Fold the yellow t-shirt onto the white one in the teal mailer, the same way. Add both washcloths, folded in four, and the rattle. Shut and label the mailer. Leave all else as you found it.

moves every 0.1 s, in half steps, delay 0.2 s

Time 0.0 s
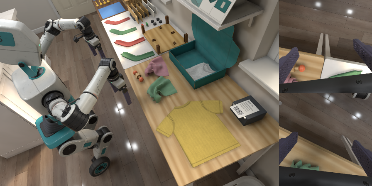C550 R440700408500600500435500576128e416632336 L400684484500600500435500576128e333629516

hold
B500500498
B500500493
B500500486
B500500479
B500500472
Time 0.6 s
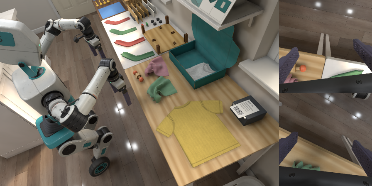C550 R439700406500600500436500577128e415632335 L401684483500600500436500577128e334629515

R499500498 B500500465
L502500499 B500500459
B500500453
B500500447
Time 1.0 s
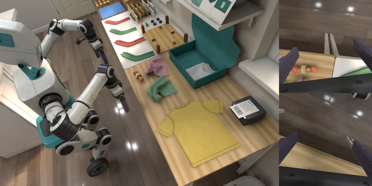C550 R438700394500600500443500582128e408632327 L406684474500600500443500582128e342629513

L499500498 B500500441
R501500497 B500500437
B500500433
B500500429
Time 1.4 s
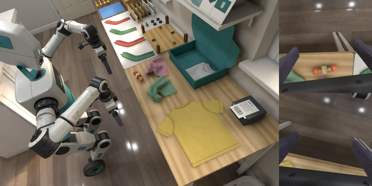C550 R432700373500600500458500591128e392632313 L415684458500600500458500591128e357629507

B500500425
B500500422
B500500420
B500500418
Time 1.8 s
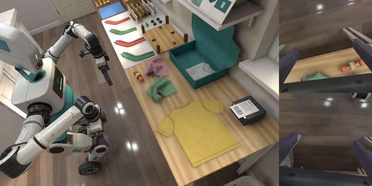C550 R420700348500600500479500598128e368632298 L421684434500600500479500598128e375629496

B500500417
B500500416
B500500416
B500500417
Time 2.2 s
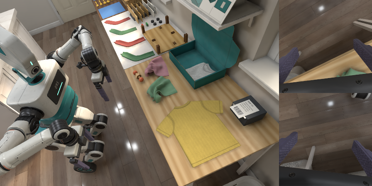C550 R399700323500600500504500600128e337632288 L422684406500600500504500600128e393629478

B500500419
B500500421
B500500423
B500500426
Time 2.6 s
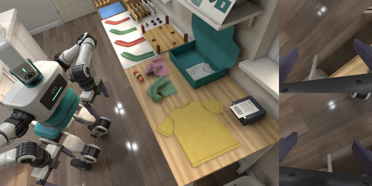C550 R373700304500600500529500596128e304632286 L416684379500600500529500596128e406629455

B500500430
B500500434
B500500438
B500500443
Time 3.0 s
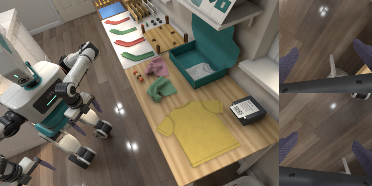C550 R347700294500600500549500587128e275632291 L406684357500600500549500587128e412629433

B500500449
R501500502 B500500455
B500500461
B500500467
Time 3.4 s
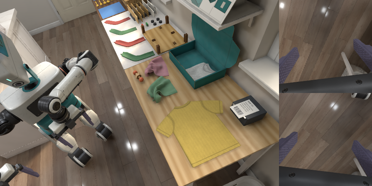C550 R326700290500600500563500578128e253632300 L394684343500600500563500578128e414629416

B500500474
R502500499 B500500481
L503500501 B500500488
hold
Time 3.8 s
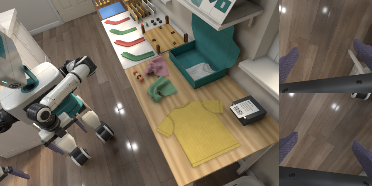C550 R314700289500600500570500571128e242632307 L387684335500600500570500571128e413629405

B504500499
B513500500
B523500500
B533500500
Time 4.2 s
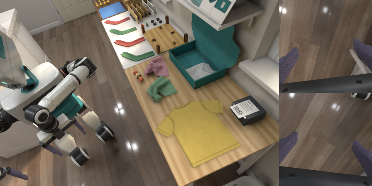C550 R313700289500600500571500570128e240632308 L387683334500600500571500570128e413629403

B541500500
B549500500
B555500500
B561500500
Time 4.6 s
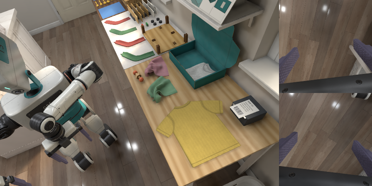C550 R324700278500600500571500570128e249632299 L398683323500600500571500570128e423629393

B564500500
B567500500
B568500500
B567500500
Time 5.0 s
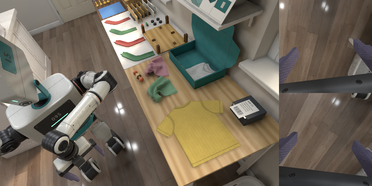C550 R343700258500600500571500570128e268632280 L417684303500600500571500570128e441629375

B565500500
B561500500
B557500500
B551500500
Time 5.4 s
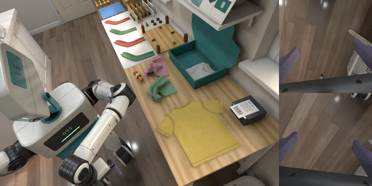C550 R364700237500600500571500570128e289632259 L438684282500600500571500570128e462629354

B543500500
B535500500
R499498503 B526500500
B517500500
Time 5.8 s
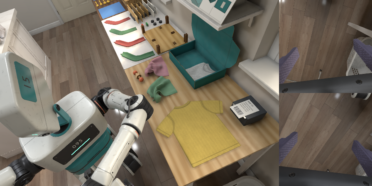C550 R379700222500600500571500570128e305632243 L453684267500600500571500570128e478629338

B507500500
B502500504
B502500511
B505500520
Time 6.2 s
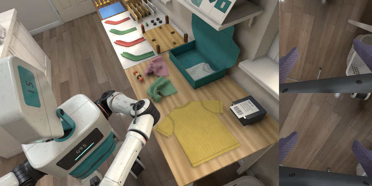C550 R383700218500600500571500570128e311631237 L457684263500600500571500570128e484629332

L503502501 B508500529
R502500499 B511500538
B513500545
R503500501 B514501552
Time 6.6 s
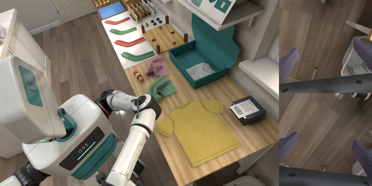C550 R394700217500600500566500575128e318632232 L464684267500600500566500575128e486629336

B516501559
R503500501 L501498502 B517501565
B518501570
L501500502 B519501574
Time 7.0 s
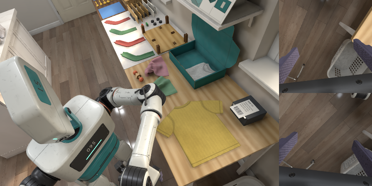C550 R416700216500600500555500584128e341631219 L479684276500600500554500584128e491629349

B520502577
B521502579
B521502581
B521501581
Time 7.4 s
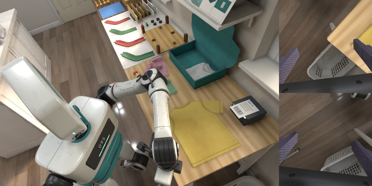C550 R456700223500600500532500595128e377631208 L501684296500600500532500595128e494629368

B521501580
B521501579
B520502576
B519502573
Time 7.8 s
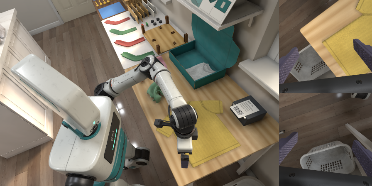C550 R491700238500600500507500600128e419631205 L517684321500600500507500600128e492629388

B518501568
B516501563
B514501557
B513501550
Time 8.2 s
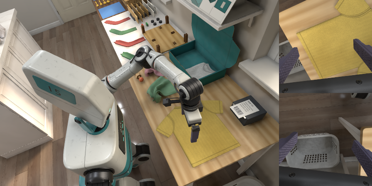C550 R518700259500600500486500599128e456631211 L525684345500600500486500599128e486629406

L499500498 B511500542
R499500498 L501500497 B509500535
B507500527
R499500498 B505500518
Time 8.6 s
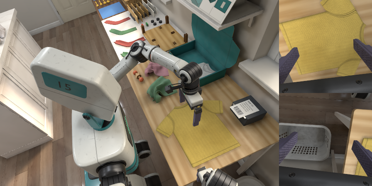C550 R533700276500600500471500596128e480631220 L528684362500600500471500596128e480629418

R499500498 L501500497 B502500508
hold
R499500498
hold
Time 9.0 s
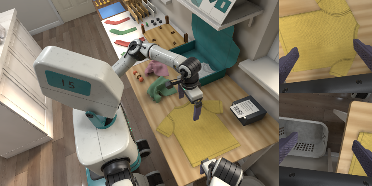C550 R537700281500600500467500594128e489631224 L528684367500600500467500594128e477629421

hold
hold
L503498517502494499500
L509498536502488496500
L514496557503480494500
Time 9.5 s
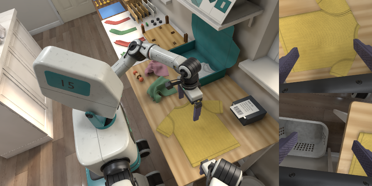C550 R537700281500600500467500594128e488632224 L528684367500600500467500594128e477629421

L518496572505476493500
L518496580507474492500
L518496580507474492500
L517494578507474492500
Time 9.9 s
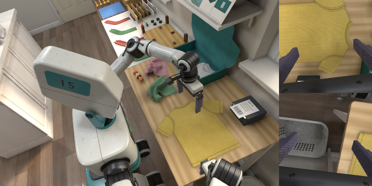C550 R537700281500600500467500594128e488632224 L531683378504600503455499589128e474629427

L520494579507472492500
L520496579507472492500
L518496580505474493500e481494520
L518494580507474492500
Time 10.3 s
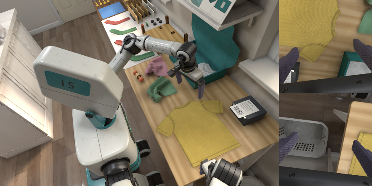C550 R537700281500600500467500594128e488632224 L535682396509599509437499578128e470628434

L518494580507474492500
L520496579507472492500
L519496577508474493500
L514496561506480494500
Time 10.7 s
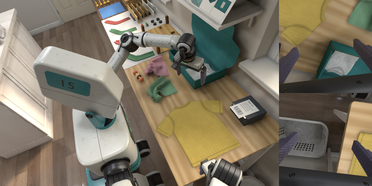C550 R537700281500600500467500594128e488632224 L539681413513598515423500564128e466628439

L509496543504484495500
L507498524
hold
hold
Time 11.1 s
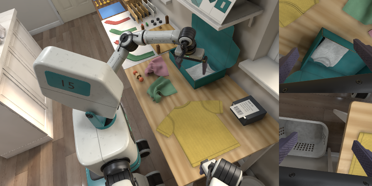C550 R537700281500600500467500594128e488632224 L543680427514597521413502550128e465629441

hold
hold
hold
R498502508500508500460 L489506488497496499460
R496504516500516500460 L476512474496492500460
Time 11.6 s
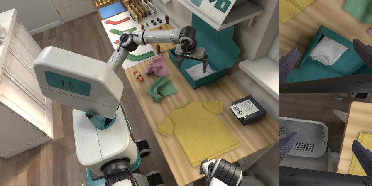C550 R537700281500600500467500594128e488632224 L543680427514597522413502549128e465629441

R493506525500524500460 L465518460496486500460
R492508530500530500500 L457522449494482501500
R492508534500532500500 L453524446492482502460
R494508534502532499460 L454526448492482502460e490494506
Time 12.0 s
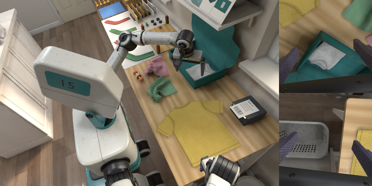C550 R536700283500600500475500597128e489629226 L540682424514597520411503545128e464629443

R493510532502534499460 L457528449492482502460e491494505
R492512530501534502463 L456528447492482502468e493496504
R494512529500534500500 L458528450490482503500
R494512529502534499500 L459528452490480503500
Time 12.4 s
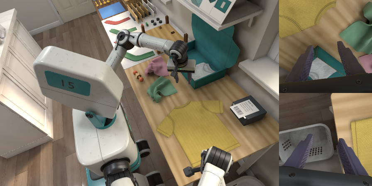C550 R534703291500600500503500600049e491623231 L528688411510598517405504531046e461628444

R493512527502532499500 L461526453491480501500
R494514526500532500500 L462528455492482502500
R494514526500534500500 L464528458492482502500
R495514524503534501500e512496516 L465530460492482502500
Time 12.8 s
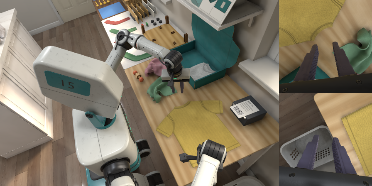C550 R533705297500600500526500597032e493619237 L520693401507599513402505518034e461628445

R495516524502532499500e518508508 L464530458491482501500
R495518524502532499500e521512509 L465532455492482502500
R494520526500534500500e523510512 L462538455495482503500
R495524528500534500500e526512517 L459544449495482503500
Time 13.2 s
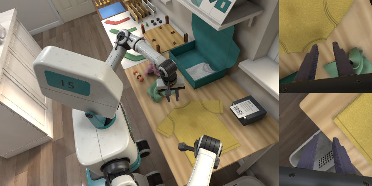C550 R532709303500600500552500586032e496617242 L511700391505600507400505502034e461628445

R495530528500534500500e529512518 L459546449496480500500
R495532528502534499500e528514516 L460546451496480500500
R496532525502532499500e528516516 L464546454495482503500
R497534523500532500500e528520516 L465548455495482503500
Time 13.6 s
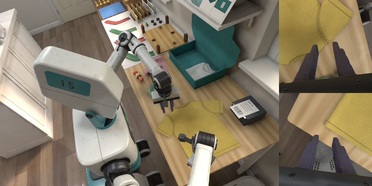C550 R531714309500600499572501569032e502619246 L503710381503600505401503487034e464628442

R497536523501534502500e528522516 L468548461497480502500
R498536520503532501500e526522513 L472548463496482500500
R499530514502526499500e521520509 L479538471496486500500
R499522510500520500500e515516505 L486528480497490502500
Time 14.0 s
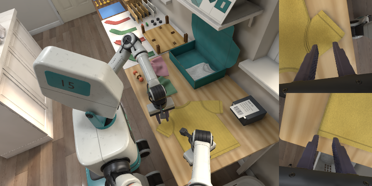C550 R530722315500600499587501549032e508623250 L495720371501600502404501473034e469629436

R499512505500510500500 L494514490498494501500
L499504498
hold
hold
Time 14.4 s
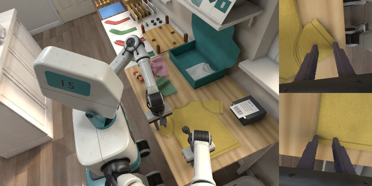C550 R530727317500600500593500535032e512626252 L492727366500600500406500465034e472631433

R500504500 L500504500
R499508498 L498508501
R499514498 L498514501e502500496
R500516500 L498516501e504500495
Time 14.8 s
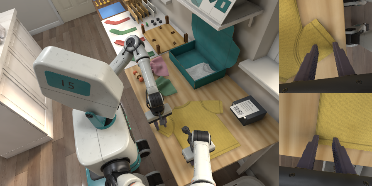C550 R530727317500600500593500536032e512626252 L492727366500600500406500465034e472631433

R498518501 L496518500
R497518499 L497518502
R499516498 L498514501
R499512498 L498512501
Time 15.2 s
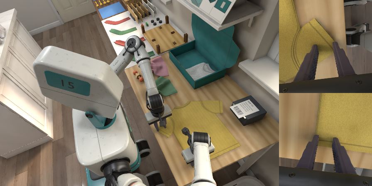C550 R530730317500600500593500536032e513627253 L491730367500600500406500465034e473631432

L498514501
R499514498
hold
hold
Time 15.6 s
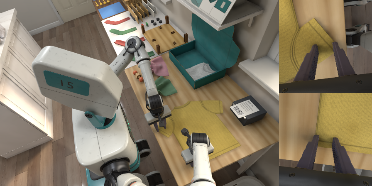C550 R530731317501600500593499536033e513627253 L491731367501600500406500465034e473632433

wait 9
R499508498501500502497 L498508501501500502497
R499504498 L498504501
hold
R499504498 L498504501
R499504498498500501497 L498504501500500500497
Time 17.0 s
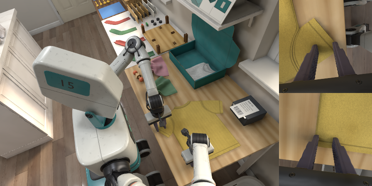C550 R530731317501600500593499536033e513627253 L491731367500600500406500465034e473632433

hold
R499504498499502503497 L500504500500500500497
hold
R500504500500500500497 L500504500501500502497
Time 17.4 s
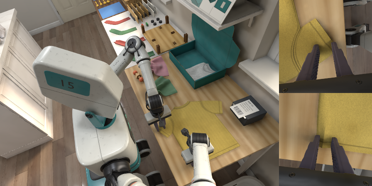C550 R530731317501600500593499536027e513627253 L491731367500600500406500465028e473632433

hold
R499504498500500500497 L500504500500500500497
hold
R499504498499500503497 L501504502500500500497
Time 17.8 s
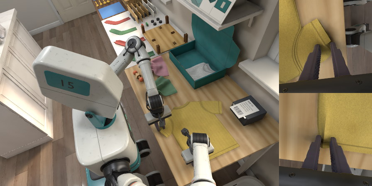C550 R530731317501600500593499536021e513627253 L491731367500600500406500465023e473632433

hold
R500504500500500500497 L498504501500500500497
hold
R499504498500500500497 L500504500501500502497
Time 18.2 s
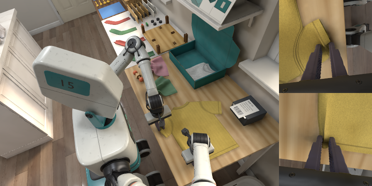C550 R530731317500600500593500536016e513627253 L491731367500600500406500465017e473632433

hold
R499504498498500501497 L500504500500500500497
hold
R500504500501500502497 L498504501500500500497
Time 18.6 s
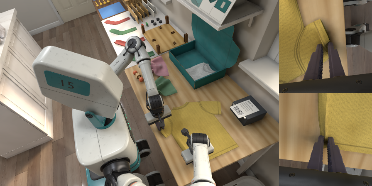C550 R530731317501600500593499536010e513627253 L491731367500600500406500465012e473632433

hold
hold
hold
R502500499 L504494502
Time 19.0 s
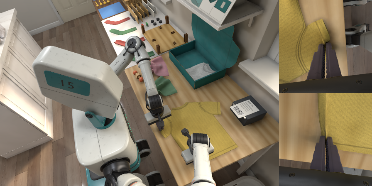C550 R529731317500600500593500536004e513627253 L491731367500600500406500465005e473632433

R502496499498500501507 L507484505
R503492501 L515470505
R504488502 L518460508
R506486503 L523458508
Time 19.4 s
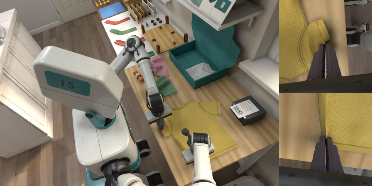C550 R530731317500600500593500536004e513627253 L491729367500600500406500465004e473631433

R508488502 L526462508
R508490502500500500507 L528464512
R509490504 L530466513
R509490504 L535470512
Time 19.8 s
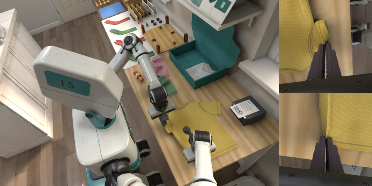C550 R531728317500600500593501536004e512627253 L497720369500600500406500465004e470629435

R509490504 L537474513e496494498
R509492504 L539478517
R509494504 L540482518
R512496505 L542488517
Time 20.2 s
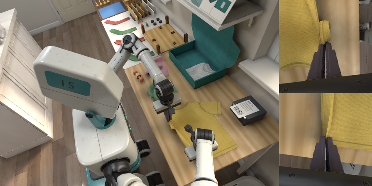C550 R533725318500600500593500536004e512626253 L505713372500600500406500465004e469629436

R512498505 L544494516
R511498503 L544500516
R509500504 L544506516
R510502506 L544512516
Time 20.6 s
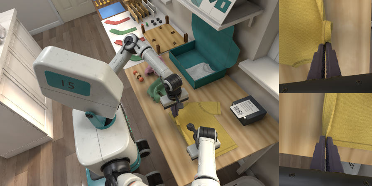C550 R535725319500600500593500536004e513626254 L514711376500600500406500465004e470630436

R512504505 L542518517
R511504503 L538524518
R509506504 L536528514
R509506504 L532532512
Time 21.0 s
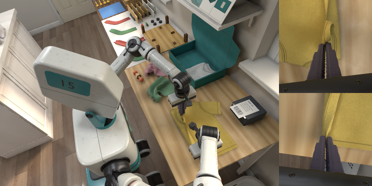C550 R538725320500600500593501536004e514627256 L523714379500600500406500465004e473634434

R508508502 L529536511
R505510501 L528538512e514518492
R505510501 L524538509
R505508501 L517532506
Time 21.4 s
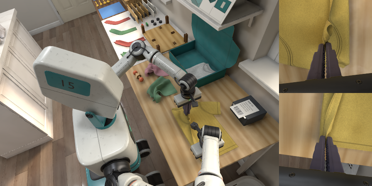C550 R540727320500600500593500536004e515627257 L530721382500600500406500465004e477639433

R503506501 L511526503
L506512503
R500502500
L500500500
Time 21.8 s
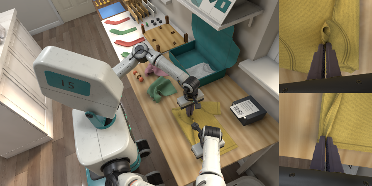C550 R540728321500600500593500536004e516628258 L534728383500600500406500465004e479643432

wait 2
R500500500500500500528 L502500499500500500530
R500502500 L502502496
R503502501 L503504498
R505504501 L505502501
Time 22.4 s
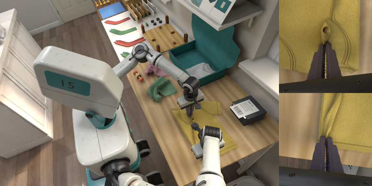C550 R540728321500600500593500536004e516628258 L534728383500600500406500465004e479643432

R512502505 L513502506
R518500508 L518500508
R524500509 L523500508
R525500511 L526500508
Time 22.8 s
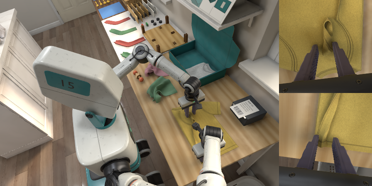C550 R542729321500600500593500536032e516628259 L536728383500600500406500465034e480644431

R525500511 L527500510
R527500510e509512508 L525500511
R527500510 L524500509
R526500508 L526500508
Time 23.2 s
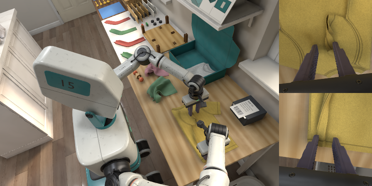C550 R547729323499600500593501536032e518630262 L541728385500600500406500465034e482646429

R525498511 L527498510
R525496511e508512507 L525496511
R527482510e508516502 L524484509
R528468509e507514500 L520472507
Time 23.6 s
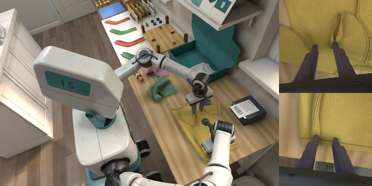C550 R553728325500600500593501536032e520632265 L546728387500600500406500465034e483648426

R526460508e505508501 L511462503
R520460507e503504501 L503460501
R512474505e501502502 L500474500
hold
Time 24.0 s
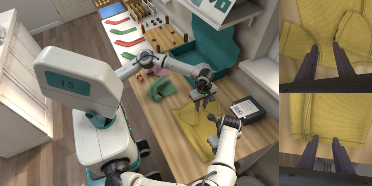C550 R558722328500600500593501536032e522635265 L550722389500600500406500465034e484647424

hold
hold
L500500500 B501500500
B510500500
B524500500
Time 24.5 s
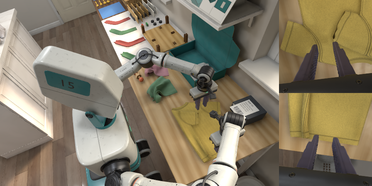C550 R560719328500600500593500536032e522635266 L550719389500600500406500465034e484645424

B535500500
B536500500
B526500500
hold
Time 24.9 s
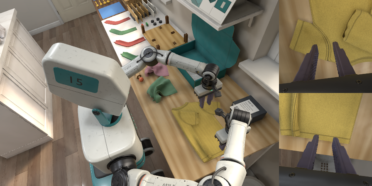C550 R568719331500600500593500536032e530635268 L559719392500600500406500465034e492645426

hold
hold
hold
hold
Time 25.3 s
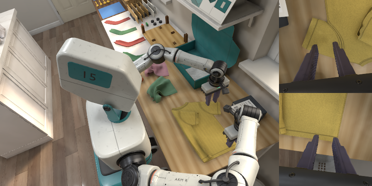C550 R575719333500600500593500536032e537635271 L565719394500600500406500465034e499646429

hold
R503504501500500500496 L505504501
R506510503e505512501 L515510503
R512516505e511522503 L525516507
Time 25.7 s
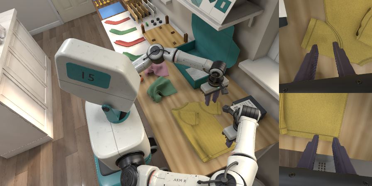C550 R574719333500600500593500536032e536635271 L565719394500600500406500465034e498645429

R514520504e511524503 L530518508
R515522505e511526503 L532522507
R513524506e511528503 L529526506
R508530502 L519530505
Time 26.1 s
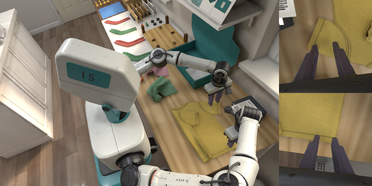C550 R577723334500600500593501536028e538639271 L570723395500600500406500465034e501649425

R504532500502500499500 L511534503
R502520499 L504528500
L502522499
hold
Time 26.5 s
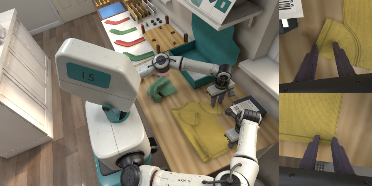C550 R579729334500600500593500536028e540644272 L574729396500600500406500465034e503655420

L501504502
hold
hold
R500500500500500500497 L498504501500500500497
hold
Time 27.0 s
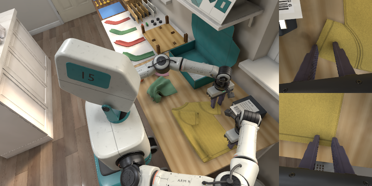C550 R579729334500600500593500536028e540644272 L574731396500600500406500465034e503656420

hold
L500504500
R501500502500500500497 L500504500501500502497
hold
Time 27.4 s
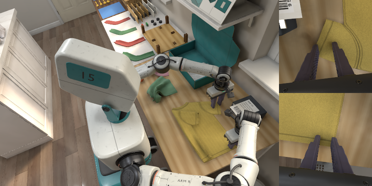C550 R579729334500600500593500536025e540644272 L574731396500600500406500465032e503656421

R500502500500500500497 L498504501500500500497
hold
R500500500500500500497 L500504500500500500497
hold
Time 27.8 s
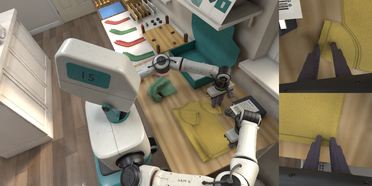C550 R579729334500600501593500536019e540644272 L574731396500600500406500465026e503656420

R500500500500500500497 L498504501501500502497
hold
R500500500500500500497 L500504500500500500497
hold
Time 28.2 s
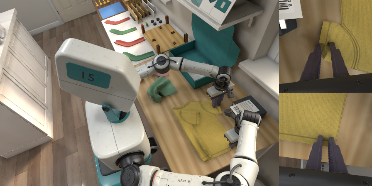C550 R578729334500600501593500536013e540644272 L574731396500600500406500465020e503656420

R500500500500500500497 L498504501500500500497
hold
R500500500500500500497 L500504500500500500497
hold
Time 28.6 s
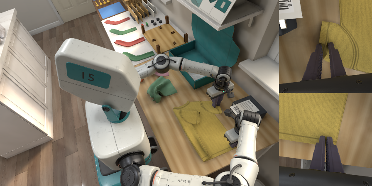C550 R578729334500600501593500536005e540644272 L574731396501600500406501465015e503656421

L500504500499500503497
hold
L497504499500500500497
hold
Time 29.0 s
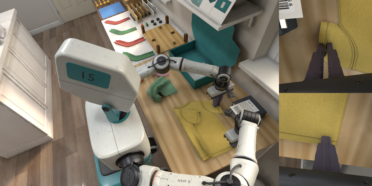C550 R578729334500600501593499536000e540644272 L574731396500600500406500465009e503656420

hold
L500504500
hold
hold
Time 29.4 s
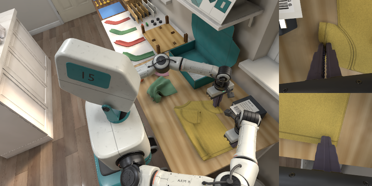C550 R578729334500600501593499536000e540644272 L574731396501600500407500465005e503656421

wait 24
R500486500500500500528
R498470497
R499452494
R498440492
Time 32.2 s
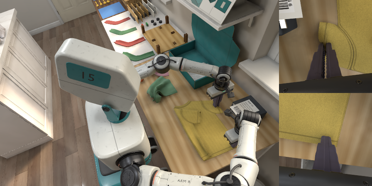C550 R578729334500600500593500536000e540643271 L574731396500600500406500465005e503656420

R498432492
R496434493
R496448493
R497464495
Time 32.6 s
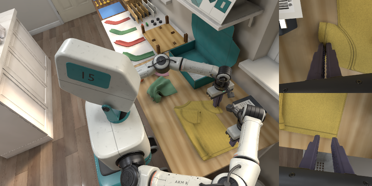C550 R578715333501600501593499536028e537637269 L574731396500600500406500465005e503656420

R499480498
hold
hold
hold
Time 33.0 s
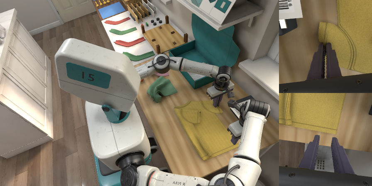C550 R577707332501600501593499536028e535634269 L574731396500600500406500465005e503656420

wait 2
R502500499
R502498496500502500500
R504494491502504499500
R506490487501506497500
R509488483501506497500
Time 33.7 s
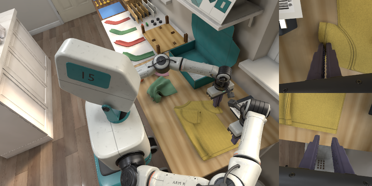C550 R577707331500600501594499535028e535634269 L574731396500600500406500465005e503656420

R510484481502508496500e487484485
R511482475504510495500e480476481
R511478471503510494500e478476478
R512476468504512495500e476478474
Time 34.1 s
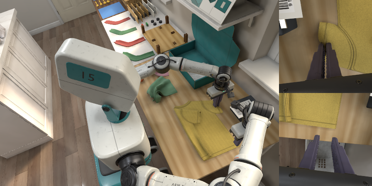C550 R579704328503600502595497530028e533632265 L574731396500600500406500465005e503656420

R511472464506514494500e474478471
R509472460506516494500e469478467
R508470458509518495500e466478464
R509470456510520494500e462480462
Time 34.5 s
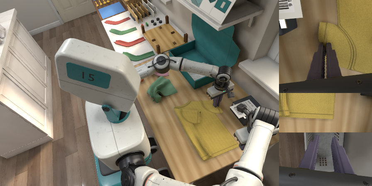C550 R581698321507600505597492521028e528627260 L574731396500600500406500465005e503656420

R506470455512520493500e458482459
R504470454515522494500e456484459
R502470455516522496500e454488455
R500472456519524496500e453494453
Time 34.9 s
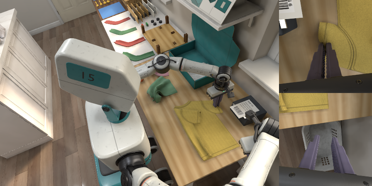C550 R583692311514598512599486506028e519623251 L574731396500600500406500465005e503656420

R498474457521524497500e450498453
R495476459524522498500e447504452
R492478466527522498500e447510452
R490480471530524499500e447516452
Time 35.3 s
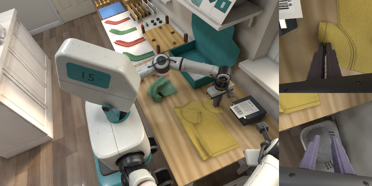C550 R582685301520595523597483486028e509621241 L574731396500600500406500465005e503656420

R490482478532522500500e450522453
R489484485535520501500e454528455
R489486493536520502500e457534458
R487488501539518503500e461542460
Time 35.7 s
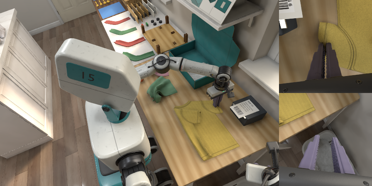C550 R580681295527588540593487466028e497625230 L574731396500600500406500465005e503656420

R485488511540516505500e466548462
R487488517540512505500e477552467
R489492520539510508500e483558471
R492500523537506509500e494568473
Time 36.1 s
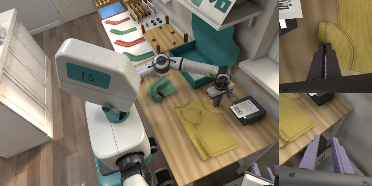C550 R577678295533573560587501451028e488634221 L574731396500600500406500465005e503656420

R495508528533502509500e511574480
R498518536529496511500e527582487
R498530545522490510500e541588495
R500542556513484511500e560586507
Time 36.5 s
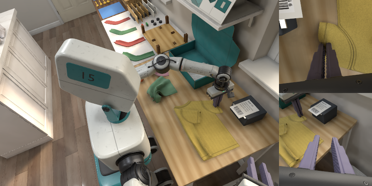C550 R576677300533555577584520450028e487648215 L574731396500600500406500465005e503656420

R499548570506478510500e573580523
R496552581501474509500e580568535 Le500504500
R491550588494472506500e584550546
R485544594488470500500e586534557
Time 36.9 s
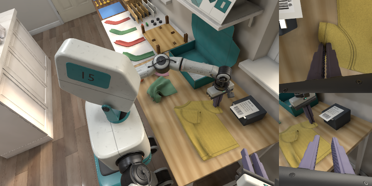C550 R575685312519548586587532463028e499667217 L574731396500600500406500465005e503656420

R479546593482468497500e582522563
R477544585478466494500e577502566
R477542573474468492500e567488565
R480540558471468486500e561476566
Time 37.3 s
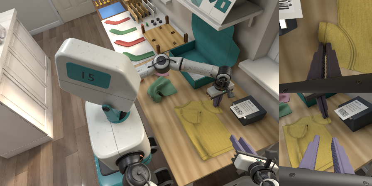C550 R572696332498555584593531482028e517676229 L574731396500600500406500465005e503656421

R482538540469468483500e552466562
R487536526469470483500e542460557 Le500502500
R495532512467472482500e533454553 Le502502499
R502528499467474482500e525450548
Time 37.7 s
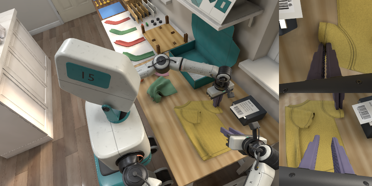C550 R568705345484572568598521500028e531671243 L574731396500600500406500465005e503656420

R506522490467476482500e520448546
R512516481468478481500e515450542
R517510477469480483500e510452538
R519506473470484485500e507454535
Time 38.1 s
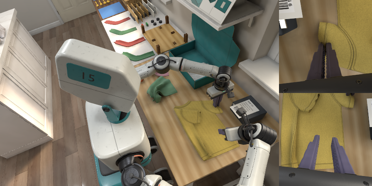C550 R567711346483588544598510517028e538660254 L574731396500600500406500465005e503657420

R521500472473486485500e504460530
R523496471476488486500e502464527
R521494472477490488500e498464524
R520490475480492489500e497466523
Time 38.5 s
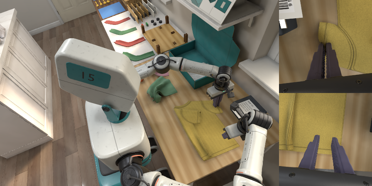C550 R571712340490597522596504528028e539651261 L574731396500600500406500465005e503656420

R518490478483494491500e497472518
R514492480486496492500e497476515
R513492486490498494500
R507494492494498497500
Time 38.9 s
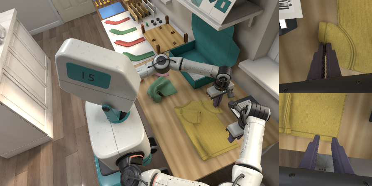C550 R576711334497600506594501534028e539644266 L574731396500600500406500465005e503656420

R504498495495498499500
hold
R502500499
hold
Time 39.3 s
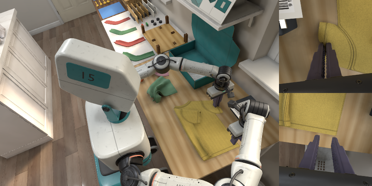C550 R577709332500600500593500535028e539641268 L574731396500600500406500465005e503656420

R500500500
R501502502
R502512503
R504524507
R507538512
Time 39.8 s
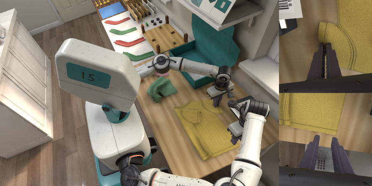C550 R577709332500600500593500536028e539641268 L574731396500600500406500465005e503656420

R511546515
R511552515502500499500
R509550511
R506552506
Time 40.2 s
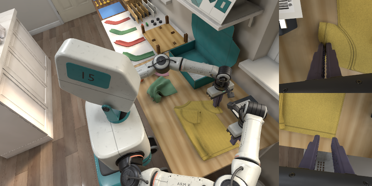C550 R579717334500600500593501536028e540645271 L574731396500600500406500465005e503656420

R504550502e505514504
R500540500
R498528501
R500514500
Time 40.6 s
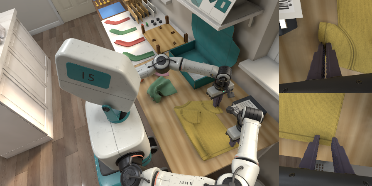C550 R580728336500600500593500535028e542649272 L574731396500600500406500465005e503656420

hold
hold
hold
R500504500500500500497
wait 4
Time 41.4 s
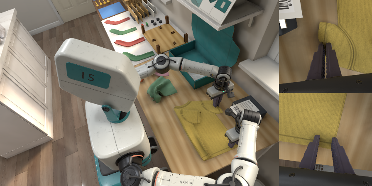C550 R580731336500600500593500536028e542650272 L574731396501600500406500465005e503656420

R502504499500502500497
hold
R500504500500500500497
hold
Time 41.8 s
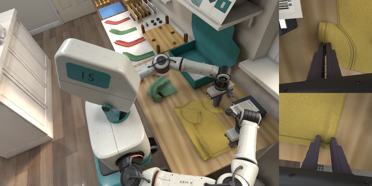C550 R580731336500600500594500535023e542650272 L574731396501600500406500465005e503656420

R500504500500500500497
hold
R502504499500500500497
hold
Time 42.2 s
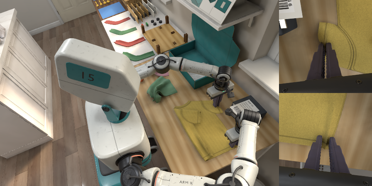C550 R580731336500600500594500535017e542650272 L574731396501600500406500465005e503656420

R502504499500500500497
hold
R500504500500500500497
hold
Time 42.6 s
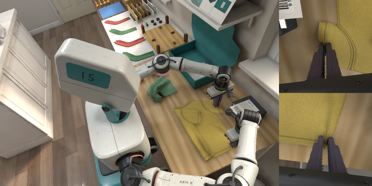C550 R580731336500600500594500535012e542650272 L574731396501600500406500465005e503656421

R500504500500500500497
hold
hold
hold
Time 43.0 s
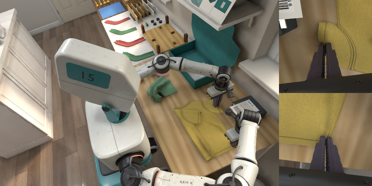C550 R580731336500600500593499536005e542650272 L574731396501600500406500465005e503656420

hold
R502504499500500500507
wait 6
R499500498 L495496499
R499496498 L492484498
R496490498 L488470495
R494486497 L483462494
R492484498 L476460491
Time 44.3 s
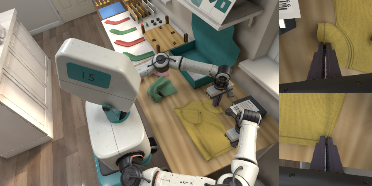C550 R580730336500600500593499536005e542650272 L573729396500600500406500465005e503655422

R492486498 L475462489
R492486498 L472466491
R491488496 L468470488
R491488496 L467472487
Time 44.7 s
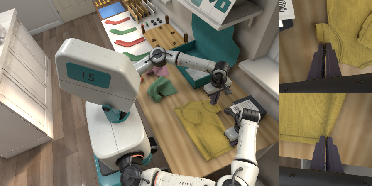C550 R578727335501600500593499536005e541648270 L568720394501600500406501465004e500649425

R490490494 L464474486
R488492495 L462480485e483470514
R486494496 L460484486
R488496495 L459492484
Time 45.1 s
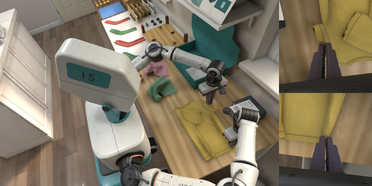C550 R576725334501600500593499536005e541647269 L560714391501600500406501465004e497643430

R487498494 L459498484
R487500494 L458504483
R488502495 L458508483
R488504495 L460514486
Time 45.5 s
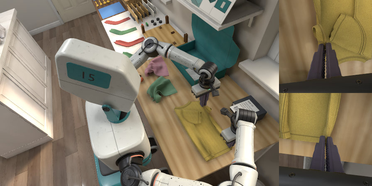C550 R573724333501600500593499536005e540646266 L551713388501600500406501465004e493638434

R488506495 L463520487
R491508496 L465528488
R491510496 L468532488
R491512496 L473534490
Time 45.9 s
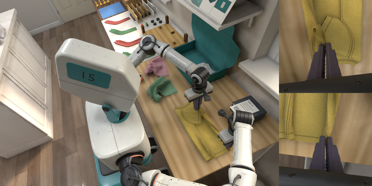C550 R571725332501600500593499536005e539647265 L543717385501600500406501465004e491637437

R492512498 L476536491
R495510499 L482532492
R497508499 L488524495
L495512499
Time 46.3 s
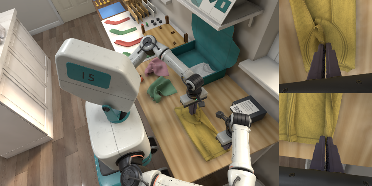C550 R569727332501600500593499536005e539647263 L537724382500600500406500465004e491638439

hold
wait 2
R500502500500500500520 L501500497500500500526
hold
R499502498 L498500497
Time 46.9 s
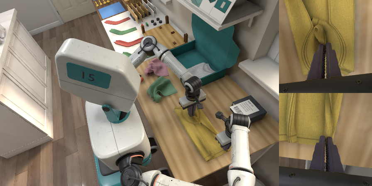C550 R568728332500600500593499536005e539648263 L536726382500600500406500465004e491639439

R496502498 L494500497
R490502494 L487500494
R484500493 L482498492
R480500493 L479498491
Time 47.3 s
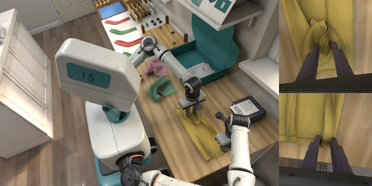C550 R568729331500600500593499536025e539648263 L535726381500600500406500465030e491639439

R480500493 L476500491
R480500493 L473500490
R479500491e494492490 L473498490e495486499
R479500491 L476498491
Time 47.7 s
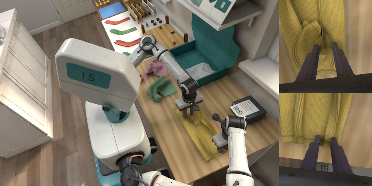C550 R564729330501600500593499536025e538648260 L531726380500600500406500465030e490638440

R479498491 L473498490
R479494491 L473498490
R479490491 L476494491
R480478493 L476482491
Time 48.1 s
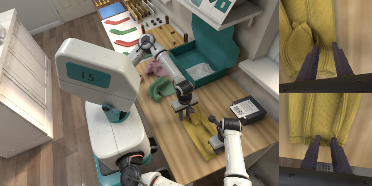C550 R560729328501600500593499536025e537647258 L525726378500600500406500465030e489636440

R484462496 L476468491
R497442499 L484452493
R506434503 L494444497
R506456503 L497462499
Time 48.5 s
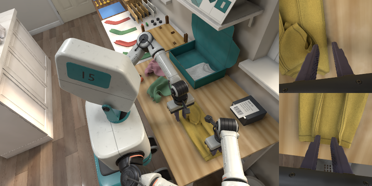C550 R555723327501600500593499536025e535645255 L520722375501600500406500465030e487633440

R503486501
L500500500
hold
R501500502500502500512 L500500500500502500506
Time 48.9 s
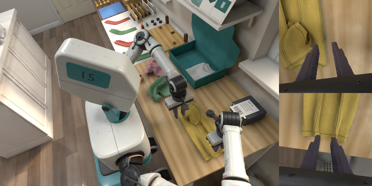C550 R556714327501600500593499536025e534642255 L519714375501600500407500465030e485630440

R502498511500508500500 L499500503500506500500
R503498521498514501500e505486525 L499500505500514500500
R507496533498524501500 L497500511502522499500
R509494543498530501500 L496500514502528499500e495500507
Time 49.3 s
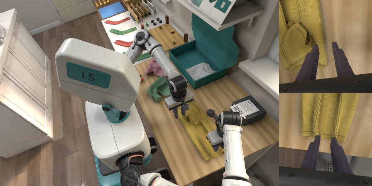C550 R557714328500600500594499533028e534642256 L519714375500600500406500467037e485630441

R508494546498532501500 L495500512502530499500
R508496546498534501500 L495500512502530499500
R507496544498534501500 L495500512502530499500
R507496544500534500500 L497500511502530499500
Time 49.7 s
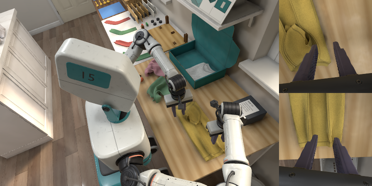C550 R558713336499600499599501513037e537638266 L518714378501600501401501486036e484630443

R504496544500532500500 L495500512502530499500
R504498544498532501500 L495500512502532499500
R504498544498534501500 L497500511502532499500
R503500542500534500500 L498500508502530499500
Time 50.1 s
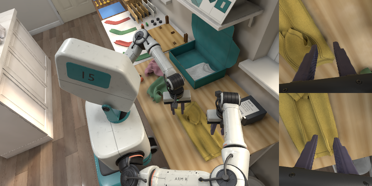C550 R560712345498600498599502490037e539637276 L517714380502600502400502506036e483632445

R501500538500532500500 L498500508502530499500
R499500538498532501500 L497500511503530498500
R497500539498532501500 L499500510503530498500
R495500540500534500500 L498500508502530499500e492500507
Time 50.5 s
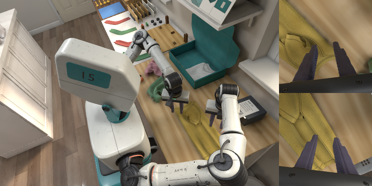C550 R561712355496600497593502463037e539636286 L516714382504600502405503532036e482634448

R494498538500534500500e493492536 L499500505502530499500
R491498537498532501500 L499500505502530499500
R486500545498530501500 L500502507502532499500
R480506553498530501500 L501504509502532499500
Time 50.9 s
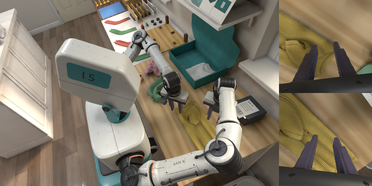C550 R560712364495600497580502440037e539636295 L516714384506600503415503553036e481634449

R474510563498530501500 L502508511502532499500
R472514567499528498500 L504512514503532501500
R470522568499526498500 L508516514503532501500
R472526567498526501500 L510520513503532501500
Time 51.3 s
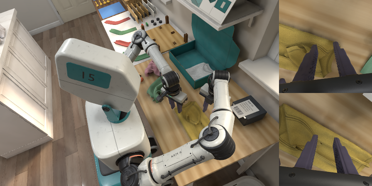C550 R556713375493600497564502423037e537636306 L516715386507600503431503572036e480637452

R471530565498528501500 L511524512504534500500
R469534562499528498500 L512526509503532498500
R473528550499522498500 L513522506502526499500
R480520534500514500500 L509516504500518500500
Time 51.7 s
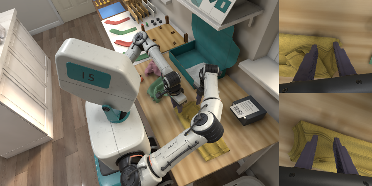C550 R549718390492600496546500411037e533641321 L518719389507600503451501587036e480641454

R489512518500508500500 L504508502500510500500
L501502502
hold
hold
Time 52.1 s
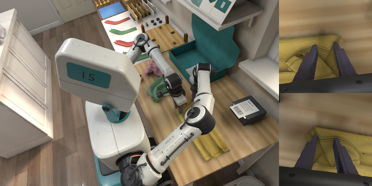C550 R545723398492600496535499406037e530644329 L520723390508600503465500594036e481644454

hold
R502504499 L500504500
R502510499 L500510500
R502518499 L499518498e504500495
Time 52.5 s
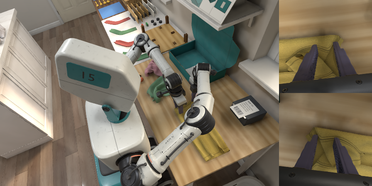C550 R545723398492600496535499406037e530644329 L520723390508600503465500594036e481644454

R502520499 L499522498
R501522497 L502522499
R501522497 L500522500
R500520500 L500518500
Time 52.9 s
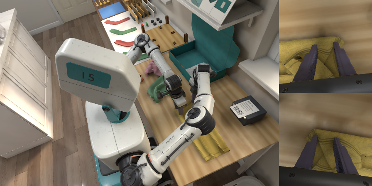C550 R545726398492600496535499406037e531646329 L520726390508600503465500594036e482644454

R501514502 L499512498
L502506499
hold
L500502500
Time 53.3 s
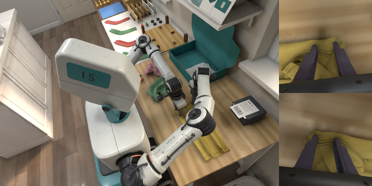C550 R545730397492600496535499406037e531648329 L520730390508600503465500594036e483646454

R500502500
R500502500500500500497 L500502500500500500497
R500504500 L500504500
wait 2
R500504500501500502497
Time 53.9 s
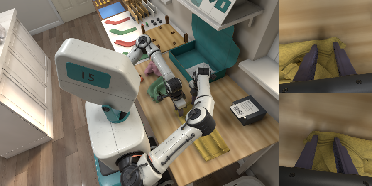C550 R545730397492600496535499406037e531648329 L520730390508600503465500594036e483646454

L500504500500500500497
R500504500500500500497
L500504500500500500497
R500504500500498500497
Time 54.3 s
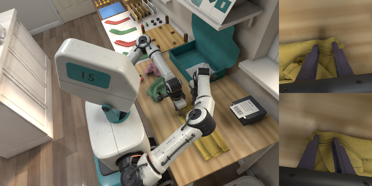C550 R545730397492600497535500406028e532648329 L520730390508600503465500594031e483646454

L500504500500500500497
R500504500500500500497
L500504500500500500497
R498504501501500502497
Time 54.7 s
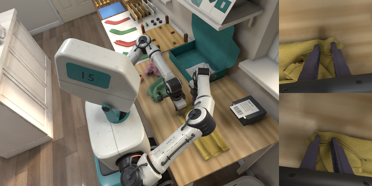C550 R545730397493600497535499407023e532648329 L520730390508600503465500594025e483646454

L500504500500500500497
R500504500500500500497
L500504500500500500497
R498504501500500500497
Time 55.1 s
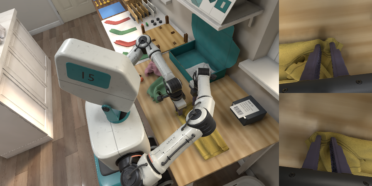C550 R545730397492600497535500406019e532648329 L520730390508600503465500594020e483646454

L501504502500500500497
R498504501501500502497
L500504500498500501497
R498504501498500501497 L500504500
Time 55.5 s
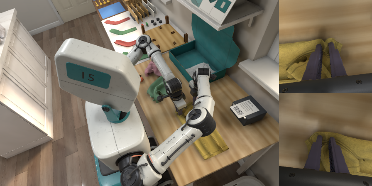C550 R545730397493600497535500406014e532647329 L520730390508600503465500594016e483646454

L500504500500500500497
R498504501500498500497
R500504500 L500504500500500500497
R500504500501500502497
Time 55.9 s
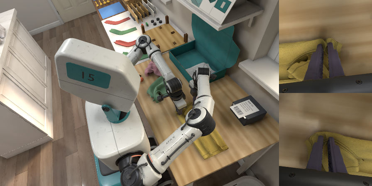C550 R545730397493600496535499406009e531648329 L520730390508600503465500594011e483646454

L499504503500500500497
hold
hold
hold
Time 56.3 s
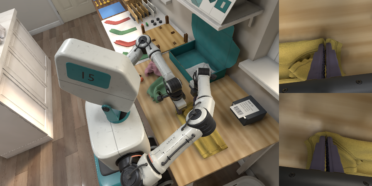C550 R545730397492600497535500406004e532648329 L520730390509600503465500594004e483646454

R501496497 L501494497
R502486492 L502484492501500502507
R504472486e499476491 L504472486
R506462483 L506462483
R507460480 L509458479
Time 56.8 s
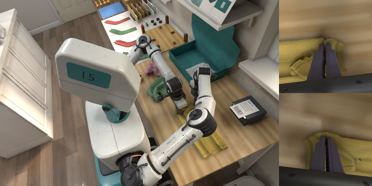C550 R546728396492600497535500406004e532647328 L521728388508600503465500594004e483646453

R509464476 L510460473
R510464473 L512464472
R509466472 L511466471
R511468471 L512468468
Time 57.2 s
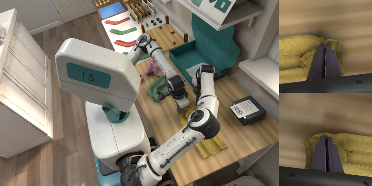C550 R548720392492600497535500406004e532641323 L523719383508600503465500594004e485642449

R511472471 L512470468
R510478473 L510476473
R507486480 L507484480e506486483
R504494491 L506494490
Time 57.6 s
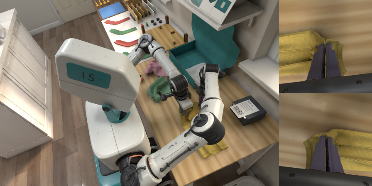C550 R550713385492600497535500406004e533636317 L525712377508600504465499594004e488638443

R502498496
hold
hold
hold
hold
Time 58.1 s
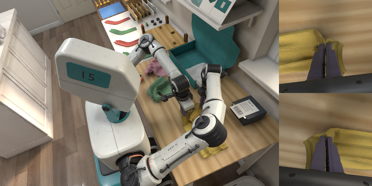C550 R551712383492600497535500406004e534635314 L526711375508600503465500594004e489637440

hold
R501496495503500501500 L502494492
R505490485508500502500 L504488484
R510484473515500505500 L508484474
R511482466518500508500 L512482468
R511484464518500508500 L514484464
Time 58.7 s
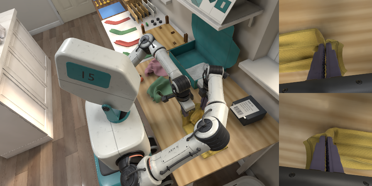C550 R551710381491600501535504407004e535634311 L526709373508600503465500594004e490636439

R513488463518500508500 L515488462
R515492462521500509500 L515492462
R515496462521500509500 L514496460
R514500460521500509500 L514500460
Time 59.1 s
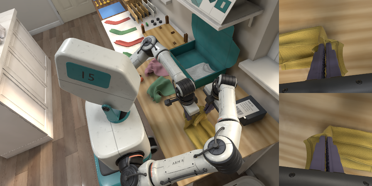C550 R554707373485598516535520408004e538634294 L529706365508600504465499594004e493635432

R512502461521500509500 L514502460
R513504463522500510500 L515506462
R514510464520500511500 L515510462
R514514464521500509500 L516516463
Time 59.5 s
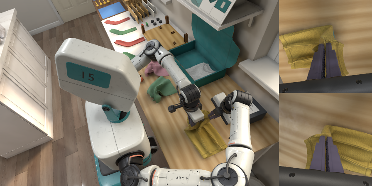C550 R557707364480593532533537413004e540639277 L532706356508600504465499594004e496635423

R512518465521500509500 L514518464
R513520467521500509500 L513522467502500499500e509506460
R512524468521500509500 L513526470
R511526471521500509500 L511528471
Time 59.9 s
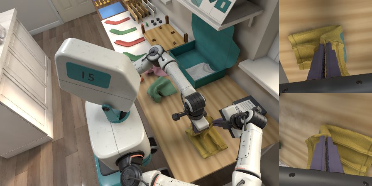C550 R560710357473585546530553420004e539648263 L535710348508600504465499594004e499637415

R510528473523500508500 L509530472
R509532476524500509500 L510532473
R508532477522500510500 L509534476
R506526483517500506500 L507528484500500500500
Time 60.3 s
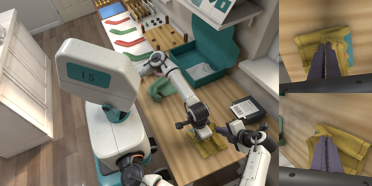C550 R562716350469574560526567431004e537658253 L538716341508600505465498594004e501640407

R504518491512500505500 L504520491
R502510496506500503500 L501510495
L501504497
hold
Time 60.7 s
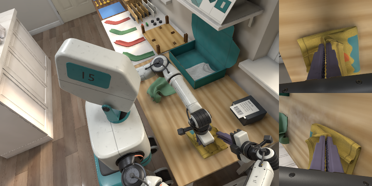C550 R563721347465565567523576439004e535665248 L539721338508600505465498594004e503644403

R500500500
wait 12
L500502500500500500518
L500504500
L500504500498500501500
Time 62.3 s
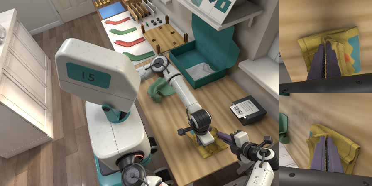C550 R563722347465564568523576439004e535666248 L539722338508600505465498594004e503644403

L499502498497500499500
R500500500503500501500 L500500496494500497500
R500500500505500501500 L503496494491500496500
R500500500508500502500 L505488493489500497500
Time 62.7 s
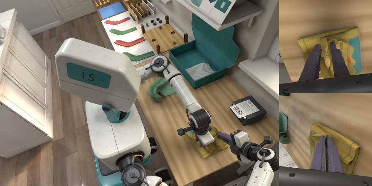C550 R563722347465564568523576440004e535666248 L539722338508600503465500594022e503644403

R500498500512500505500e499508494 L504476491488500495500
R500496500515500505500 L503460494488500495500
R500496500516500507500 L500448500488500495500
R500496500516500507500 L498440508488500495500
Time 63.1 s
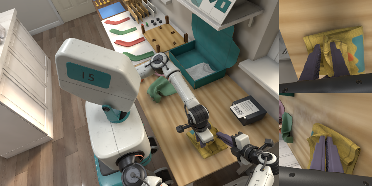C550 R563721347463558573521581445004e534667247 L540718336512599494465509593022e502644408

R500496500517500506500 L494436513491500496500
R500496500515500505500 L491446521492500498500
R500496500509502504500 L490462527492500498500
R501498502505500501500 L493482520
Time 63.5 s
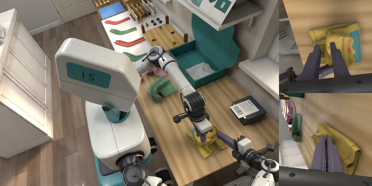C550 R563721347461547579517588456004e534671247 L539705338515598487466518592022e500639415

L497494506
hold
hold
hold
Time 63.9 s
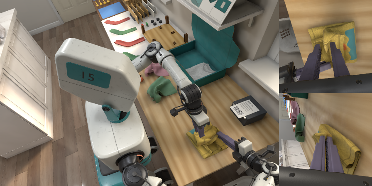C550 R563720347460544581516590459004e533673246 L538702341516597484466521592022e497637422

hold
hold
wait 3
L501502509493500500540
L502506520485500497540
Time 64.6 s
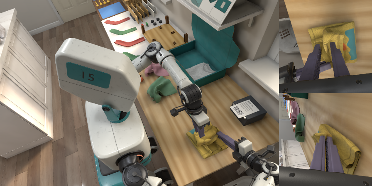C550 R563720347460544581516590459004e534673246 L538702341516597484466521592022e498637421

L505508532476502495540
L505510536471504494540e472538592
L504512535466502494540e464546594
L504514530466502494538
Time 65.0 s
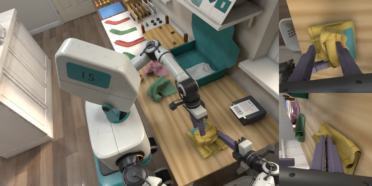C550 R563720347460544581516590459004e534673246 L538703346518594471467534588058e496641431

L504512523468504493500
L502512515468502493500
L503520505468502493500
L503528498470502492500
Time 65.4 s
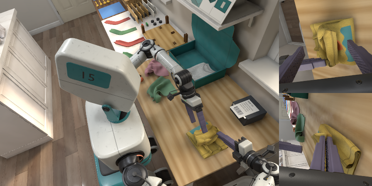C550 R563720347460544581516590459004e533673246 L539706352522583448471556578100e488652450

L504526491474500492500
L503518489483500494500
L502510492491500496500
hold
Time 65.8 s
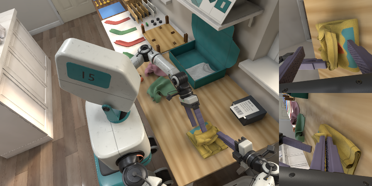C550 R563720347460544581516590459004e533673246 L540711351526569432476573564100e481666459

hold
hold
L501502495
L505502488
L506502483
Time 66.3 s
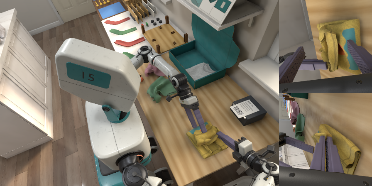C550 R563720347460544581516590459004e533673246 L540712351526567430477575562100e480669460

L509504479
L509502476
L509502476
L509500476
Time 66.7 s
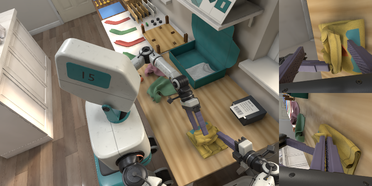C550 R563720347460544581516590459004e533673246 L541712347526567430477575562100e483669457

L509498476
L509496476
L510494478
L508488482e513486483
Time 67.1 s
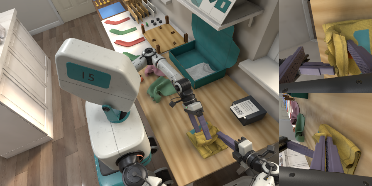C550 R563720347460544581516590459004e534673246 L543712342526567430477574562100e487668453

L504482484
L505478485
L506478487
L507480484
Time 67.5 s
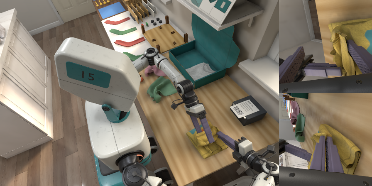C550 R563720347460544581516590459004e534673246 L545710337526567430477574563100e490666450

L506482483
L505486485
L503490489
hold
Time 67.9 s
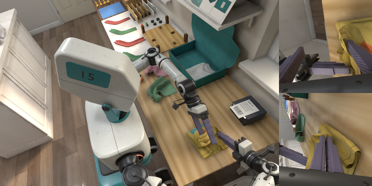C550 R563720347460544581516590459004e534673246 L546705334526567430477574563100e492664447

hold
hold
R500498500500500500514
R499496498
hold
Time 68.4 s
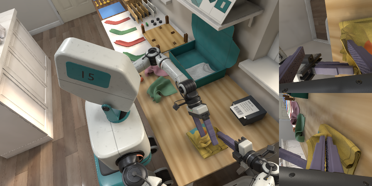C550 R563720347460544581516590459004e534673246 L547704332526567430477575562100e493663445

hold
R502494492 L502498496
R507488480 L503498494
R513480467 L504498491
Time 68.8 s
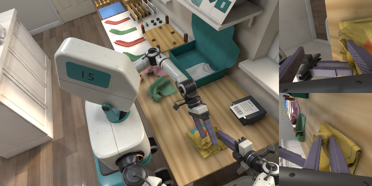C550 R563720347460544580516590459018e533673246 L547704332526567430477575562100e493663445

R517476461 L506498487
R518474455 L509498479
R517472453 L510500473
R519472452 L511504471
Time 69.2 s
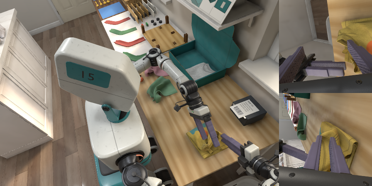C550 R566715339460544581516590459018e532671244 L548704330526567430476575562100e494663444

R518474455 L511508471
R515476462 L513512470
R512480468 L513516470
R510486473 L511520471
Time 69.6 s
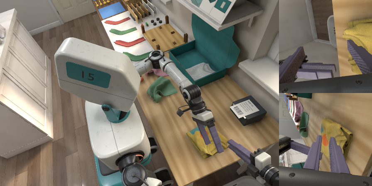C550 R570709329461544581516590459018e530669241 L550705323526567430477574563100e498663438

R507490480 L510520473
R506492487 L510518473
R504492491 L512514472
R504494491 L512508472
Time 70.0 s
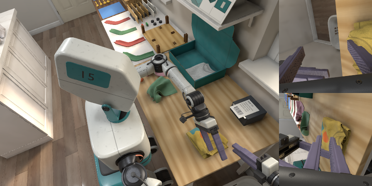C550 R572706324460544581516590459018e530669241 L553709317526567430476574563100e500665432

R504496491 L510498473
R501496495 L507480480
L505460488
R500500500 L501442502
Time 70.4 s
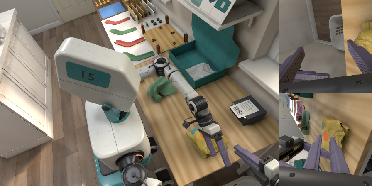C550 R573705322460544581516590459018e530668241 L555710311526567430477574563100e503666426

L495438512e493462511
Re502496499 L495458512
hold
hold
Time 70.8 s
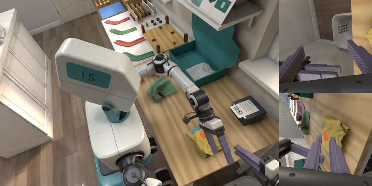C550 R573705322460544581516590459018e530668240 L555698312527567430477575562100e503660425

hold
hold
R499496498496500498500 L498500508501494506480
R499492494493498492500 L494500517502488511500
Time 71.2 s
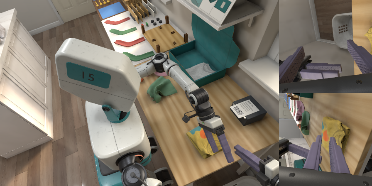C550 R573705322460544581516590459018e530668241 L555697312526567430477575562100e502658426

R498486489492496486500 L492502530504484514500
R496484486487494482500 L491504537505478520500
R496482486486494480500 L490504538504476523500
R494484485487494482500 L490504538504476523500
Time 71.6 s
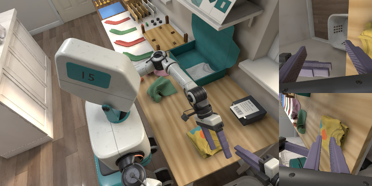C550 R572703320462551577523586455018e529666239 L553698317527570434464571561081e501656427

R494484485487492482500 L490506535504476523500
R492484486486492480500 L491506533504476523500
R489486485486494480500 L491508533504476523500
R489486485487494482500 L493506532504476523500
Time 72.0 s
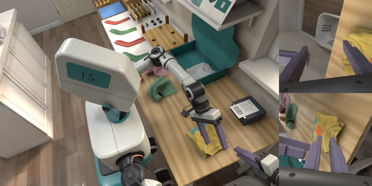C550 R571699317467564569538576448018e526662237 L551699325526577441441561554080e499652431

R490486487487494482500 L495508528504478523500
R489488488486494483500 L496508525504478523500
R486490487486492483500 L496508521504476523500
R486490487487492482500 L497506518505476520500
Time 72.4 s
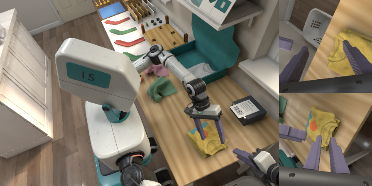C550 R569696314474575561550564442018e523659234 L550700332522583448423547543080e498649432

R486490487486490483500 L498508517504474519500
R483490487485486486500 L498510517503472517500
R482490489483482487500 L501510518503472517500
R480490489481482488500 L500512516504470516500
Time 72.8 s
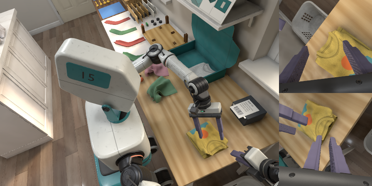C550 R565694311481584550562550440018e521656232 L549702336518587454410533528080e498647430

R479490487481482488500e498478504 L499514514504470514500
R478492485483484487500 L498514513504472514500
R475492484483484487500 L501512513502472515500
R473494485481482488500 L503514512502470515500
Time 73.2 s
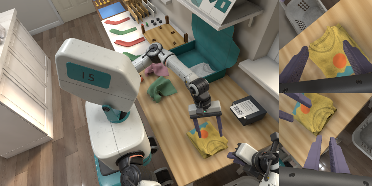C550 R561692308484592536574535443018e521653233 L549705339517590461403522507080e498644429

R471494486481482488500 L502516511504470514500e501486486
R471494486483482487500 L501516509504472514500
R470494485483482487500 L502516508504472514500
R470496487484484488500 L504518507504472514500
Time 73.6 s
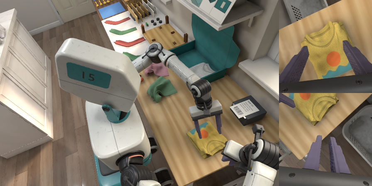C550 R555690305490597522584520450018e521650233 L550708342515593466402510485080e498643427

R475496489486488492500 L505514504503476512500
R482496492490490494500 L503510501501484509500
R491498496494494497500 L501506502500492504500
R497500499
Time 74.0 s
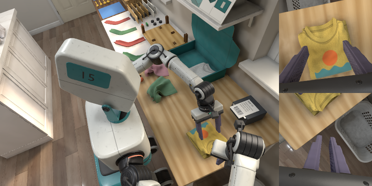C550 R549689303496599510590507458018e520648233 L550711343511595471406501467080e499642424

hold
hold
L501508497
L502518496
L502528496
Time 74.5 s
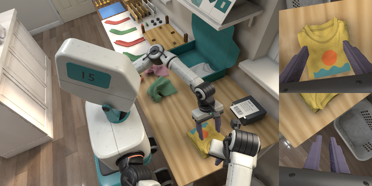C550 R548689302497600508591506459018e520648234 L551712343511595471406500465080e499642423

L502534496
L501540495
L502540496
L501538497
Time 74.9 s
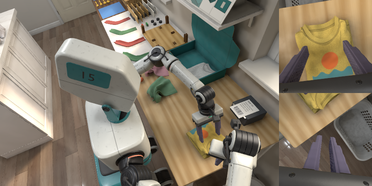C550 R548689302497600508591506459018e520648234 L551718342511595471406500465080e500645423

L499538498
L500532500
L500522500
L500510500
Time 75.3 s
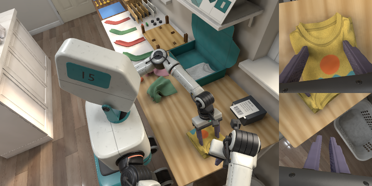C550 R548689302497600508591506459018e520648234 L551727341511595471406500465080e502649422

hold
L500504500
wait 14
L500504500500500500497
hold
hold
hold
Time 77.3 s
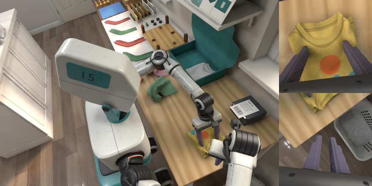C550 R548689302497600508591506459018e520648234 L551728341511595471406500465080e502651422

L500504500501500502497
hold
L498502501500500500497
hold
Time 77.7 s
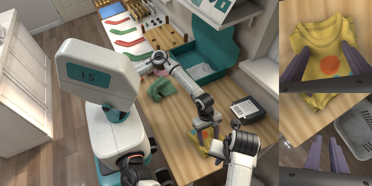C550 R548689302497600508591506459018e520648234 L551728341511595471406500465075e502651422

L501504502500500500497
hold
L500504500500500500497
hold
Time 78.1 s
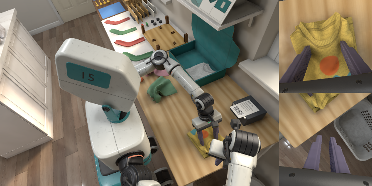C550 R548689302497600508591506459018e520648234 L551728341511595471406500465069e502651422

L500502500501500502497
hold
L498504501500500500497
hold
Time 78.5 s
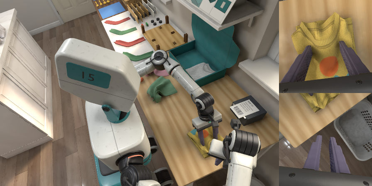C550 R548689302497600508591506459018e520648234 L551728341511595471406500465064e502651422

L501502502500500500497
hold
L500504500500500500497
hold
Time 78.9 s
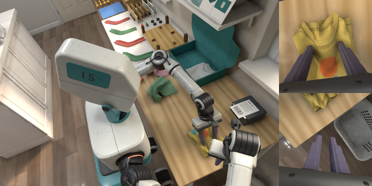C550 R548689302497600508591506459018e520648234 L551728341511595471406500465058e502651422

L498502501501500502497
hold
L500504500500500500497
hold
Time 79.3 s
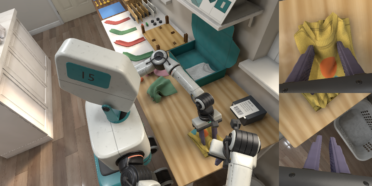C550 R548689302497600508591506459018e520648234 L551728341511595471406500465053e502651422

L501502502500500500497
hold
L500504500500500500497
hold
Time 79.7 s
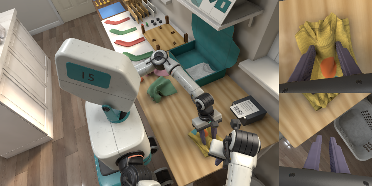C550 R548689302497600508591506459018e520648234 L551728341511595471406500465047e502651422

L498502501500500500497
hold
L500504500501500502497
hold
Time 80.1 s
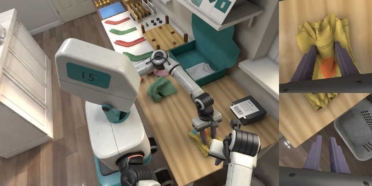C550 R548689302497600508591506459018e520648234 L551728341511595471406500465042e502651422

L500502500500500500497
hold
L501504502500500500497
hold
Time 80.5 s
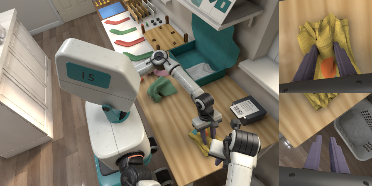C550 R548689302497600508591506459018e520648234 L551728341511595471406500465037e502651422

L500502500500500500497
hold
L500504500500500500497
hold
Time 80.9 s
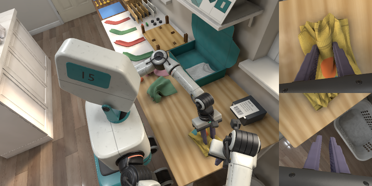C550 R548689302497600508591506459018e520648234 L551728341511595471406500465033e502651422

L499504503501500502497
hold
L500504500500500500497
hold
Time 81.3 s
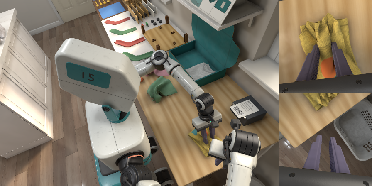C550 R548689302497600508591506459018e520648234 L551728341511595471406500465028e502651422

L500502500500500500497
hold
L500504500500500500497
hold
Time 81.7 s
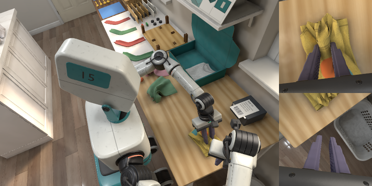C550 R548689302497600508591506459018e520648234 L551728341511595471406500465024e502651422

L499504503500500500497
hold
L500504500501500502497
hold
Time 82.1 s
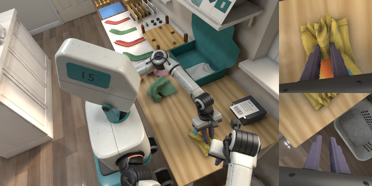C550 R548689302497600508591506459018e520648234 L551728342511595470406500465020e502651422

L500504500500500500497
hold
hold
hold
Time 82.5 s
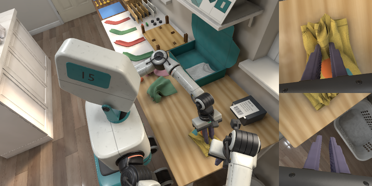C550 R548689302497600508591506459018e520648234 L551728341511595470406500465018e502651422

hold
L498504501503500501492
hold
L500504500500500500494
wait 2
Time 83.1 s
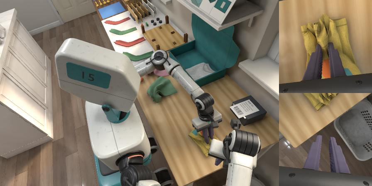C550 R548689302497600508591506459018e520648234 L551728341511595471406500465014e502651422

L500502500
L500500500500500500494
L500496500
L500488500
L500482500
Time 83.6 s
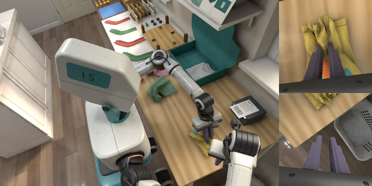C550 R548689302497600508591506459018e520648234 L551728341511595471406500465012e502651422

L500478500
L500474500
L500470500
L500470500
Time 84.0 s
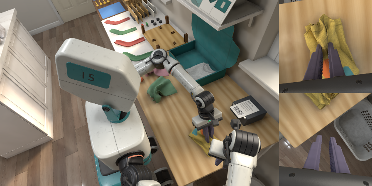C550 R548689302497600508591506459018e520648234 L551724341511595471406500465012e501649422

L500480500
L500492500
hold
hold
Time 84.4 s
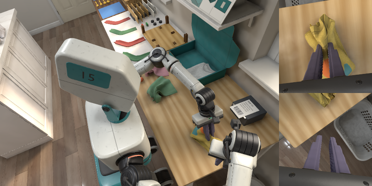C550 R548689302497600508591506459018e520648234 L551719341511595471406500465012e501646422

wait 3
L499494503
L500484504
L500474507
L501468509
L499466510e491478505
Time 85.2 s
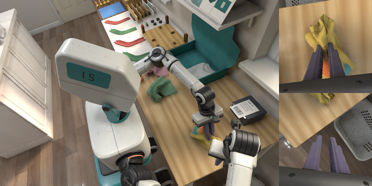C550 R548689302497600508591506459018e520648234 L551717342511595471406500465012e500646423

L500468512
L501474509
L500480504
L499490503
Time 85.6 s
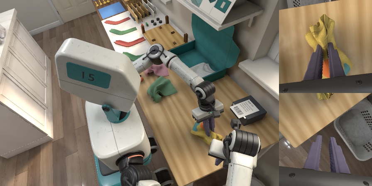C550 R548689302497600508591506459018e520648234 L551711344511595471406500465012e499642424

hold
hold
hold
hold
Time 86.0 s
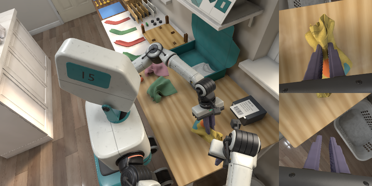C550 R548689302497600508591506459018e520648234 L551708345511595471406500465012e498641424

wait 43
L498498501500498500500
L494492510500494500500
L492482523500488500500
L488472539500480500500
L482468549501474502500
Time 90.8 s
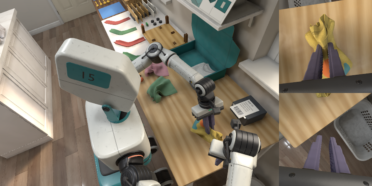C550 R548689302497600508591506459018e520648234 L551707346512595471407500463012e498640425

L479466556501472502500
L479468560501472502500
L480470562501472502500
L479472563501472502500
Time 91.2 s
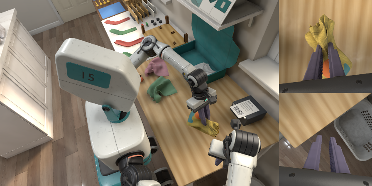C550 R548689302497600508591506459018e520648234 L547701356517595474415500447012e491634434

L480474565500472500500e452476541
L479478568500472500500e449478541
L480484569501472502500
L480488569501472502500
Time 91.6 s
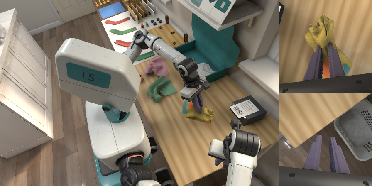C550 R548689302497600508591506459018e520648234 L543694370522595478428500431012e482629444

L482492566501470502500
L484496560500470500500
L486498556500472500500
L488498555501472502500
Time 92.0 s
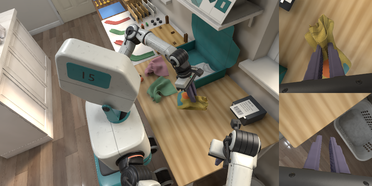C550 R548689302497600508591506459018e520648234 L539691385526595483445500417012e472627453

L489498557501472502500
L491498561500472500500e464494518
L490498563500470500500
L492498562501470502500
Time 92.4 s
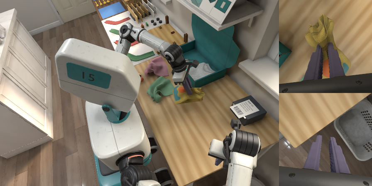C550 R548689302497600508591506459018e520648234 L536691397529595488463500407012e464627458

L493498564503472501500
L494498566502472499500
L492498567500472500500
L495500567500470500500
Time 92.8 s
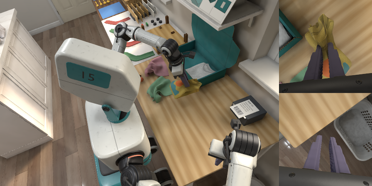C550 R548689302497600508591506459018e520648234 L535691409530595494482499402012e456627463

L496500569501470502500
L494498570501472502500e474504510
L495498572502472499500e473504509
L497498571502472499500e480508509
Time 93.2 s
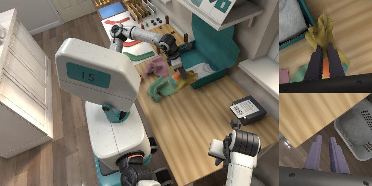C550 R548689302497600508591506459018e520648234 L533691426531595501506499400012e450630467

L496500558500476500500e486508508
L497500543500482500500e489504504
L499500522
L500500507
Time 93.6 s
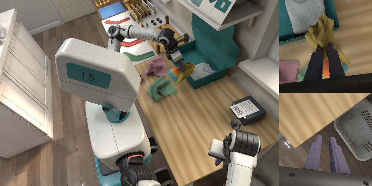C550 R548689302497600508591506459018e520648234 L533690441530595507525499403012e445632469

hold
hold
L500500500500498500500
hold
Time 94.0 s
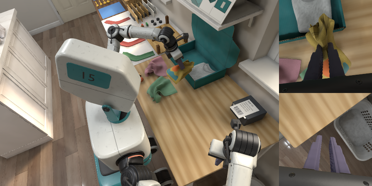C550 R548689302497600508591506459018e520648234 L532690444530595509528500404012e444632469

hold
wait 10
L510500506
L522502515500498500500
L534504527500496500500
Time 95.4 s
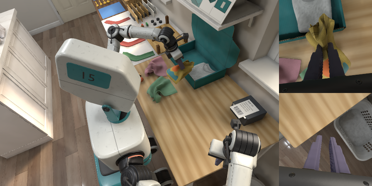C550 R548689302497600508591506459018e520648234 L532690444530595509529500404012e444632469

L542506533
L547506533502496499500
L549506534502494499500
L549506534502494499500
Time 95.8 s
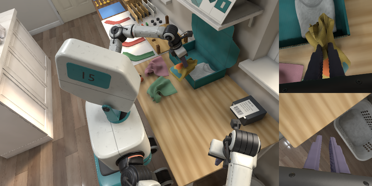C550 R548689302497600508591506459018e520648234 L539691449529595509530500405012e449632468

L548508532502494499500
L551508528501494497500
L552510526e543502482
L552512523
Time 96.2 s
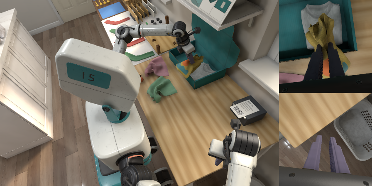C550 R548689302497600508591506459018e520648234 L550693456528595511534500406012e458633465

L552512523500498500500
L551518521
L545526518
L532540512
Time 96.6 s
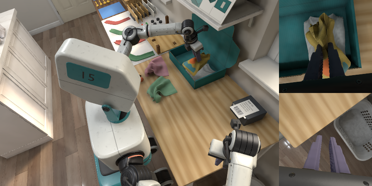C550 R548689302497600508591506459018e520648234 L562695461528595511535500406012e468635461

L518550508
L509556504
L503556501
L498546501
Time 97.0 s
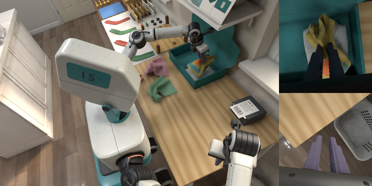C550 R548689302497600508591506459018e520648234 L569704464528595511535500407012e475640458

L497532499
L500516500
L500506500
hold
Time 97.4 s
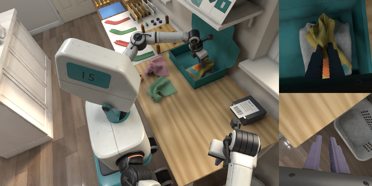C550 R548689302497600508591506459018e520648234 L569714464529595511535500407012e475644460

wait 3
L500502500
L500506500
L500512500
L500514500
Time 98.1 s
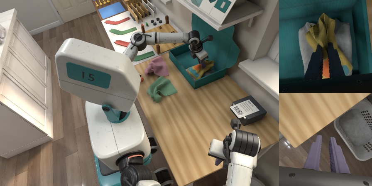C550 R548689302497600508591506459018e520648234 L569715464529595511535500406012e475644460

L501516502
L501516502
L500514500
L500514500
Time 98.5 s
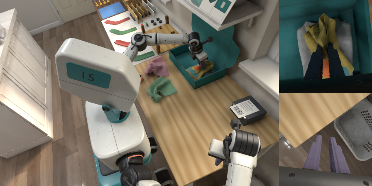C550 R548689302497600508591506459018e520648234 L569718464529595511535500406012e475646460

L500514500
L501512502
hold
hold
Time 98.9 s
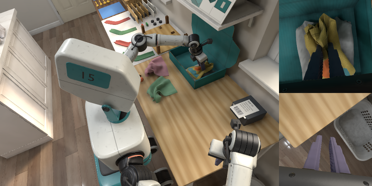C550 R548689302497600508591506459018e520648234 L569720464529595511535500406012e475647461

hold
L500504500500500500534
L500502500
hold
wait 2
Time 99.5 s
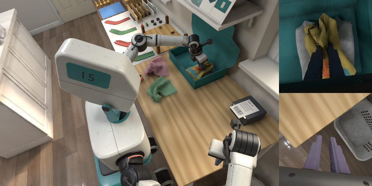C550 R548689302497600508591506459018e520648234 L569721464529595511535500406017e475647461

hold
hold
L500502500
hold
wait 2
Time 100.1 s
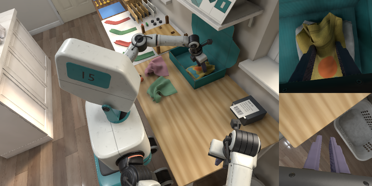C550 R548689302497600508591506459018e520648234 L569721464529595511535500407046e476647461

hold
L500504500
L500506500
L500508500
L500508500
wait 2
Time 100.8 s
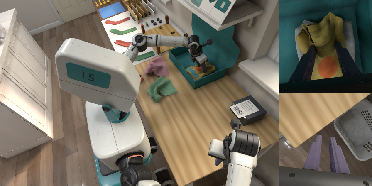C550 R548689302497600508591506459018e520648234 L569722464529595511536500407046e476647461

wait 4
L500502500500500500537
hold
L500504500
hold
hold
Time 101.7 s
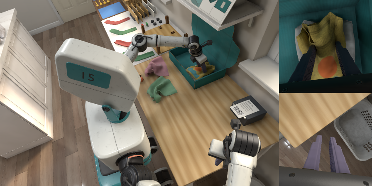C550 R548689302497600508591506459018e520648234 L569722464529595511536500407051e476647461

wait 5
L500502500
L500504500
hold
hold
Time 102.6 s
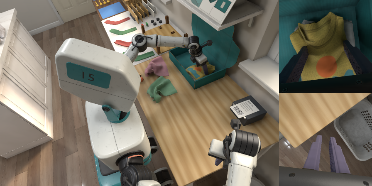C550 R548689302497600508591506459018e520648234 L569723464529595511536500407083e476648461

hold
L500488500
L497472499
L494456497e492474498
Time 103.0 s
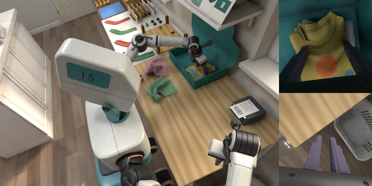C550 R548689302497600508591506459018e520648234 L569723464529595511536500407083e476648461

L490446494
L482440492
L474446492
L477458492
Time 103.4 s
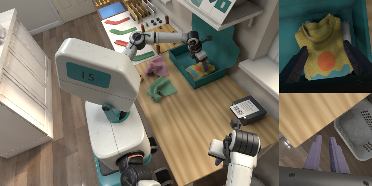C550 R548689302497600508591506459018e520648234 L568713463529595511535500407083e474643461

L484470493
L491484496
hold
hold
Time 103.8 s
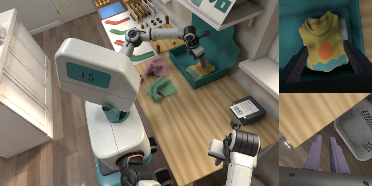C550 R548689302497600508591506459018e520648234 L563704461529595511536500407083e469639462

hold
L507502505500500500460
L515504510500500500460
L521506516501500497460
L527506519
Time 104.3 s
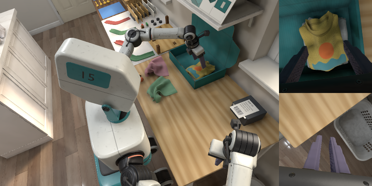C550 R548689302497600508591506459018e520648234 L564704462529595511536500407083e469639462

L530508520501500497470
L530512520501500497500
L526518517502500496500
L524522514
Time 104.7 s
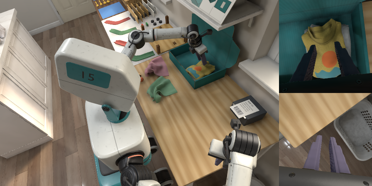C550 R548689302497600508591506459018e520648234 L569706466530595511536500407043e474641460

L518528508
L515532505
L507536505
L504536502
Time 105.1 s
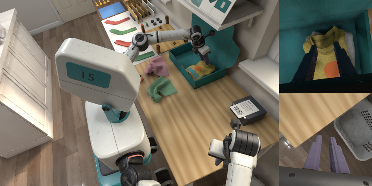C550 R548689302497600508591506459018e520648234 L574710468531594512536500407038e478645458

L500536500
L500536500
L500530500
L500520500
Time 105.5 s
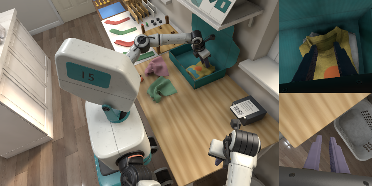C550 R548689302497600508591506459018e520648234 L575718469532594512536500407038e479648458

L498512501
L498510501
hold
hold
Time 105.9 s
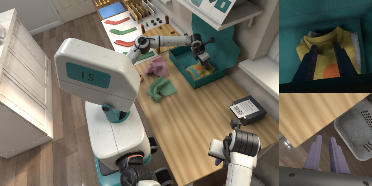C550 R548689302497600508591506459018e520648234 L575722469532594512536500407038e479650459

L496490500500500500518
L495470499
L488450495501504502500e487468498
L483440491503508501500
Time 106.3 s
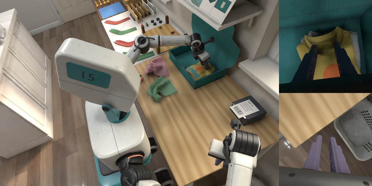C550 R548689302497600508591506459018e520648233 L575720469532594512536500407038e479650459

L483452491506518503500
L487472494509526504500
L489482493509530504500
L486482492509530504500
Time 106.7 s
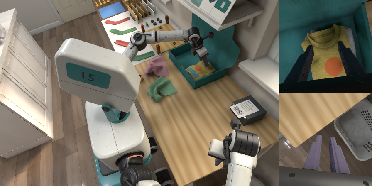C550 R548689302497600508591506459018e520648234 L572710467532594512526504404056e475643459

L483482491510530506500
L483482491510530506500
L482484489509530504500
L481486488509530504500
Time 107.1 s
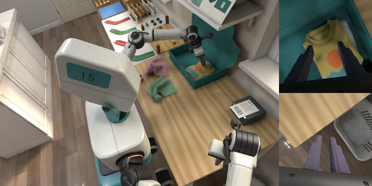C550 R548689302497600508591506459018e520648234 L569706465532594512503512401056e472641461

L481488490510530506500
L481492490510530506500
L483496491509530504500
L483500491509530504500
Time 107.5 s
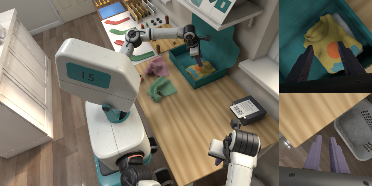C550 R548689302497600508591506459018e520648234 L564703463532594512480519404056e469640463

L484500493509530504500
L484500493511530503500
L484500493512530505500
L484500493510530506500
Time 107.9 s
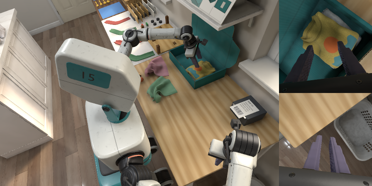C550 R548689302497600508591506459018e520648234 L561703462532594512458526413056e465639465

L484500493509530504500
L484500493509530504500
L484500493509530504500e489496504
L483500491510530506500e488492503
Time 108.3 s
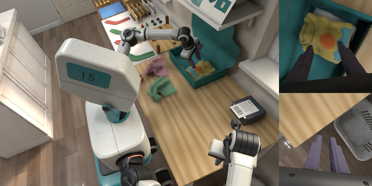C550 R548689302497600508591506459018e520648234 L557703460533594512439531427056e462640466

L483500491510530506500
L483502494509530504500
L483500494509530504500
L484500493509528504500
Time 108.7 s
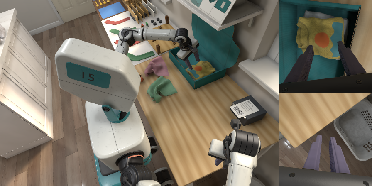C550 R548689302497600508591506459018e520648234 L554703458532594512423533446056e460639467

L487500494509522504500
L491500496506516503500
L494500497503510501500
hold
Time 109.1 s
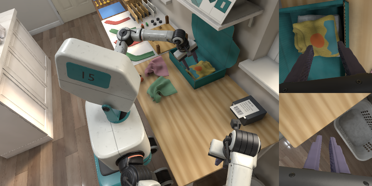C550 R548689302497600508591506459018e520648234 L551703457532594513413534464056e457639469

L500500500
hold
L500502500499500503489
L503506501498500504500
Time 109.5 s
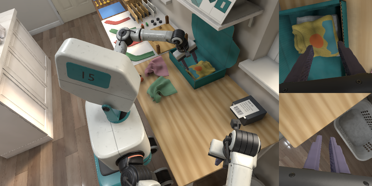C550 R548689302497600508591506459018e520648234 L550703457533594512412535467056e456639469

L505512501497500506500
L506518503495500512500
L507522505495500515500
L506526503496500514500
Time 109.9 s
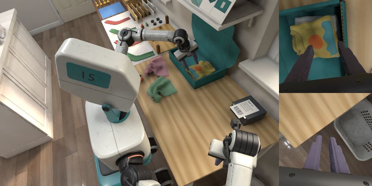C550 R548689302497600508591506459018e520648234 L551705457528595510411530467051e458640469

L504526502496500509500
L503526501499500505500
L501528502
L504528502
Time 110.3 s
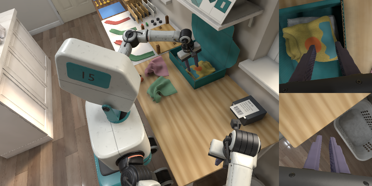C550 R548689302497600508591506459018e520648234 L552710458520598507408521466045e464642466

L506526503
L508526502
L509526504
L509526504e511506496
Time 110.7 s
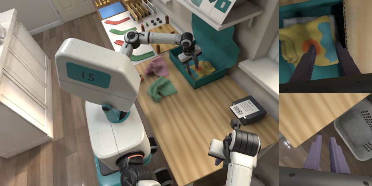C550 R548689302497600508591506459018e520648234 L553716458519598507408520466045e466644466

L509524504e509502495
L508518502
L505514501
L503510501
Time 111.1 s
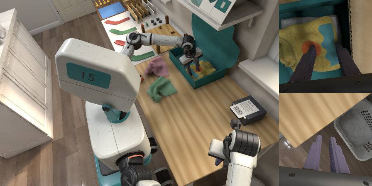C550 R548689302497600508591506459018e520648234 L555721459519598507408521466045e468646465

L501506502
hold
hold
L501506502497498506500
L500506500495498512500
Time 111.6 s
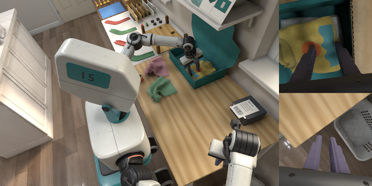C550 R548689302497600508591506459018e520648234 L555722459519598507408521466045e469646465

L500508500495500515500
L498508501495500515500
L498508501496500509500
L500506500
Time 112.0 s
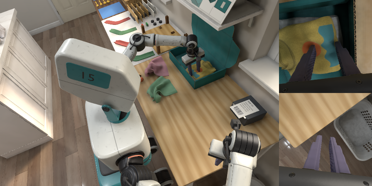C550 R548689302497600508591506459018e520648234 L556723459511599504407512465045e473647463

hold
hold
L498506501499500503497
hold
hold
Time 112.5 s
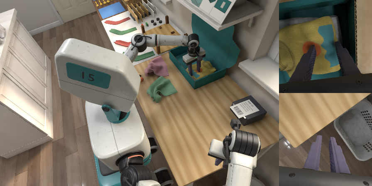C550 R548689302497600508591506459018e520648234 L556723459509600503407510465045e475648461

hold
L497506499500500500497
hold
L498506501499500503497
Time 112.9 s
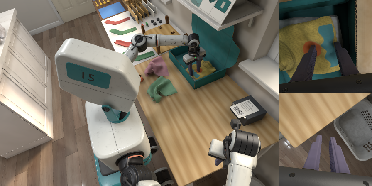C550 R548689302497600508591506459018e520648234 L556723459509600503407509465040e475648461

L498506501499500503500
L497506499501500502497
L497506499
L497506499498500501497
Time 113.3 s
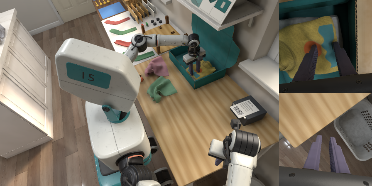C550 R548689302497600508591506459018e520648234 L556723459509600503407509465035e475648461

hold
L497506499499500503497
hold
L497506499499500503497
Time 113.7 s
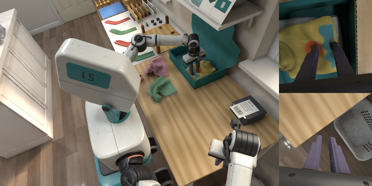C550 R548689302497600508591506459018e520648234 L556723459509600503407510465032e475648461

hold
L497506499500500500497
hold
L498506501499500503497
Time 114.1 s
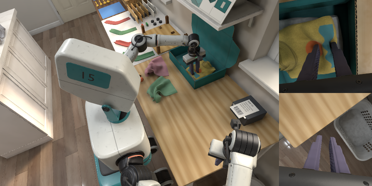C550 R548689302497600508591506459018e520648234 L556723459509600503407509465025e475648461

hold
L497506499499500503497
hold
L497506499498500501497
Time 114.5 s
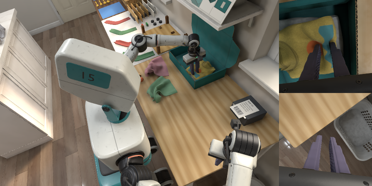C550 R548689302497600508591506459018e520648234 L556723459509600503407509465020e475648461

hold
L496506500501500502497
hold
L497506499499500503497
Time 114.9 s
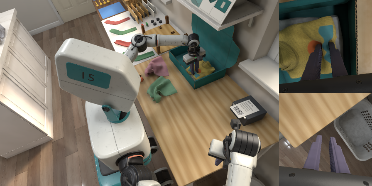C550 R548689302497600508591506459018e520648234 L556723459509600503407509465016e475648461

hold
L498506501498500501497
hold
L497506499501500502497
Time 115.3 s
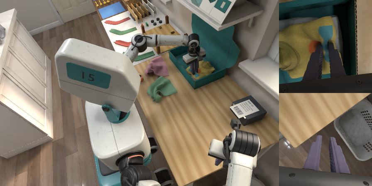C550 R548689302497600508591506459018e520648234 L556723459509600503407509465012e475648461

L497506499501500502500
hold
hold
hold
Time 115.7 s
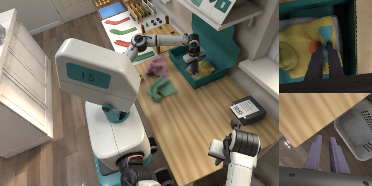C550 R548689302497600508591506459018e520648234 L556723459509600503407509465011e475648461

L498506501498500501495
hold
hold
hold
L498506501501500502497
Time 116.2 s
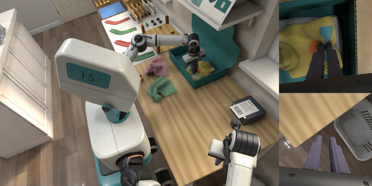C550 R548689302497600508591506459018e520648234 L556723459509600503407509465007e475648461

hold
L498506501500500500497
hold
hold
hold
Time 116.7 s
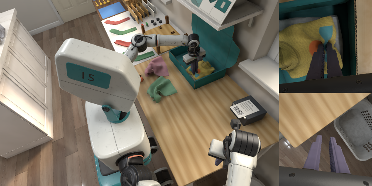C550 R548689302497600508591506459018e520648234 L556723459509600503407510465007e475648461

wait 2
L500496500501500497500
L502486499503500494500
L504470502506500487500
L508458502506500483500
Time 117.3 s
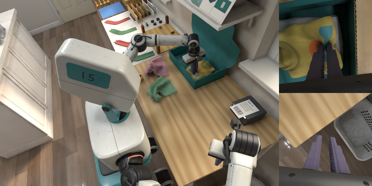C550 R548689302497600508591506459018e520648234 L556722459510599503407511465007e474648462

L511452503507500480500
L514454504507500480500
L515454505508500482500
L517454506508500482500
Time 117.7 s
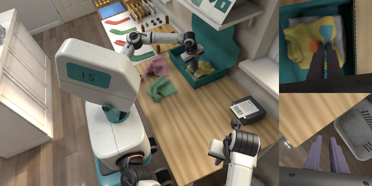C550 R548689302497600508591506459018e520648234 L557714459522597508409523466006e468644465

L520454507507500480500
L521456509505500481500e482480501
L523456508506500483500e486482499
L525456507508500482500
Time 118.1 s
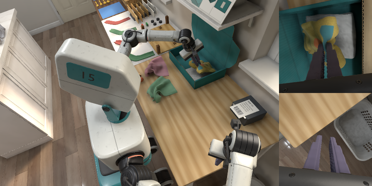C550 R548689302497600508591506459018e520648234 L561704461536592513414538468006e463641466

L524458509509500479500
L525456511509500479500
L527456510507500480500
L527458510507500480500
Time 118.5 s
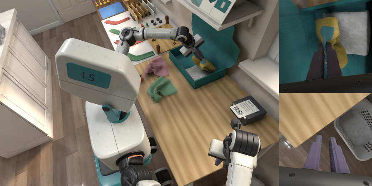C550 R548689302497600508591506459018e520648234 L566695463549585518420552470006e460638467

L521466509508500482500
L515476505506500487500
L508490502502500492500
hold
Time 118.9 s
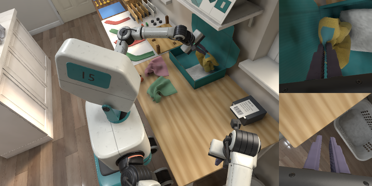C550 R548689302497600508591506459018e520648234 L571686465560576523428564473006e458637467

hold
hold
hold
hold
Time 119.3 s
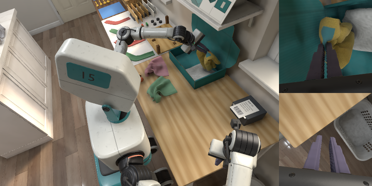C550 R548689302497600508591506459018e520648234 L572685465563574523431567474006e457637468

hold
hold
hold
hold
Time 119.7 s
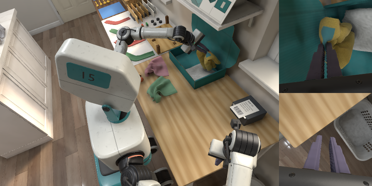C550 R548689302497600508591506459018e520648234 L572685465563574523431567474006e457637468

hold
hold
hold
hold
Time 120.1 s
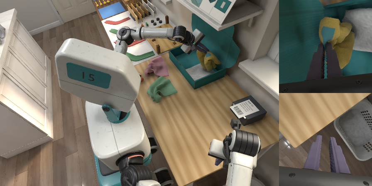C550 R548689302497600508591506459018e520648234 L572685465563574523431567474006e457637468

hold
hold
L489488497502500499500
L477476492502500496500
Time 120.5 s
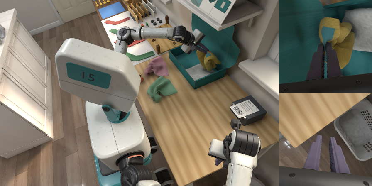C550 R548689302497600508591506459018e520648234 L572685465563574523431567474006e457637468

L466464485502500492500
L457456481504500491500
L453450479503500494500
L456452475e463480500
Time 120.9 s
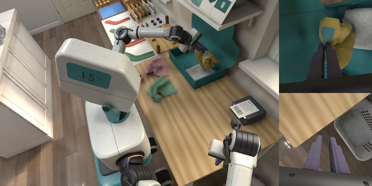C550 R548689302497600508591506459018e520648234 L568680463565572524433569475006e452636469

L457458469
L455464461
L455480454496500509500
L458494448494500517500
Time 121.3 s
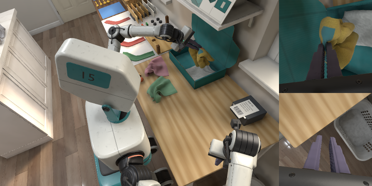C550 R548689302497600508591506459018e520648234 L558670458567569525435572476006e444633470

L463500440493500520500
L464502438493500520500
L465502435492500518500
L468502433493500516500
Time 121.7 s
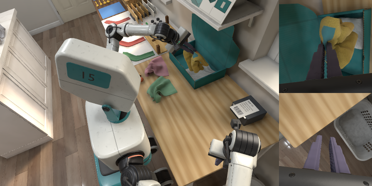C550 R548689302497600508591506459018e520648234 L549667447560576523428564473006e444629468

L470502432493500516500e517468474
L468502433494500517500
L468502433494500517500
L470504432492500518500
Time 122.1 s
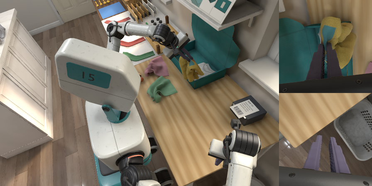C550 R548689302497600508591506459018e520648234 L541668432550585519421553470006e447623463

L472506431492500518500
L472510431492500518500
L472512431492500518500
L472512431492500518500
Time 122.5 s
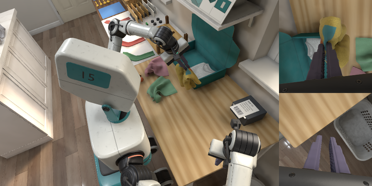C550 R548689302497600508591506459018e520648234 L534668417538591515415541468006e453618457

L475514432492500518500e528484465
L475516432492500518500
L475516432492500518500
L475518432491500521500
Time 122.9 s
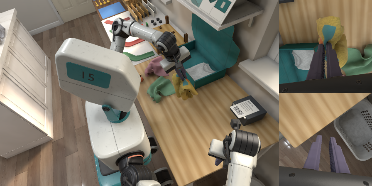C550 R548689302497600508591506459018e520648234 L528671402525596510410527466006e460614450

L477520435490500522500
L479520439491502524500
L477526440489502525500
L479530439489500525500
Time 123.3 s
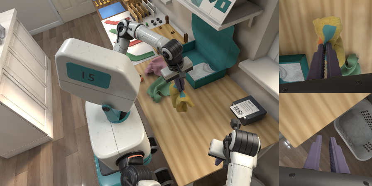C550 R548689302497600508591506459018e520648234 L522675387510599504407511464006e468614442

L480534445490500522500e537514472
L483534454490500522500
L490528471490500519500
L496520486493500516500
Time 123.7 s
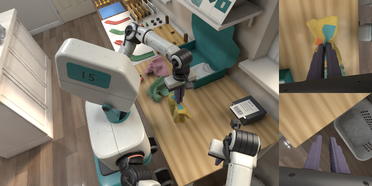C550 R548689302497600508591506459018e520648234 L518680376494600498407494465006e477616435

L497512495
hold
hold
hold
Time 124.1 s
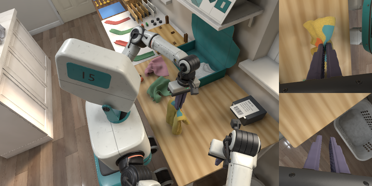C550 R549689302497600508591506459018e520648234 L516686370481598493408479466006e482620434

hold
hold
hold
hold
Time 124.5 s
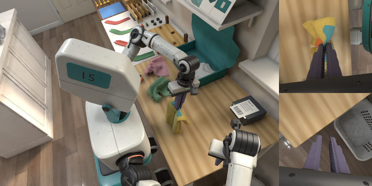C550 R548689302497600508591506459018e520648234 L516686370481598493408480466006e481620434

hold
hold
hold
hold
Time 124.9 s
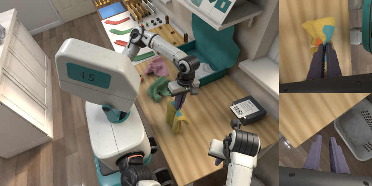C550 R548689302497600508591506459018e520648234 L516686370481598493408480466006e481620434

hold
hold
hold
hold
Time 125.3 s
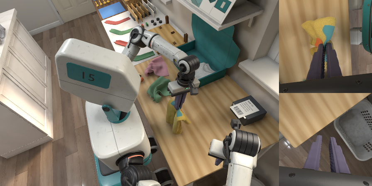C550 R548689302497600508591506459018e520648234 L516686370481598493408480466006e481620434

hold
hold
hold
hold
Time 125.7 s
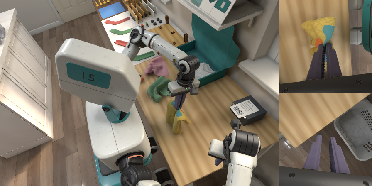C550 R548689302497600508591506459018e520648234 L516686370481598493408480466006e481620434

hold
hold
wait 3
L503506501499500505500
L504514502498500508500
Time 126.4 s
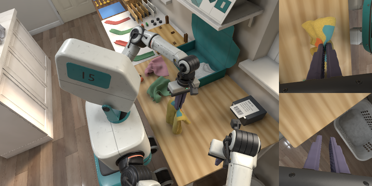C550 R548689302497600508591506459018e520648234 L516686370481598493408480466006e481620434

L506524503495500512500
L512528505495500512500
L518526508495500512500
L524522509496500509500
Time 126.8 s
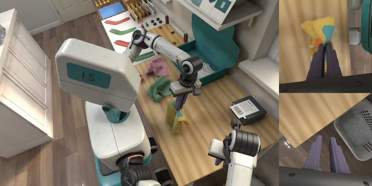C550 R548689302497600508591506459018e520648234 L517689371476597491410474466006e484623434

L527520510496500509500
L527522510498500508500
L524524509497500506500
L524522509497500506500
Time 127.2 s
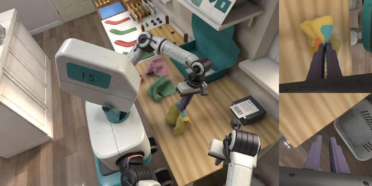C550 R548689302497600508591506459018e520648234 L522694373468594488412466467006e489630433

L524522509497500506500
L524522509499500505500
L527520510499500505500
L529520511499500505500
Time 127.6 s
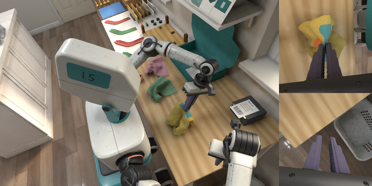C550 R548689302497600508591506459018e520648234 L527699375463592486414460468006e493635431

L528518512499500505500
L528516512
L524512509499500503500
L517508506
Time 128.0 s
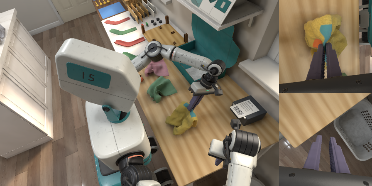C550 R548689302497600508591506459018e520648234 L533703377459590484416456469006e497641427

L509504504
hold
hold
hold
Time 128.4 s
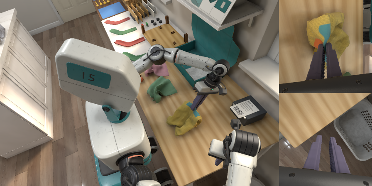C550 R548689302497600508591506459018e520648234 L537705378458589484417455469006e499644424

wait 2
L508504502
L515506505501500497500
L524512509503500494500e499496491
L530516513503500489500
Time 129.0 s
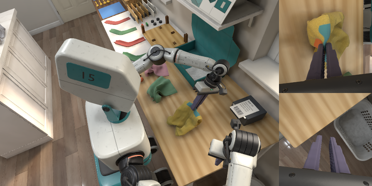C550 R548689302497600508591506459018e520648234 L538706379458589484416455469006e499644424

L533518513505500488500
L533520513506500490500
L532520512504500491500
L529522511505500488500
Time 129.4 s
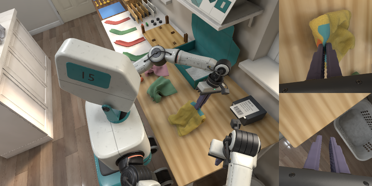C550 R548689302497600508591506459018e520648234 L544709381464592486414461468006e500644422

L529524511504500486500
L530524513505500488500
L530524513505498488500
L529524511505500488500
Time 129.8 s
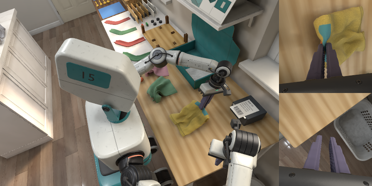C550 R548689302497600508591506459018e520648234 L550713383471595489411469467006e501646421

L529524511505500488500
L529524511505500488500
L529524511505500488500
L528522512505500488500
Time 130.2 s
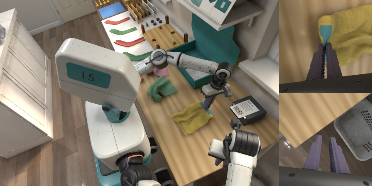C550 R548689302497600508591506459018e520648234 L557719386480598492409478465006e502648420

L524518509505500488500
L517514506502500492500
L509506504501500495500
L503502501
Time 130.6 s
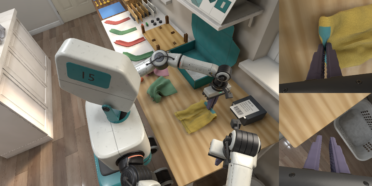C550 R548689302497600508591506459018e520648234 L563724388488599496407487465006e502649420

hold
hold
L500500500500500500530
hold
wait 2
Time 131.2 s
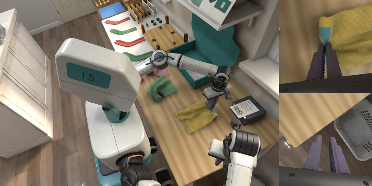C550 R548689302497600508591506459018e520648234 L564725389490599496407490465006e502649421

hold
hold
hold
hold
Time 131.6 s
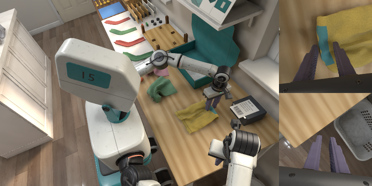C550 R548689302497600508591506459018e520648234 L564725389490599496407490465036e502649421

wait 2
R499502503500508500516 L500486500500496500500
R500504507500516500500 L497470499501490497500
R498506517498522501500 L491454501502484496500
R498508529497528502500 L484446500504480495500
R498510536497530502500 L481448499504476495500
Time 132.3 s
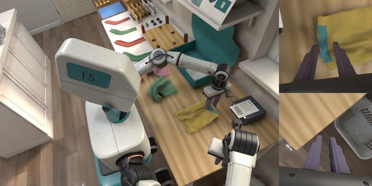C550 R548690304498600508587506452028e520648234 L563720388492600497409491460036e501647421

R498510536498530501500 L481456499502474496500
R497508527498528501500 L486470499501472497500e482466508
R498506520499526503500 L490482499501470497500
R499504519501526502500 L488488500501468497500
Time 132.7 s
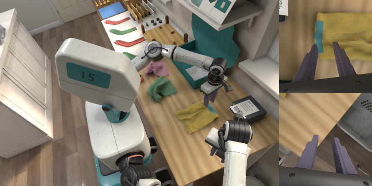C550 R548692311498600506574506433034e524645239 L560710388496600498417496444036e497638425

R498504520501526502500 L487488498501468497500
R497504523500524500500e504482514 L486488499501468497500
R498504524498524501500e505480518 L484486500501468497500
R496502525499524503500e509488520 L481488499501468497500
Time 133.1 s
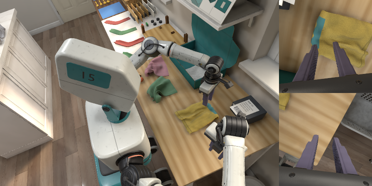C550 R548693315498600506560507420034e526644241 L557707388499600498433498425036e493633427

R495504528501526502500 L480488498501468497500
R495504531500526500500 L480488498499468498500
R495504531498524501500 L480486498499468498500
R496504533499524503500 L478486499501468497500
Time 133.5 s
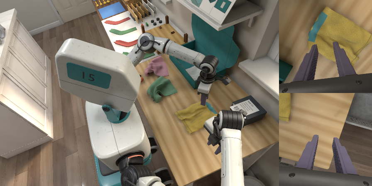C550 R547694321498600506543506410034e527641245 L553704388502600499454500411036e490628429

R495506535501526502500 L476488498501468497500
R493506536501526502500 L476488498501468497500
R493504536501524502500 L476488498501468497500
R496504537500524500500 L473486497501468497500
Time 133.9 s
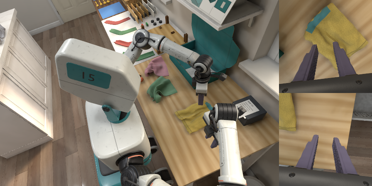C550 R546695329498600506525507403034e530638251 L548701388505600499477501403036e485622431

R495506540498526501500 L473486497501468497500
R493506541499526503500 L473488497501468497500e474470494
R494506538501524502500 L474490499501470497500e474470492
R495504531500520500500 L477490497501476497500
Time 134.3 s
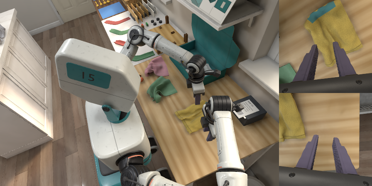C550 R544696337498600506506506400034e532635259 L542698387507600501502501400036e480617431

R495502524500514500500 L483492498500482500500
R498502513 L491496501500490500500
hold
R500500500
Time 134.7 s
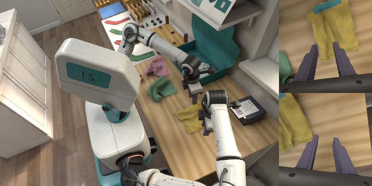C550 R543697343498600506492506400034e534633265 L538697387508600503518501402036e475612430

hold
R500500500500502500500
R499502503500504500500 L496504500498494501500
R497506506500508500500 L489508502498486501500
R494512510498514501500 L484510504498476501500
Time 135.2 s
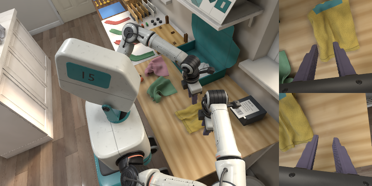C550 R544697343498600506492506400034e534633265 L538697387508600503519502402036e475611430

R491516512498520501500 L481512506497470502500
R492516514501522502500 L479514507497468502500
R491514512501520502500 L479516507497468502500
R493514511498520501500 L479516507497468502500
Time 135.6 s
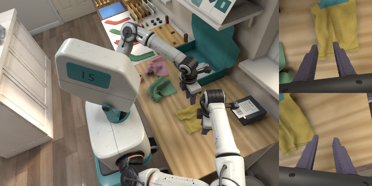C550 R542699345498600506482505402034e535633267 L535699388507600503535500406036e473610430

R494514513498522501500e499490514 L481514506497468502500
R494514513500522500500 L481514506497468502500e492498507
R491514512500520500500 L481514504497468502500e496506516
R493514511498520501500 L484514504497468502500e495504512
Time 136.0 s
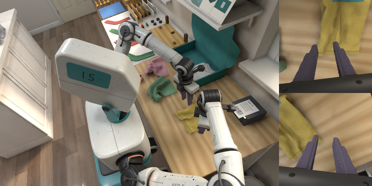C550 R541702348498600505468504405034e535632270 L531702389505600501554498416036e471609431

R493514511499520503500 L484514504497468502500e494498506
R493512511501520502500 L484512504497468502500e494502510
R494514510500520500500 L484514504497468502500e498508517
R494514510498522501500 L488514503497468502500e498508513
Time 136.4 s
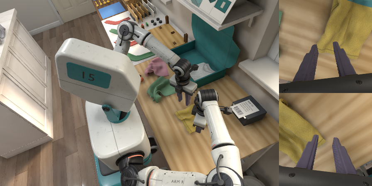C550 R539705351498600505452503412034e535631273 L527705390504600500575497434036e469609433

R494512510498522501500 L488514503497468502500e500506512
R494512510500520500500 L489512502497468502500e500510516
R494512510500520500500 L491512501497468502500e499506510
R495514507499520503500 L493512500497468502500e498500501
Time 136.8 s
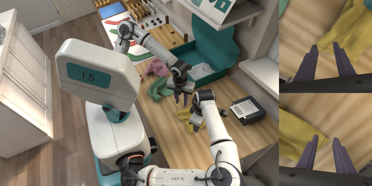C550 R538708353498600505438502422034e535630276 L523708391503600498589497455036e469611437

R495512507499520503500 L493512500497468502500e501504506
R494516510500522500500 L493516500497468502500e506510510
R492520514500522500500 L495522499498468501500e506506503
R493524516498520501500 L495524499499468503500
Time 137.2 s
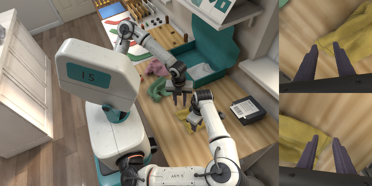C550 R537711355498600505427501432034e536630278 L522711391502600496597497478036e469612438

R493526516498520501500 L494526497499468503500
R493526516501522502500 L495526496500468500500
R491524512501522502500 L496524493500468500500
R493524511500522500500 L499522491499466503500
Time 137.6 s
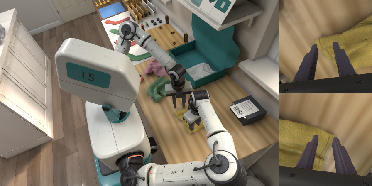C550 R535716358498600504417501445034e536630283 L520716391501600495600499503036e470612438

R494522513500520500500 L501522490499468503500
R496516509501516502500 L502518492498474501500
R498512504501512502500 L500510493500482500500
R499506503500506500500 L500506496
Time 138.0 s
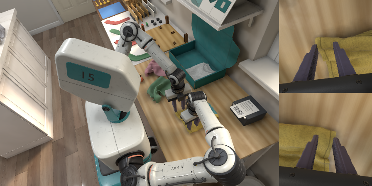C550 R533721361498600504409500459034e537631287 L520721389502600495596500527036e473611433

L500502500500498500500
hold
R500500500500500500500
hold
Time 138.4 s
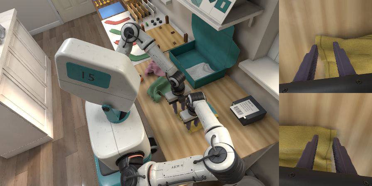C550 R533723362498600505407500465034e537631288 L520723388502600495594500535036e473611431

R500504500 L500504500
R500510500 L500510500
R500518500 L500518500
R499522498 L500522500
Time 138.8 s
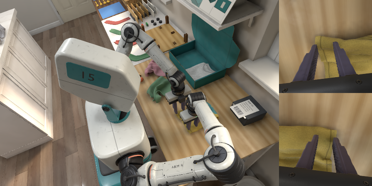C550 R533724362498600505406500465034e537631288 L520723388502600495594500535036e473611431

R500524500 L499524498
R500524500 L499524498
R500518500 L500518500
R500512500 L501512502
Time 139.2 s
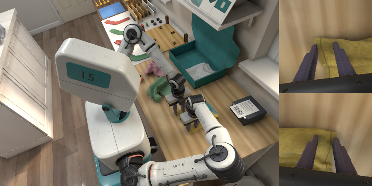C550 R533728362498600505407500464034e538633289 L520728388502600495594500535036e476612430

R500508500 L500506500
R500504500
L500502500
hold
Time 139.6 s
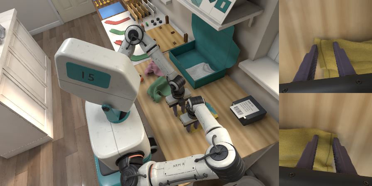C550 R533730362498600505406500465034e538634289 L520730388502600495594500535036e477613429

hold
hold
R500504500
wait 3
R500504500500500500497 L500502500500500500497
hold
hold
R500504500500500500497
hold
R499504498498500501497 L500502500500500500497
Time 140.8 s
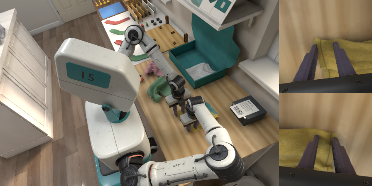C550 R533731362498600505406500465031e538634289 L520731388502600495594500535036e477613429

hold
R500504500500500500497 L502502499500500500497
hold
R501504497500500500497 L500502500500500500497
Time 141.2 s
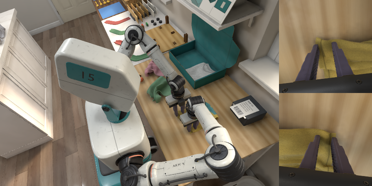C550 R533731362498600505406500465026e538634290 L520731388502600495594500535030e477613429

hold
R499504498498500501497 L500502500498500501497
hold
R500504500500500500497 L501502502500500500497
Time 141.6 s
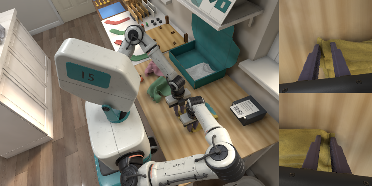C550 R533730362498600505406500465021e538634289 L520731388502600495594499535024e477613429

hold
R502504499500500500497 L500502500500500500497
hold
R499504498498500501497 L500502500500500500497
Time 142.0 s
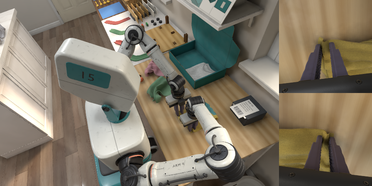C550 R533730362498600505406500465016e538634289 L520731388502600495594500535018e477613429

hold
R500504500500500500497 L500502500501500502497
hold
R501504497500500500497 L500504500500500500497
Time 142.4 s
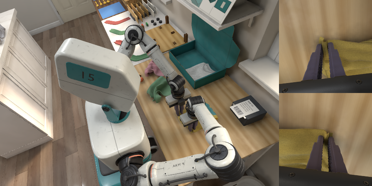C550 R533730362498600505406500465012e538634290 L520731388502600495594500535013e477613429

hold
L500502500
hold
R499504498498500501500
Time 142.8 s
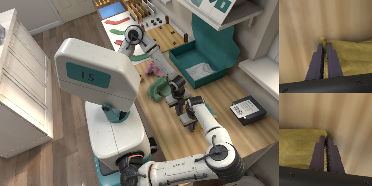C550 R533730362498600505406500465006e538634289 L520731388502600495594500535008e477613429

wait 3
R501494497 L500492500500500500497
R500480496 L501478502
R499464494 L502462503
R499452494 L503450505
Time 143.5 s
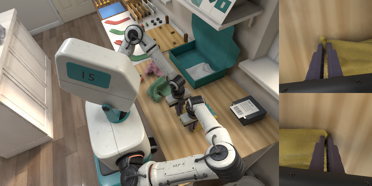C550 R533729361498600504406500465006e538634289 L520729388502600495594500535008e477613429

R503446494 L504448507
R504446495 L505448509
R509448495 L506448510
R512450497 L509448511
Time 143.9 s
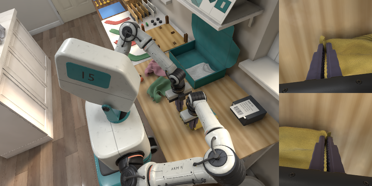C550 R533719360498600505406500465006e536630286 L521719389502600495594500535006e472610432

R515450498 L510450510
R518450499 L511452512
R519450501 L512452509
R517452502 L515450510
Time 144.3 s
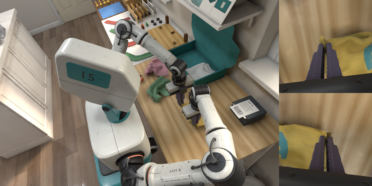C550 R536708359498600505406500465006e534627283 L523707392502600495594500535006e467608434

R518450503500500500500 L515450510
R519452505 L517454509
R516462504 L516462507
R511474503 L512474505
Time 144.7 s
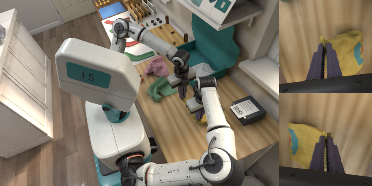C550 R540696360498600505406500465006e532624282 L526696394502600495594500535006e464607435

R505488501 L506486503
R503496501
hold
hold
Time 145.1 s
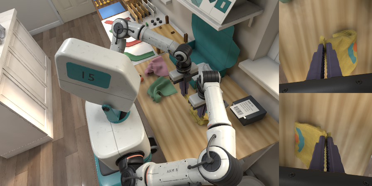C550 R542692361498600505406500465006e532623283 L528691395502600495594500535006e464606435

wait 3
R495500496 L494498497499500503500
R488498491499500503500 L487498494
R480494486499500505500 L480496489499500503500
R474494483499500505500 L473494485499500505500
R468496481496500505500 L469496483497500506500
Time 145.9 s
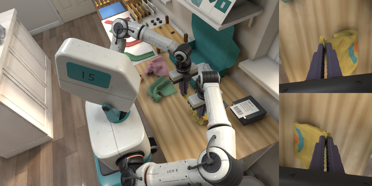C550 R541691360497600505406499465006e531623282 L527691394501600495594501535006e463606435

R471498482496500505500 L468498484497500506500
R469498483497500506500e493494488 L469498486497500506500
R469500483498500508500e493494488 L468500484498500508500
R469500483497500506500 L468500484500500507500
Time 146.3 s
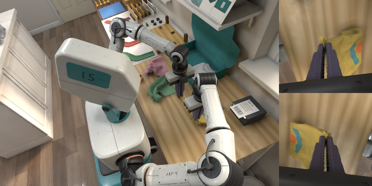C550 R535691356494600503407495465006e531622280 L520690391497600493593505535006e461605435

R471500482497500506500 L470500485499500505500
R476500486499500505500 L477500488499500505500
R483500491499500505500 L483500491498500504500
R493500495 L491500496
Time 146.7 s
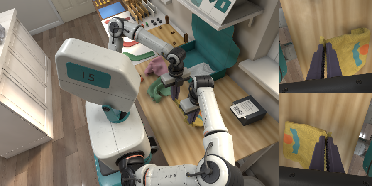C550 R528690352489599501407490465006e529621277 L514690387493599492593510535006e460604435

hold
hold
R500500500
hold
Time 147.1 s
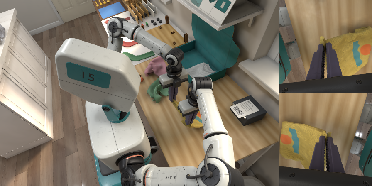C550 R526690351486599500407487465006e529621276 L511690386491599491593512535006e459604436

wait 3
R512488505502500492500 L510490506504500495500
R525476511505500485500 L523476512506500487500
R537460516509500479500 L536458519509500479500e482496508
R545448518510500473500 L545448522510500473500e478496510
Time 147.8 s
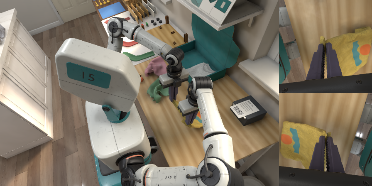C550 R527690352488599501407489465006e529620276 L512690387492599492593510535006e459604435

R547440517511500471500 L545442522511500471500e473492506
R543438515510500469500 L540438518513500470505e474494508
R540436514512500468500 L539436519513500470500e474494503
R537436513513500470500 L536436519513500470500e474494503
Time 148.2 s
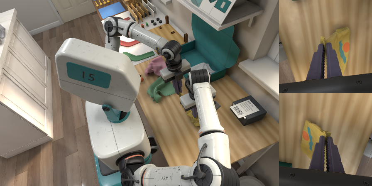C550 R536679355507599508407509465006e525616275 L521679391511599498593490535006e454603437

R531434510513500470500 L530434515513500470500e475496505
R526434508510500469500 L523432512513500470500e473492502
R516432504510500469505 L516432507513500470500e474494503
R511432503511500471500 L509432504513500470500e473496506
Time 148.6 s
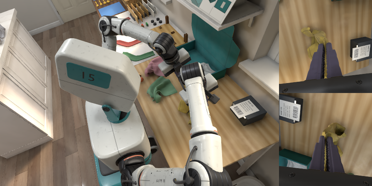C550 R544665358529594517412533467005e519611272 L529665394533594507588466533006e449602438

R507430500513500470500 L505432504514500471500e479500507
R504432500511500471500 L504432502512500472500e488504511
R503444501509500476500 L503444501509500476500e496506514
R503460501506500483500 L501462502506500483500e502506511
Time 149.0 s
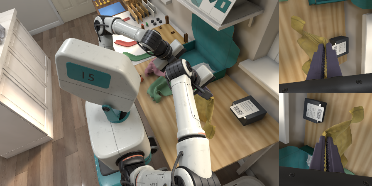C550 R547650359550583525422555470005e512606268 L531649395554583515578444529006e443601439

R502480499 L501480502504500491500e501504506
R500494500501502497500
hold
hold
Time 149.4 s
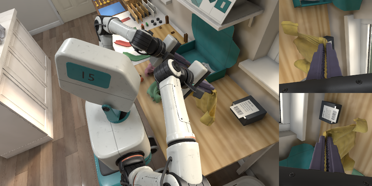C550 R547640359560575528430566473005e508604266 L532640395565574518570433526006e443602442

hold
hold
hold
hold
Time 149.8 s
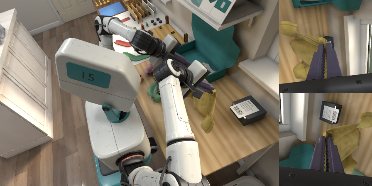C550 R547640359561574528430567474005e508604266 L532640396565574518570433526006e443602442

hold
hold
hold
hold
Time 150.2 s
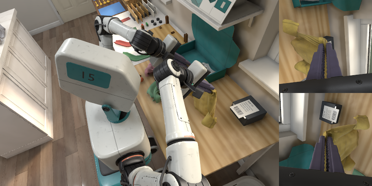C550 R547640359560574528430567474005e508604266 L532640396564574518570433526006e443602442

hold
hold
hold
hold
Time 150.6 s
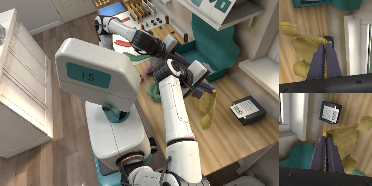C550 R547640359560575528430567474005e508604266 L532640396564574518570433526006e443602442

hold
hold
hold
hold
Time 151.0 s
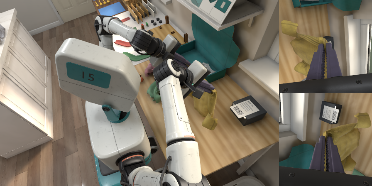C550 R547640359560575528430567474005e508604266 L532640396564574518570433526006e443602442

hold
hold
hold
hold
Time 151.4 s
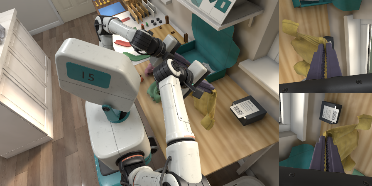C550 R547640359560575528430567474005e508604266 L532640396564574518570433526006e443602442

hold
hold
hold
hold
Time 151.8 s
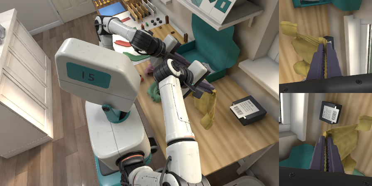C550 R547640359560575528430567474005e508604266 L532640396564574518570433526006e443602442

hold
hold
hold
hold
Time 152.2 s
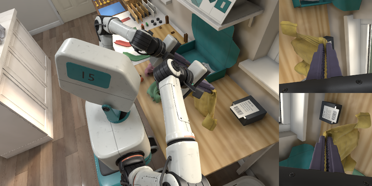C550 R547640359560575528430567474005e508604266 L532640396564574518570433526006e443602442

hold
hold
hold
hold
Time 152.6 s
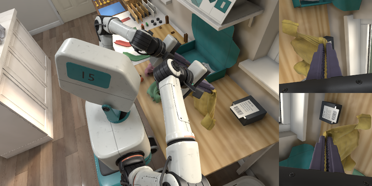C550 R547640359560575528430567474005e508604266 L532640396564574518570433526006e443602442

hold
hold
hold
hold
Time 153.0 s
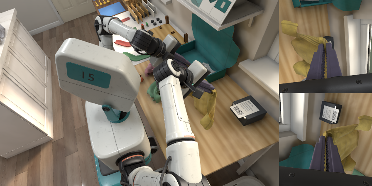C550 R547640359560575528430567474005e508604266 L532640396564574518570433526006e443602442

hold
hold
hold
hold
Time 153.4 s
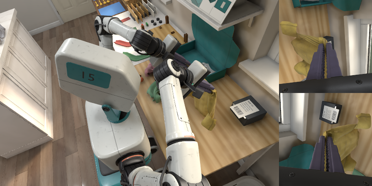C550 R547640359560575528430567474005e508604266 L532640396564574518570433526006e443602442

hold
hold
hold
hold
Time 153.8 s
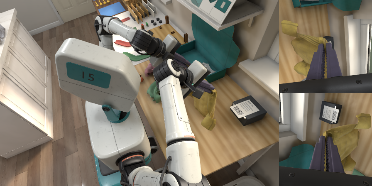C550 R547640359560575528430567474005e508604266 L532640396564574518570433526006e443602442

hold
hold
hold
hold
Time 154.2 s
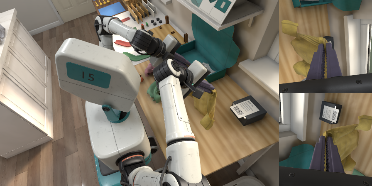C550 R547640359560575528430567474005e508604266 L532640396564574518570433526006e443602442

hold
hold
hold
hold
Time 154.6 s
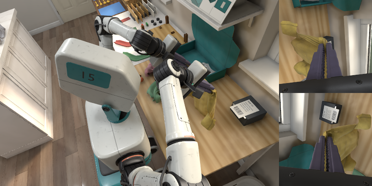C550 R547640359560575528430567474005e508604266 L532640396564574518570433526006e443602442

hold
R499500498500498500500
R494500497500494500500 L505500501500502500500
R488500495500490500500 L512500505503506501500
R479502496499486503500 L516500507503508501500
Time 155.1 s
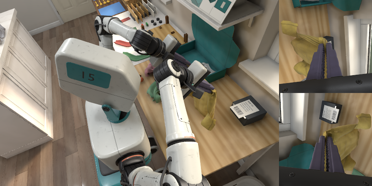C550 R547640359560575529430567473005e508604266 L532640396564574518570433526006e443602442

R474502499499482503500 L519500510502512499500
R470502504499478503500 L521502509502514499500
R467504507499476503500 L521504509503512501500
R467504510499478503500 L520502507503512501500
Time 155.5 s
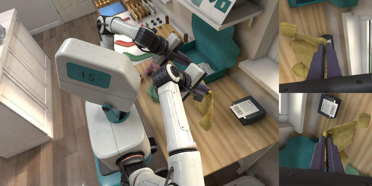C550 R542641359555575536433566465005e509606262 L536641397565574514572433519006e444604444

R468502512499478503500 L517502506503514501500
R467502514499478503500 L516502507502514499500
R469504518499478503500 L516502507502514499500
R468504521500480504500 L515504505502518499500
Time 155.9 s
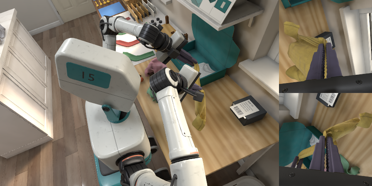C550 R535641361547576544439564454005e510609259 L540641398566575509574433511006e447607447

R470504524502482503500 L513504506502522499500
R469504530502482503500 L511504507500522500500
R468504532502482503500 L510504506500520500500
R468502537502484503500 L508504507500518500500
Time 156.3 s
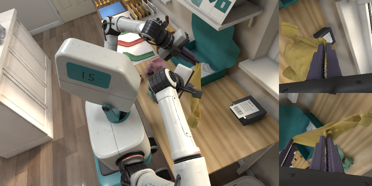C550 R528642366539577551445564446005e513610260 L543642400567574500574433499006e448611452

R471504538502486503500 L508504507500518500500
R471504538502486503500 L507504505499516498500
R471504538502486503500 L506504503501514497500
R471504538502486503500e502492527 L506504503502514499500
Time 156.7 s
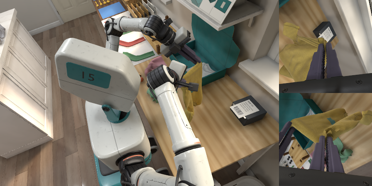C550 R522643374531577556450563441005e515610264 L544643401566575490574434489006e448616456

R472504539502488503500e500492528 L507504505500514500500
R472504539501488502500 L507504505500514500500
R472504539501488502500 L506504503500514500500
R477502532502490503500 L505502501499510498500
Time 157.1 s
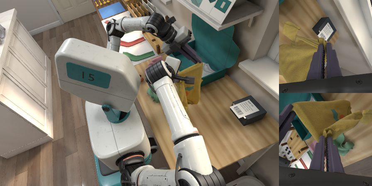C550 R516644383524577559454563437005e516609270 L545644401564575483572433481006e449619459

R482502522500492504500 L505502501499506498500
R490500510
hold
L500498500
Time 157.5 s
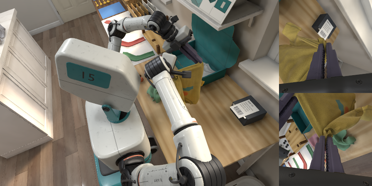C550 R513645389519577561457562434005e517608276 L546645402563575478570433475006e450622461

hold
R498500501
hold
hold
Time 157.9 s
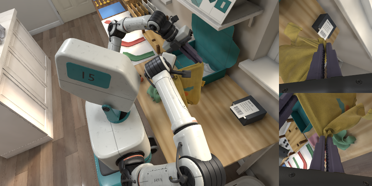C550 R512645389519577561457562434005e517608276 L546645402563575478570433475006e450622461

hold
hold
hold
hold
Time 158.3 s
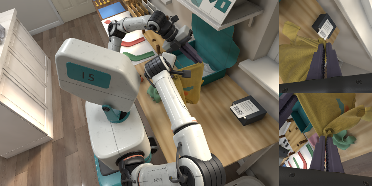C550 R512645389519577561457562434005e517608277 L546645402563575478570433475006e450622461

hold
hold
hold
hold
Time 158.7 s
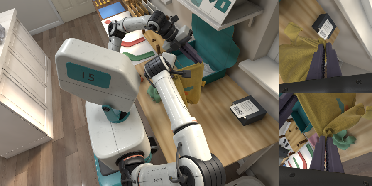C550 R512645389519577561457562434005e517608277 L546645402563574478570433475006e450622461

hold
hold
hold
hold
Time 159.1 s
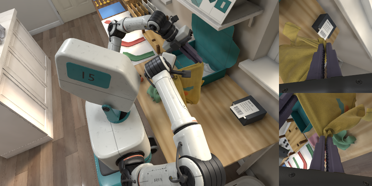C550 R512645389519577561457562434005e517608277 L546645402563574478570433475006e450622461

hold
hold
hold
hold
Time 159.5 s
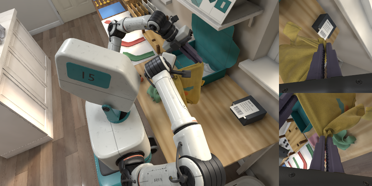C550 R512645389519577561457562434005e517608277 L546645402563574478570433475006e450622461

hold
hold
hold
hold
hold
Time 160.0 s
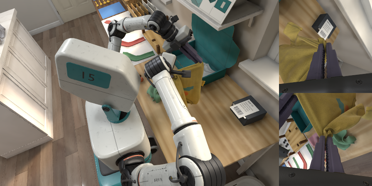C550 R512645389519577561457562434005e517608277 L546645402563574478570433475006e450622461

hold
hold
hold
hold
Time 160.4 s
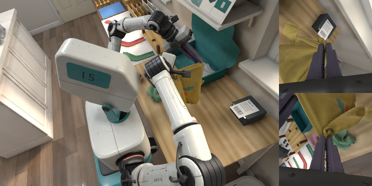C550 R512645389519577561457562434005e517608277 L546645402563574478570433475006e450622461

hold
hold
hold
hold
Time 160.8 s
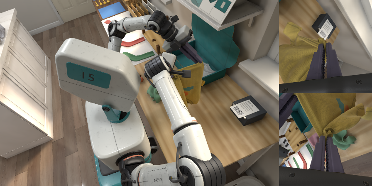C550 R512645389519577561457562434005e517608277 L546645402563574478570433475006e450622461

R500508496497502502500 L501508495501502502500
R502518487492506507500 L505518488502506503500
R507534475486510512500 L509536476503510505500
R511548466482514517500 L512550465504512507500
R512554461482516517500 L514554460504514507500
R512552461483516514500 L515552462504518507500e531506489
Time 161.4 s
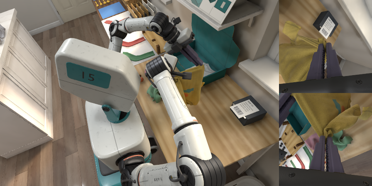C550 R513649386518581556452557433005e517608277 L547649399560576476571435471006e452623461

R512550461483518514500 L513548463503522505500e532510491
R512548461483520514505 L515544462503526505500e537514492
R513548458482520513500 L514548460503526505500
R512550456484520512500 L516550456503526505500
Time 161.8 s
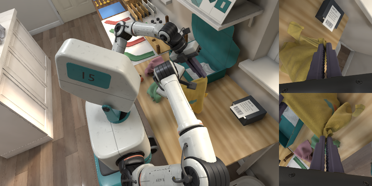C550 R516660378514589543437542434005e519610276 L550660391552580471569440460005e460624459

R514554455485522513500 L518552455505526504500
R517554453483522514500 L518554455505526504500
R516554452483520514500 L517556453502526503500
R516554452484520512500 L519556452502524503500
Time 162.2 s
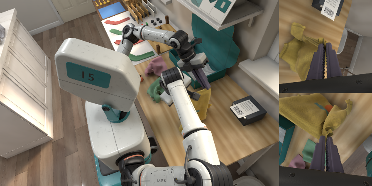C550 R519671369511595530424527441004e521612274 L553671381542583464562445445005e470628455

R518556451486522508500 L520556451503520501500
R518556451488522507500 L520556451503516501500
R518556451488520507500 L520556451503516501500
R519558450485518506500 L520556451502516499500
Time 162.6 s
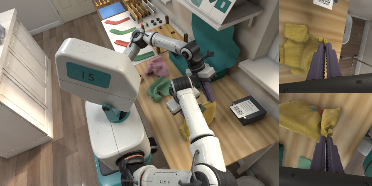C550 R522683358506598518413514452004e523615271 L557683371532585459553448433005e480634450

R519558448485520506500 L520556451500514500500
R519556448487520505500 L520556451501514502500
R519554450488520507500e504514484 L522556450502516499500
R519554450490518506500 L522554450502514499500
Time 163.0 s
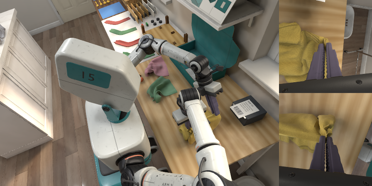C550 R526696347503600507407506465004e525619267 L561696360526586456545449426005e490640442

R519554448492512502500 L521554449500510500500
R519554448496506500500 L521552449500508500500
R520554447500504500500 L521554449501506497500
R520554447500504500500 L521554449501506497500
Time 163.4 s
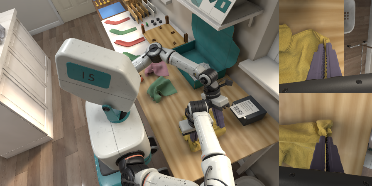C550 R531708336500600500403500477004e527623263 L565708349520587455537450422005e498648432

R520552447500504500500 L520552447499506498500
R519550450 L522550450499504498500
R515542457498502501500 L518540460499504498500
R512528468 L513528470
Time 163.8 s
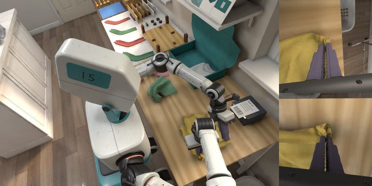C550 R535720324500600500402500480004e527631252 L570720337518587454533450420005e503656420

R507514484 L507514484
R501506495 L502504496502500499500
L501500502
R500500500500502500500
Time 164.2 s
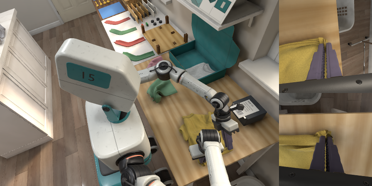C550 R537727317499600500402499481004e526636247 L572727330518586453531450419005e505661413

hold
R500500500500500500500
R499502498500500500532 L502500499500500500531
R500508496 L502506496
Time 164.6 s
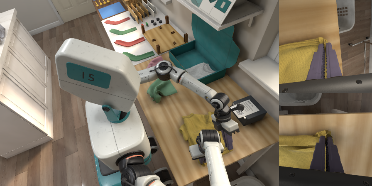C550 R538727317500600500402500482004e526636247 L572727330518587454531450419005e505661412

R502514492 L504510491
R501512495 L503508494
R501506497
hold
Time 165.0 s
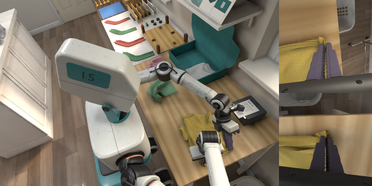C550 R538728316500600500402500482004e526637246 L573728329517587453531450419005e506662411

hold
hold
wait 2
R502482496500494500500 L498490501
R503462494500490500500 L498470501504500502500
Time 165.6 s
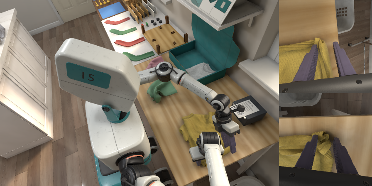C550 R538729316500600500402500482036e526637246 L573727329518587453531450419036e506662411

R501444495500486500500 L499448498505502501500
R501438497500482500500 L498440501509506499500
R498452501500474500500 L499454505512514497500
R495472503500470500500 L498470508513522495500
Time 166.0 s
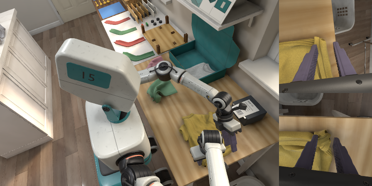C550 R538721315500600500403500475036e523636244 L573721329517588455531452418036e505658409

R494482506500468500500 L496480516515524494500
R490480510498468501500 L495480524515524494500
R486478512498468501500 L494480529514524492500
R485478513500468500500 L492478534514524492500
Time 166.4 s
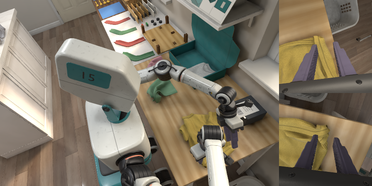C550 R537713315500600500411500455036e522635243 L573713331515591462517460410036e505653405

R480478518500468500500 L489478541515524494500
R479478519500468500500 L488476544515526494500
R477476520500468500500 L488476551515524494500
R475476521501468502500 L487476554517524493500
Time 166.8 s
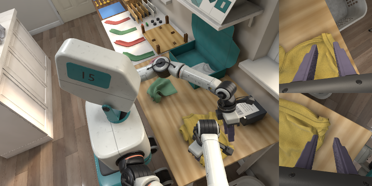C550 R534708319500600499424500435036e523633245 L571709339514594469498469405036e504649407

R474476524501466502500 L486474556517524493500
R473474525500468500500 L486474556515524494500
R471474526500468500500e501476525 L485474559515524494500e482472533
R473474525500468500500 L485474559515524494500
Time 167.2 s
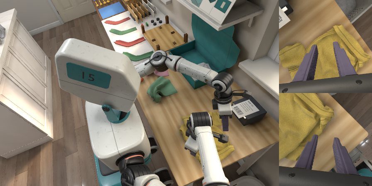C550 R529703324500600500443500418036e524630249 L568703350514597478478482404036e502644414

R478478522500474500500 L488478548511520496500
R483486514501482502500 L492486534508514498500
R492494507 L495492519
R497498502 L499496505502502499500
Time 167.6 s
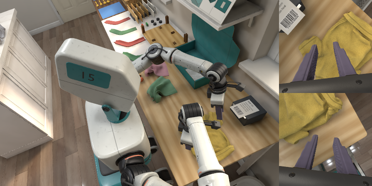C550 R523698329501600499463500407036e524625254 L565698362516598485461492408036e498639421

R500500500500500500500 L500500500
hold
R501502502500498500496 L501502502501498502497
R498506513500496500500 L501506506501494502500
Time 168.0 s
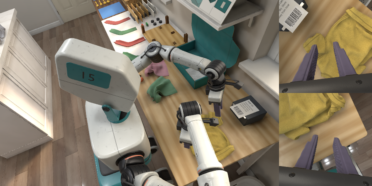C550 R522697330500600500467500406036e524625255 L565696365516598487458495409036e497638423

R498512524500492500500 L503514512501490502500
R495520540499486498500 L503522521501484502500
R496526553501480497500 L505526525500478504500
R496528558501478497500 L505528529500474504500
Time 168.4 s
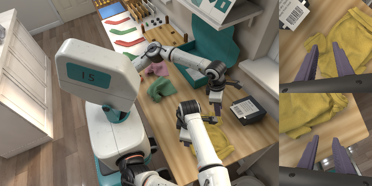C550 R522698332500600500470500405032e525625258 L565698366516598488462495408033e497638423

R495528556502478499500 L505530529502474503500
R495530556502476499500 L504530528503474505500
R494530554502476499500e513502562 L505528529503474505500
R495530556501474497500 L505530529503472505500
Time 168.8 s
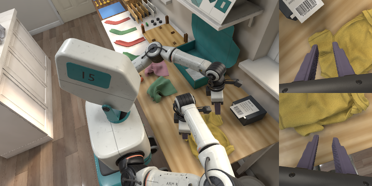C550 R521704344502600499485500401032e530624271 L566704372515599492479495402033e498640425

R494530554501474497500 L504530528503470505500
R496530549502474499500 L504530523503468505500
R496528541502472499500 L503528521502468503500
R497526534502472496500 L504528519503470505500
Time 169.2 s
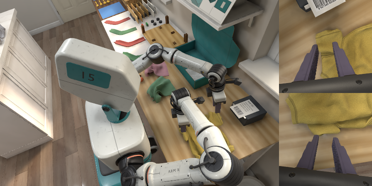C550 R520711356503600500505499400032e533625285 L567711378512599497501496400033e499642425

R497526527502472496500 L502526515503470505500
R500530516501476497500 L500530507503472505500
R501534509500480500500 L500534504502478503500
R500546504500488500500 L501546502501486502500
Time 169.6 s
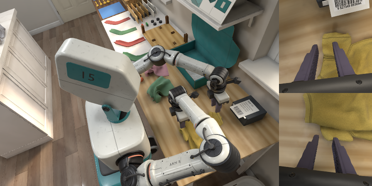C550 R519717364505600501526500403032e536629294 L568717382508600501525499403033e500645423

R500554500 L500554500
R497548499 L499548498
R500534500 L500534500
R500520500 L502518499
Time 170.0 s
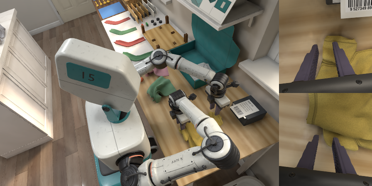C550 R519727365505600501535499406032e538634297 L568726383506600503536500407033e502649422

L500506500
hold
hold
hold
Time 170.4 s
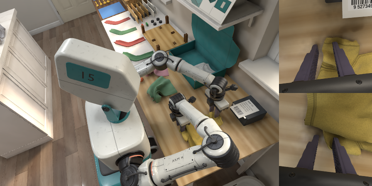C550 R519731365505600501535499406032e538636299 L568731383507600503536500407033e502652422

R500504500502500499497 L500502500500500500497
hold
hold
R500504500501500502500
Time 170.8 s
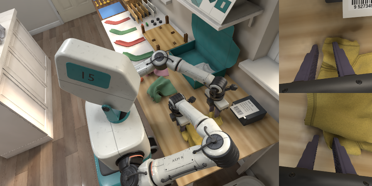C550 R519731365506600501535499406032e538636299 L568731383507600502536500407033e502652423

hold
R500504500501500502497 L501502502501500502497
hold
R500504500501500502497 L500502500500500500497
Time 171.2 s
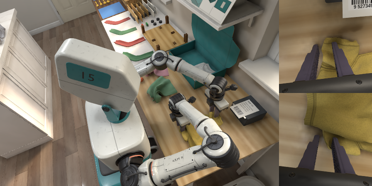C550 R519731365506600501535499406030e538636299 L568731383507600502536500407030e502652423

hold
R498504501500500500497 L500502500500500500497
hold
R500504500503500501497 L501502502500500500497
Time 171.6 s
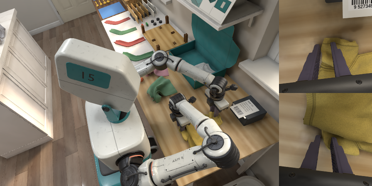C550 R519731365505600501535499406021e539636298 L568731383507600502536500407022e502652422

R500504500
R500504500500500500497 L500502500500500500497
hold
R498504501501500502497 L501502502500500500497
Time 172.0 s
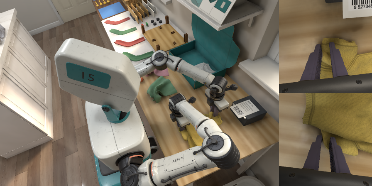C550 R519731365505600502535500406016e539636298 L568731383507600502536500407016e502652423

hold
R498504501501500502497 L500502500501500502497
hold
R500504500500500500497 L500502500500500500497
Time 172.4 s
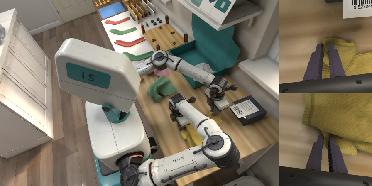C550 R519731365505600501535499406010e538636298 L568731383507600502536500407010e502652423

hold
R500504500500500500497 L501502502500500500497
hold
hold
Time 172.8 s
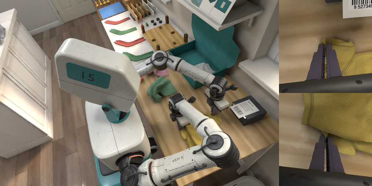C550 R519731365505600501535499406003e538636299 L568731383506600502536500407003e502652422

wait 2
R485498495504500502505 L505496501500502496505
R471490486506500506500 L510488501498502492500
R463472475505500509500 L515470498495500491500
R461456469506500510500 L518454495494500490500
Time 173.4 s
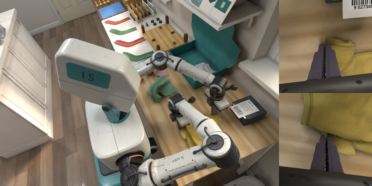C550 R518731365505600502536500407003e538636298 L569731383507600502535499406003e502651423

R469446467508500509500e492478438 L516446491493500488500
R478446466509500508500 L514446485490500487500
R488448468515500510500 L514448480483500487500
R496450470519500510500 L512450477476502486500
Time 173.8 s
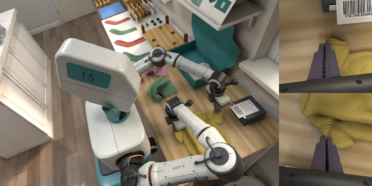C550 R510722359499600508535508407003e537632287 L572722382515599498535493406003e500647426

R502448467519500510500 L514448471474502487500e483488531
R503444461518500508500 L515444466475502489500e486488520
R506442458518500508500 L517442461477502488500
R508442458518500508500 L517440461479502487500
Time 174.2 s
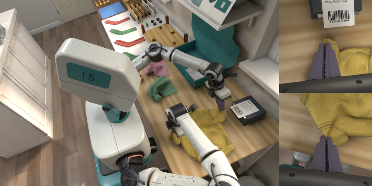C550 R509711352493597521534523409003e534634266 L575711377525595483532475409003e496644432

R509442460517500509500 L517440461477502488500
R509442460517498509500 L517440461477502488500
R511440459518498508500 L518442462477502488500
R511440459519500510500 L517440461476502486500
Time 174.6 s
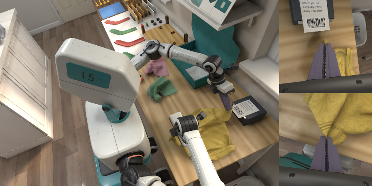C550 R510697342487593535532538413003e526641244 L578697368533588467528457414003e495642434

R512440461519500510500 L515438462476502486500
R512440461518500508500 L515438462478502485500
R513438463518500508500 L515438462479502487500
R513438463518500508500 L515438462477502488500
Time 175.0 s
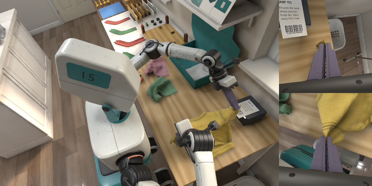C550 R512686335482586547530550419003e516650230 L581686361539579453523442422003e494643436

R514438460518500508500 L517438461476502486500
R514438460518500508500 L517438461478500485500
R515438462518500508500 L516438459479500487500
R514440464518500508500 L515440462479502487500
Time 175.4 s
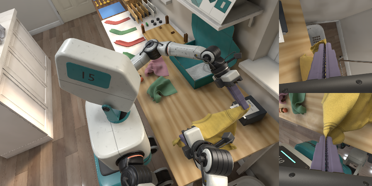C550 R516670325478576561527565429003e508656222 L585670351546564439514426434003e494643436

R511452471515498505500 L513450470482502489500
R509466479509498504500 L509464479487500494500
R505482488504500502500 L505482488493500495500
hold
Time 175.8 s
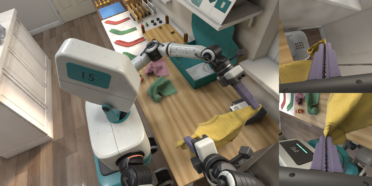C550 R518658317474566570524575438003e504659220 L588658343551550430507417445003e496644434

hold
L498500501
hold
L500500500
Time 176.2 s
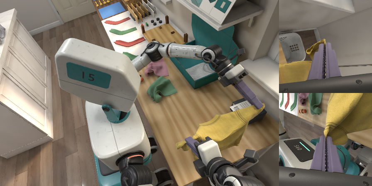C550 R519655315473565571523576439003e503659219 L588655342552547428505415448003e496645434

hold
hold
hold
hold
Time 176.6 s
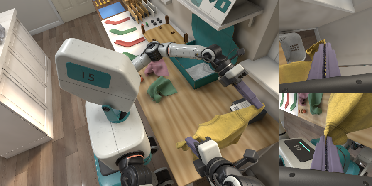C550 R519656315473565571523576439003e503659219 L588655342552547428505415448003e496645434

hold
hold
hold
hold
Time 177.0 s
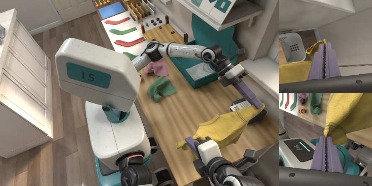C550 R519656315473565571523576439003e503659220 L588655342552547428505415448003e496645434

hold
hold
hold
hold
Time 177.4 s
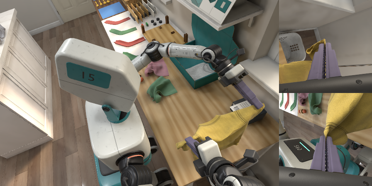C550 R519656315473565571523576439003e503659220 L588655342552547428505415448003e496645434

hold
hold
hold
hold
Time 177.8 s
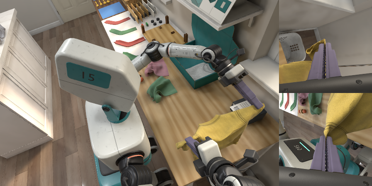C550 R519656315473565571523576439003e503659220 L588655342552547428505415448003e496645434

hold
hold
R497504488 L512504493501500502500
R493510476497500499500 L525510488504500502500
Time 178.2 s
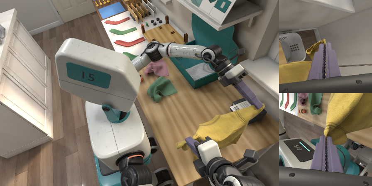C550 R519656315473565571523576439003e503659220 L588655342552547428505415448003e496645434

R489526476495500499500 L527526491507500505500
R485540490491500496500 L518540503513498506500
R485546513488500495500 L505546520519496510500
R484546532486500496500 L492546534523496512500
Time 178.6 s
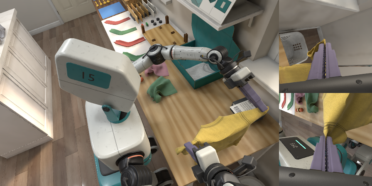C550 R517660311474567570523574437003e501661218 L593660340550552430508417444003e499645428

R481548543486498496500 L484548544523498512500
R480550549490500494500 L481550550520498511500
R481550550491500496500e519480512 L479550551520498511500
R481548550491500496500 L479548551523498512500
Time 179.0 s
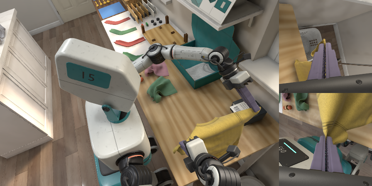C550 R513670319476574562526567430003e502661219 L591670348547566441515428432003e498643427

R481548548490500494500 L481550550525498511500
R481550548491500496500 L482550549525496511500
R481550548491502496500 L481548548527496510500
R481548548491502496500 L481550548528496509500
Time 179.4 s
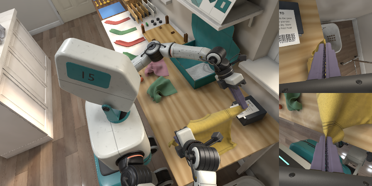C550 R510680328478579557528561426003e508656223 L587680358543577452521440423003e497642430

R481548548491500496500 L481550548526496508500
R481548548491500496500 L481548548526496508500
R481544548494500497500e540466553 L484544548526496508500
R483542547494500497500e538464559 L483542547527496510500
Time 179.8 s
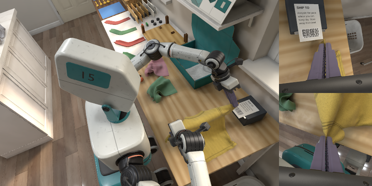C550 R506691339481584551530554421003e518649231 L583691368538587470527458413003e496640431

R482542549 L482544549523498512500
R480544553496502498500 L480544553520498514500
R479544556 L479544556520498514500
R479540556497500499500 L479542556520498514500
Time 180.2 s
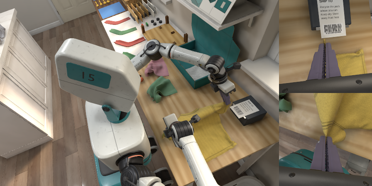C550 R501702351482587546531549418003e527642245 L579701380531594489532479408003e496639430

R482532545 L485534546516498512500
R487522533499500498500 L489522534512498509500e504498491
R494510517 L494510517
hold
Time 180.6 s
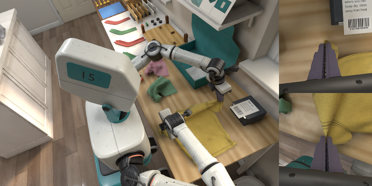C550 R497710362483588543531547417003e535638262 L575710391522598502535494406003e496641430

hold
hold
hold
hold
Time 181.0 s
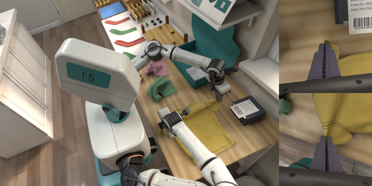C550 R496711363483588544532547417003e536637265 L575710393521598504535496406003e496641429

hold
hold
L500500500501500502500
hold
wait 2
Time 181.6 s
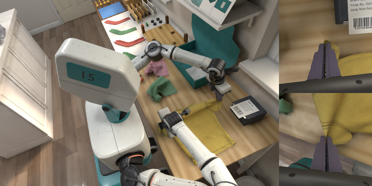C550 R496710363483588544531547417003e536637265 L575710393520598504535496406003e497641429

hold
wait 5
R499504505 L499506505502500499500
R496510514497500499500 L495512512
R493518520 L493518520503500501500
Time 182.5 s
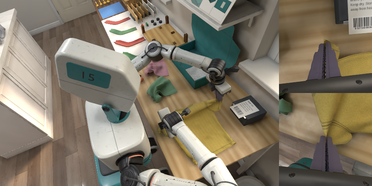C550 R496711363484588544532547417003e536637265 L575710393520598504535497406003e497641429

R491522524496500498500 L493522525504498502500
R492526526495502499500e504486555 L494526526
R493526525494502497500 L494526526504500500500
R498526524493500495500 L498526524
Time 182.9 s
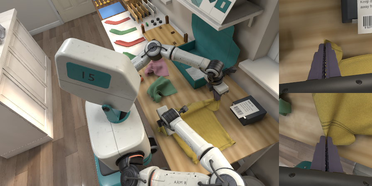C550 R495715368484590541532544416003e537636273 L573715397519598506535499407003e496642431

R501526522491500496500 L501528522502500499500
R503530521488500495500 L504530523501500497500
R503530521488500495500 L504528523
R504530519487500494500 L505528520
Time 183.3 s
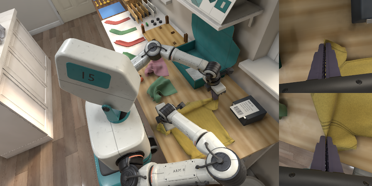C550 R495721373487593535533537413003e538634286 L573721402520598508535500406003e495644434

R504530516487500494500 L504530516
R503526512488500495500 L504524511
R501518506492500498500 L503516510
R501508502496500498500 L501508506
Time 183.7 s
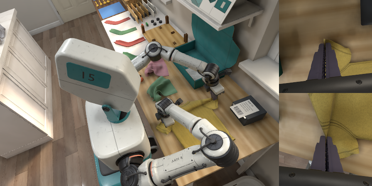C550 R495727376490596526534528410003e538634299 L574726406521597508535500406003e495647437

L501502502
hold
R500500500
hold
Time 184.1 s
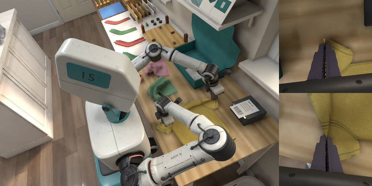C550 R496729377492597523534524409003e537634303 L574729407521597508535500406003e495648437

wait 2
R497502506496500500525 L497502506500500500527
R496504514492500498500 L495504512
R495504515491500496500 L495504515
R495500515493500495500 L495504515
R493498516495500499500 L495502515
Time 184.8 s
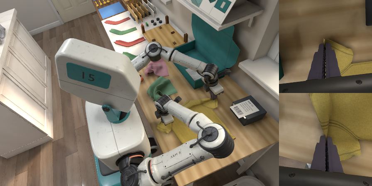C550 R495729378492597521534522409003e536634306 L574729408521597508535500406003e495649438

R492500518 L494500517
R491500521 L491498521
R491494521 L491492521
R493478516505500501500 L494478517
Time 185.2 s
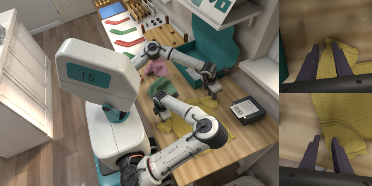C550 R494730382494599515535517408028e534634313 L573729412521597508535500406030e493648441

R497464511508500502500 L496468509
R500474504 L498476504
hold
R500500500
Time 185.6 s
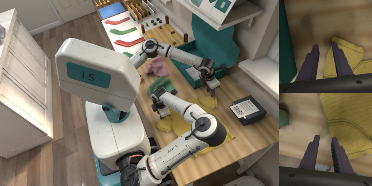C550 R493725386493598519534520408028e533633313 L571725416521597508535500406030e491646444

L500500500
R501498497500498500500
R506490490500492500500 L499494498501506502500
R510482478501486497500 L498488497501512502500
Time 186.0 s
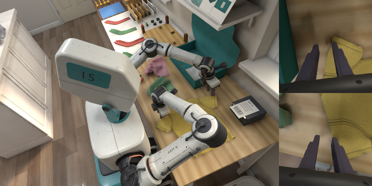C550 R492724386493598519534520408028e533633312 L571724416521597508535500406030e491646444

R520470463500478496500 L497482495504520502500
R531462454499470494500 L496478493505526504500
R538462450498468492500 L497476490505528504500
R543464450498466492500 L496478489505528504500
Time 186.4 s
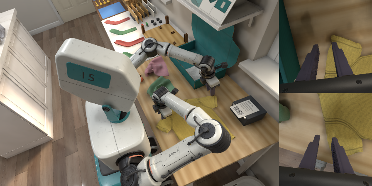C550 R495720381493598518544520412028e535632306 L571722415520598508527502404030e490645444

R547470450497466495500 L494480490503528505500
R551476452497468495500e506506439 L496482489503528505500
R555482452498468492500 L497486488505528504500
R555486452498466492500 L497488488505528504500
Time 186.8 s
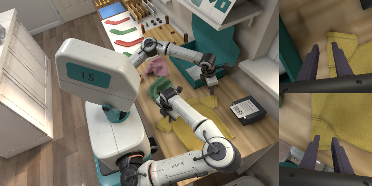C550 R504712370494599516566516426028e538633292 L570717413519598506505505400030e491644443

R551494457497468495500 L496490489504530507500
R548498463497470495500 L497494490501530506500
R547500469497470495500 L498496492501532506500
R547500473495468496500 L498496492501532506500
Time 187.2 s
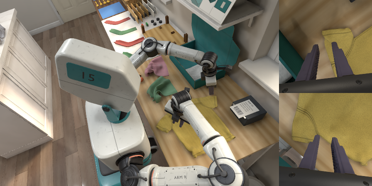C550 R516709360495599513582512445028e539636279 L569714410516598506483509402030e491643441

R548500475495468496500 L498496489501532506500
R551500476497470495500 L498498489501534506500
R556502477497470495500 L498498489500534504500
R559502478495470496500 L498496489500532504500e504496491
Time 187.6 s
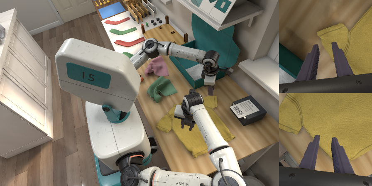C550 R526709353495599509594508465028e539640273 L569713409513599503459508409030e493644440

R561502479496470498500 L498496489501532506500
R565502477498470497500 L498496489501532506500
R568504477497470495500 L497500488501534506500
R570502481497470495500e501504497 L498498489501534506500
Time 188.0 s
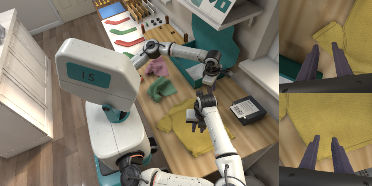C550 R539709348496600506599505488028e540644269 L568712406509600501437507422030e494644437

R571504480497470495500 L499498487500532504500
R575504478497470495500 L497498488500532504500
R576506480495468496500 L498498489501532506500
R575506482497470495500 L500498488501532506500
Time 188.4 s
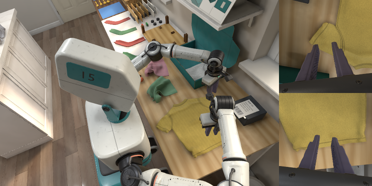C550 R554710343497600504599502510028e540646268 L568712403505600500420504441030e496646435

R563506485497476495500 L500500488500526504500
R544504489498482497500 L498500492500518504500
R522502494 L498500497501510502500
hold
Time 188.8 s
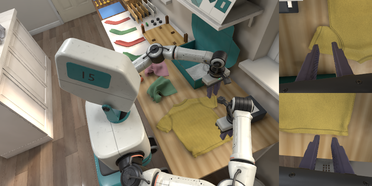C550 R569711339499600501595500531028e541649269 L568712401501600500408501461030e498647431

hold
hold
R507506508500500500504 L506506506500500500503
R512512514 L511514512
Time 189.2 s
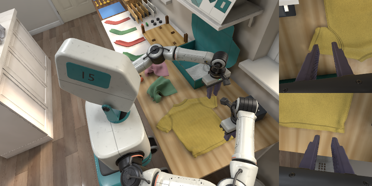C550 R572712338500600500594500535028e541649269 L567712400500600500406500465030e498647430

R518522520 L519522517
R523526524 L523526519
R527528526 L523530519
R527530526 L524530521
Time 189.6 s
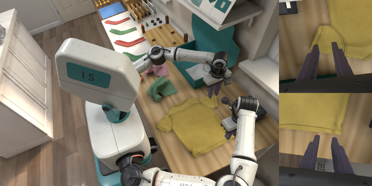C550 R575714341500600500594500535031e542650273 L570714403500600500406500465033e499649429

R523534524 L520534519
R518538520 L516536516
R511542512 L510542510
R505542504 L506544503
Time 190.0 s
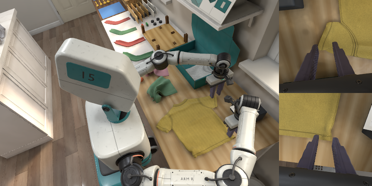C550 R580721346500600500594500535032e544654280 L574721407500600500406500465033e502654425

R500536500 L502536499
R500526500 L500526500
R500514500 L499514503500500500497
L500504500500500500496
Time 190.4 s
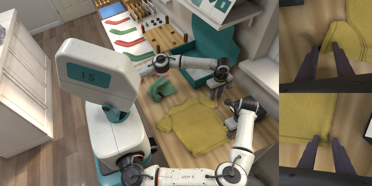C550 R582730348500600500594500535032e545658282 L576730408500600500406500465033e503659424

L500504500500500500509
hold
hold
hold
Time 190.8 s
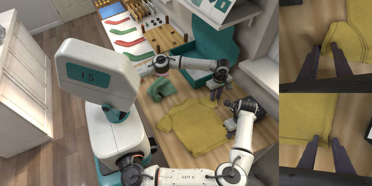C550 R582731348500600500594500535032e545659282 L576731408500600500406500465029e503660425

hold
hold
R500504500500500500497 L500504500500500500497
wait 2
R500504500500500500497
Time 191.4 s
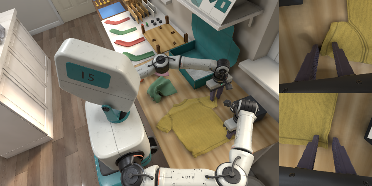C550 R582731348500600500594500535032e545659282 L576731408500600500406500465032e503660425

hold
R500504500500500500497 L501504502500500500497
hold
R500504500500500500497 L502504499500500500497
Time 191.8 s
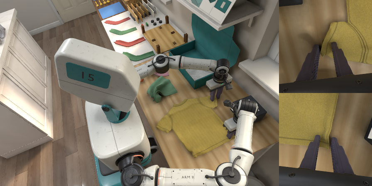C550 R582731348500600500594500535026e545659282 L576731408500600500406500465029e503660425

hold
R500504500500500500497 L500504500500500500497
hold
R501504502502500499497 L503504501500500500497
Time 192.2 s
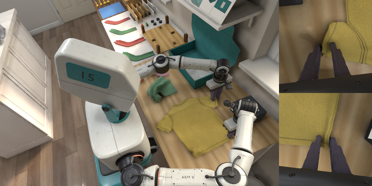C550 R581731348500600500594500535021e545659282 L576731408500600500406500465023e503660425

hold
R502504499500500500497 L500504500502500499497
hold
R500504500500500500497 L501504502500500500497
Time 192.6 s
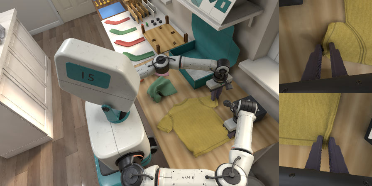C550 R581731348500600501594500535015e545659282 L576731408500600499406500465018e503660424

hold
R500504500500500500497 L503504501500500500497
hold
L500504500500500500497
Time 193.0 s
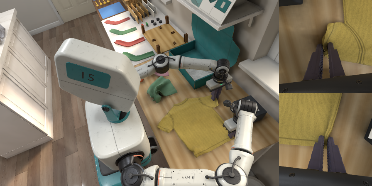C550 R581731348500600500594500535009e545659282 L576731408500600500406500465012e503660425

hold
hold
hold
hold
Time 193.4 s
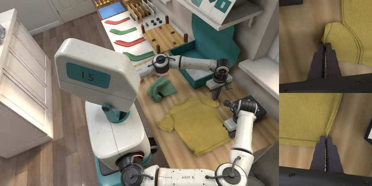C550 R581731348500600500594500535004e545659282 L576731408500600500406500465004e503660425

R500500500 L497494499
R497496499 L492484498
R495490499 L487470494
R494484497500500500497 L482460492
R491482496e497480495 L476458491
R490484494e497486490 L472462488
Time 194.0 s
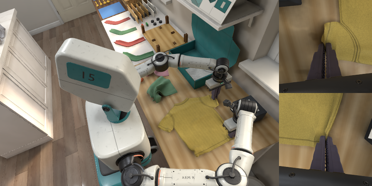C550 R581731348500600500594500535003e545658281 L575729408500600500406500465004e502657427

R490486494500500500507e498490492 L470464487
R488488495e498490492 L468468488
R486488496e499492494 L465472488
R488488495e498498489 L463474487
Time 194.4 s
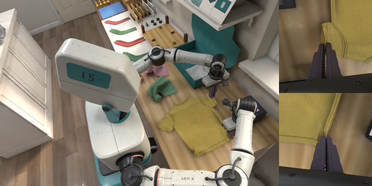C550 R579727347500600501594500535003e544655279 L569719405501600500406501465004e498651433

R487490494e498496489 L461478483
R484494493 L461482483
R484496496 L458490483
R485498495 L456494484
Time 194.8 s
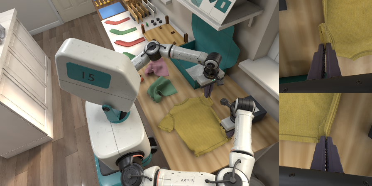C550 R576724345500600500594500535003e544654277 L560713402501600500406501465004e494646438

R484498493 L455500482
R483500494 L455506482e484488516
R484502496 L458510483
R485504495 L459514484
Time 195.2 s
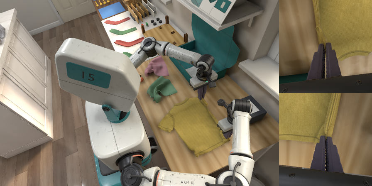C550 R573723344500600500594500535003e543653275 L551712399501600500406501465004e490644444

R487506494 L460522486
R487508494 L464526486
R488510495 L467530487
R488512495 L468534488
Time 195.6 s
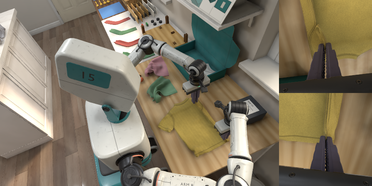C550 R569724343500600501594500535003e543653272 L542715395501600500406501465004e487643447

R490514494 L471536489
R491514496 L476536491
R495510499 L482532492
R496508500 L488524495
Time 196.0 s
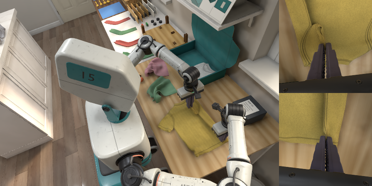C550 R567726342500600500594500535003e543654271 L535722393500600500406500465004e486645449

R497504499 L495512499
hold
L500500500
hold
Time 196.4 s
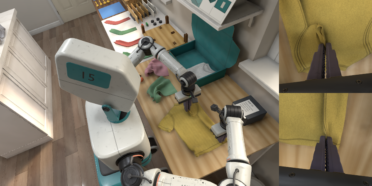C550 R566728342500600500594500535003e543655270 L532728392500600500406500465004e486647450

R500500500500500500527 L499500498500500500526
R497500499 L496502498
R494502497 L494504497
L495502499
hold
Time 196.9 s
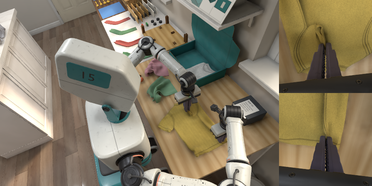C550 R565728341500600500594500535003e543655270 L531728391500600500406500465004e486647450

L500500500
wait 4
R489500497 L490500494
R477502492 L476502491
R467500487 L465500488
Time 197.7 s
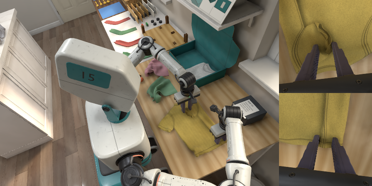C550 R565728341500600500594500535030e543655269 L531728391500600500406500465030e486647450

R458500483 L458500483e492486502
R452498481 L452500481
R452496481 L451496482
R455488482 L456488484
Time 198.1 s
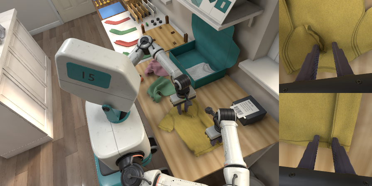C550 R558729339500600501594499535030e541655265 L524728388501600500406500465030e485645451

R458480483 L458480483
R458474483e489480485 L461476483
R459474484 L464474486
R459476484 L465476488
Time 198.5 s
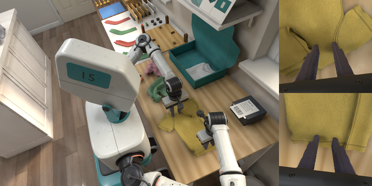C550 R549727335501600501594499535030e539654260 L515727385501600500406501465030e483643452

R458478483 L468478488
R464484486 L476484491
R473490490 L483490494
L491496496
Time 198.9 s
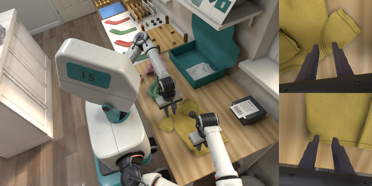C550 R539721331501600501594499535030e537650256 L506721382501600500406501465030e481639452

R497498499
hold
hold
R495504499 L494504494
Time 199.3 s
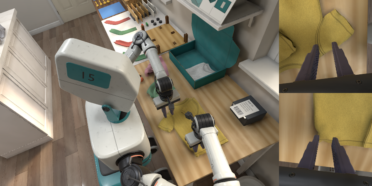C550 R535719330500600501594500535030e536650255 L504719381500600500406500465030e481638451

R491508496 L489508485
R486514496 L483514478
R484518496 L478518473
R481522495 L477522472
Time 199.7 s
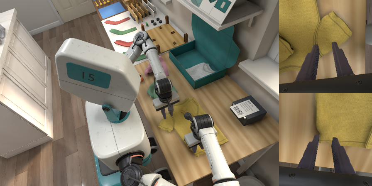C550 R534720330500600500594500535030e536650254 L502720379500600500406500465030e482638450

R480524493 L477524472e519496473
R485530495 L481530479
R489534497 L486534483
R492532498 L491530489
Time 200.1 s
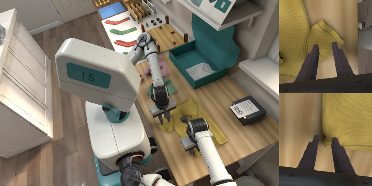C550 R530725329500600500594500535030e536652254 L497725373500600500406500465030e486638445

R496524498 L495522496
L499512498
R499504498
hold
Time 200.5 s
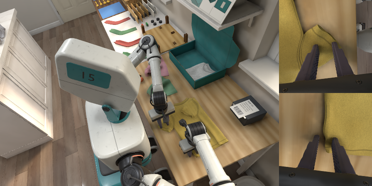C550 R529731328500600501594499535030e537655254 L496731371500600500406500465030e489640442

hold
R500504500498500501497 L503504501500500500497
R503504501 L504504502
R505504501 L505504501
R505504501 L506504503
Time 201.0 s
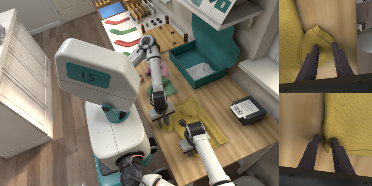C550 R529731328501600500594499535030e537655254 L496731371500600500406500465030e489640442

R505504501501500502497 L506504503500500500497
R505506501 L506504503
R505504501500500500497 L506504503500500500497
R505504501 L506504503
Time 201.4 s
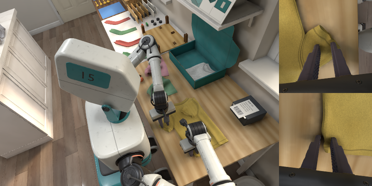C550 R530731329500600501594499535024e537655254 L497731371500600500406500465025e489640443

R505504501498500501497 L506504503500500500497
R505504501 L506504503
R505504501498500501497 L506504503502500499497
R505506501 L506504503
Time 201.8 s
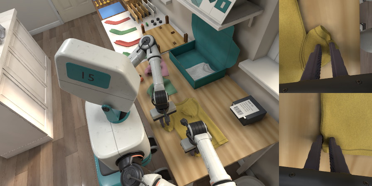C550 R531731329501600500594499535017e537655254 L498731372500600499406500465019e489641443

R503506501501500502497 L504504502500500500497
hold
R500504500500500500497 L501504502500500500497
Re500494504
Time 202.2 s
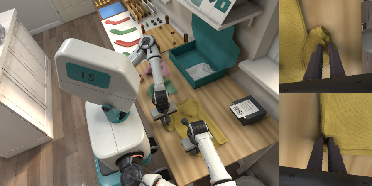C550 R531731329501600500594499535011e537655255 L498731372500600499406500465013e489641443

R500506500499500503497 L501504502500500500497
R499506498499500503500
R499504498 L501504502501500502497
L501502502
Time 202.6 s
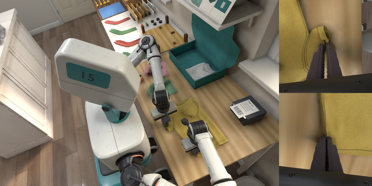C550 R531731329501600500594499535003e537654255 L498731372500600499406500465006e489641444

R500502500501500502500 L504494502499500498500
R502496499504500502507 L507484505
R505490501506500503500 L513470506495500499500
R508486502508500502500 L520460507492500498507
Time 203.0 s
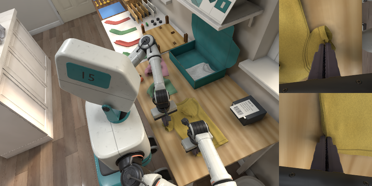C550 R531731329500600501594499535003e537654255 L499730372501600499406500465002e488641444

R509484504508500502500 L524460509491500496500
R509484504509500504500 L527462510493500495500
R512486505506500503500 L529466511494500497500
R512490505504500502500 L532468512
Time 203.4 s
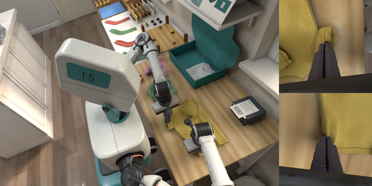C550 R533728330498600507594499535003e535655251 L503722374503600493406500465002e484640449

R513490506 L534472515497500499500
R512490505 L537476516
R515492505 L539480517
R517494506 L541484516e501494495
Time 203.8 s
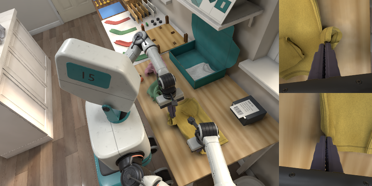C550 R536725331496599510594500535003e534655249 L510715377504599490406500465002e480639453

R516496507 L543492515
R516498507 L544498516
R517502506 L542504517
R516502504 L542508517
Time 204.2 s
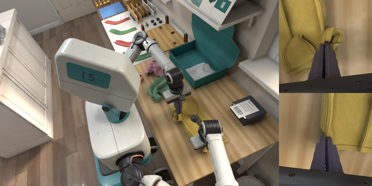C550 R539724332496599510594500535003e535654251 L520712380504599490406500465002e480639453

R515504505 L542514517
R515506505 L539522517
R513510506 L536528514
R512510505 L534530511
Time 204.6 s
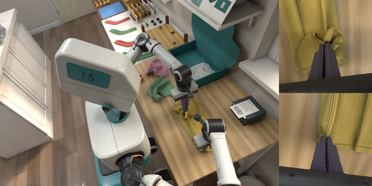C550 R543724333497599510594500535003e536655252 L529715384504599490406500465002e483642452

R511512503 L529534511
R509512504 L527536510
R506510503 L518532508
R505508501 L512524505
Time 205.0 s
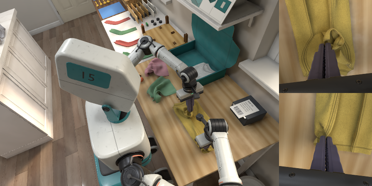C550 R545727334496599510594500535003e537656253 L536722386504599490406500465002e485646451

L505512501
L503504501
hold
hold
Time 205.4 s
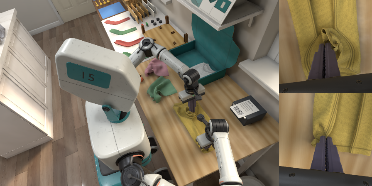C550 R546728335497599510594500535003e537656254 L538726387504599490406500465002e487649450

R505500501500500500523 L506500503500500500524
R509502504 L512502505
R506502503 L509502504
hold
hold
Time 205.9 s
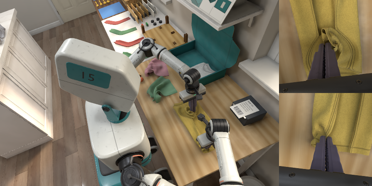C550 R547728335497599510594500535003e537657255 L540726388504599490406500465002e487650450

hold
hold
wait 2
R513502506 L512500505
R528502512e506496515 L527500510
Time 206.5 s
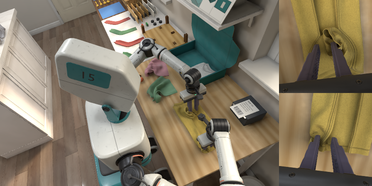C550 R547728335497599510594500535026e538657255 L540726388504599490406500465026e487650450

R540500518500498500500e509494525 L542500517501498502500
R548498523502494499500 L550498522501492502500
R533496521501484497500 L540498521500484500500
R510492517500476496500 L523496517498476501500
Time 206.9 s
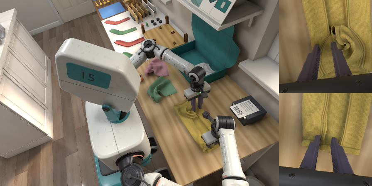C550 R554728338497599510593500536026e539656258 L547726391503599490407500463026e489651448

R495484519499472494500 L507492512499472503500e499490498
R487480521499470494500 L502490511501470502500e496484500
R481478527497468495500 L501486513501468502500e491486505
R477476532497468495500 L497486515499468503500e493486504
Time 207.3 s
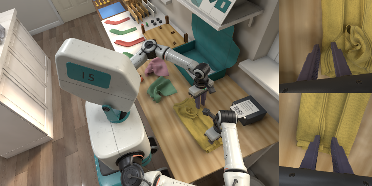C550 R556726342498600509585497553026e541655263 L551725394503599490415498447026e490651447

R474472536497468495500 L497486518499468503500e491488508
R472472539500468496500 L497484518499468503500
R471476542498468497500 L495486519499470503500
R468482541497468495500 L495488519500470504500
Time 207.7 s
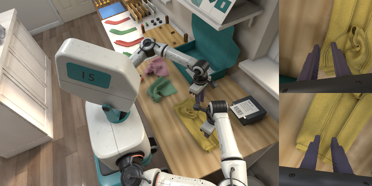C550 R551720350500600506569495572026e542652270 L551722398504600491431496428026e488648448

R469488543497470495500 L494490517500468504500
R472494539497470495500 L495492515499468503500
R474498538497470495500 L495496512499470503500
R474500538497468495500 L494498510499470503500
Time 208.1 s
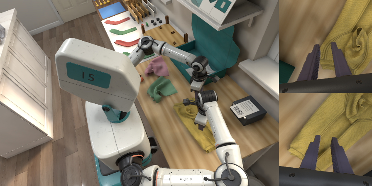C550 R545717358502600505553495585026e543649280 L550719401503600492447494415026e486646450

R473500541494468494500 L493498511499468503500
R470500545494470494500 L494498513499468503500
R469500546496470493500e490484559 L493498511499470503500
R469500546496470493500e489488557 L492498509499470503500
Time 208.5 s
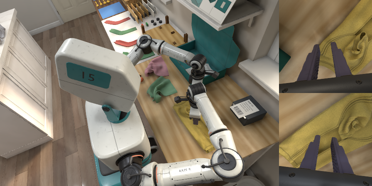C550 R538717368506600501528497596026e543648291 L548719404503600492472493404026e484645451

R466500549494470494500e486494561 L490498510499470503500
R465502552495470496500 L491500512499470503500
R465502552495470496500 L490500510499472503500
R464502550496470493500 L492498509499472503500e489484504
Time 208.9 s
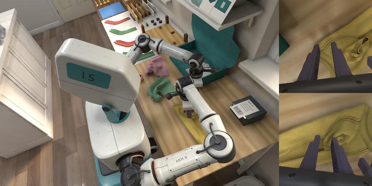C550 R531717379510599499505500600026e541646304 L546718407503600492495492400026e482644453

R465502552496472493500 L490498510499472503500e489486504
R465502552497474495500 L490498510499472503500
R465502552497474495500 L489500509499474503500
R466502549497474495500 L491500508499476503500
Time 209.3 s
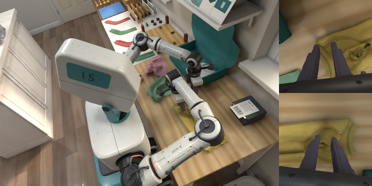C550 R524717390515599498483505598026e537645318 L544718409503600492517491402026e480642454

R473502541497480495500 L492500507500480500500
R480504530498486497500 L494500506500486500500
R490502515
hold
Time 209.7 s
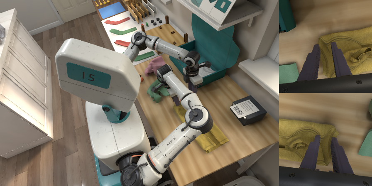C550 R517718400519598498467508594026e530646330 L542718411504600492533491406026e478641456

L500500500500500500500
hold
R500502500500498500522 L500500500500500500522
R500508500 L500508500
R500518500 L500518500
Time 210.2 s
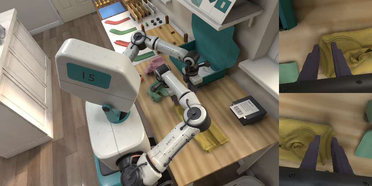C550 R517718401519598498465508593026e529646332 L542718411503600492535491407026e477641456

R498530501 L500530500
R498538501 L501538502
R499540503 L499542503
R499538503 L499540503
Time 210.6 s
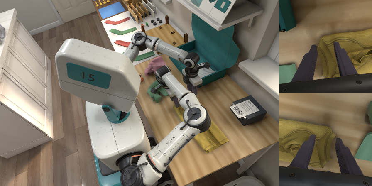C550 R516722401519598498465509593048e529648332 L542721411503600492535491407048e478642457

R498532501 L499532503
R500524500 L500522500
hold
R498508501 L500504500
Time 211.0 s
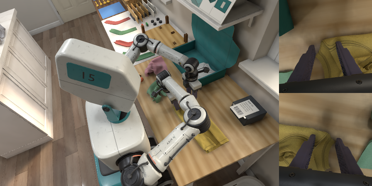C550 R516729402519598498465509593048e530652333 L542729411503600492535491407048e479646457

hold
hold
R497508499500500500497 L500504500500500500497
hold
R498508501498500501500
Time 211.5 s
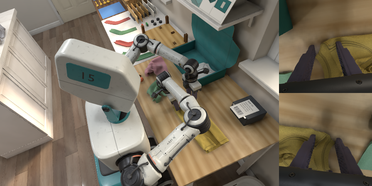C550 R516730402519598499465508593047e530652333 L542731411503600492535491407048e479646457

R499506498497500502497
hold
R500506496497500499497 L502502499498500501497
hold
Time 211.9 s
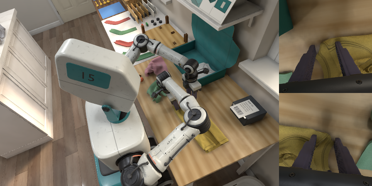C550 R516731402519598499465507593042e530653333 L542731411503600492535492407046e479646457

R500506496497500499497 L502502499500500500497
hold
R501506497498500501497 L500502500500500500497
hold
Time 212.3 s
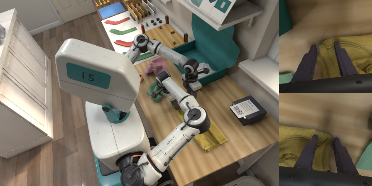C550 R516731402519598499465508593038e530653333 L542731411503600492535491407040e479647457

R501506497498500501497 L501502502500500500497
hold
R501506497499500498497 L501502502500500500497
hold
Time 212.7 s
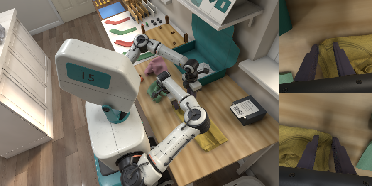C550 R516731402519598499465508593033e530653333 L542731411503600492535491407034e479647457

R499506498500500500497 L500502500501500502497
hold
R500506500498500501497 L501504502500500500497
hold
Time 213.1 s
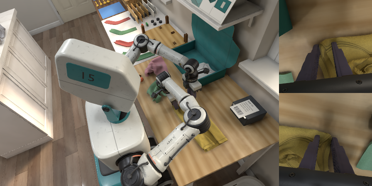C550 R516731402520598499465508593028e530652333 L542731411503600492535491407029e479647457

R500506500501500502497 L499502503500500500497
hold
R498506501500500500497 L500504500501500502497
R498506501500500500500
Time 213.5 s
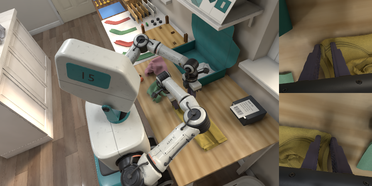C550 R516731401519598498465508593023e530653333 L542731411503600491535491407023e479647457

R498506501501500502497 L499504503502500499497
hold
R498506501500500500497 L499504503501500502497
hold
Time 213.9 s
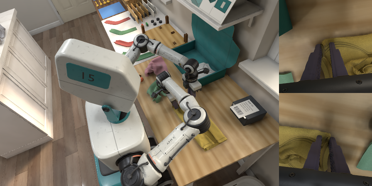C550 R516731401519598498465509593018e530653333 L542731411504600492535491407019e479647457

R501506502501500502497 L500504500500500500497
hold
R498506501501500502497 L501504502500500500497
hold
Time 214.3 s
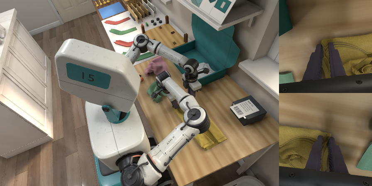C550 R516731401519598498465509593014e530652334 L542731411504600492535491407014e479647457

R500508500500500500497 L501504502501500502497
hold
L500504500500500500497
hold
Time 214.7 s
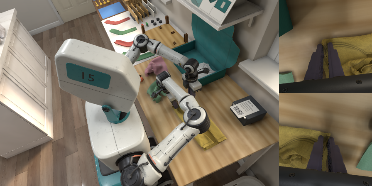C550 R516731401519598498465509593011e530653333 L542731411503600492535491407011e479647457

hold
hold
R499498503504500502497 L499496503501500502497
R499486505 L498484504504500502500
R499470505505500501500 L498470504506500503500
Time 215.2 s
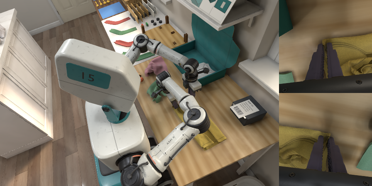C550 R516731401519598498465509593011e530652334 L542731411504600492535491407008e479647457

R498456504508500502497 L499458503506500503500
R499452503506500503500 L499452503506498503500
R501452502506500503500 L499452503506500503500
R500452500506500503500 L501452502506500503500
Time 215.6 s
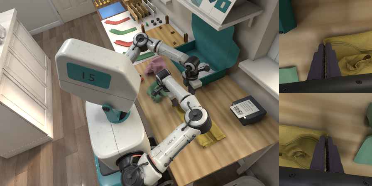C550 R516726402518598501464505593005e531650331 L542726412502600495535494406004e479643456

R500452500505500501500 L502452499505500501500e502470483
R500454500505500501506 L500452500507500500500
R501454497506500503500 L499454498506500503500
R505460488 L505460488
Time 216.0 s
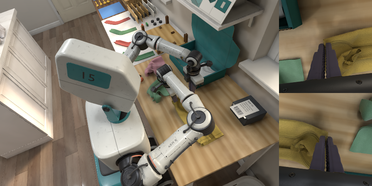C550 R516714402516598507464499593005e531645328 L542714412500600500535500406004e479638453

R509466476 L509466476503500501500
R513474467 L513476467
R515482462 L517482461500500500500
R516490456497500499500 L517490458497500499500
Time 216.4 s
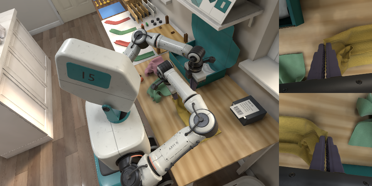C550 R517705400515598510464496593005e533641323 L543705410499600503535503406004e481633448

R518494455 L516494456
R516496456496500500500 L518496455496500498500
R515498454496502500500 L519498452496500498500
R518500455496502498500 L518500455
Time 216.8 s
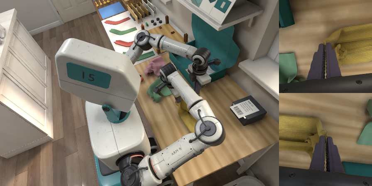C550 R520702391515598509464497593005e536640314 L546702401499600503535503406004e485632442

R518500455496500498500 L518502455497500499500
R518506455e510498457 L518506455
R517510458 L517510458
R517514458 L517514458
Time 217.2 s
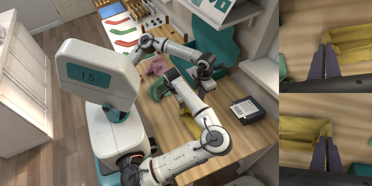C550 R524702381516598507465499594005e539640306 L550702390500600501535501406004e490633435

R516516459 L517516461
R512516468 L513516470
R509512479 L509512479
R503506489 L503506489499500498500
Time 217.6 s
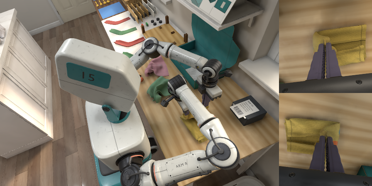C550 R528705371516598507465500594005e541641296 L554705381500600500535500406004e494635427

R501502497
R500500500
hold
hold
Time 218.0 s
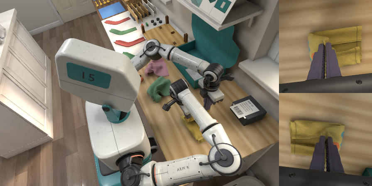C550 R529706368516598506465500594005e542643293 L554706378500600500535500406004e496636425

R503504494 L505504493
R507508484 L509508483
R512514472 L512516472
R515520466497500499500 L515520466499500498500
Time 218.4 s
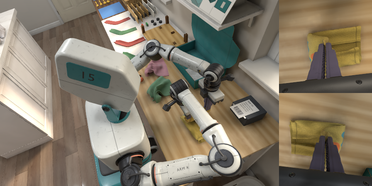C550 R529707368516598506465500594005e542643293 L555707377500600500535500406004e496636425

R516522463 L517522465
R515524466 L516524468497500499500
R516526468497500499500 L516526468496500498500
R514530469495500499500 L514530469496500498500
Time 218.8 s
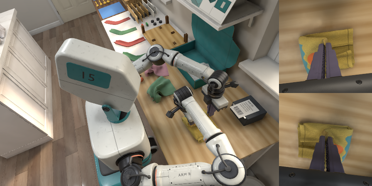C550 R532711360517598505465501594005e543645286 L558711370500600499535499406004e499639419

R513532470 L514532471496500498500
R512534472496500498500 L515534473496500498500
R512536477496500498500 L511536475496500498500
R510536481496500500500e501512490 L510536478496500498500
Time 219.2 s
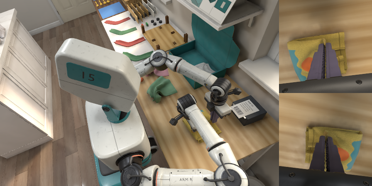C550 R535718354517598503465503594005e543649280 L561718364502600496535496406004e502644414

R507530484497500499500e499504491 L508530486496500498500
R504522491499500498500e501508497 L505522493497500499500
R502512496e501504497 L502512496
Re500500500
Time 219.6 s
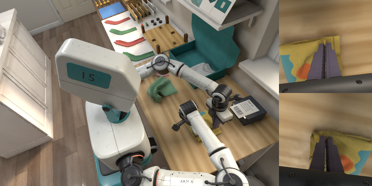C550 R537725350518598501465506593005e543652277 L563725359503600494535493407004e503648411

hold
hold
R502502492497500499521 L503502494497500499522
R505504485495500499500 L505504488
L503504489
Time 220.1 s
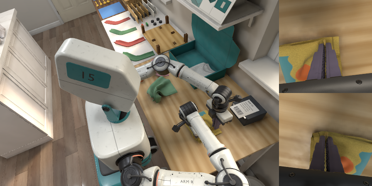C550 R537726349518598501465506593005e544652277 L563726359503600494535493407004e504649411

hold
L500500500
hold
hold
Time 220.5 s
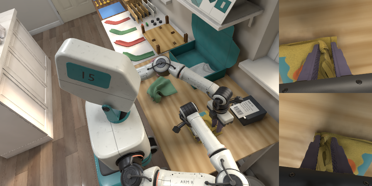C550 R538726347519598498465508593026e544652276 L564726357503600492535492407026e504650409

hold
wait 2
R505500488496500498500 L505500488495500499500
R510502473491500496500 L511502475488500495500
R516500459483500494500 L517500461483500494500
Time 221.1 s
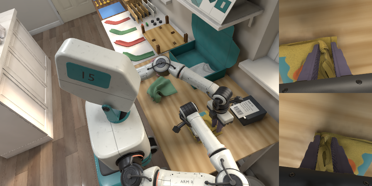C550 R538726348519598498465509593026e544652276 L564726357503600492535492407026e504650409

R519496452480502493500 L519498452479502496500
R513494467487512489500 L513494467481512495500
R504490486497522488500 L506490487485524495500
R496482498502526487500 L504482500488532495500
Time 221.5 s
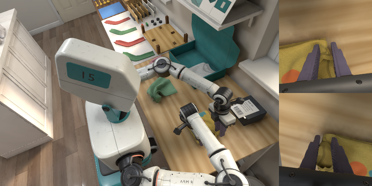C550 R541726340523596487466520592026e543651276 L567726349506598481534480408026e505653409

R493478500504528486500 L505478501491534496500
R493476500505528488500 L507476505492532498500
R493476500505528488500 L506474506494532497500
R494478501505528488500 L505478504493534495500
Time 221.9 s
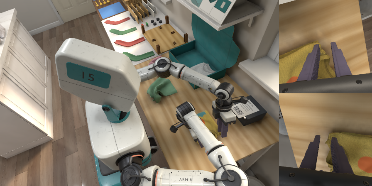C550 R541723338529594483483523596026e543648279 L568723348504596471516471406026e505655412

R492484502507530489500 L503484505492534493500
R493488504507530489500 L502490508493532492500
R494490506508530491500e495484519 L502490511494532490500
R493490508508530491500e490470519 L499490510494532490500
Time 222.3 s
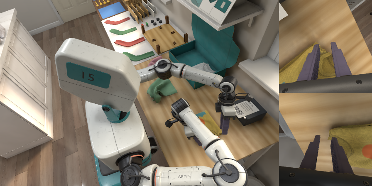C550 R539718338534592480509518598026e542645282 L569718349499593464488465407026e505657411

R493492511508530491500e488466523 L498492513496532489500
R492492514508530491500e491472524 L499492514496532489500
R492494514509528492500 L498494517494532490500
R492494514511528491500 L498496517494532490500
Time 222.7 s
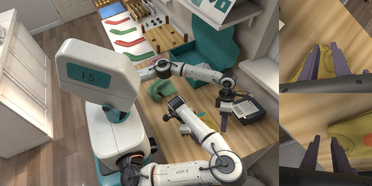C550 R538716340536591477532511594026e541639287 L569716352497592461463463415026e505657413

R492494514510530490500 L497496515494532490500
R494496513508530491500 L496496514494532490500
R495498512508530491500 L495498512494532490500
R496500509510530490500 L497500511495530487500
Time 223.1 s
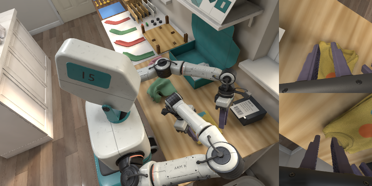C550 R536714343537590476553501585026e539637292 L569714355494591458440463429026e505658415

R494502510511530491500 L495500512495530487500
R495506512509530492500 L494504510495530487500
R498508513509530492500 L496508509494530485500
R500510512510530490500 L496512509494530485500
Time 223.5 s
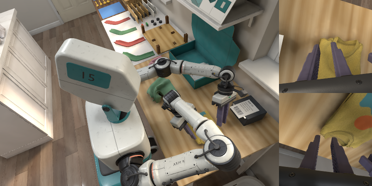C550 R535714345538589473571491570026e539636296 L568714358493589456422467447026e504660418

R501514509510528490500 L495512507496530484500
R501512506508522493500 L496512505497524488500
R502510503504516495500 L497510502498516492500
R501506502503508498500 L498506501498508497500
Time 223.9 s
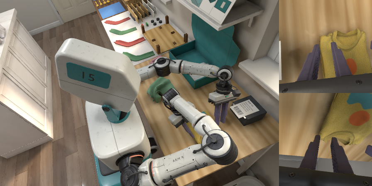C550 R535717348538588471584481551026e538637301 L567716360492588454409475468026e504662421

hold
R500500500500500500500
hold
R500500500500500500512 L500500500500500500512
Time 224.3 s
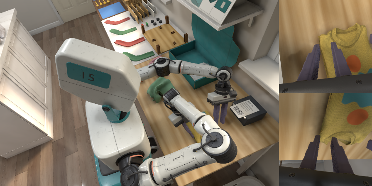C550 R535718348537588471587478544026e539637302 L567718360492588453406478475026e504663422

R500506500 L500506500
R500514500 L500514500
R501524502501498497500 L498524501499502503500
R503530501 L498530501
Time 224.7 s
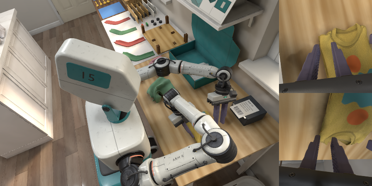C550 R535718348537588471587478544026e539638302 L567718360492588453406478475036e504664422

R503532501501498497500 L497534499499502503500
R503530501 L499532498499500503500
R503526501502500499500 L499526498499500503500
R501518502502500499500 L500518500
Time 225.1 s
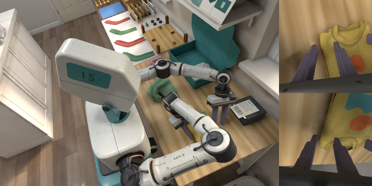C550 R535724348539587471586476545038e539641304 L566724360490588453406477477038e504667421

R500510500 L500510500
hold
L500500500
hold
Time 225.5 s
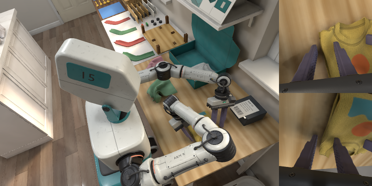C550 R536729348540587472586475545038e540643305 L566729360489587452406475477038e504669420

R500502500500500500497 L500500500500500500497
R503502501 L499502498
R505504501 L497504499
L497504499
R506504503501500497497 L496504498500500500497
R505504501 L495504499
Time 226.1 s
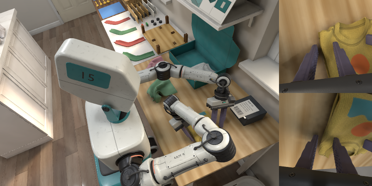C550 R536729349540587472586475545035e540643305 L566729360489587452406476477035e504670421

R505504501500500500497 L495504499498500501497
R508506502e502504499 L495504499e499494503
R508504502502500499497e499496498 L495504499501500502497e501494502
hold
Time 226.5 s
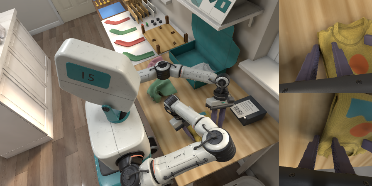C550 R536729349540587471586475545030e540643305 L565729360489587452406476477030e504670422

R508504502502500499497 L496504498500500500497
R507506500 L494504497
R505506501500500500497 L494504497499500503497
R508506502 L496504498499502503500
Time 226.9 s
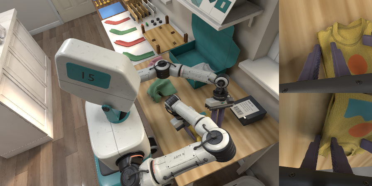C550 R537729349540587472586475544025e540643305 L564729359490587452406476476024e503669423

R505506501499500498497 L496504498500502500497
L496504498500500500500
R503504501500500500497 L500504500500500500497
hold
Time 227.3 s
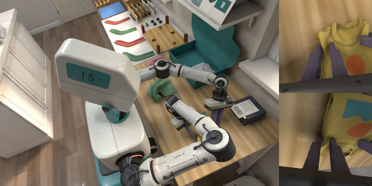C550 R538729350540587472586475545019e540643305 L563729359489587452406475477019e503669424

R502506499501500502497 L501504502500500500497
hold
R499506498500498500497 L503504501500500500497
hold
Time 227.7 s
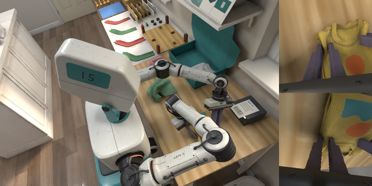C550 R539729350541587472586474544014e540643305 L563729359489587452406475477014e503669424

R499506498498500501497 L500506500503500501497
hold
R499506498499500503497 L501506502500500500497
hold
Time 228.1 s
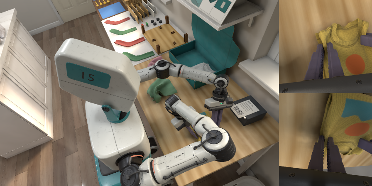C550 R539729350541587472585474545008e540643305 L563729359488587452406475477010e503669424

hold
hold
R494502497499500503536 L506502503502500499532
R487498494 L513498506
R484496493 L517496506
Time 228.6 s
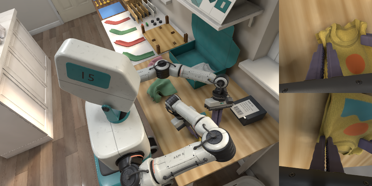C550 R539729350541587472585474545005e540643305 L563729359488587452406475477007e503669424

R485496495 L515494505
R491498496 L509496504
hold
hold
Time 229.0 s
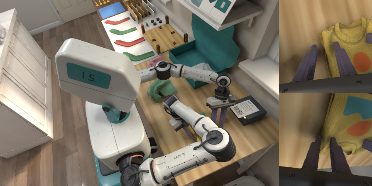C550 R536728348540587472586475545032e540642305 L566728360488587452406475477039e504669421

hold
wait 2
R500498500504500502500 L500498500503498501500
R498494501510500506500 L500494500507498500500
R498492501518502511500 L502492499509500499500
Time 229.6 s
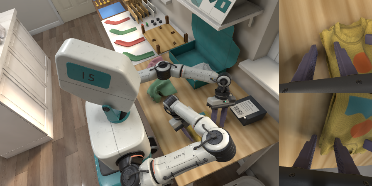C550 R536728348540587472586475545041e540642305 L566728360489587452406475477039e504668420

R499490498521502513500 L503490501512498500500
R499490498522500515500 L501490502513498499500
R500488500522500515500 L500488500515498498500
R498490501522502515500 L500490500513498499500
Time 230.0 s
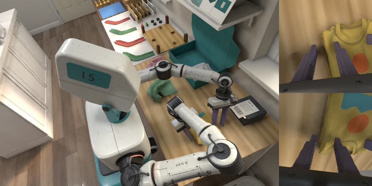C550 R536726348533593484588476541041e541642295 L567726360489591459406477474039e505666418

R499490498521502516500 L503488501513498499500
R499492498517502513500 L500492500512498500500
R500494500512500509500 L500494500507500500500
R498498501506500503500 L500498500503500501500
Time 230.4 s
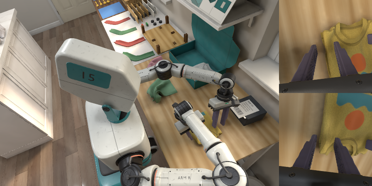C550 R535723348522598500591480536041e542644279 L567723360491594469406481470039e505662415

R500500500
L500500500
hold
hold
R499500503 L499500503 B500500499
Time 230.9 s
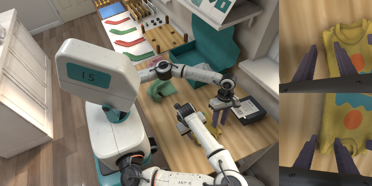C550 R535723348520598504592480535041e541646274 L567723360491595471407481470039e505661413

L500500504 B500500497
R499500503 L500500504 B499500496
R499500503500498500500 L500500504502498499500 B499500494
R500500507 L498500508 B500500492
R501500509500498500500 L500500512500498500500 B500500490
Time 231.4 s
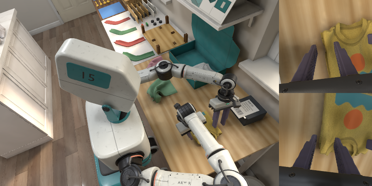C550 R535723348520598504592480534041e541646274 L567723360490595471406481470039e506661413

R502500511500496500500 L500500516 B499500488
R501500513500496500500 L498500517500496500500 B499500486
R500500516500496500500 L498500520500494500500 B500500485
R499500519500494500500 L498502524500494500500 B500500484
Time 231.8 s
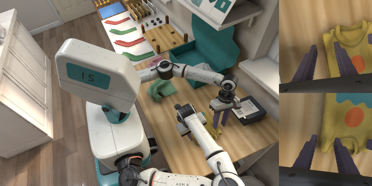C550 R535723347520598503592480534041e539646272 L567723358490595471406482471039e507660413

R500500521500494500500 L497500527500494500500 B499500483
R500500523500494500500 L496498530500494500500 B499500481
R500500523501492502500 L497500532500494500500 B499500480
R501500525501492502500 L498502533500492500500 B499500479
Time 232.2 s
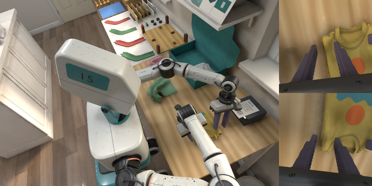C550 R535723346520598503592481533041e536646271 L567723357490595471406482472039e510660416

R500500528502492499500e502494524 L498500536500492500500 B499500478
R499500531502492499500 L495498540500492500500 B499500478
R501500530500492500500 L495500540501492502500 B499500477
R501500530500492500500 L495500540501492502500 B499500476
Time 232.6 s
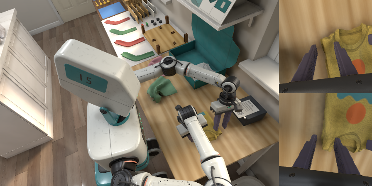C550 R535723345519598503593481532041e532646269 L567723356490595471406482473039e513660418

R499500531500492500500 L495500540498492501500 B499500476
R498500533500490500500 L497500543498490501500 B499500476
R501500534500490500500 L497500543500490500500 B499500476
R501500534500490500500 L495500544500492500500 B499500476
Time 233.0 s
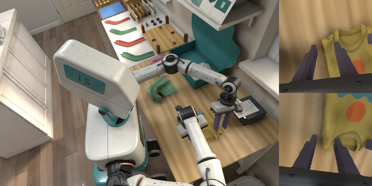C550 R535723344519598503593481531041e528646268 L567723355490595471405482473039e516659422

R500500532502490499500 L495500544500492500500 B499500477
R500500532502490499500 L495500544500490500500 B499500477
R500500532500490500500 L496500541500490500500 B499500477
R500500532500492500500 L496500541501490502500 B499500478
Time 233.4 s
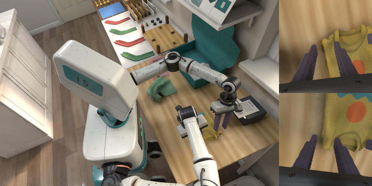C550 R536723344519598503593481532041e523646268 L567723355490595471405482474039e518659425

R500500532500492500500 L496500541501492502500e487492530 B499500479
R499500531500492500500 L496500541500492500500 B499500480
R498500529500492500500 L495500540500492500500 B499500481
R500500528502492499500 L496500537500492500500 B499500483
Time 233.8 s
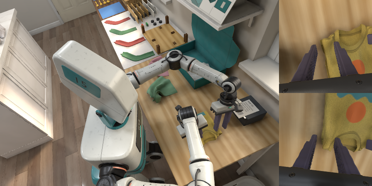C550 R536723345519598503593481532041e519647268 L567723355490595471406481473039e521658427

R500500528502492499500 L497500534500492500500 B499500484
R501500525500492500500 L497500532500492500500 B499500485
R500500523500494500500 L498500529500494500500 B499500486
R500500521500494500500 L497500527501496502500 B500500488
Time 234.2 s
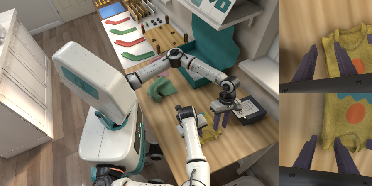C550 R535723345519598503593481532041e516648269 L567723356490595471406482472039e522658431

R499500519500494500500 L496500525501496502500 B500500490
R498500517500496500500 L497500523500494500500 B500500492
R499500514500496500500 L498500520 B499500494
R500500512500496500500 L497500515500498500500 B499500495
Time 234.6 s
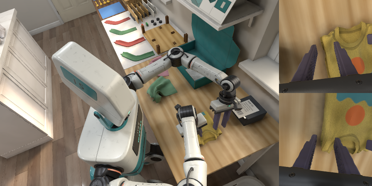C550 R535723346519598503592481533041e514648270 L567723357490595471406481472039e523658432

R501500509 L500500512500498500500
R500500507502498499500 L501500509500498500500
R500500507 L500500507500498500500
R500500504500498500500 L499500505
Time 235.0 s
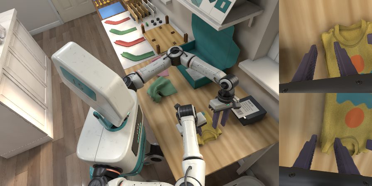C550 R535723347519598503592481534041e513648271 L566723359490595471406482471039e523658434

R499500503 L499500505
hold
hold
hold
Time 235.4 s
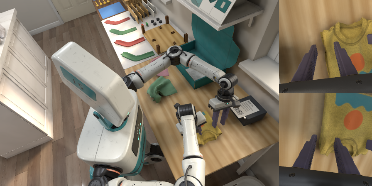C550 R535723348519598504592481535041e513648272 L566723360491595471406482470039e522658436

R500502500 L498502501504500502500
R501504502501500502500 L497506499508500502500
R501508502503500501500 L496508498514500504500
R501512502503500501500 L495512499517500506500
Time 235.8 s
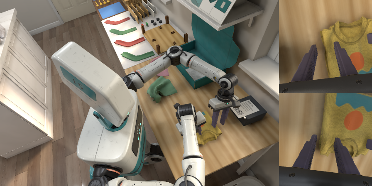C550 R535723349519598504592481535041e513648272 L566723361490596473407481469039e522658435

R501514502503500501500 L495514499518500508500
R503516501503500501500 L496516500517500509500
R500520500503500501500 L497520499515500505500
R500524500 L497524499512500505500
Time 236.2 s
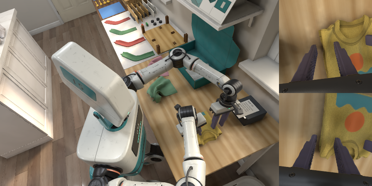C550 R535726349518598506592481535041e513650271 L565726360485598485407481467039e525657428

R500522500 L497522499507500505500
R503514501 L500516500504500502500
R500508500502500499500 L500508500503500501500
hold
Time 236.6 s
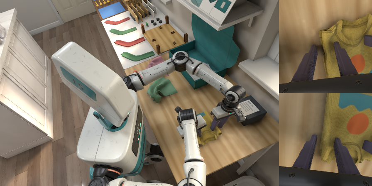C550 R535730349518598507592481535041e514653271 L565730360481598492408480466039e527658422

R500508500500500500500
hold
R501508502500500500497 L500506500498500501497
R503506501502500496500 L499506498499500505500
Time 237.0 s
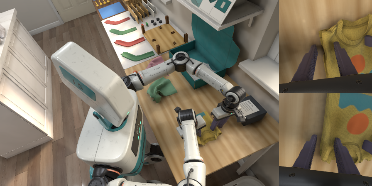C550 R535730349519598507592480535040e514653270 L565730360482598493408480465039e528658421

R504504502503500494500 L497504499498500508500
R505506501503500494500 L496504498497500506497
R509506504503500494497 L495504499497500506500
R509506504503500494500 L496504498497500506497
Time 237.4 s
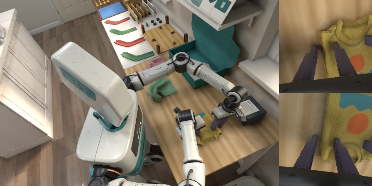C550 R535730349521597508591478535039e513653270 L564730360479597492409477465033e528659420

R508506502503500494497 L494506497497500506500
R509506504502500492500 L495506496497500506497
R508506502502500492497 L494506497497500506500
R509506504503500494500 L495506499497500506497
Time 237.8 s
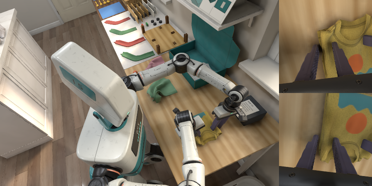C550 R536730349524597509590474534034e513652269 L564730360475596490410473466028e528659420

R508506502503500494497 L494506497498502508500
R509508504504500491500 L494506497498502508497
R508506502504500491497 L494506497496500509500
R509508504504500491500 L495506499494500510497
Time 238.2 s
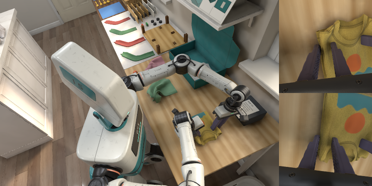C550 R537730350529595511589469534029e513652269 L563730360471595489411469466023e529660419

R512508505505502488497 L495506499495500512500
R514508504506502487500 L495506496495500512497
R511508503506500487497 L494506497495500512500
R512510505505500488500 L494506497496500509497
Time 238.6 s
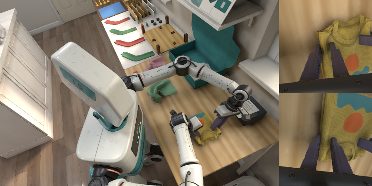C550 R537729350535593513587463533024e513651268 L562730359465593487413462467018e529662417

R509510504502500492497 L494508497497500506500
L496508498499500505497
R508510502502500499497
L499506498498500501497
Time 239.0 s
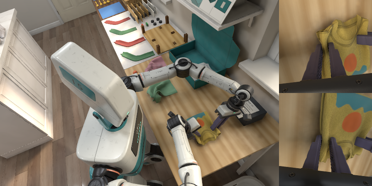C550 R538729350540590515584457532020e513651267 L561730359460590485416457468013e530664416

R511508503501500497497
L500506500500500500497
R505508501501500497497
hold
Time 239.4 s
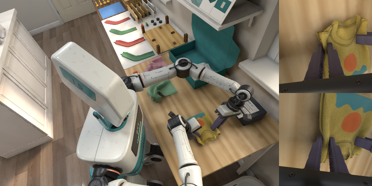C550 R538730350540590515584457532015e513651267 L561730359459590484416456468007e530664416

R504506502502500499497
hold
R504506502500500500497
hold
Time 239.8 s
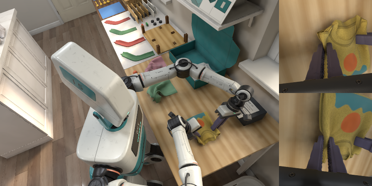C550 R538730350541590516584456532011e513651267 L561730359459590484416456468007e530664415

hold
R500506500500500500497 L501504502500500500497
hold
hold
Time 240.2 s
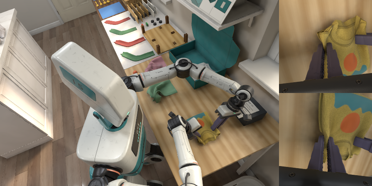C550 R539730350541590516584456532008e513651267 L561730359459590484416456468007e530664415

hold
R500506500501502502497
hold
R499506498
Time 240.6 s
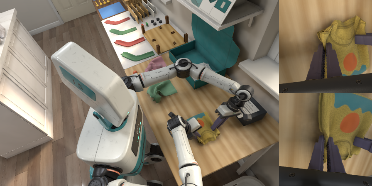C550 R539730350542589516584455532007e513651267 L561730359459590484416456468006e530664415

L501506502502500499497
hold
hold
R497500499 L502500503
R497494499 L502494503
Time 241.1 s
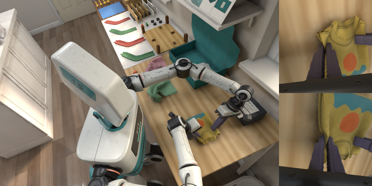C550 R539730350542589516584455531007e513652267 L561730359459590484416456468005e530664415

R498486501498500501500 L502486503
R498478504 L500478504
R498474504497500502500 L500472504497500499500
R499472505496500500500 L499472505496500498500
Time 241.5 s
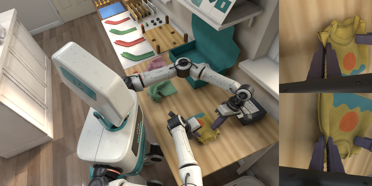C550 R539728350541590516584456531006e512651267 L561728359459590485416456468005e530663416

R497474506496500500500 L500474507496500498500
R497476506496500500500 L497476506
R499480505 L498480504499500498500
R498486504 L499484503499500498500
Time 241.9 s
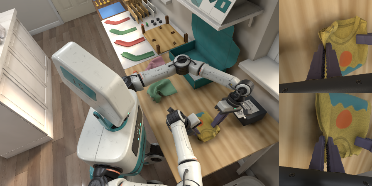C550 R538723352541590513584457533006e512647269 L561723360461590483415457469005e529660419

R500492500
hold
R500500500
hold
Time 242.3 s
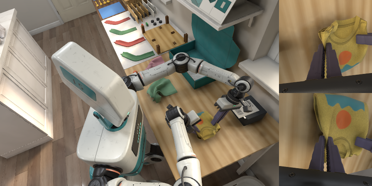C550 R538719352541590512584458533006e512645270 L561719361462591482415458469005e528659420

hold
L500500500
hold
R500498500 L498498501
R499490505498498501500 L497488506499498498500
R497476511497496499500 L495476512
R495460512496494500500 L494460517496496498500
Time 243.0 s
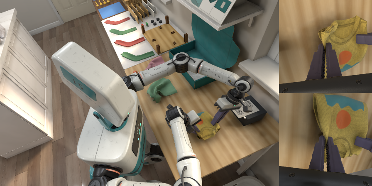C550 R538719352541591512584458533006e512645270 L561719361462591482415458469005e528659420

R496448509496494500500 L495448515496492498500
R499442503494488501500 L496442509496486498500
R502442496494482501500 L497442502496482498500e483468523
R505444485493478500500 L498444497495478496500
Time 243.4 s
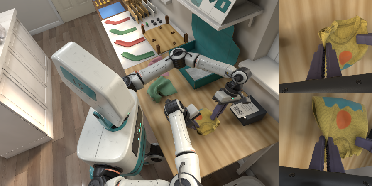C550 R537709355540591511583459539006e511641272 L560709364465591478415459466005e526655426

R508446474491476501500 L498446492497474495500
R512448468492476502500 L498448489496474498500
R514452464492476502500 L499452487496474498500
R515458462491474501500 L497456483495474496500
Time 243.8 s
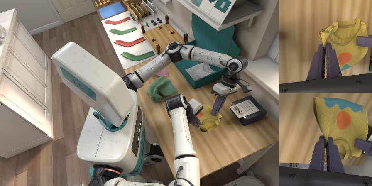C550 R538697351537592512575463555006e508637268 L559697363473591470421461452005e522649431

R514460460493472500500 L496460481495472496500
R515464457493470500500 L496464477496470498500
R517470453493470500500 L496468472498470497500
R518474451492470498500 L495472468497470495500
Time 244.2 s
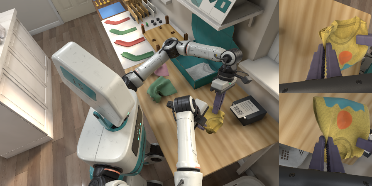C550 R541688342534593515562466571006e506636260 L558688360482591462432461438005e519645435

R519476448494470497500e484502456 L495476464497468495500
R517480449494470497500 L494480462495468496500
R514486448492470498500 L493484460495468496500
R513490446495470499500 L490490459498470497500
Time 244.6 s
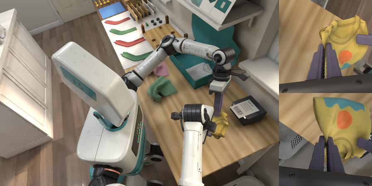C550 R545682331532593518544469584006e503636251 L557682352495591458446462425005e516641437

R512492445496470498500 L488492454498470497500
R510494441496470498500 L485494449498468497500
R507496443496470498500 L480496449498470497500e494464478
R503498452496476498500 L482498457499476498500e494468478
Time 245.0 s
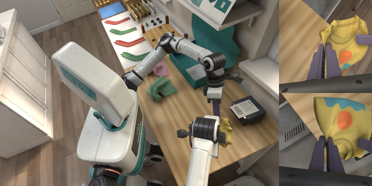C550 R548680319529593521523472593006e499640241 L555680342508590456464462415005e515637437

R500500468496482498500 L488498470499482498500
R501500486 L494500485500490500500
hold
R500500500500500500500
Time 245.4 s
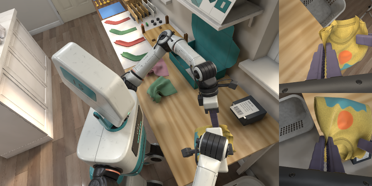C550 R548679310527593524507474596006e496644233 L551679334517589458478462410005e514631432

R500500500
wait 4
R500500500500498500500
hold
hold
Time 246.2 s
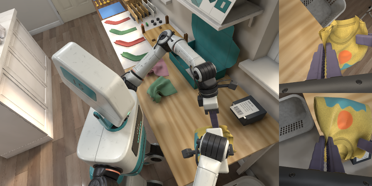C550 R548679310527593524507474596006e495644233 L551679334516589458478462410005e514631432

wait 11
B500500498
B499500491
B498500480
R499500498 B497500468
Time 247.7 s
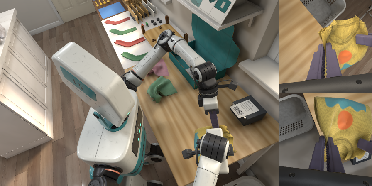C550 R548679309526593524507473596006e495644233 L551679334516589458478462410005e514631431

B496500457
R499500498 L499500498 B496500448
B495500440
R499500498 B494501434
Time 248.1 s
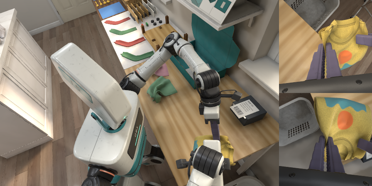C550 R542679297529593521517474595006e484644228 L548679321512589457468462413005e521631424

L499498498 B493501429
L499498498499500498500 B493500425
R499500498500502500500 B494500422
B494501422
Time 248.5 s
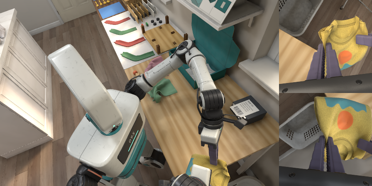C550 R531679279532593516533473590006e458644221 L541679302504589455454462420005e533631406

B493501424
R501498502 B493500428
B494500433
B495500439
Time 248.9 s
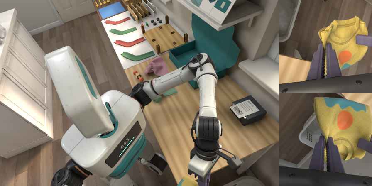C550 R508679257535593506556473578006e426644219 L523679275492589456434462435005e542631381

B496501447
L501500502 B496501456
R501500502 B497500466
R501500502 B498500477
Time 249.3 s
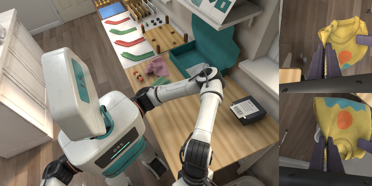C550 R490679245536593500569473567006e401644223 L508679261485589458424462448005e546631360

L503500501 B499500489
R503500501 L504500502 B496500497
B487500500
B475500501
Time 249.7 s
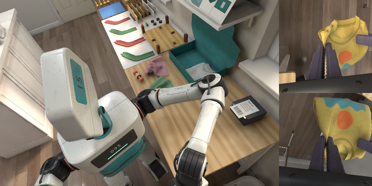C550 R483679242536593498573473563006e392644226 L503679257482589459421462452005e546631352

R498498504 B462500500
B452500500
B444500500
B439500500
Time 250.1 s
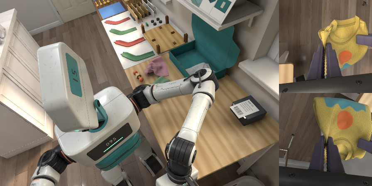C550 R478679250536593498573473563006e386644234 L497679265482589459421462452005e540631361

B437500499
B438500499
B441500500
B447500500
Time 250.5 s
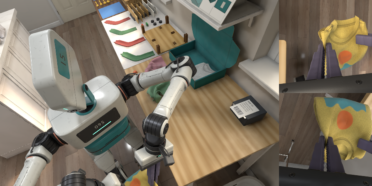C550 R460679274536593498573473563006e370644255 L479679289482589458421462453005e525631381

B455500500
B465500500
B477500500
B490500500
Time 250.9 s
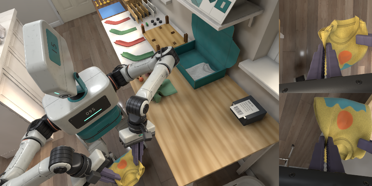C550 R446679292536593498573473563006e356644274 L466679307482589458421462453005e511631400

B498500503
B501500509
B501500517
B500500525
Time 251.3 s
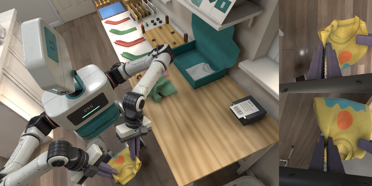C550 R445679296536593498573473563006e353644279 L464679310482589458421462452005e507631406

B499500533
R503500501500498500500 L501500502 B499500540
B500500547
B500500553
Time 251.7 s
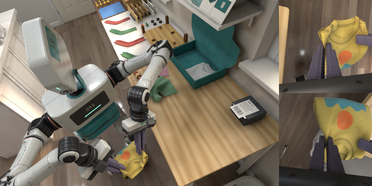C550 R453679301536593501567473569006e362644276 L471679317486589457425462445005e506631414

B500500559
B500500564
L501500502 B500500569
B500500573
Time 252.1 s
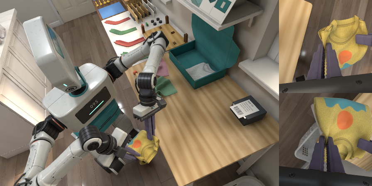C550 R469679314535593508554473580006e381644274 L484679333493589455435462434005e502631433

B500500576
B500500579
R501500502 B500500581
B500500582
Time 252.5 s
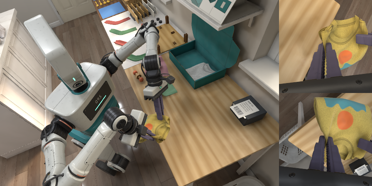C550 R486679334532593515535473590006e409644276 L496679357504589455452462421005e492631458

L500500500501498502500 B500500583
B500500582
B500500581
B500500579
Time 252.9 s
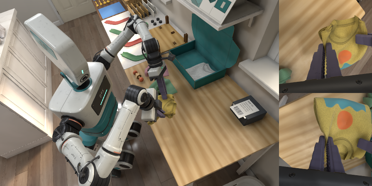C550 R499679362527593523511473596006e439644286 L503679386514589457474462411005e473631483

B500500577
B500500573
R499498498 L500498500502500499500 B500500569
B500500564
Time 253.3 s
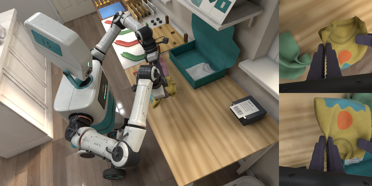C550 R504679390521593529488473596006e464644302 L503679414524589462496462408005e450631501

B500500559
B500500554
B500500548
B500500540
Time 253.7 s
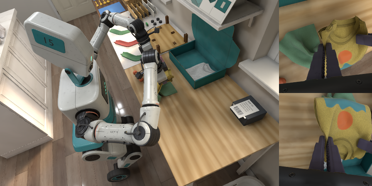C550 R504679412516593532470473592006e482644320 L497679436531589468513462408005e429631512

B500500533
L501500497 B500500526
R501500497 B500500518
B500500510
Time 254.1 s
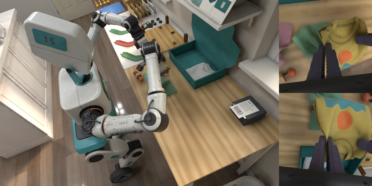C550 R501679426512593534460473588006e491644332 L492679449535589472524462410005e414631516

B502500504
B513500500
B529500500
L505504501 B543500500
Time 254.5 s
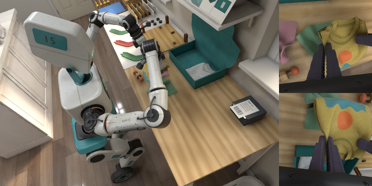C550 R501679429511593534457473586006e493644336 L491679452536589473526462411005e410631517

B548500501
L500502500498500501500 B545500500
B534500500
B517500500
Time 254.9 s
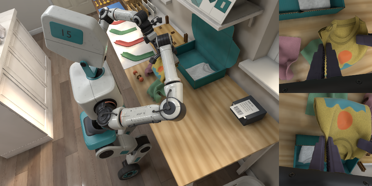C550 R518679436511593534457473586006e508644342 L509679459535589473526462411005e425631523

hold
hold
hold
hold
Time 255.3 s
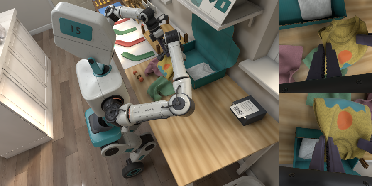C550 R524679439511593534457473586006e517644346 L515679461535589472526462411005e434631527

hold
hold
R511504503501500497500 L511504503499500498500
R524510505500502496500 L525510507500500496500
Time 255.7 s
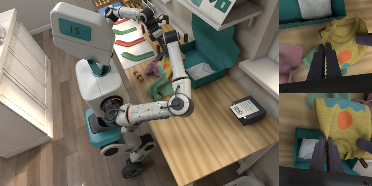C550 R524679438511593534457473586006e517644346 L514679461535589472526462411005e433631527

R535516510499502494500 L537516509500502493500
R544518512499502491500 L545516511499502491500
R549516513500502488500 L552516514499502491500
R551514512500504488500 L552514514500502488500
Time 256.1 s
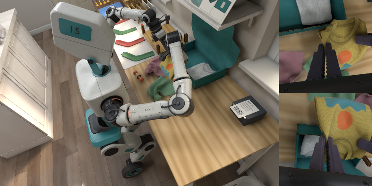C550 R530682440514593534457475587006e517645347 L521682462539588472524461411005e435633527

R554512513500504488500 L552512514500502488500
R554510513500502488500 L555508515500502488500
R552506514500502488500 L555506515501502490500
R553504516500502488500 L555504515501502490500
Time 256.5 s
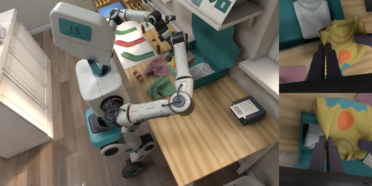C550 R541685443523592533458479588006e518646349 L532685466544585471519459411005e439636526

R553504516498502489500 L554504518500502488500
R553504516498502489500 L554504518500502488500
R554504518500504488500 L554504518501500490500
R552506519500504488500 L552504519501500490500
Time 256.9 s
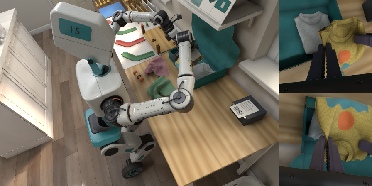C550 R553686446530590532458483589006e519647353 L544686469550581470514458410005e444640524

R552508519498502489500 L550506519499500491500
R549510520498502489500 L549512520499500491500
R539522517 L541524516
R530534513 L529536511e517516490
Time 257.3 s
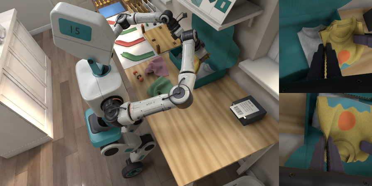C550 R563687449537588531458486590006e519648359 L554687472554578470511458410005e449644522

R517536506500500500500 L517536506500500500500e510512494
R505528501 L506528503
R500514500 L501514502
R500506500
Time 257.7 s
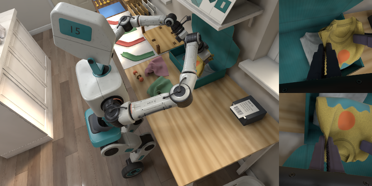C550 R570694452539587530459488590006e519651363 L561694475556577470510457410005e453648520

R500500500498500501500 L498500501498500501500
hold
L500500500
hold
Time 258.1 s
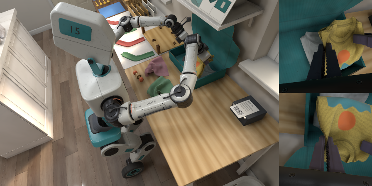C550 R570695452539587529459488590006e520652363 L561695475556577469510457410005e453649520

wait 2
R500508500 L500506500
R497516499 L497516499
R497526499 L497526499
R499530498499500503500 L498530501499500503500
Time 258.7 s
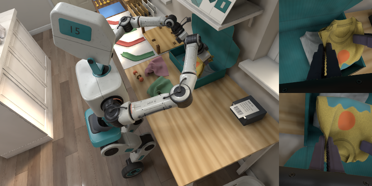C550 R570696452539587529459488590006e520652363 L561696475556577469510457410005e453649520

R499534498 L500534500
R500534500499498503500 L500534500499500503500
R506532503498498504500 L505532501500500504500
R512530505497500506500 L512528505500500507500
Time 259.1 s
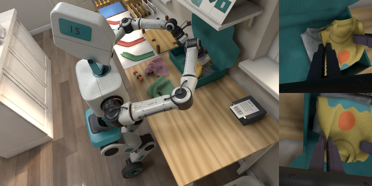C550 R569703452537588529459488590006e520655362 L561703475554578469510457410005e453652521

R518528508497500506500 L517526506498498508500
R521522509499500505500 L521524509499498505500
R520522507499500505500 L520524507499500505500
R520526507497500506500 L520526507499500505500
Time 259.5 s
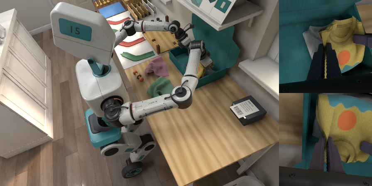C550 R573709453533590527459487590006e520658366 L564709476551580468513457411005e457655518

R518526508497500506500 L518528508498498508500
R516526507499500505500 L517526506497498506500
R515528505498500504500 L515528505499500505500
R512530505498500504500 L512530505500500504500
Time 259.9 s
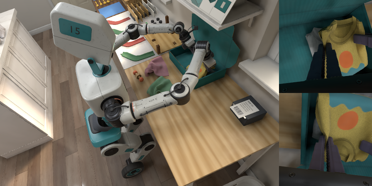C550 R576714454528592526460487591006e520661372 L568714477547582467515456411005e462659512

R508526502 L507526505499498503500
R505518501 L505518501498498501500
R501508502500500500500
hold
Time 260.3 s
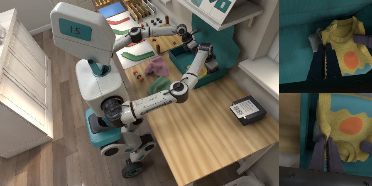C550 R579720455526593525460487591006e519663377 L570720478544583467517456412005e465663507

R500502500 L501500502
hold
hold
hold
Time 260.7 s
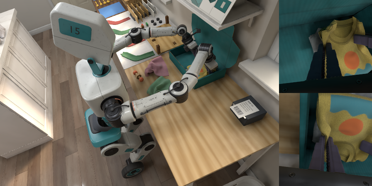C550 R579721455526593525460487591006e519664377 L570722478544583466517456412005e466664506

R500500500500500500513 L499498505500500500519
R500498500 L496498509
L498498508
hold
L500498500
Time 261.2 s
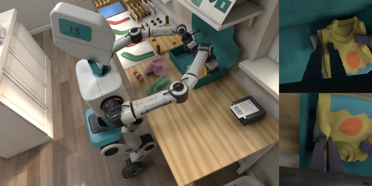C550 R579721455525593525461487591016e519664377 L570721480544583466517456412024e465664507

hold
hold
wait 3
R500490500 L498494504
R496480498 L493486508503500501500
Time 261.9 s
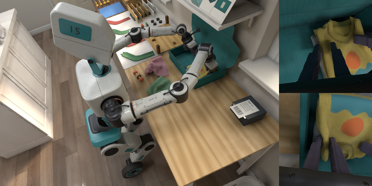C550 R579721455526593525460487591019e519664377 L570721480544583466517456412024e465664507

R493470495501500497500 L488474511504500500500
R490466490 L484468512506498499500
R489464488501500497500 L482464508508498498500
R486464487502500496500 L478466506509496499500
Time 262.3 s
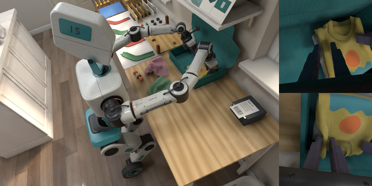C550 R578717455526593525460487591019e519662376 L569718481544584468517457411024e464662509

R485468486502500496500 L476468502510496501500
R482468485501500497500 L474468499510498501500
R481472483 L471470498510496501500
R479476480 L470472496511496503500
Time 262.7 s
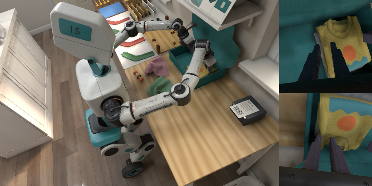C550 R575710452529592526460487591019e520658369 L564710483546585475519463409024e459655514

R477478476500500500500 L469476495512496505500
R473480474 L469478490510496506500
R478486478 L473484493507496505500
R485492486 L481490495506498503500
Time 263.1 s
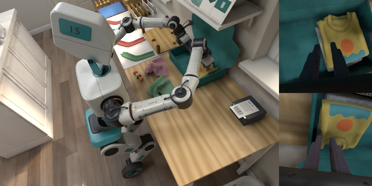C550 R571704448530592526460487591019e520656363 L558704482545588484522471407024e456647516

R492496493 L490496499504498502500
L497498499
hold
hold
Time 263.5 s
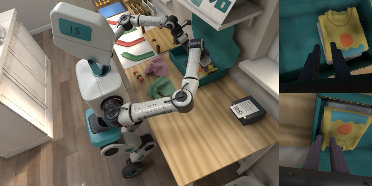C550 R567702444530592526460487591019e520655358 L553702481543589489525476406024e454643516

R485494490497500502516 L484494496500500504511
R469488478494500506500 L467488491502500508500e490476499
R453482467492502507500 L452482488504498511500
R439482459492502509500e495476471 L441482485506496515500
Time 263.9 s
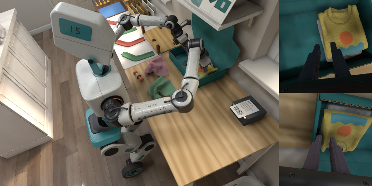C550 R565701443529593525460488591019e520654358 L551701480541591489526477406024e454643516

R432484454492502509500 L435484484504496516500
R430490450490502510500 L436488481504498514500
R428496451490502510500 L439494482504498514500
R429498453490502510500 L441498481504498516500
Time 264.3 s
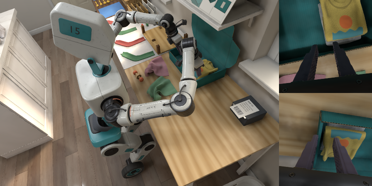C550 R551697434524595519462491592035e519650351 L538697477532594494530483406035e450636516

R428498451489500513500 L441498481503498517500
R428500451490500515500 L443500482502498520500
R428502451489500513500 L446502482501500518500
R428502451491500512500 L447502480503500517500
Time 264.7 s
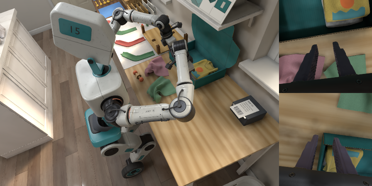C550 R536696424516598512463495593035e518649344 L525697473522598497533489406035e448632517

R429502453491502512500 L448502481502500515500
R428504451491502512500e491494473 L451502482502500515500
R429504453491500512500e491494473 L449504483502498515500
R430504455493500511500e492498474 L451504482503498512500
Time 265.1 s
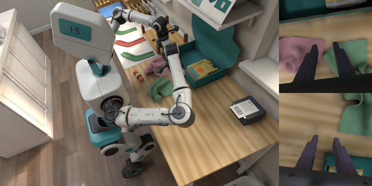C550 R520697413508600506465498593035e516649338 L513697469510599498534495406035e447631516

R444504463494500510500e494500481 L462504485502500511500
R459502473495500507500 L473504490501500509500
R479502487 L485502495
hold
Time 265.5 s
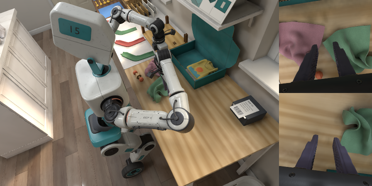C550 R507698405502600501465500594035e514648332 L504698466501600500535500406035e446629515

R500500500
hold
R500500500498502501492 L500502500500500500492
R503502505499508503500 L500504500499504498500
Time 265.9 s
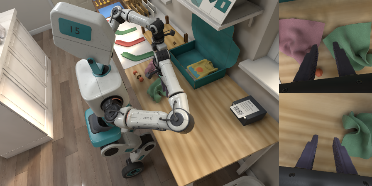C550 R505698404500600500465500594035e514648331 L503698466500600500536500407035e446629515

R509504511499514503500 L500508500500510496500
R513508518499522503500 L502512499499516491500
R515510522499530503500 L501516497498520489500
R516510523499534503500 L501518497498522489500
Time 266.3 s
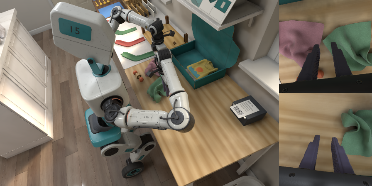C550 R506698405499600499472500596027e515648332 L503699466503600500531499405027e446629516

R516510523499534503500 L501518497498522489500
R516512523499534503500 L501518497499522487500
R516512523498534504500 L499518498499522487500
R513512523498534504500 L499516498498522489500e484508516
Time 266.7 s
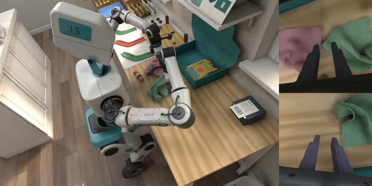C550 R509700410496600499494501600027e516648337 L503703465510600498516496401027e444632520

R513512523499534503500e502496515 L501516497498522489500e486508515
R512512521500534504500e502496511 L501516497498522489500
R512512521500534504500 L499516498498522489500
R509516520499534503500 L499516498498520489500
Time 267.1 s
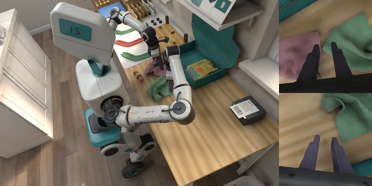C550 R513703415493600499523503597027e517648341 L503707464519598494497495400027e441634524

R509514520499534503500 L501516497497520488500
R509514520499534503500 L501516497498522489500
R510518522499532503500 L501518497498522489500
R510524526499532503500 L501522497498524492500
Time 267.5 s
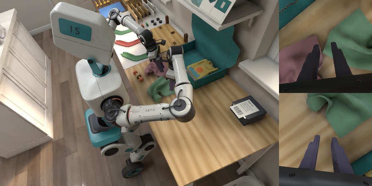C550 R515706419489599501548504588027e518649344 L503710464526596489481494402027e438637528

R509530532499534503500 L500526496497526495500
R511534535499534503500 L500526496496526498500
R511538535501534502500 L500524496496524498500
R509538532501534502500 L500524496496524498500
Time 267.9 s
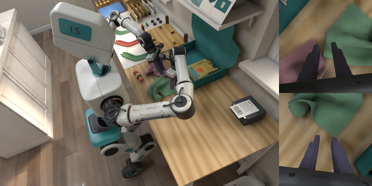C550 R517712426487599503568507573027e519650348 L503715463529594482462494408027e436642532

R507536528501534502500 L500524496496526498500
R504534523501534502500e502506511 L500522496496526498500
R503532517500532500500 L500522496496524498500
R502536511500524500500 L501530495496516498500
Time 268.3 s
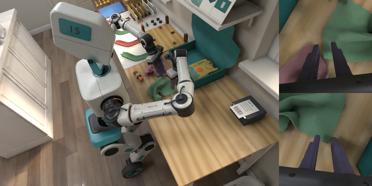C550 R519720432487599505583508556027e520654353 L503720462526593476447493415027e435648534

R500544507500516500500 L502538496499510498500e505516501
R499538505500510500500 L501538497500506500500e508510498
R499526503500506500500 L501528497500504500500
R500514500 L499516498
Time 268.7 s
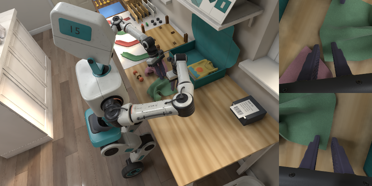C550 R519729435488599507592509538027e521656355 L503728461524592470436492424027e435653535

hold
L500508500
hold
R500506500501500502497 L500508500500500500497
hold
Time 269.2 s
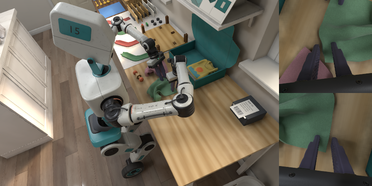C550 R519731435488599508593508536027e521658355 L503730461524592470435492425027e436654535

hold
hold
L501508502501500502497
R500506500500500500497
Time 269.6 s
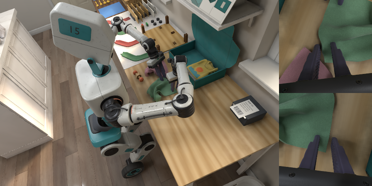C550 R519731435487599508593509536024e521658355 L503730461524592469434492425024e436654535

L501508502502500499497
R502506499500498500497 L501508502502498499500
L501508502501498502497
R502506499500500500497
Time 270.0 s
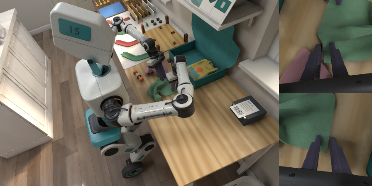C550 R519731435487599508593509536019e521658355 L503730461524592469434492425019e436654535

L502508503502500499497
R503506501499500498497
L501508502501500502497
R503506501500500500497
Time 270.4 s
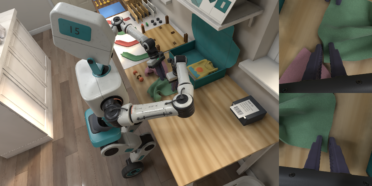C550 R519731435487599508593509536017e521658355 L503730461523592469434492425016e436654535

hold
L499508503502498499500
hold
hold
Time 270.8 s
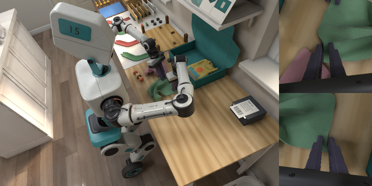C550 R519731435487599508593509536014e521658355 L503730461523592469434492425014e436654535

R502506499500498500494 L501508502501500502494
hold
R499508498500500500497
hold
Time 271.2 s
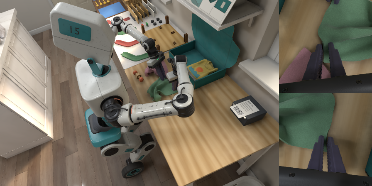C550 R519731435487599508593509536009e521658355 L503730461524592469434492425014e436654535

L499508503500500500497
hold
R500508500500498500497 L500508504503498501497
hold
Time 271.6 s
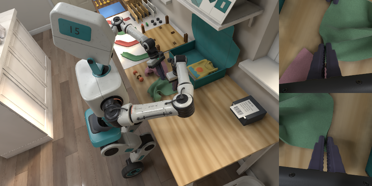C550 R519730435488599508593509536008e521658355 L503729460524592469434492425005e436654535

R500510500 L499510503501500502500
hold
hold
R500504500 L499502503503500501500
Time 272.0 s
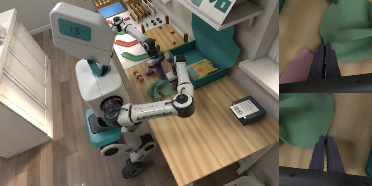C550 R519730435488599508593508536007e521658355 L503729460524592469434492425003e436654535

R499496498503500501500 L501496502503502501500
R498486497504500500500 L500486500502504499500
R498478497506500499500 L498476497502504499500
R497472495506500499497 L497472495503506498500
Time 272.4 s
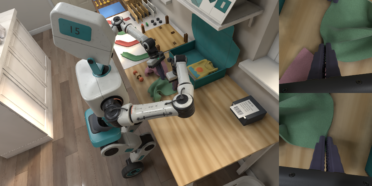C550 R519729435488599509593508536004e521657354 L503729461523592470433492426003e436654535

R495470491509500499500 L499474494503510498500
R493472488509500499500 L499476494503510498500
R495474487506502499500 L498476492504510500500
R496480489504502500500 L497480495504508500500
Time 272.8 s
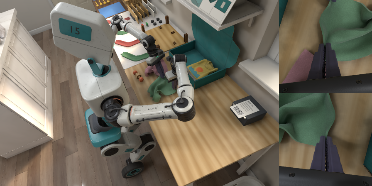C550 R518723433489598515593505537003e520656349 L503723460523593470429495429003e436651534

R496486493503500501500 L498488497502506499500
R498494497 L499494498
hold
hold
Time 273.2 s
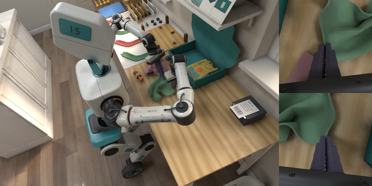C550 R517719431489598518593504536003e519654344 L502719458522593471426497433003e437649533

R500500500
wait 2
R496488493499500498500 L498490497502504499500
R490474487 L495474491502510499500
R484460479500500496500 L491458484501516497500
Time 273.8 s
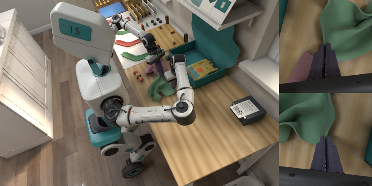C550 R517719431489598518593504536003e519654344 L502719458522593471426497433003e437649533

R478450473497500495500 L487450482500520496500
R475444473 L484446479500522496500e494478497
R474444471498500497500 L481444479501520497500
R471448470496500498500e485466478 L478446478502518499500
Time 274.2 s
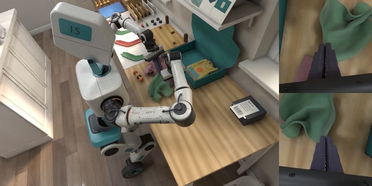C550 R513709426493598517593501536003e517650340 L500709455521593469418499443003e436647533

R470448471 L474448475500518500500
R468448472 L470448476498516501500
R466448473 L470448476498516501500
R466448473497500499500 L470448476500516500500
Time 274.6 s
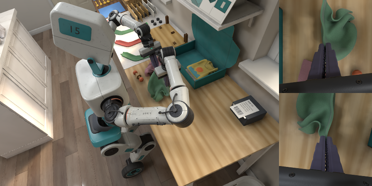C550 R507697420494599516593500536003e514643336 L495697450517593467411500455003e436641531

R469448474 L470448476500514500500
R471444477 L469446478
R472444479 L472446479e492468486
R479454484 L479454484
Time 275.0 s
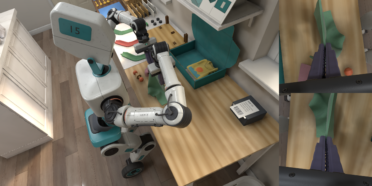C550 R500686414495599515593500536003e511638332 L488686445514593465407500464003e435637529

R487468489 L487466489
R494484497 L494482494
R497496499
hold
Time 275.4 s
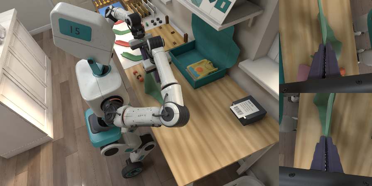C550 R495677411495599515593500536003e509634331 L484677442514593465407500464003e434632527

hold
hold
hold
hold
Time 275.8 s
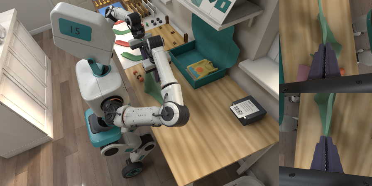C550 R495677411494599514593500536003e509634331 L484677442514593465407500464003e434631527

hold
R514496504501500497500e496494498 L512496505502502499500
R530490508503500494500 L528490509502502496500
R546484515504500491500 L547486514504500491500
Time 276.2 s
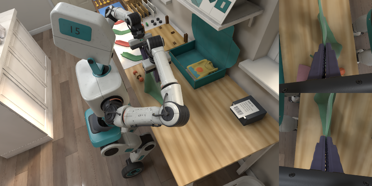C550 R496677411495599514593500536003e509634331 L484677442514593465407500464003e434631527

R558484517505500488500 L559484519505500488500
R565486520505500488500 L563484521505500488500
R567488519505500488500 L565488520505500488500
R567494519504500486500 L566494522505500485500e512496489
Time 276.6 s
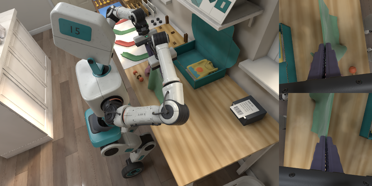C550 R506673414501598517593493536003e509633332 L495673445519592467407507465003e437631525

R566498522505500485500 L566498522505500485500e511498491
R566500522506500487500 L566498522505500485500e514502492
R566500522505500488500 L567500524505498488500e516504491
R566502522505500488500 L566502522505498488500e517506490
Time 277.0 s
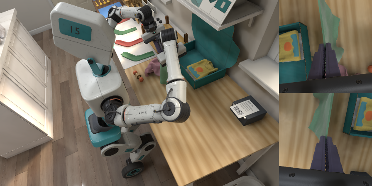C550 R521672419510597520592483535003e510634335 L509672450528591471408517466003e440631522

R563504521505502488500 L561502522505500488500e517506490
R551504517504502491500 L550502519504500491500e512506493
R537502513502500492500 L537502513502500492500e509504495
R520500507 L520502507
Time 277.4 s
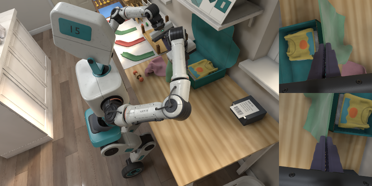C550 R535673423517596523591475534003e512635338 L523673455535590473409525466003e444632520

hold
hold
hold
hold
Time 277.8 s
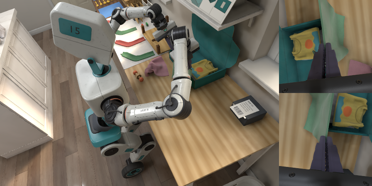C550 R538673425520595524590473534003e512636339 L527673456537589474410528466003e445633519

hold
hold
R499500498 L497498499
hold
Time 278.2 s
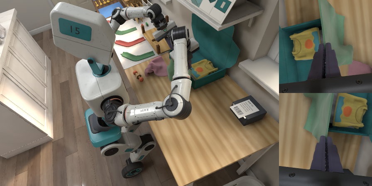C550 R538673425520595524590473534003e512636339 L527673456537589474410528466003e445633519

hold
hold
hold
hold
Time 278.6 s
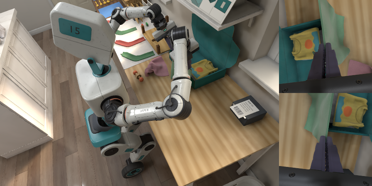C550 R538673424520595524590473534003e512636339 L526673456537589474410528466003e445633519

hold
hold
hold
hold
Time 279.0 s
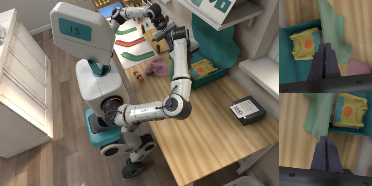C550 R538673424520595524590473534003e512636339 L526673456537589474410528466003e445633519

hold
hold
hold
hold
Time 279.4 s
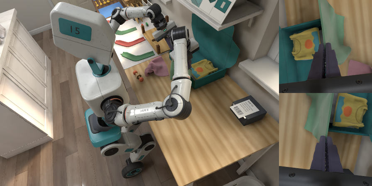C550 R538673424520595524590473534003e512636339 L526673456537589474410528466003e445633519

hold
hold
hold
hold
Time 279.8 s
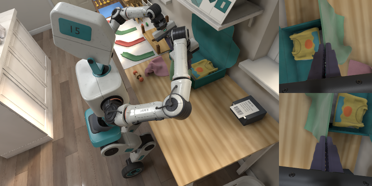C550 R538673424520595524590473534003e512636339 L526673456537589474410528466003e445633519

hold
hold
hold
hold
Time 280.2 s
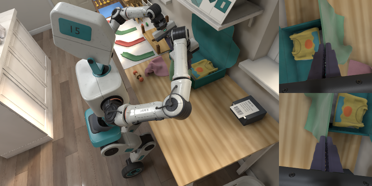C550 R538673424520595524590473534003e512636339 L526673456537589474410528466003e445633519

hold
hold
hold
hold
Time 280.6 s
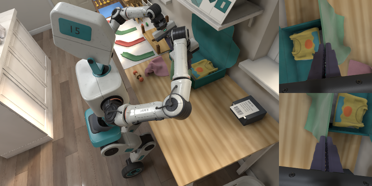C550 R538673424520595524590473534003e512636339 L526673456537589474410528466003e445633519

hold
hold
R506492499501500497500 L507494500502500499500
R513486499501500495500 L514486501502500496500
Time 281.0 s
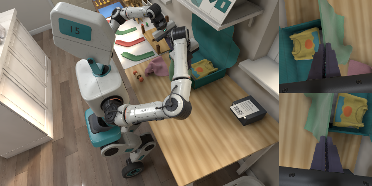C550 R538673424520595524590473534003e512636339 L526673456537589474410528466003e445633519

R522478494502500492500 L520478498502500492500
R525476491504500491500 L522476494503500489500
R514486480 L513486483
R499500470500500500500 L498500473501500502500
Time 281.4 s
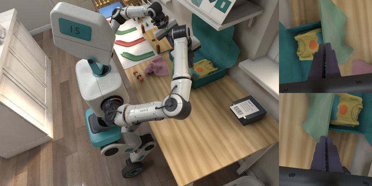C550 R542669424524594525589469534003e512635339 L530669455541588475411531467003e446632518

R482512473498500504500 L482510476499498505500
R471518482495500507500 L469516483497498506500
R467522487495500507500 L465520488497500506500
R467522487497500506500e496502484 L466524489497502506500
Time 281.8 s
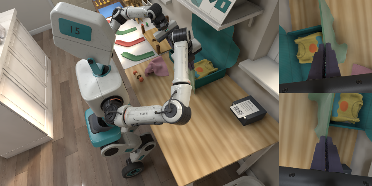C550 R540670419523594526589469534003e511636334 L528670450540588475411530466003e448631515

R467524487497500506500e495502482 L467524487499500505500
R469524486497500506500 L468524488500500507500
R470526487497500506500 L469526490500500507500
R472528488499500505500 L469530490497500506500
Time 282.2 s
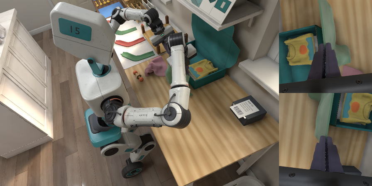C550 R534674416519595524590474535003e510637331 L522674448537589473410527466003e446632518

R472528488499502505500 L472530491497500506500
R472528488497500506500 L473528490499500505500
R472530488497500506500 L473528490499500505500
R472532488499500505500 L472530491499500505500
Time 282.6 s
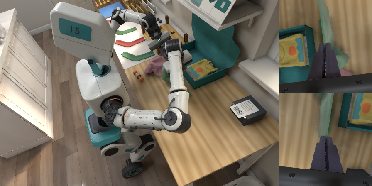C550 R526681414515596522591478534003e510639328 L515681445532591472409521465003e445634520

R473530490498500504500 L472530491499500505500e495504507
R475528489496500505500 L473530490499500505500e494502506
R475530489497500506500 L473530490497500506500
R472532488497500506500 L473530490497500506500
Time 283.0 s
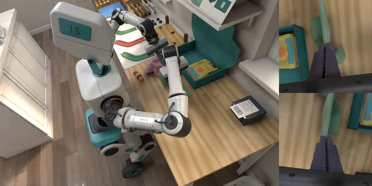C550 R521688411511597521592482535003e510642325 L509688443529591471408518465003e444635522

R473530490497500506500 L474530492499500505500
R475530489499500505500 L474530492499500505500
R475530489499500505500 L473530490497500506500
R475530489497500506500 L473530490499500505500
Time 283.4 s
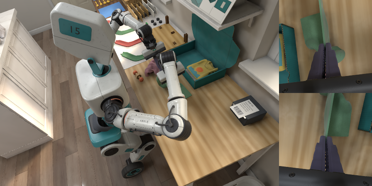C550 R515694409507598519593487535003e510645323 L503694441525592469408514465003e443637523

R475530489497500506500 L474532492499500505500
R475532489499500505500e497506490 L474532492499502505500
R476532491499500505500 L474530492499500505500
R476530491498500504500 L474530492499500505500
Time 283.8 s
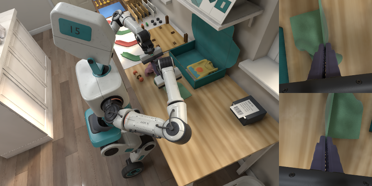C550 R509701407503598518593491535003e510647321 L497701439522592468407510464003e444639525

R482526492498500504500 L480524493499500505500
R487518494 L486516496
R493508495 L492508498
R496502498498500501500 L497504499
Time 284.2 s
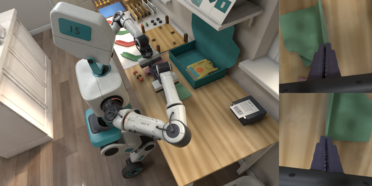C550 R505707405500599517593494535003e509649320 L493707437519593467407506464003e444642525

R500500500
hold
hold
hold
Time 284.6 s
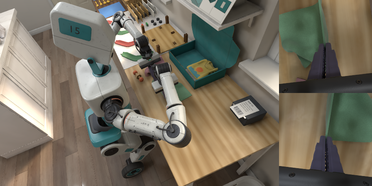C550 R504708405499599516593495535003e509650320 L492708437518593467407506464003e444642525

hold
R495506496 L495506499499500503500
R491514492499500503500 L490514494
R484524488499500505500 L482522489499500505500
R479530487497500506500 L477528488497500506500
R478532485497500506500 L476532486497500506500
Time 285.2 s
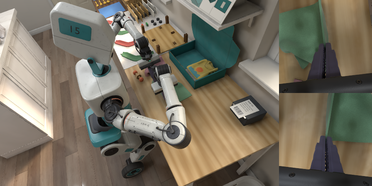C550 R502710404498599516593496535003e509650319 L491710436517593466407504464003e445643525

R477530483497500506500 L476532486498500508500
R474530483496500509500 L475532484498500508500e509508495
R475530484496500509500 L474530487498500508500e507508496
R475530484496500509500 L473528485498500508500e510512497
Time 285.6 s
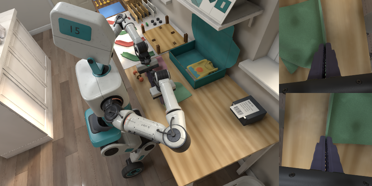C550 R497717401493599514593501535003e509654317 L485717433512593465407498464003e446646525

R474528483495500507500 L472528484496500509500e510514497
R473528481495500507500 L472528484496500509500
R474526483496500509500 L475526484496500509500
R479520484498500508500 L479520487498500508500
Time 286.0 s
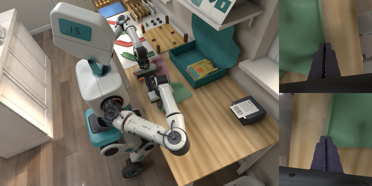C550 R491723398487599512593508535003e508657315 L479723429506592462407492464003e448648524

R484514488497500506500e498504492 L482514489497500506500
R491508492e499496498 L490506494
L497502499
hold
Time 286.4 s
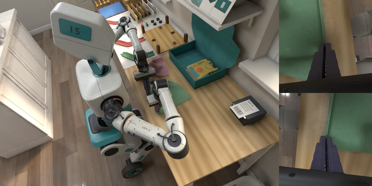C550 R487727395482598510593514535003e508659313 L475727427502592460407487465003e450651523

hold
R494502497499500503521 L492502498499500503521
R485502495 L485504495500500504500
R488502495499500503500 L488502495
L496500500
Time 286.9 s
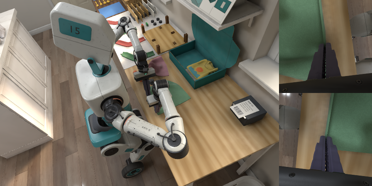C550 R486728394481598510593514535003e507659313 L475727426501592460408486465003e451651523

L501500502498500501500
L500500500
hold
hold
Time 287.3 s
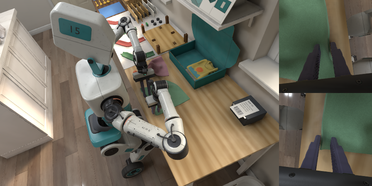C550 R485728394480598510592516535024e507659313 L473728426500592460408484465024e451651523

hold
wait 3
R493492495498500501500 L491492501501500502500
R488480495 L485480502504502502500
R503460501501500497500 L498458508507502500500
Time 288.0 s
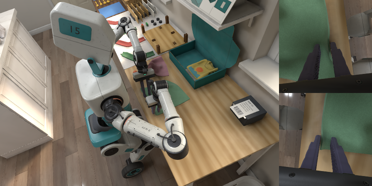C550 R485728394480598509592516535024e507659313 L473728426500592460408484465024e451651523

R527442510503500494500 L514442517510500497500
R545440518502500492500 L530442529513498495500
R555450524502500492500 L539450535514498496500
R564464528502500492500 L548462539513496495500
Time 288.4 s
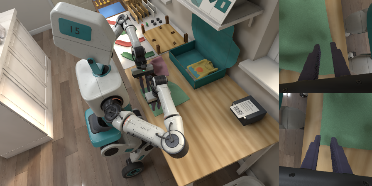C550 R488718395483598510593512535024e507656313 L474718428501594465408487464024e449646523

R569474527502500492500e508480523 L552474542511494496500
R571480531501500490500 L554480543511494496500e495482496
R573484532501500490500 L554484543510494494500e497484495
R573488532502500492500 L552488542510494494500e500490493
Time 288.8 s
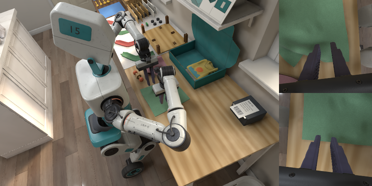C550 R500711400488599511593507535024e509652317 L483711436504596473408493461024e448641522

R573492532502500492500 L550494543510494497500e501496495
R571498531500498496500 L549498541507494500500
R571502531497498499500 L547500542505492504500
R569506532495500503500 L546506540504492507500
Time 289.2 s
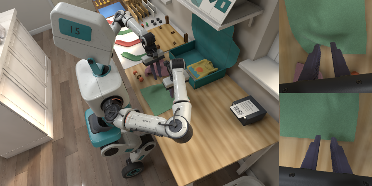C550 R518708407494599512593501536024e512650324 L496708446508598481410499456024e447639521

R566508531495500503500 L542510538504492507500
R553512525 L531512530504494507500
R538512518497500499500 L522510522502496503500
R519506510 L510506510
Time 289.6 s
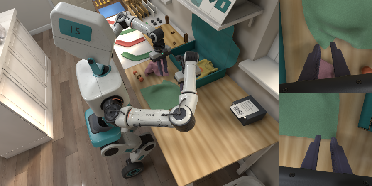C550 R533709414491599509593505536024e516651335 L505709455504599484413495451024e450641519

R506502503
hold
hold
R498506501500500500508 L500506500501492502506
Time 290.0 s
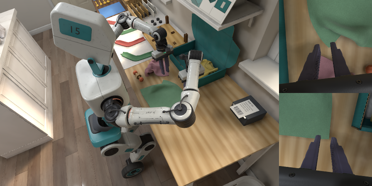C550 R536710415491599508593505536024e518651340 L507710457503599485414495450024e451642519

R498512501498498501500 L499512498502484503500
R498520501 L498520497502476503500
R499526503498496501500 L495526496502470503500
R497528502498496501500 L495528496500468504500
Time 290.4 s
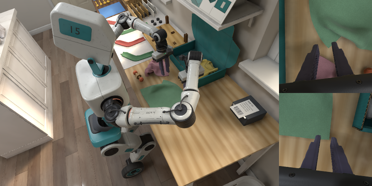C550 R536712415491599507593506537024e518652340 L507712456503599486418494443030e452642518

R497526502497496502500 L498526497500468504500
R498524501497496502500 L497526499502466503500e503494494
R500526500497496499500 L497524499502468503500
R500526500497496499500 L497524499500472504500
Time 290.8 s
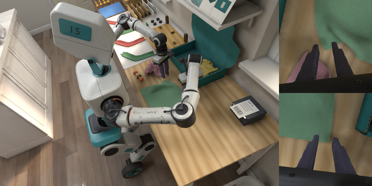C550 R535718416490599505592508539032e519654341 L506718456502599488435492425030e452643518

R498528501 L499530498500476504500
R500536500 L500536500501484502500
R500542500 L500540500
R500534500e502506503 L500536500500500500500
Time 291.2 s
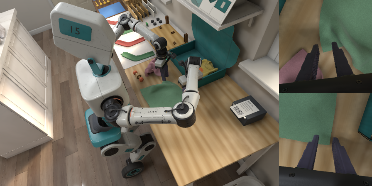C550 R535724416490599503591508541032e519656343 L506724456502599489452491413030e454643517

R500526500e501504502 L500526500
R500512500 L500512500
hold
hold
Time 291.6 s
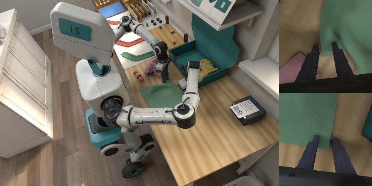C550 R535731416490599503591508541032e520659343 L506731456502599489452491412030e455646517

R500502500498500501497 L500502500500500500497
hold
hold
hold
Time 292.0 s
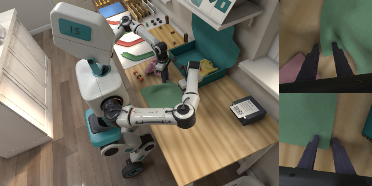C550 R535731416489599502591509541032e520659343 L506731456502599489453491412030e455646517

L500502500500500500497
R500502500501500502497
L501502502500500500497
R500502500500500500497
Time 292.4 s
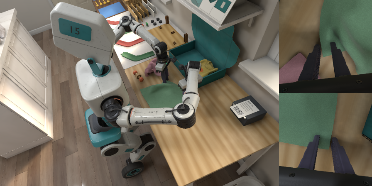C550 R535731416489599502591509541026e520659343 L506731455502599489453491412024e455646517

L501502502500500500497
R500502500500500500497
L500502500500500500497
R502502499500500500497
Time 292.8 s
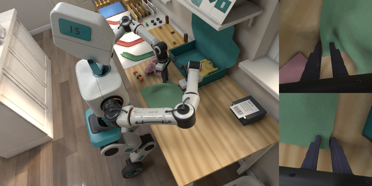C550 R535731416489599502591509541021e520659343 L506731456502599489453491412019e455646517

L500502500500500500497
R500502500500500500497
L500502500500500500497
R500502500500500500497
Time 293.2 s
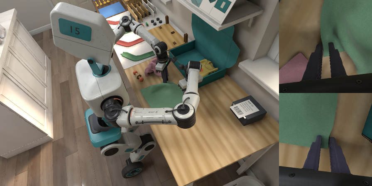C550 R535731416489599503591509541017e520659343 L506731456502599489453491412015e455646517

L498502501500500500497
R499504498500498500497
L500502500501500502497
R501504497500500500497
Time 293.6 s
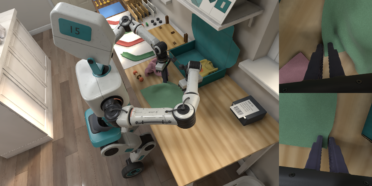C550 R535731416489599503591509541013e520659343 L506731456503599489453491412012e455646517

L499504498500502500500
hold
hold
R502504499500500500495 L500504500500500500497
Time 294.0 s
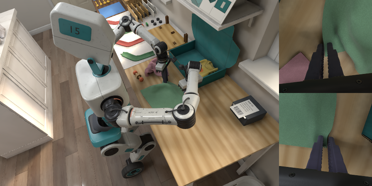C550 R535731416489599503591509542012e520659343 L506731456502599489452492413009e455646517

L500504500500500500497
R502506499499500498497 L498506501501500502497
hold
R502506499
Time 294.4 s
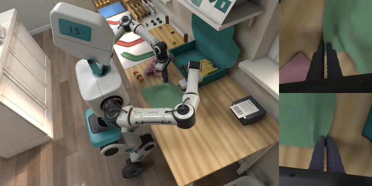C550 R535731416489599503591509542005e520659343 L506730456503599489452492413005e455646517

hold
L498506501
R502498499 L498500501500504500500
R502490499 L501492502502508499500
R502482499501502497500 L503484505503514501500
R500474500 L507476508504518500500
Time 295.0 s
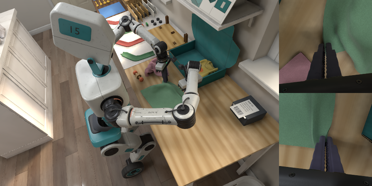C550 R535730416489599503591508542004e520659343 L506730456503599489451492413004e455646517

R500474500501502497500 L509476508503522498492
R500478500501502497500 L511478507502526496500
R500482500502502496500 L514480508502526499500
R502484499 L516482512502526499500
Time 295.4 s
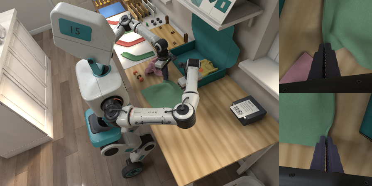C550 R535725416491600504591506540004e519657342 L507726457502600491440494420003e455644516

R502486499501502497500 L512488509502522499500
R500488500 L510490506502516496500
L506494503
hold
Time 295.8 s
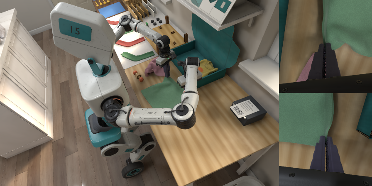C550 R536722416494600505592504539004e519655341 L510722459501600492426496432003e455645516

hold
hold
hold
R500496500 L505496504500506500500
R500490500502502499500 L511490507500512500500
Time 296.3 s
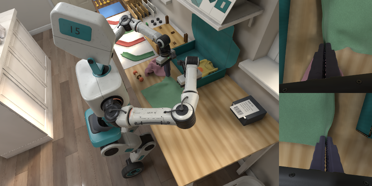C550 R535721416494600505592504539004e519655341 L511721459503600493424497435003e455644515

R499482498502502496500 L518484511502518499500
R498478497502502496500 L519478512502524496500
R500472496501502497500 L515472510502526496500
R500468496501502497500 L510468506502522496500
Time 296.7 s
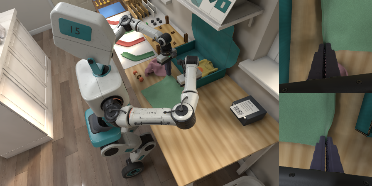C550 R535719416495600506592502538004e518654340 L513719461502600493419497441003e456644515

R498466497 L503464501502518499500e498480492
R496462493 L499460498502514499500
R493458492 L495460496500514500500
R490462490 L492462493500512500500
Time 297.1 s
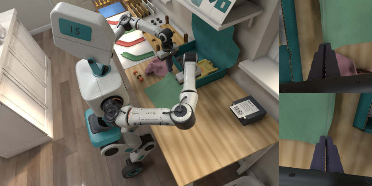C550 R535712415497600507593500537004e517651338 L516712462503600494410500455003e455642514

R480470489 L482470489
R470478485 L472478484500502500500
R465484483e491488480 L465486483
R465490483e491488480 L463490484
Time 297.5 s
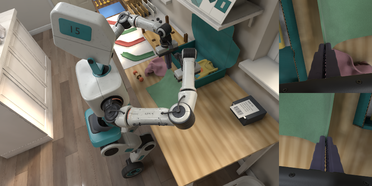C550 R532704413497600507593500537004e516648336 L513704461503600494407500462003e454638513

R462496482 L462494482
R462498482 L462498482
R462500482 L461502483
R462504482 L461504483
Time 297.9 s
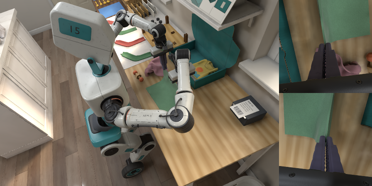C550 R524702409498600507593500537004e514646331 L506702457503600494407501463003e451636515

R462506482 L462506482
R462508482 L462506482
R469508486 L469506486
R479506491 L479506491
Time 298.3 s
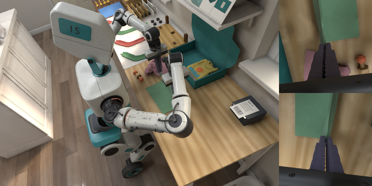C550 R516702405498600507593500537004e512647327 L497702453503600494407501463003e449634517

R491502496 L491504496
hold
R499500498
hold
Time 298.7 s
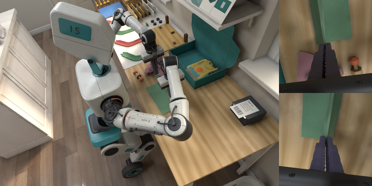C550 R511704403497600507593500537004e511647325 L492703451503600494407500462003e448634518

R500500500
hold
hold
hold
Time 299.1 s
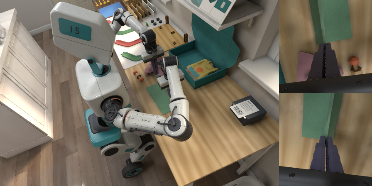C550 R511704403497600507593500537004e511647324 L492703451503600494407500462003e448634518

hold
R494504497498500501500 L491504496499502503500
R486508492498500504500 L483508491498500504500
R477514488497500506500 L477514488499498505500e499498498
R473518485498498508500 L470518485498498508500
R470522485496498509500e497504490 L467522482496500509500
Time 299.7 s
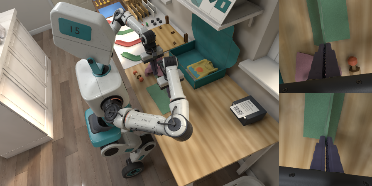C550 R510704403496600506593501537004e511647324 L490704450501600493407499463003e448635518

R471526486496498509500 L468524484496500509500
R474528487496498509500 L471528486494498510500
R478530485494498510500 L475530484494498510500
R480530486494498510500 L476532486494498510500
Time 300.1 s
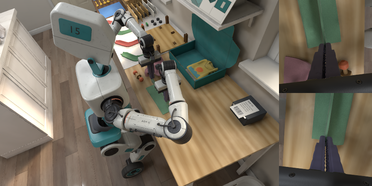C550 R503709400490599503592508538004e511649323 L484709447495599491408492462003e449636518

R480532489497498511500 L477534488494498510500
R482534489496500509500 L480534489496500509500
R483536491496500509500 L482534489496500509500
R486536492496498509500 L483536491496500509500
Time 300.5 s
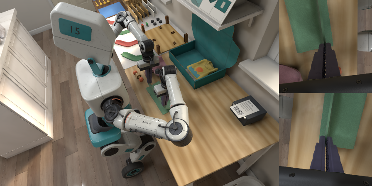C550 R499716397482598500590516540004e511653322 L478716444488598487410484461003e451640518

R486536492496500509500 L486536492496500509500
R490530494497500506500 L490530494497500506500
R494522497498500504500 L495522496499498505500
R497512499 L497512499
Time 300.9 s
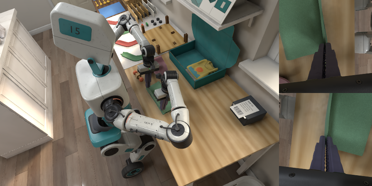C550 R495724395476597497589524539004e512657322 L475724442481597484411477461003e453645518

L500504500498500501500
hold
hold
R504496500 L503494501
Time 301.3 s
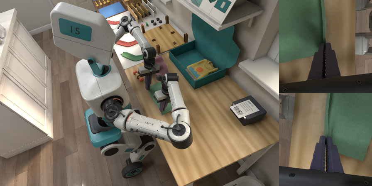C550 R495727395474597496589525539004e513658322 L474727441479596483412474461003e454648518

R509490504 L506488503
R516484507 L510484506e498486497
R521480509 L513480506
R524478509 L515478505
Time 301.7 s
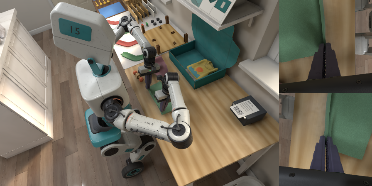C550 R495726395474596496589525539004e513658322 L475726442479596483412474461003e454647519

R523480512 L516480507
R526482513 L518480508
R525484511 L517482509
R521490509 L515490505
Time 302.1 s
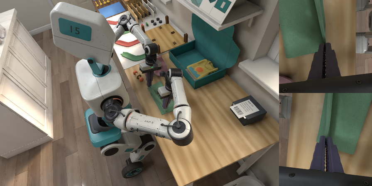C550 R500721397474596496589526539004e513656325 L478721443479596483412474461003e453645518

R513498506e501492506 L509500504
R502510499 L497512499
R490522494 L488524495
R487530494 L487530494
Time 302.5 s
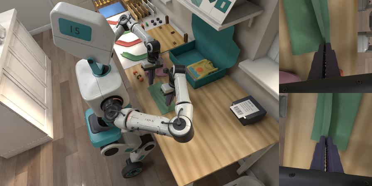C550 R505719399474596496589526539004e514655327 L481719444479596483412474461003e453645518

R488530495 L487530494
R491524496 L491524496
R494518497 L494516497
L497510499
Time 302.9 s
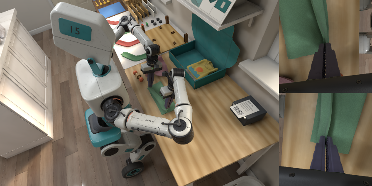C550 R503725398474597496589525539004e514657326 L478725443479596483412474461003e454647518

R500502500 L498504501
hold
hold
R502492499 L503492501502502499500
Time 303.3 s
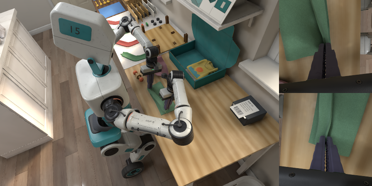C550 R502727398474597496589525539004e514658325 L478727443479596483412474461003e454648518

R503482501501502497500 L506482503502502496500
R508472502503504494500 L514472504503502494500
R511464503502504492500 L519464505504504491500
R515464505502504492500 L523462508504504491500
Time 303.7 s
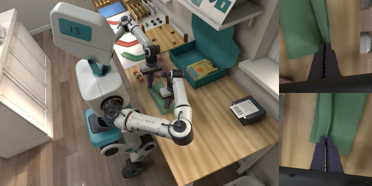C550 R502725398475597497589524538004e514657325 L478725443480597484411476462003e454647518

R518464508504504491500 L525466511505504493500
R520466507504504491500 L529468511504504491500
R523470508504502491500 L531468510504504491500
R524472509504502491500 L532470512504502491500e496478493
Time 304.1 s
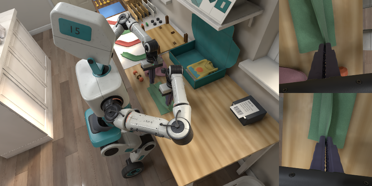C550 R506716399482598500592516536004e513654324 L484717445487598488408483464003e453642517

R528474512504500491500 L533474513504502491500e496480493
R529476511502500492500 L536476514504502491500e497486495
R532478512502500492500 L538478515502500492500e499490494
R533480513504500491500 L539480517502500492500
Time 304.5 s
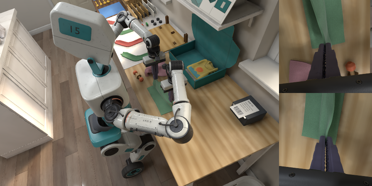C550 R511710401489599503593510536004e512651324 L491710448494599490407491465003e452638516

R533482513504500491500e499486505 L539482517504500491500
R533488513504500491500 L541488516506500490500
R536494514503500489500 L541496516506500490500
R536506514504500491500 L541506516504500491500
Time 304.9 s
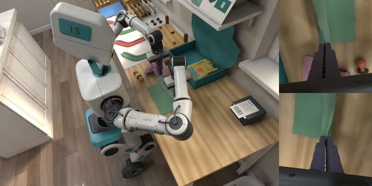C550 R519706404495600505593503536004e512649326 L500706451500600492406497465003e452637515

R533516513503500494500 L537516516502500492500
R529520511503500494500 L533520513502500492500
R520518507503500494500 L523518508
R496504498499500498500 L496504498500500500500
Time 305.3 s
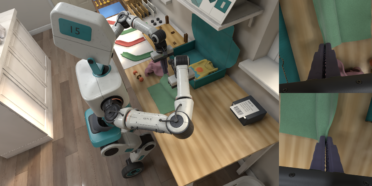C550 R526708407500600508593497536004e513649328 L508708454506600495406504465003e454637513

R473490490498500504500 L472490491498500504500
R460486486498500508500 L460486486497500506500
R458492483497502511500 L458492483496500509500
R461500483495500512500 L457500481497500511500
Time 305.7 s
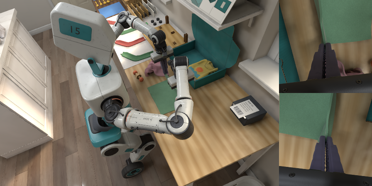C550 R524708406500600507593497536004e513650327 L506708454505600494406503465003e453638514

R459504484495500512500 L455504482495500512500
R459508484495500512500e497498495 L456508484495500512500
R461512483495500512500 L459510484495500512500
R463516484495500512500 L461516483495500515500
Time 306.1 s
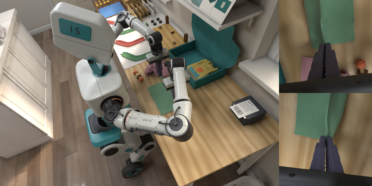C550 R515708402492600505593506535004e512650325 L496708450497600491407494465003e452638515

R467524487494500513500 L462524485495500515500e504510502
R471530489494500513500 L465530488495500512500
R473532490495500512500 L471532489496500509500
R476534491497500511500 L475536489496500509500
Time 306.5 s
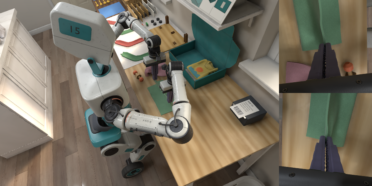C550 R507712399483599501592516535004e512651324 L488712447488599488408484465003e453640516

R479536491496500509500 L479536491497500511500
R482540492496500509500 L482538492496500509500
R485538495498500508500 L484538493495500507500
R491532496499500505500 L489532497497500506500
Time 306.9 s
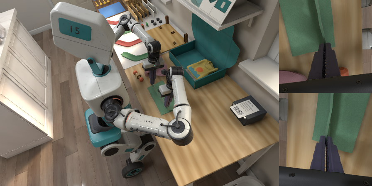C550 R502720397476597498591524534004e513655324 L483720445481597486409477465003e454644516

R494524497 L493524500499500505500
R497512499499500503500 L497514499
hold
hold
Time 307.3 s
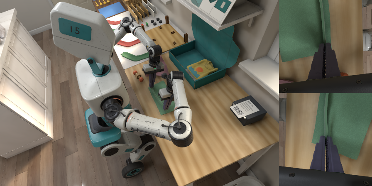C550 R500726397472596497590527534004e513658324 L480727444476596484410472466003e456649517

hold
R494502497500500500518 L494502497500500500519
R488504495 L491502496
R491504496 L492502498
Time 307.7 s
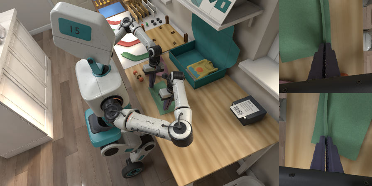C550 R500727397471596497590528534004e514659324 L480727444477596484410472466003e456649517

hold
hold
hold
hold
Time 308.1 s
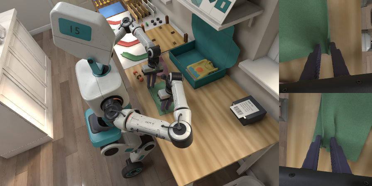C550 R498727396471596497590528534022e513659323 L479727443477596484410473466022e456649517

hold
R488500495 L494500497
R473500490 L484500493
R463496484502496496500e489490481 L476496491502496496500
R461488483505490493500 L473488493505490493500
R471470486507486492500 L476470498507486492500
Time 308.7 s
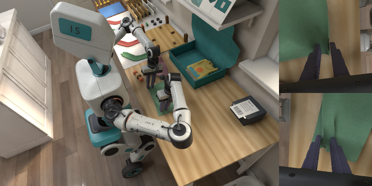C550 R497727395471596497590528534022e513659322 L478727443477596484410472466022e456649517

R488460491507480489500 L483456507508482491500e474450503
R500468493507474489500 L494462513509474492500
R505482497507470492500 L500474516509468495500
R512490500507466492500 L504478523509468495500
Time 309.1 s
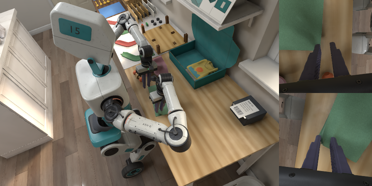C550 R490722392479598499587519545022e510655318 L472721442485598487413480456022e451641518

R513490499506466490500 L506474531509468495500
R513490499506466490500 L508474537509466495500
R517492502507466492500 L509474539510466497500
R519494501507468492500 L511476542510468497500
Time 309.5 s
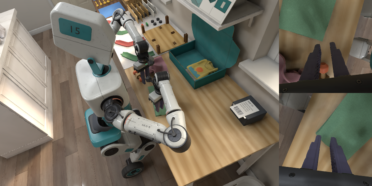C550 R492718392487599500575510565022e509655317 L473715447492599490425488435022e446635520

R519494501506468490500 L511478544509468495500
R518494503506466490500 L511480542509468495500
R516496504506466490500e495496491 L510484541510466497500
R514500504507466492500 L510488538508466498500
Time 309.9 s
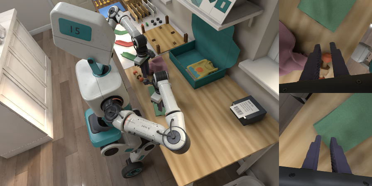C550 R496717392494600502556502583022e508655316 L475710457497600495444495417022e439631523

R512500505507466496500 L510492538503466498500e476490507
R513502506508466498500 L509494536502466499500
R515502505508466498500 L508494534500466500500
R514504504505466497500 L508494534500466500500
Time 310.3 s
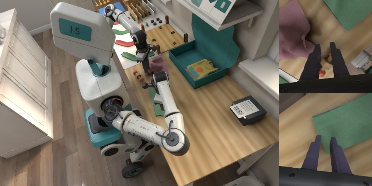C550 R499716393498600506533495594022e507655314 L478707465500600500467500406022e433628525

R512504505505466497500 L509494536500464500500
R512506505508466498500 L509496536500464500500
R512508505508464498500 L511496535500466500500
R512508505506464499500 L509498536503466501500
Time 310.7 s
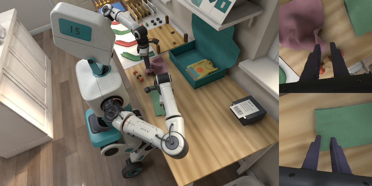C550 R502717394498599511507490599022e506658312 L480706473500600499493499400022e429629528

R510508506506466499500 L509498536503466501500
R510508506505474497500 L507498528500472500500e488496503
R506506503503482498500 L505500520500480500500
R504504502502490499500
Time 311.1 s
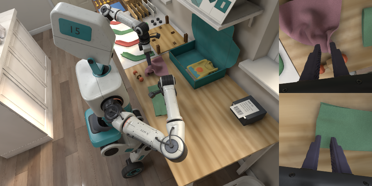C550 R504719395495599515480484597022e505661310 L482705481500600500520500402022e426629530

hold
R500500500 L500500500
L500500500500500500500
R499500498500500500516
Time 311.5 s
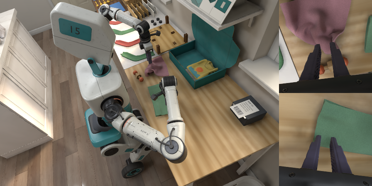C550 R505720395495599516472483594022e505661310 L482705483500600500529500404022e424629530

R495504496500502500500
R490508494500504500500
R483514491500506500500e491500489
R480518486500508500500e487498485
R481522488500510500500
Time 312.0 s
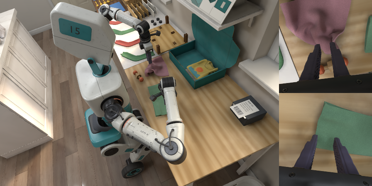C550 R504721395496599517474483595038e505662309 L482705483500600500529500404022e424629530

R485526490500512500500
R490530494
R496532498
R500526500
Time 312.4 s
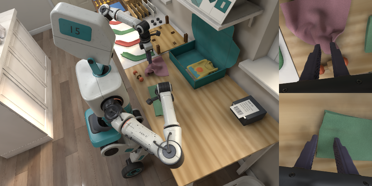C550 R500726392497599517481483597038e502662306 L482705483500600500529500404022e424629530

R500518500
R500510500
hold
hold
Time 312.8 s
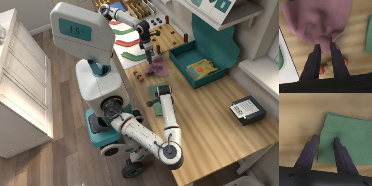C550 R500730392497599517481483597038e502664306 L482705483500600500529500404022e424629530

R501506502501500502497
R499506503503500501500
R500506504
R499506505505500501500
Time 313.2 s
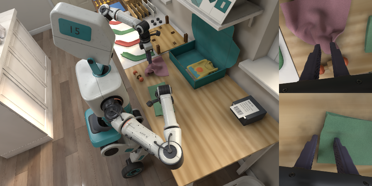C550 R500730392497599516481483597038e502664306 L482705483500600500529500404022e424629530

R498506508505500501497
R499506510507500500500
R498506508508500502497
R499506510
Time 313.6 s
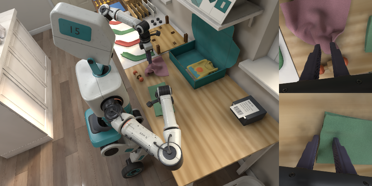C550 R500730392497598518481482597034e502665305 L482705483500600500529500404022e424629530

R498508508506500503497
R499508510508500502500
R498508508508500502497
R498508508508500502500
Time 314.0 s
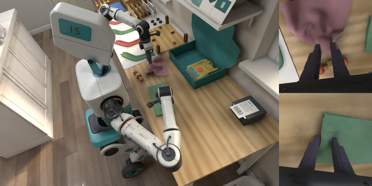C550 R500730393496598521481478596029e500665304 L482705483500600500529500404022e424629530

R499508510508500502497
hold
R497508511
hold
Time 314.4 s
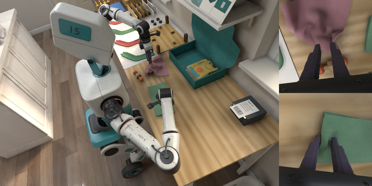C550 R500730393495597524482476595026e499666302 L482705483500600500529500404022e424629530

R497508511505498501491
R496508514511498503500
R499506510515500503492
R497506511518500503500
R498506508516500504495
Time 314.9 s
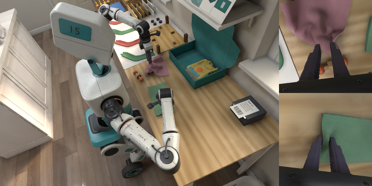C550 R500730394495597526481474595018e498666301 L482705483500600500529500404022e424629530

R498506508513500502500
R499506505505500501500
hold
R499506505501500502496
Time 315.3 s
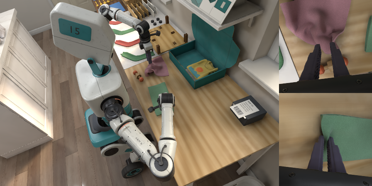C550 R499730395493593536482464591009e492667296 L482705483500600500529500404022e424629530

hold
R498498504
R497490506
R499478510
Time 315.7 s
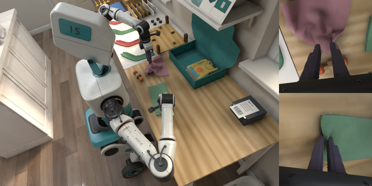C550 R499730395493593536482463591008e492667296 L482705483500600500529500404022e424629530

R498468513500500500497
R497466515500500500497
R497466518
R496470521
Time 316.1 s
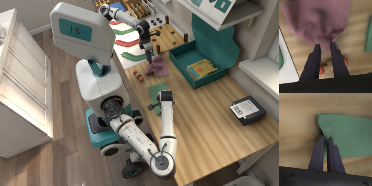C550 R499726397493593536483463591008e494666298 L482705483500600500529500404022e424629530

R495472524
R494474526
R495474528
R494476529500500500500e524478534
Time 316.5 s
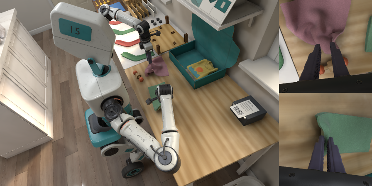C550 R498719401493593536482463591008e499664302 L482705483500600500529500404022e424629530

R494478529
R495484524
R497490518500500500500
hold
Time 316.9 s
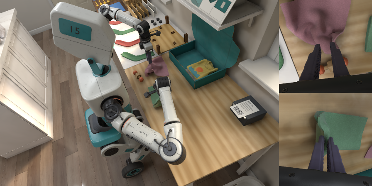C550 R497714408493593536482463591008e504660309 L482705483500600500529500404022e424629530

R499498503
R500500500
hold
hold
hold
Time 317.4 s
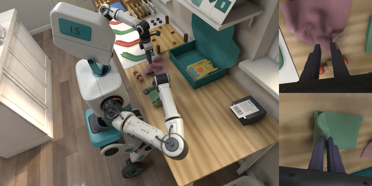C550 R496712410493593536482463591008e506659312 L482705483500600500529500404022e424629530

hold
R498496508
R497492518
R494490529
R493492536
R492496539499500498500
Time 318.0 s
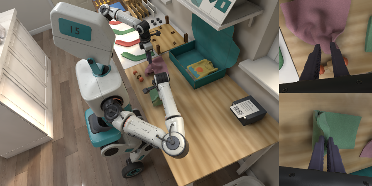C550 R496711412493593536482463591008e508658314 L482705483500600500529500404022e424629530

R492500542
R492502542
R491506540
R492512539500500500500e514490545
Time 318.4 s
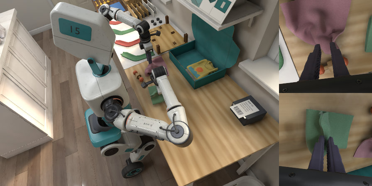C550 R494710420494593535482464592008e513656323 L482705483500600500529500404022e424629530

R492516539
R493520536500500500500
R494524534
R494526529500500500500
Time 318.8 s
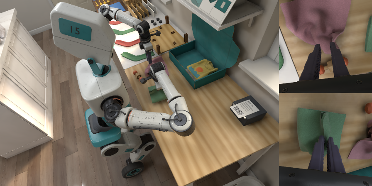C550 R493713429494594535482465592008e517654333 L482705483500600500529500404022e424629530

R493530527
R494532526
R497534523500500500500
R497528515
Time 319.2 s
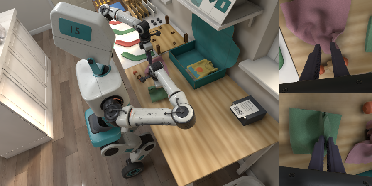C550 R491719436493594534482465592008e519656341 L482705483500600500529500404022e424629530

R497520511
R499510505
hold
hold
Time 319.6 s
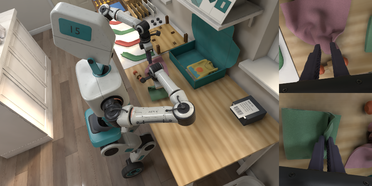C550 R491725440493594534482465592008e520659346 L482705483500600500529500404022e424629530

R499500505498500501519
R498498513
R497498515
R498500513
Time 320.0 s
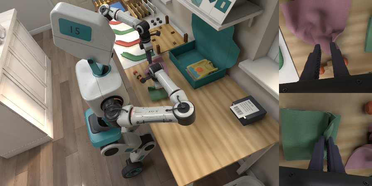C550 R490725440493594534482466592008e520659347 L482705483500600500529500404022e424629530

R500500507
hold
hold
hold
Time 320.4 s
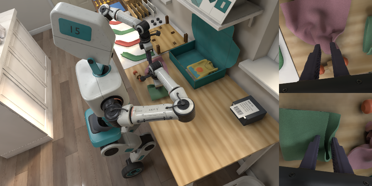C550 R490725443493594533482466592027e521659350 L482705483500600500529500404022e424629530

hold
R496500514
R494500529
R491500544
R489496553
R491476544e495478544
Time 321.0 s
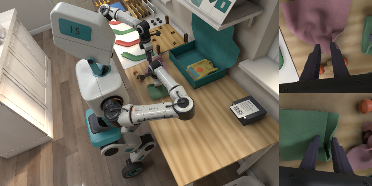C550 R489725446493594533482466592027e521659353 L482705483500600500529500404022e424629530

R495454524e494468522
R501448495497504499500
R506454471493506500500
R512462456493506500500
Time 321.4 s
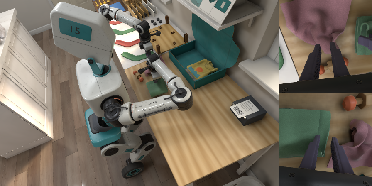C550 R488720455493594533482466592027e520655362 L482705483500600500529500404022e424629530

R516468447493506500500
R515476441493506500500
R516480440494506501500
R519484441494504501500
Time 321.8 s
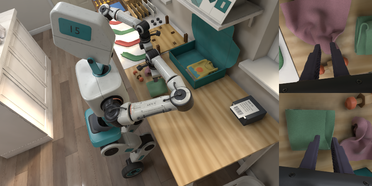C550 R490711446495596528486471595027e519650356 L482705483500600500529500404022e424629530

R521486440493504500500
R522488439488510500500
R525490439486514499500
R525492439486514499500e488488463
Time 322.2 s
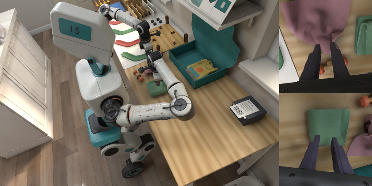C550 R494707433496597525490475596027e518649345 L482705483500600500529500404022e424629530

R527494438486514499500e487488461
R528496440487512501500
R528496440488512500500
R530496439487512498500
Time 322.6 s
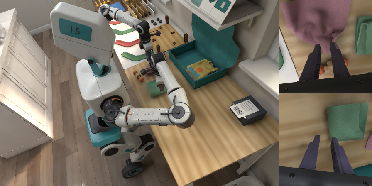C550 R499705419498599515500485599027e516647336 L482705483500600500529500404022e424629530

R530498439487512498500
R529498442488512500500
R527498443488510500500
R524500454490508499500e487498473
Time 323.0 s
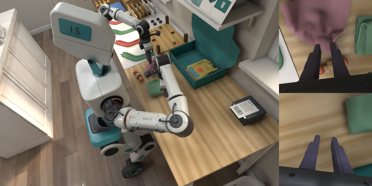C550 R505704406499600507509493599027e513648327 L482705483500600500529500404022e424629530

R518500467495506499500
R509498483
hold
R500500500
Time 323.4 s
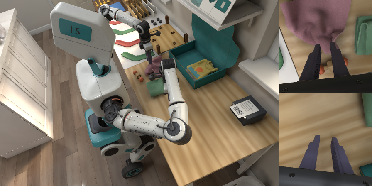C550 R510704396500600501516499599027e510649321 L482705483500600500529500404022e424629530

hold
L501500497500500500533
L501506486497500499500
L503514468494502497500
L506522450489504497500
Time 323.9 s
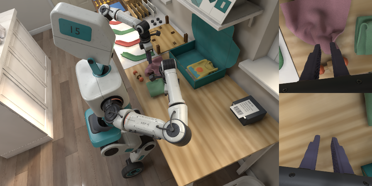C550 R511704395500600500516500599027e510649320 L483705483500600500529500404022e424629530

L507528436486504496500
L506532430484504496500
L507530432484504496500
L507530432484504496500e527510491
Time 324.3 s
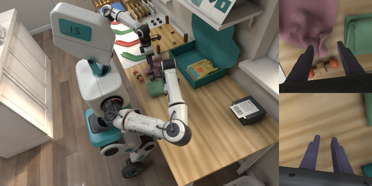C550 R511704395500600500516500599027e510649320 L483710473502600493527493404055e429630529

L507530432484504496500e527510491
L505524444486504496500e524512493
L505516460489504497500e517510497
L502508480
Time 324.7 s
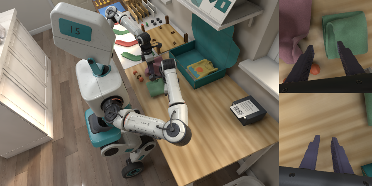C550 R510704395500600500516500599027e510649320 L485717458504598481523481405055e435633527

hold
L500500500
hold
L500502500500500500503
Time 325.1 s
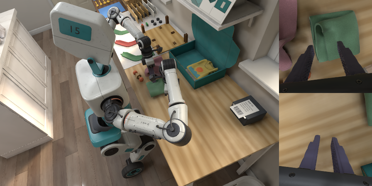C550 R510704395500600500516500599027e510649320 L485719453505597476521476405055e438634526

L497506499
L494514497
L491524496
L492530498
L495534499
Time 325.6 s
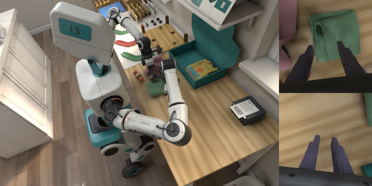C550 R510704395500600500516500599027e510649320 L485720452505597476521476405058e438634526

L499534498
L500528500
L500518500
L500510500
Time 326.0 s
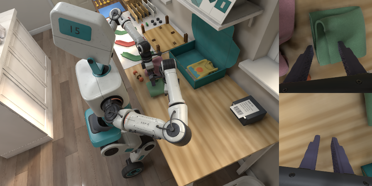C550 R510704395500600501516500599027e510649320 L483727452505597476521476405058e440637526

hold
hold
L499506498497500499497
L501506497
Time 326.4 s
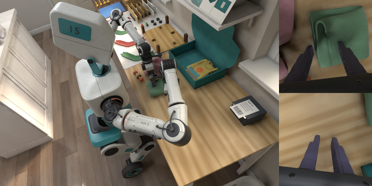C550 R510704395500600501516499599027e510649320 L484729452505597477521476405057e441638526

L500506496496500500500
L501506495495500499500
L500506493493500500500
L500506493493500500497
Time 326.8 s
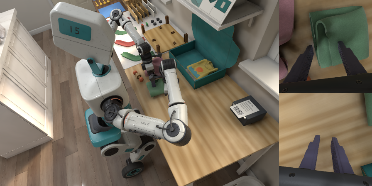C550 R510704395500600500516499599027e510649320 L484729452505597476521476405058e440638526

hold
L500506493494500497497
L502506492492500498500
L502506492492500498497
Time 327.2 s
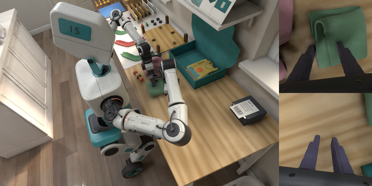C550 R510704395500600500516500599027e510649320 L484729451506596474521473406052e440639527

L501506490492500498500
L501506490493500500497
L501508490493500500500
L501508495495500499497
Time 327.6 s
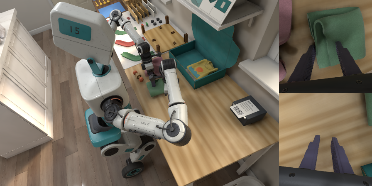C550 R510704395500600501516499599027e510649320 L484729451507595471521470407048e438640529

hold
L502506492496500500497
hold
L501506495497500499497
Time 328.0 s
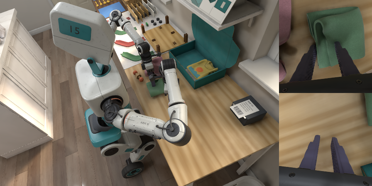C550 R510704395500600500516500599027e510649320 L484729451507595469521468407043e438641529

hold
L501506497497500499497
hold
L502504499497500499497
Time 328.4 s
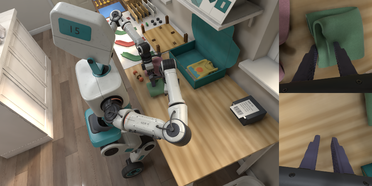C550 R510704395500600500516499599027e510649320 L484729450507595469521468408038e438641529

L501504497497500499491
L502504496492500498500
L501500495487500498491
L502502492484500496500
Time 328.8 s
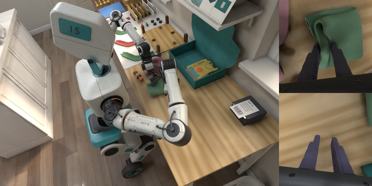C550 R510704395500600501516499599027e510649320 L484730449507594467521467408027e438642530

L501502495484500496491
hold
L499502498497500499493
hold
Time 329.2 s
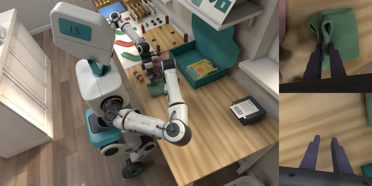C550 R510704395500600501516499599027e510649320 L484729448510590457520456412015e434646534

hold
L499496498
L501486497501500502494
L502474496
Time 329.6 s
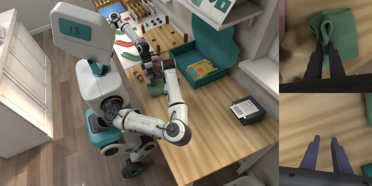C550 R510704395500600501516499599027e510649320 L484729448510589456519455413013e433647535

L503466494500500500500
L505462493
L506462494
L508462493e499480491
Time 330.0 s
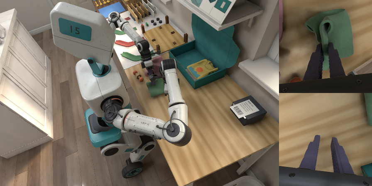C550 R511704395500600500516500599027e510649320 L485724447510589456520455413013e433645534

L509464492e501480490
L508472493
L504480495
L501490497
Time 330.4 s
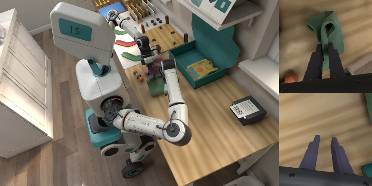C550 R510704395500600500516500599027e510649320 L486716446510589456520455413013e433641532

hold
hold
hold
L504486502500492500500
L507470505500484500500
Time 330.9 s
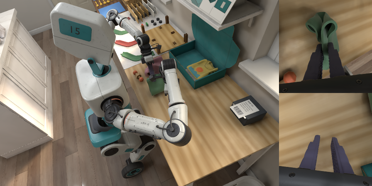C550 R511704395500600500516500599027e510649320 L487713445510589456520455413013e433640532

L516452512500476500500
L527444519500468500500
L536444526500464500500
L537452527500464500500
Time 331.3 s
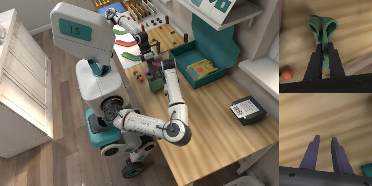C550 R510704395500600500516500599027e510649320 L489707446515589457529455416013e430637532

L534464527500466500500
L528474525500466500500
L528476525500464500500e487472489
L530476529500464500500e488470486
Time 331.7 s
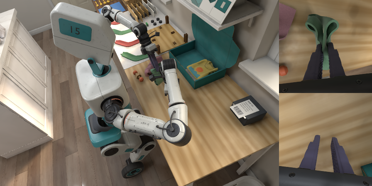C550 R510704395500600500516500599027e510649320 L496697452525589463550455426012e427631530

L533478534502464499500
L536480535502464499500
L537482536500464500500
L540482537500466500500
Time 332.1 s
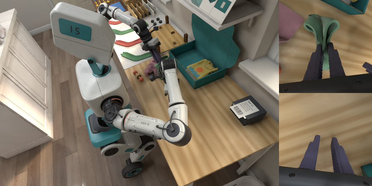C550 R510704395500600500516500599027e510649320 L503692458534589471568455443012e424625528

L540486537500466500500
L538490538502464499500
L539494540501464497500
L541496539501464497500
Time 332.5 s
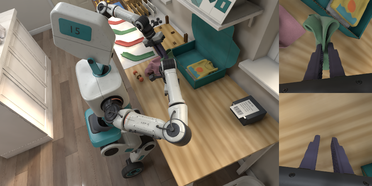C550 R510704395500600500516500599027e510649320 L511688466541589481581455463012e425622525

L543498542501466497500
L543500547500466496500
L545502550501464495500e515486478
L547502549501464495500e522486474
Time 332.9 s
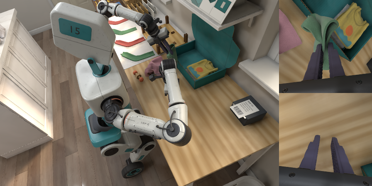C550 R510704395500600500516500599027e510649320 L520687475545589493588454485012e427619521

L547500547501466495500e525490474
L545502546500466496500
L545502539500464496500
L547502533501466495500
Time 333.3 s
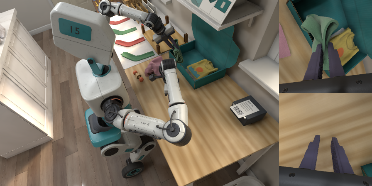C550 R511704395500600500516500599027e510649320 L531687485549587505587451508012e432616516

L554504529502476496492
L560510528501486495500
L565518525501494495500
L567524524501498495500e546544496
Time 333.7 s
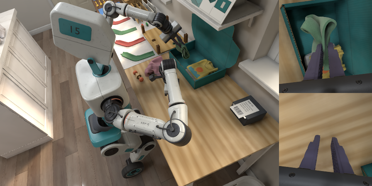C550 R510704395500600500516500599027e510649320 L541688493548586517581449528012e440617509

L565530525503500494500e544550500
L561540525503500494500e539546496
L553548520501500495500e536542491
L544554516e534544492
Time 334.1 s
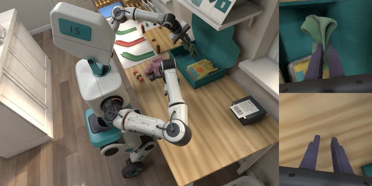C550 R510704395500600500516500599027e510649320 L554692497550585519579447530011e451626507

L529550511e523540500
L515538505e512534509
L505520501
hold
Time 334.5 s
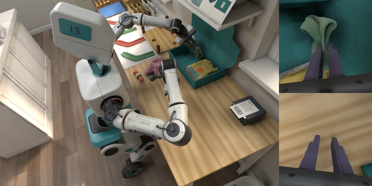C550 R511704395500600500516500599027e510649320 L565705502552583520578445530011e458636506

hold
hold
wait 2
L506500503
L513504506501500497500
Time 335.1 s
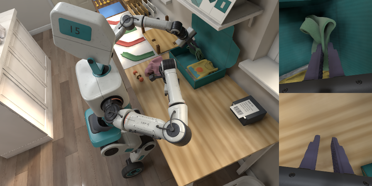C550 R510704395500600500516500599027e510649320 L566707502552583520578444530011e459638507

L520510507501500495500
L521514509501500495500
L509520504
L496524498
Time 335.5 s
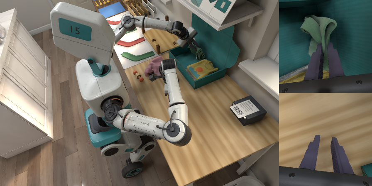C550 R510704395500600500516500599027e510649320 L568708503554582520577443529011e460640506

R500500500 L485526495499500503500
L482526492499500505500
L479526491499500505500
L477524492499500505500
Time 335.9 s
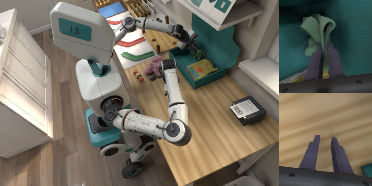C550 R510704395500600501516499599027e510649320 L568713503554582520576442529011e461642506

L477522492497500506500
L476522491497500506500
L478524490497500506500
L479524491497500506500
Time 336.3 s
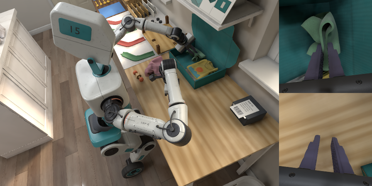C550 R511704395500600501516499599027e510649320 L564718501550584519579446530011e460642508

L479526491498500508500
L480526493498500508500
L485522495497500506500
L489518497497500506500
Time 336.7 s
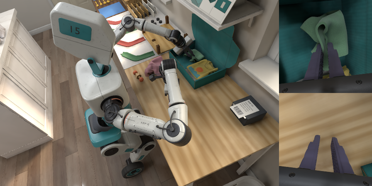C550 R511704395500600501516499599027e510649320 L559723500547587518581450531011e459642509

L494510497
hold
hold
hold
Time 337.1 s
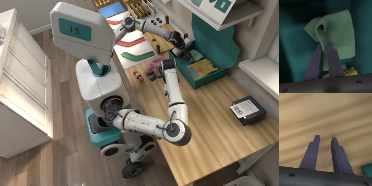C550 R511704395500600501516499599027e510649320 L556727499543589516583454531011e459644510

L494496497498500504540
L484488493499500505540
L479486491497500506540
L478486490497500506540
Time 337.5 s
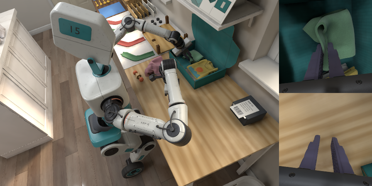C550 R511704395500600500516500599027e510649320 L555726498542589516584455532011e459643510

L485490495499500505536
hold
hold
hold
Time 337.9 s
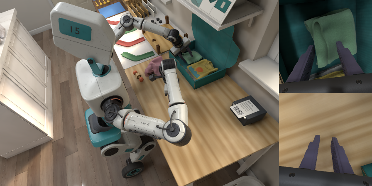C550 R511704395500600501516499599027e510649320 L552724497538591515585459532051e458641511

hold
hold
hold
hold
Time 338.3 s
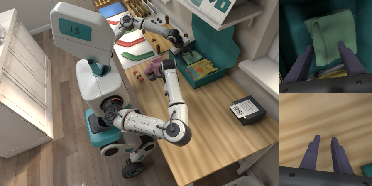C550 R511704395500600500516500599027e510649320 L552724497538591515585459532058e458641510

L494490497499500503500
L487480494499500505500
L485464495498504504500
L485452495498506504500
L487446498499508503500
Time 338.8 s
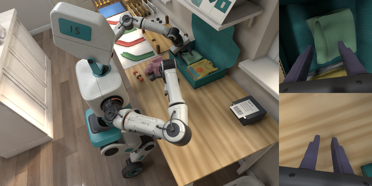C550 R511704395500600501516499599027e510649320 L550720496536592514586461532058e457640510

L491446496500512500500
L491450501500520500500
L492458502500528500500
L493470504500526500500
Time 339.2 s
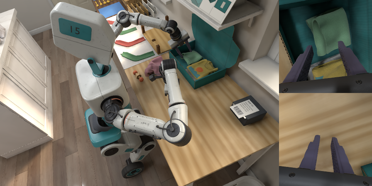C550 R511704395500600501516499599027e510649320 L547709495537592510589462525058e453635512

L495480503500520500500
hold
L500498500
hold
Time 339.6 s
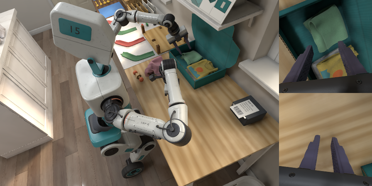C550 R511704395500600501516499599027e510649320 L546703496538593504592462509058e449635516

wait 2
R501500502498504501508 L493496500502508503476
R502500503498508501500 L488492500506516506500
R502500508500514500500 L482486501509524508500
R501500513500516500500 L477482500512530509500
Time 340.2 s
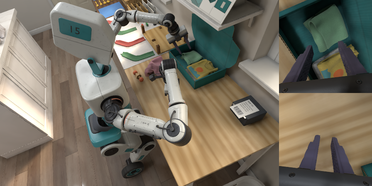C550 R511704395500600500517500599027e510649321 L545702496537593504593463507058e449635516

R500500516500518500500 L473480502512534509500
R501500518500518500500 L471484505513534511500
R503500521499518498500 L469486506513534511500e490486499
R501500522499518498500 L471486505513534511500
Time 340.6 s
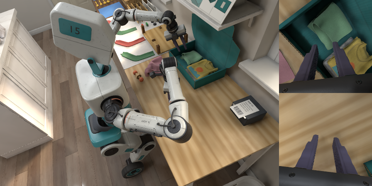C550 R511704398499600500528500596035e511648323 L541699496532595504594469484034e448633517

R501500525502518499500 L470490508513534511500
R503500526503518501500 L470492508512534509500
R503500526501518502500 L470496508512534509500
R501500525501518502500 L473498509509534508500
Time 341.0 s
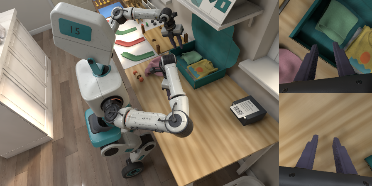C550 R511704403500600500542500591035e513646328 L534696498526596506588479457034e446631517

R501500525503518501500 L474500510507536508500
R502500527504518502500 L474500510505538509500
R501500530504520502500 L473500513505536509500
R501500530504520502500 L474500515504536507500
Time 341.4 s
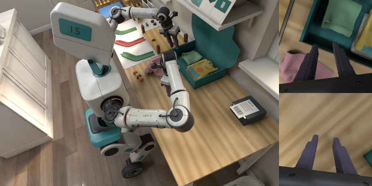C550 R512704408499600501554500584035e514646333 L528695500522597507574488434034e442631520

R500500532504518502500 L472500516504536507500
R501500534502518503500 L472500516504536507500
R500500537502518503500e503490526 L472502516504538507500
R500500537505518504500 L472502516504538507500
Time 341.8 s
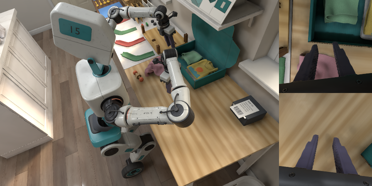C550 R512704415497600504566499576035e515645338 L522695503518598505553494416034e439632524

R500500537504518502500 L472500516504536507500
R500500537504518502500 L474500515504536507500
R500500539504518502500 L476500514504536507500
R500500539504520502500 L476500514506536506500
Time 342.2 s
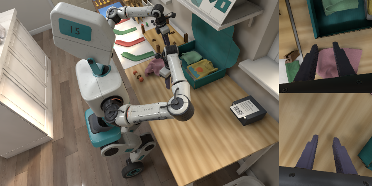C550 R512704423495600506576500566035e516644344 L516695506515599504527499404034e435634528

R499500538504520502500 L479500512506536506500e490498506
R499500538504518502500 L480500509504538507500e490500506
R499500538505518504500 L481500506500538504500e489506509
R497502539505518504500 L482504508498536504500e484508512
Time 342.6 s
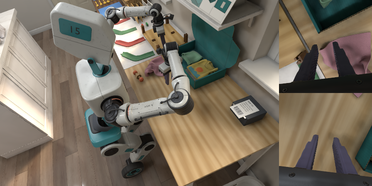C550 R512704431494599509584500554035e517643350 L511695509511599504500504400034e432635530

R498500540505518501500 L482504508497536502500e485512513
R498500540505518501500 L481506506497538502500e485512513
R498502540505518504500 L483508507498538504500e490514510
R496502541505520504500 L485510506498538504500e492514509
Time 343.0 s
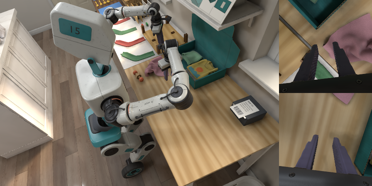C550 R512704440493599513591501542035e517643356 L507696511509600500471503404034e429637532

R496502541504520502500 L485512506495538503500
R497502543504518502500 L484512504495536503500
R495502544505518501500 L487512505497536502500
R495502544506518503500 L487514505498538504500
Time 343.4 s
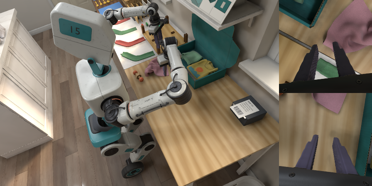C550 R511704449493598517596502528035e517643362 L503698513506600495445499417034e427640535

R497502543505518504500 L486514504498538504500
R494504542504518502500 L489514502497536502500
R495502535504514502500 L492512502498530501500
R496500525504510502500 L494508501498520501500
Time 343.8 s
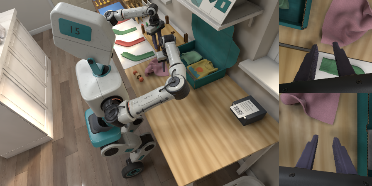C550 R511705458493597521599504514035e516643369 L500701514502600491424496436034e426643536

R498500513503506501500 L497504499498510501500
L500502500
hold
hold
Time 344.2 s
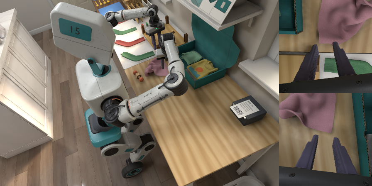C550 R510705464493597524600505506035e516643373 L499703514500599490414495449034e426645537

R501508506497500499494
R501518513496500500500
R500532523492500502500
R503538529489500502500
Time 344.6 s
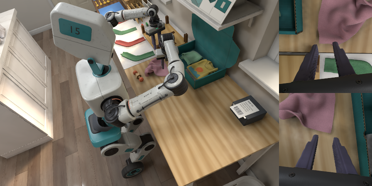C550 R510706465494597523600505506035e515643374 L499703514500599489414495449034e426645537

R501542530487500501500
R502544527487500501500
R501546522487498501500
R501548513487500501500
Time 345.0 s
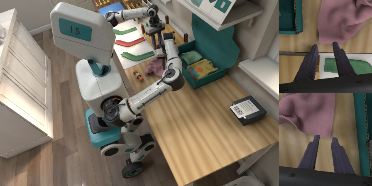C550 R510714470492599515600507506029e513647385 L499703514500599490414495449034e426645537

R500552507
R501552502
R502542499
R500530500500500500500
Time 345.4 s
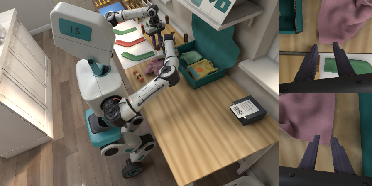C550 R510724474491599506599509505029e510653394 L499703514500599490414495449034e426645537

R500516500
hold
hold
R500504500500500500497
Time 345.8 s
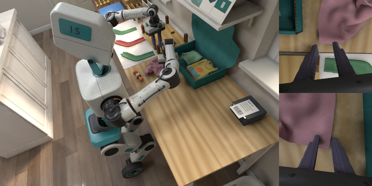C550 R510731474491599506599509505029e511656395 L499703514500599489414495449034e426645537

hold
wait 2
R500504500500500500497
hold
R500504500500500500497
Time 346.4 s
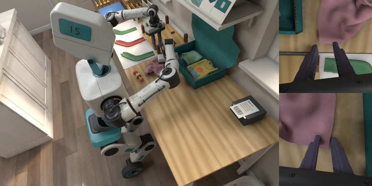C550 R510731474491599506599509505026e511656395 L499703514500599489414495449034e426645537

hold
R500504500500500500497
hold
R500504500500498500497
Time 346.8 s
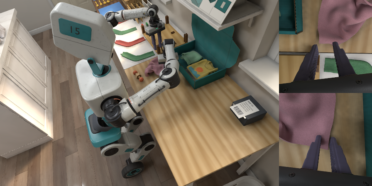C550 R510731474491599506599509505021e511656395 L499703514500599489414495449034e426645537

hold
R500504500500500500497
hold
R498504501500500500497
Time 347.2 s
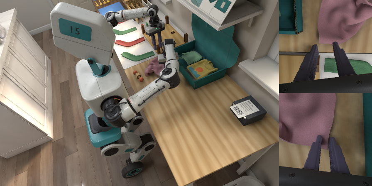C550 R510731474491599506599509506017e511656395 L499703514500599489414495449034e426645537

hold
hold
R498504501500500500494
hold
R497504499500500500496
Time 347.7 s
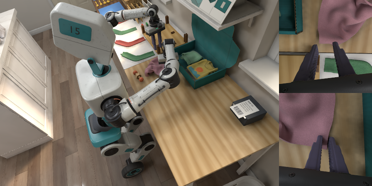C550 R511731474491599506599509505010e511656395 L499703514500599489414495449034e426645537

hold
hold
R499500498500498500500e499490498
R501492495499498498497e500486496
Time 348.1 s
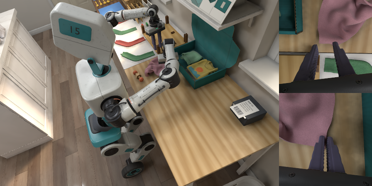C550 R511730474491599507600509505007e511656395 L499703514500599489414495449034e426645537

R508488486499496498500
R515486478501494497500
R519488473501492497500
R519490473499492498497
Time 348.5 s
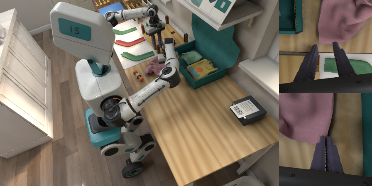C550 R512728472492599506599507508003e511654394 L499703514500599489414495449034e426644537

R520492470499494498500
R520494470499494498500
R519498468500492500500
R517498469500492500500
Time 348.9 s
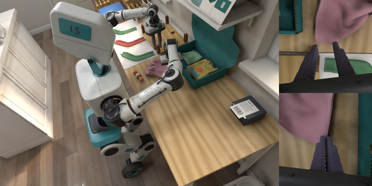C550 R516726465494600506599506513003e514652387 L499703514500599489414495449034e426644537

R516498468500494500500
R516498468500494500500
R516500468500492500500
R514500469498494501500
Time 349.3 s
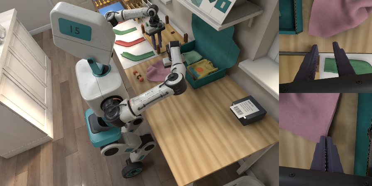C550 R520726458493600506598505518003e516652381 L499703514500599489414495449034e426644537

R511500475498496501500
R506500483499496498500
R504500491
R501500497500498500500
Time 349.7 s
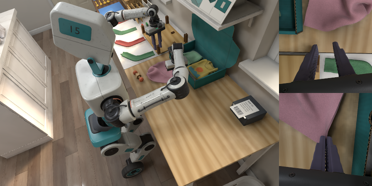C550 R522726452493600506597506522003e518652375 L499703514500599489414495449034e426644537

hold
hold
hold
hold
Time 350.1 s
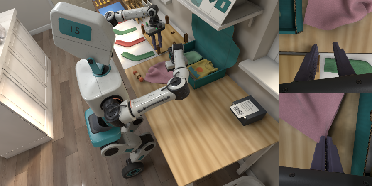C550 R523726452493600506597505523003e518652374 L499703514500599489414495449034e426644537

L509502492502506496478
R499500498503500501500 L518504483504510491500
R501500497 L526510473505516485500
R501500497505500501500 L531514470507520480500
R502500499 L534518471508522477500
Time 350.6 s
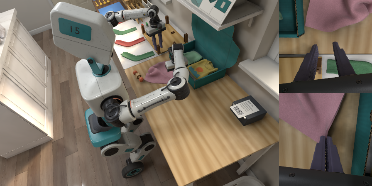C550 R522726452493600506597505523003e518652373 L501703512503600491412498452034e427644537

R502500499504500502500 L531520473508520477500
R500500500503500501500 L527526478506516483500e497504502
R500500500503500501500 L524532482502512487500
L523538484500508493500
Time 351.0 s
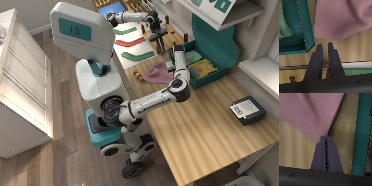C550 R523726451492599509597506523003e519652371 L508707506517598495407515467012e427646537

L520546486
L517548490
L516548491
L514550496
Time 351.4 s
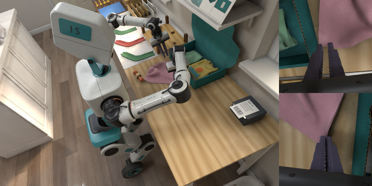C550 R523726451492599511597506522003e519653370 L513715502523597495406521473012e429648537

L512550500
L507540505
L505528504
L504514502
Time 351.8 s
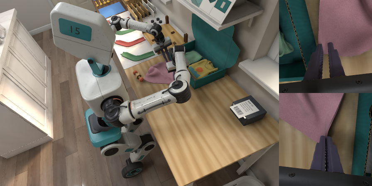C550 R523726451492599510597506522003e519653370 L516726501522597495406520473012e433653536

hold
hold
L491502496499500503500
L483504494499500505500
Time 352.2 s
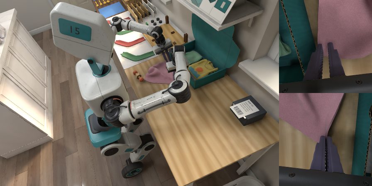C550 R523726451492599510597506522003e519653370 L517730502523597495406521473012e434655536

L480504493499500505500
L480504493499500505500
L477504492500502507500
L479504491498502508500e497490499
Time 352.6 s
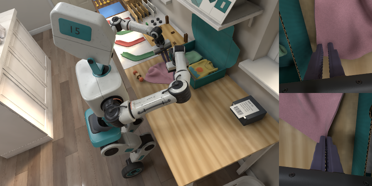C550 R523726451492599510597506522003e519653370 L514730500520598495405518473012e433654536

L485502495e497490499
Le498500501
hold
hold
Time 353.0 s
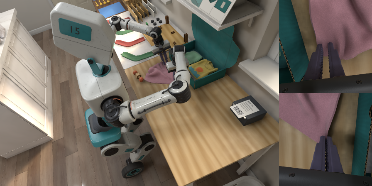C550 R523726451492599510597506522003e519653370 L510730499516598494405514474012e433653536

L504506502497500515519
L508506502494502529500
L507506500492504530500
L502506499492504523500
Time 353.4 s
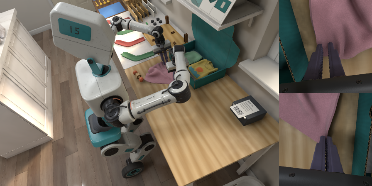C550 R523726451492599510597505522003e519653370 L511730500509599492404506474012e435654535

L500504500495502512500
hold
hold
hold
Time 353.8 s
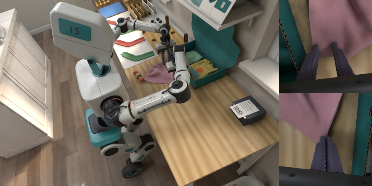C550 R523726451492599510597505522003e519653370 L511730499495599488403492476031e443655530

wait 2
L501506502502498492500
L501506502505498485500
L499504503503498489500
hold
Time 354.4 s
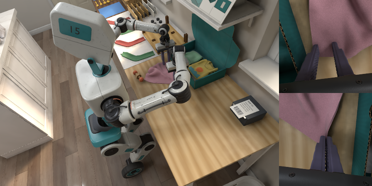C550 R523726451492599510597506522003e519653370 L511730499499599489403496475031e442655531

hold
L500504500
L500504500500500500497
hold
hold
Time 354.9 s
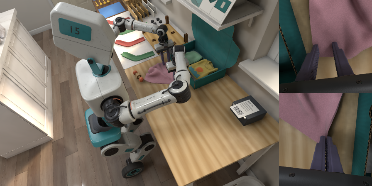C550 R523726451492599510597506522003e519653370 L511730500502599490403500474031e440654533

L500504500500500500497
hold
L500504500500500500497
hold
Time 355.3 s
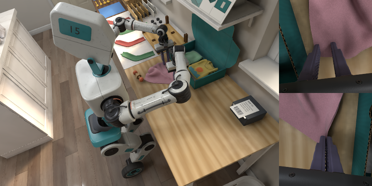C550 R523726451492599510597506522003e519653370 L511730500502599490403500474025e440654533

L500504500500502500497
hold
L500504500500500500497
hold
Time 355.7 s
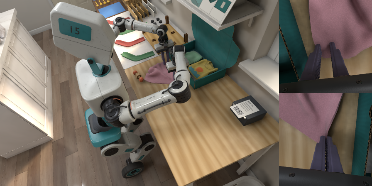C550 R523726451492599510597506522003e519653370 L511730500502599490403500475020e440654533

L500504500500500500497
hold
L500504500500500500497
hold
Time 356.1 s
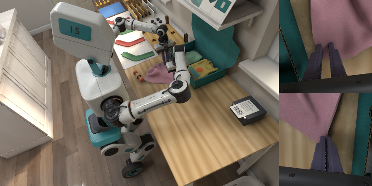C550 R523726451492599510597506522003e519653370 L511730500502599490403500475015e440654533

L500504500500500500497
hold
L500504500500500500497
hold
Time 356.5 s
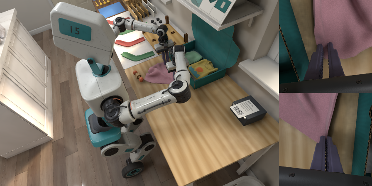C550 R523726451492599510597506522003e519653370 L511730500502599490403500474011e440654533

hold
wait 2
L500504500500500500497
hold
hold
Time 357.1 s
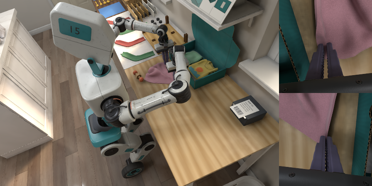C550 R523726451492599510597506522003e519653370 L511730500502599490403500474005e440654533

hold
R501492497500496496500 L496492498500500500497
R501480495500494493500 L493478495500498500500
R504462491499492491500 L491458492501496497500
R505450485499492491500 L490444487500496496500
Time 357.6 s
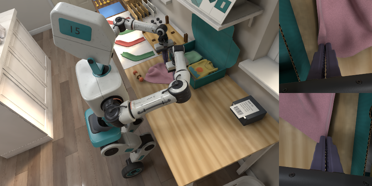C550 R523725451494599510597504524003e519652370 L511729499502599490403500474004e440654533

R504444484499494491500e492460482 L492440482501496495500
R504442479499494491500 L493442479501496495500
R505440476499494491500 L496444477503496494500e490466494
R505442476500494493500 L498446476503496494500
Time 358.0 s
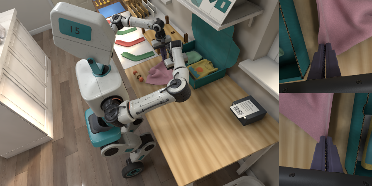C550 R524714448500599510596497529003e518646366 L509717496507599491404504471004e436649533

R508444474500496493500 L503446473503496494500
R511444475502496492500 L508446474502496492500
R515444473502496492500 L510446473502496492500
R515446470502498492500 L512446472502496492500
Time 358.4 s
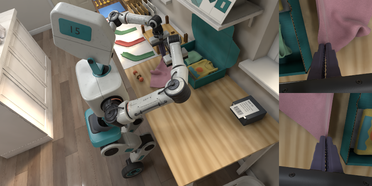C550 R525701442506599511594491532003e516639361 L509705490512599493406510468004e435643532

R517446469502498492500 L513448470503498494500
R519448468502498492500 L512450468503498494500
R520452466502498492500 L517452465502498492500
R522454462502498492500 L518454462502498492500e512468472
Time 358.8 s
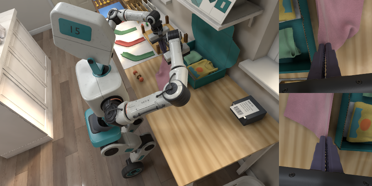C550 R529689436512598514593484534003e514634354 L511694484518598496407515467004e436637528

R525456460502498492500 L518458460502498492500
R526460457500498493500 L522462458504498491500
R530464455500500493500e488490459 L527466455503500494500
R531470454502502492500e487494457 L531468454503500494500
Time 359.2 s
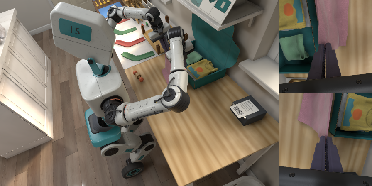C550 R533679427517597516591478535003e512632346 L515684475524597498409522465004e439631523

R532474452503500494500e489500458 L533472453502500492500
R533478453501500495500 L532478456502500492500
R528482461501500495500 L529484462501500495500
R521490472500500496500 L522490474502500496500
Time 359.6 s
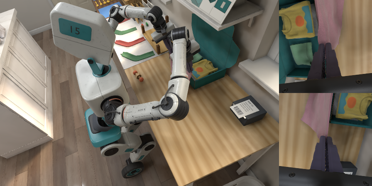C550 R540672417522596518590473534003e509631337 L522677465529596500410527466004e445626514

R511496487 L511494487
hold
R500500500 L501500502499500498500
hold
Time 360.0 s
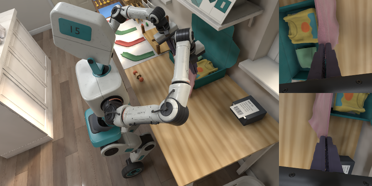C550 R544670412524595518590471534003e508632332 L525675460530595501410529466004e449624508

hold
R500500500502500499500
hold
hold
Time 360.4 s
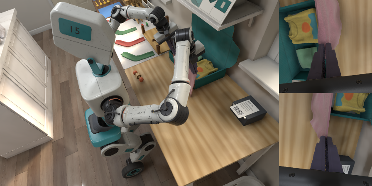C550 R544670412524595518590471534003e508632332 L526675460531595500411529466004e449625508

L500500500
hold
hold
hold
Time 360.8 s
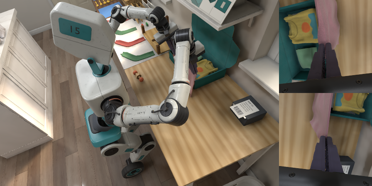C550 R544670412524595519589471534003e508632332 L526675460531595500411529466004e449625508

hold
hold
hold
hold
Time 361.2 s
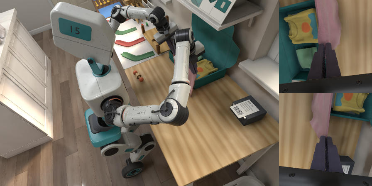C550 R544670412524595519589471534003e508632332 L526675460531595500411529466004e449625508

hold
hold
hold
hold
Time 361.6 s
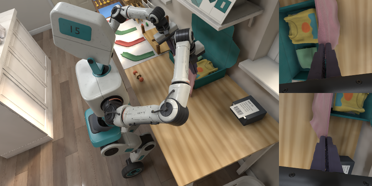C550 R544670412524595519589471534003e508632332 L526675460531595500411529466004e449625508

R494504497498500501500 L492506498501500502500
R484510493 L484512496499500503500
R475518489498500504500 L476518491498500504500
R470524487499500505500 L471522489499500505500
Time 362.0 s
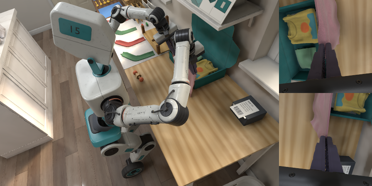C550 R543671412523596518590472534003e508632332 L524676460530595500410529466004e449625508

R470528487499500505500 L470526487499500505500
R470528487499500505500 L470528487499498505500
R470528487499500505500 L469530490499500505500
R471528489499500505500 L469530490499500505500
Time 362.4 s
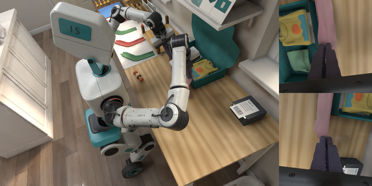C550 R537676410521596517590474534003e508634328 L519680458528596499409526466004e448626511

R471528489498500504500 L471530489499500505500
R470530487498500504500 L470528487499500505500
R471530486497500506500 L471528489499500505500
R472530488497500506500 L471530489497500506500
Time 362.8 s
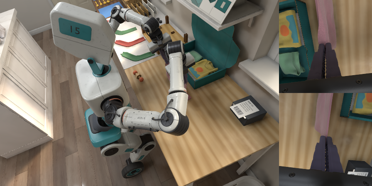C550 R530683407517597516591478534003e507637325 L512688455524597498409522466004e447627513

R471530489497500506500e496504489 L471530489497500506500e497504506
R471530489499500505500 L471530489499500505500e496502505
R472528488499500505500 L471530489499500505500e499504505
R472530488497500506500 L472530488497500506500
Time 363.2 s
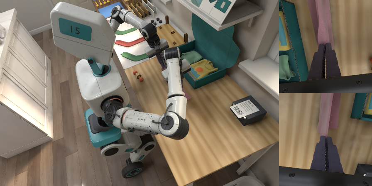C550 R523690405513598514592483535003e507639322 L505694453520598496408517465004e446629515

R471530489497498506500 L471530489497500506500
R471530489499500505500 L471530489499500505500
R472530488499500505500 L473530490499500505500
R472532488499500505500 L473532490499500505500
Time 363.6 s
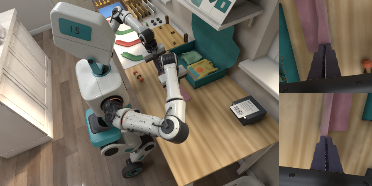C550 R517696402509599513593487535003e507641320 L499701450516599495407513465004e446630516

R472532488497500506500 L472532491499500505500
R473532490 L473532490499500505500
R473530490498500504500 L473532490499500505500
R475530489499500505500 L473530490497500506500
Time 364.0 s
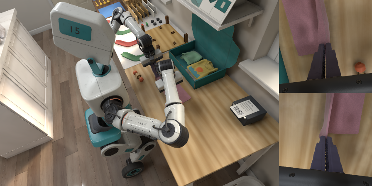C550 R511703400505599511593491535003e506644318 L493708448513599494407510465004e447632517

R481526490499500505500 L479524491
R485518495498500504500 L485518495499500503500
R492508498 L492510498
hold
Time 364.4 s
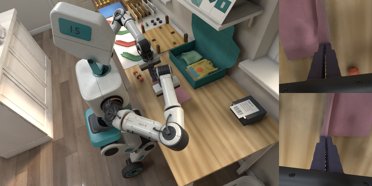C550 R506709398503599510593494535003e506646316 L488714446509599492407506464004e448634518

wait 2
L500500500
R503498501 L501498502
R509494504 L505494504
R518488511502498499500 L509490508501500497500
R524484518502498496500 L514488513502498496500
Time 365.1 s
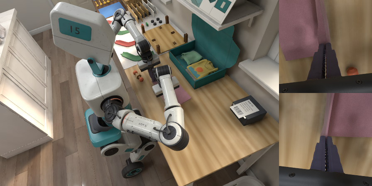C550 R506709398502599510593494535003e507647316 L487714446509599492407506465004e448635518

R530486520501498495500e504486516 L516486516502498496500
R533490521501498495500 L520488519502498496500
R534494522501498495500 L522494518501498495500
R535498521501498495500 L523500519503498494500
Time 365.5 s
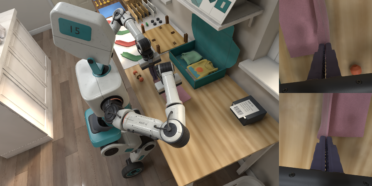C550 R511707401504599511593492536003e508645319 L490712448511599493407508464004e447634518

R534504522503498494500 L523504519503498494500e496496500
R533510521503498494500 L524508518503496494500
R533514521503498494500 L523508517503496494500
R533516521502498492500 L523512517501498495500
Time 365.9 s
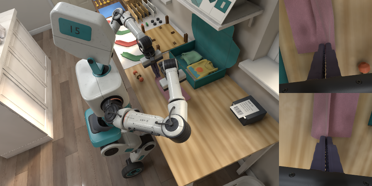C550 R518706406508599513592488537003e509645323 L495712452516599495408513463004e446634519

R529520518502496492500 L522514515503498494500
R525524516503496494500 L520516514503498494500
R523528512503498494500 L516518512503498494500
R521532513503500494500 L516520512503498494500
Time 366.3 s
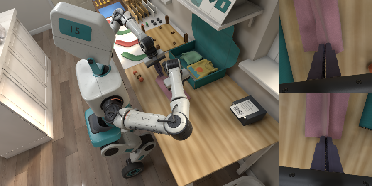C550 R525710410512598514590483539003e511646326 L500714456520598497410518461004e446635520

R520532511503498494500e504508502 L515522510503498494500
R517534509503498494500 L513524506503498494500
R514534508503498494500 L510526506503498494500
R512536505503498494500 L510528506
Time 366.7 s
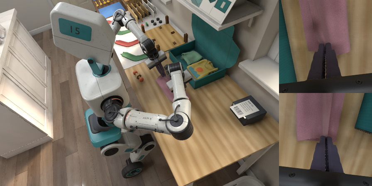C550 R530717413516597517589478540003e513649327 L504718458525597499411523460004e447637520

R509534504 L507526505502498496500
R504526502502500496500 L506520503
R501516502 L503512501501500497500
hold
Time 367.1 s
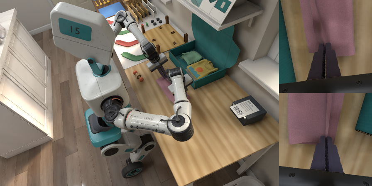C550 R532724414520596519588474540003e514652327 L506724459528596502412526460004e449639519

hold
hold
R507500496499500498517 L507500500500500500522
R510500494 L513502499
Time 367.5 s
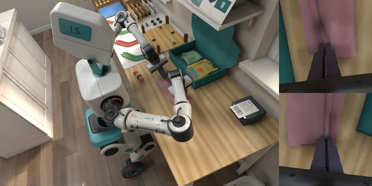C550 R532726415521596519587473540003e514653327 L507726459529596502413527460003e449640519

R509500495500500500500
hold
hold
hold
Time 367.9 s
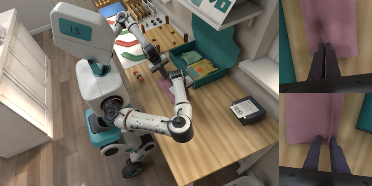C550 R534726414521596519587473540020e514653326 L508726459529596502413527460014e450640519

hold
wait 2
R512498505 L509498504
R525496511 L518494508500498500500
R530482513498492504500 L523482512498492504500e500490493
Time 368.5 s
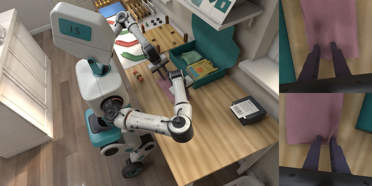C550 R534726414521596519587473540020e514653326 L508726459529596502413527460025e450640519

R528466509495484507500 L521466516496486509500
R516462504494478510500 L511458515494480510500
R506470499493474508500 L502460515494474510500
R501480497493470504500e502488511 L496468516494470510500
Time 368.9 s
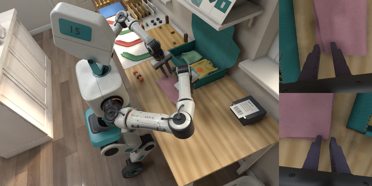C550 R540721416516597518585477548020e515652330 L513721462525597502415523453025e450639518

R498488497492468502500 L492476518494466510500
R494494494490466503500 L492478526497466511500
R492494493490464503500 L491478528497466511500
R492494493492466502500 L489478529494466510500
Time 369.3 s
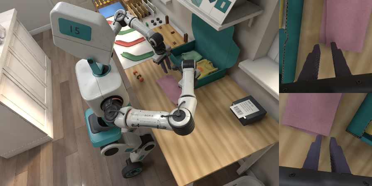C550 R540717415508598515572484567020e515650332 L512714466517599502427514433025e449636518

R492494493492466502500 L487478533494466510500
R490496494491466505500 L488480535497466511500
R489496493491466505500 L487482533497466511500
R492498493492466502500 L487486533496466509500
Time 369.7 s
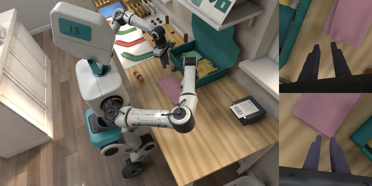C550 R538716414502599510552490585020e516650334 L509709473508600502446506416025e447635519

R490498494494464501500 L488490532496466509500
R488500495498466501500 L486494529497466506500
R490502494504466500500e497500490 L487496526499466503500
R490502494506466499500 L486498524500464500500
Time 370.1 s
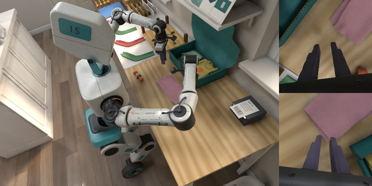C550 R536715413498600505527495596020e517650337 L507706480501600500469500405025e444634521

R488502495506466499500 L487498526500464500500e480490509
R486504496506466499500 L484498525500464500500
R486506496506466499500 L483498523501464502500
R486508496507466500500 L483496523500464500500
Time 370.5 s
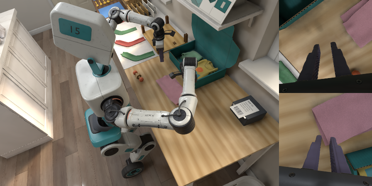C550 R533716412497600509502491600020e516651333 L504706485500600500496500400025e440633524

R488510495507466500500 L483498523500464500500
R486508496508466498500 L482500524500466500500
R486508496506466499500 L482500522501466502500
R486508496504472500500 L485498518501472502500
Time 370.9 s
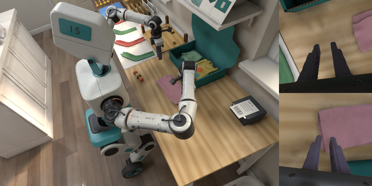C550 R530718411495599513475486596020e515654330 L500705491500600500524500403025e435632527

R492508498504482500500 L489500513500480500500
R496504498502492499500 L495500507500490500500
R497500499500496500500
hold
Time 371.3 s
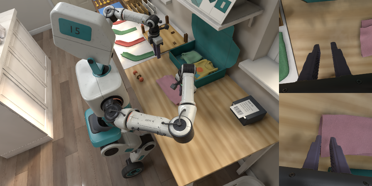C550 R528719410493598516459482589020e514656327 L497705494500600500542500409025e431632529

hold
R501508502500502500520
R502518503
R502528503497500499500
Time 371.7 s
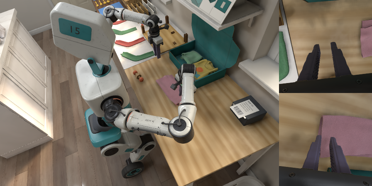C550 R528719410493598516458483589020e514656327 L497705494500600500542500409025e431632529

R501532502
R501536502
R500536500e501506502
R500528500
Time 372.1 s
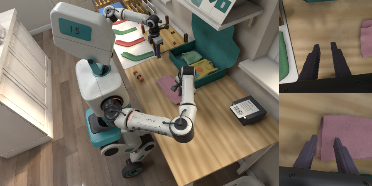C550 R528726411493599515458484589040e515658328 L497705494500600500542500409025e431632529

R500520500
hold
L500500500
hold
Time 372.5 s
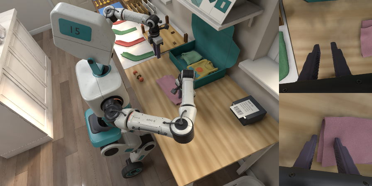C550 R528730411493599515458484589040e515660328 L497705494500600500542500409025e431632529

hold
R500508500501500502497
R498508501
R498508504503500501500
R497506506504500502497
R497506506504500502500
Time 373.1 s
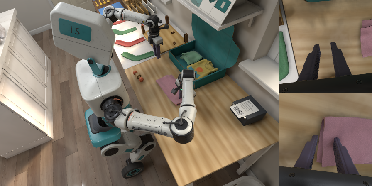C550 R528730411493599515458484589038e515660328 L497705494500600500542500409025e431632529

R497506506504500502497
R495506507506500503500
R496506505506500503497
R495508507506500503500
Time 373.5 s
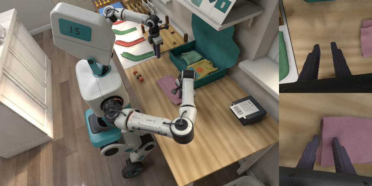C550 R528730411492598516458482589033e515660328 L497705494500600500542500409025e431632529

R497508506504500502497
R495508507506500503500
R495508507506500503497
R495508507
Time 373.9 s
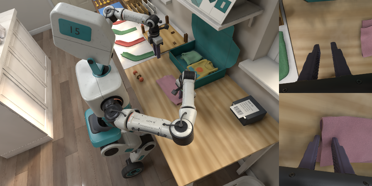C550 R528730412492598519459479589028e515661326 L497705494500600500542500409025e431632529

R497508506504500502497
hold
R496508505503500501497
hold
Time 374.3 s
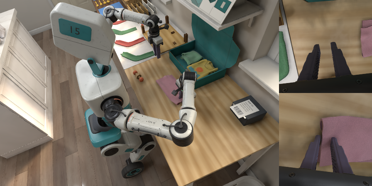C550 R528730412491597521459477588025e515661326 L497705494500600500542500409025e431632529

R498508504501498502497
hold
R498506504501500502497
hold
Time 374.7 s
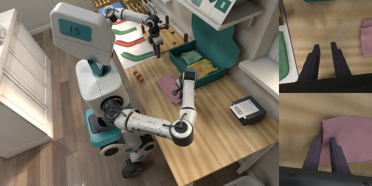C550 R527730412490597521458477588020e515661326 L497705494500600500542500409025e431632529

R498506501503500501497
R498506501503500501492
R498506504507500505500
R496506505511500507495
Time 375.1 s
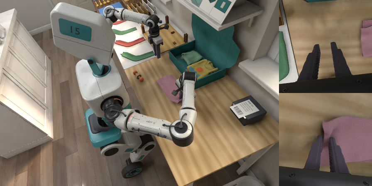C550 R527730413490597522458476588012e515661326 L497705494500600500542500409025e431632529

R496506505516500507500
R496506505516500507497
R498506504510500506500
hold
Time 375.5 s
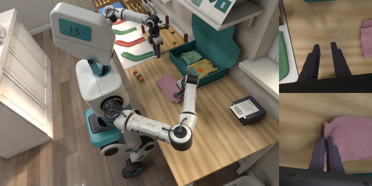C550 R527730414486594531460466585006e513664322 L497705494500600500542500409025e431632529

R498506501
hold
R498504501
R498498504
R495488507
R493476511
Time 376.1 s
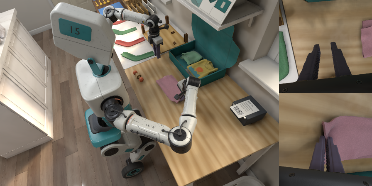C550 R527730414485593534460463584005e512665320 L497705494500600500542500409025e431632529

R494466513
R493464516501500502500
R491466517
R490466519
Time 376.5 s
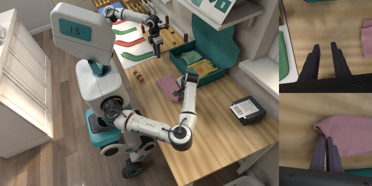C550 R525725416485593534460463584005e513663322 L497705494500600500542500409025e431632529

R490468522
R487472526
R485474527500500500500e507476524
R486474529e507478524
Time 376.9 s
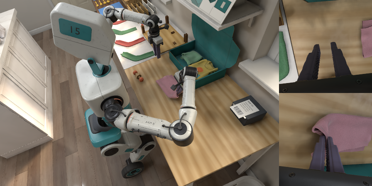C550 R523718421484593534460463584005e514660325 L497705494500600500542500409025e431632529

R488476528
R490484522500500500500
R491488517
R494494510
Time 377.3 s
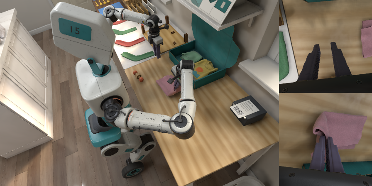C550 R520712427484593533460463584005e516656330 L497705494500600500542500409025e431632529

hold
hold
hold
R495496507
R491492517
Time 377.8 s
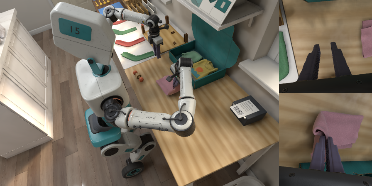C550 R520711428484593533460463584005e516655332 L497705494500600500542500409025e431632529

R488490528
R483490535
R481494539499500498500
R481498539
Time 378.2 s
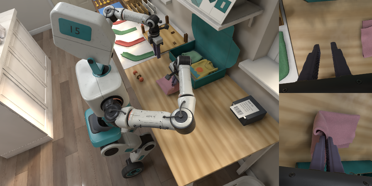C550 R518710432484593533460463584005e517655336 L497705494500600500542500409025e431632529

R479504540
R481508539
R481514536
R481518536500500500500
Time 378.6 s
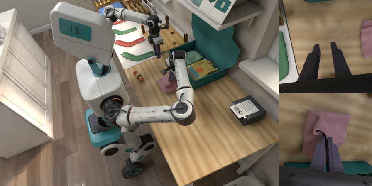C550 R514709440485593532460464584005e519653344 L497705494500600500542500409025e431632529

R483522535e502498536
R484526532
R486528529
R487532526500500500500
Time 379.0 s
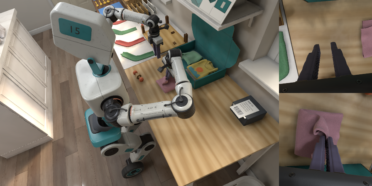C550 R510713448485594532460465585005e520653352 L497705494500600500542500409025e431632529

R488534523
R489536520
R491530517
R496522509499500498500
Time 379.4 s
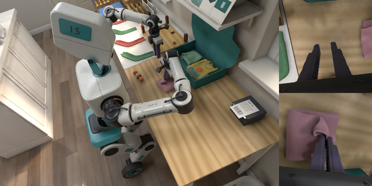C550 R507720454485594531460465585005e520656358 L497705494500600500542500409025e431632529

R498512504
hold
hold
R499498505500500500517
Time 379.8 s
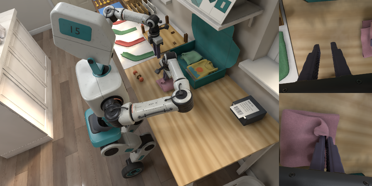C550 R506725457486594531460466585005e521658361 L497705494500600500542500409025e431632529

R494496510
R494498513
R495500512
R497500506
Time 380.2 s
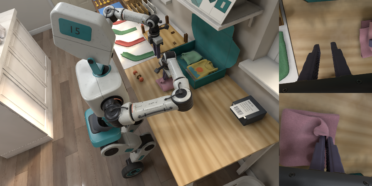C550 R505725458486594531459466585015e521657362 L497705494500600500542500409025e431632529

hold
hold
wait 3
R496500509
R491498521
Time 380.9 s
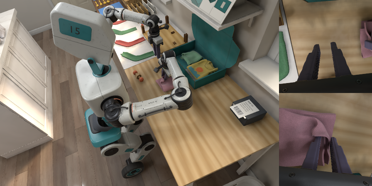C550 R504725459486594531460466585022e520657364 L497705494500600500542500409025e431632529

R484496532
R481492536
R487476526
R497460506
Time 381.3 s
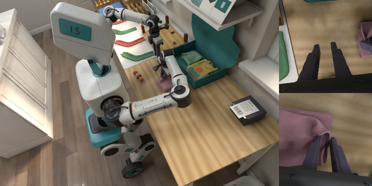C550 R502724463486594531460466585022e520657368 L497705494500600500542500409025e431632529

R506456490
R511458480
R514464471e501480469
R515472466e501480465
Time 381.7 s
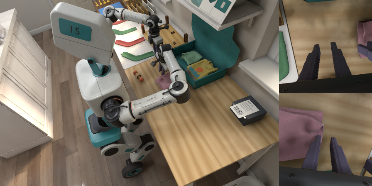C550 R501717466486594531460466585022e519654370 L497705494500600500542500409025e431632529

R514480471e502492471
R509488479e502500483
R506494490e500498488
hold
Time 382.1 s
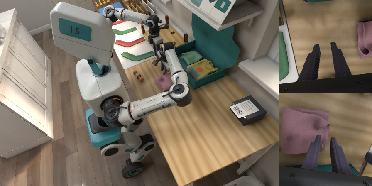C550 R504711460486594531460466585022e519651363 L497705494500600500542500409025e431632529

hold
hold
hold
R505496485497502499500 L500500500499500498523
R513494470495504499500 L501500497
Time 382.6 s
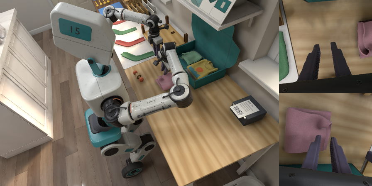C550 R505710458486594531460466585022e519650362 L497705494500600500542500409025e431632529

R520490451495504499500 L502502492496498498500
R525488439492504498500 L504504486494498497500
R527488434491506496500 L504506484492500498500
R526490432490506494500 L505508481492500498500
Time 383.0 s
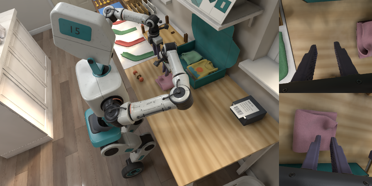C550 R508708452487595529461469587022e519649357 L497705494501600498542498409049e430632529

R527492431488506495500e492486454 L507510475493500495500e502500499
R527492431489506497500e491486457 L506510471493500495500
R527492431489508497500 L510510465491500496500
R527496431489510497500 L513512454488500495500
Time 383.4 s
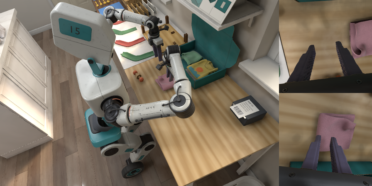C550 R513706437492597522464476590022e518647347 L499707489503600493542492410048e430633530

R528496433489512497500 L516516443487500494500
R527496434487514498500 L519518436487500494500
R527496434487514498500 L519522433487500494500
R527498434487516498500 L519528436487500494500
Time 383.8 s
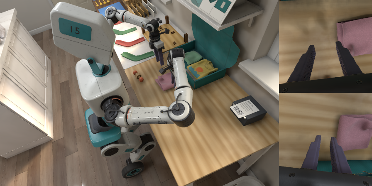C550 R519705422495599516471484594022e516646337 L501710479507599485542483411048e433635529

R527498434486518496500e487494469 L514540453490500494500
R522500439485516497500e487488477 L509550472493500495500
R516500459486514496500e493492488 L504548486
R509500479491510496500e498494501 L501538495
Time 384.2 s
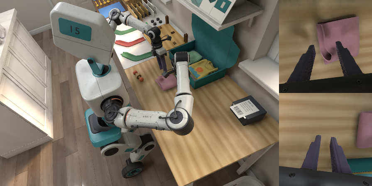C550 R525704407498600507482493598022e513646329 L505716466511597476541474413048e439638527

L502520499
hold
hold
L500504500
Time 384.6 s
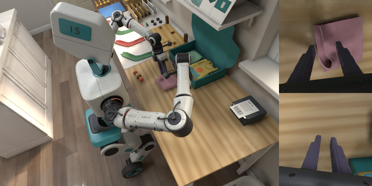C550 R527704401500600500490500599022e512645328 L505724464512596475541472413048e441641528

L500510500
L500518500
L500522500
L500520500
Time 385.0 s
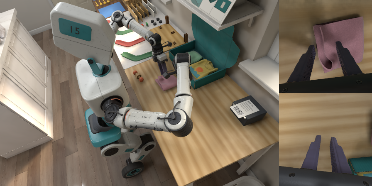C550 R527704401500600500490500599022e512645328 L505726464512596475541472413048e441642528

L500514500
L500508500
hold
hold
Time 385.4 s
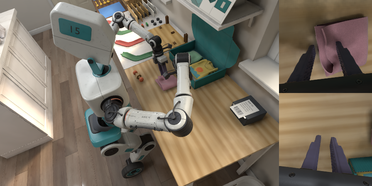C550 R527704401500600500489500599022e512645328 L505729464512596475541472413048e442643528

L500506500497500499497
L501506497
L502506496495500499500
L501506495495500499500
L501506495494500497497
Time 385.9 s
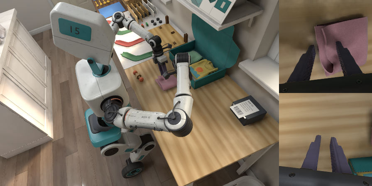C550 R527704401500600500489500599022e512645328 L505729464513596474541471413049e442644528

L503506494494500497500
L503506494494500497497
L503508494494500497500
L501506495494500497497
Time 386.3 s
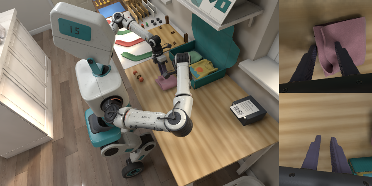C550 R527704401500600500489500599022e512645328 L506729463514594470540467415040e441645529

L503508494491500496500
L503506494491500496497
L504508491491500496500
L502508492494500497497
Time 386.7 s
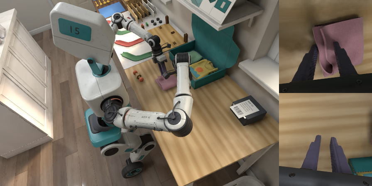C550 R527704401501600500489500599022e512645328 L506729463516593466540463416035e439646531

hold
L502508496497500499497
hold
L502506496497500499497
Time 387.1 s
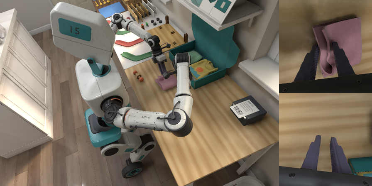C550 R527704401500600500489500599022e512645328 L506729463517592464539460417030e438648532

hold
L501506497499500498497
L502506496497500499491e498498501
L502504496494500497500
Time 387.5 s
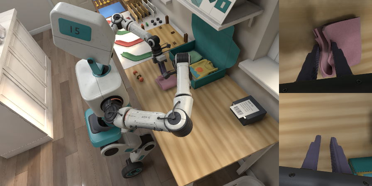C550 R527704401500600500489500599022e512645328 L506729462517591463539460417026e438648532

L502502496488500495491
R500500500 L502502496487500494500
L501504497491500496494
L499504498495500499500
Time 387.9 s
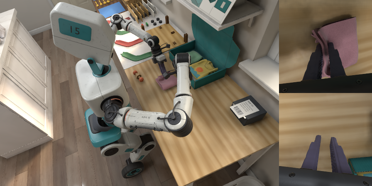C550 R527704401500600500489500599022e512645328 L507729461520588458538453420014e436649533

hold
hold
L500498500500500500495
L499490498
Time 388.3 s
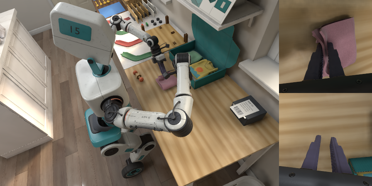C550 R527704401500600500489500599022e512645328 L507729461522586454537450422011e434652535

L501480497
L502470496
L503464494501500502496
L503464494
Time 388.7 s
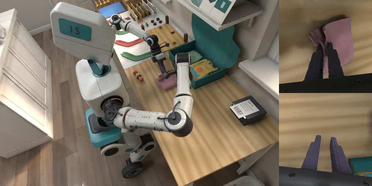C550 R527704401500600500489500599022e512645328 L507727461522586454537449422010e434651535

L503464494
L503466494499500498500
L503472494
L501482495
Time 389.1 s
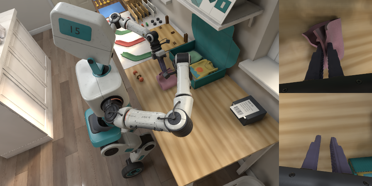C550 R527704401500600500489500599022e512645328 L508718459521587455537450422009e434647534

L501492497
hold
hold
L499506503
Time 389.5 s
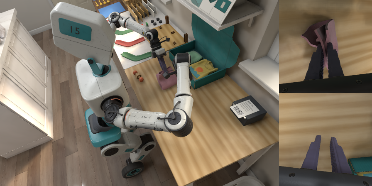C550 R527704401500600500489500599022e512645328 L508715458521587455537450422009e434646534

L498512508
L495522512
L494528513
L495530512
L496530509
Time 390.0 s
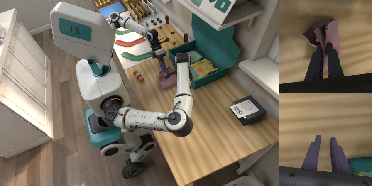C550 R527704401500600500489500599022e512645328 L507717460521587455537450422009e433647534

L497532506
L497532506
L499526505e503502498
L499520503e503500498
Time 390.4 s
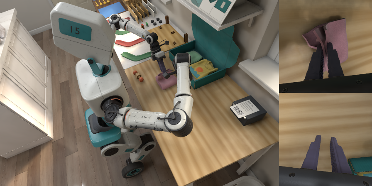C550 R527704401500600500489500599022e512645328 L507724462521587455537450422009e433650536

L500510500e503502498
Le503502498
hold
hold
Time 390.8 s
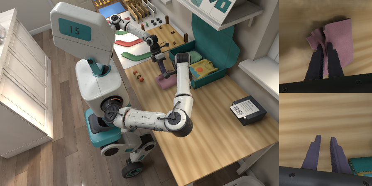C550 R527704401500600500489500599022e512645328 L506728462522586454537449422009e433651536

hold
L501504502516500507540
L499502503530500515540
L498498508532500516540
L495492515528500512540
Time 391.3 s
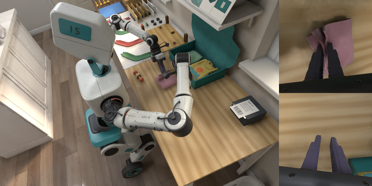C550 R527704401500600500489500599022e512645328 L506728463520588458538453420009e435649534

L497482506519500510530
L498480497514500508500
L500488496
L501496497503500501500
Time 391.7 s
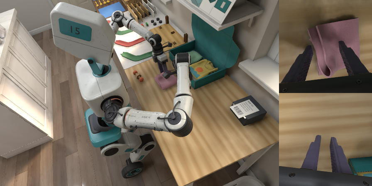C550 R527704401500600500489500599022e512645328 L506726464511596476541473413063e442641526

hold
hold
hold
hold
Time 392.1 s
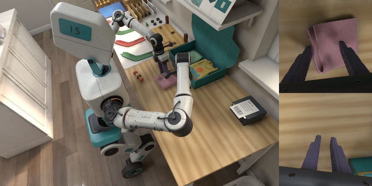C550 R527704401500600500489500599022e512645328 L506724464510597479542477412063e444639524

L499500505500502500500
L499502510500504500500
L500510507
L500518504500502500500
L499522503
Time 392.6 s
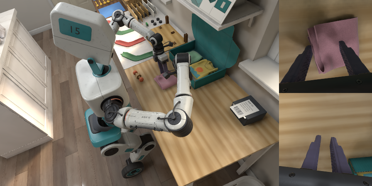C550 R527704401500600500489500599022e512645328 L506724465509597479540477411063e443639525

L498520501
L500516500
L500512500
L500508500
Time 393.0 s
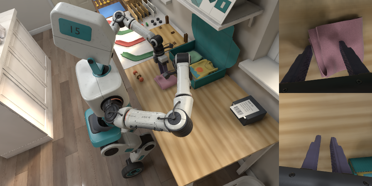C550 R527704401500600500489500599022e512645328 L505728465509597479540477411063e444641525

hold
L500506500501500502503
L498506501501500502503
L498506501500500500503
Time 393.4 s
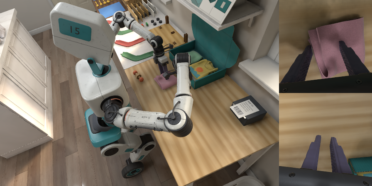C550 R527704401500600500489500599022e512645328 L506729465509597479540477411063e444642525

L500506500500500500503
L499506503500500500497
hold
hold
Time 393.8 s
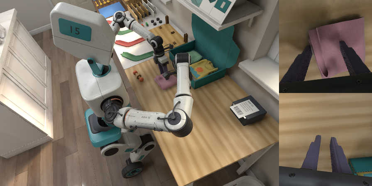C550 R527704401500600500489500599022e512645328 L506729465509598480540478411065e445642525

hold
L500506500498500501497
L501506497497500499500
L502506496497500499497
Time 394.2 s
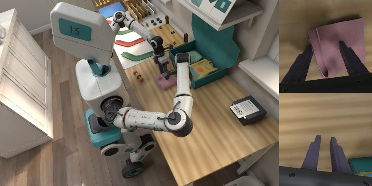C550 R527704401500600500489500599022e512645328 L506729465509598480540478411060e444642525

L501506495497500499500
L501506495497500499497
L501506495495500499500
L501506495495500499497
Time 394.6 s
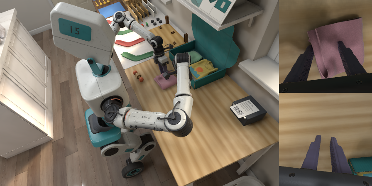C550 R527704401500600500489500599022e512645328 L506729465510597479540477411057e444642525

L503506494495502499500
L503506494495502499497
L502506492494500497500
L503506494494500497497
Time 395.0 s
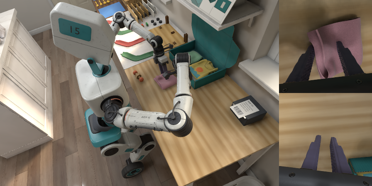C550 R527704401500600500489500599022e512645328 L506729464510596476539474412049e444643526

L502506492
L503506494495500499497
L502506492494500497500
L503506494494500497497
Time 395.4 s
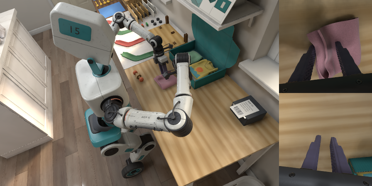C550 R527704401500600500489500599022e512645328 L506729463512596473539471412043e443644527

L504506491492500498500
L503506494491500496497
L504506491
L501506495496500498497
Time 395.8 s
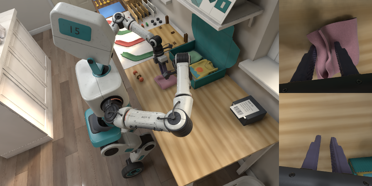C550 R527704401500600500489500599022e512645328 L507729463513594469538467414038e442645528

hold
L501506497497500499497
hold
L502506499497500499497
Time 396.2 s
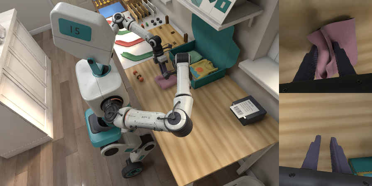C550 R527704401500600500489500599022e512645328 L507729462515594468538465414033e441646529

L501506497497500499490
L501504497495500499490
L502502496491500496490
L502502496490500494490
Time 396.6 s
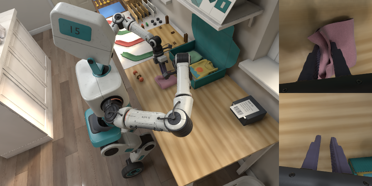C550 R527704401500600500489500599022e512645328 L507729462515593466537463415023e441647530

L502504496490500494491
L502506499494500497491
L500506500497500499492
L500506500500500500493
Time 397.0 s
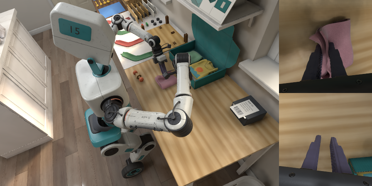C550 R527704401500600500489500599022e512645328 L507729461518589459536455418015e438650533

L501506502500500500493
L499506503501500502493
hold
hold
hold
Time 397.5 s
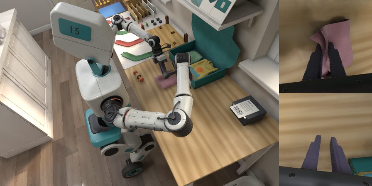C550 R527704401500600500489500599022e512645328 L507729461518589458536454419014e437650533

L500500500
L500490500
L501480497
L501470495
L503464494
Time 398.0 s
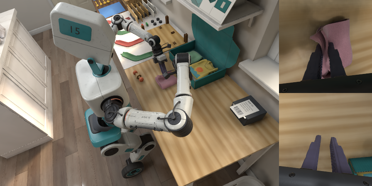C550 R527704401500600500489500599022e512645328 L507728461518589459536455418014e437650533

L505464493
L502466492
L502466492
L503472494499502498500
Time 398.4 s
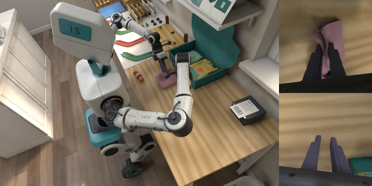C550 R527704401500600500489500599022e512645328 L508721459518589459537455418014e437647532

L502482496e498486497
L502490499e500488496
Le500500500
hold
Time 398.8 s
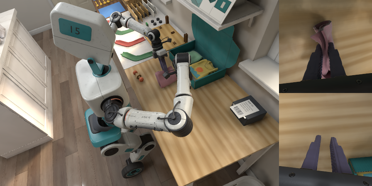C550 R527704401500600500489500599022e512645328 L508715458518589459536455418014e437644531

hold
hold
hold
L500484500500494500500
L501464502500486500500
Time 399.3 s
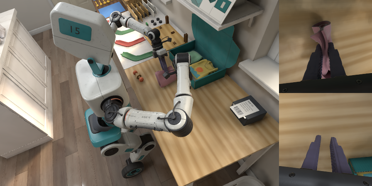C550 R527704401500600500489500599022e512645328 L509715458518589459536455418014e437644531

L501442506500476500500
L503430512500470500500
L504432516498466501500
L506442519498464501500
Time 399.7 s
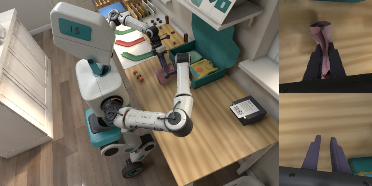C550 R527704401500600500489500599022e512645328 L509708459522589461544455422014e435639531

L510456522500464500500
L516468523500464500500e483464487
L520474527500462500500e488466484
L525474532500462500500
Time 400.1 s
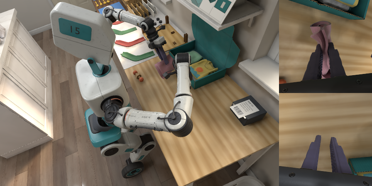C550 R527704401500600500489500599022e512645328 L510695463532589468562455436014e429632530

L529476534500462500500
L532480535500462500500
L533484537500464500500
L532488539500464500500
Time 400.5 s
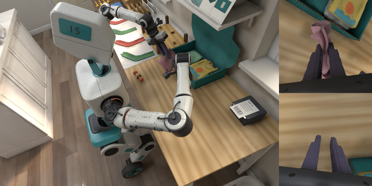C550 R527704401500600500489500599022e512645328 L516689469539589477578455456014e427626527

L532494539502462499500
L533498541501462497500
L535500545500464496500
L535500549500464496500
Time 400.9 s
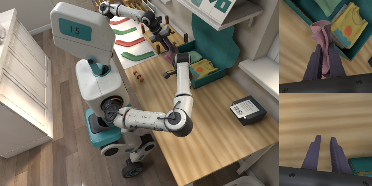C550 R527704401500600500489500599022e512645328 L523687478544589489587455479014e429622523

L538500550501462495500
L540502549501462495500
L540502546500462496500
L542500541500464496500e529490470
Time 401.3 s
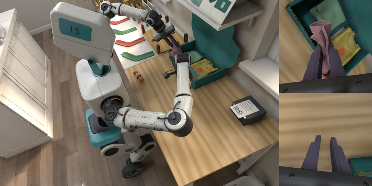C550 R527704401500600500489500599022e512645328 L531687488548588502588452503014e431620520

L545502534501468495500e534494467
L551504528501474495500e538502469
L562512527502484492500
L569518527502494492500
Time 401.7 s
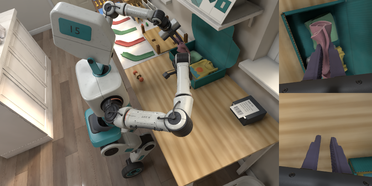C550 R527704401500600500489500599022e512645328 L540687497548586515583449525014e438619513

L569526527502500492500e545546497
L568532526504500491500e542554501
L563542526502500492500e541550495
L559546522500500493500
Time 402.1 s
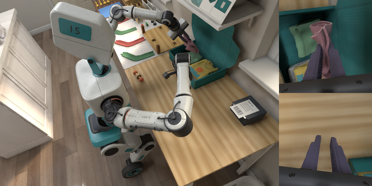C550 R527704401500600500489500599022e512645328 L554691502551584519579446530014e448625510

L541542516501500495500
L524534509
L512518505
L503506501501500497500
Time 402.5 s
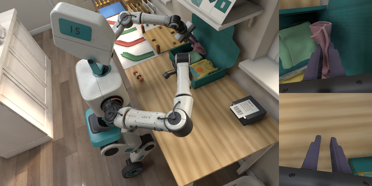C550 R527704401500600500489500599022e512645328 L566701507554582520577443529014e457635508

hold
L500498500
hold
hold
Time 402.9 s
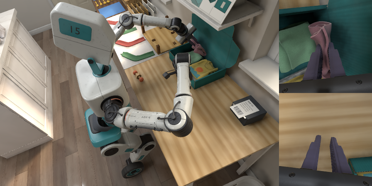C550 R527704401500600500489500599022e512645328 L567703507555581521576442529014e457637508

hold
L497506499
L495512499
L492518498
L488522495498498501500e497508511
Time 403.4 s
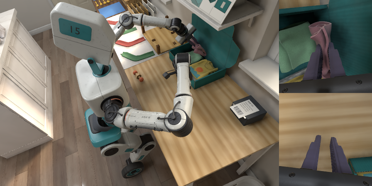C550 R527704401500600500489500599022e512645328 L567703507555581521576442529014e457637508

L484524493498498504500e497516515
L483526494498500504500
L483526494498500504500
L483524494497500506500
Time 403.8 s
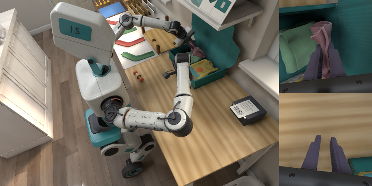C550 R527704401500600500489500599022e512645328 L564709506553582520577443529014e457639510

L482524492497500506500
L480524493497498506500
L480524493497498506500
L482524492498500508500
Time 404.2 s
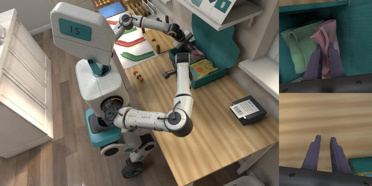C550 R527704401500600500489500599022e512645328 L560714505550585518579447530014e456640512

L482526492498500508500
L483526491495500507500
L488522495497498506500
L492516498497498506500
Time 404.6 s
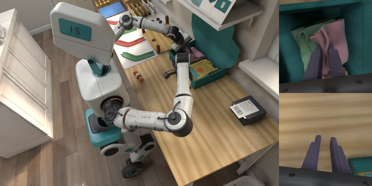C550 R527704401500600500489500599022e512645328 L556720503545588517582452531014e456641512

hold
L497504499499500503500
hold
hold
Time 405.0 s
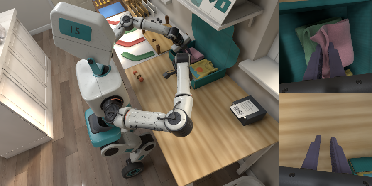C550 R527704401500600500489500599022e512645328 L555722503543589516583454532014e457642513

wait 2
L495494499499500503540
L489488497498500504540
L484484493497500506540
L482484492498500508540
L488488495499500505538
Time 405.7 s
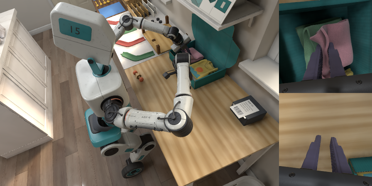C550 R527704401500600500489500599022e512645328 L554721502542590516584456532014e456642513

hold
hold
hold
hold
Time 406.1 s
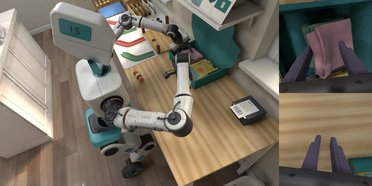C550 R527704401500600500489500599022e512645328 L551719501538591515585459532062e455640513

hold
hold
hold
L501502502
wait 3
L494492497499500503500
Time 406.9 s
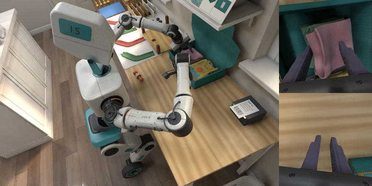C550 R527704401500600500489500599022e512645328 L551719501538591515585459532062e455640513

L484482493499500505500
L482468492498504504500
L480458493498506504500
L484452496499510503500
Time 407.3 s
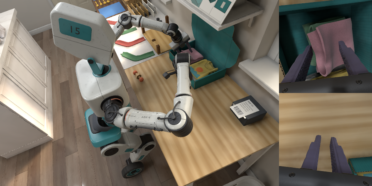C550 R527704401500600500489500599022e512645328 L549716500536592514586461532062e455639513

L488452495501514502500
L488456495500522500500
L488462495500526500500
L489472497500524500500
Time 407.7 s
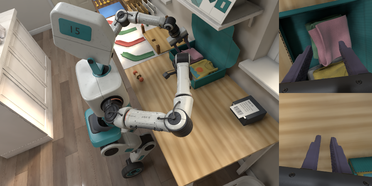C550 R527704401500600500489500599022e512645328 L546706499536593510589462524062e451635515

L494482497498518501500
L496492498498510501500
hold
L500500500
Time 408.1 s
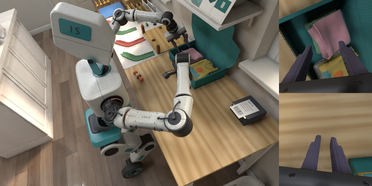C550 R527704401500600500489500599022e512645328 L544700499537593504592462510062e447634518

hold
L500500500501500502513
L492494498504506502500
L483488494506514506500
L466482489509520511500
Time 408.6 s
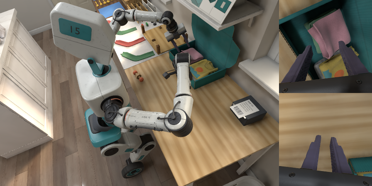C550 R527704401500600500489500599022e512645328 L544700499537593504593463508062e447634518

L452480484513526515500
L438484480514528517500
L430490478513530515500
L429496476511530515500e473480509
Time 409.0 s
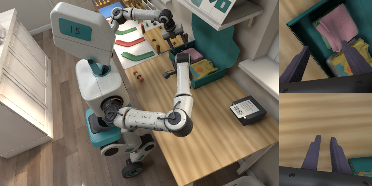C550 R527704401500600500489500599022e512645328 L535697496529595506595471490075e445632518

L426498476506532515500e472484511
L422504476504532514500e467492519
L416508474502532515500e465496523
L412510472501532513500e465498523
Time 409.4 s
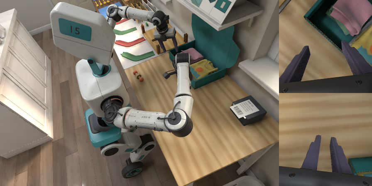C550 R527704401500600500489500599022e512645328 L519696491521598507592483466075e439628521

L411512470501532513500e465502523
L411514470499532514500e466504522
L412514472499532514500
L415516473500530512500
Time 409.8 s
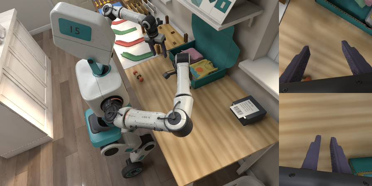C550 R527704401500600500489500599022e512645328 L500698485513599504582491444075e431627526

L417520472499528510500
L420526472499524510500
L420532472498522508500
L422540473498522508500e479510512
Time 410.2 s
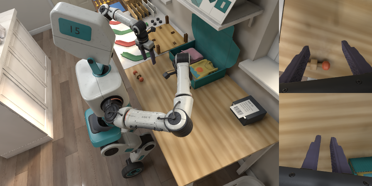C550 R527704401500600500489500599022e512645328 L481702479506600502568497427075e424629530

L426544476498522508500
L441538481499518505500
L460530486499514505500
L480516493
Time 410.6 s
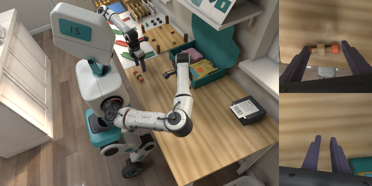C550 R527704401500600500489500599022e512645328 L464711474502600501555500417075e420631533

hold
L499500498
hold
L500500500500500500460
L498504504500502500460
L494508506500502500460
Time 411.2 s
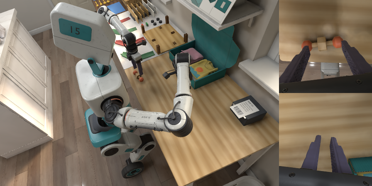C550 R527704401500600500489500599022e512645328 L460714472500600500551500414075e420633534

L490514506500502500471
L488520507
L491526505500502500500
L495528503
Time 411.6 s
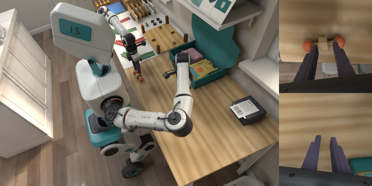C550 R527704401500600500489500599022e512645328 L459715473500600500550500414035e419634535

L498526501
L500526500
L500522500
L500516500
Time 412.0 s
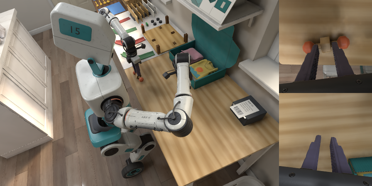C550 R527704401500600500489500599022e512645328 L458721474500600500550500413031e419637536

hold
hold
hold
L501500502500500500495
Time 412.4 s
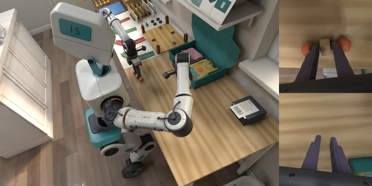C550 R527704401500600500489500599022e512645328 L458725474500600500550500413031e421638536

hold
L500500500500500500495
hold
L500500500500500500495
hold
L500500500500500500495
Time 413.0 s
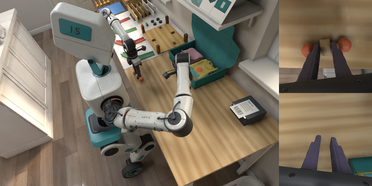C550 R527704401500600500489500599022e512645328 L458725474500600500550500413026e421638536

hold
L500500500500500500495
hold
L500500500500500500504
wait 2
L500496500
L503490501
L503482501e494486497
L503478501
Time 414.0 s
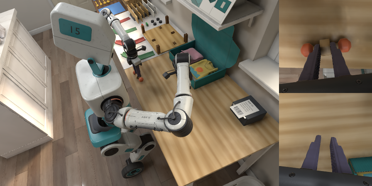C550 R527704401500600500489500599022e512645328 L458724474500600500550500413023e421638536

L503478501
L504478502
L503482501
L503488501
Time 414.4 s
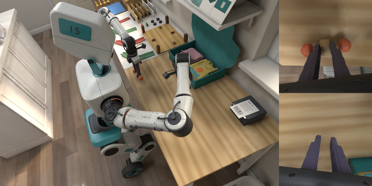C550 R527704401500600500489500599022e512645328 L459720474500600500550500413023e419636536

L503494501
hold
hold
L509488504
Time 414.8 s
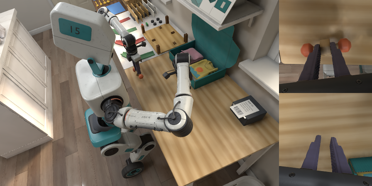C550 R527704401500600500489500599022e512645328 L459717475500600500550500413023e418635536

L522474506501502497500
L537464509501504495500
L551458512501504495500
L560458516502504496500
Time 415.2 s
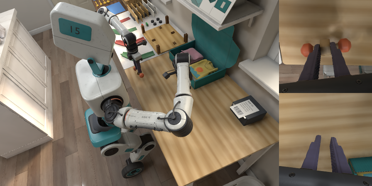C550 R527704401500600500489500599022e512645328 L462715475501600500549500413023e418634536

L563462517504504495500
L566470518503504494500e519486485
L568476518502504492500e522488485
L571482519502504492500e527496487
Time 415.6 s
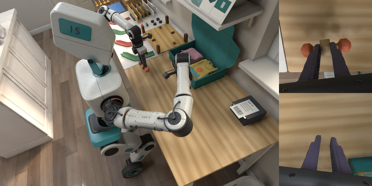C550 R527704401500600500489500599022e512645328 L474706478504600502546500411023e422632533

L573486518505504493500e530496485
L573488518505504493500e532498484
L572488516502504492500e530500485
L573490518502504492500e530502485
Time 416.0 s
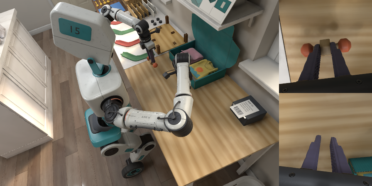C550 R527704401500600500489500599022e512645328 L489701482509600504543500410023e427630530

L574492520504504491500e533502481
L573494518505504493500
L573496518504504491500
L573500518503504494500
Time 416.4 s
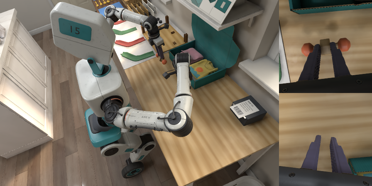C550 R527704401500600500489500599022e512645328 L505699486514599505541499409023e435631526

L573502518502504496500
L573506518501504497500
L568512518
L558526517501502497500
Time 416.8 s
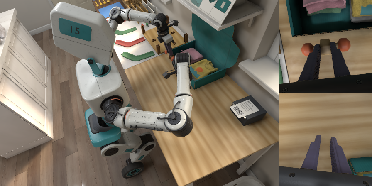C550 R527704401501600500489500599022e512645328 L521699490517598507538500407023e444633521

L545544514500502500500
L526560508499502505500
L512566505498502508500
L504558502497500506500
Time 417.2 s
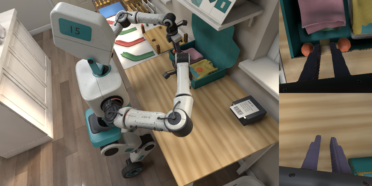C550 R527704401501600500489500599022e512645328 L534705493517598506536500407023e452639516

L500542500499500505500
L500520500499500503500
L500506500
hold
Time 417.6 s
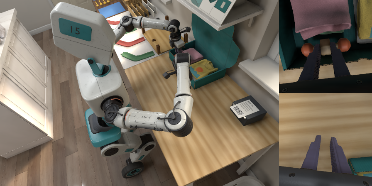C550 R527704401500600500489500599022e512645328 L536717494512599505535500406023e457645514

hold
L499504498
L500508500
L501514502499500503500
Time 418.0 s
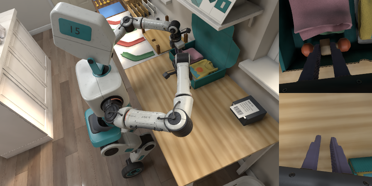C550 R527704401500600500489500599022e512645328 L536718494512599505535500406023e457646514

L503518501
L505520501
L509516504500500500500
L515510505
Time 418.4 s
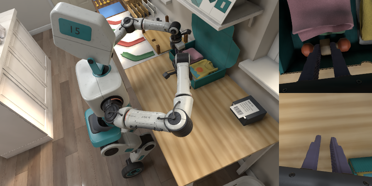C550 R527704401500600500489500599022e512645328 L536721494510599504535500406023e458647514

L519510505
L517508506500500500500
L512508505
L507508505
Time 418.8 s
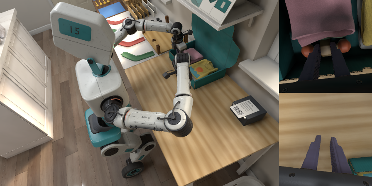C550 R527704401501600500489500599022e512645328 L539723495510599504536500407023e460649512

hold
hold
L501506502500500500510
L501502502500500500508
hold
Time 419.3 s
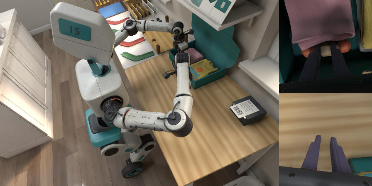C550 R527704401500600500489500599022e512645328 L540723495510599504535500406023e461650510

hold
hold
hold
hold
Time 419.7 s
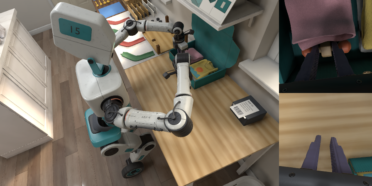C550 R527704401500600500489500599022e512645328 L540723496509599504535500406031e461650511

R500498500501506497540 L497484499502500496500
R501496502503510494540 L495464499503500494500e483468510
R504490502506516490540 L494442497503500489500
R506484506506520487540 L495430499504500486500
R509482511510522485540 L496438500507500484500
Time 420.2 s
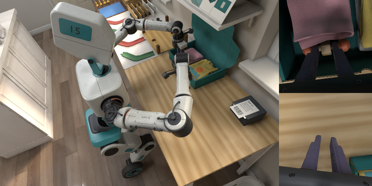C550 R527704401503600501493499600022e512644327 L540719495512599505535500406031e459647512

R512480514512522481538 L499454503508500482500
R515478519514522480500 L500462507507500480500
R519472526516522479500 L499462510507500480500
R522468531516522479500 L500462512507500480500
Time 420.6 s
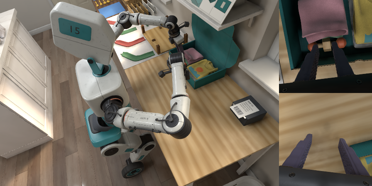C550 R529700403515599507509492599062e510642325 L539706495524597510535500406031e452639516

R524466534514522480500 L499464514507500480500
R524466537516522479500 L498468517509500479500
R523468535519522480500 L500472516509502479500
R522470534521520481500 L500476516508504477500
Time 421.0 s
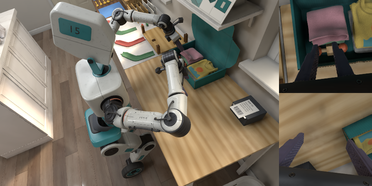C550 R533694409530595513522480596100e509639326 L539699498537592514535500406031e445634521

R523470535521518481500 L501478518508504477500
R522470538521516481500e497486511 L500480521508504477500
R524468542524516482500e497484515 L501482522508504477500e459498521
R523468544524518482500 L501482525508506477500
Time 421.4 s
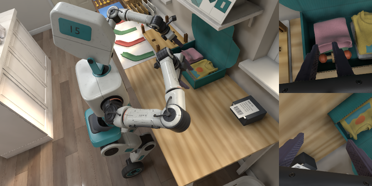C550 R539686417548585520533461586100e509637329 L539692502555582519533500406031e437632526

R524466546521518481500 L501480525508506477500
R525468548521516481500 L502482527508504474500
R525468548524516482500 L502482527508504474500
R525468548524518482500 L503484526508504477500
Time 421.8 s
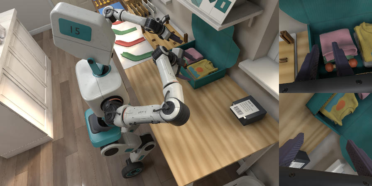C550 R544679427562574526537442573100e510633335 L539688507569570521529499404031e428633531

R525468548524518482500 L503484526508506477500
R529468550527514482500 L503484526507506475500
R531466554527510482500 L506484527505506476500
R530466557528508484500 L508484526505506476500
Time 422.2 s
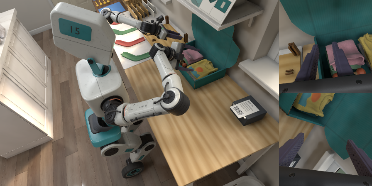C550 R550672438575559529536426556100e511632344 L540684513581554522526500403031e421638536

R528466557529508483500 L507484528505506476500e472528516
R530468557529508483500 L507484528505506476500
R531468558530508485500 L509484527507506475500
R531468558530508485500 L510486526505506476500
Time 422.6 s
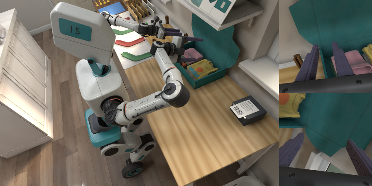C550 R557665450584542534530412536100e513633353 L541681519590538519521499402031e414645541

R530470557528508484500 L511488524505506476500e484570516
R523478544521506488500 L510490510503506482500e488594516
R516484532516504491500e499504519 L505496513502504487500e489598509
R510490517510502494500e499502510 L498494517502500492500e489574504
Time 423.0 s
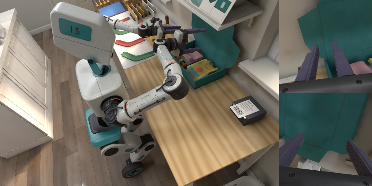C550 R564658462590524535521403514100e514636365 L543677524597521516516500401031e410656544

R502494508 L496496514501498495500
hold
R500500500
L500502500
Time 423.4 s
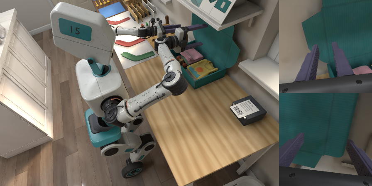C550 R566655467592518535517402506100e514637369 L544677527598514515515500401031e408671545

R508500502500500500528
R520496507
R538494515
R554492522498500501500
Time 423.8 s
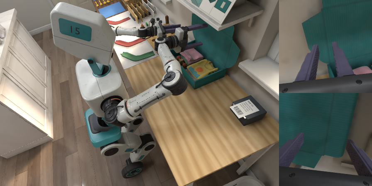C550 R567655467592518535517402506100e514637369 L544677527598514515515500401031e408671545

R562492524
R565494525499498503500
R566498527
R566500527
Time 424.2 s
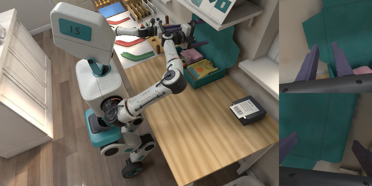C550 R578654471592519534517402507128e514639373 L544677527598514515516500401031e408671545

R557504523499500503500
R544504516
R527502510
R510502506
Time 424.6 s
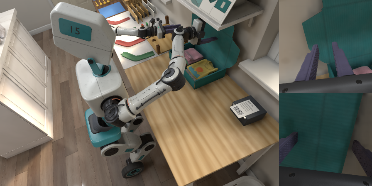C550 R592654476592521534519402507128e513642380 L544677527598514515516500401031e408671545

hold
hold
R500500500500500500497
R500500500500500500496
hold
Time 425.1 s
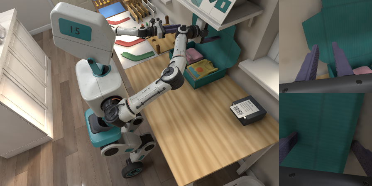C550 R595654478592521534520402507128e513643382 L544677527598514515515500401031e408671545

hold
hold
R500500500500500500497
hold
R500500500500500500497
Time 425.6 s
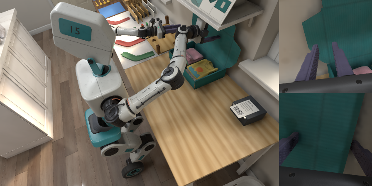C550 R595654478592521534520402507121e513643382 L544677527598514515515500401031e408671545

hold
R500500500500500500497
hold
R500500500500500500497
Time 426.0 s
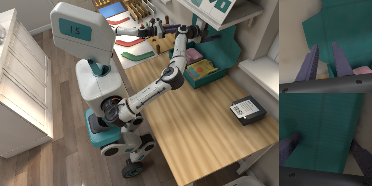C550 R595654478592521534520402507115e513643382 L544677527598514515515500401031e408671545

hold
R500500500500500500497
hold
R500500500500500500497
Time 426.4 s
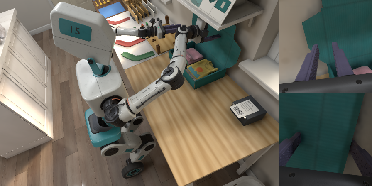C550 R595654478592521534520402507112e513643382 L544677527598514515515500401031e408671545

hold
R500502500500500500497
hold
R503504501500500500497
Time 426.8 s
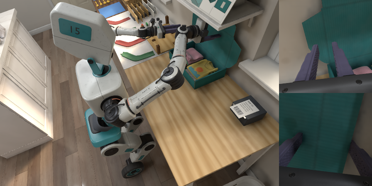C550 R595654478592521534519402507106e513643382 L544677527598514515515500401031e408671545

hold
R503506501498500501497
R500506500
R500508500500500500497
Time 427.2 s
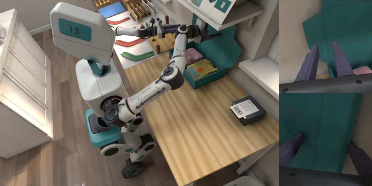C550 R595653478592520534519402507100e513643382 L544677527598514515515500401031e408671545

hold
hold
R503510501499500503497
hold
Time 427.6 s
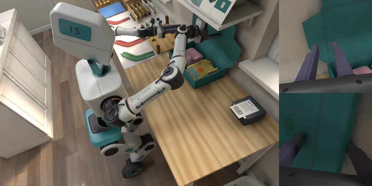C550 R595653478592520534518402507098e513643382 L544677527598514515515500401031e408671545

hold
hold
R500512500501500495500
R497512499505500488500
R496512498505500485500
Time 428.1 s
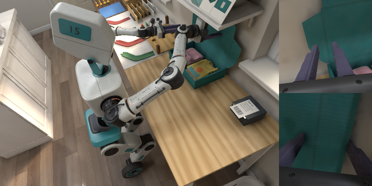C550 R595653478592520534519402507096e513643382 L544677527598514515515500401031e408671545

R496512498505500485500
R496514498505500485500e504506495
R495514499506500483500e500500500
R493516500506500483500e492486507
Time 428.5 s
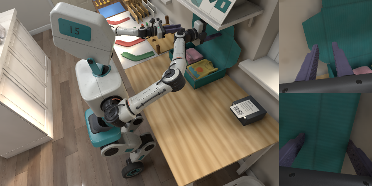C550 R593653477593508535507400503096e514645380 L543677527598514515515500401031e408671545

R496518500505500485500e483470514 L503502501
R494520501505500485500e474462524
R495518499505500485500e471464530
R500518500502498492500e479476524
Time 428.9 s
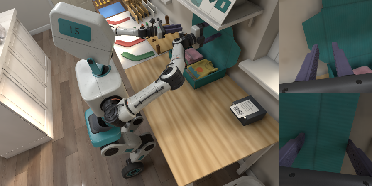C550 R592653476594494535494400498096e512641381 L543676527598514515515500401031e408671545

Re493494511
R503516501498500501500
hold
R501516502
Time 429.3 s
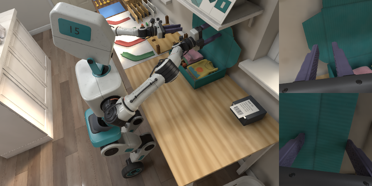C550 R591653476592486535487401495096e508635385 L543676527598514515516500401031e408671545

R497518499
R489522497
R482530492
R476538491
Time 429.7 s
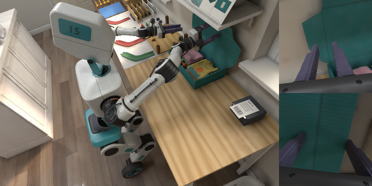C550 R590653476593485535486401495096e508635385 L543676527598514515515500401031e408671545

R476546491e500500500
R479554491e499500505
R483564494e500504507
R485570495496500509508e499506510
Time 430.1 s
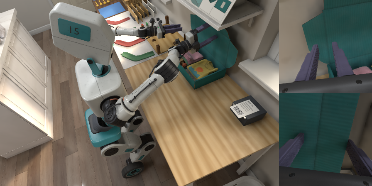C550 R584654473592482535483402494099e508634384 L543676526598513515515500401031e408671545

R491562496497500506508e498506513
R492548498e496506514
R495548499e497508515
R499548498e497510518
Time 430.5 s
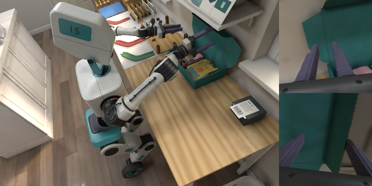C550 R580664472592484535485401495096e507634386 L544676527598514515515500401031e408671545

R503546501e497512518
R505544501e498516517
R506538503e497512515
R508530502e498510513
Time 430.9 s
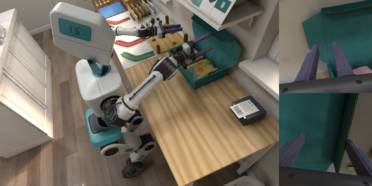C550 R580672472592485535486401495096e507636390 L544677527598514515515500401031e408671545

hold
R503512501
hold
hold
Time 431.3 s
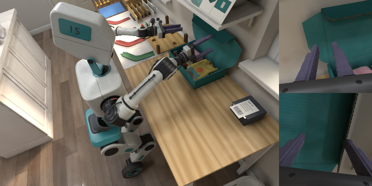C550 R581676472592485535486401495096e506638392 L544677527598514515515500401031e408671545

R497500499499500505500
R495488499
R492472498498500508500
R492462498496500509500
R495456499496500509500
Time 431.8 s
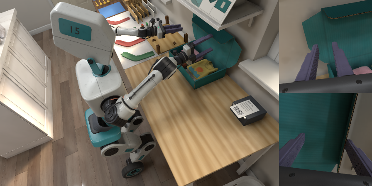C550 R580674472593487535487401495096e506636391 L544677527598514515515500401031e408671545

R496456498495500512500
R491460496495500512500
R482464489495500512500
R474478478495500512500e480458470
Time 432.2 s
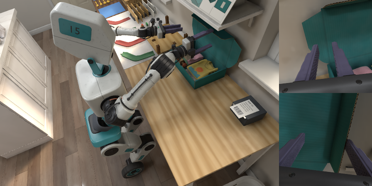C550 R579665472593495535495400498095e503628386 L544677527598514515515500401031e408671545

R469492470495500512500
R474500471498500508500
R484502479499500505500
R491502489
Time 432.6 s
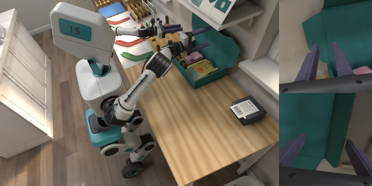C550 R573660467593505535504400502095e500619380 L544677527598514515515500401031e408671545

hold
R500500500
hold
hold
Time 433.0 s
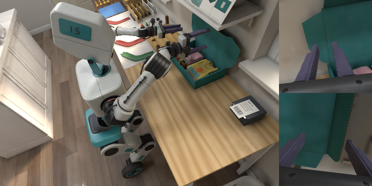C550 R571660464593507535507400503095e499617377 L544677527598514515515500401031e408671545

hold
R500502496506500503515
R500504488514498508500
R502506480522498515500
R505506476529496518500
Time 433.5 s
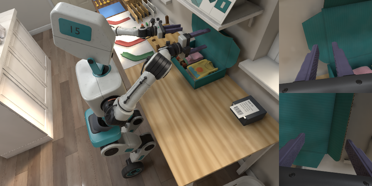C550 R571661464593508536508400499095e499617376 L544677527598514515515500401031e408671545

R502508476532496519500e519510450
R504510475532496519500e519512450
R506508474532496519500e520518447
R507508473532496519500e521524444
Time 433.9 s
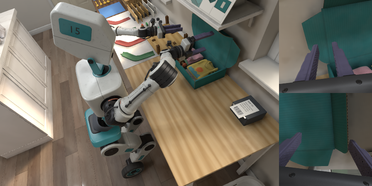C550 R571662459591511540522405478110e503619367 L544677527598514515515500401031e408671545

R508508474532496519500e519526445
R508508474532496519500e518528446
R508510474532496519500e517532444
R510510473532496519500e514534444
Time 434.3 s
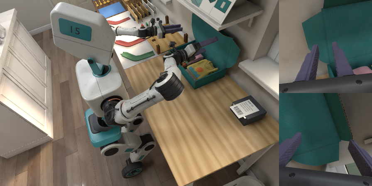C550 R573664453588514546535417457110e508624355 L544677527598514515515500401031e408671545

R512510472531496522500e510532446
R514508471529498523500e505528449
R514510471527498524500
R515510473527498524500
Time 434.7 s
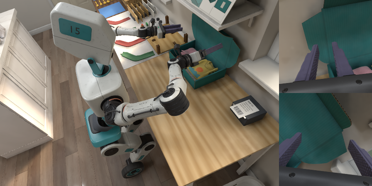C550 R575666447584515552548436440110e510631343 L544677527598514515515500401031e408671545

R516510472528498525500
R516510472528498525500
R518510471527500524500e495526459
R520510470527500524500e493524460
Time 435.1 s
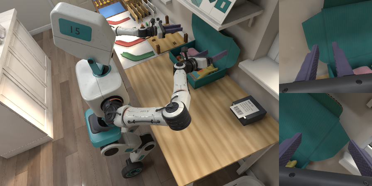C550 R578668441580519557559460430110e511638332 L544677527598514515515500401031e408671545

R521512472527498524500
R521512472527498524500
R518510476521498520500e495540468
R513504483515498514500e497530479
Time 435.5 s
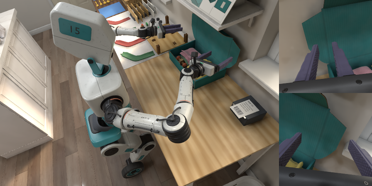C550 R582670435577520561564484425110e510644323 L544677527598514515515500401031e408671545

R508504491508500507500e497514488
hold
hold
hold
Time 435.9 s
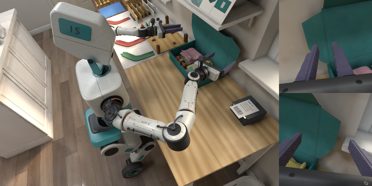C550 R585672431574521564566501424110e509650318 L544677527598514515515500401031e408671545

R503500505500502500495 L508494507501502502540
R510498513 L521490516499504503540
R516498521500502500500 L532486523500506504540
R522498527499504498500 L541482527499506505540
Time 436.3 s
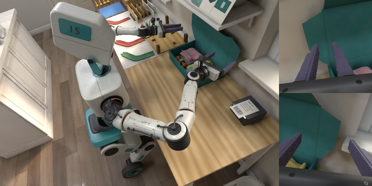C550 R586672432574521563565500424110e509650319 L545676528598514514515500401033e409670545

R527498531499506498500 L546482529500508507540
R530500531500506500500e517490546 L550484527500508507500
R533502534 L552490523500506504500
R537502536500502500500 L555498519499504503500
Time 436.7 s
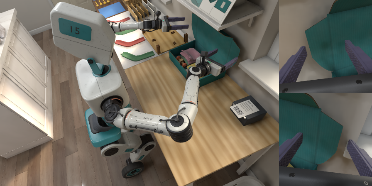C550 R591671438576521561562500422105e512650325 L555672534598519509509500400101e414666544

R541508536 L557506511e552482482
R541512536 L555510503
R535512528 L545512497
R524510521 L530514496
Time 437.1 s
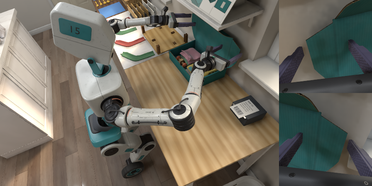C550 R600673446577521560561500421105e516649336 L567672537598521506506500400105e425660541

R510504510 L514506496
R504500502
L500500500
hold
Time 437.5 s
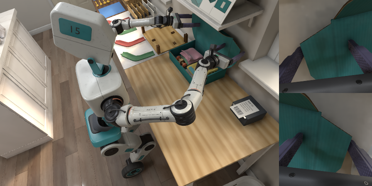C550 R604674449577521560561500421105e518651342 L572674536598521506506500400105e432661538

hold
R498500504 L502500496
R496500509 L504500491
R494500510500502500500 L503500489
R495500507500504500500 L501502490500496500500
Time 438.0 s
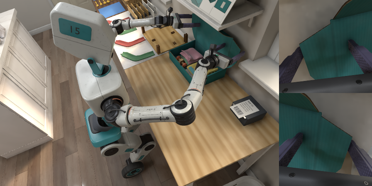C550 R604674450577521560561500421105e518651343 L573674536598521506507500400105e432661538

R492500507500508500500e500494512 L498502492500492500500
R490500506500512500500e500492516 L497502490500488500500
R487500505500514500500 L494502490500484500500
R482500505500514500500 L492502486500484500500
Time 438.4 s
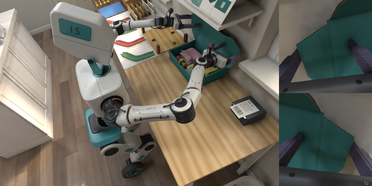C550 R603674450581521555557500418106e519651345 L572674534597521511511500401106e433663538

R478500506500514500500 L490502483498486501500
R473500509500512500500 L488500479498488501500
R470500512500508500500 L488500475500490500500
R471500514500506500500 L490500471499494498500
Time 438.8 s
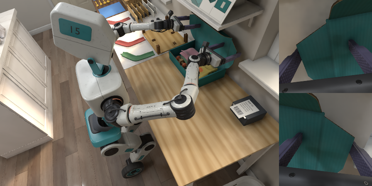C550 R601674450587521545546500411107e519650348 L570674533595521524524500403106e434667537

R478500515 L496498472499498498500
hold
hold
hold
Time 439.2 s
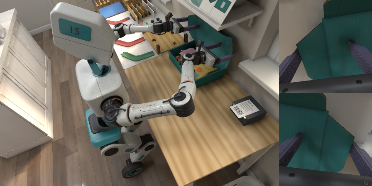C550 R597674450589521540541500409106e519650351 L567674530593520530530500405106e435668537

R491502508501500502497 L500502488498502501497
R488502507501502502500 L496502486498498501500
R482502505501504502500 L491502484498494501500
R479504503501508502500 L487502482498492501500
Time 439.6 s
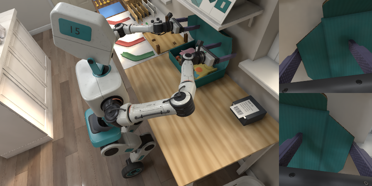C550 R596674450590521539540500408106e519650351 L567674530593521530531500405106e435668537

R476504502501510502497 L485502481498492501497
R475502501499510503500 L484502484498492501500
R478502499499510503497e498488520 L485502486500490500497
R478500499501510502500 L485500486500490500500
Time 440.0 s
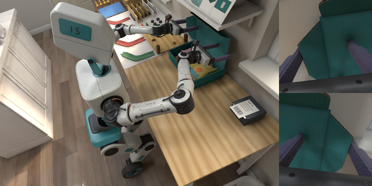C550 R592675450592522533533501406102e519649354 L564675528591522536537499407101e436669536

R478500499500510500497 L484500484498490501497
R477500500500510500500 L484500484498490501500
R481500499501508502497 L486500487498492501497
R487500501501506502500 L491500492500494500500
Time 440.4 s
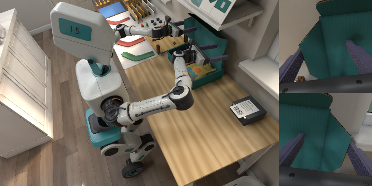C550 R588675449594522525526501403097e519648358 L560675525587523543545499411096e437669535

R492500502500502500497 L496500493500496500497
R497500502500500500500 L499500494e503494501
R498500501500500500497 L500500496500502500497e500492500
L501500497500502500500
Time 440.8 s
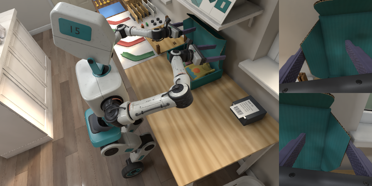C550 R586675449595523522522501403092e519647360 L558675524585523547549499413091e439669535

R499500503500500500497 L501500497500500500497
hold
R499500503500500500497 L501500497500500500497
hold
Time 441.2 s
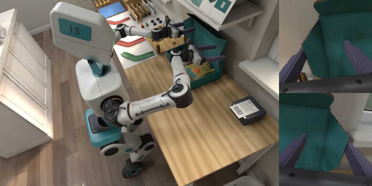C550 R586675449595523521522501402087e519647360 L558675524585523547548499412086e439668535

R499500503500498500497 L501500497498500501497
hold
R499500503501500502497 L502500499500500500497
hold
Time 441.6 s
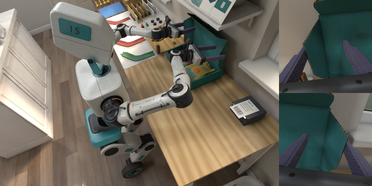C550 R586675449595523522522501402082e519647360 L558675524585523547548499413081e439668534

R499502503500498500497 L502502499499502498497
hold
R501502502500500500497 L500502500500500500497
hold
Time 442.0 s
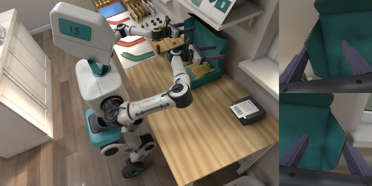C550 R586675449595523522522501403077e519647360 L558675524586523546548498412076e439668535

R499502503500500500497 L500500500500500500497
hold
R499500503501500502497 L502500499500500500497
hold
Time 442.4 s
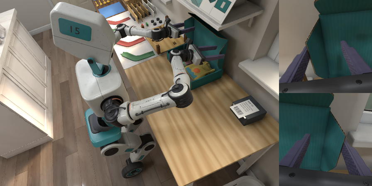C550 R586675449595523521522501402072e519647360 L558675524586523546548499412071e439668535

R500500500502498499497 L502500499500500500497
hold
R500502500500500500497 L500502500498500501497
hold
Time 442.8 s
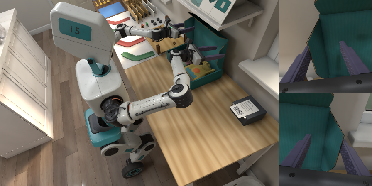C550 R586675449595523522522501403066e519647360 L558675524586523547548499412065e439668535

R499500503500500500497 L500500500500500500497
hold
R501500502500500500497 L502500499500500500497
hold
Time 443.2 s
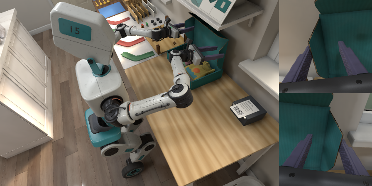C550 R586675449595523522522501402061e519647360 L558675524585523547548499412060e439668535

R501500502500500500497 L502502499499500498497
hold
R499502503501500502497 L500502500500500500497
hold
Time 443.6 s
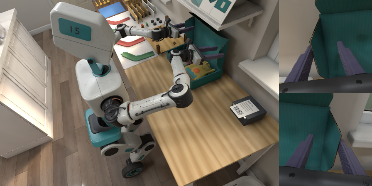C550 R586675449595523522522501402056e519647360 L558675524585523547548499412055e439668534

R500502500500500500497 L500500500500500500497
hold
R500500500500500500497 L500500500500500500497
hold
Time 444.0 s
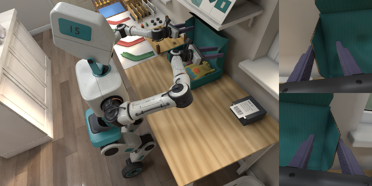C550 R586675449595523522522501402051e519647360 L558675524585523547548499412050e439668534

R501500502500500500497 L502500499500500500497
hold
R501500502500498500497 L501500497498500501497
hold
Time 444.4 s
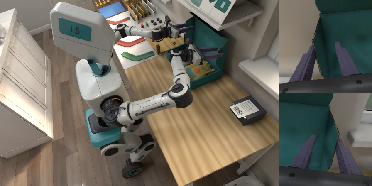C550 R586675449595523521522501402046e519647360 L558675524585523547548499412044e439668535

R500500500502500499497 L500500500500500500497
hold
R498500501500500500497 L500500500500500500497
hold
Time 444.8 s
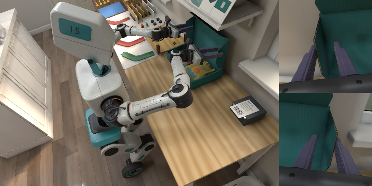C550 R586675449595522522522501402041e519647360 L558675524585523547548499413039e439668534

R501500502501500502497 L500500500500502500497
hold
R500500500500500500497 L500500500500500500497
hold
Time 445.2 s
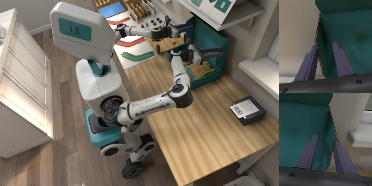C550 R586675449595523522522502402035e519647360 L558675524586523546548499412034e439668535

R500500500500500500495 L502502499499500498495
hold
R501500502500500500495 L500502500500500500495
hold
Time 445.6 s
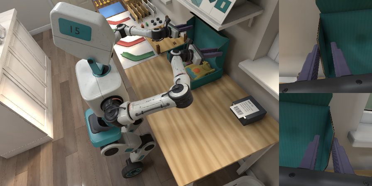C550 R586675449595523522522501402028e519647360 L558675524586523546548498412026e439668535

R500502500500500500495 L500500500500500500495
hold
R500502500500500500495 L502500499500500500495
hold
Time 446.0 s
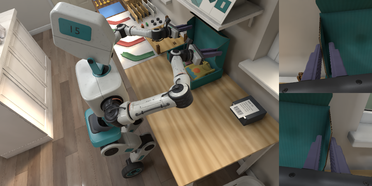C550 R586675449595523522522501402019e519647360 L558675524586523546548499412017e439668535

R499500503500500500496 L500500500500500500497
L500500500
R500500500500500500497 L501500497500500500497
hold
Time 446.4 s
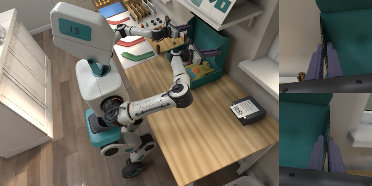C550 R586675449595523522522501402010e519647360 L558675524586523547548499412009e439668535

R500500500500500500497 L501500497500502500497
hold
hold
L502500496497500499500
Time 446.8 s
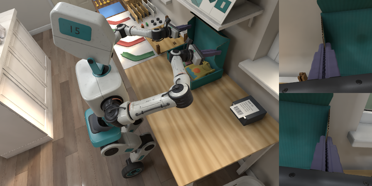C550 R586675449595523521522501402002e519647360 L558675524585523547548499412002e439668535

hold
R499500503503498501505 L502500496497502499505
hold
hold
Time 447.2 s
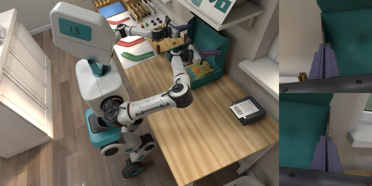C550 R586675449595523521522500402002e519647361 L558675524585523547549499413002e439668534

hold
hold
L500500496
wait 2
R494502501 L497502495
R487504498501500502500 L491504492
R479510496500500504500 L482510489497500502500
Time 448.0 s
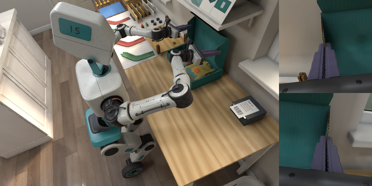C550 R586675449595523522522501402003e519647360 L558675524585523547548499412002e439668535

R475514493501498506500 L480514489494502506500
R474516494501498506500e498494489 L478516490494502506500
R474518494501498509500 L477518488493502504500
R474520494501498509500 L477520488493502504505
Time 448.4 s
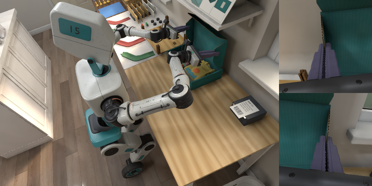C550 R582676448595523522522501402003e519648359 L555676523585523547549499413003e437669536

R474522494502498511505 L477522488494502506500
R474524494502498511500 L480524489492502507500
R476526495503498510500 L480526489492502507500
R476528495503496510500 L480528489492502507500e484498509
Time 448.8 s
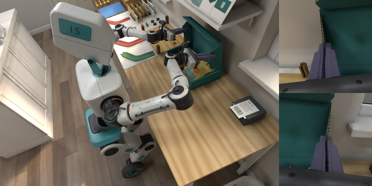C550 R577679446594526522522502402003e519647357 L550679521585526546548497412003e434670537

R476528495502496511500 L480530489492504507500
R479530496503496510500 L482530489492504507500
R479530496503498510500e502502492 L482530489
R480530498 L482532489494504506500
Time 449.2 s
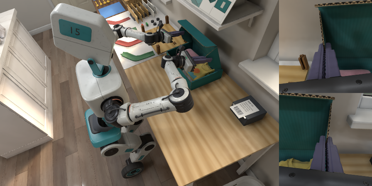C550 R572683444593530523523504403003e519649355 L545683519585530544547495412003e431670539

R482530497502496508500 L485532490492504507500
R485528497502496508500 L488530491
R490524499502496508500 L493524492496502505500
hold
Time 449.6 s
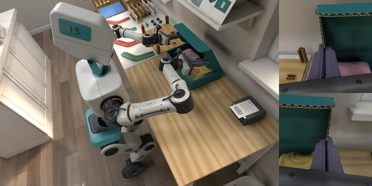C550 R568687443592532524523506403003e519650354 L541687518585532542546493412002e429671540

L501514497
hold
hold
R497514502500498504506 L498516497498502504506
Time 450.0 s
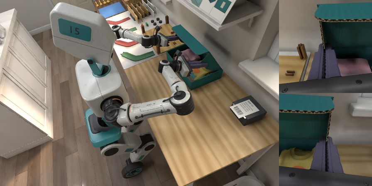C550 R567689442591533525524507403003e519651354 L540689517585533541546492412003e428672540

R493520500501498506500 L494522494
R489528497501496506500 L489530493496504505500
R486534496502496508500 L488536491
R486538496504496507500 L488540491496504505500
R487538498504496507506 L489540493496504505500
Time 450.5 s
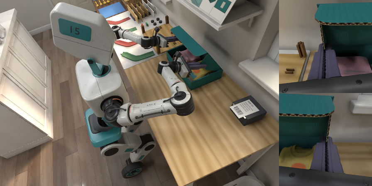C550 R565692442591534526524508403003e520652353 L539691517585534540545491411002e426673541

R490534499 L489538493495504503500e489504502
R490532499504494502500 L492536493e490480506
R493526500e502514487 L497532490497504502500e499454503
R497518502e500502496 L499522491e505438501
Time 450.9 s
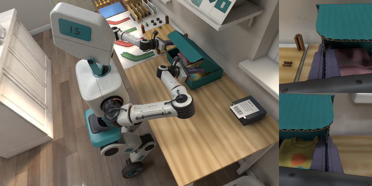C550 R563698441589536527525510404003e520655352 L536698516586535538544490411003e424675542

R498514504e501500497 L500520488496504505500e512426493
R497514502 L506524474495508503500e527400480
R498512501501496502500 L503522477496508505500e531374466
R498512504 L495518503499504505506e527364450
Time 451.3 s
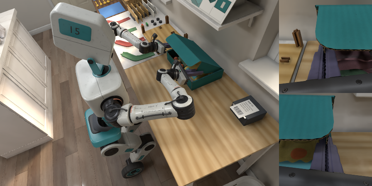C550 R561703440589536529526511404003e520657352 L535702515586534537543488411003e425663541

R496512505501494502506 L493516511499502505500e524380442
R494514506 L493514508497500506500e523408443
R496510505 L496510505e514452464
Le505486488
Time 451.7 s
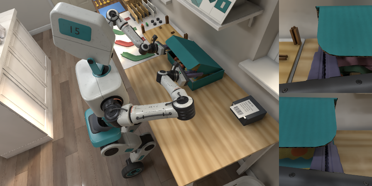C550 R561705440589535529527511404003e521658352 L535705514587535536542489410003e432637531

hold
R499502503501496502500
hold
hold
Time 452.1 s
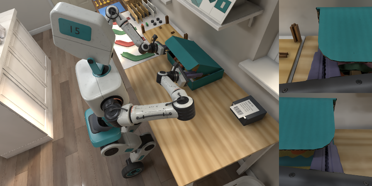C550 R561706440589536529527511404003e521658352 L534706514586537535542488410003e433631527

L501502502500498500513
hold
R498502504
L501500502500500500500
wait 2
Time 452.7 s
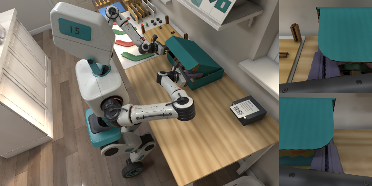C550 R561706440589536530528511405003e521659351 L534706514586537536542488410011e434631527

hold
hold
L490498494504502502500e492506507
L475494489509504504500e472536535
L458488487513504506500e457544545
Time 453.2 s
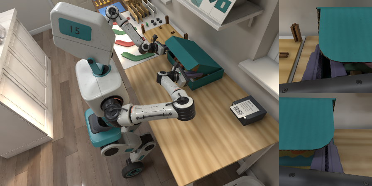C550 R561706440588536530528511405003e521658351 L534706514586537536542489410016e433631527

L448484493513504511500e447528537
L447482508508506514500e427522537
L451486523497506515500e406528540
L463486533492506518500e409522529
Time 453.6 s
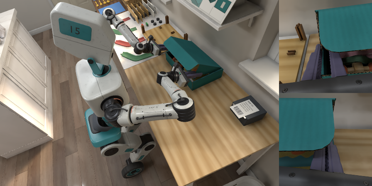C550 R561706440588536532529512405003e521659350 L524703513584540536540500408016e425638535

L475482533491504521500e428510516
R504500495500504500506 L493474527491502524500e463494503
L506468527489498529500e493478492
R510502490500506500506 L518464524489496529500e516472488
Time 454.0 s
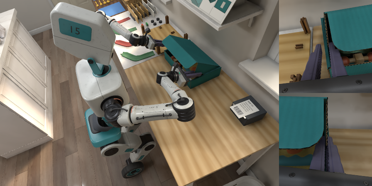C550 R559706442587536534531512406007e521659350 L518700518579554529535500406017e407642541

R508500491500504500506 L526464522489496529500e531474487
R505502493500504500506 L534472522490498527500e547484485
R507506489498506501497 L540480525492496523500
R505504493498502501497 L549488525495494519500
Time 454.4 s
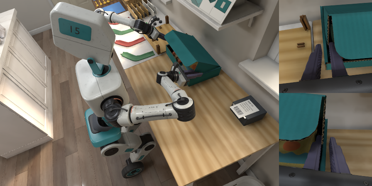C550 R560706441587536533530512405024e521658351 L522692521566571523534500406017e410637539

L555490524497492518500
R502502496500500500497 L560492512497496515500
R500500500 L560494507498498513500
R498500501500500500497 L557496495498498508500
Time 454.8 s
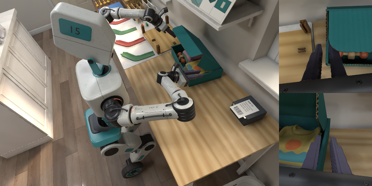C550 R561706440588536531529512405021e521659350 L533689525556581520535499406016e422635534

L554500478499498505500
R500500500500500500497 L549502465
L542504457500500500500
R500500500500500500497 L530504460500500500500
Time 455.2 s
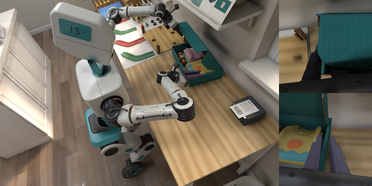C550 R560706440588536531529512405015e521659351 L545689523550585519536500407016e437634527

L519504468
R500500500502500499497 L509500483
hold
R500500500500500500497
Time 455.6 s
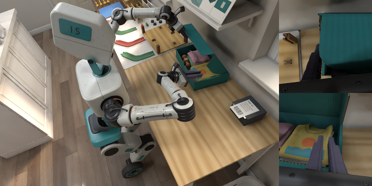C550 R561706440588536531529512405007e521659351 L551690515549585519536500407016e444634521

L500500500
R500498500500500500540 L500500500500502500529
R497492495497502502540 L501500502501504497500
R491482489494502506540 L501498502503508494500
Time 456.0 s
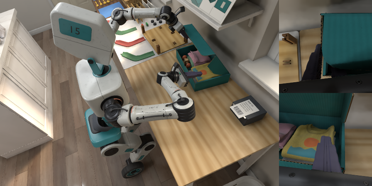C550 R561706440588536531529512405000e521659350 L551689515550585519535500406016e445634520

R487472482491502508540 L500496504506516490500e478496517
R487464477488504507540 L501494506507520489500
R490460478486504508523 L501494506506522487500
R495460480485504511500 L503494505506522487500
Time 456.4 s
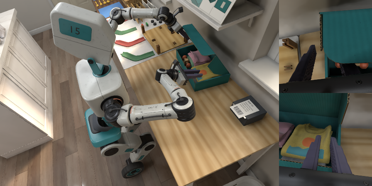C550 R559702437587541528527508404033e520655349 L551689515556581517527501404045e442634523

R499458482488504511500 L504494502506518487500
R503456485490502510500 L504494502505512485500
R509454488490500510500e488464486 L505494504504506484500
R514452492492500509500 L504492502502502483500
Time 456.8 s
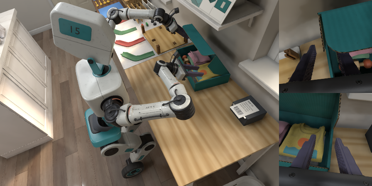C550 R557693433584550521524501403045e518648347 L552687516566574512513504401045e436636528

R518452495494498510500 L504492500502502483500
R520454495494498510500 L504492500502502483500
R517464497495498507500 L504494500502500487500
R513474502496498505500 L502496499500500493500
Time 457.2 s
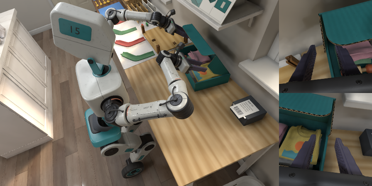C550 R561682431579558519525497403045e516642344 L553686516575565512511505401045e431637532

R509488499 L502498499500500496500
R503496501
hold
hold
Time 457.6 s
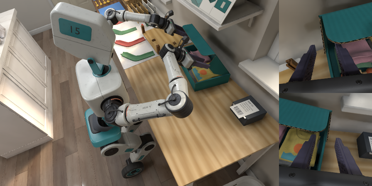C550 R563678431577561518526495404045e515639344 L553685516579561512512504401045e430638533

hold
hold
hold
R502502499
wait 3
R508504502500500500485 L503502501500500500485
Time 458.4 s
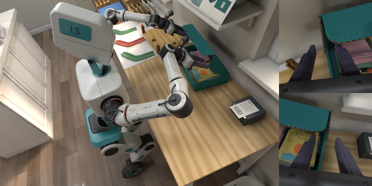C550 R563678431577561518526495404045e515639344 L553685516579561512512504401045e430638533

R516512504 L507502500
R526520506 L513504502
R534526506500498500500 L514504501
R536526507499496498500 L517504502502502499500
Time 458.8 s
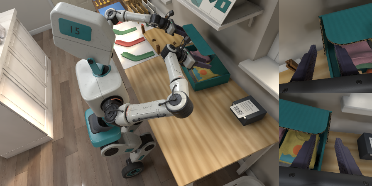C550 R566680432577561518526495404045e515640344 L555685516579561512512505401031e430638533

R536526507 L517504502
R529520506 L513504502
R521516504e502502503 L508504502
R510508501500498500500 L504502500
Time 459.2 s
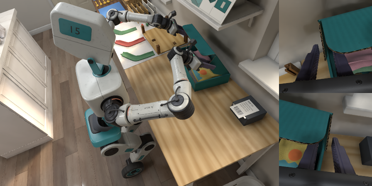C550 R574685433577560519528495404030e517644345 L558686517579560512511505401030e433639532

hold
hold
hold
hold
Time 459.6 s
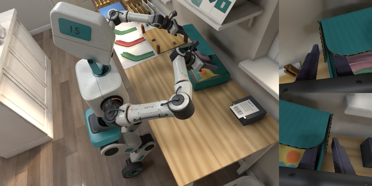C550 R575687434577561520529495404030e517644346 L559687517579560512511505401030e434639531

hold
R500498500 L500498500
hold
hold
hold
R500500500500500500470 L500500500500500500470
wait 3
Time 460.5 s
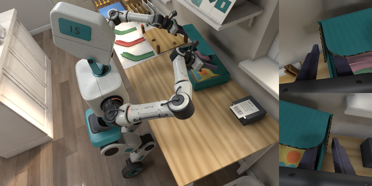C550 R575687434577561520529495404030e517644345 L559686517579560512511505401029e434639531

L499500498
R498500504
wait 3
R499500505501502502500 L500500496498498501500
R497500506503506501500 L500500496497494499500
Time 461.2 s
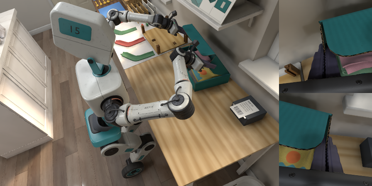C550 R576686433577560519528495404003e517644345 L559686517579560512511505401002e434639531

R495500507505508501500 L499500494495490499500
R496500509507510500500 L498500492492486498500
R494500510510512501500 L496500493492484498500
R494500510509510499500 L493500492492486498500
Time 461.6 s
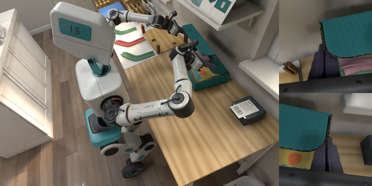C550 R575686434578561517523498403003e517644347 L558686517578560515517502402002e434639531

R493502511509508499500 L490502494494486497500e500492496
R493502511509508499500 L487502494494486497500e500492496
R491502512508508498500 L487504494493486495500e499496498
R491504512510508497500 L484504496494486494500
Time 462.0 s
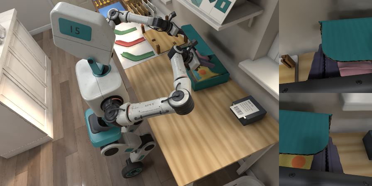C550 R574687436579560514514505401003e518645351 L557687516578559521529495404002e435638530

R488506511508502493500 L481508495498488492500
R487508510506498490500 L478508494501492490500
R486510508503496489500 L476510495501494490500
R486510508503494489500 L475510496502496492500
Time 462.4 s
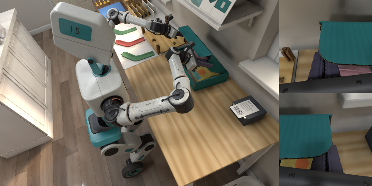C550 R572688437582556514510510401003e518646353 L553688515579555527538490408002e434638530

R485510506503494489500 L475512496504498491500
R485512506503494489500 L475512496504498491500
R485512506502494492500 L476512498502498492500
R485512506502494492500 L477512497502498492500
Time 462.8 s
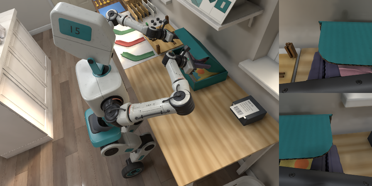C550 R570690438585549518514511402003e519648352 L548690515582548531541489409002e431641533

R485514506503494489500 L477514497504496491500e494508506
R485516506503494489500 L477516497504496491500e495514507
R487514505503494489500 L477516497504496491500e494520510
R485514506503494489500 L476516498504496491500e497516506
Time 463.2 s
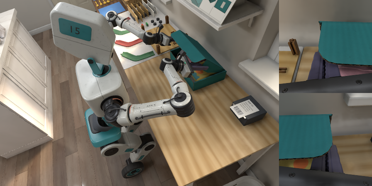C550 R567693439588542522518512402003e519650351 L543693515584541534543488410002e429644536

R487516505505496488500 L477516497504496491500
R488516507505496488500 L478516494504498491500e501510502
R490514506504494491500 L486516487502500492500e515464482
R491510505500496493500 L487512494502498496500e526416457
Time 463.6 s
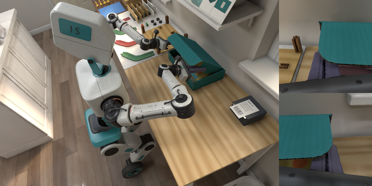C550 R565696440591534526522514403003e520654351 L538696515586533538544487411002e428648537

L492506498e518430462
R494502506 L496504500501500502500e506468483
Le502492496
R496502505500498500500
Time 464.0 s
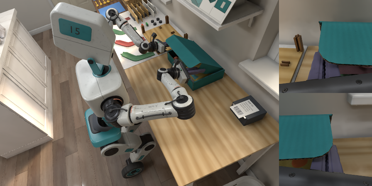C550 R564697440591530527524514404003e520656352 L536697514587529540545486412002e431638532

hold
L499502498499500503514
hold
hold
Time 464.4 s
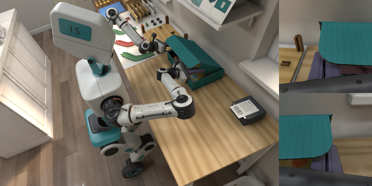C550 R564697440591530527524514404003e520656352 L536697514587529540545486412002e431637531

R498502504
hold
hold
hold
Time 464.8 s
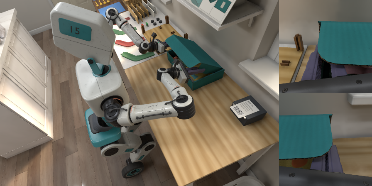C550 R564697440591530528524514404003e520656352 L535697514587530540545486412017e431637531

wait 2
L489498497503502501500
L477494492506502503500e484504509
Re499494503 L463490487508502507500e476506514
L453490483510504510500e469506518
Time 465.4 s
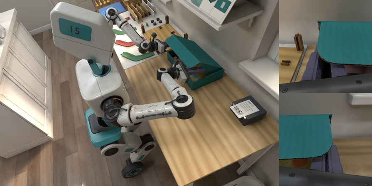C550 R564697440591530528525514404003e520656352 L535697514587530539545487411016e431636531

L451488487510508513500e453506522
L450490497505510518500e436510525
L455492514501510518500e418520531
L461496529496508516500e413530529
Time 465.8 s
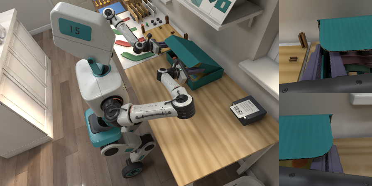C550 R563697441591530529526515405003e520655351 L525695511586533539542497409016e423638535

L474500531494506510500e428530523
L483500523495504507500e451524514
L492500514
hold
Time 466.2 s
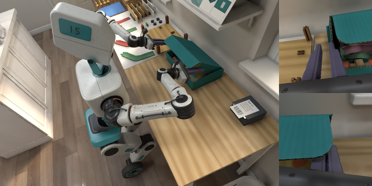C550 R563697441591530529526514404003e520655351 L517694516584543533536500407016e406643542

hold
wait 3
L501502502
hold
hold
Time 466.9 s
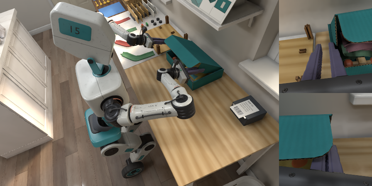C550 R563697441591530529526514404003e520655352 L516694518583545532536500407016e403645542

hold
R502504499499502498500 L502498503499500505500
R501506497500502496500 L504494507496500514500e497494499
R499508498501502495500 L509488511493500520500e502490496
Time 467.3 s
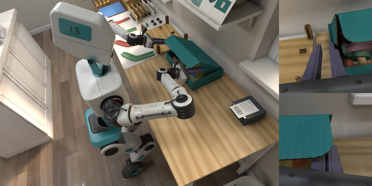C550 R563697440591530529526514404003e520655352 L516694518583546532536500407016e403645542

R499508498502502496500e501502513 L512488514489500525500e510486494
R498508501501502495500e498482520 L520486514490500527500e524484493
R497510499501502495500e494466526 L524490514490500527500e534476487
R497510499501502495500e493464532 L533492513489500525500
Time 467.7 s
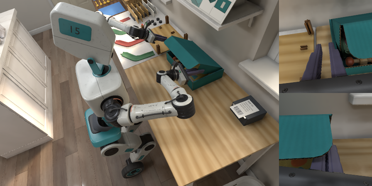C550 R563699440592526529526514405003e520656352 L518692521575560529536500407016e404643542

R499510498501502495500e491464533 L540492514490500522500
R499508498501502497500e490468531 L546494513492500518500
R499508498501502497500e491474528 L549496513495500515500
R499508498501502497500e490478531 L554496513495500515500
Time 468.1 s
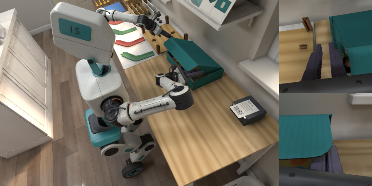C550 R562701440593521530527515405003e519649358 L526690524562575524536500407016e413637538

R499508498501502497500e491480528 L553498511495500515500
R500506500501502497500e494488522 L551502496495500512500
Re496492516 L549504481498500508500
R502504499500502500500 L547506469
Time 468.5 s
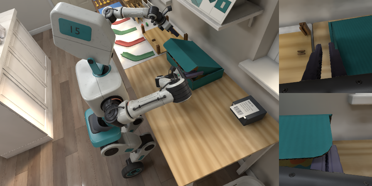C550 R562702440594518530528515405003e517643363 L537689526553582520536500407016e427634532

R502504499500502500500 L542506460500500500500
Re498498508 L534508455498500501500
R502502499500502500500 L529506451
L526506448500498500500
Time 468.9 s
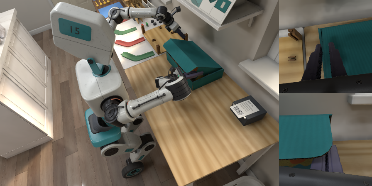C550 R562702440594516530528515405003e517642365 L547691518550584519536500407016e439634525

R502502499 L523506448
L523506448500498500500
L523506448
L522506446500498500500
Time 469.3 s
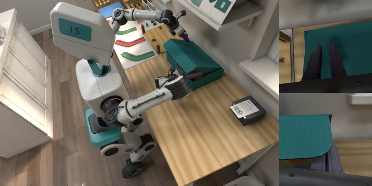C550 R562702440594516530528515405003e516642366 L552692507549585519537500407016e447634518

L521506449
L517504458
L513502470
L507500484
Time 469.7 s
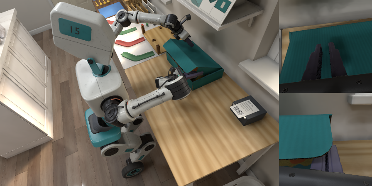C550 R562702440594516530528515405003e516642366 L556693495549585520538500407016e453634511

L502500496
hold
hold
L509504504502500499540
L519510510501500497540
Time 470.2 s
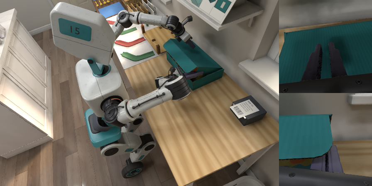C550 R562702440594516530528515405003e516642366 L558693492549585520538500407016e455634508

L529518514501500495540
L534522520501502495540
L537524520502502496540
L535526521502502496540
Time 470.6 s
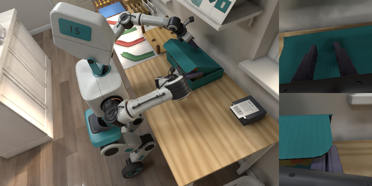C550 R562702440594516530528515405003e516642366 L562696494551583521538500407050e457636507

L534528520502500496540
L530528520501500497535
L524526514
L517520509
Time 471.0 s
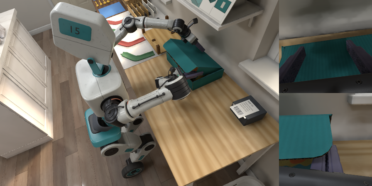C550 R562702440594516530528515405003e516642366 L570702499553582521537500407096e461642505

L506518503
L500518500
L497516499
L497520499
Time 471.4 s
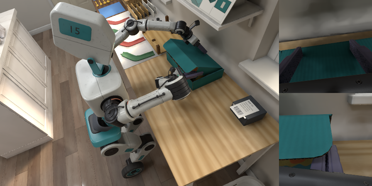C550 R562702440594516530528515405003e516642366 L573706501554582521536500407110e464646504

hold
hold
hold
R502502499500502500514
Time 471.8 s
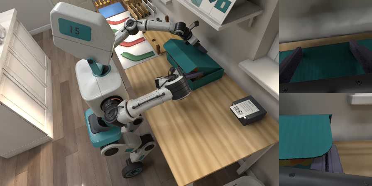C550 R562702440594516530528515405003e516642366 L573706501555581522536500407110e463646505

hold
hold
hold
hold
hold
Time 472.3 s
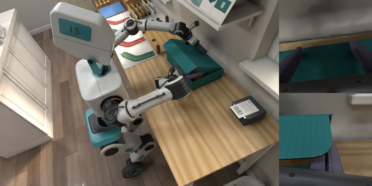C550 R562703440594516530527515405013e516642366 L573707501555580522536500407110e463646505

hold
hold
R490498499496498500500
R476498495490498499500
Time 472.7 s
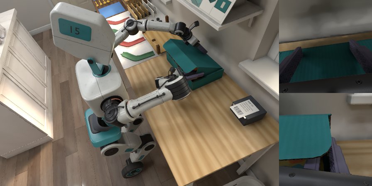C550 R562703439594516529527515405017e516642366 L573707501555580522536500407110e463646505

R465498490483496498500e490480510
R457498485478494499500e488472507
R456496479481492504500e489468485
R459494473486492512500e490464462
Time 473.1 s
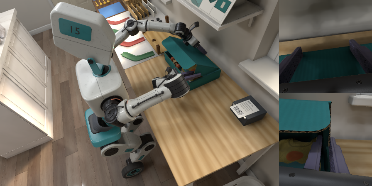C550 R557702438594518530529508405017e515640367 L573708501554581521536500407110e463647505

R469492467489492520500e485458435
R480490461491492524500e481460414
R490490455491494524500e483478402
R497488455492496518500e487498397
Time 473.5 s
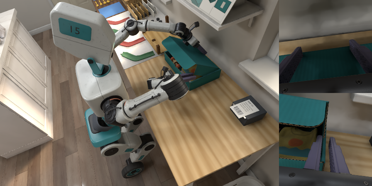C550 R548701432589531534536500407017e513632359 L573708501554581521536500407110e463647505

R501490462495498515500e488508415
R503492473496498509500e488508440
R502496487499498505500e494504469 Le500494496
Re499502491
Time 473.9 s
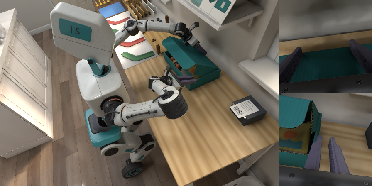C550 R547698423583544534538500408017e509630339 L573708501554581521536500407110e463647505

hold
R502500499
hold
R500498500498500501484
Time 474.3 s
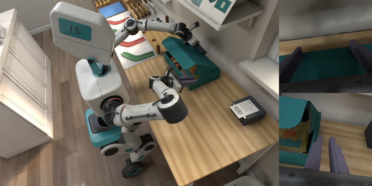C550 R547698422582546535539500408017e508630335 L572708501554581521536500407110e463646504

R495488499498500504500e496502489
R489474497497500506500e493504476
R486460492494502513500e480486470
R482448492490502519500e468466472
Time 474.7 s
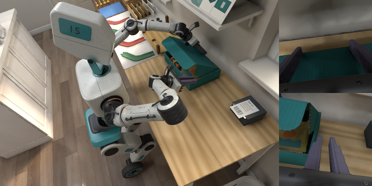C550 R546696422581548534539500408017e508630334 L573708501554581521536500407110e463646504

R481442495491500524500e463462475
R481444499491500524500
R478452517493502520500
R475462537495502515500
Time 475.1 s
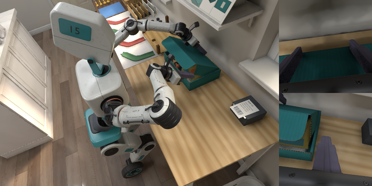C550 R543684420573561531538500408000e502625328 L572708501554581521536500407110e463646504

R473474550496502509500
R475482556497502506500e495468567
R477490560497502506500e494472570
R476496562
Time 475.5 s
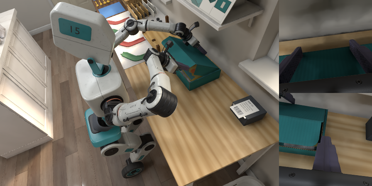C550 R537677429567569527537500407000e499618335 L573708501554581521537500407110e463646504

R476504562
R476508562
R478512561
R479514560
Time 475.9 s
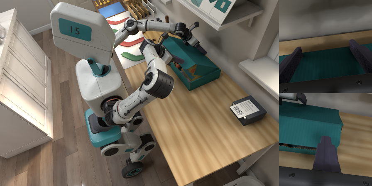C550 R532676442566571525536500407000e499613350 L572708501554581521537500407110e463646504

R484514548
R489510534
R496506516e494496517
hold
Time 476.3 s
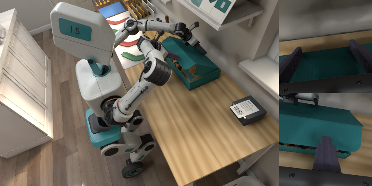C550 R528679454566571525536500407000e498613364 L572708501554581521537500407110e463646504

R500500500
hold
hold
R501506502
R501512502
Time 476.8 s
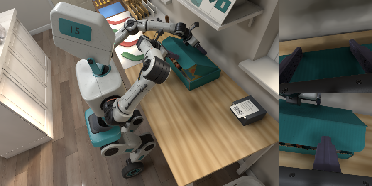C550 R528680455566571526537500407000e497613366 L573708501554581521536500407110e463646504

R504520502
R504526502 L497506499
R503528501
R501528502 L497508499
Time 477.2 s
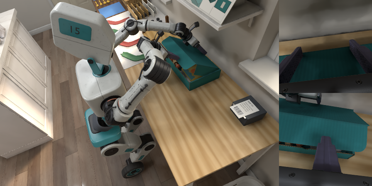C550 R528682455566571526537500407000e498614367 L572708501554581521536500407110e463646504

R504530502
R505530501 L497510499
R506528503
R509528504 L497510499
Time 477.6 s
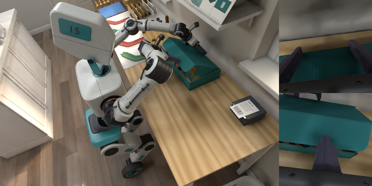C550 R529688456566571526537500407000e500616369 L573708501554581521536500407110e463646504

R509528504 L497512499
R509528504
R512528505 L496514498
R515526505
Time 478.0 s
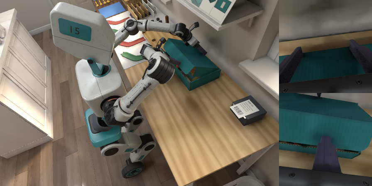C550 R530694456566571526537500407000e502618371 L573709501555581521536500407110e463646504

R512522505e502506508 L497516499
R509518504
hold
hold
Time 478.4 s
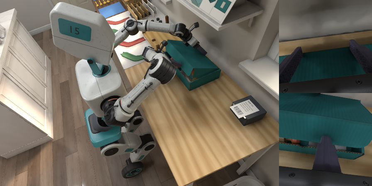C550 R532699457566571526537500407000e503620373 L573709501555581521536500407110e463646504

hold
R508504502498500501500
R508510502498500504500
R508516502499500505500 L495516499
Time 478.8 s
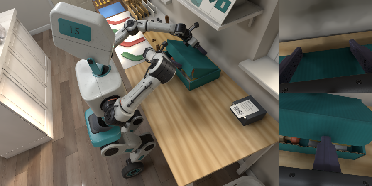C550 R532700457566571526537500407000e503621373 L573709501555581522536500407110e464646504

R508518502498500508500
R506520503496500509500
R506520503496500509500
R504520502497500511500 L495518499
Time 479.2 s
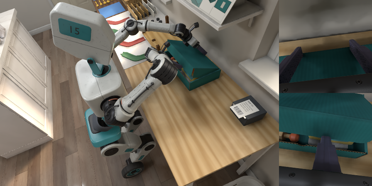C550 R533704457562575524537500407000e505623374 L573709501555581522536500407110e463646504

R504520502495502512500
R498520501495500512500
R497518499496500509500 L497508499
R498514497498500508500
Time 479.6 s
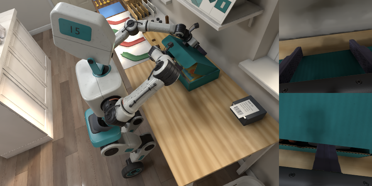C550 R533708458555580522536500407000e507626374 L573710501554581521537499407110e464647505

R496510498497500506500
R497506499 L499508498
hold
hold
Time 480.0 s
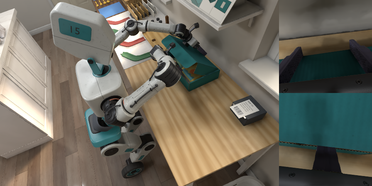C550 R532711457551584520537500407000e508628374 L573710501554582521537499407110e464647505

hold
R494492497502500499500
R486482492502498496500
R477474483502498492500
R468470477503500489500e479466484
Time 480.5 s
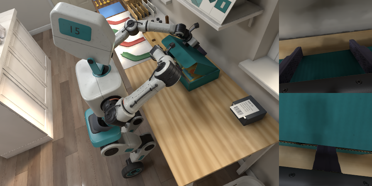C550 R532710457551583520536500407000e508627374 L573710501554582521537499407110e464647505

R463472475506500490500e478464485
R464472474504500491500 L497508499503500501500
R470464476504500491500 L497508499503500498500
R475458477502500492500 L499508498504500495500
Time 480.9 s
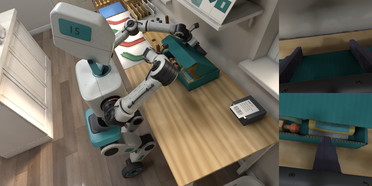C550 R525704453557579523537500407000e504621371 L573710501554582521537499407110e464647504

R480452481502500492500 L499508498504500495500
R489450485502498492500 L497508499506500494500
R507452492503498494500 L497508499507500492500
R525458495501500495500 L499508498507500492500
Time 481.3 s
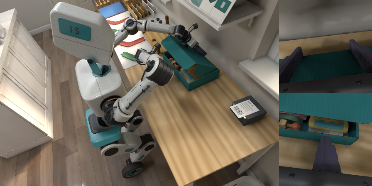C550 R519695448562574525538500407000e500615366 L572710501557579522537499407110e463646506

R538472501501502495500 L500508500506500490500
R542486506e501502490 L500508500506502490500
R528506505501500497500 L497508499505502493500
R511518503
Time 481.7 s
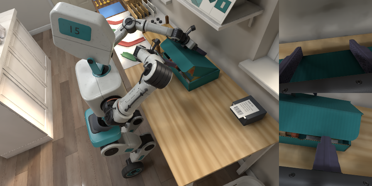C550 R523686447566570527538500408000e499613361 L572710501563574525537499407110e461644508

R501516502
L498508501503500501500
hold
hold
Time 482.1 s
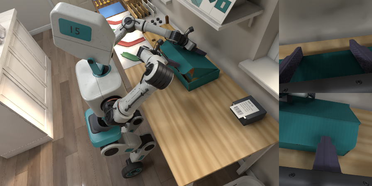C550 R527688447567569527538500407000e500614361 L572710500566571526537499407110e460643509

hold
hold
R501502502
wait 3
R503506501
R505512504 L498510501
R507520505 L498512501
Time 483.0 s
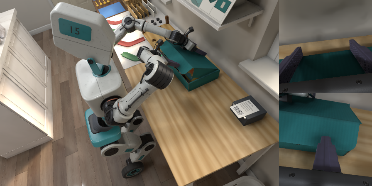C550 R527688447567569527538500408000e500614361 L572710501566571526537499407110e460643509

R509524504
R512526505 L498514501502500499500
R515526505
R517522506 L497516499503502501500
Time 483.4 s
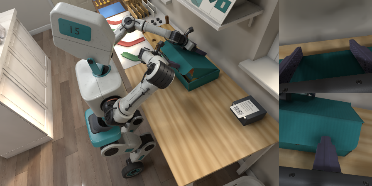C550 R528692448567569527538500408000e501616363 L572710501566570526537499407110e460643509

R517522506
R521520509 L497516499503500501500
R523520508 L497518499503500501500
R521514509e503506510 L497518499503502501500
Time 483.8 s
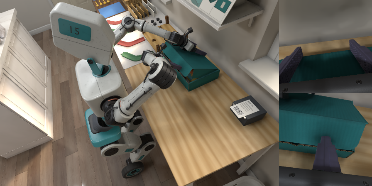C550 R531697449567569527538500408000e503619365 L573710501568568527537499407110e460643509

R517510506
R512506505
L497518499501500502500
hold
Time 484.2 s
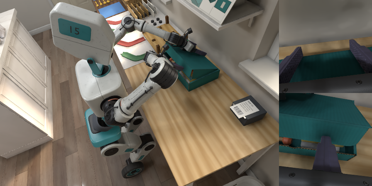C550 R534700450567570527538500408000e504620366 L573710501569567527537499407110e459643509

hold
R509508504 L497518499505500497500
R509516504 L497516499507500492500
R508522502 L496518500507500489500e496514514
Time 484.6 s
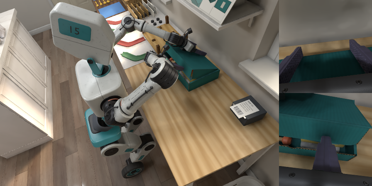C550 R534700450566570527538500408000e504620366 L573710501569567527537499407110e459643509

R504522500 L497518499507502489500e497520515
R503520501 L497518499507502492500e499516510
R503518501 L497518499507502492500
R503516501 L497518499507502492500
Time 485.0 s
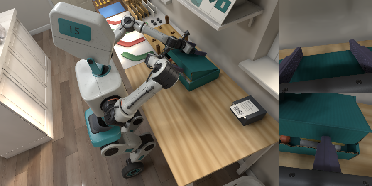C550 R534704450566570527538500408000e506622368 L572710501575559530537499407110e458644511

R503514501 L497518499507502492500
R503512501 L497520499507502492500
R503508501 L498520501506502494500
R504504502 L498520501503502498500
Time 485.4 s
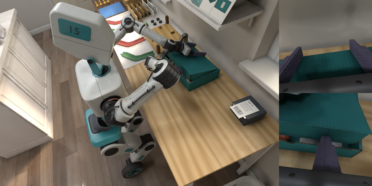C550 R533708450566570527538500408000e507624369 L572710500580551532537500407110e458646513

hold
hold
hold
R495494496502500499530
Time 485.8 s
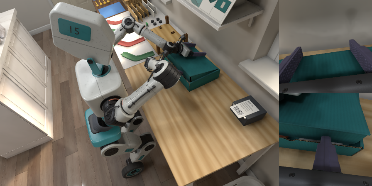C550 R533710450566570527538500408000e507624370 L572709500582547533538500407110e458648514

R483486487500498500500 L500518500
R488472475496492498500e487474469 L498514501500502504500
R501464465493488495500 L497508499500502507500
R517462453490484494500 L496500498499500510500
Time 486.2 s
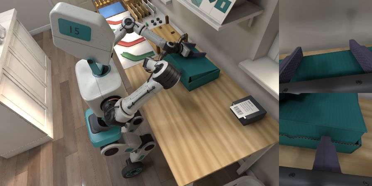C550 R530707448566570528540499408000e506623368 L572709500582547533537500407110e458648514

R532464447488480495500 L496492498499500510500
R541468442488480495500 L495486496498500508500
R542474441488484495500e486502411 L495480496497500506500
R542482441488484495500e484506417 L496478498497500506500
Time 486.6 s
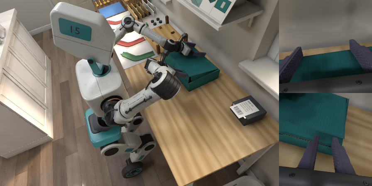C550 R535699437565569531551491415030e504619353 L571709500579553532537500407110e458645513

R541488439489482493500e492526414 L494480497497498506500
R537494444489480488500e505550416 L493480495498498508500
R534500451487478482500e511568422 L491484492495500512500
R535504452487478477500e505574424 L486482487494500513500
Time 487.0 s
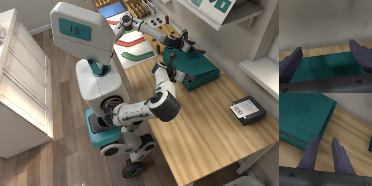C550 R544695424564569534562481424030e501622333 L570704499576558531538500408110e457642512

R537504449487478477500e491570420 L478482482494500513500
R537506444487476477500e479574420 L475480480495500512500
R537508444486476476500e473580421 L472478479495500512500
R537510444486476476500e463582424 L470480476495500515500
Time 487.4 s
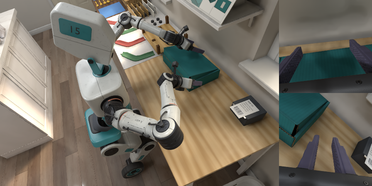C550 R551696413568562539569464438030e501637315 L566700496570566529538500408110e455638511

R540510445487476477500e454572432 L467482475495500515500
R540510445487476477500e449568439 L466484473494500513500
R536510447489476476500e445556449 L467484475495500512500
R535510448489476476500e446546457 L468490477496500514500
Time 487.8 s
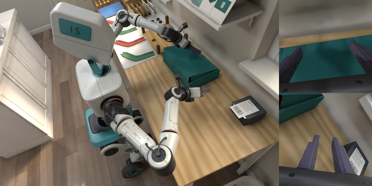C550 R560698401570554546571446456030e493654299 L559696491563573526538500407110e453634511

R535510452488476475500e453542467 L470494476494500513500
R533512453488480475500 L471498477494500513500
R531512454490482471500 L470500480495500512500
R531514454492484470500 L470500480496500509500
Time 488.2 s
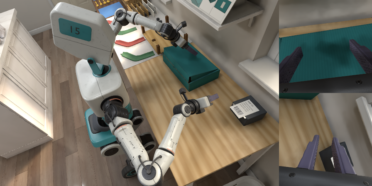C550 R567701389570546554566430474030e482665289 L552694486556580523538500407110e452631510

R530516455492484470500 L470502480496500509500e494486494
R530518460491482468500 L472502479496500509500e496488493
R528518461492484470500 L472500479496500509500
R522512469493490479500e496490498 L480502486497500506500e498498501
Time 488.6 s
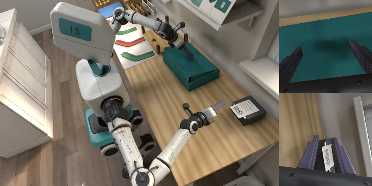C550 R574704380572534561551415487030e474671285 L546694481550584520538500407110e451629510

R512506481495494487500e501484497 L488502491499500505500
R508506491497496490500e505484501 L490502494e502498496
R510504490499496491500e504490500 L492500493499500503500
R507508489498496492500e504494500 L492500493
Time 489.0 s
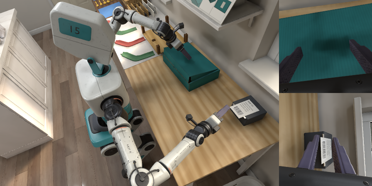C550 R578706374572526565539408494030e472670285 L542694478546587519538500407110e450628510

R507504489498496492500e503496501 L493500495499500503500
R507508489497494490500e506496503 L490502494498500504500e501498497
R514514480495490482500 L483502487497500506500e497502499
R521522472493486476500 L477502483498500508500
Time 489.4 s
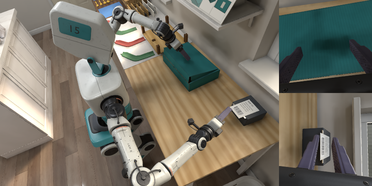C550 R579707372571522567533406497030e473668285 L540694477544588518538500407110e450627509

R521516472494486478500 L478504485498500508500
R514514480495490482500 L482504489
R507508492 L490502494498500504500
hold
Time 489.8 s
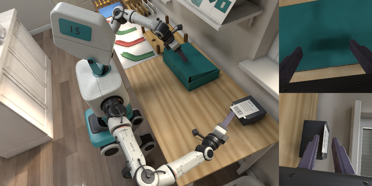C550 R583710367568516572519402503030e476670286 L536695474540590517538500407110e450627509

R500500500500500500500
hold
hold
L498506497
L495512496
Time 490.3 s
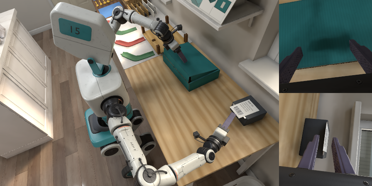C550 R584711366567514573515401505030e477670287 L535695473539591516538500407110e450627509

L493518495
L493522495500498500500
L493526495
L493526495
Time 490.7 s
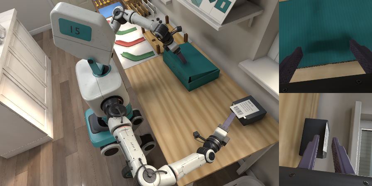C550 R584711366567514573515401505030e477670287 L534697473539591516538500407110e450627510

L494528497500500500500
L494530497
L495530499
L496530498
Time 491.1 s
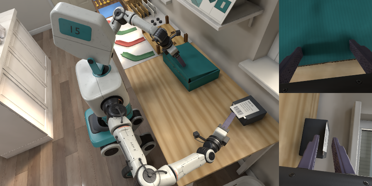C550 R584711366567514573515401505030e477670287 L532702472539591516539500408110e451629510

L497528499
L497526499
L497524499
L500518500
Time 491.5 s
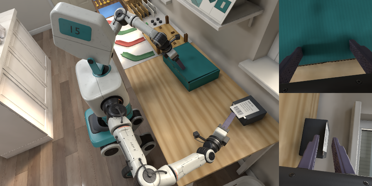C550 R584711366567514573515401505030e477670287 L532709471539591516539500408110e452631510

hold
L500508500
hold
hold
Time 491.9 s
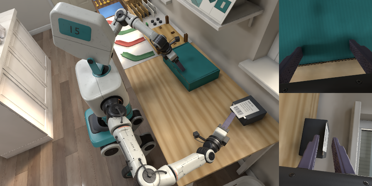C550 R584711366567514573515401505030e477670287 L531711471539590517539500408110e452632511

L497500499
L495490499
L485482495
L475478489
L467488487
L463498484e487482501
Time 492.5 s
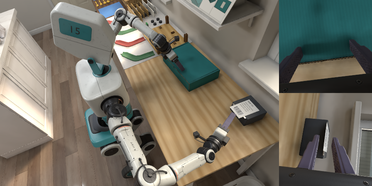C550 R584712366567514573515401505030e477670287 L530709471539591516539500408110e451631511

L462506482
L465510483
L478524490
L490536494
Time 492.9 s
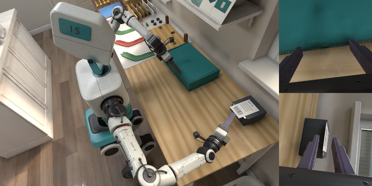C550 R584711366567514573515401505030e477670287 L522708467539591516539500408110e448627511

L497542499
L505538501
L518528508500502500500
L531514514
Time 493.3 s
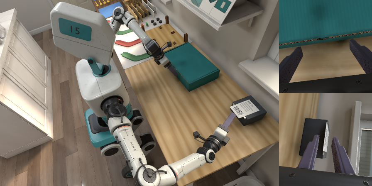C550 R584711366567514573515401505030e477670287 L519715466539591516539500408110e450629512

L535504517500502500500
L538500518500504500500
L531500514
L522500510
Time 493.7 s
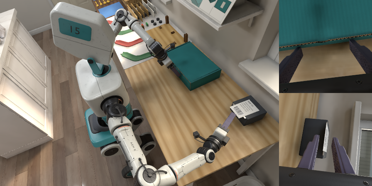C550 R584711366567514573515401505030e477670287 L524719469539591516538500407110e452633512

L511500507
L504500502
hold
hold
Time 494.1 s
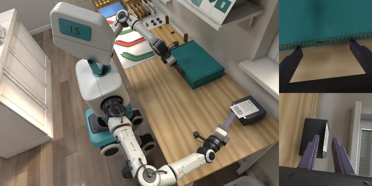C550 R584711366567514573515401505030e477670287 L529719471539591515536500407110e453635512

hold
R506504506 L491490496500500500460e492486498
R512506514 L482476492500500500460
R516506516500502500500 L488452495501500497460
R516506516 L504434502501500495460
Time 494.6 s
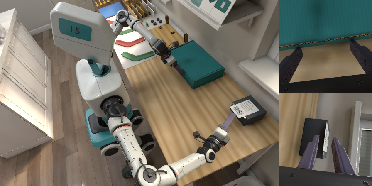C550 R584712366567514573515401505030e478670287 L529718471539591515536500407110e453634512

R512504514 L520430514503500494460
R510502510 L531440526503500494460
R508502509 L541454539
R507502508 L548466551501500497500
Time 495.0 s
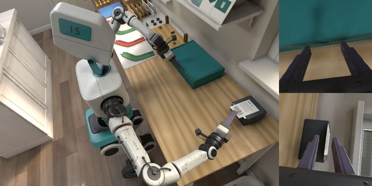C550 R587713370567514573515401505030e481672289 L529706471542589516536500407060e449628512

R505502504 L551476556502502496500
R505502504 L551480556501502495500
R506502506 L550484559501500495500
R507502508 L549488562501500495500e505508501
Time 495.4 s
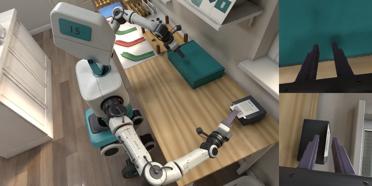C550 R589713371567514573515401505030e483673290 L539698481545588517535500407030e448630514

R508500507 L548492563502500496500e507512500
R508500507 L545494562504500495500
R507502508 L534498552501500495500
R504500507 L524498537
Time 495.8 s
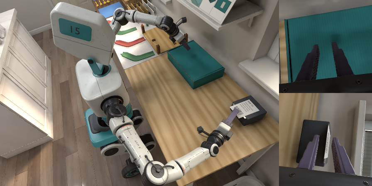C550 R590714373567514573515401505030e485673291 L550695495547586518535500406030e450633514

R502500503 L512498521
L503500505502500499500
L500500500
hold
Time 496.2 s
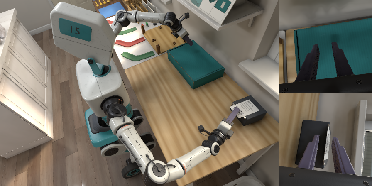C550 R591714374567514573515401505030e486674292 L555694503549585518535499406030e451636515

R500500500500500500470
hold
hold
hold
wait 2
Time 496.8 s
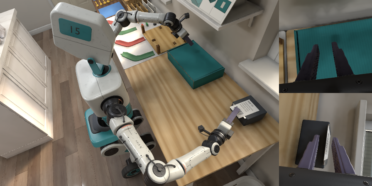C550 R591714374567514573515401505030e486674292 L555694503549585519535500406030e451636515

hold
hold
R496508498
R492504498
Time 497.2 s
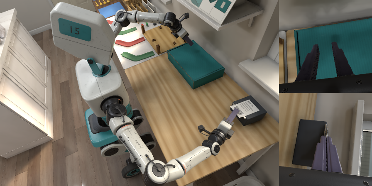C550 R592712374567512573513401504000e486674292 L555694503550585519535500406030e451636515

R485494495498500501500
R477486492500500500500
R476476491501500497500
R483476498502500496500
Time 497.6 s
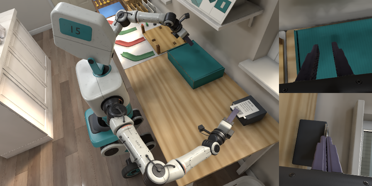C550 R591712374567513573514401505000e485673291 L556695503549585519535500406030e451636515

R487476501501500495500
R488476503501498495500
R490474506501498495500
R490474510501498495500
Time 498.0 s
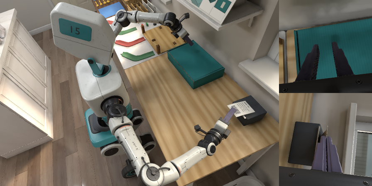C550 R586707373568510573511401504000e480671288 L555694503549585519535500406030e451636515

R492480509502498496500
R496486505502498496500
hold
R498498501
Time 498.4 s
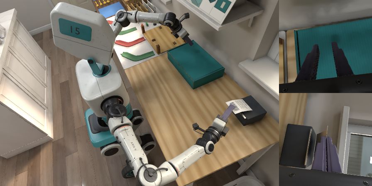C550 R584701374567507574508400503000e479670288 L555694503549585519535500406030e451636515

hold
hold
R495498512
R490494527
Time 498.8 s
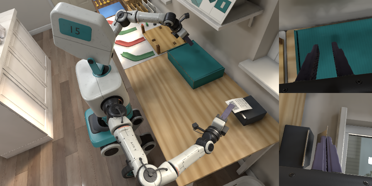C550 R584700375567506574506400502000e479670288 L555694503549585519535500406030e451636515

R484488544501500497500
R477484557
R474484563501498497500
R474486563500496496500
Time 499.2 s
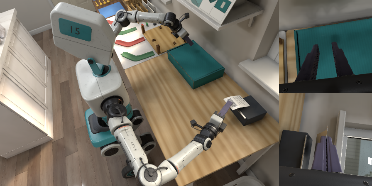C550 R582699380567505574506400502000e480671288 L555694503549585519535500406030e451636515

R476488562501498495500
R476490562502498496500
R476492562501498497500
R476494562501498497500
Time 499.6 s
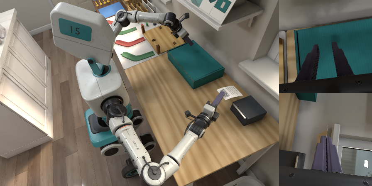C550 R577696394566503575503400501000e483673290 L555694503549585519535500406030e451636515

R475496565501498497500e535502524
R475498565e537500527
R476498562
R476502562498500501500
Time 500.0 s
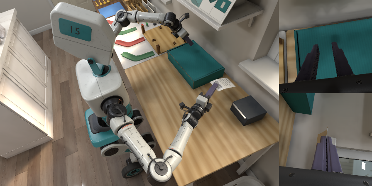C550 R571695408565501576501400500000e490674295 L555694503549585519535500406030e451635515

R477500564
R477500564499498503500
R476500562
R478500561499500503500
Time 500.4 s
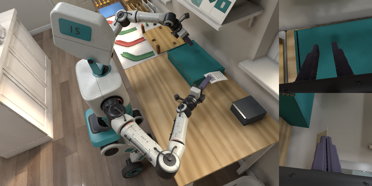C550 R566694422564501576501400501000e498675302 L555694503549585519535500406030e451635515

R479500563499500503500
R477500564
R479500563499500503500e539482560
R479500563498498504500e538468566
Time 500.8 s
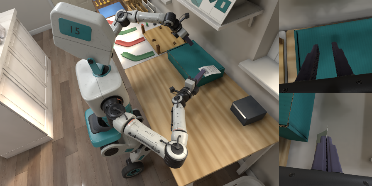C550 R561694436564503577503400501000e507676312 L555694503549585519535500406030e451635515

R479498563e534466568
R477502564499500503500e532470572
R480504565499500503500e528476574
R480504565499500503500e520480571
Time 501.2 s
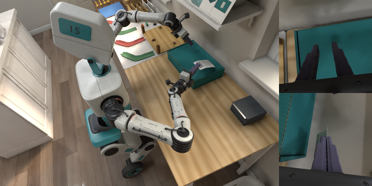C550 R557694450563505578505400502000e515671325 L555694503549585519535500406030e451635515

R479508563498500504500e517478578
R479510563e513480575
R480512562499498503500
R482516561498498504500
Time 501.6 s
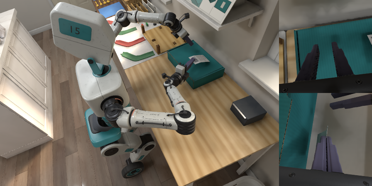C550 R552696464563507577507400503000e520666342 L555694503549585519535500406030e451635515

R485512550
R488508535499500503500
R494504517
hold
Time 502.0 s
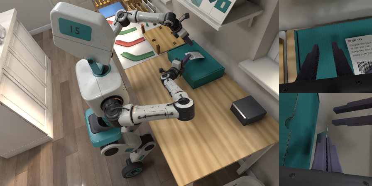C550 R549698477562509578509400504000e521666356 L555694503549585519535500406030e451635515

hold
hold
hold
R503506501 L508500493
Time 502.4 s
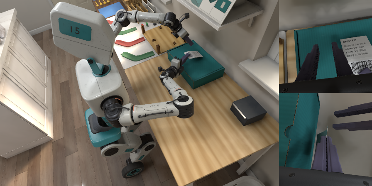C550 R548699479562509578510401504000e521666358 L555694503549585519535500406030e451635515

R504510502500502500500 L515500487
R504514502 L524504477500498500500
R502514503500502500500 L528506472
R501512502 L529506467
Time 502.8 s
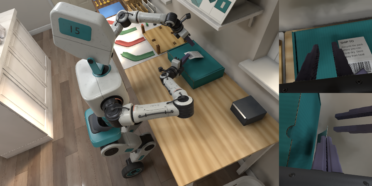C550 R548700480563509577510401504000e521667359 L558694501549585519535500406030e453636513

R500508500 L528508468
R500506500 L527510466
R500508500 L527512466
R499510498499500503500 L524518470
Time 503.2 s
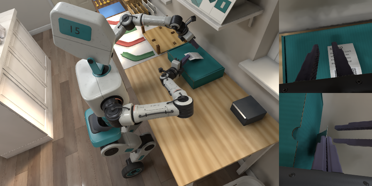C550 R549702480563509577510401504000e521669360 L564696494549585519536500407030e459638506

R496510498 L522524474
R495510499499500503500 L515530482
R495512499499500503500 L508538491
R496510500499500503500 L502532496
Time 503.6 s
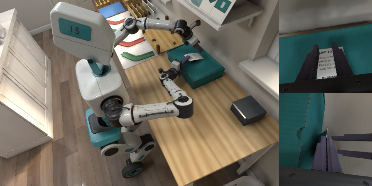C550 R548704480563510577511401504000e521670360 L569701488549585519536500407030e464641500

R497506499498500501500 L499524498
R499502498498500501500 L498512501
hold
hold
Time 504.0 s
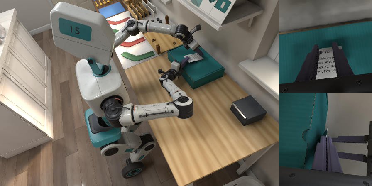C550 R547706480563512577513401505000e521670360 L569707487549585519536500407030e465644499

hold
L503508501
L505516501
L505520501
L503518501
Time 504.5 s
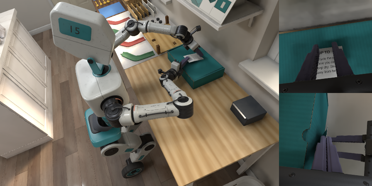C550 R547706480563512577513401505000e521670360 L569708487549585519536500407030e465644499

L500514500
L498516501
hold
L498516501
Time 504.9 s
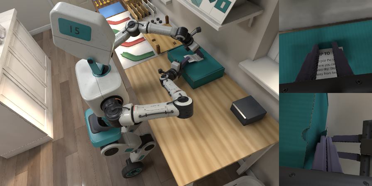C550 R548706480563512577513401505000e521670360 L570710487550584519536500407030e466646499

hold
hold
R496494500500500500514
R496492500
R496492500
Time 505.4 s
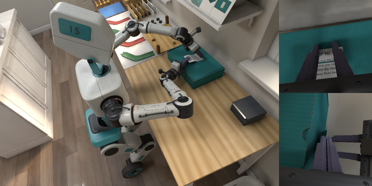C550 R548706480563513577513401505000e521670360 L570710487550584519536500407030e466646499

hold
hold
hold
hold
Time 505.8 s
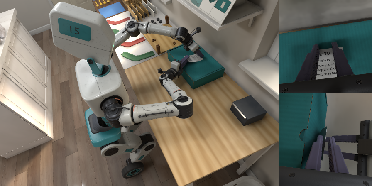C550 R547705479563513577513401505015e521669360 L570710487550584519536500407030e466646499

hold
hold
hold
R503502501
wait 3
R497502495
R490500487
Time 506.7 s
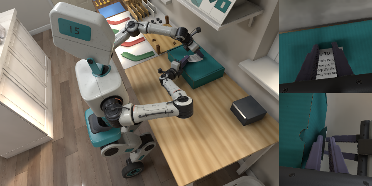C550 R547705480563512577513401505015e521669360 L570710487550584519536500407030e466646499

R484498479
R479494475
R480494473
R485492470499500503500
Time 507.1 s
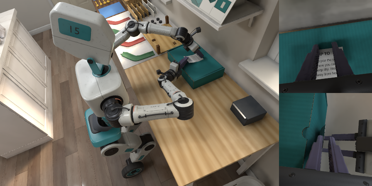C550 R544705476563512577513401505015e521669358 L570710487550584519536500407030e466646499

R493490467
R497490467498500504500
R502492467499498505500
R503492466499498505500
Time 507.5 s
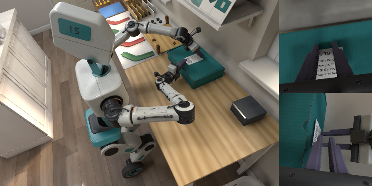C550 R541703469563514577515401506015e521667352 L570710487550584519536500407030e466646499

R503492466499500505500
R503492466
R505494472499500503500
R505496481
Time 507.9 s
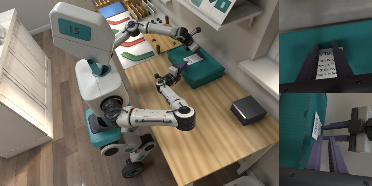C550 R541700461562517577518402507015e520664343 L570710487550584519536500407030e466646499

R504498491498500501500
hold
hold
hold
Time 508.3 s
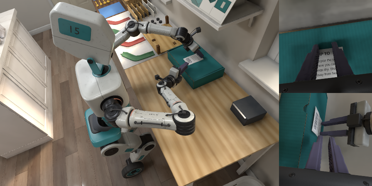C550 R542699458562518577519402507015e519662337 L570710487550584519536500407030e466646499

R502500496500500500540 L497502499
R501498490500500500540 L495488496
R499494482500500500540 L483486491
R498492476499500503540 L472494488
R498492476499500503540 L480510493
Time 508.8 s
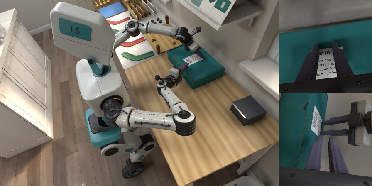C550 R542699457562518577519402508015e518662336 L570709487550585519536500407030e466645499

R500492477500500500521 L494520497
R500494477500500500500 L499518498
R499492475 L499510498
R499494475499500503500 L497500499
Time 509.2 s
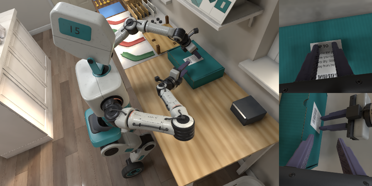C550 R541697451561519577520402508058e516661330 L566710485550585519536500407030e464644502

R500494477 L494488497
R500492477 L482486492
R499492475 L471494489e484478512
R499492475499500503500 L480510493
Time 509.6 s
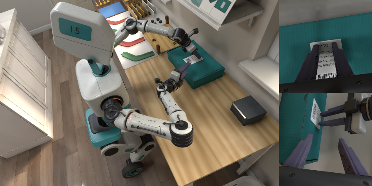C550 R541696446561520577521403508061e514660324 L565709485550585519536500407030e464643502

R499492478 L494520497
R501494481 L500518500
R501496486 L500510500
L497500499
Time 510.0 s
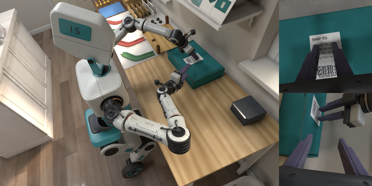C550 R541694441561521577523403508061e510659317 L561710483550585519536500407030e462641504

L495486499
R500500500 L483484494
L472494488
L480512493
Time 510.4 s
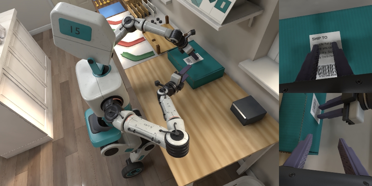C550 R541693439561521577523403509061e509659315 L561709483549585519536500407030e461640504

L494522497
L500520500
hold
L497498499
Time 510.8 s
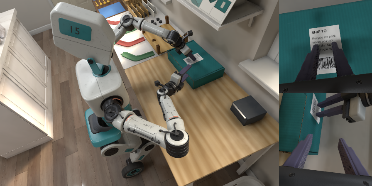C550 R541693439561521577523403508061e509659315 L557710482550585519536500407030e460639506

L494486497
L482484492
L472494488
L480512493
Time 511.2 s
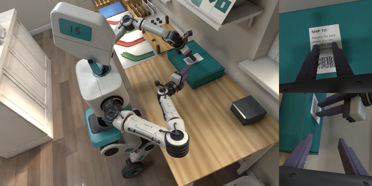C550 R541693439561521577523403508061e509659315 L556709482549585519536500407030e459638506

L494522497
L500520500
hold
L497498499
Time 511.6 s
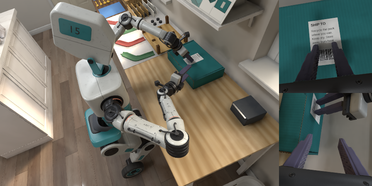C550 R541693439561521577523403508061e509659315 L552710480550585519536500407030e458637508

L495486499
L483482494
L472494488e486480504
L482512492
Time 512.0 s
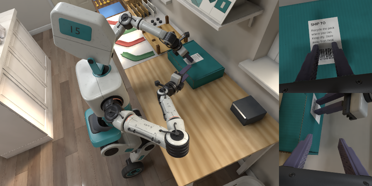C550 R541693439561521577523403508061e509659315 L552709480549585519536500407030e457636508

L494522497
L500520500
L499514498
hold
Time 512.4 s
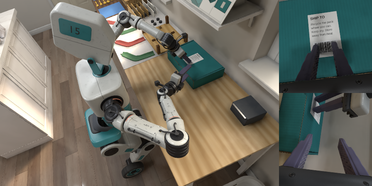C550 R541693439561521577523403508061e509659315 L548711479550585519536500407030e456635508

hold
R505496493500500500539 L497500499499500503540
R508488486 L493482500499500503540
R512478477 L488454503500502500540
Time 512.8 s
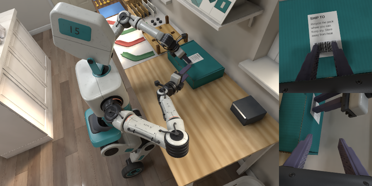C550 R541693439561521577522403508061e509659315 L548711479550584519536500407030e456635508

R515474470498500501500 L480436505499504498540
R515474470499500503500 L466440508499504498540
R514478476499500503500 L453448515502506499538
R513480479 L445454517502506499500
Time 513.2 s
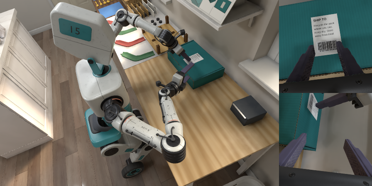C550 R543689434561521577523403509099e504657309 L545702479550584518535500406062e452631510

R513482479 L443458517500504500500
R512484481499500503500e480482481 L444462518500504500500
R512482481e481474490 L442462519502504499500
R511482482e481474490 L440462520500504500500
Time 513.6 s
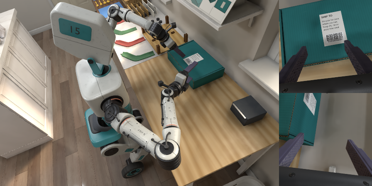C550 R546685429560522577524403509100e499656303 L534692482552584517531500405097e441626518

R510484481e480476489 L443464517500504500500
R510486485498502501500 L453472515
R507490489 L467480510e467492510
R506496494 L484488504500500500500
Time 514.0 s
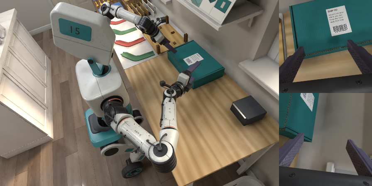C550 R548681425560523577525404509100e494651301 L521683487554583515528500404100e428624525

hold
hold
L501502502
hold
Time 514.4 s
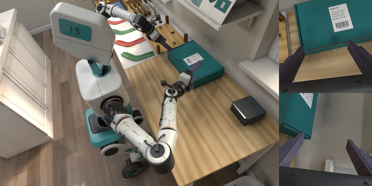C550 R550679423561524576526404510100e493649300 L517680488554583515527500404100e423623527

hold
R497500499
hold
hold
hold
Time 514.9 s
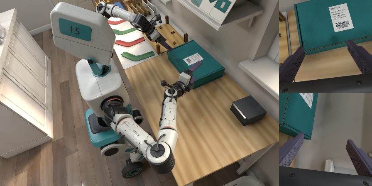C550 R549679423560524576526404510100e493649300 L517681488554583515527500404100e423623527

hold
hold
hold
hold
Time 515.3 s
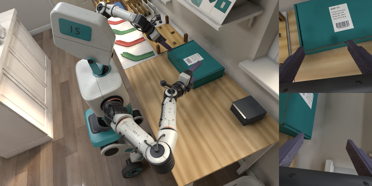C550 R549679423560524576526404510100e493649300 L517681488554583515527500404100e423623527

hold
hold
hold
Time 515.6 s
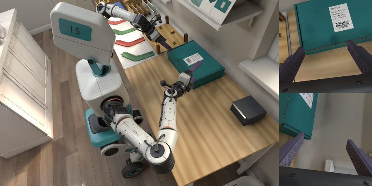C550 R549679423560524576526404510100e493649300 L517681488554583515527500404100e423623526

hold
hold
hold
hold
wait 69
done
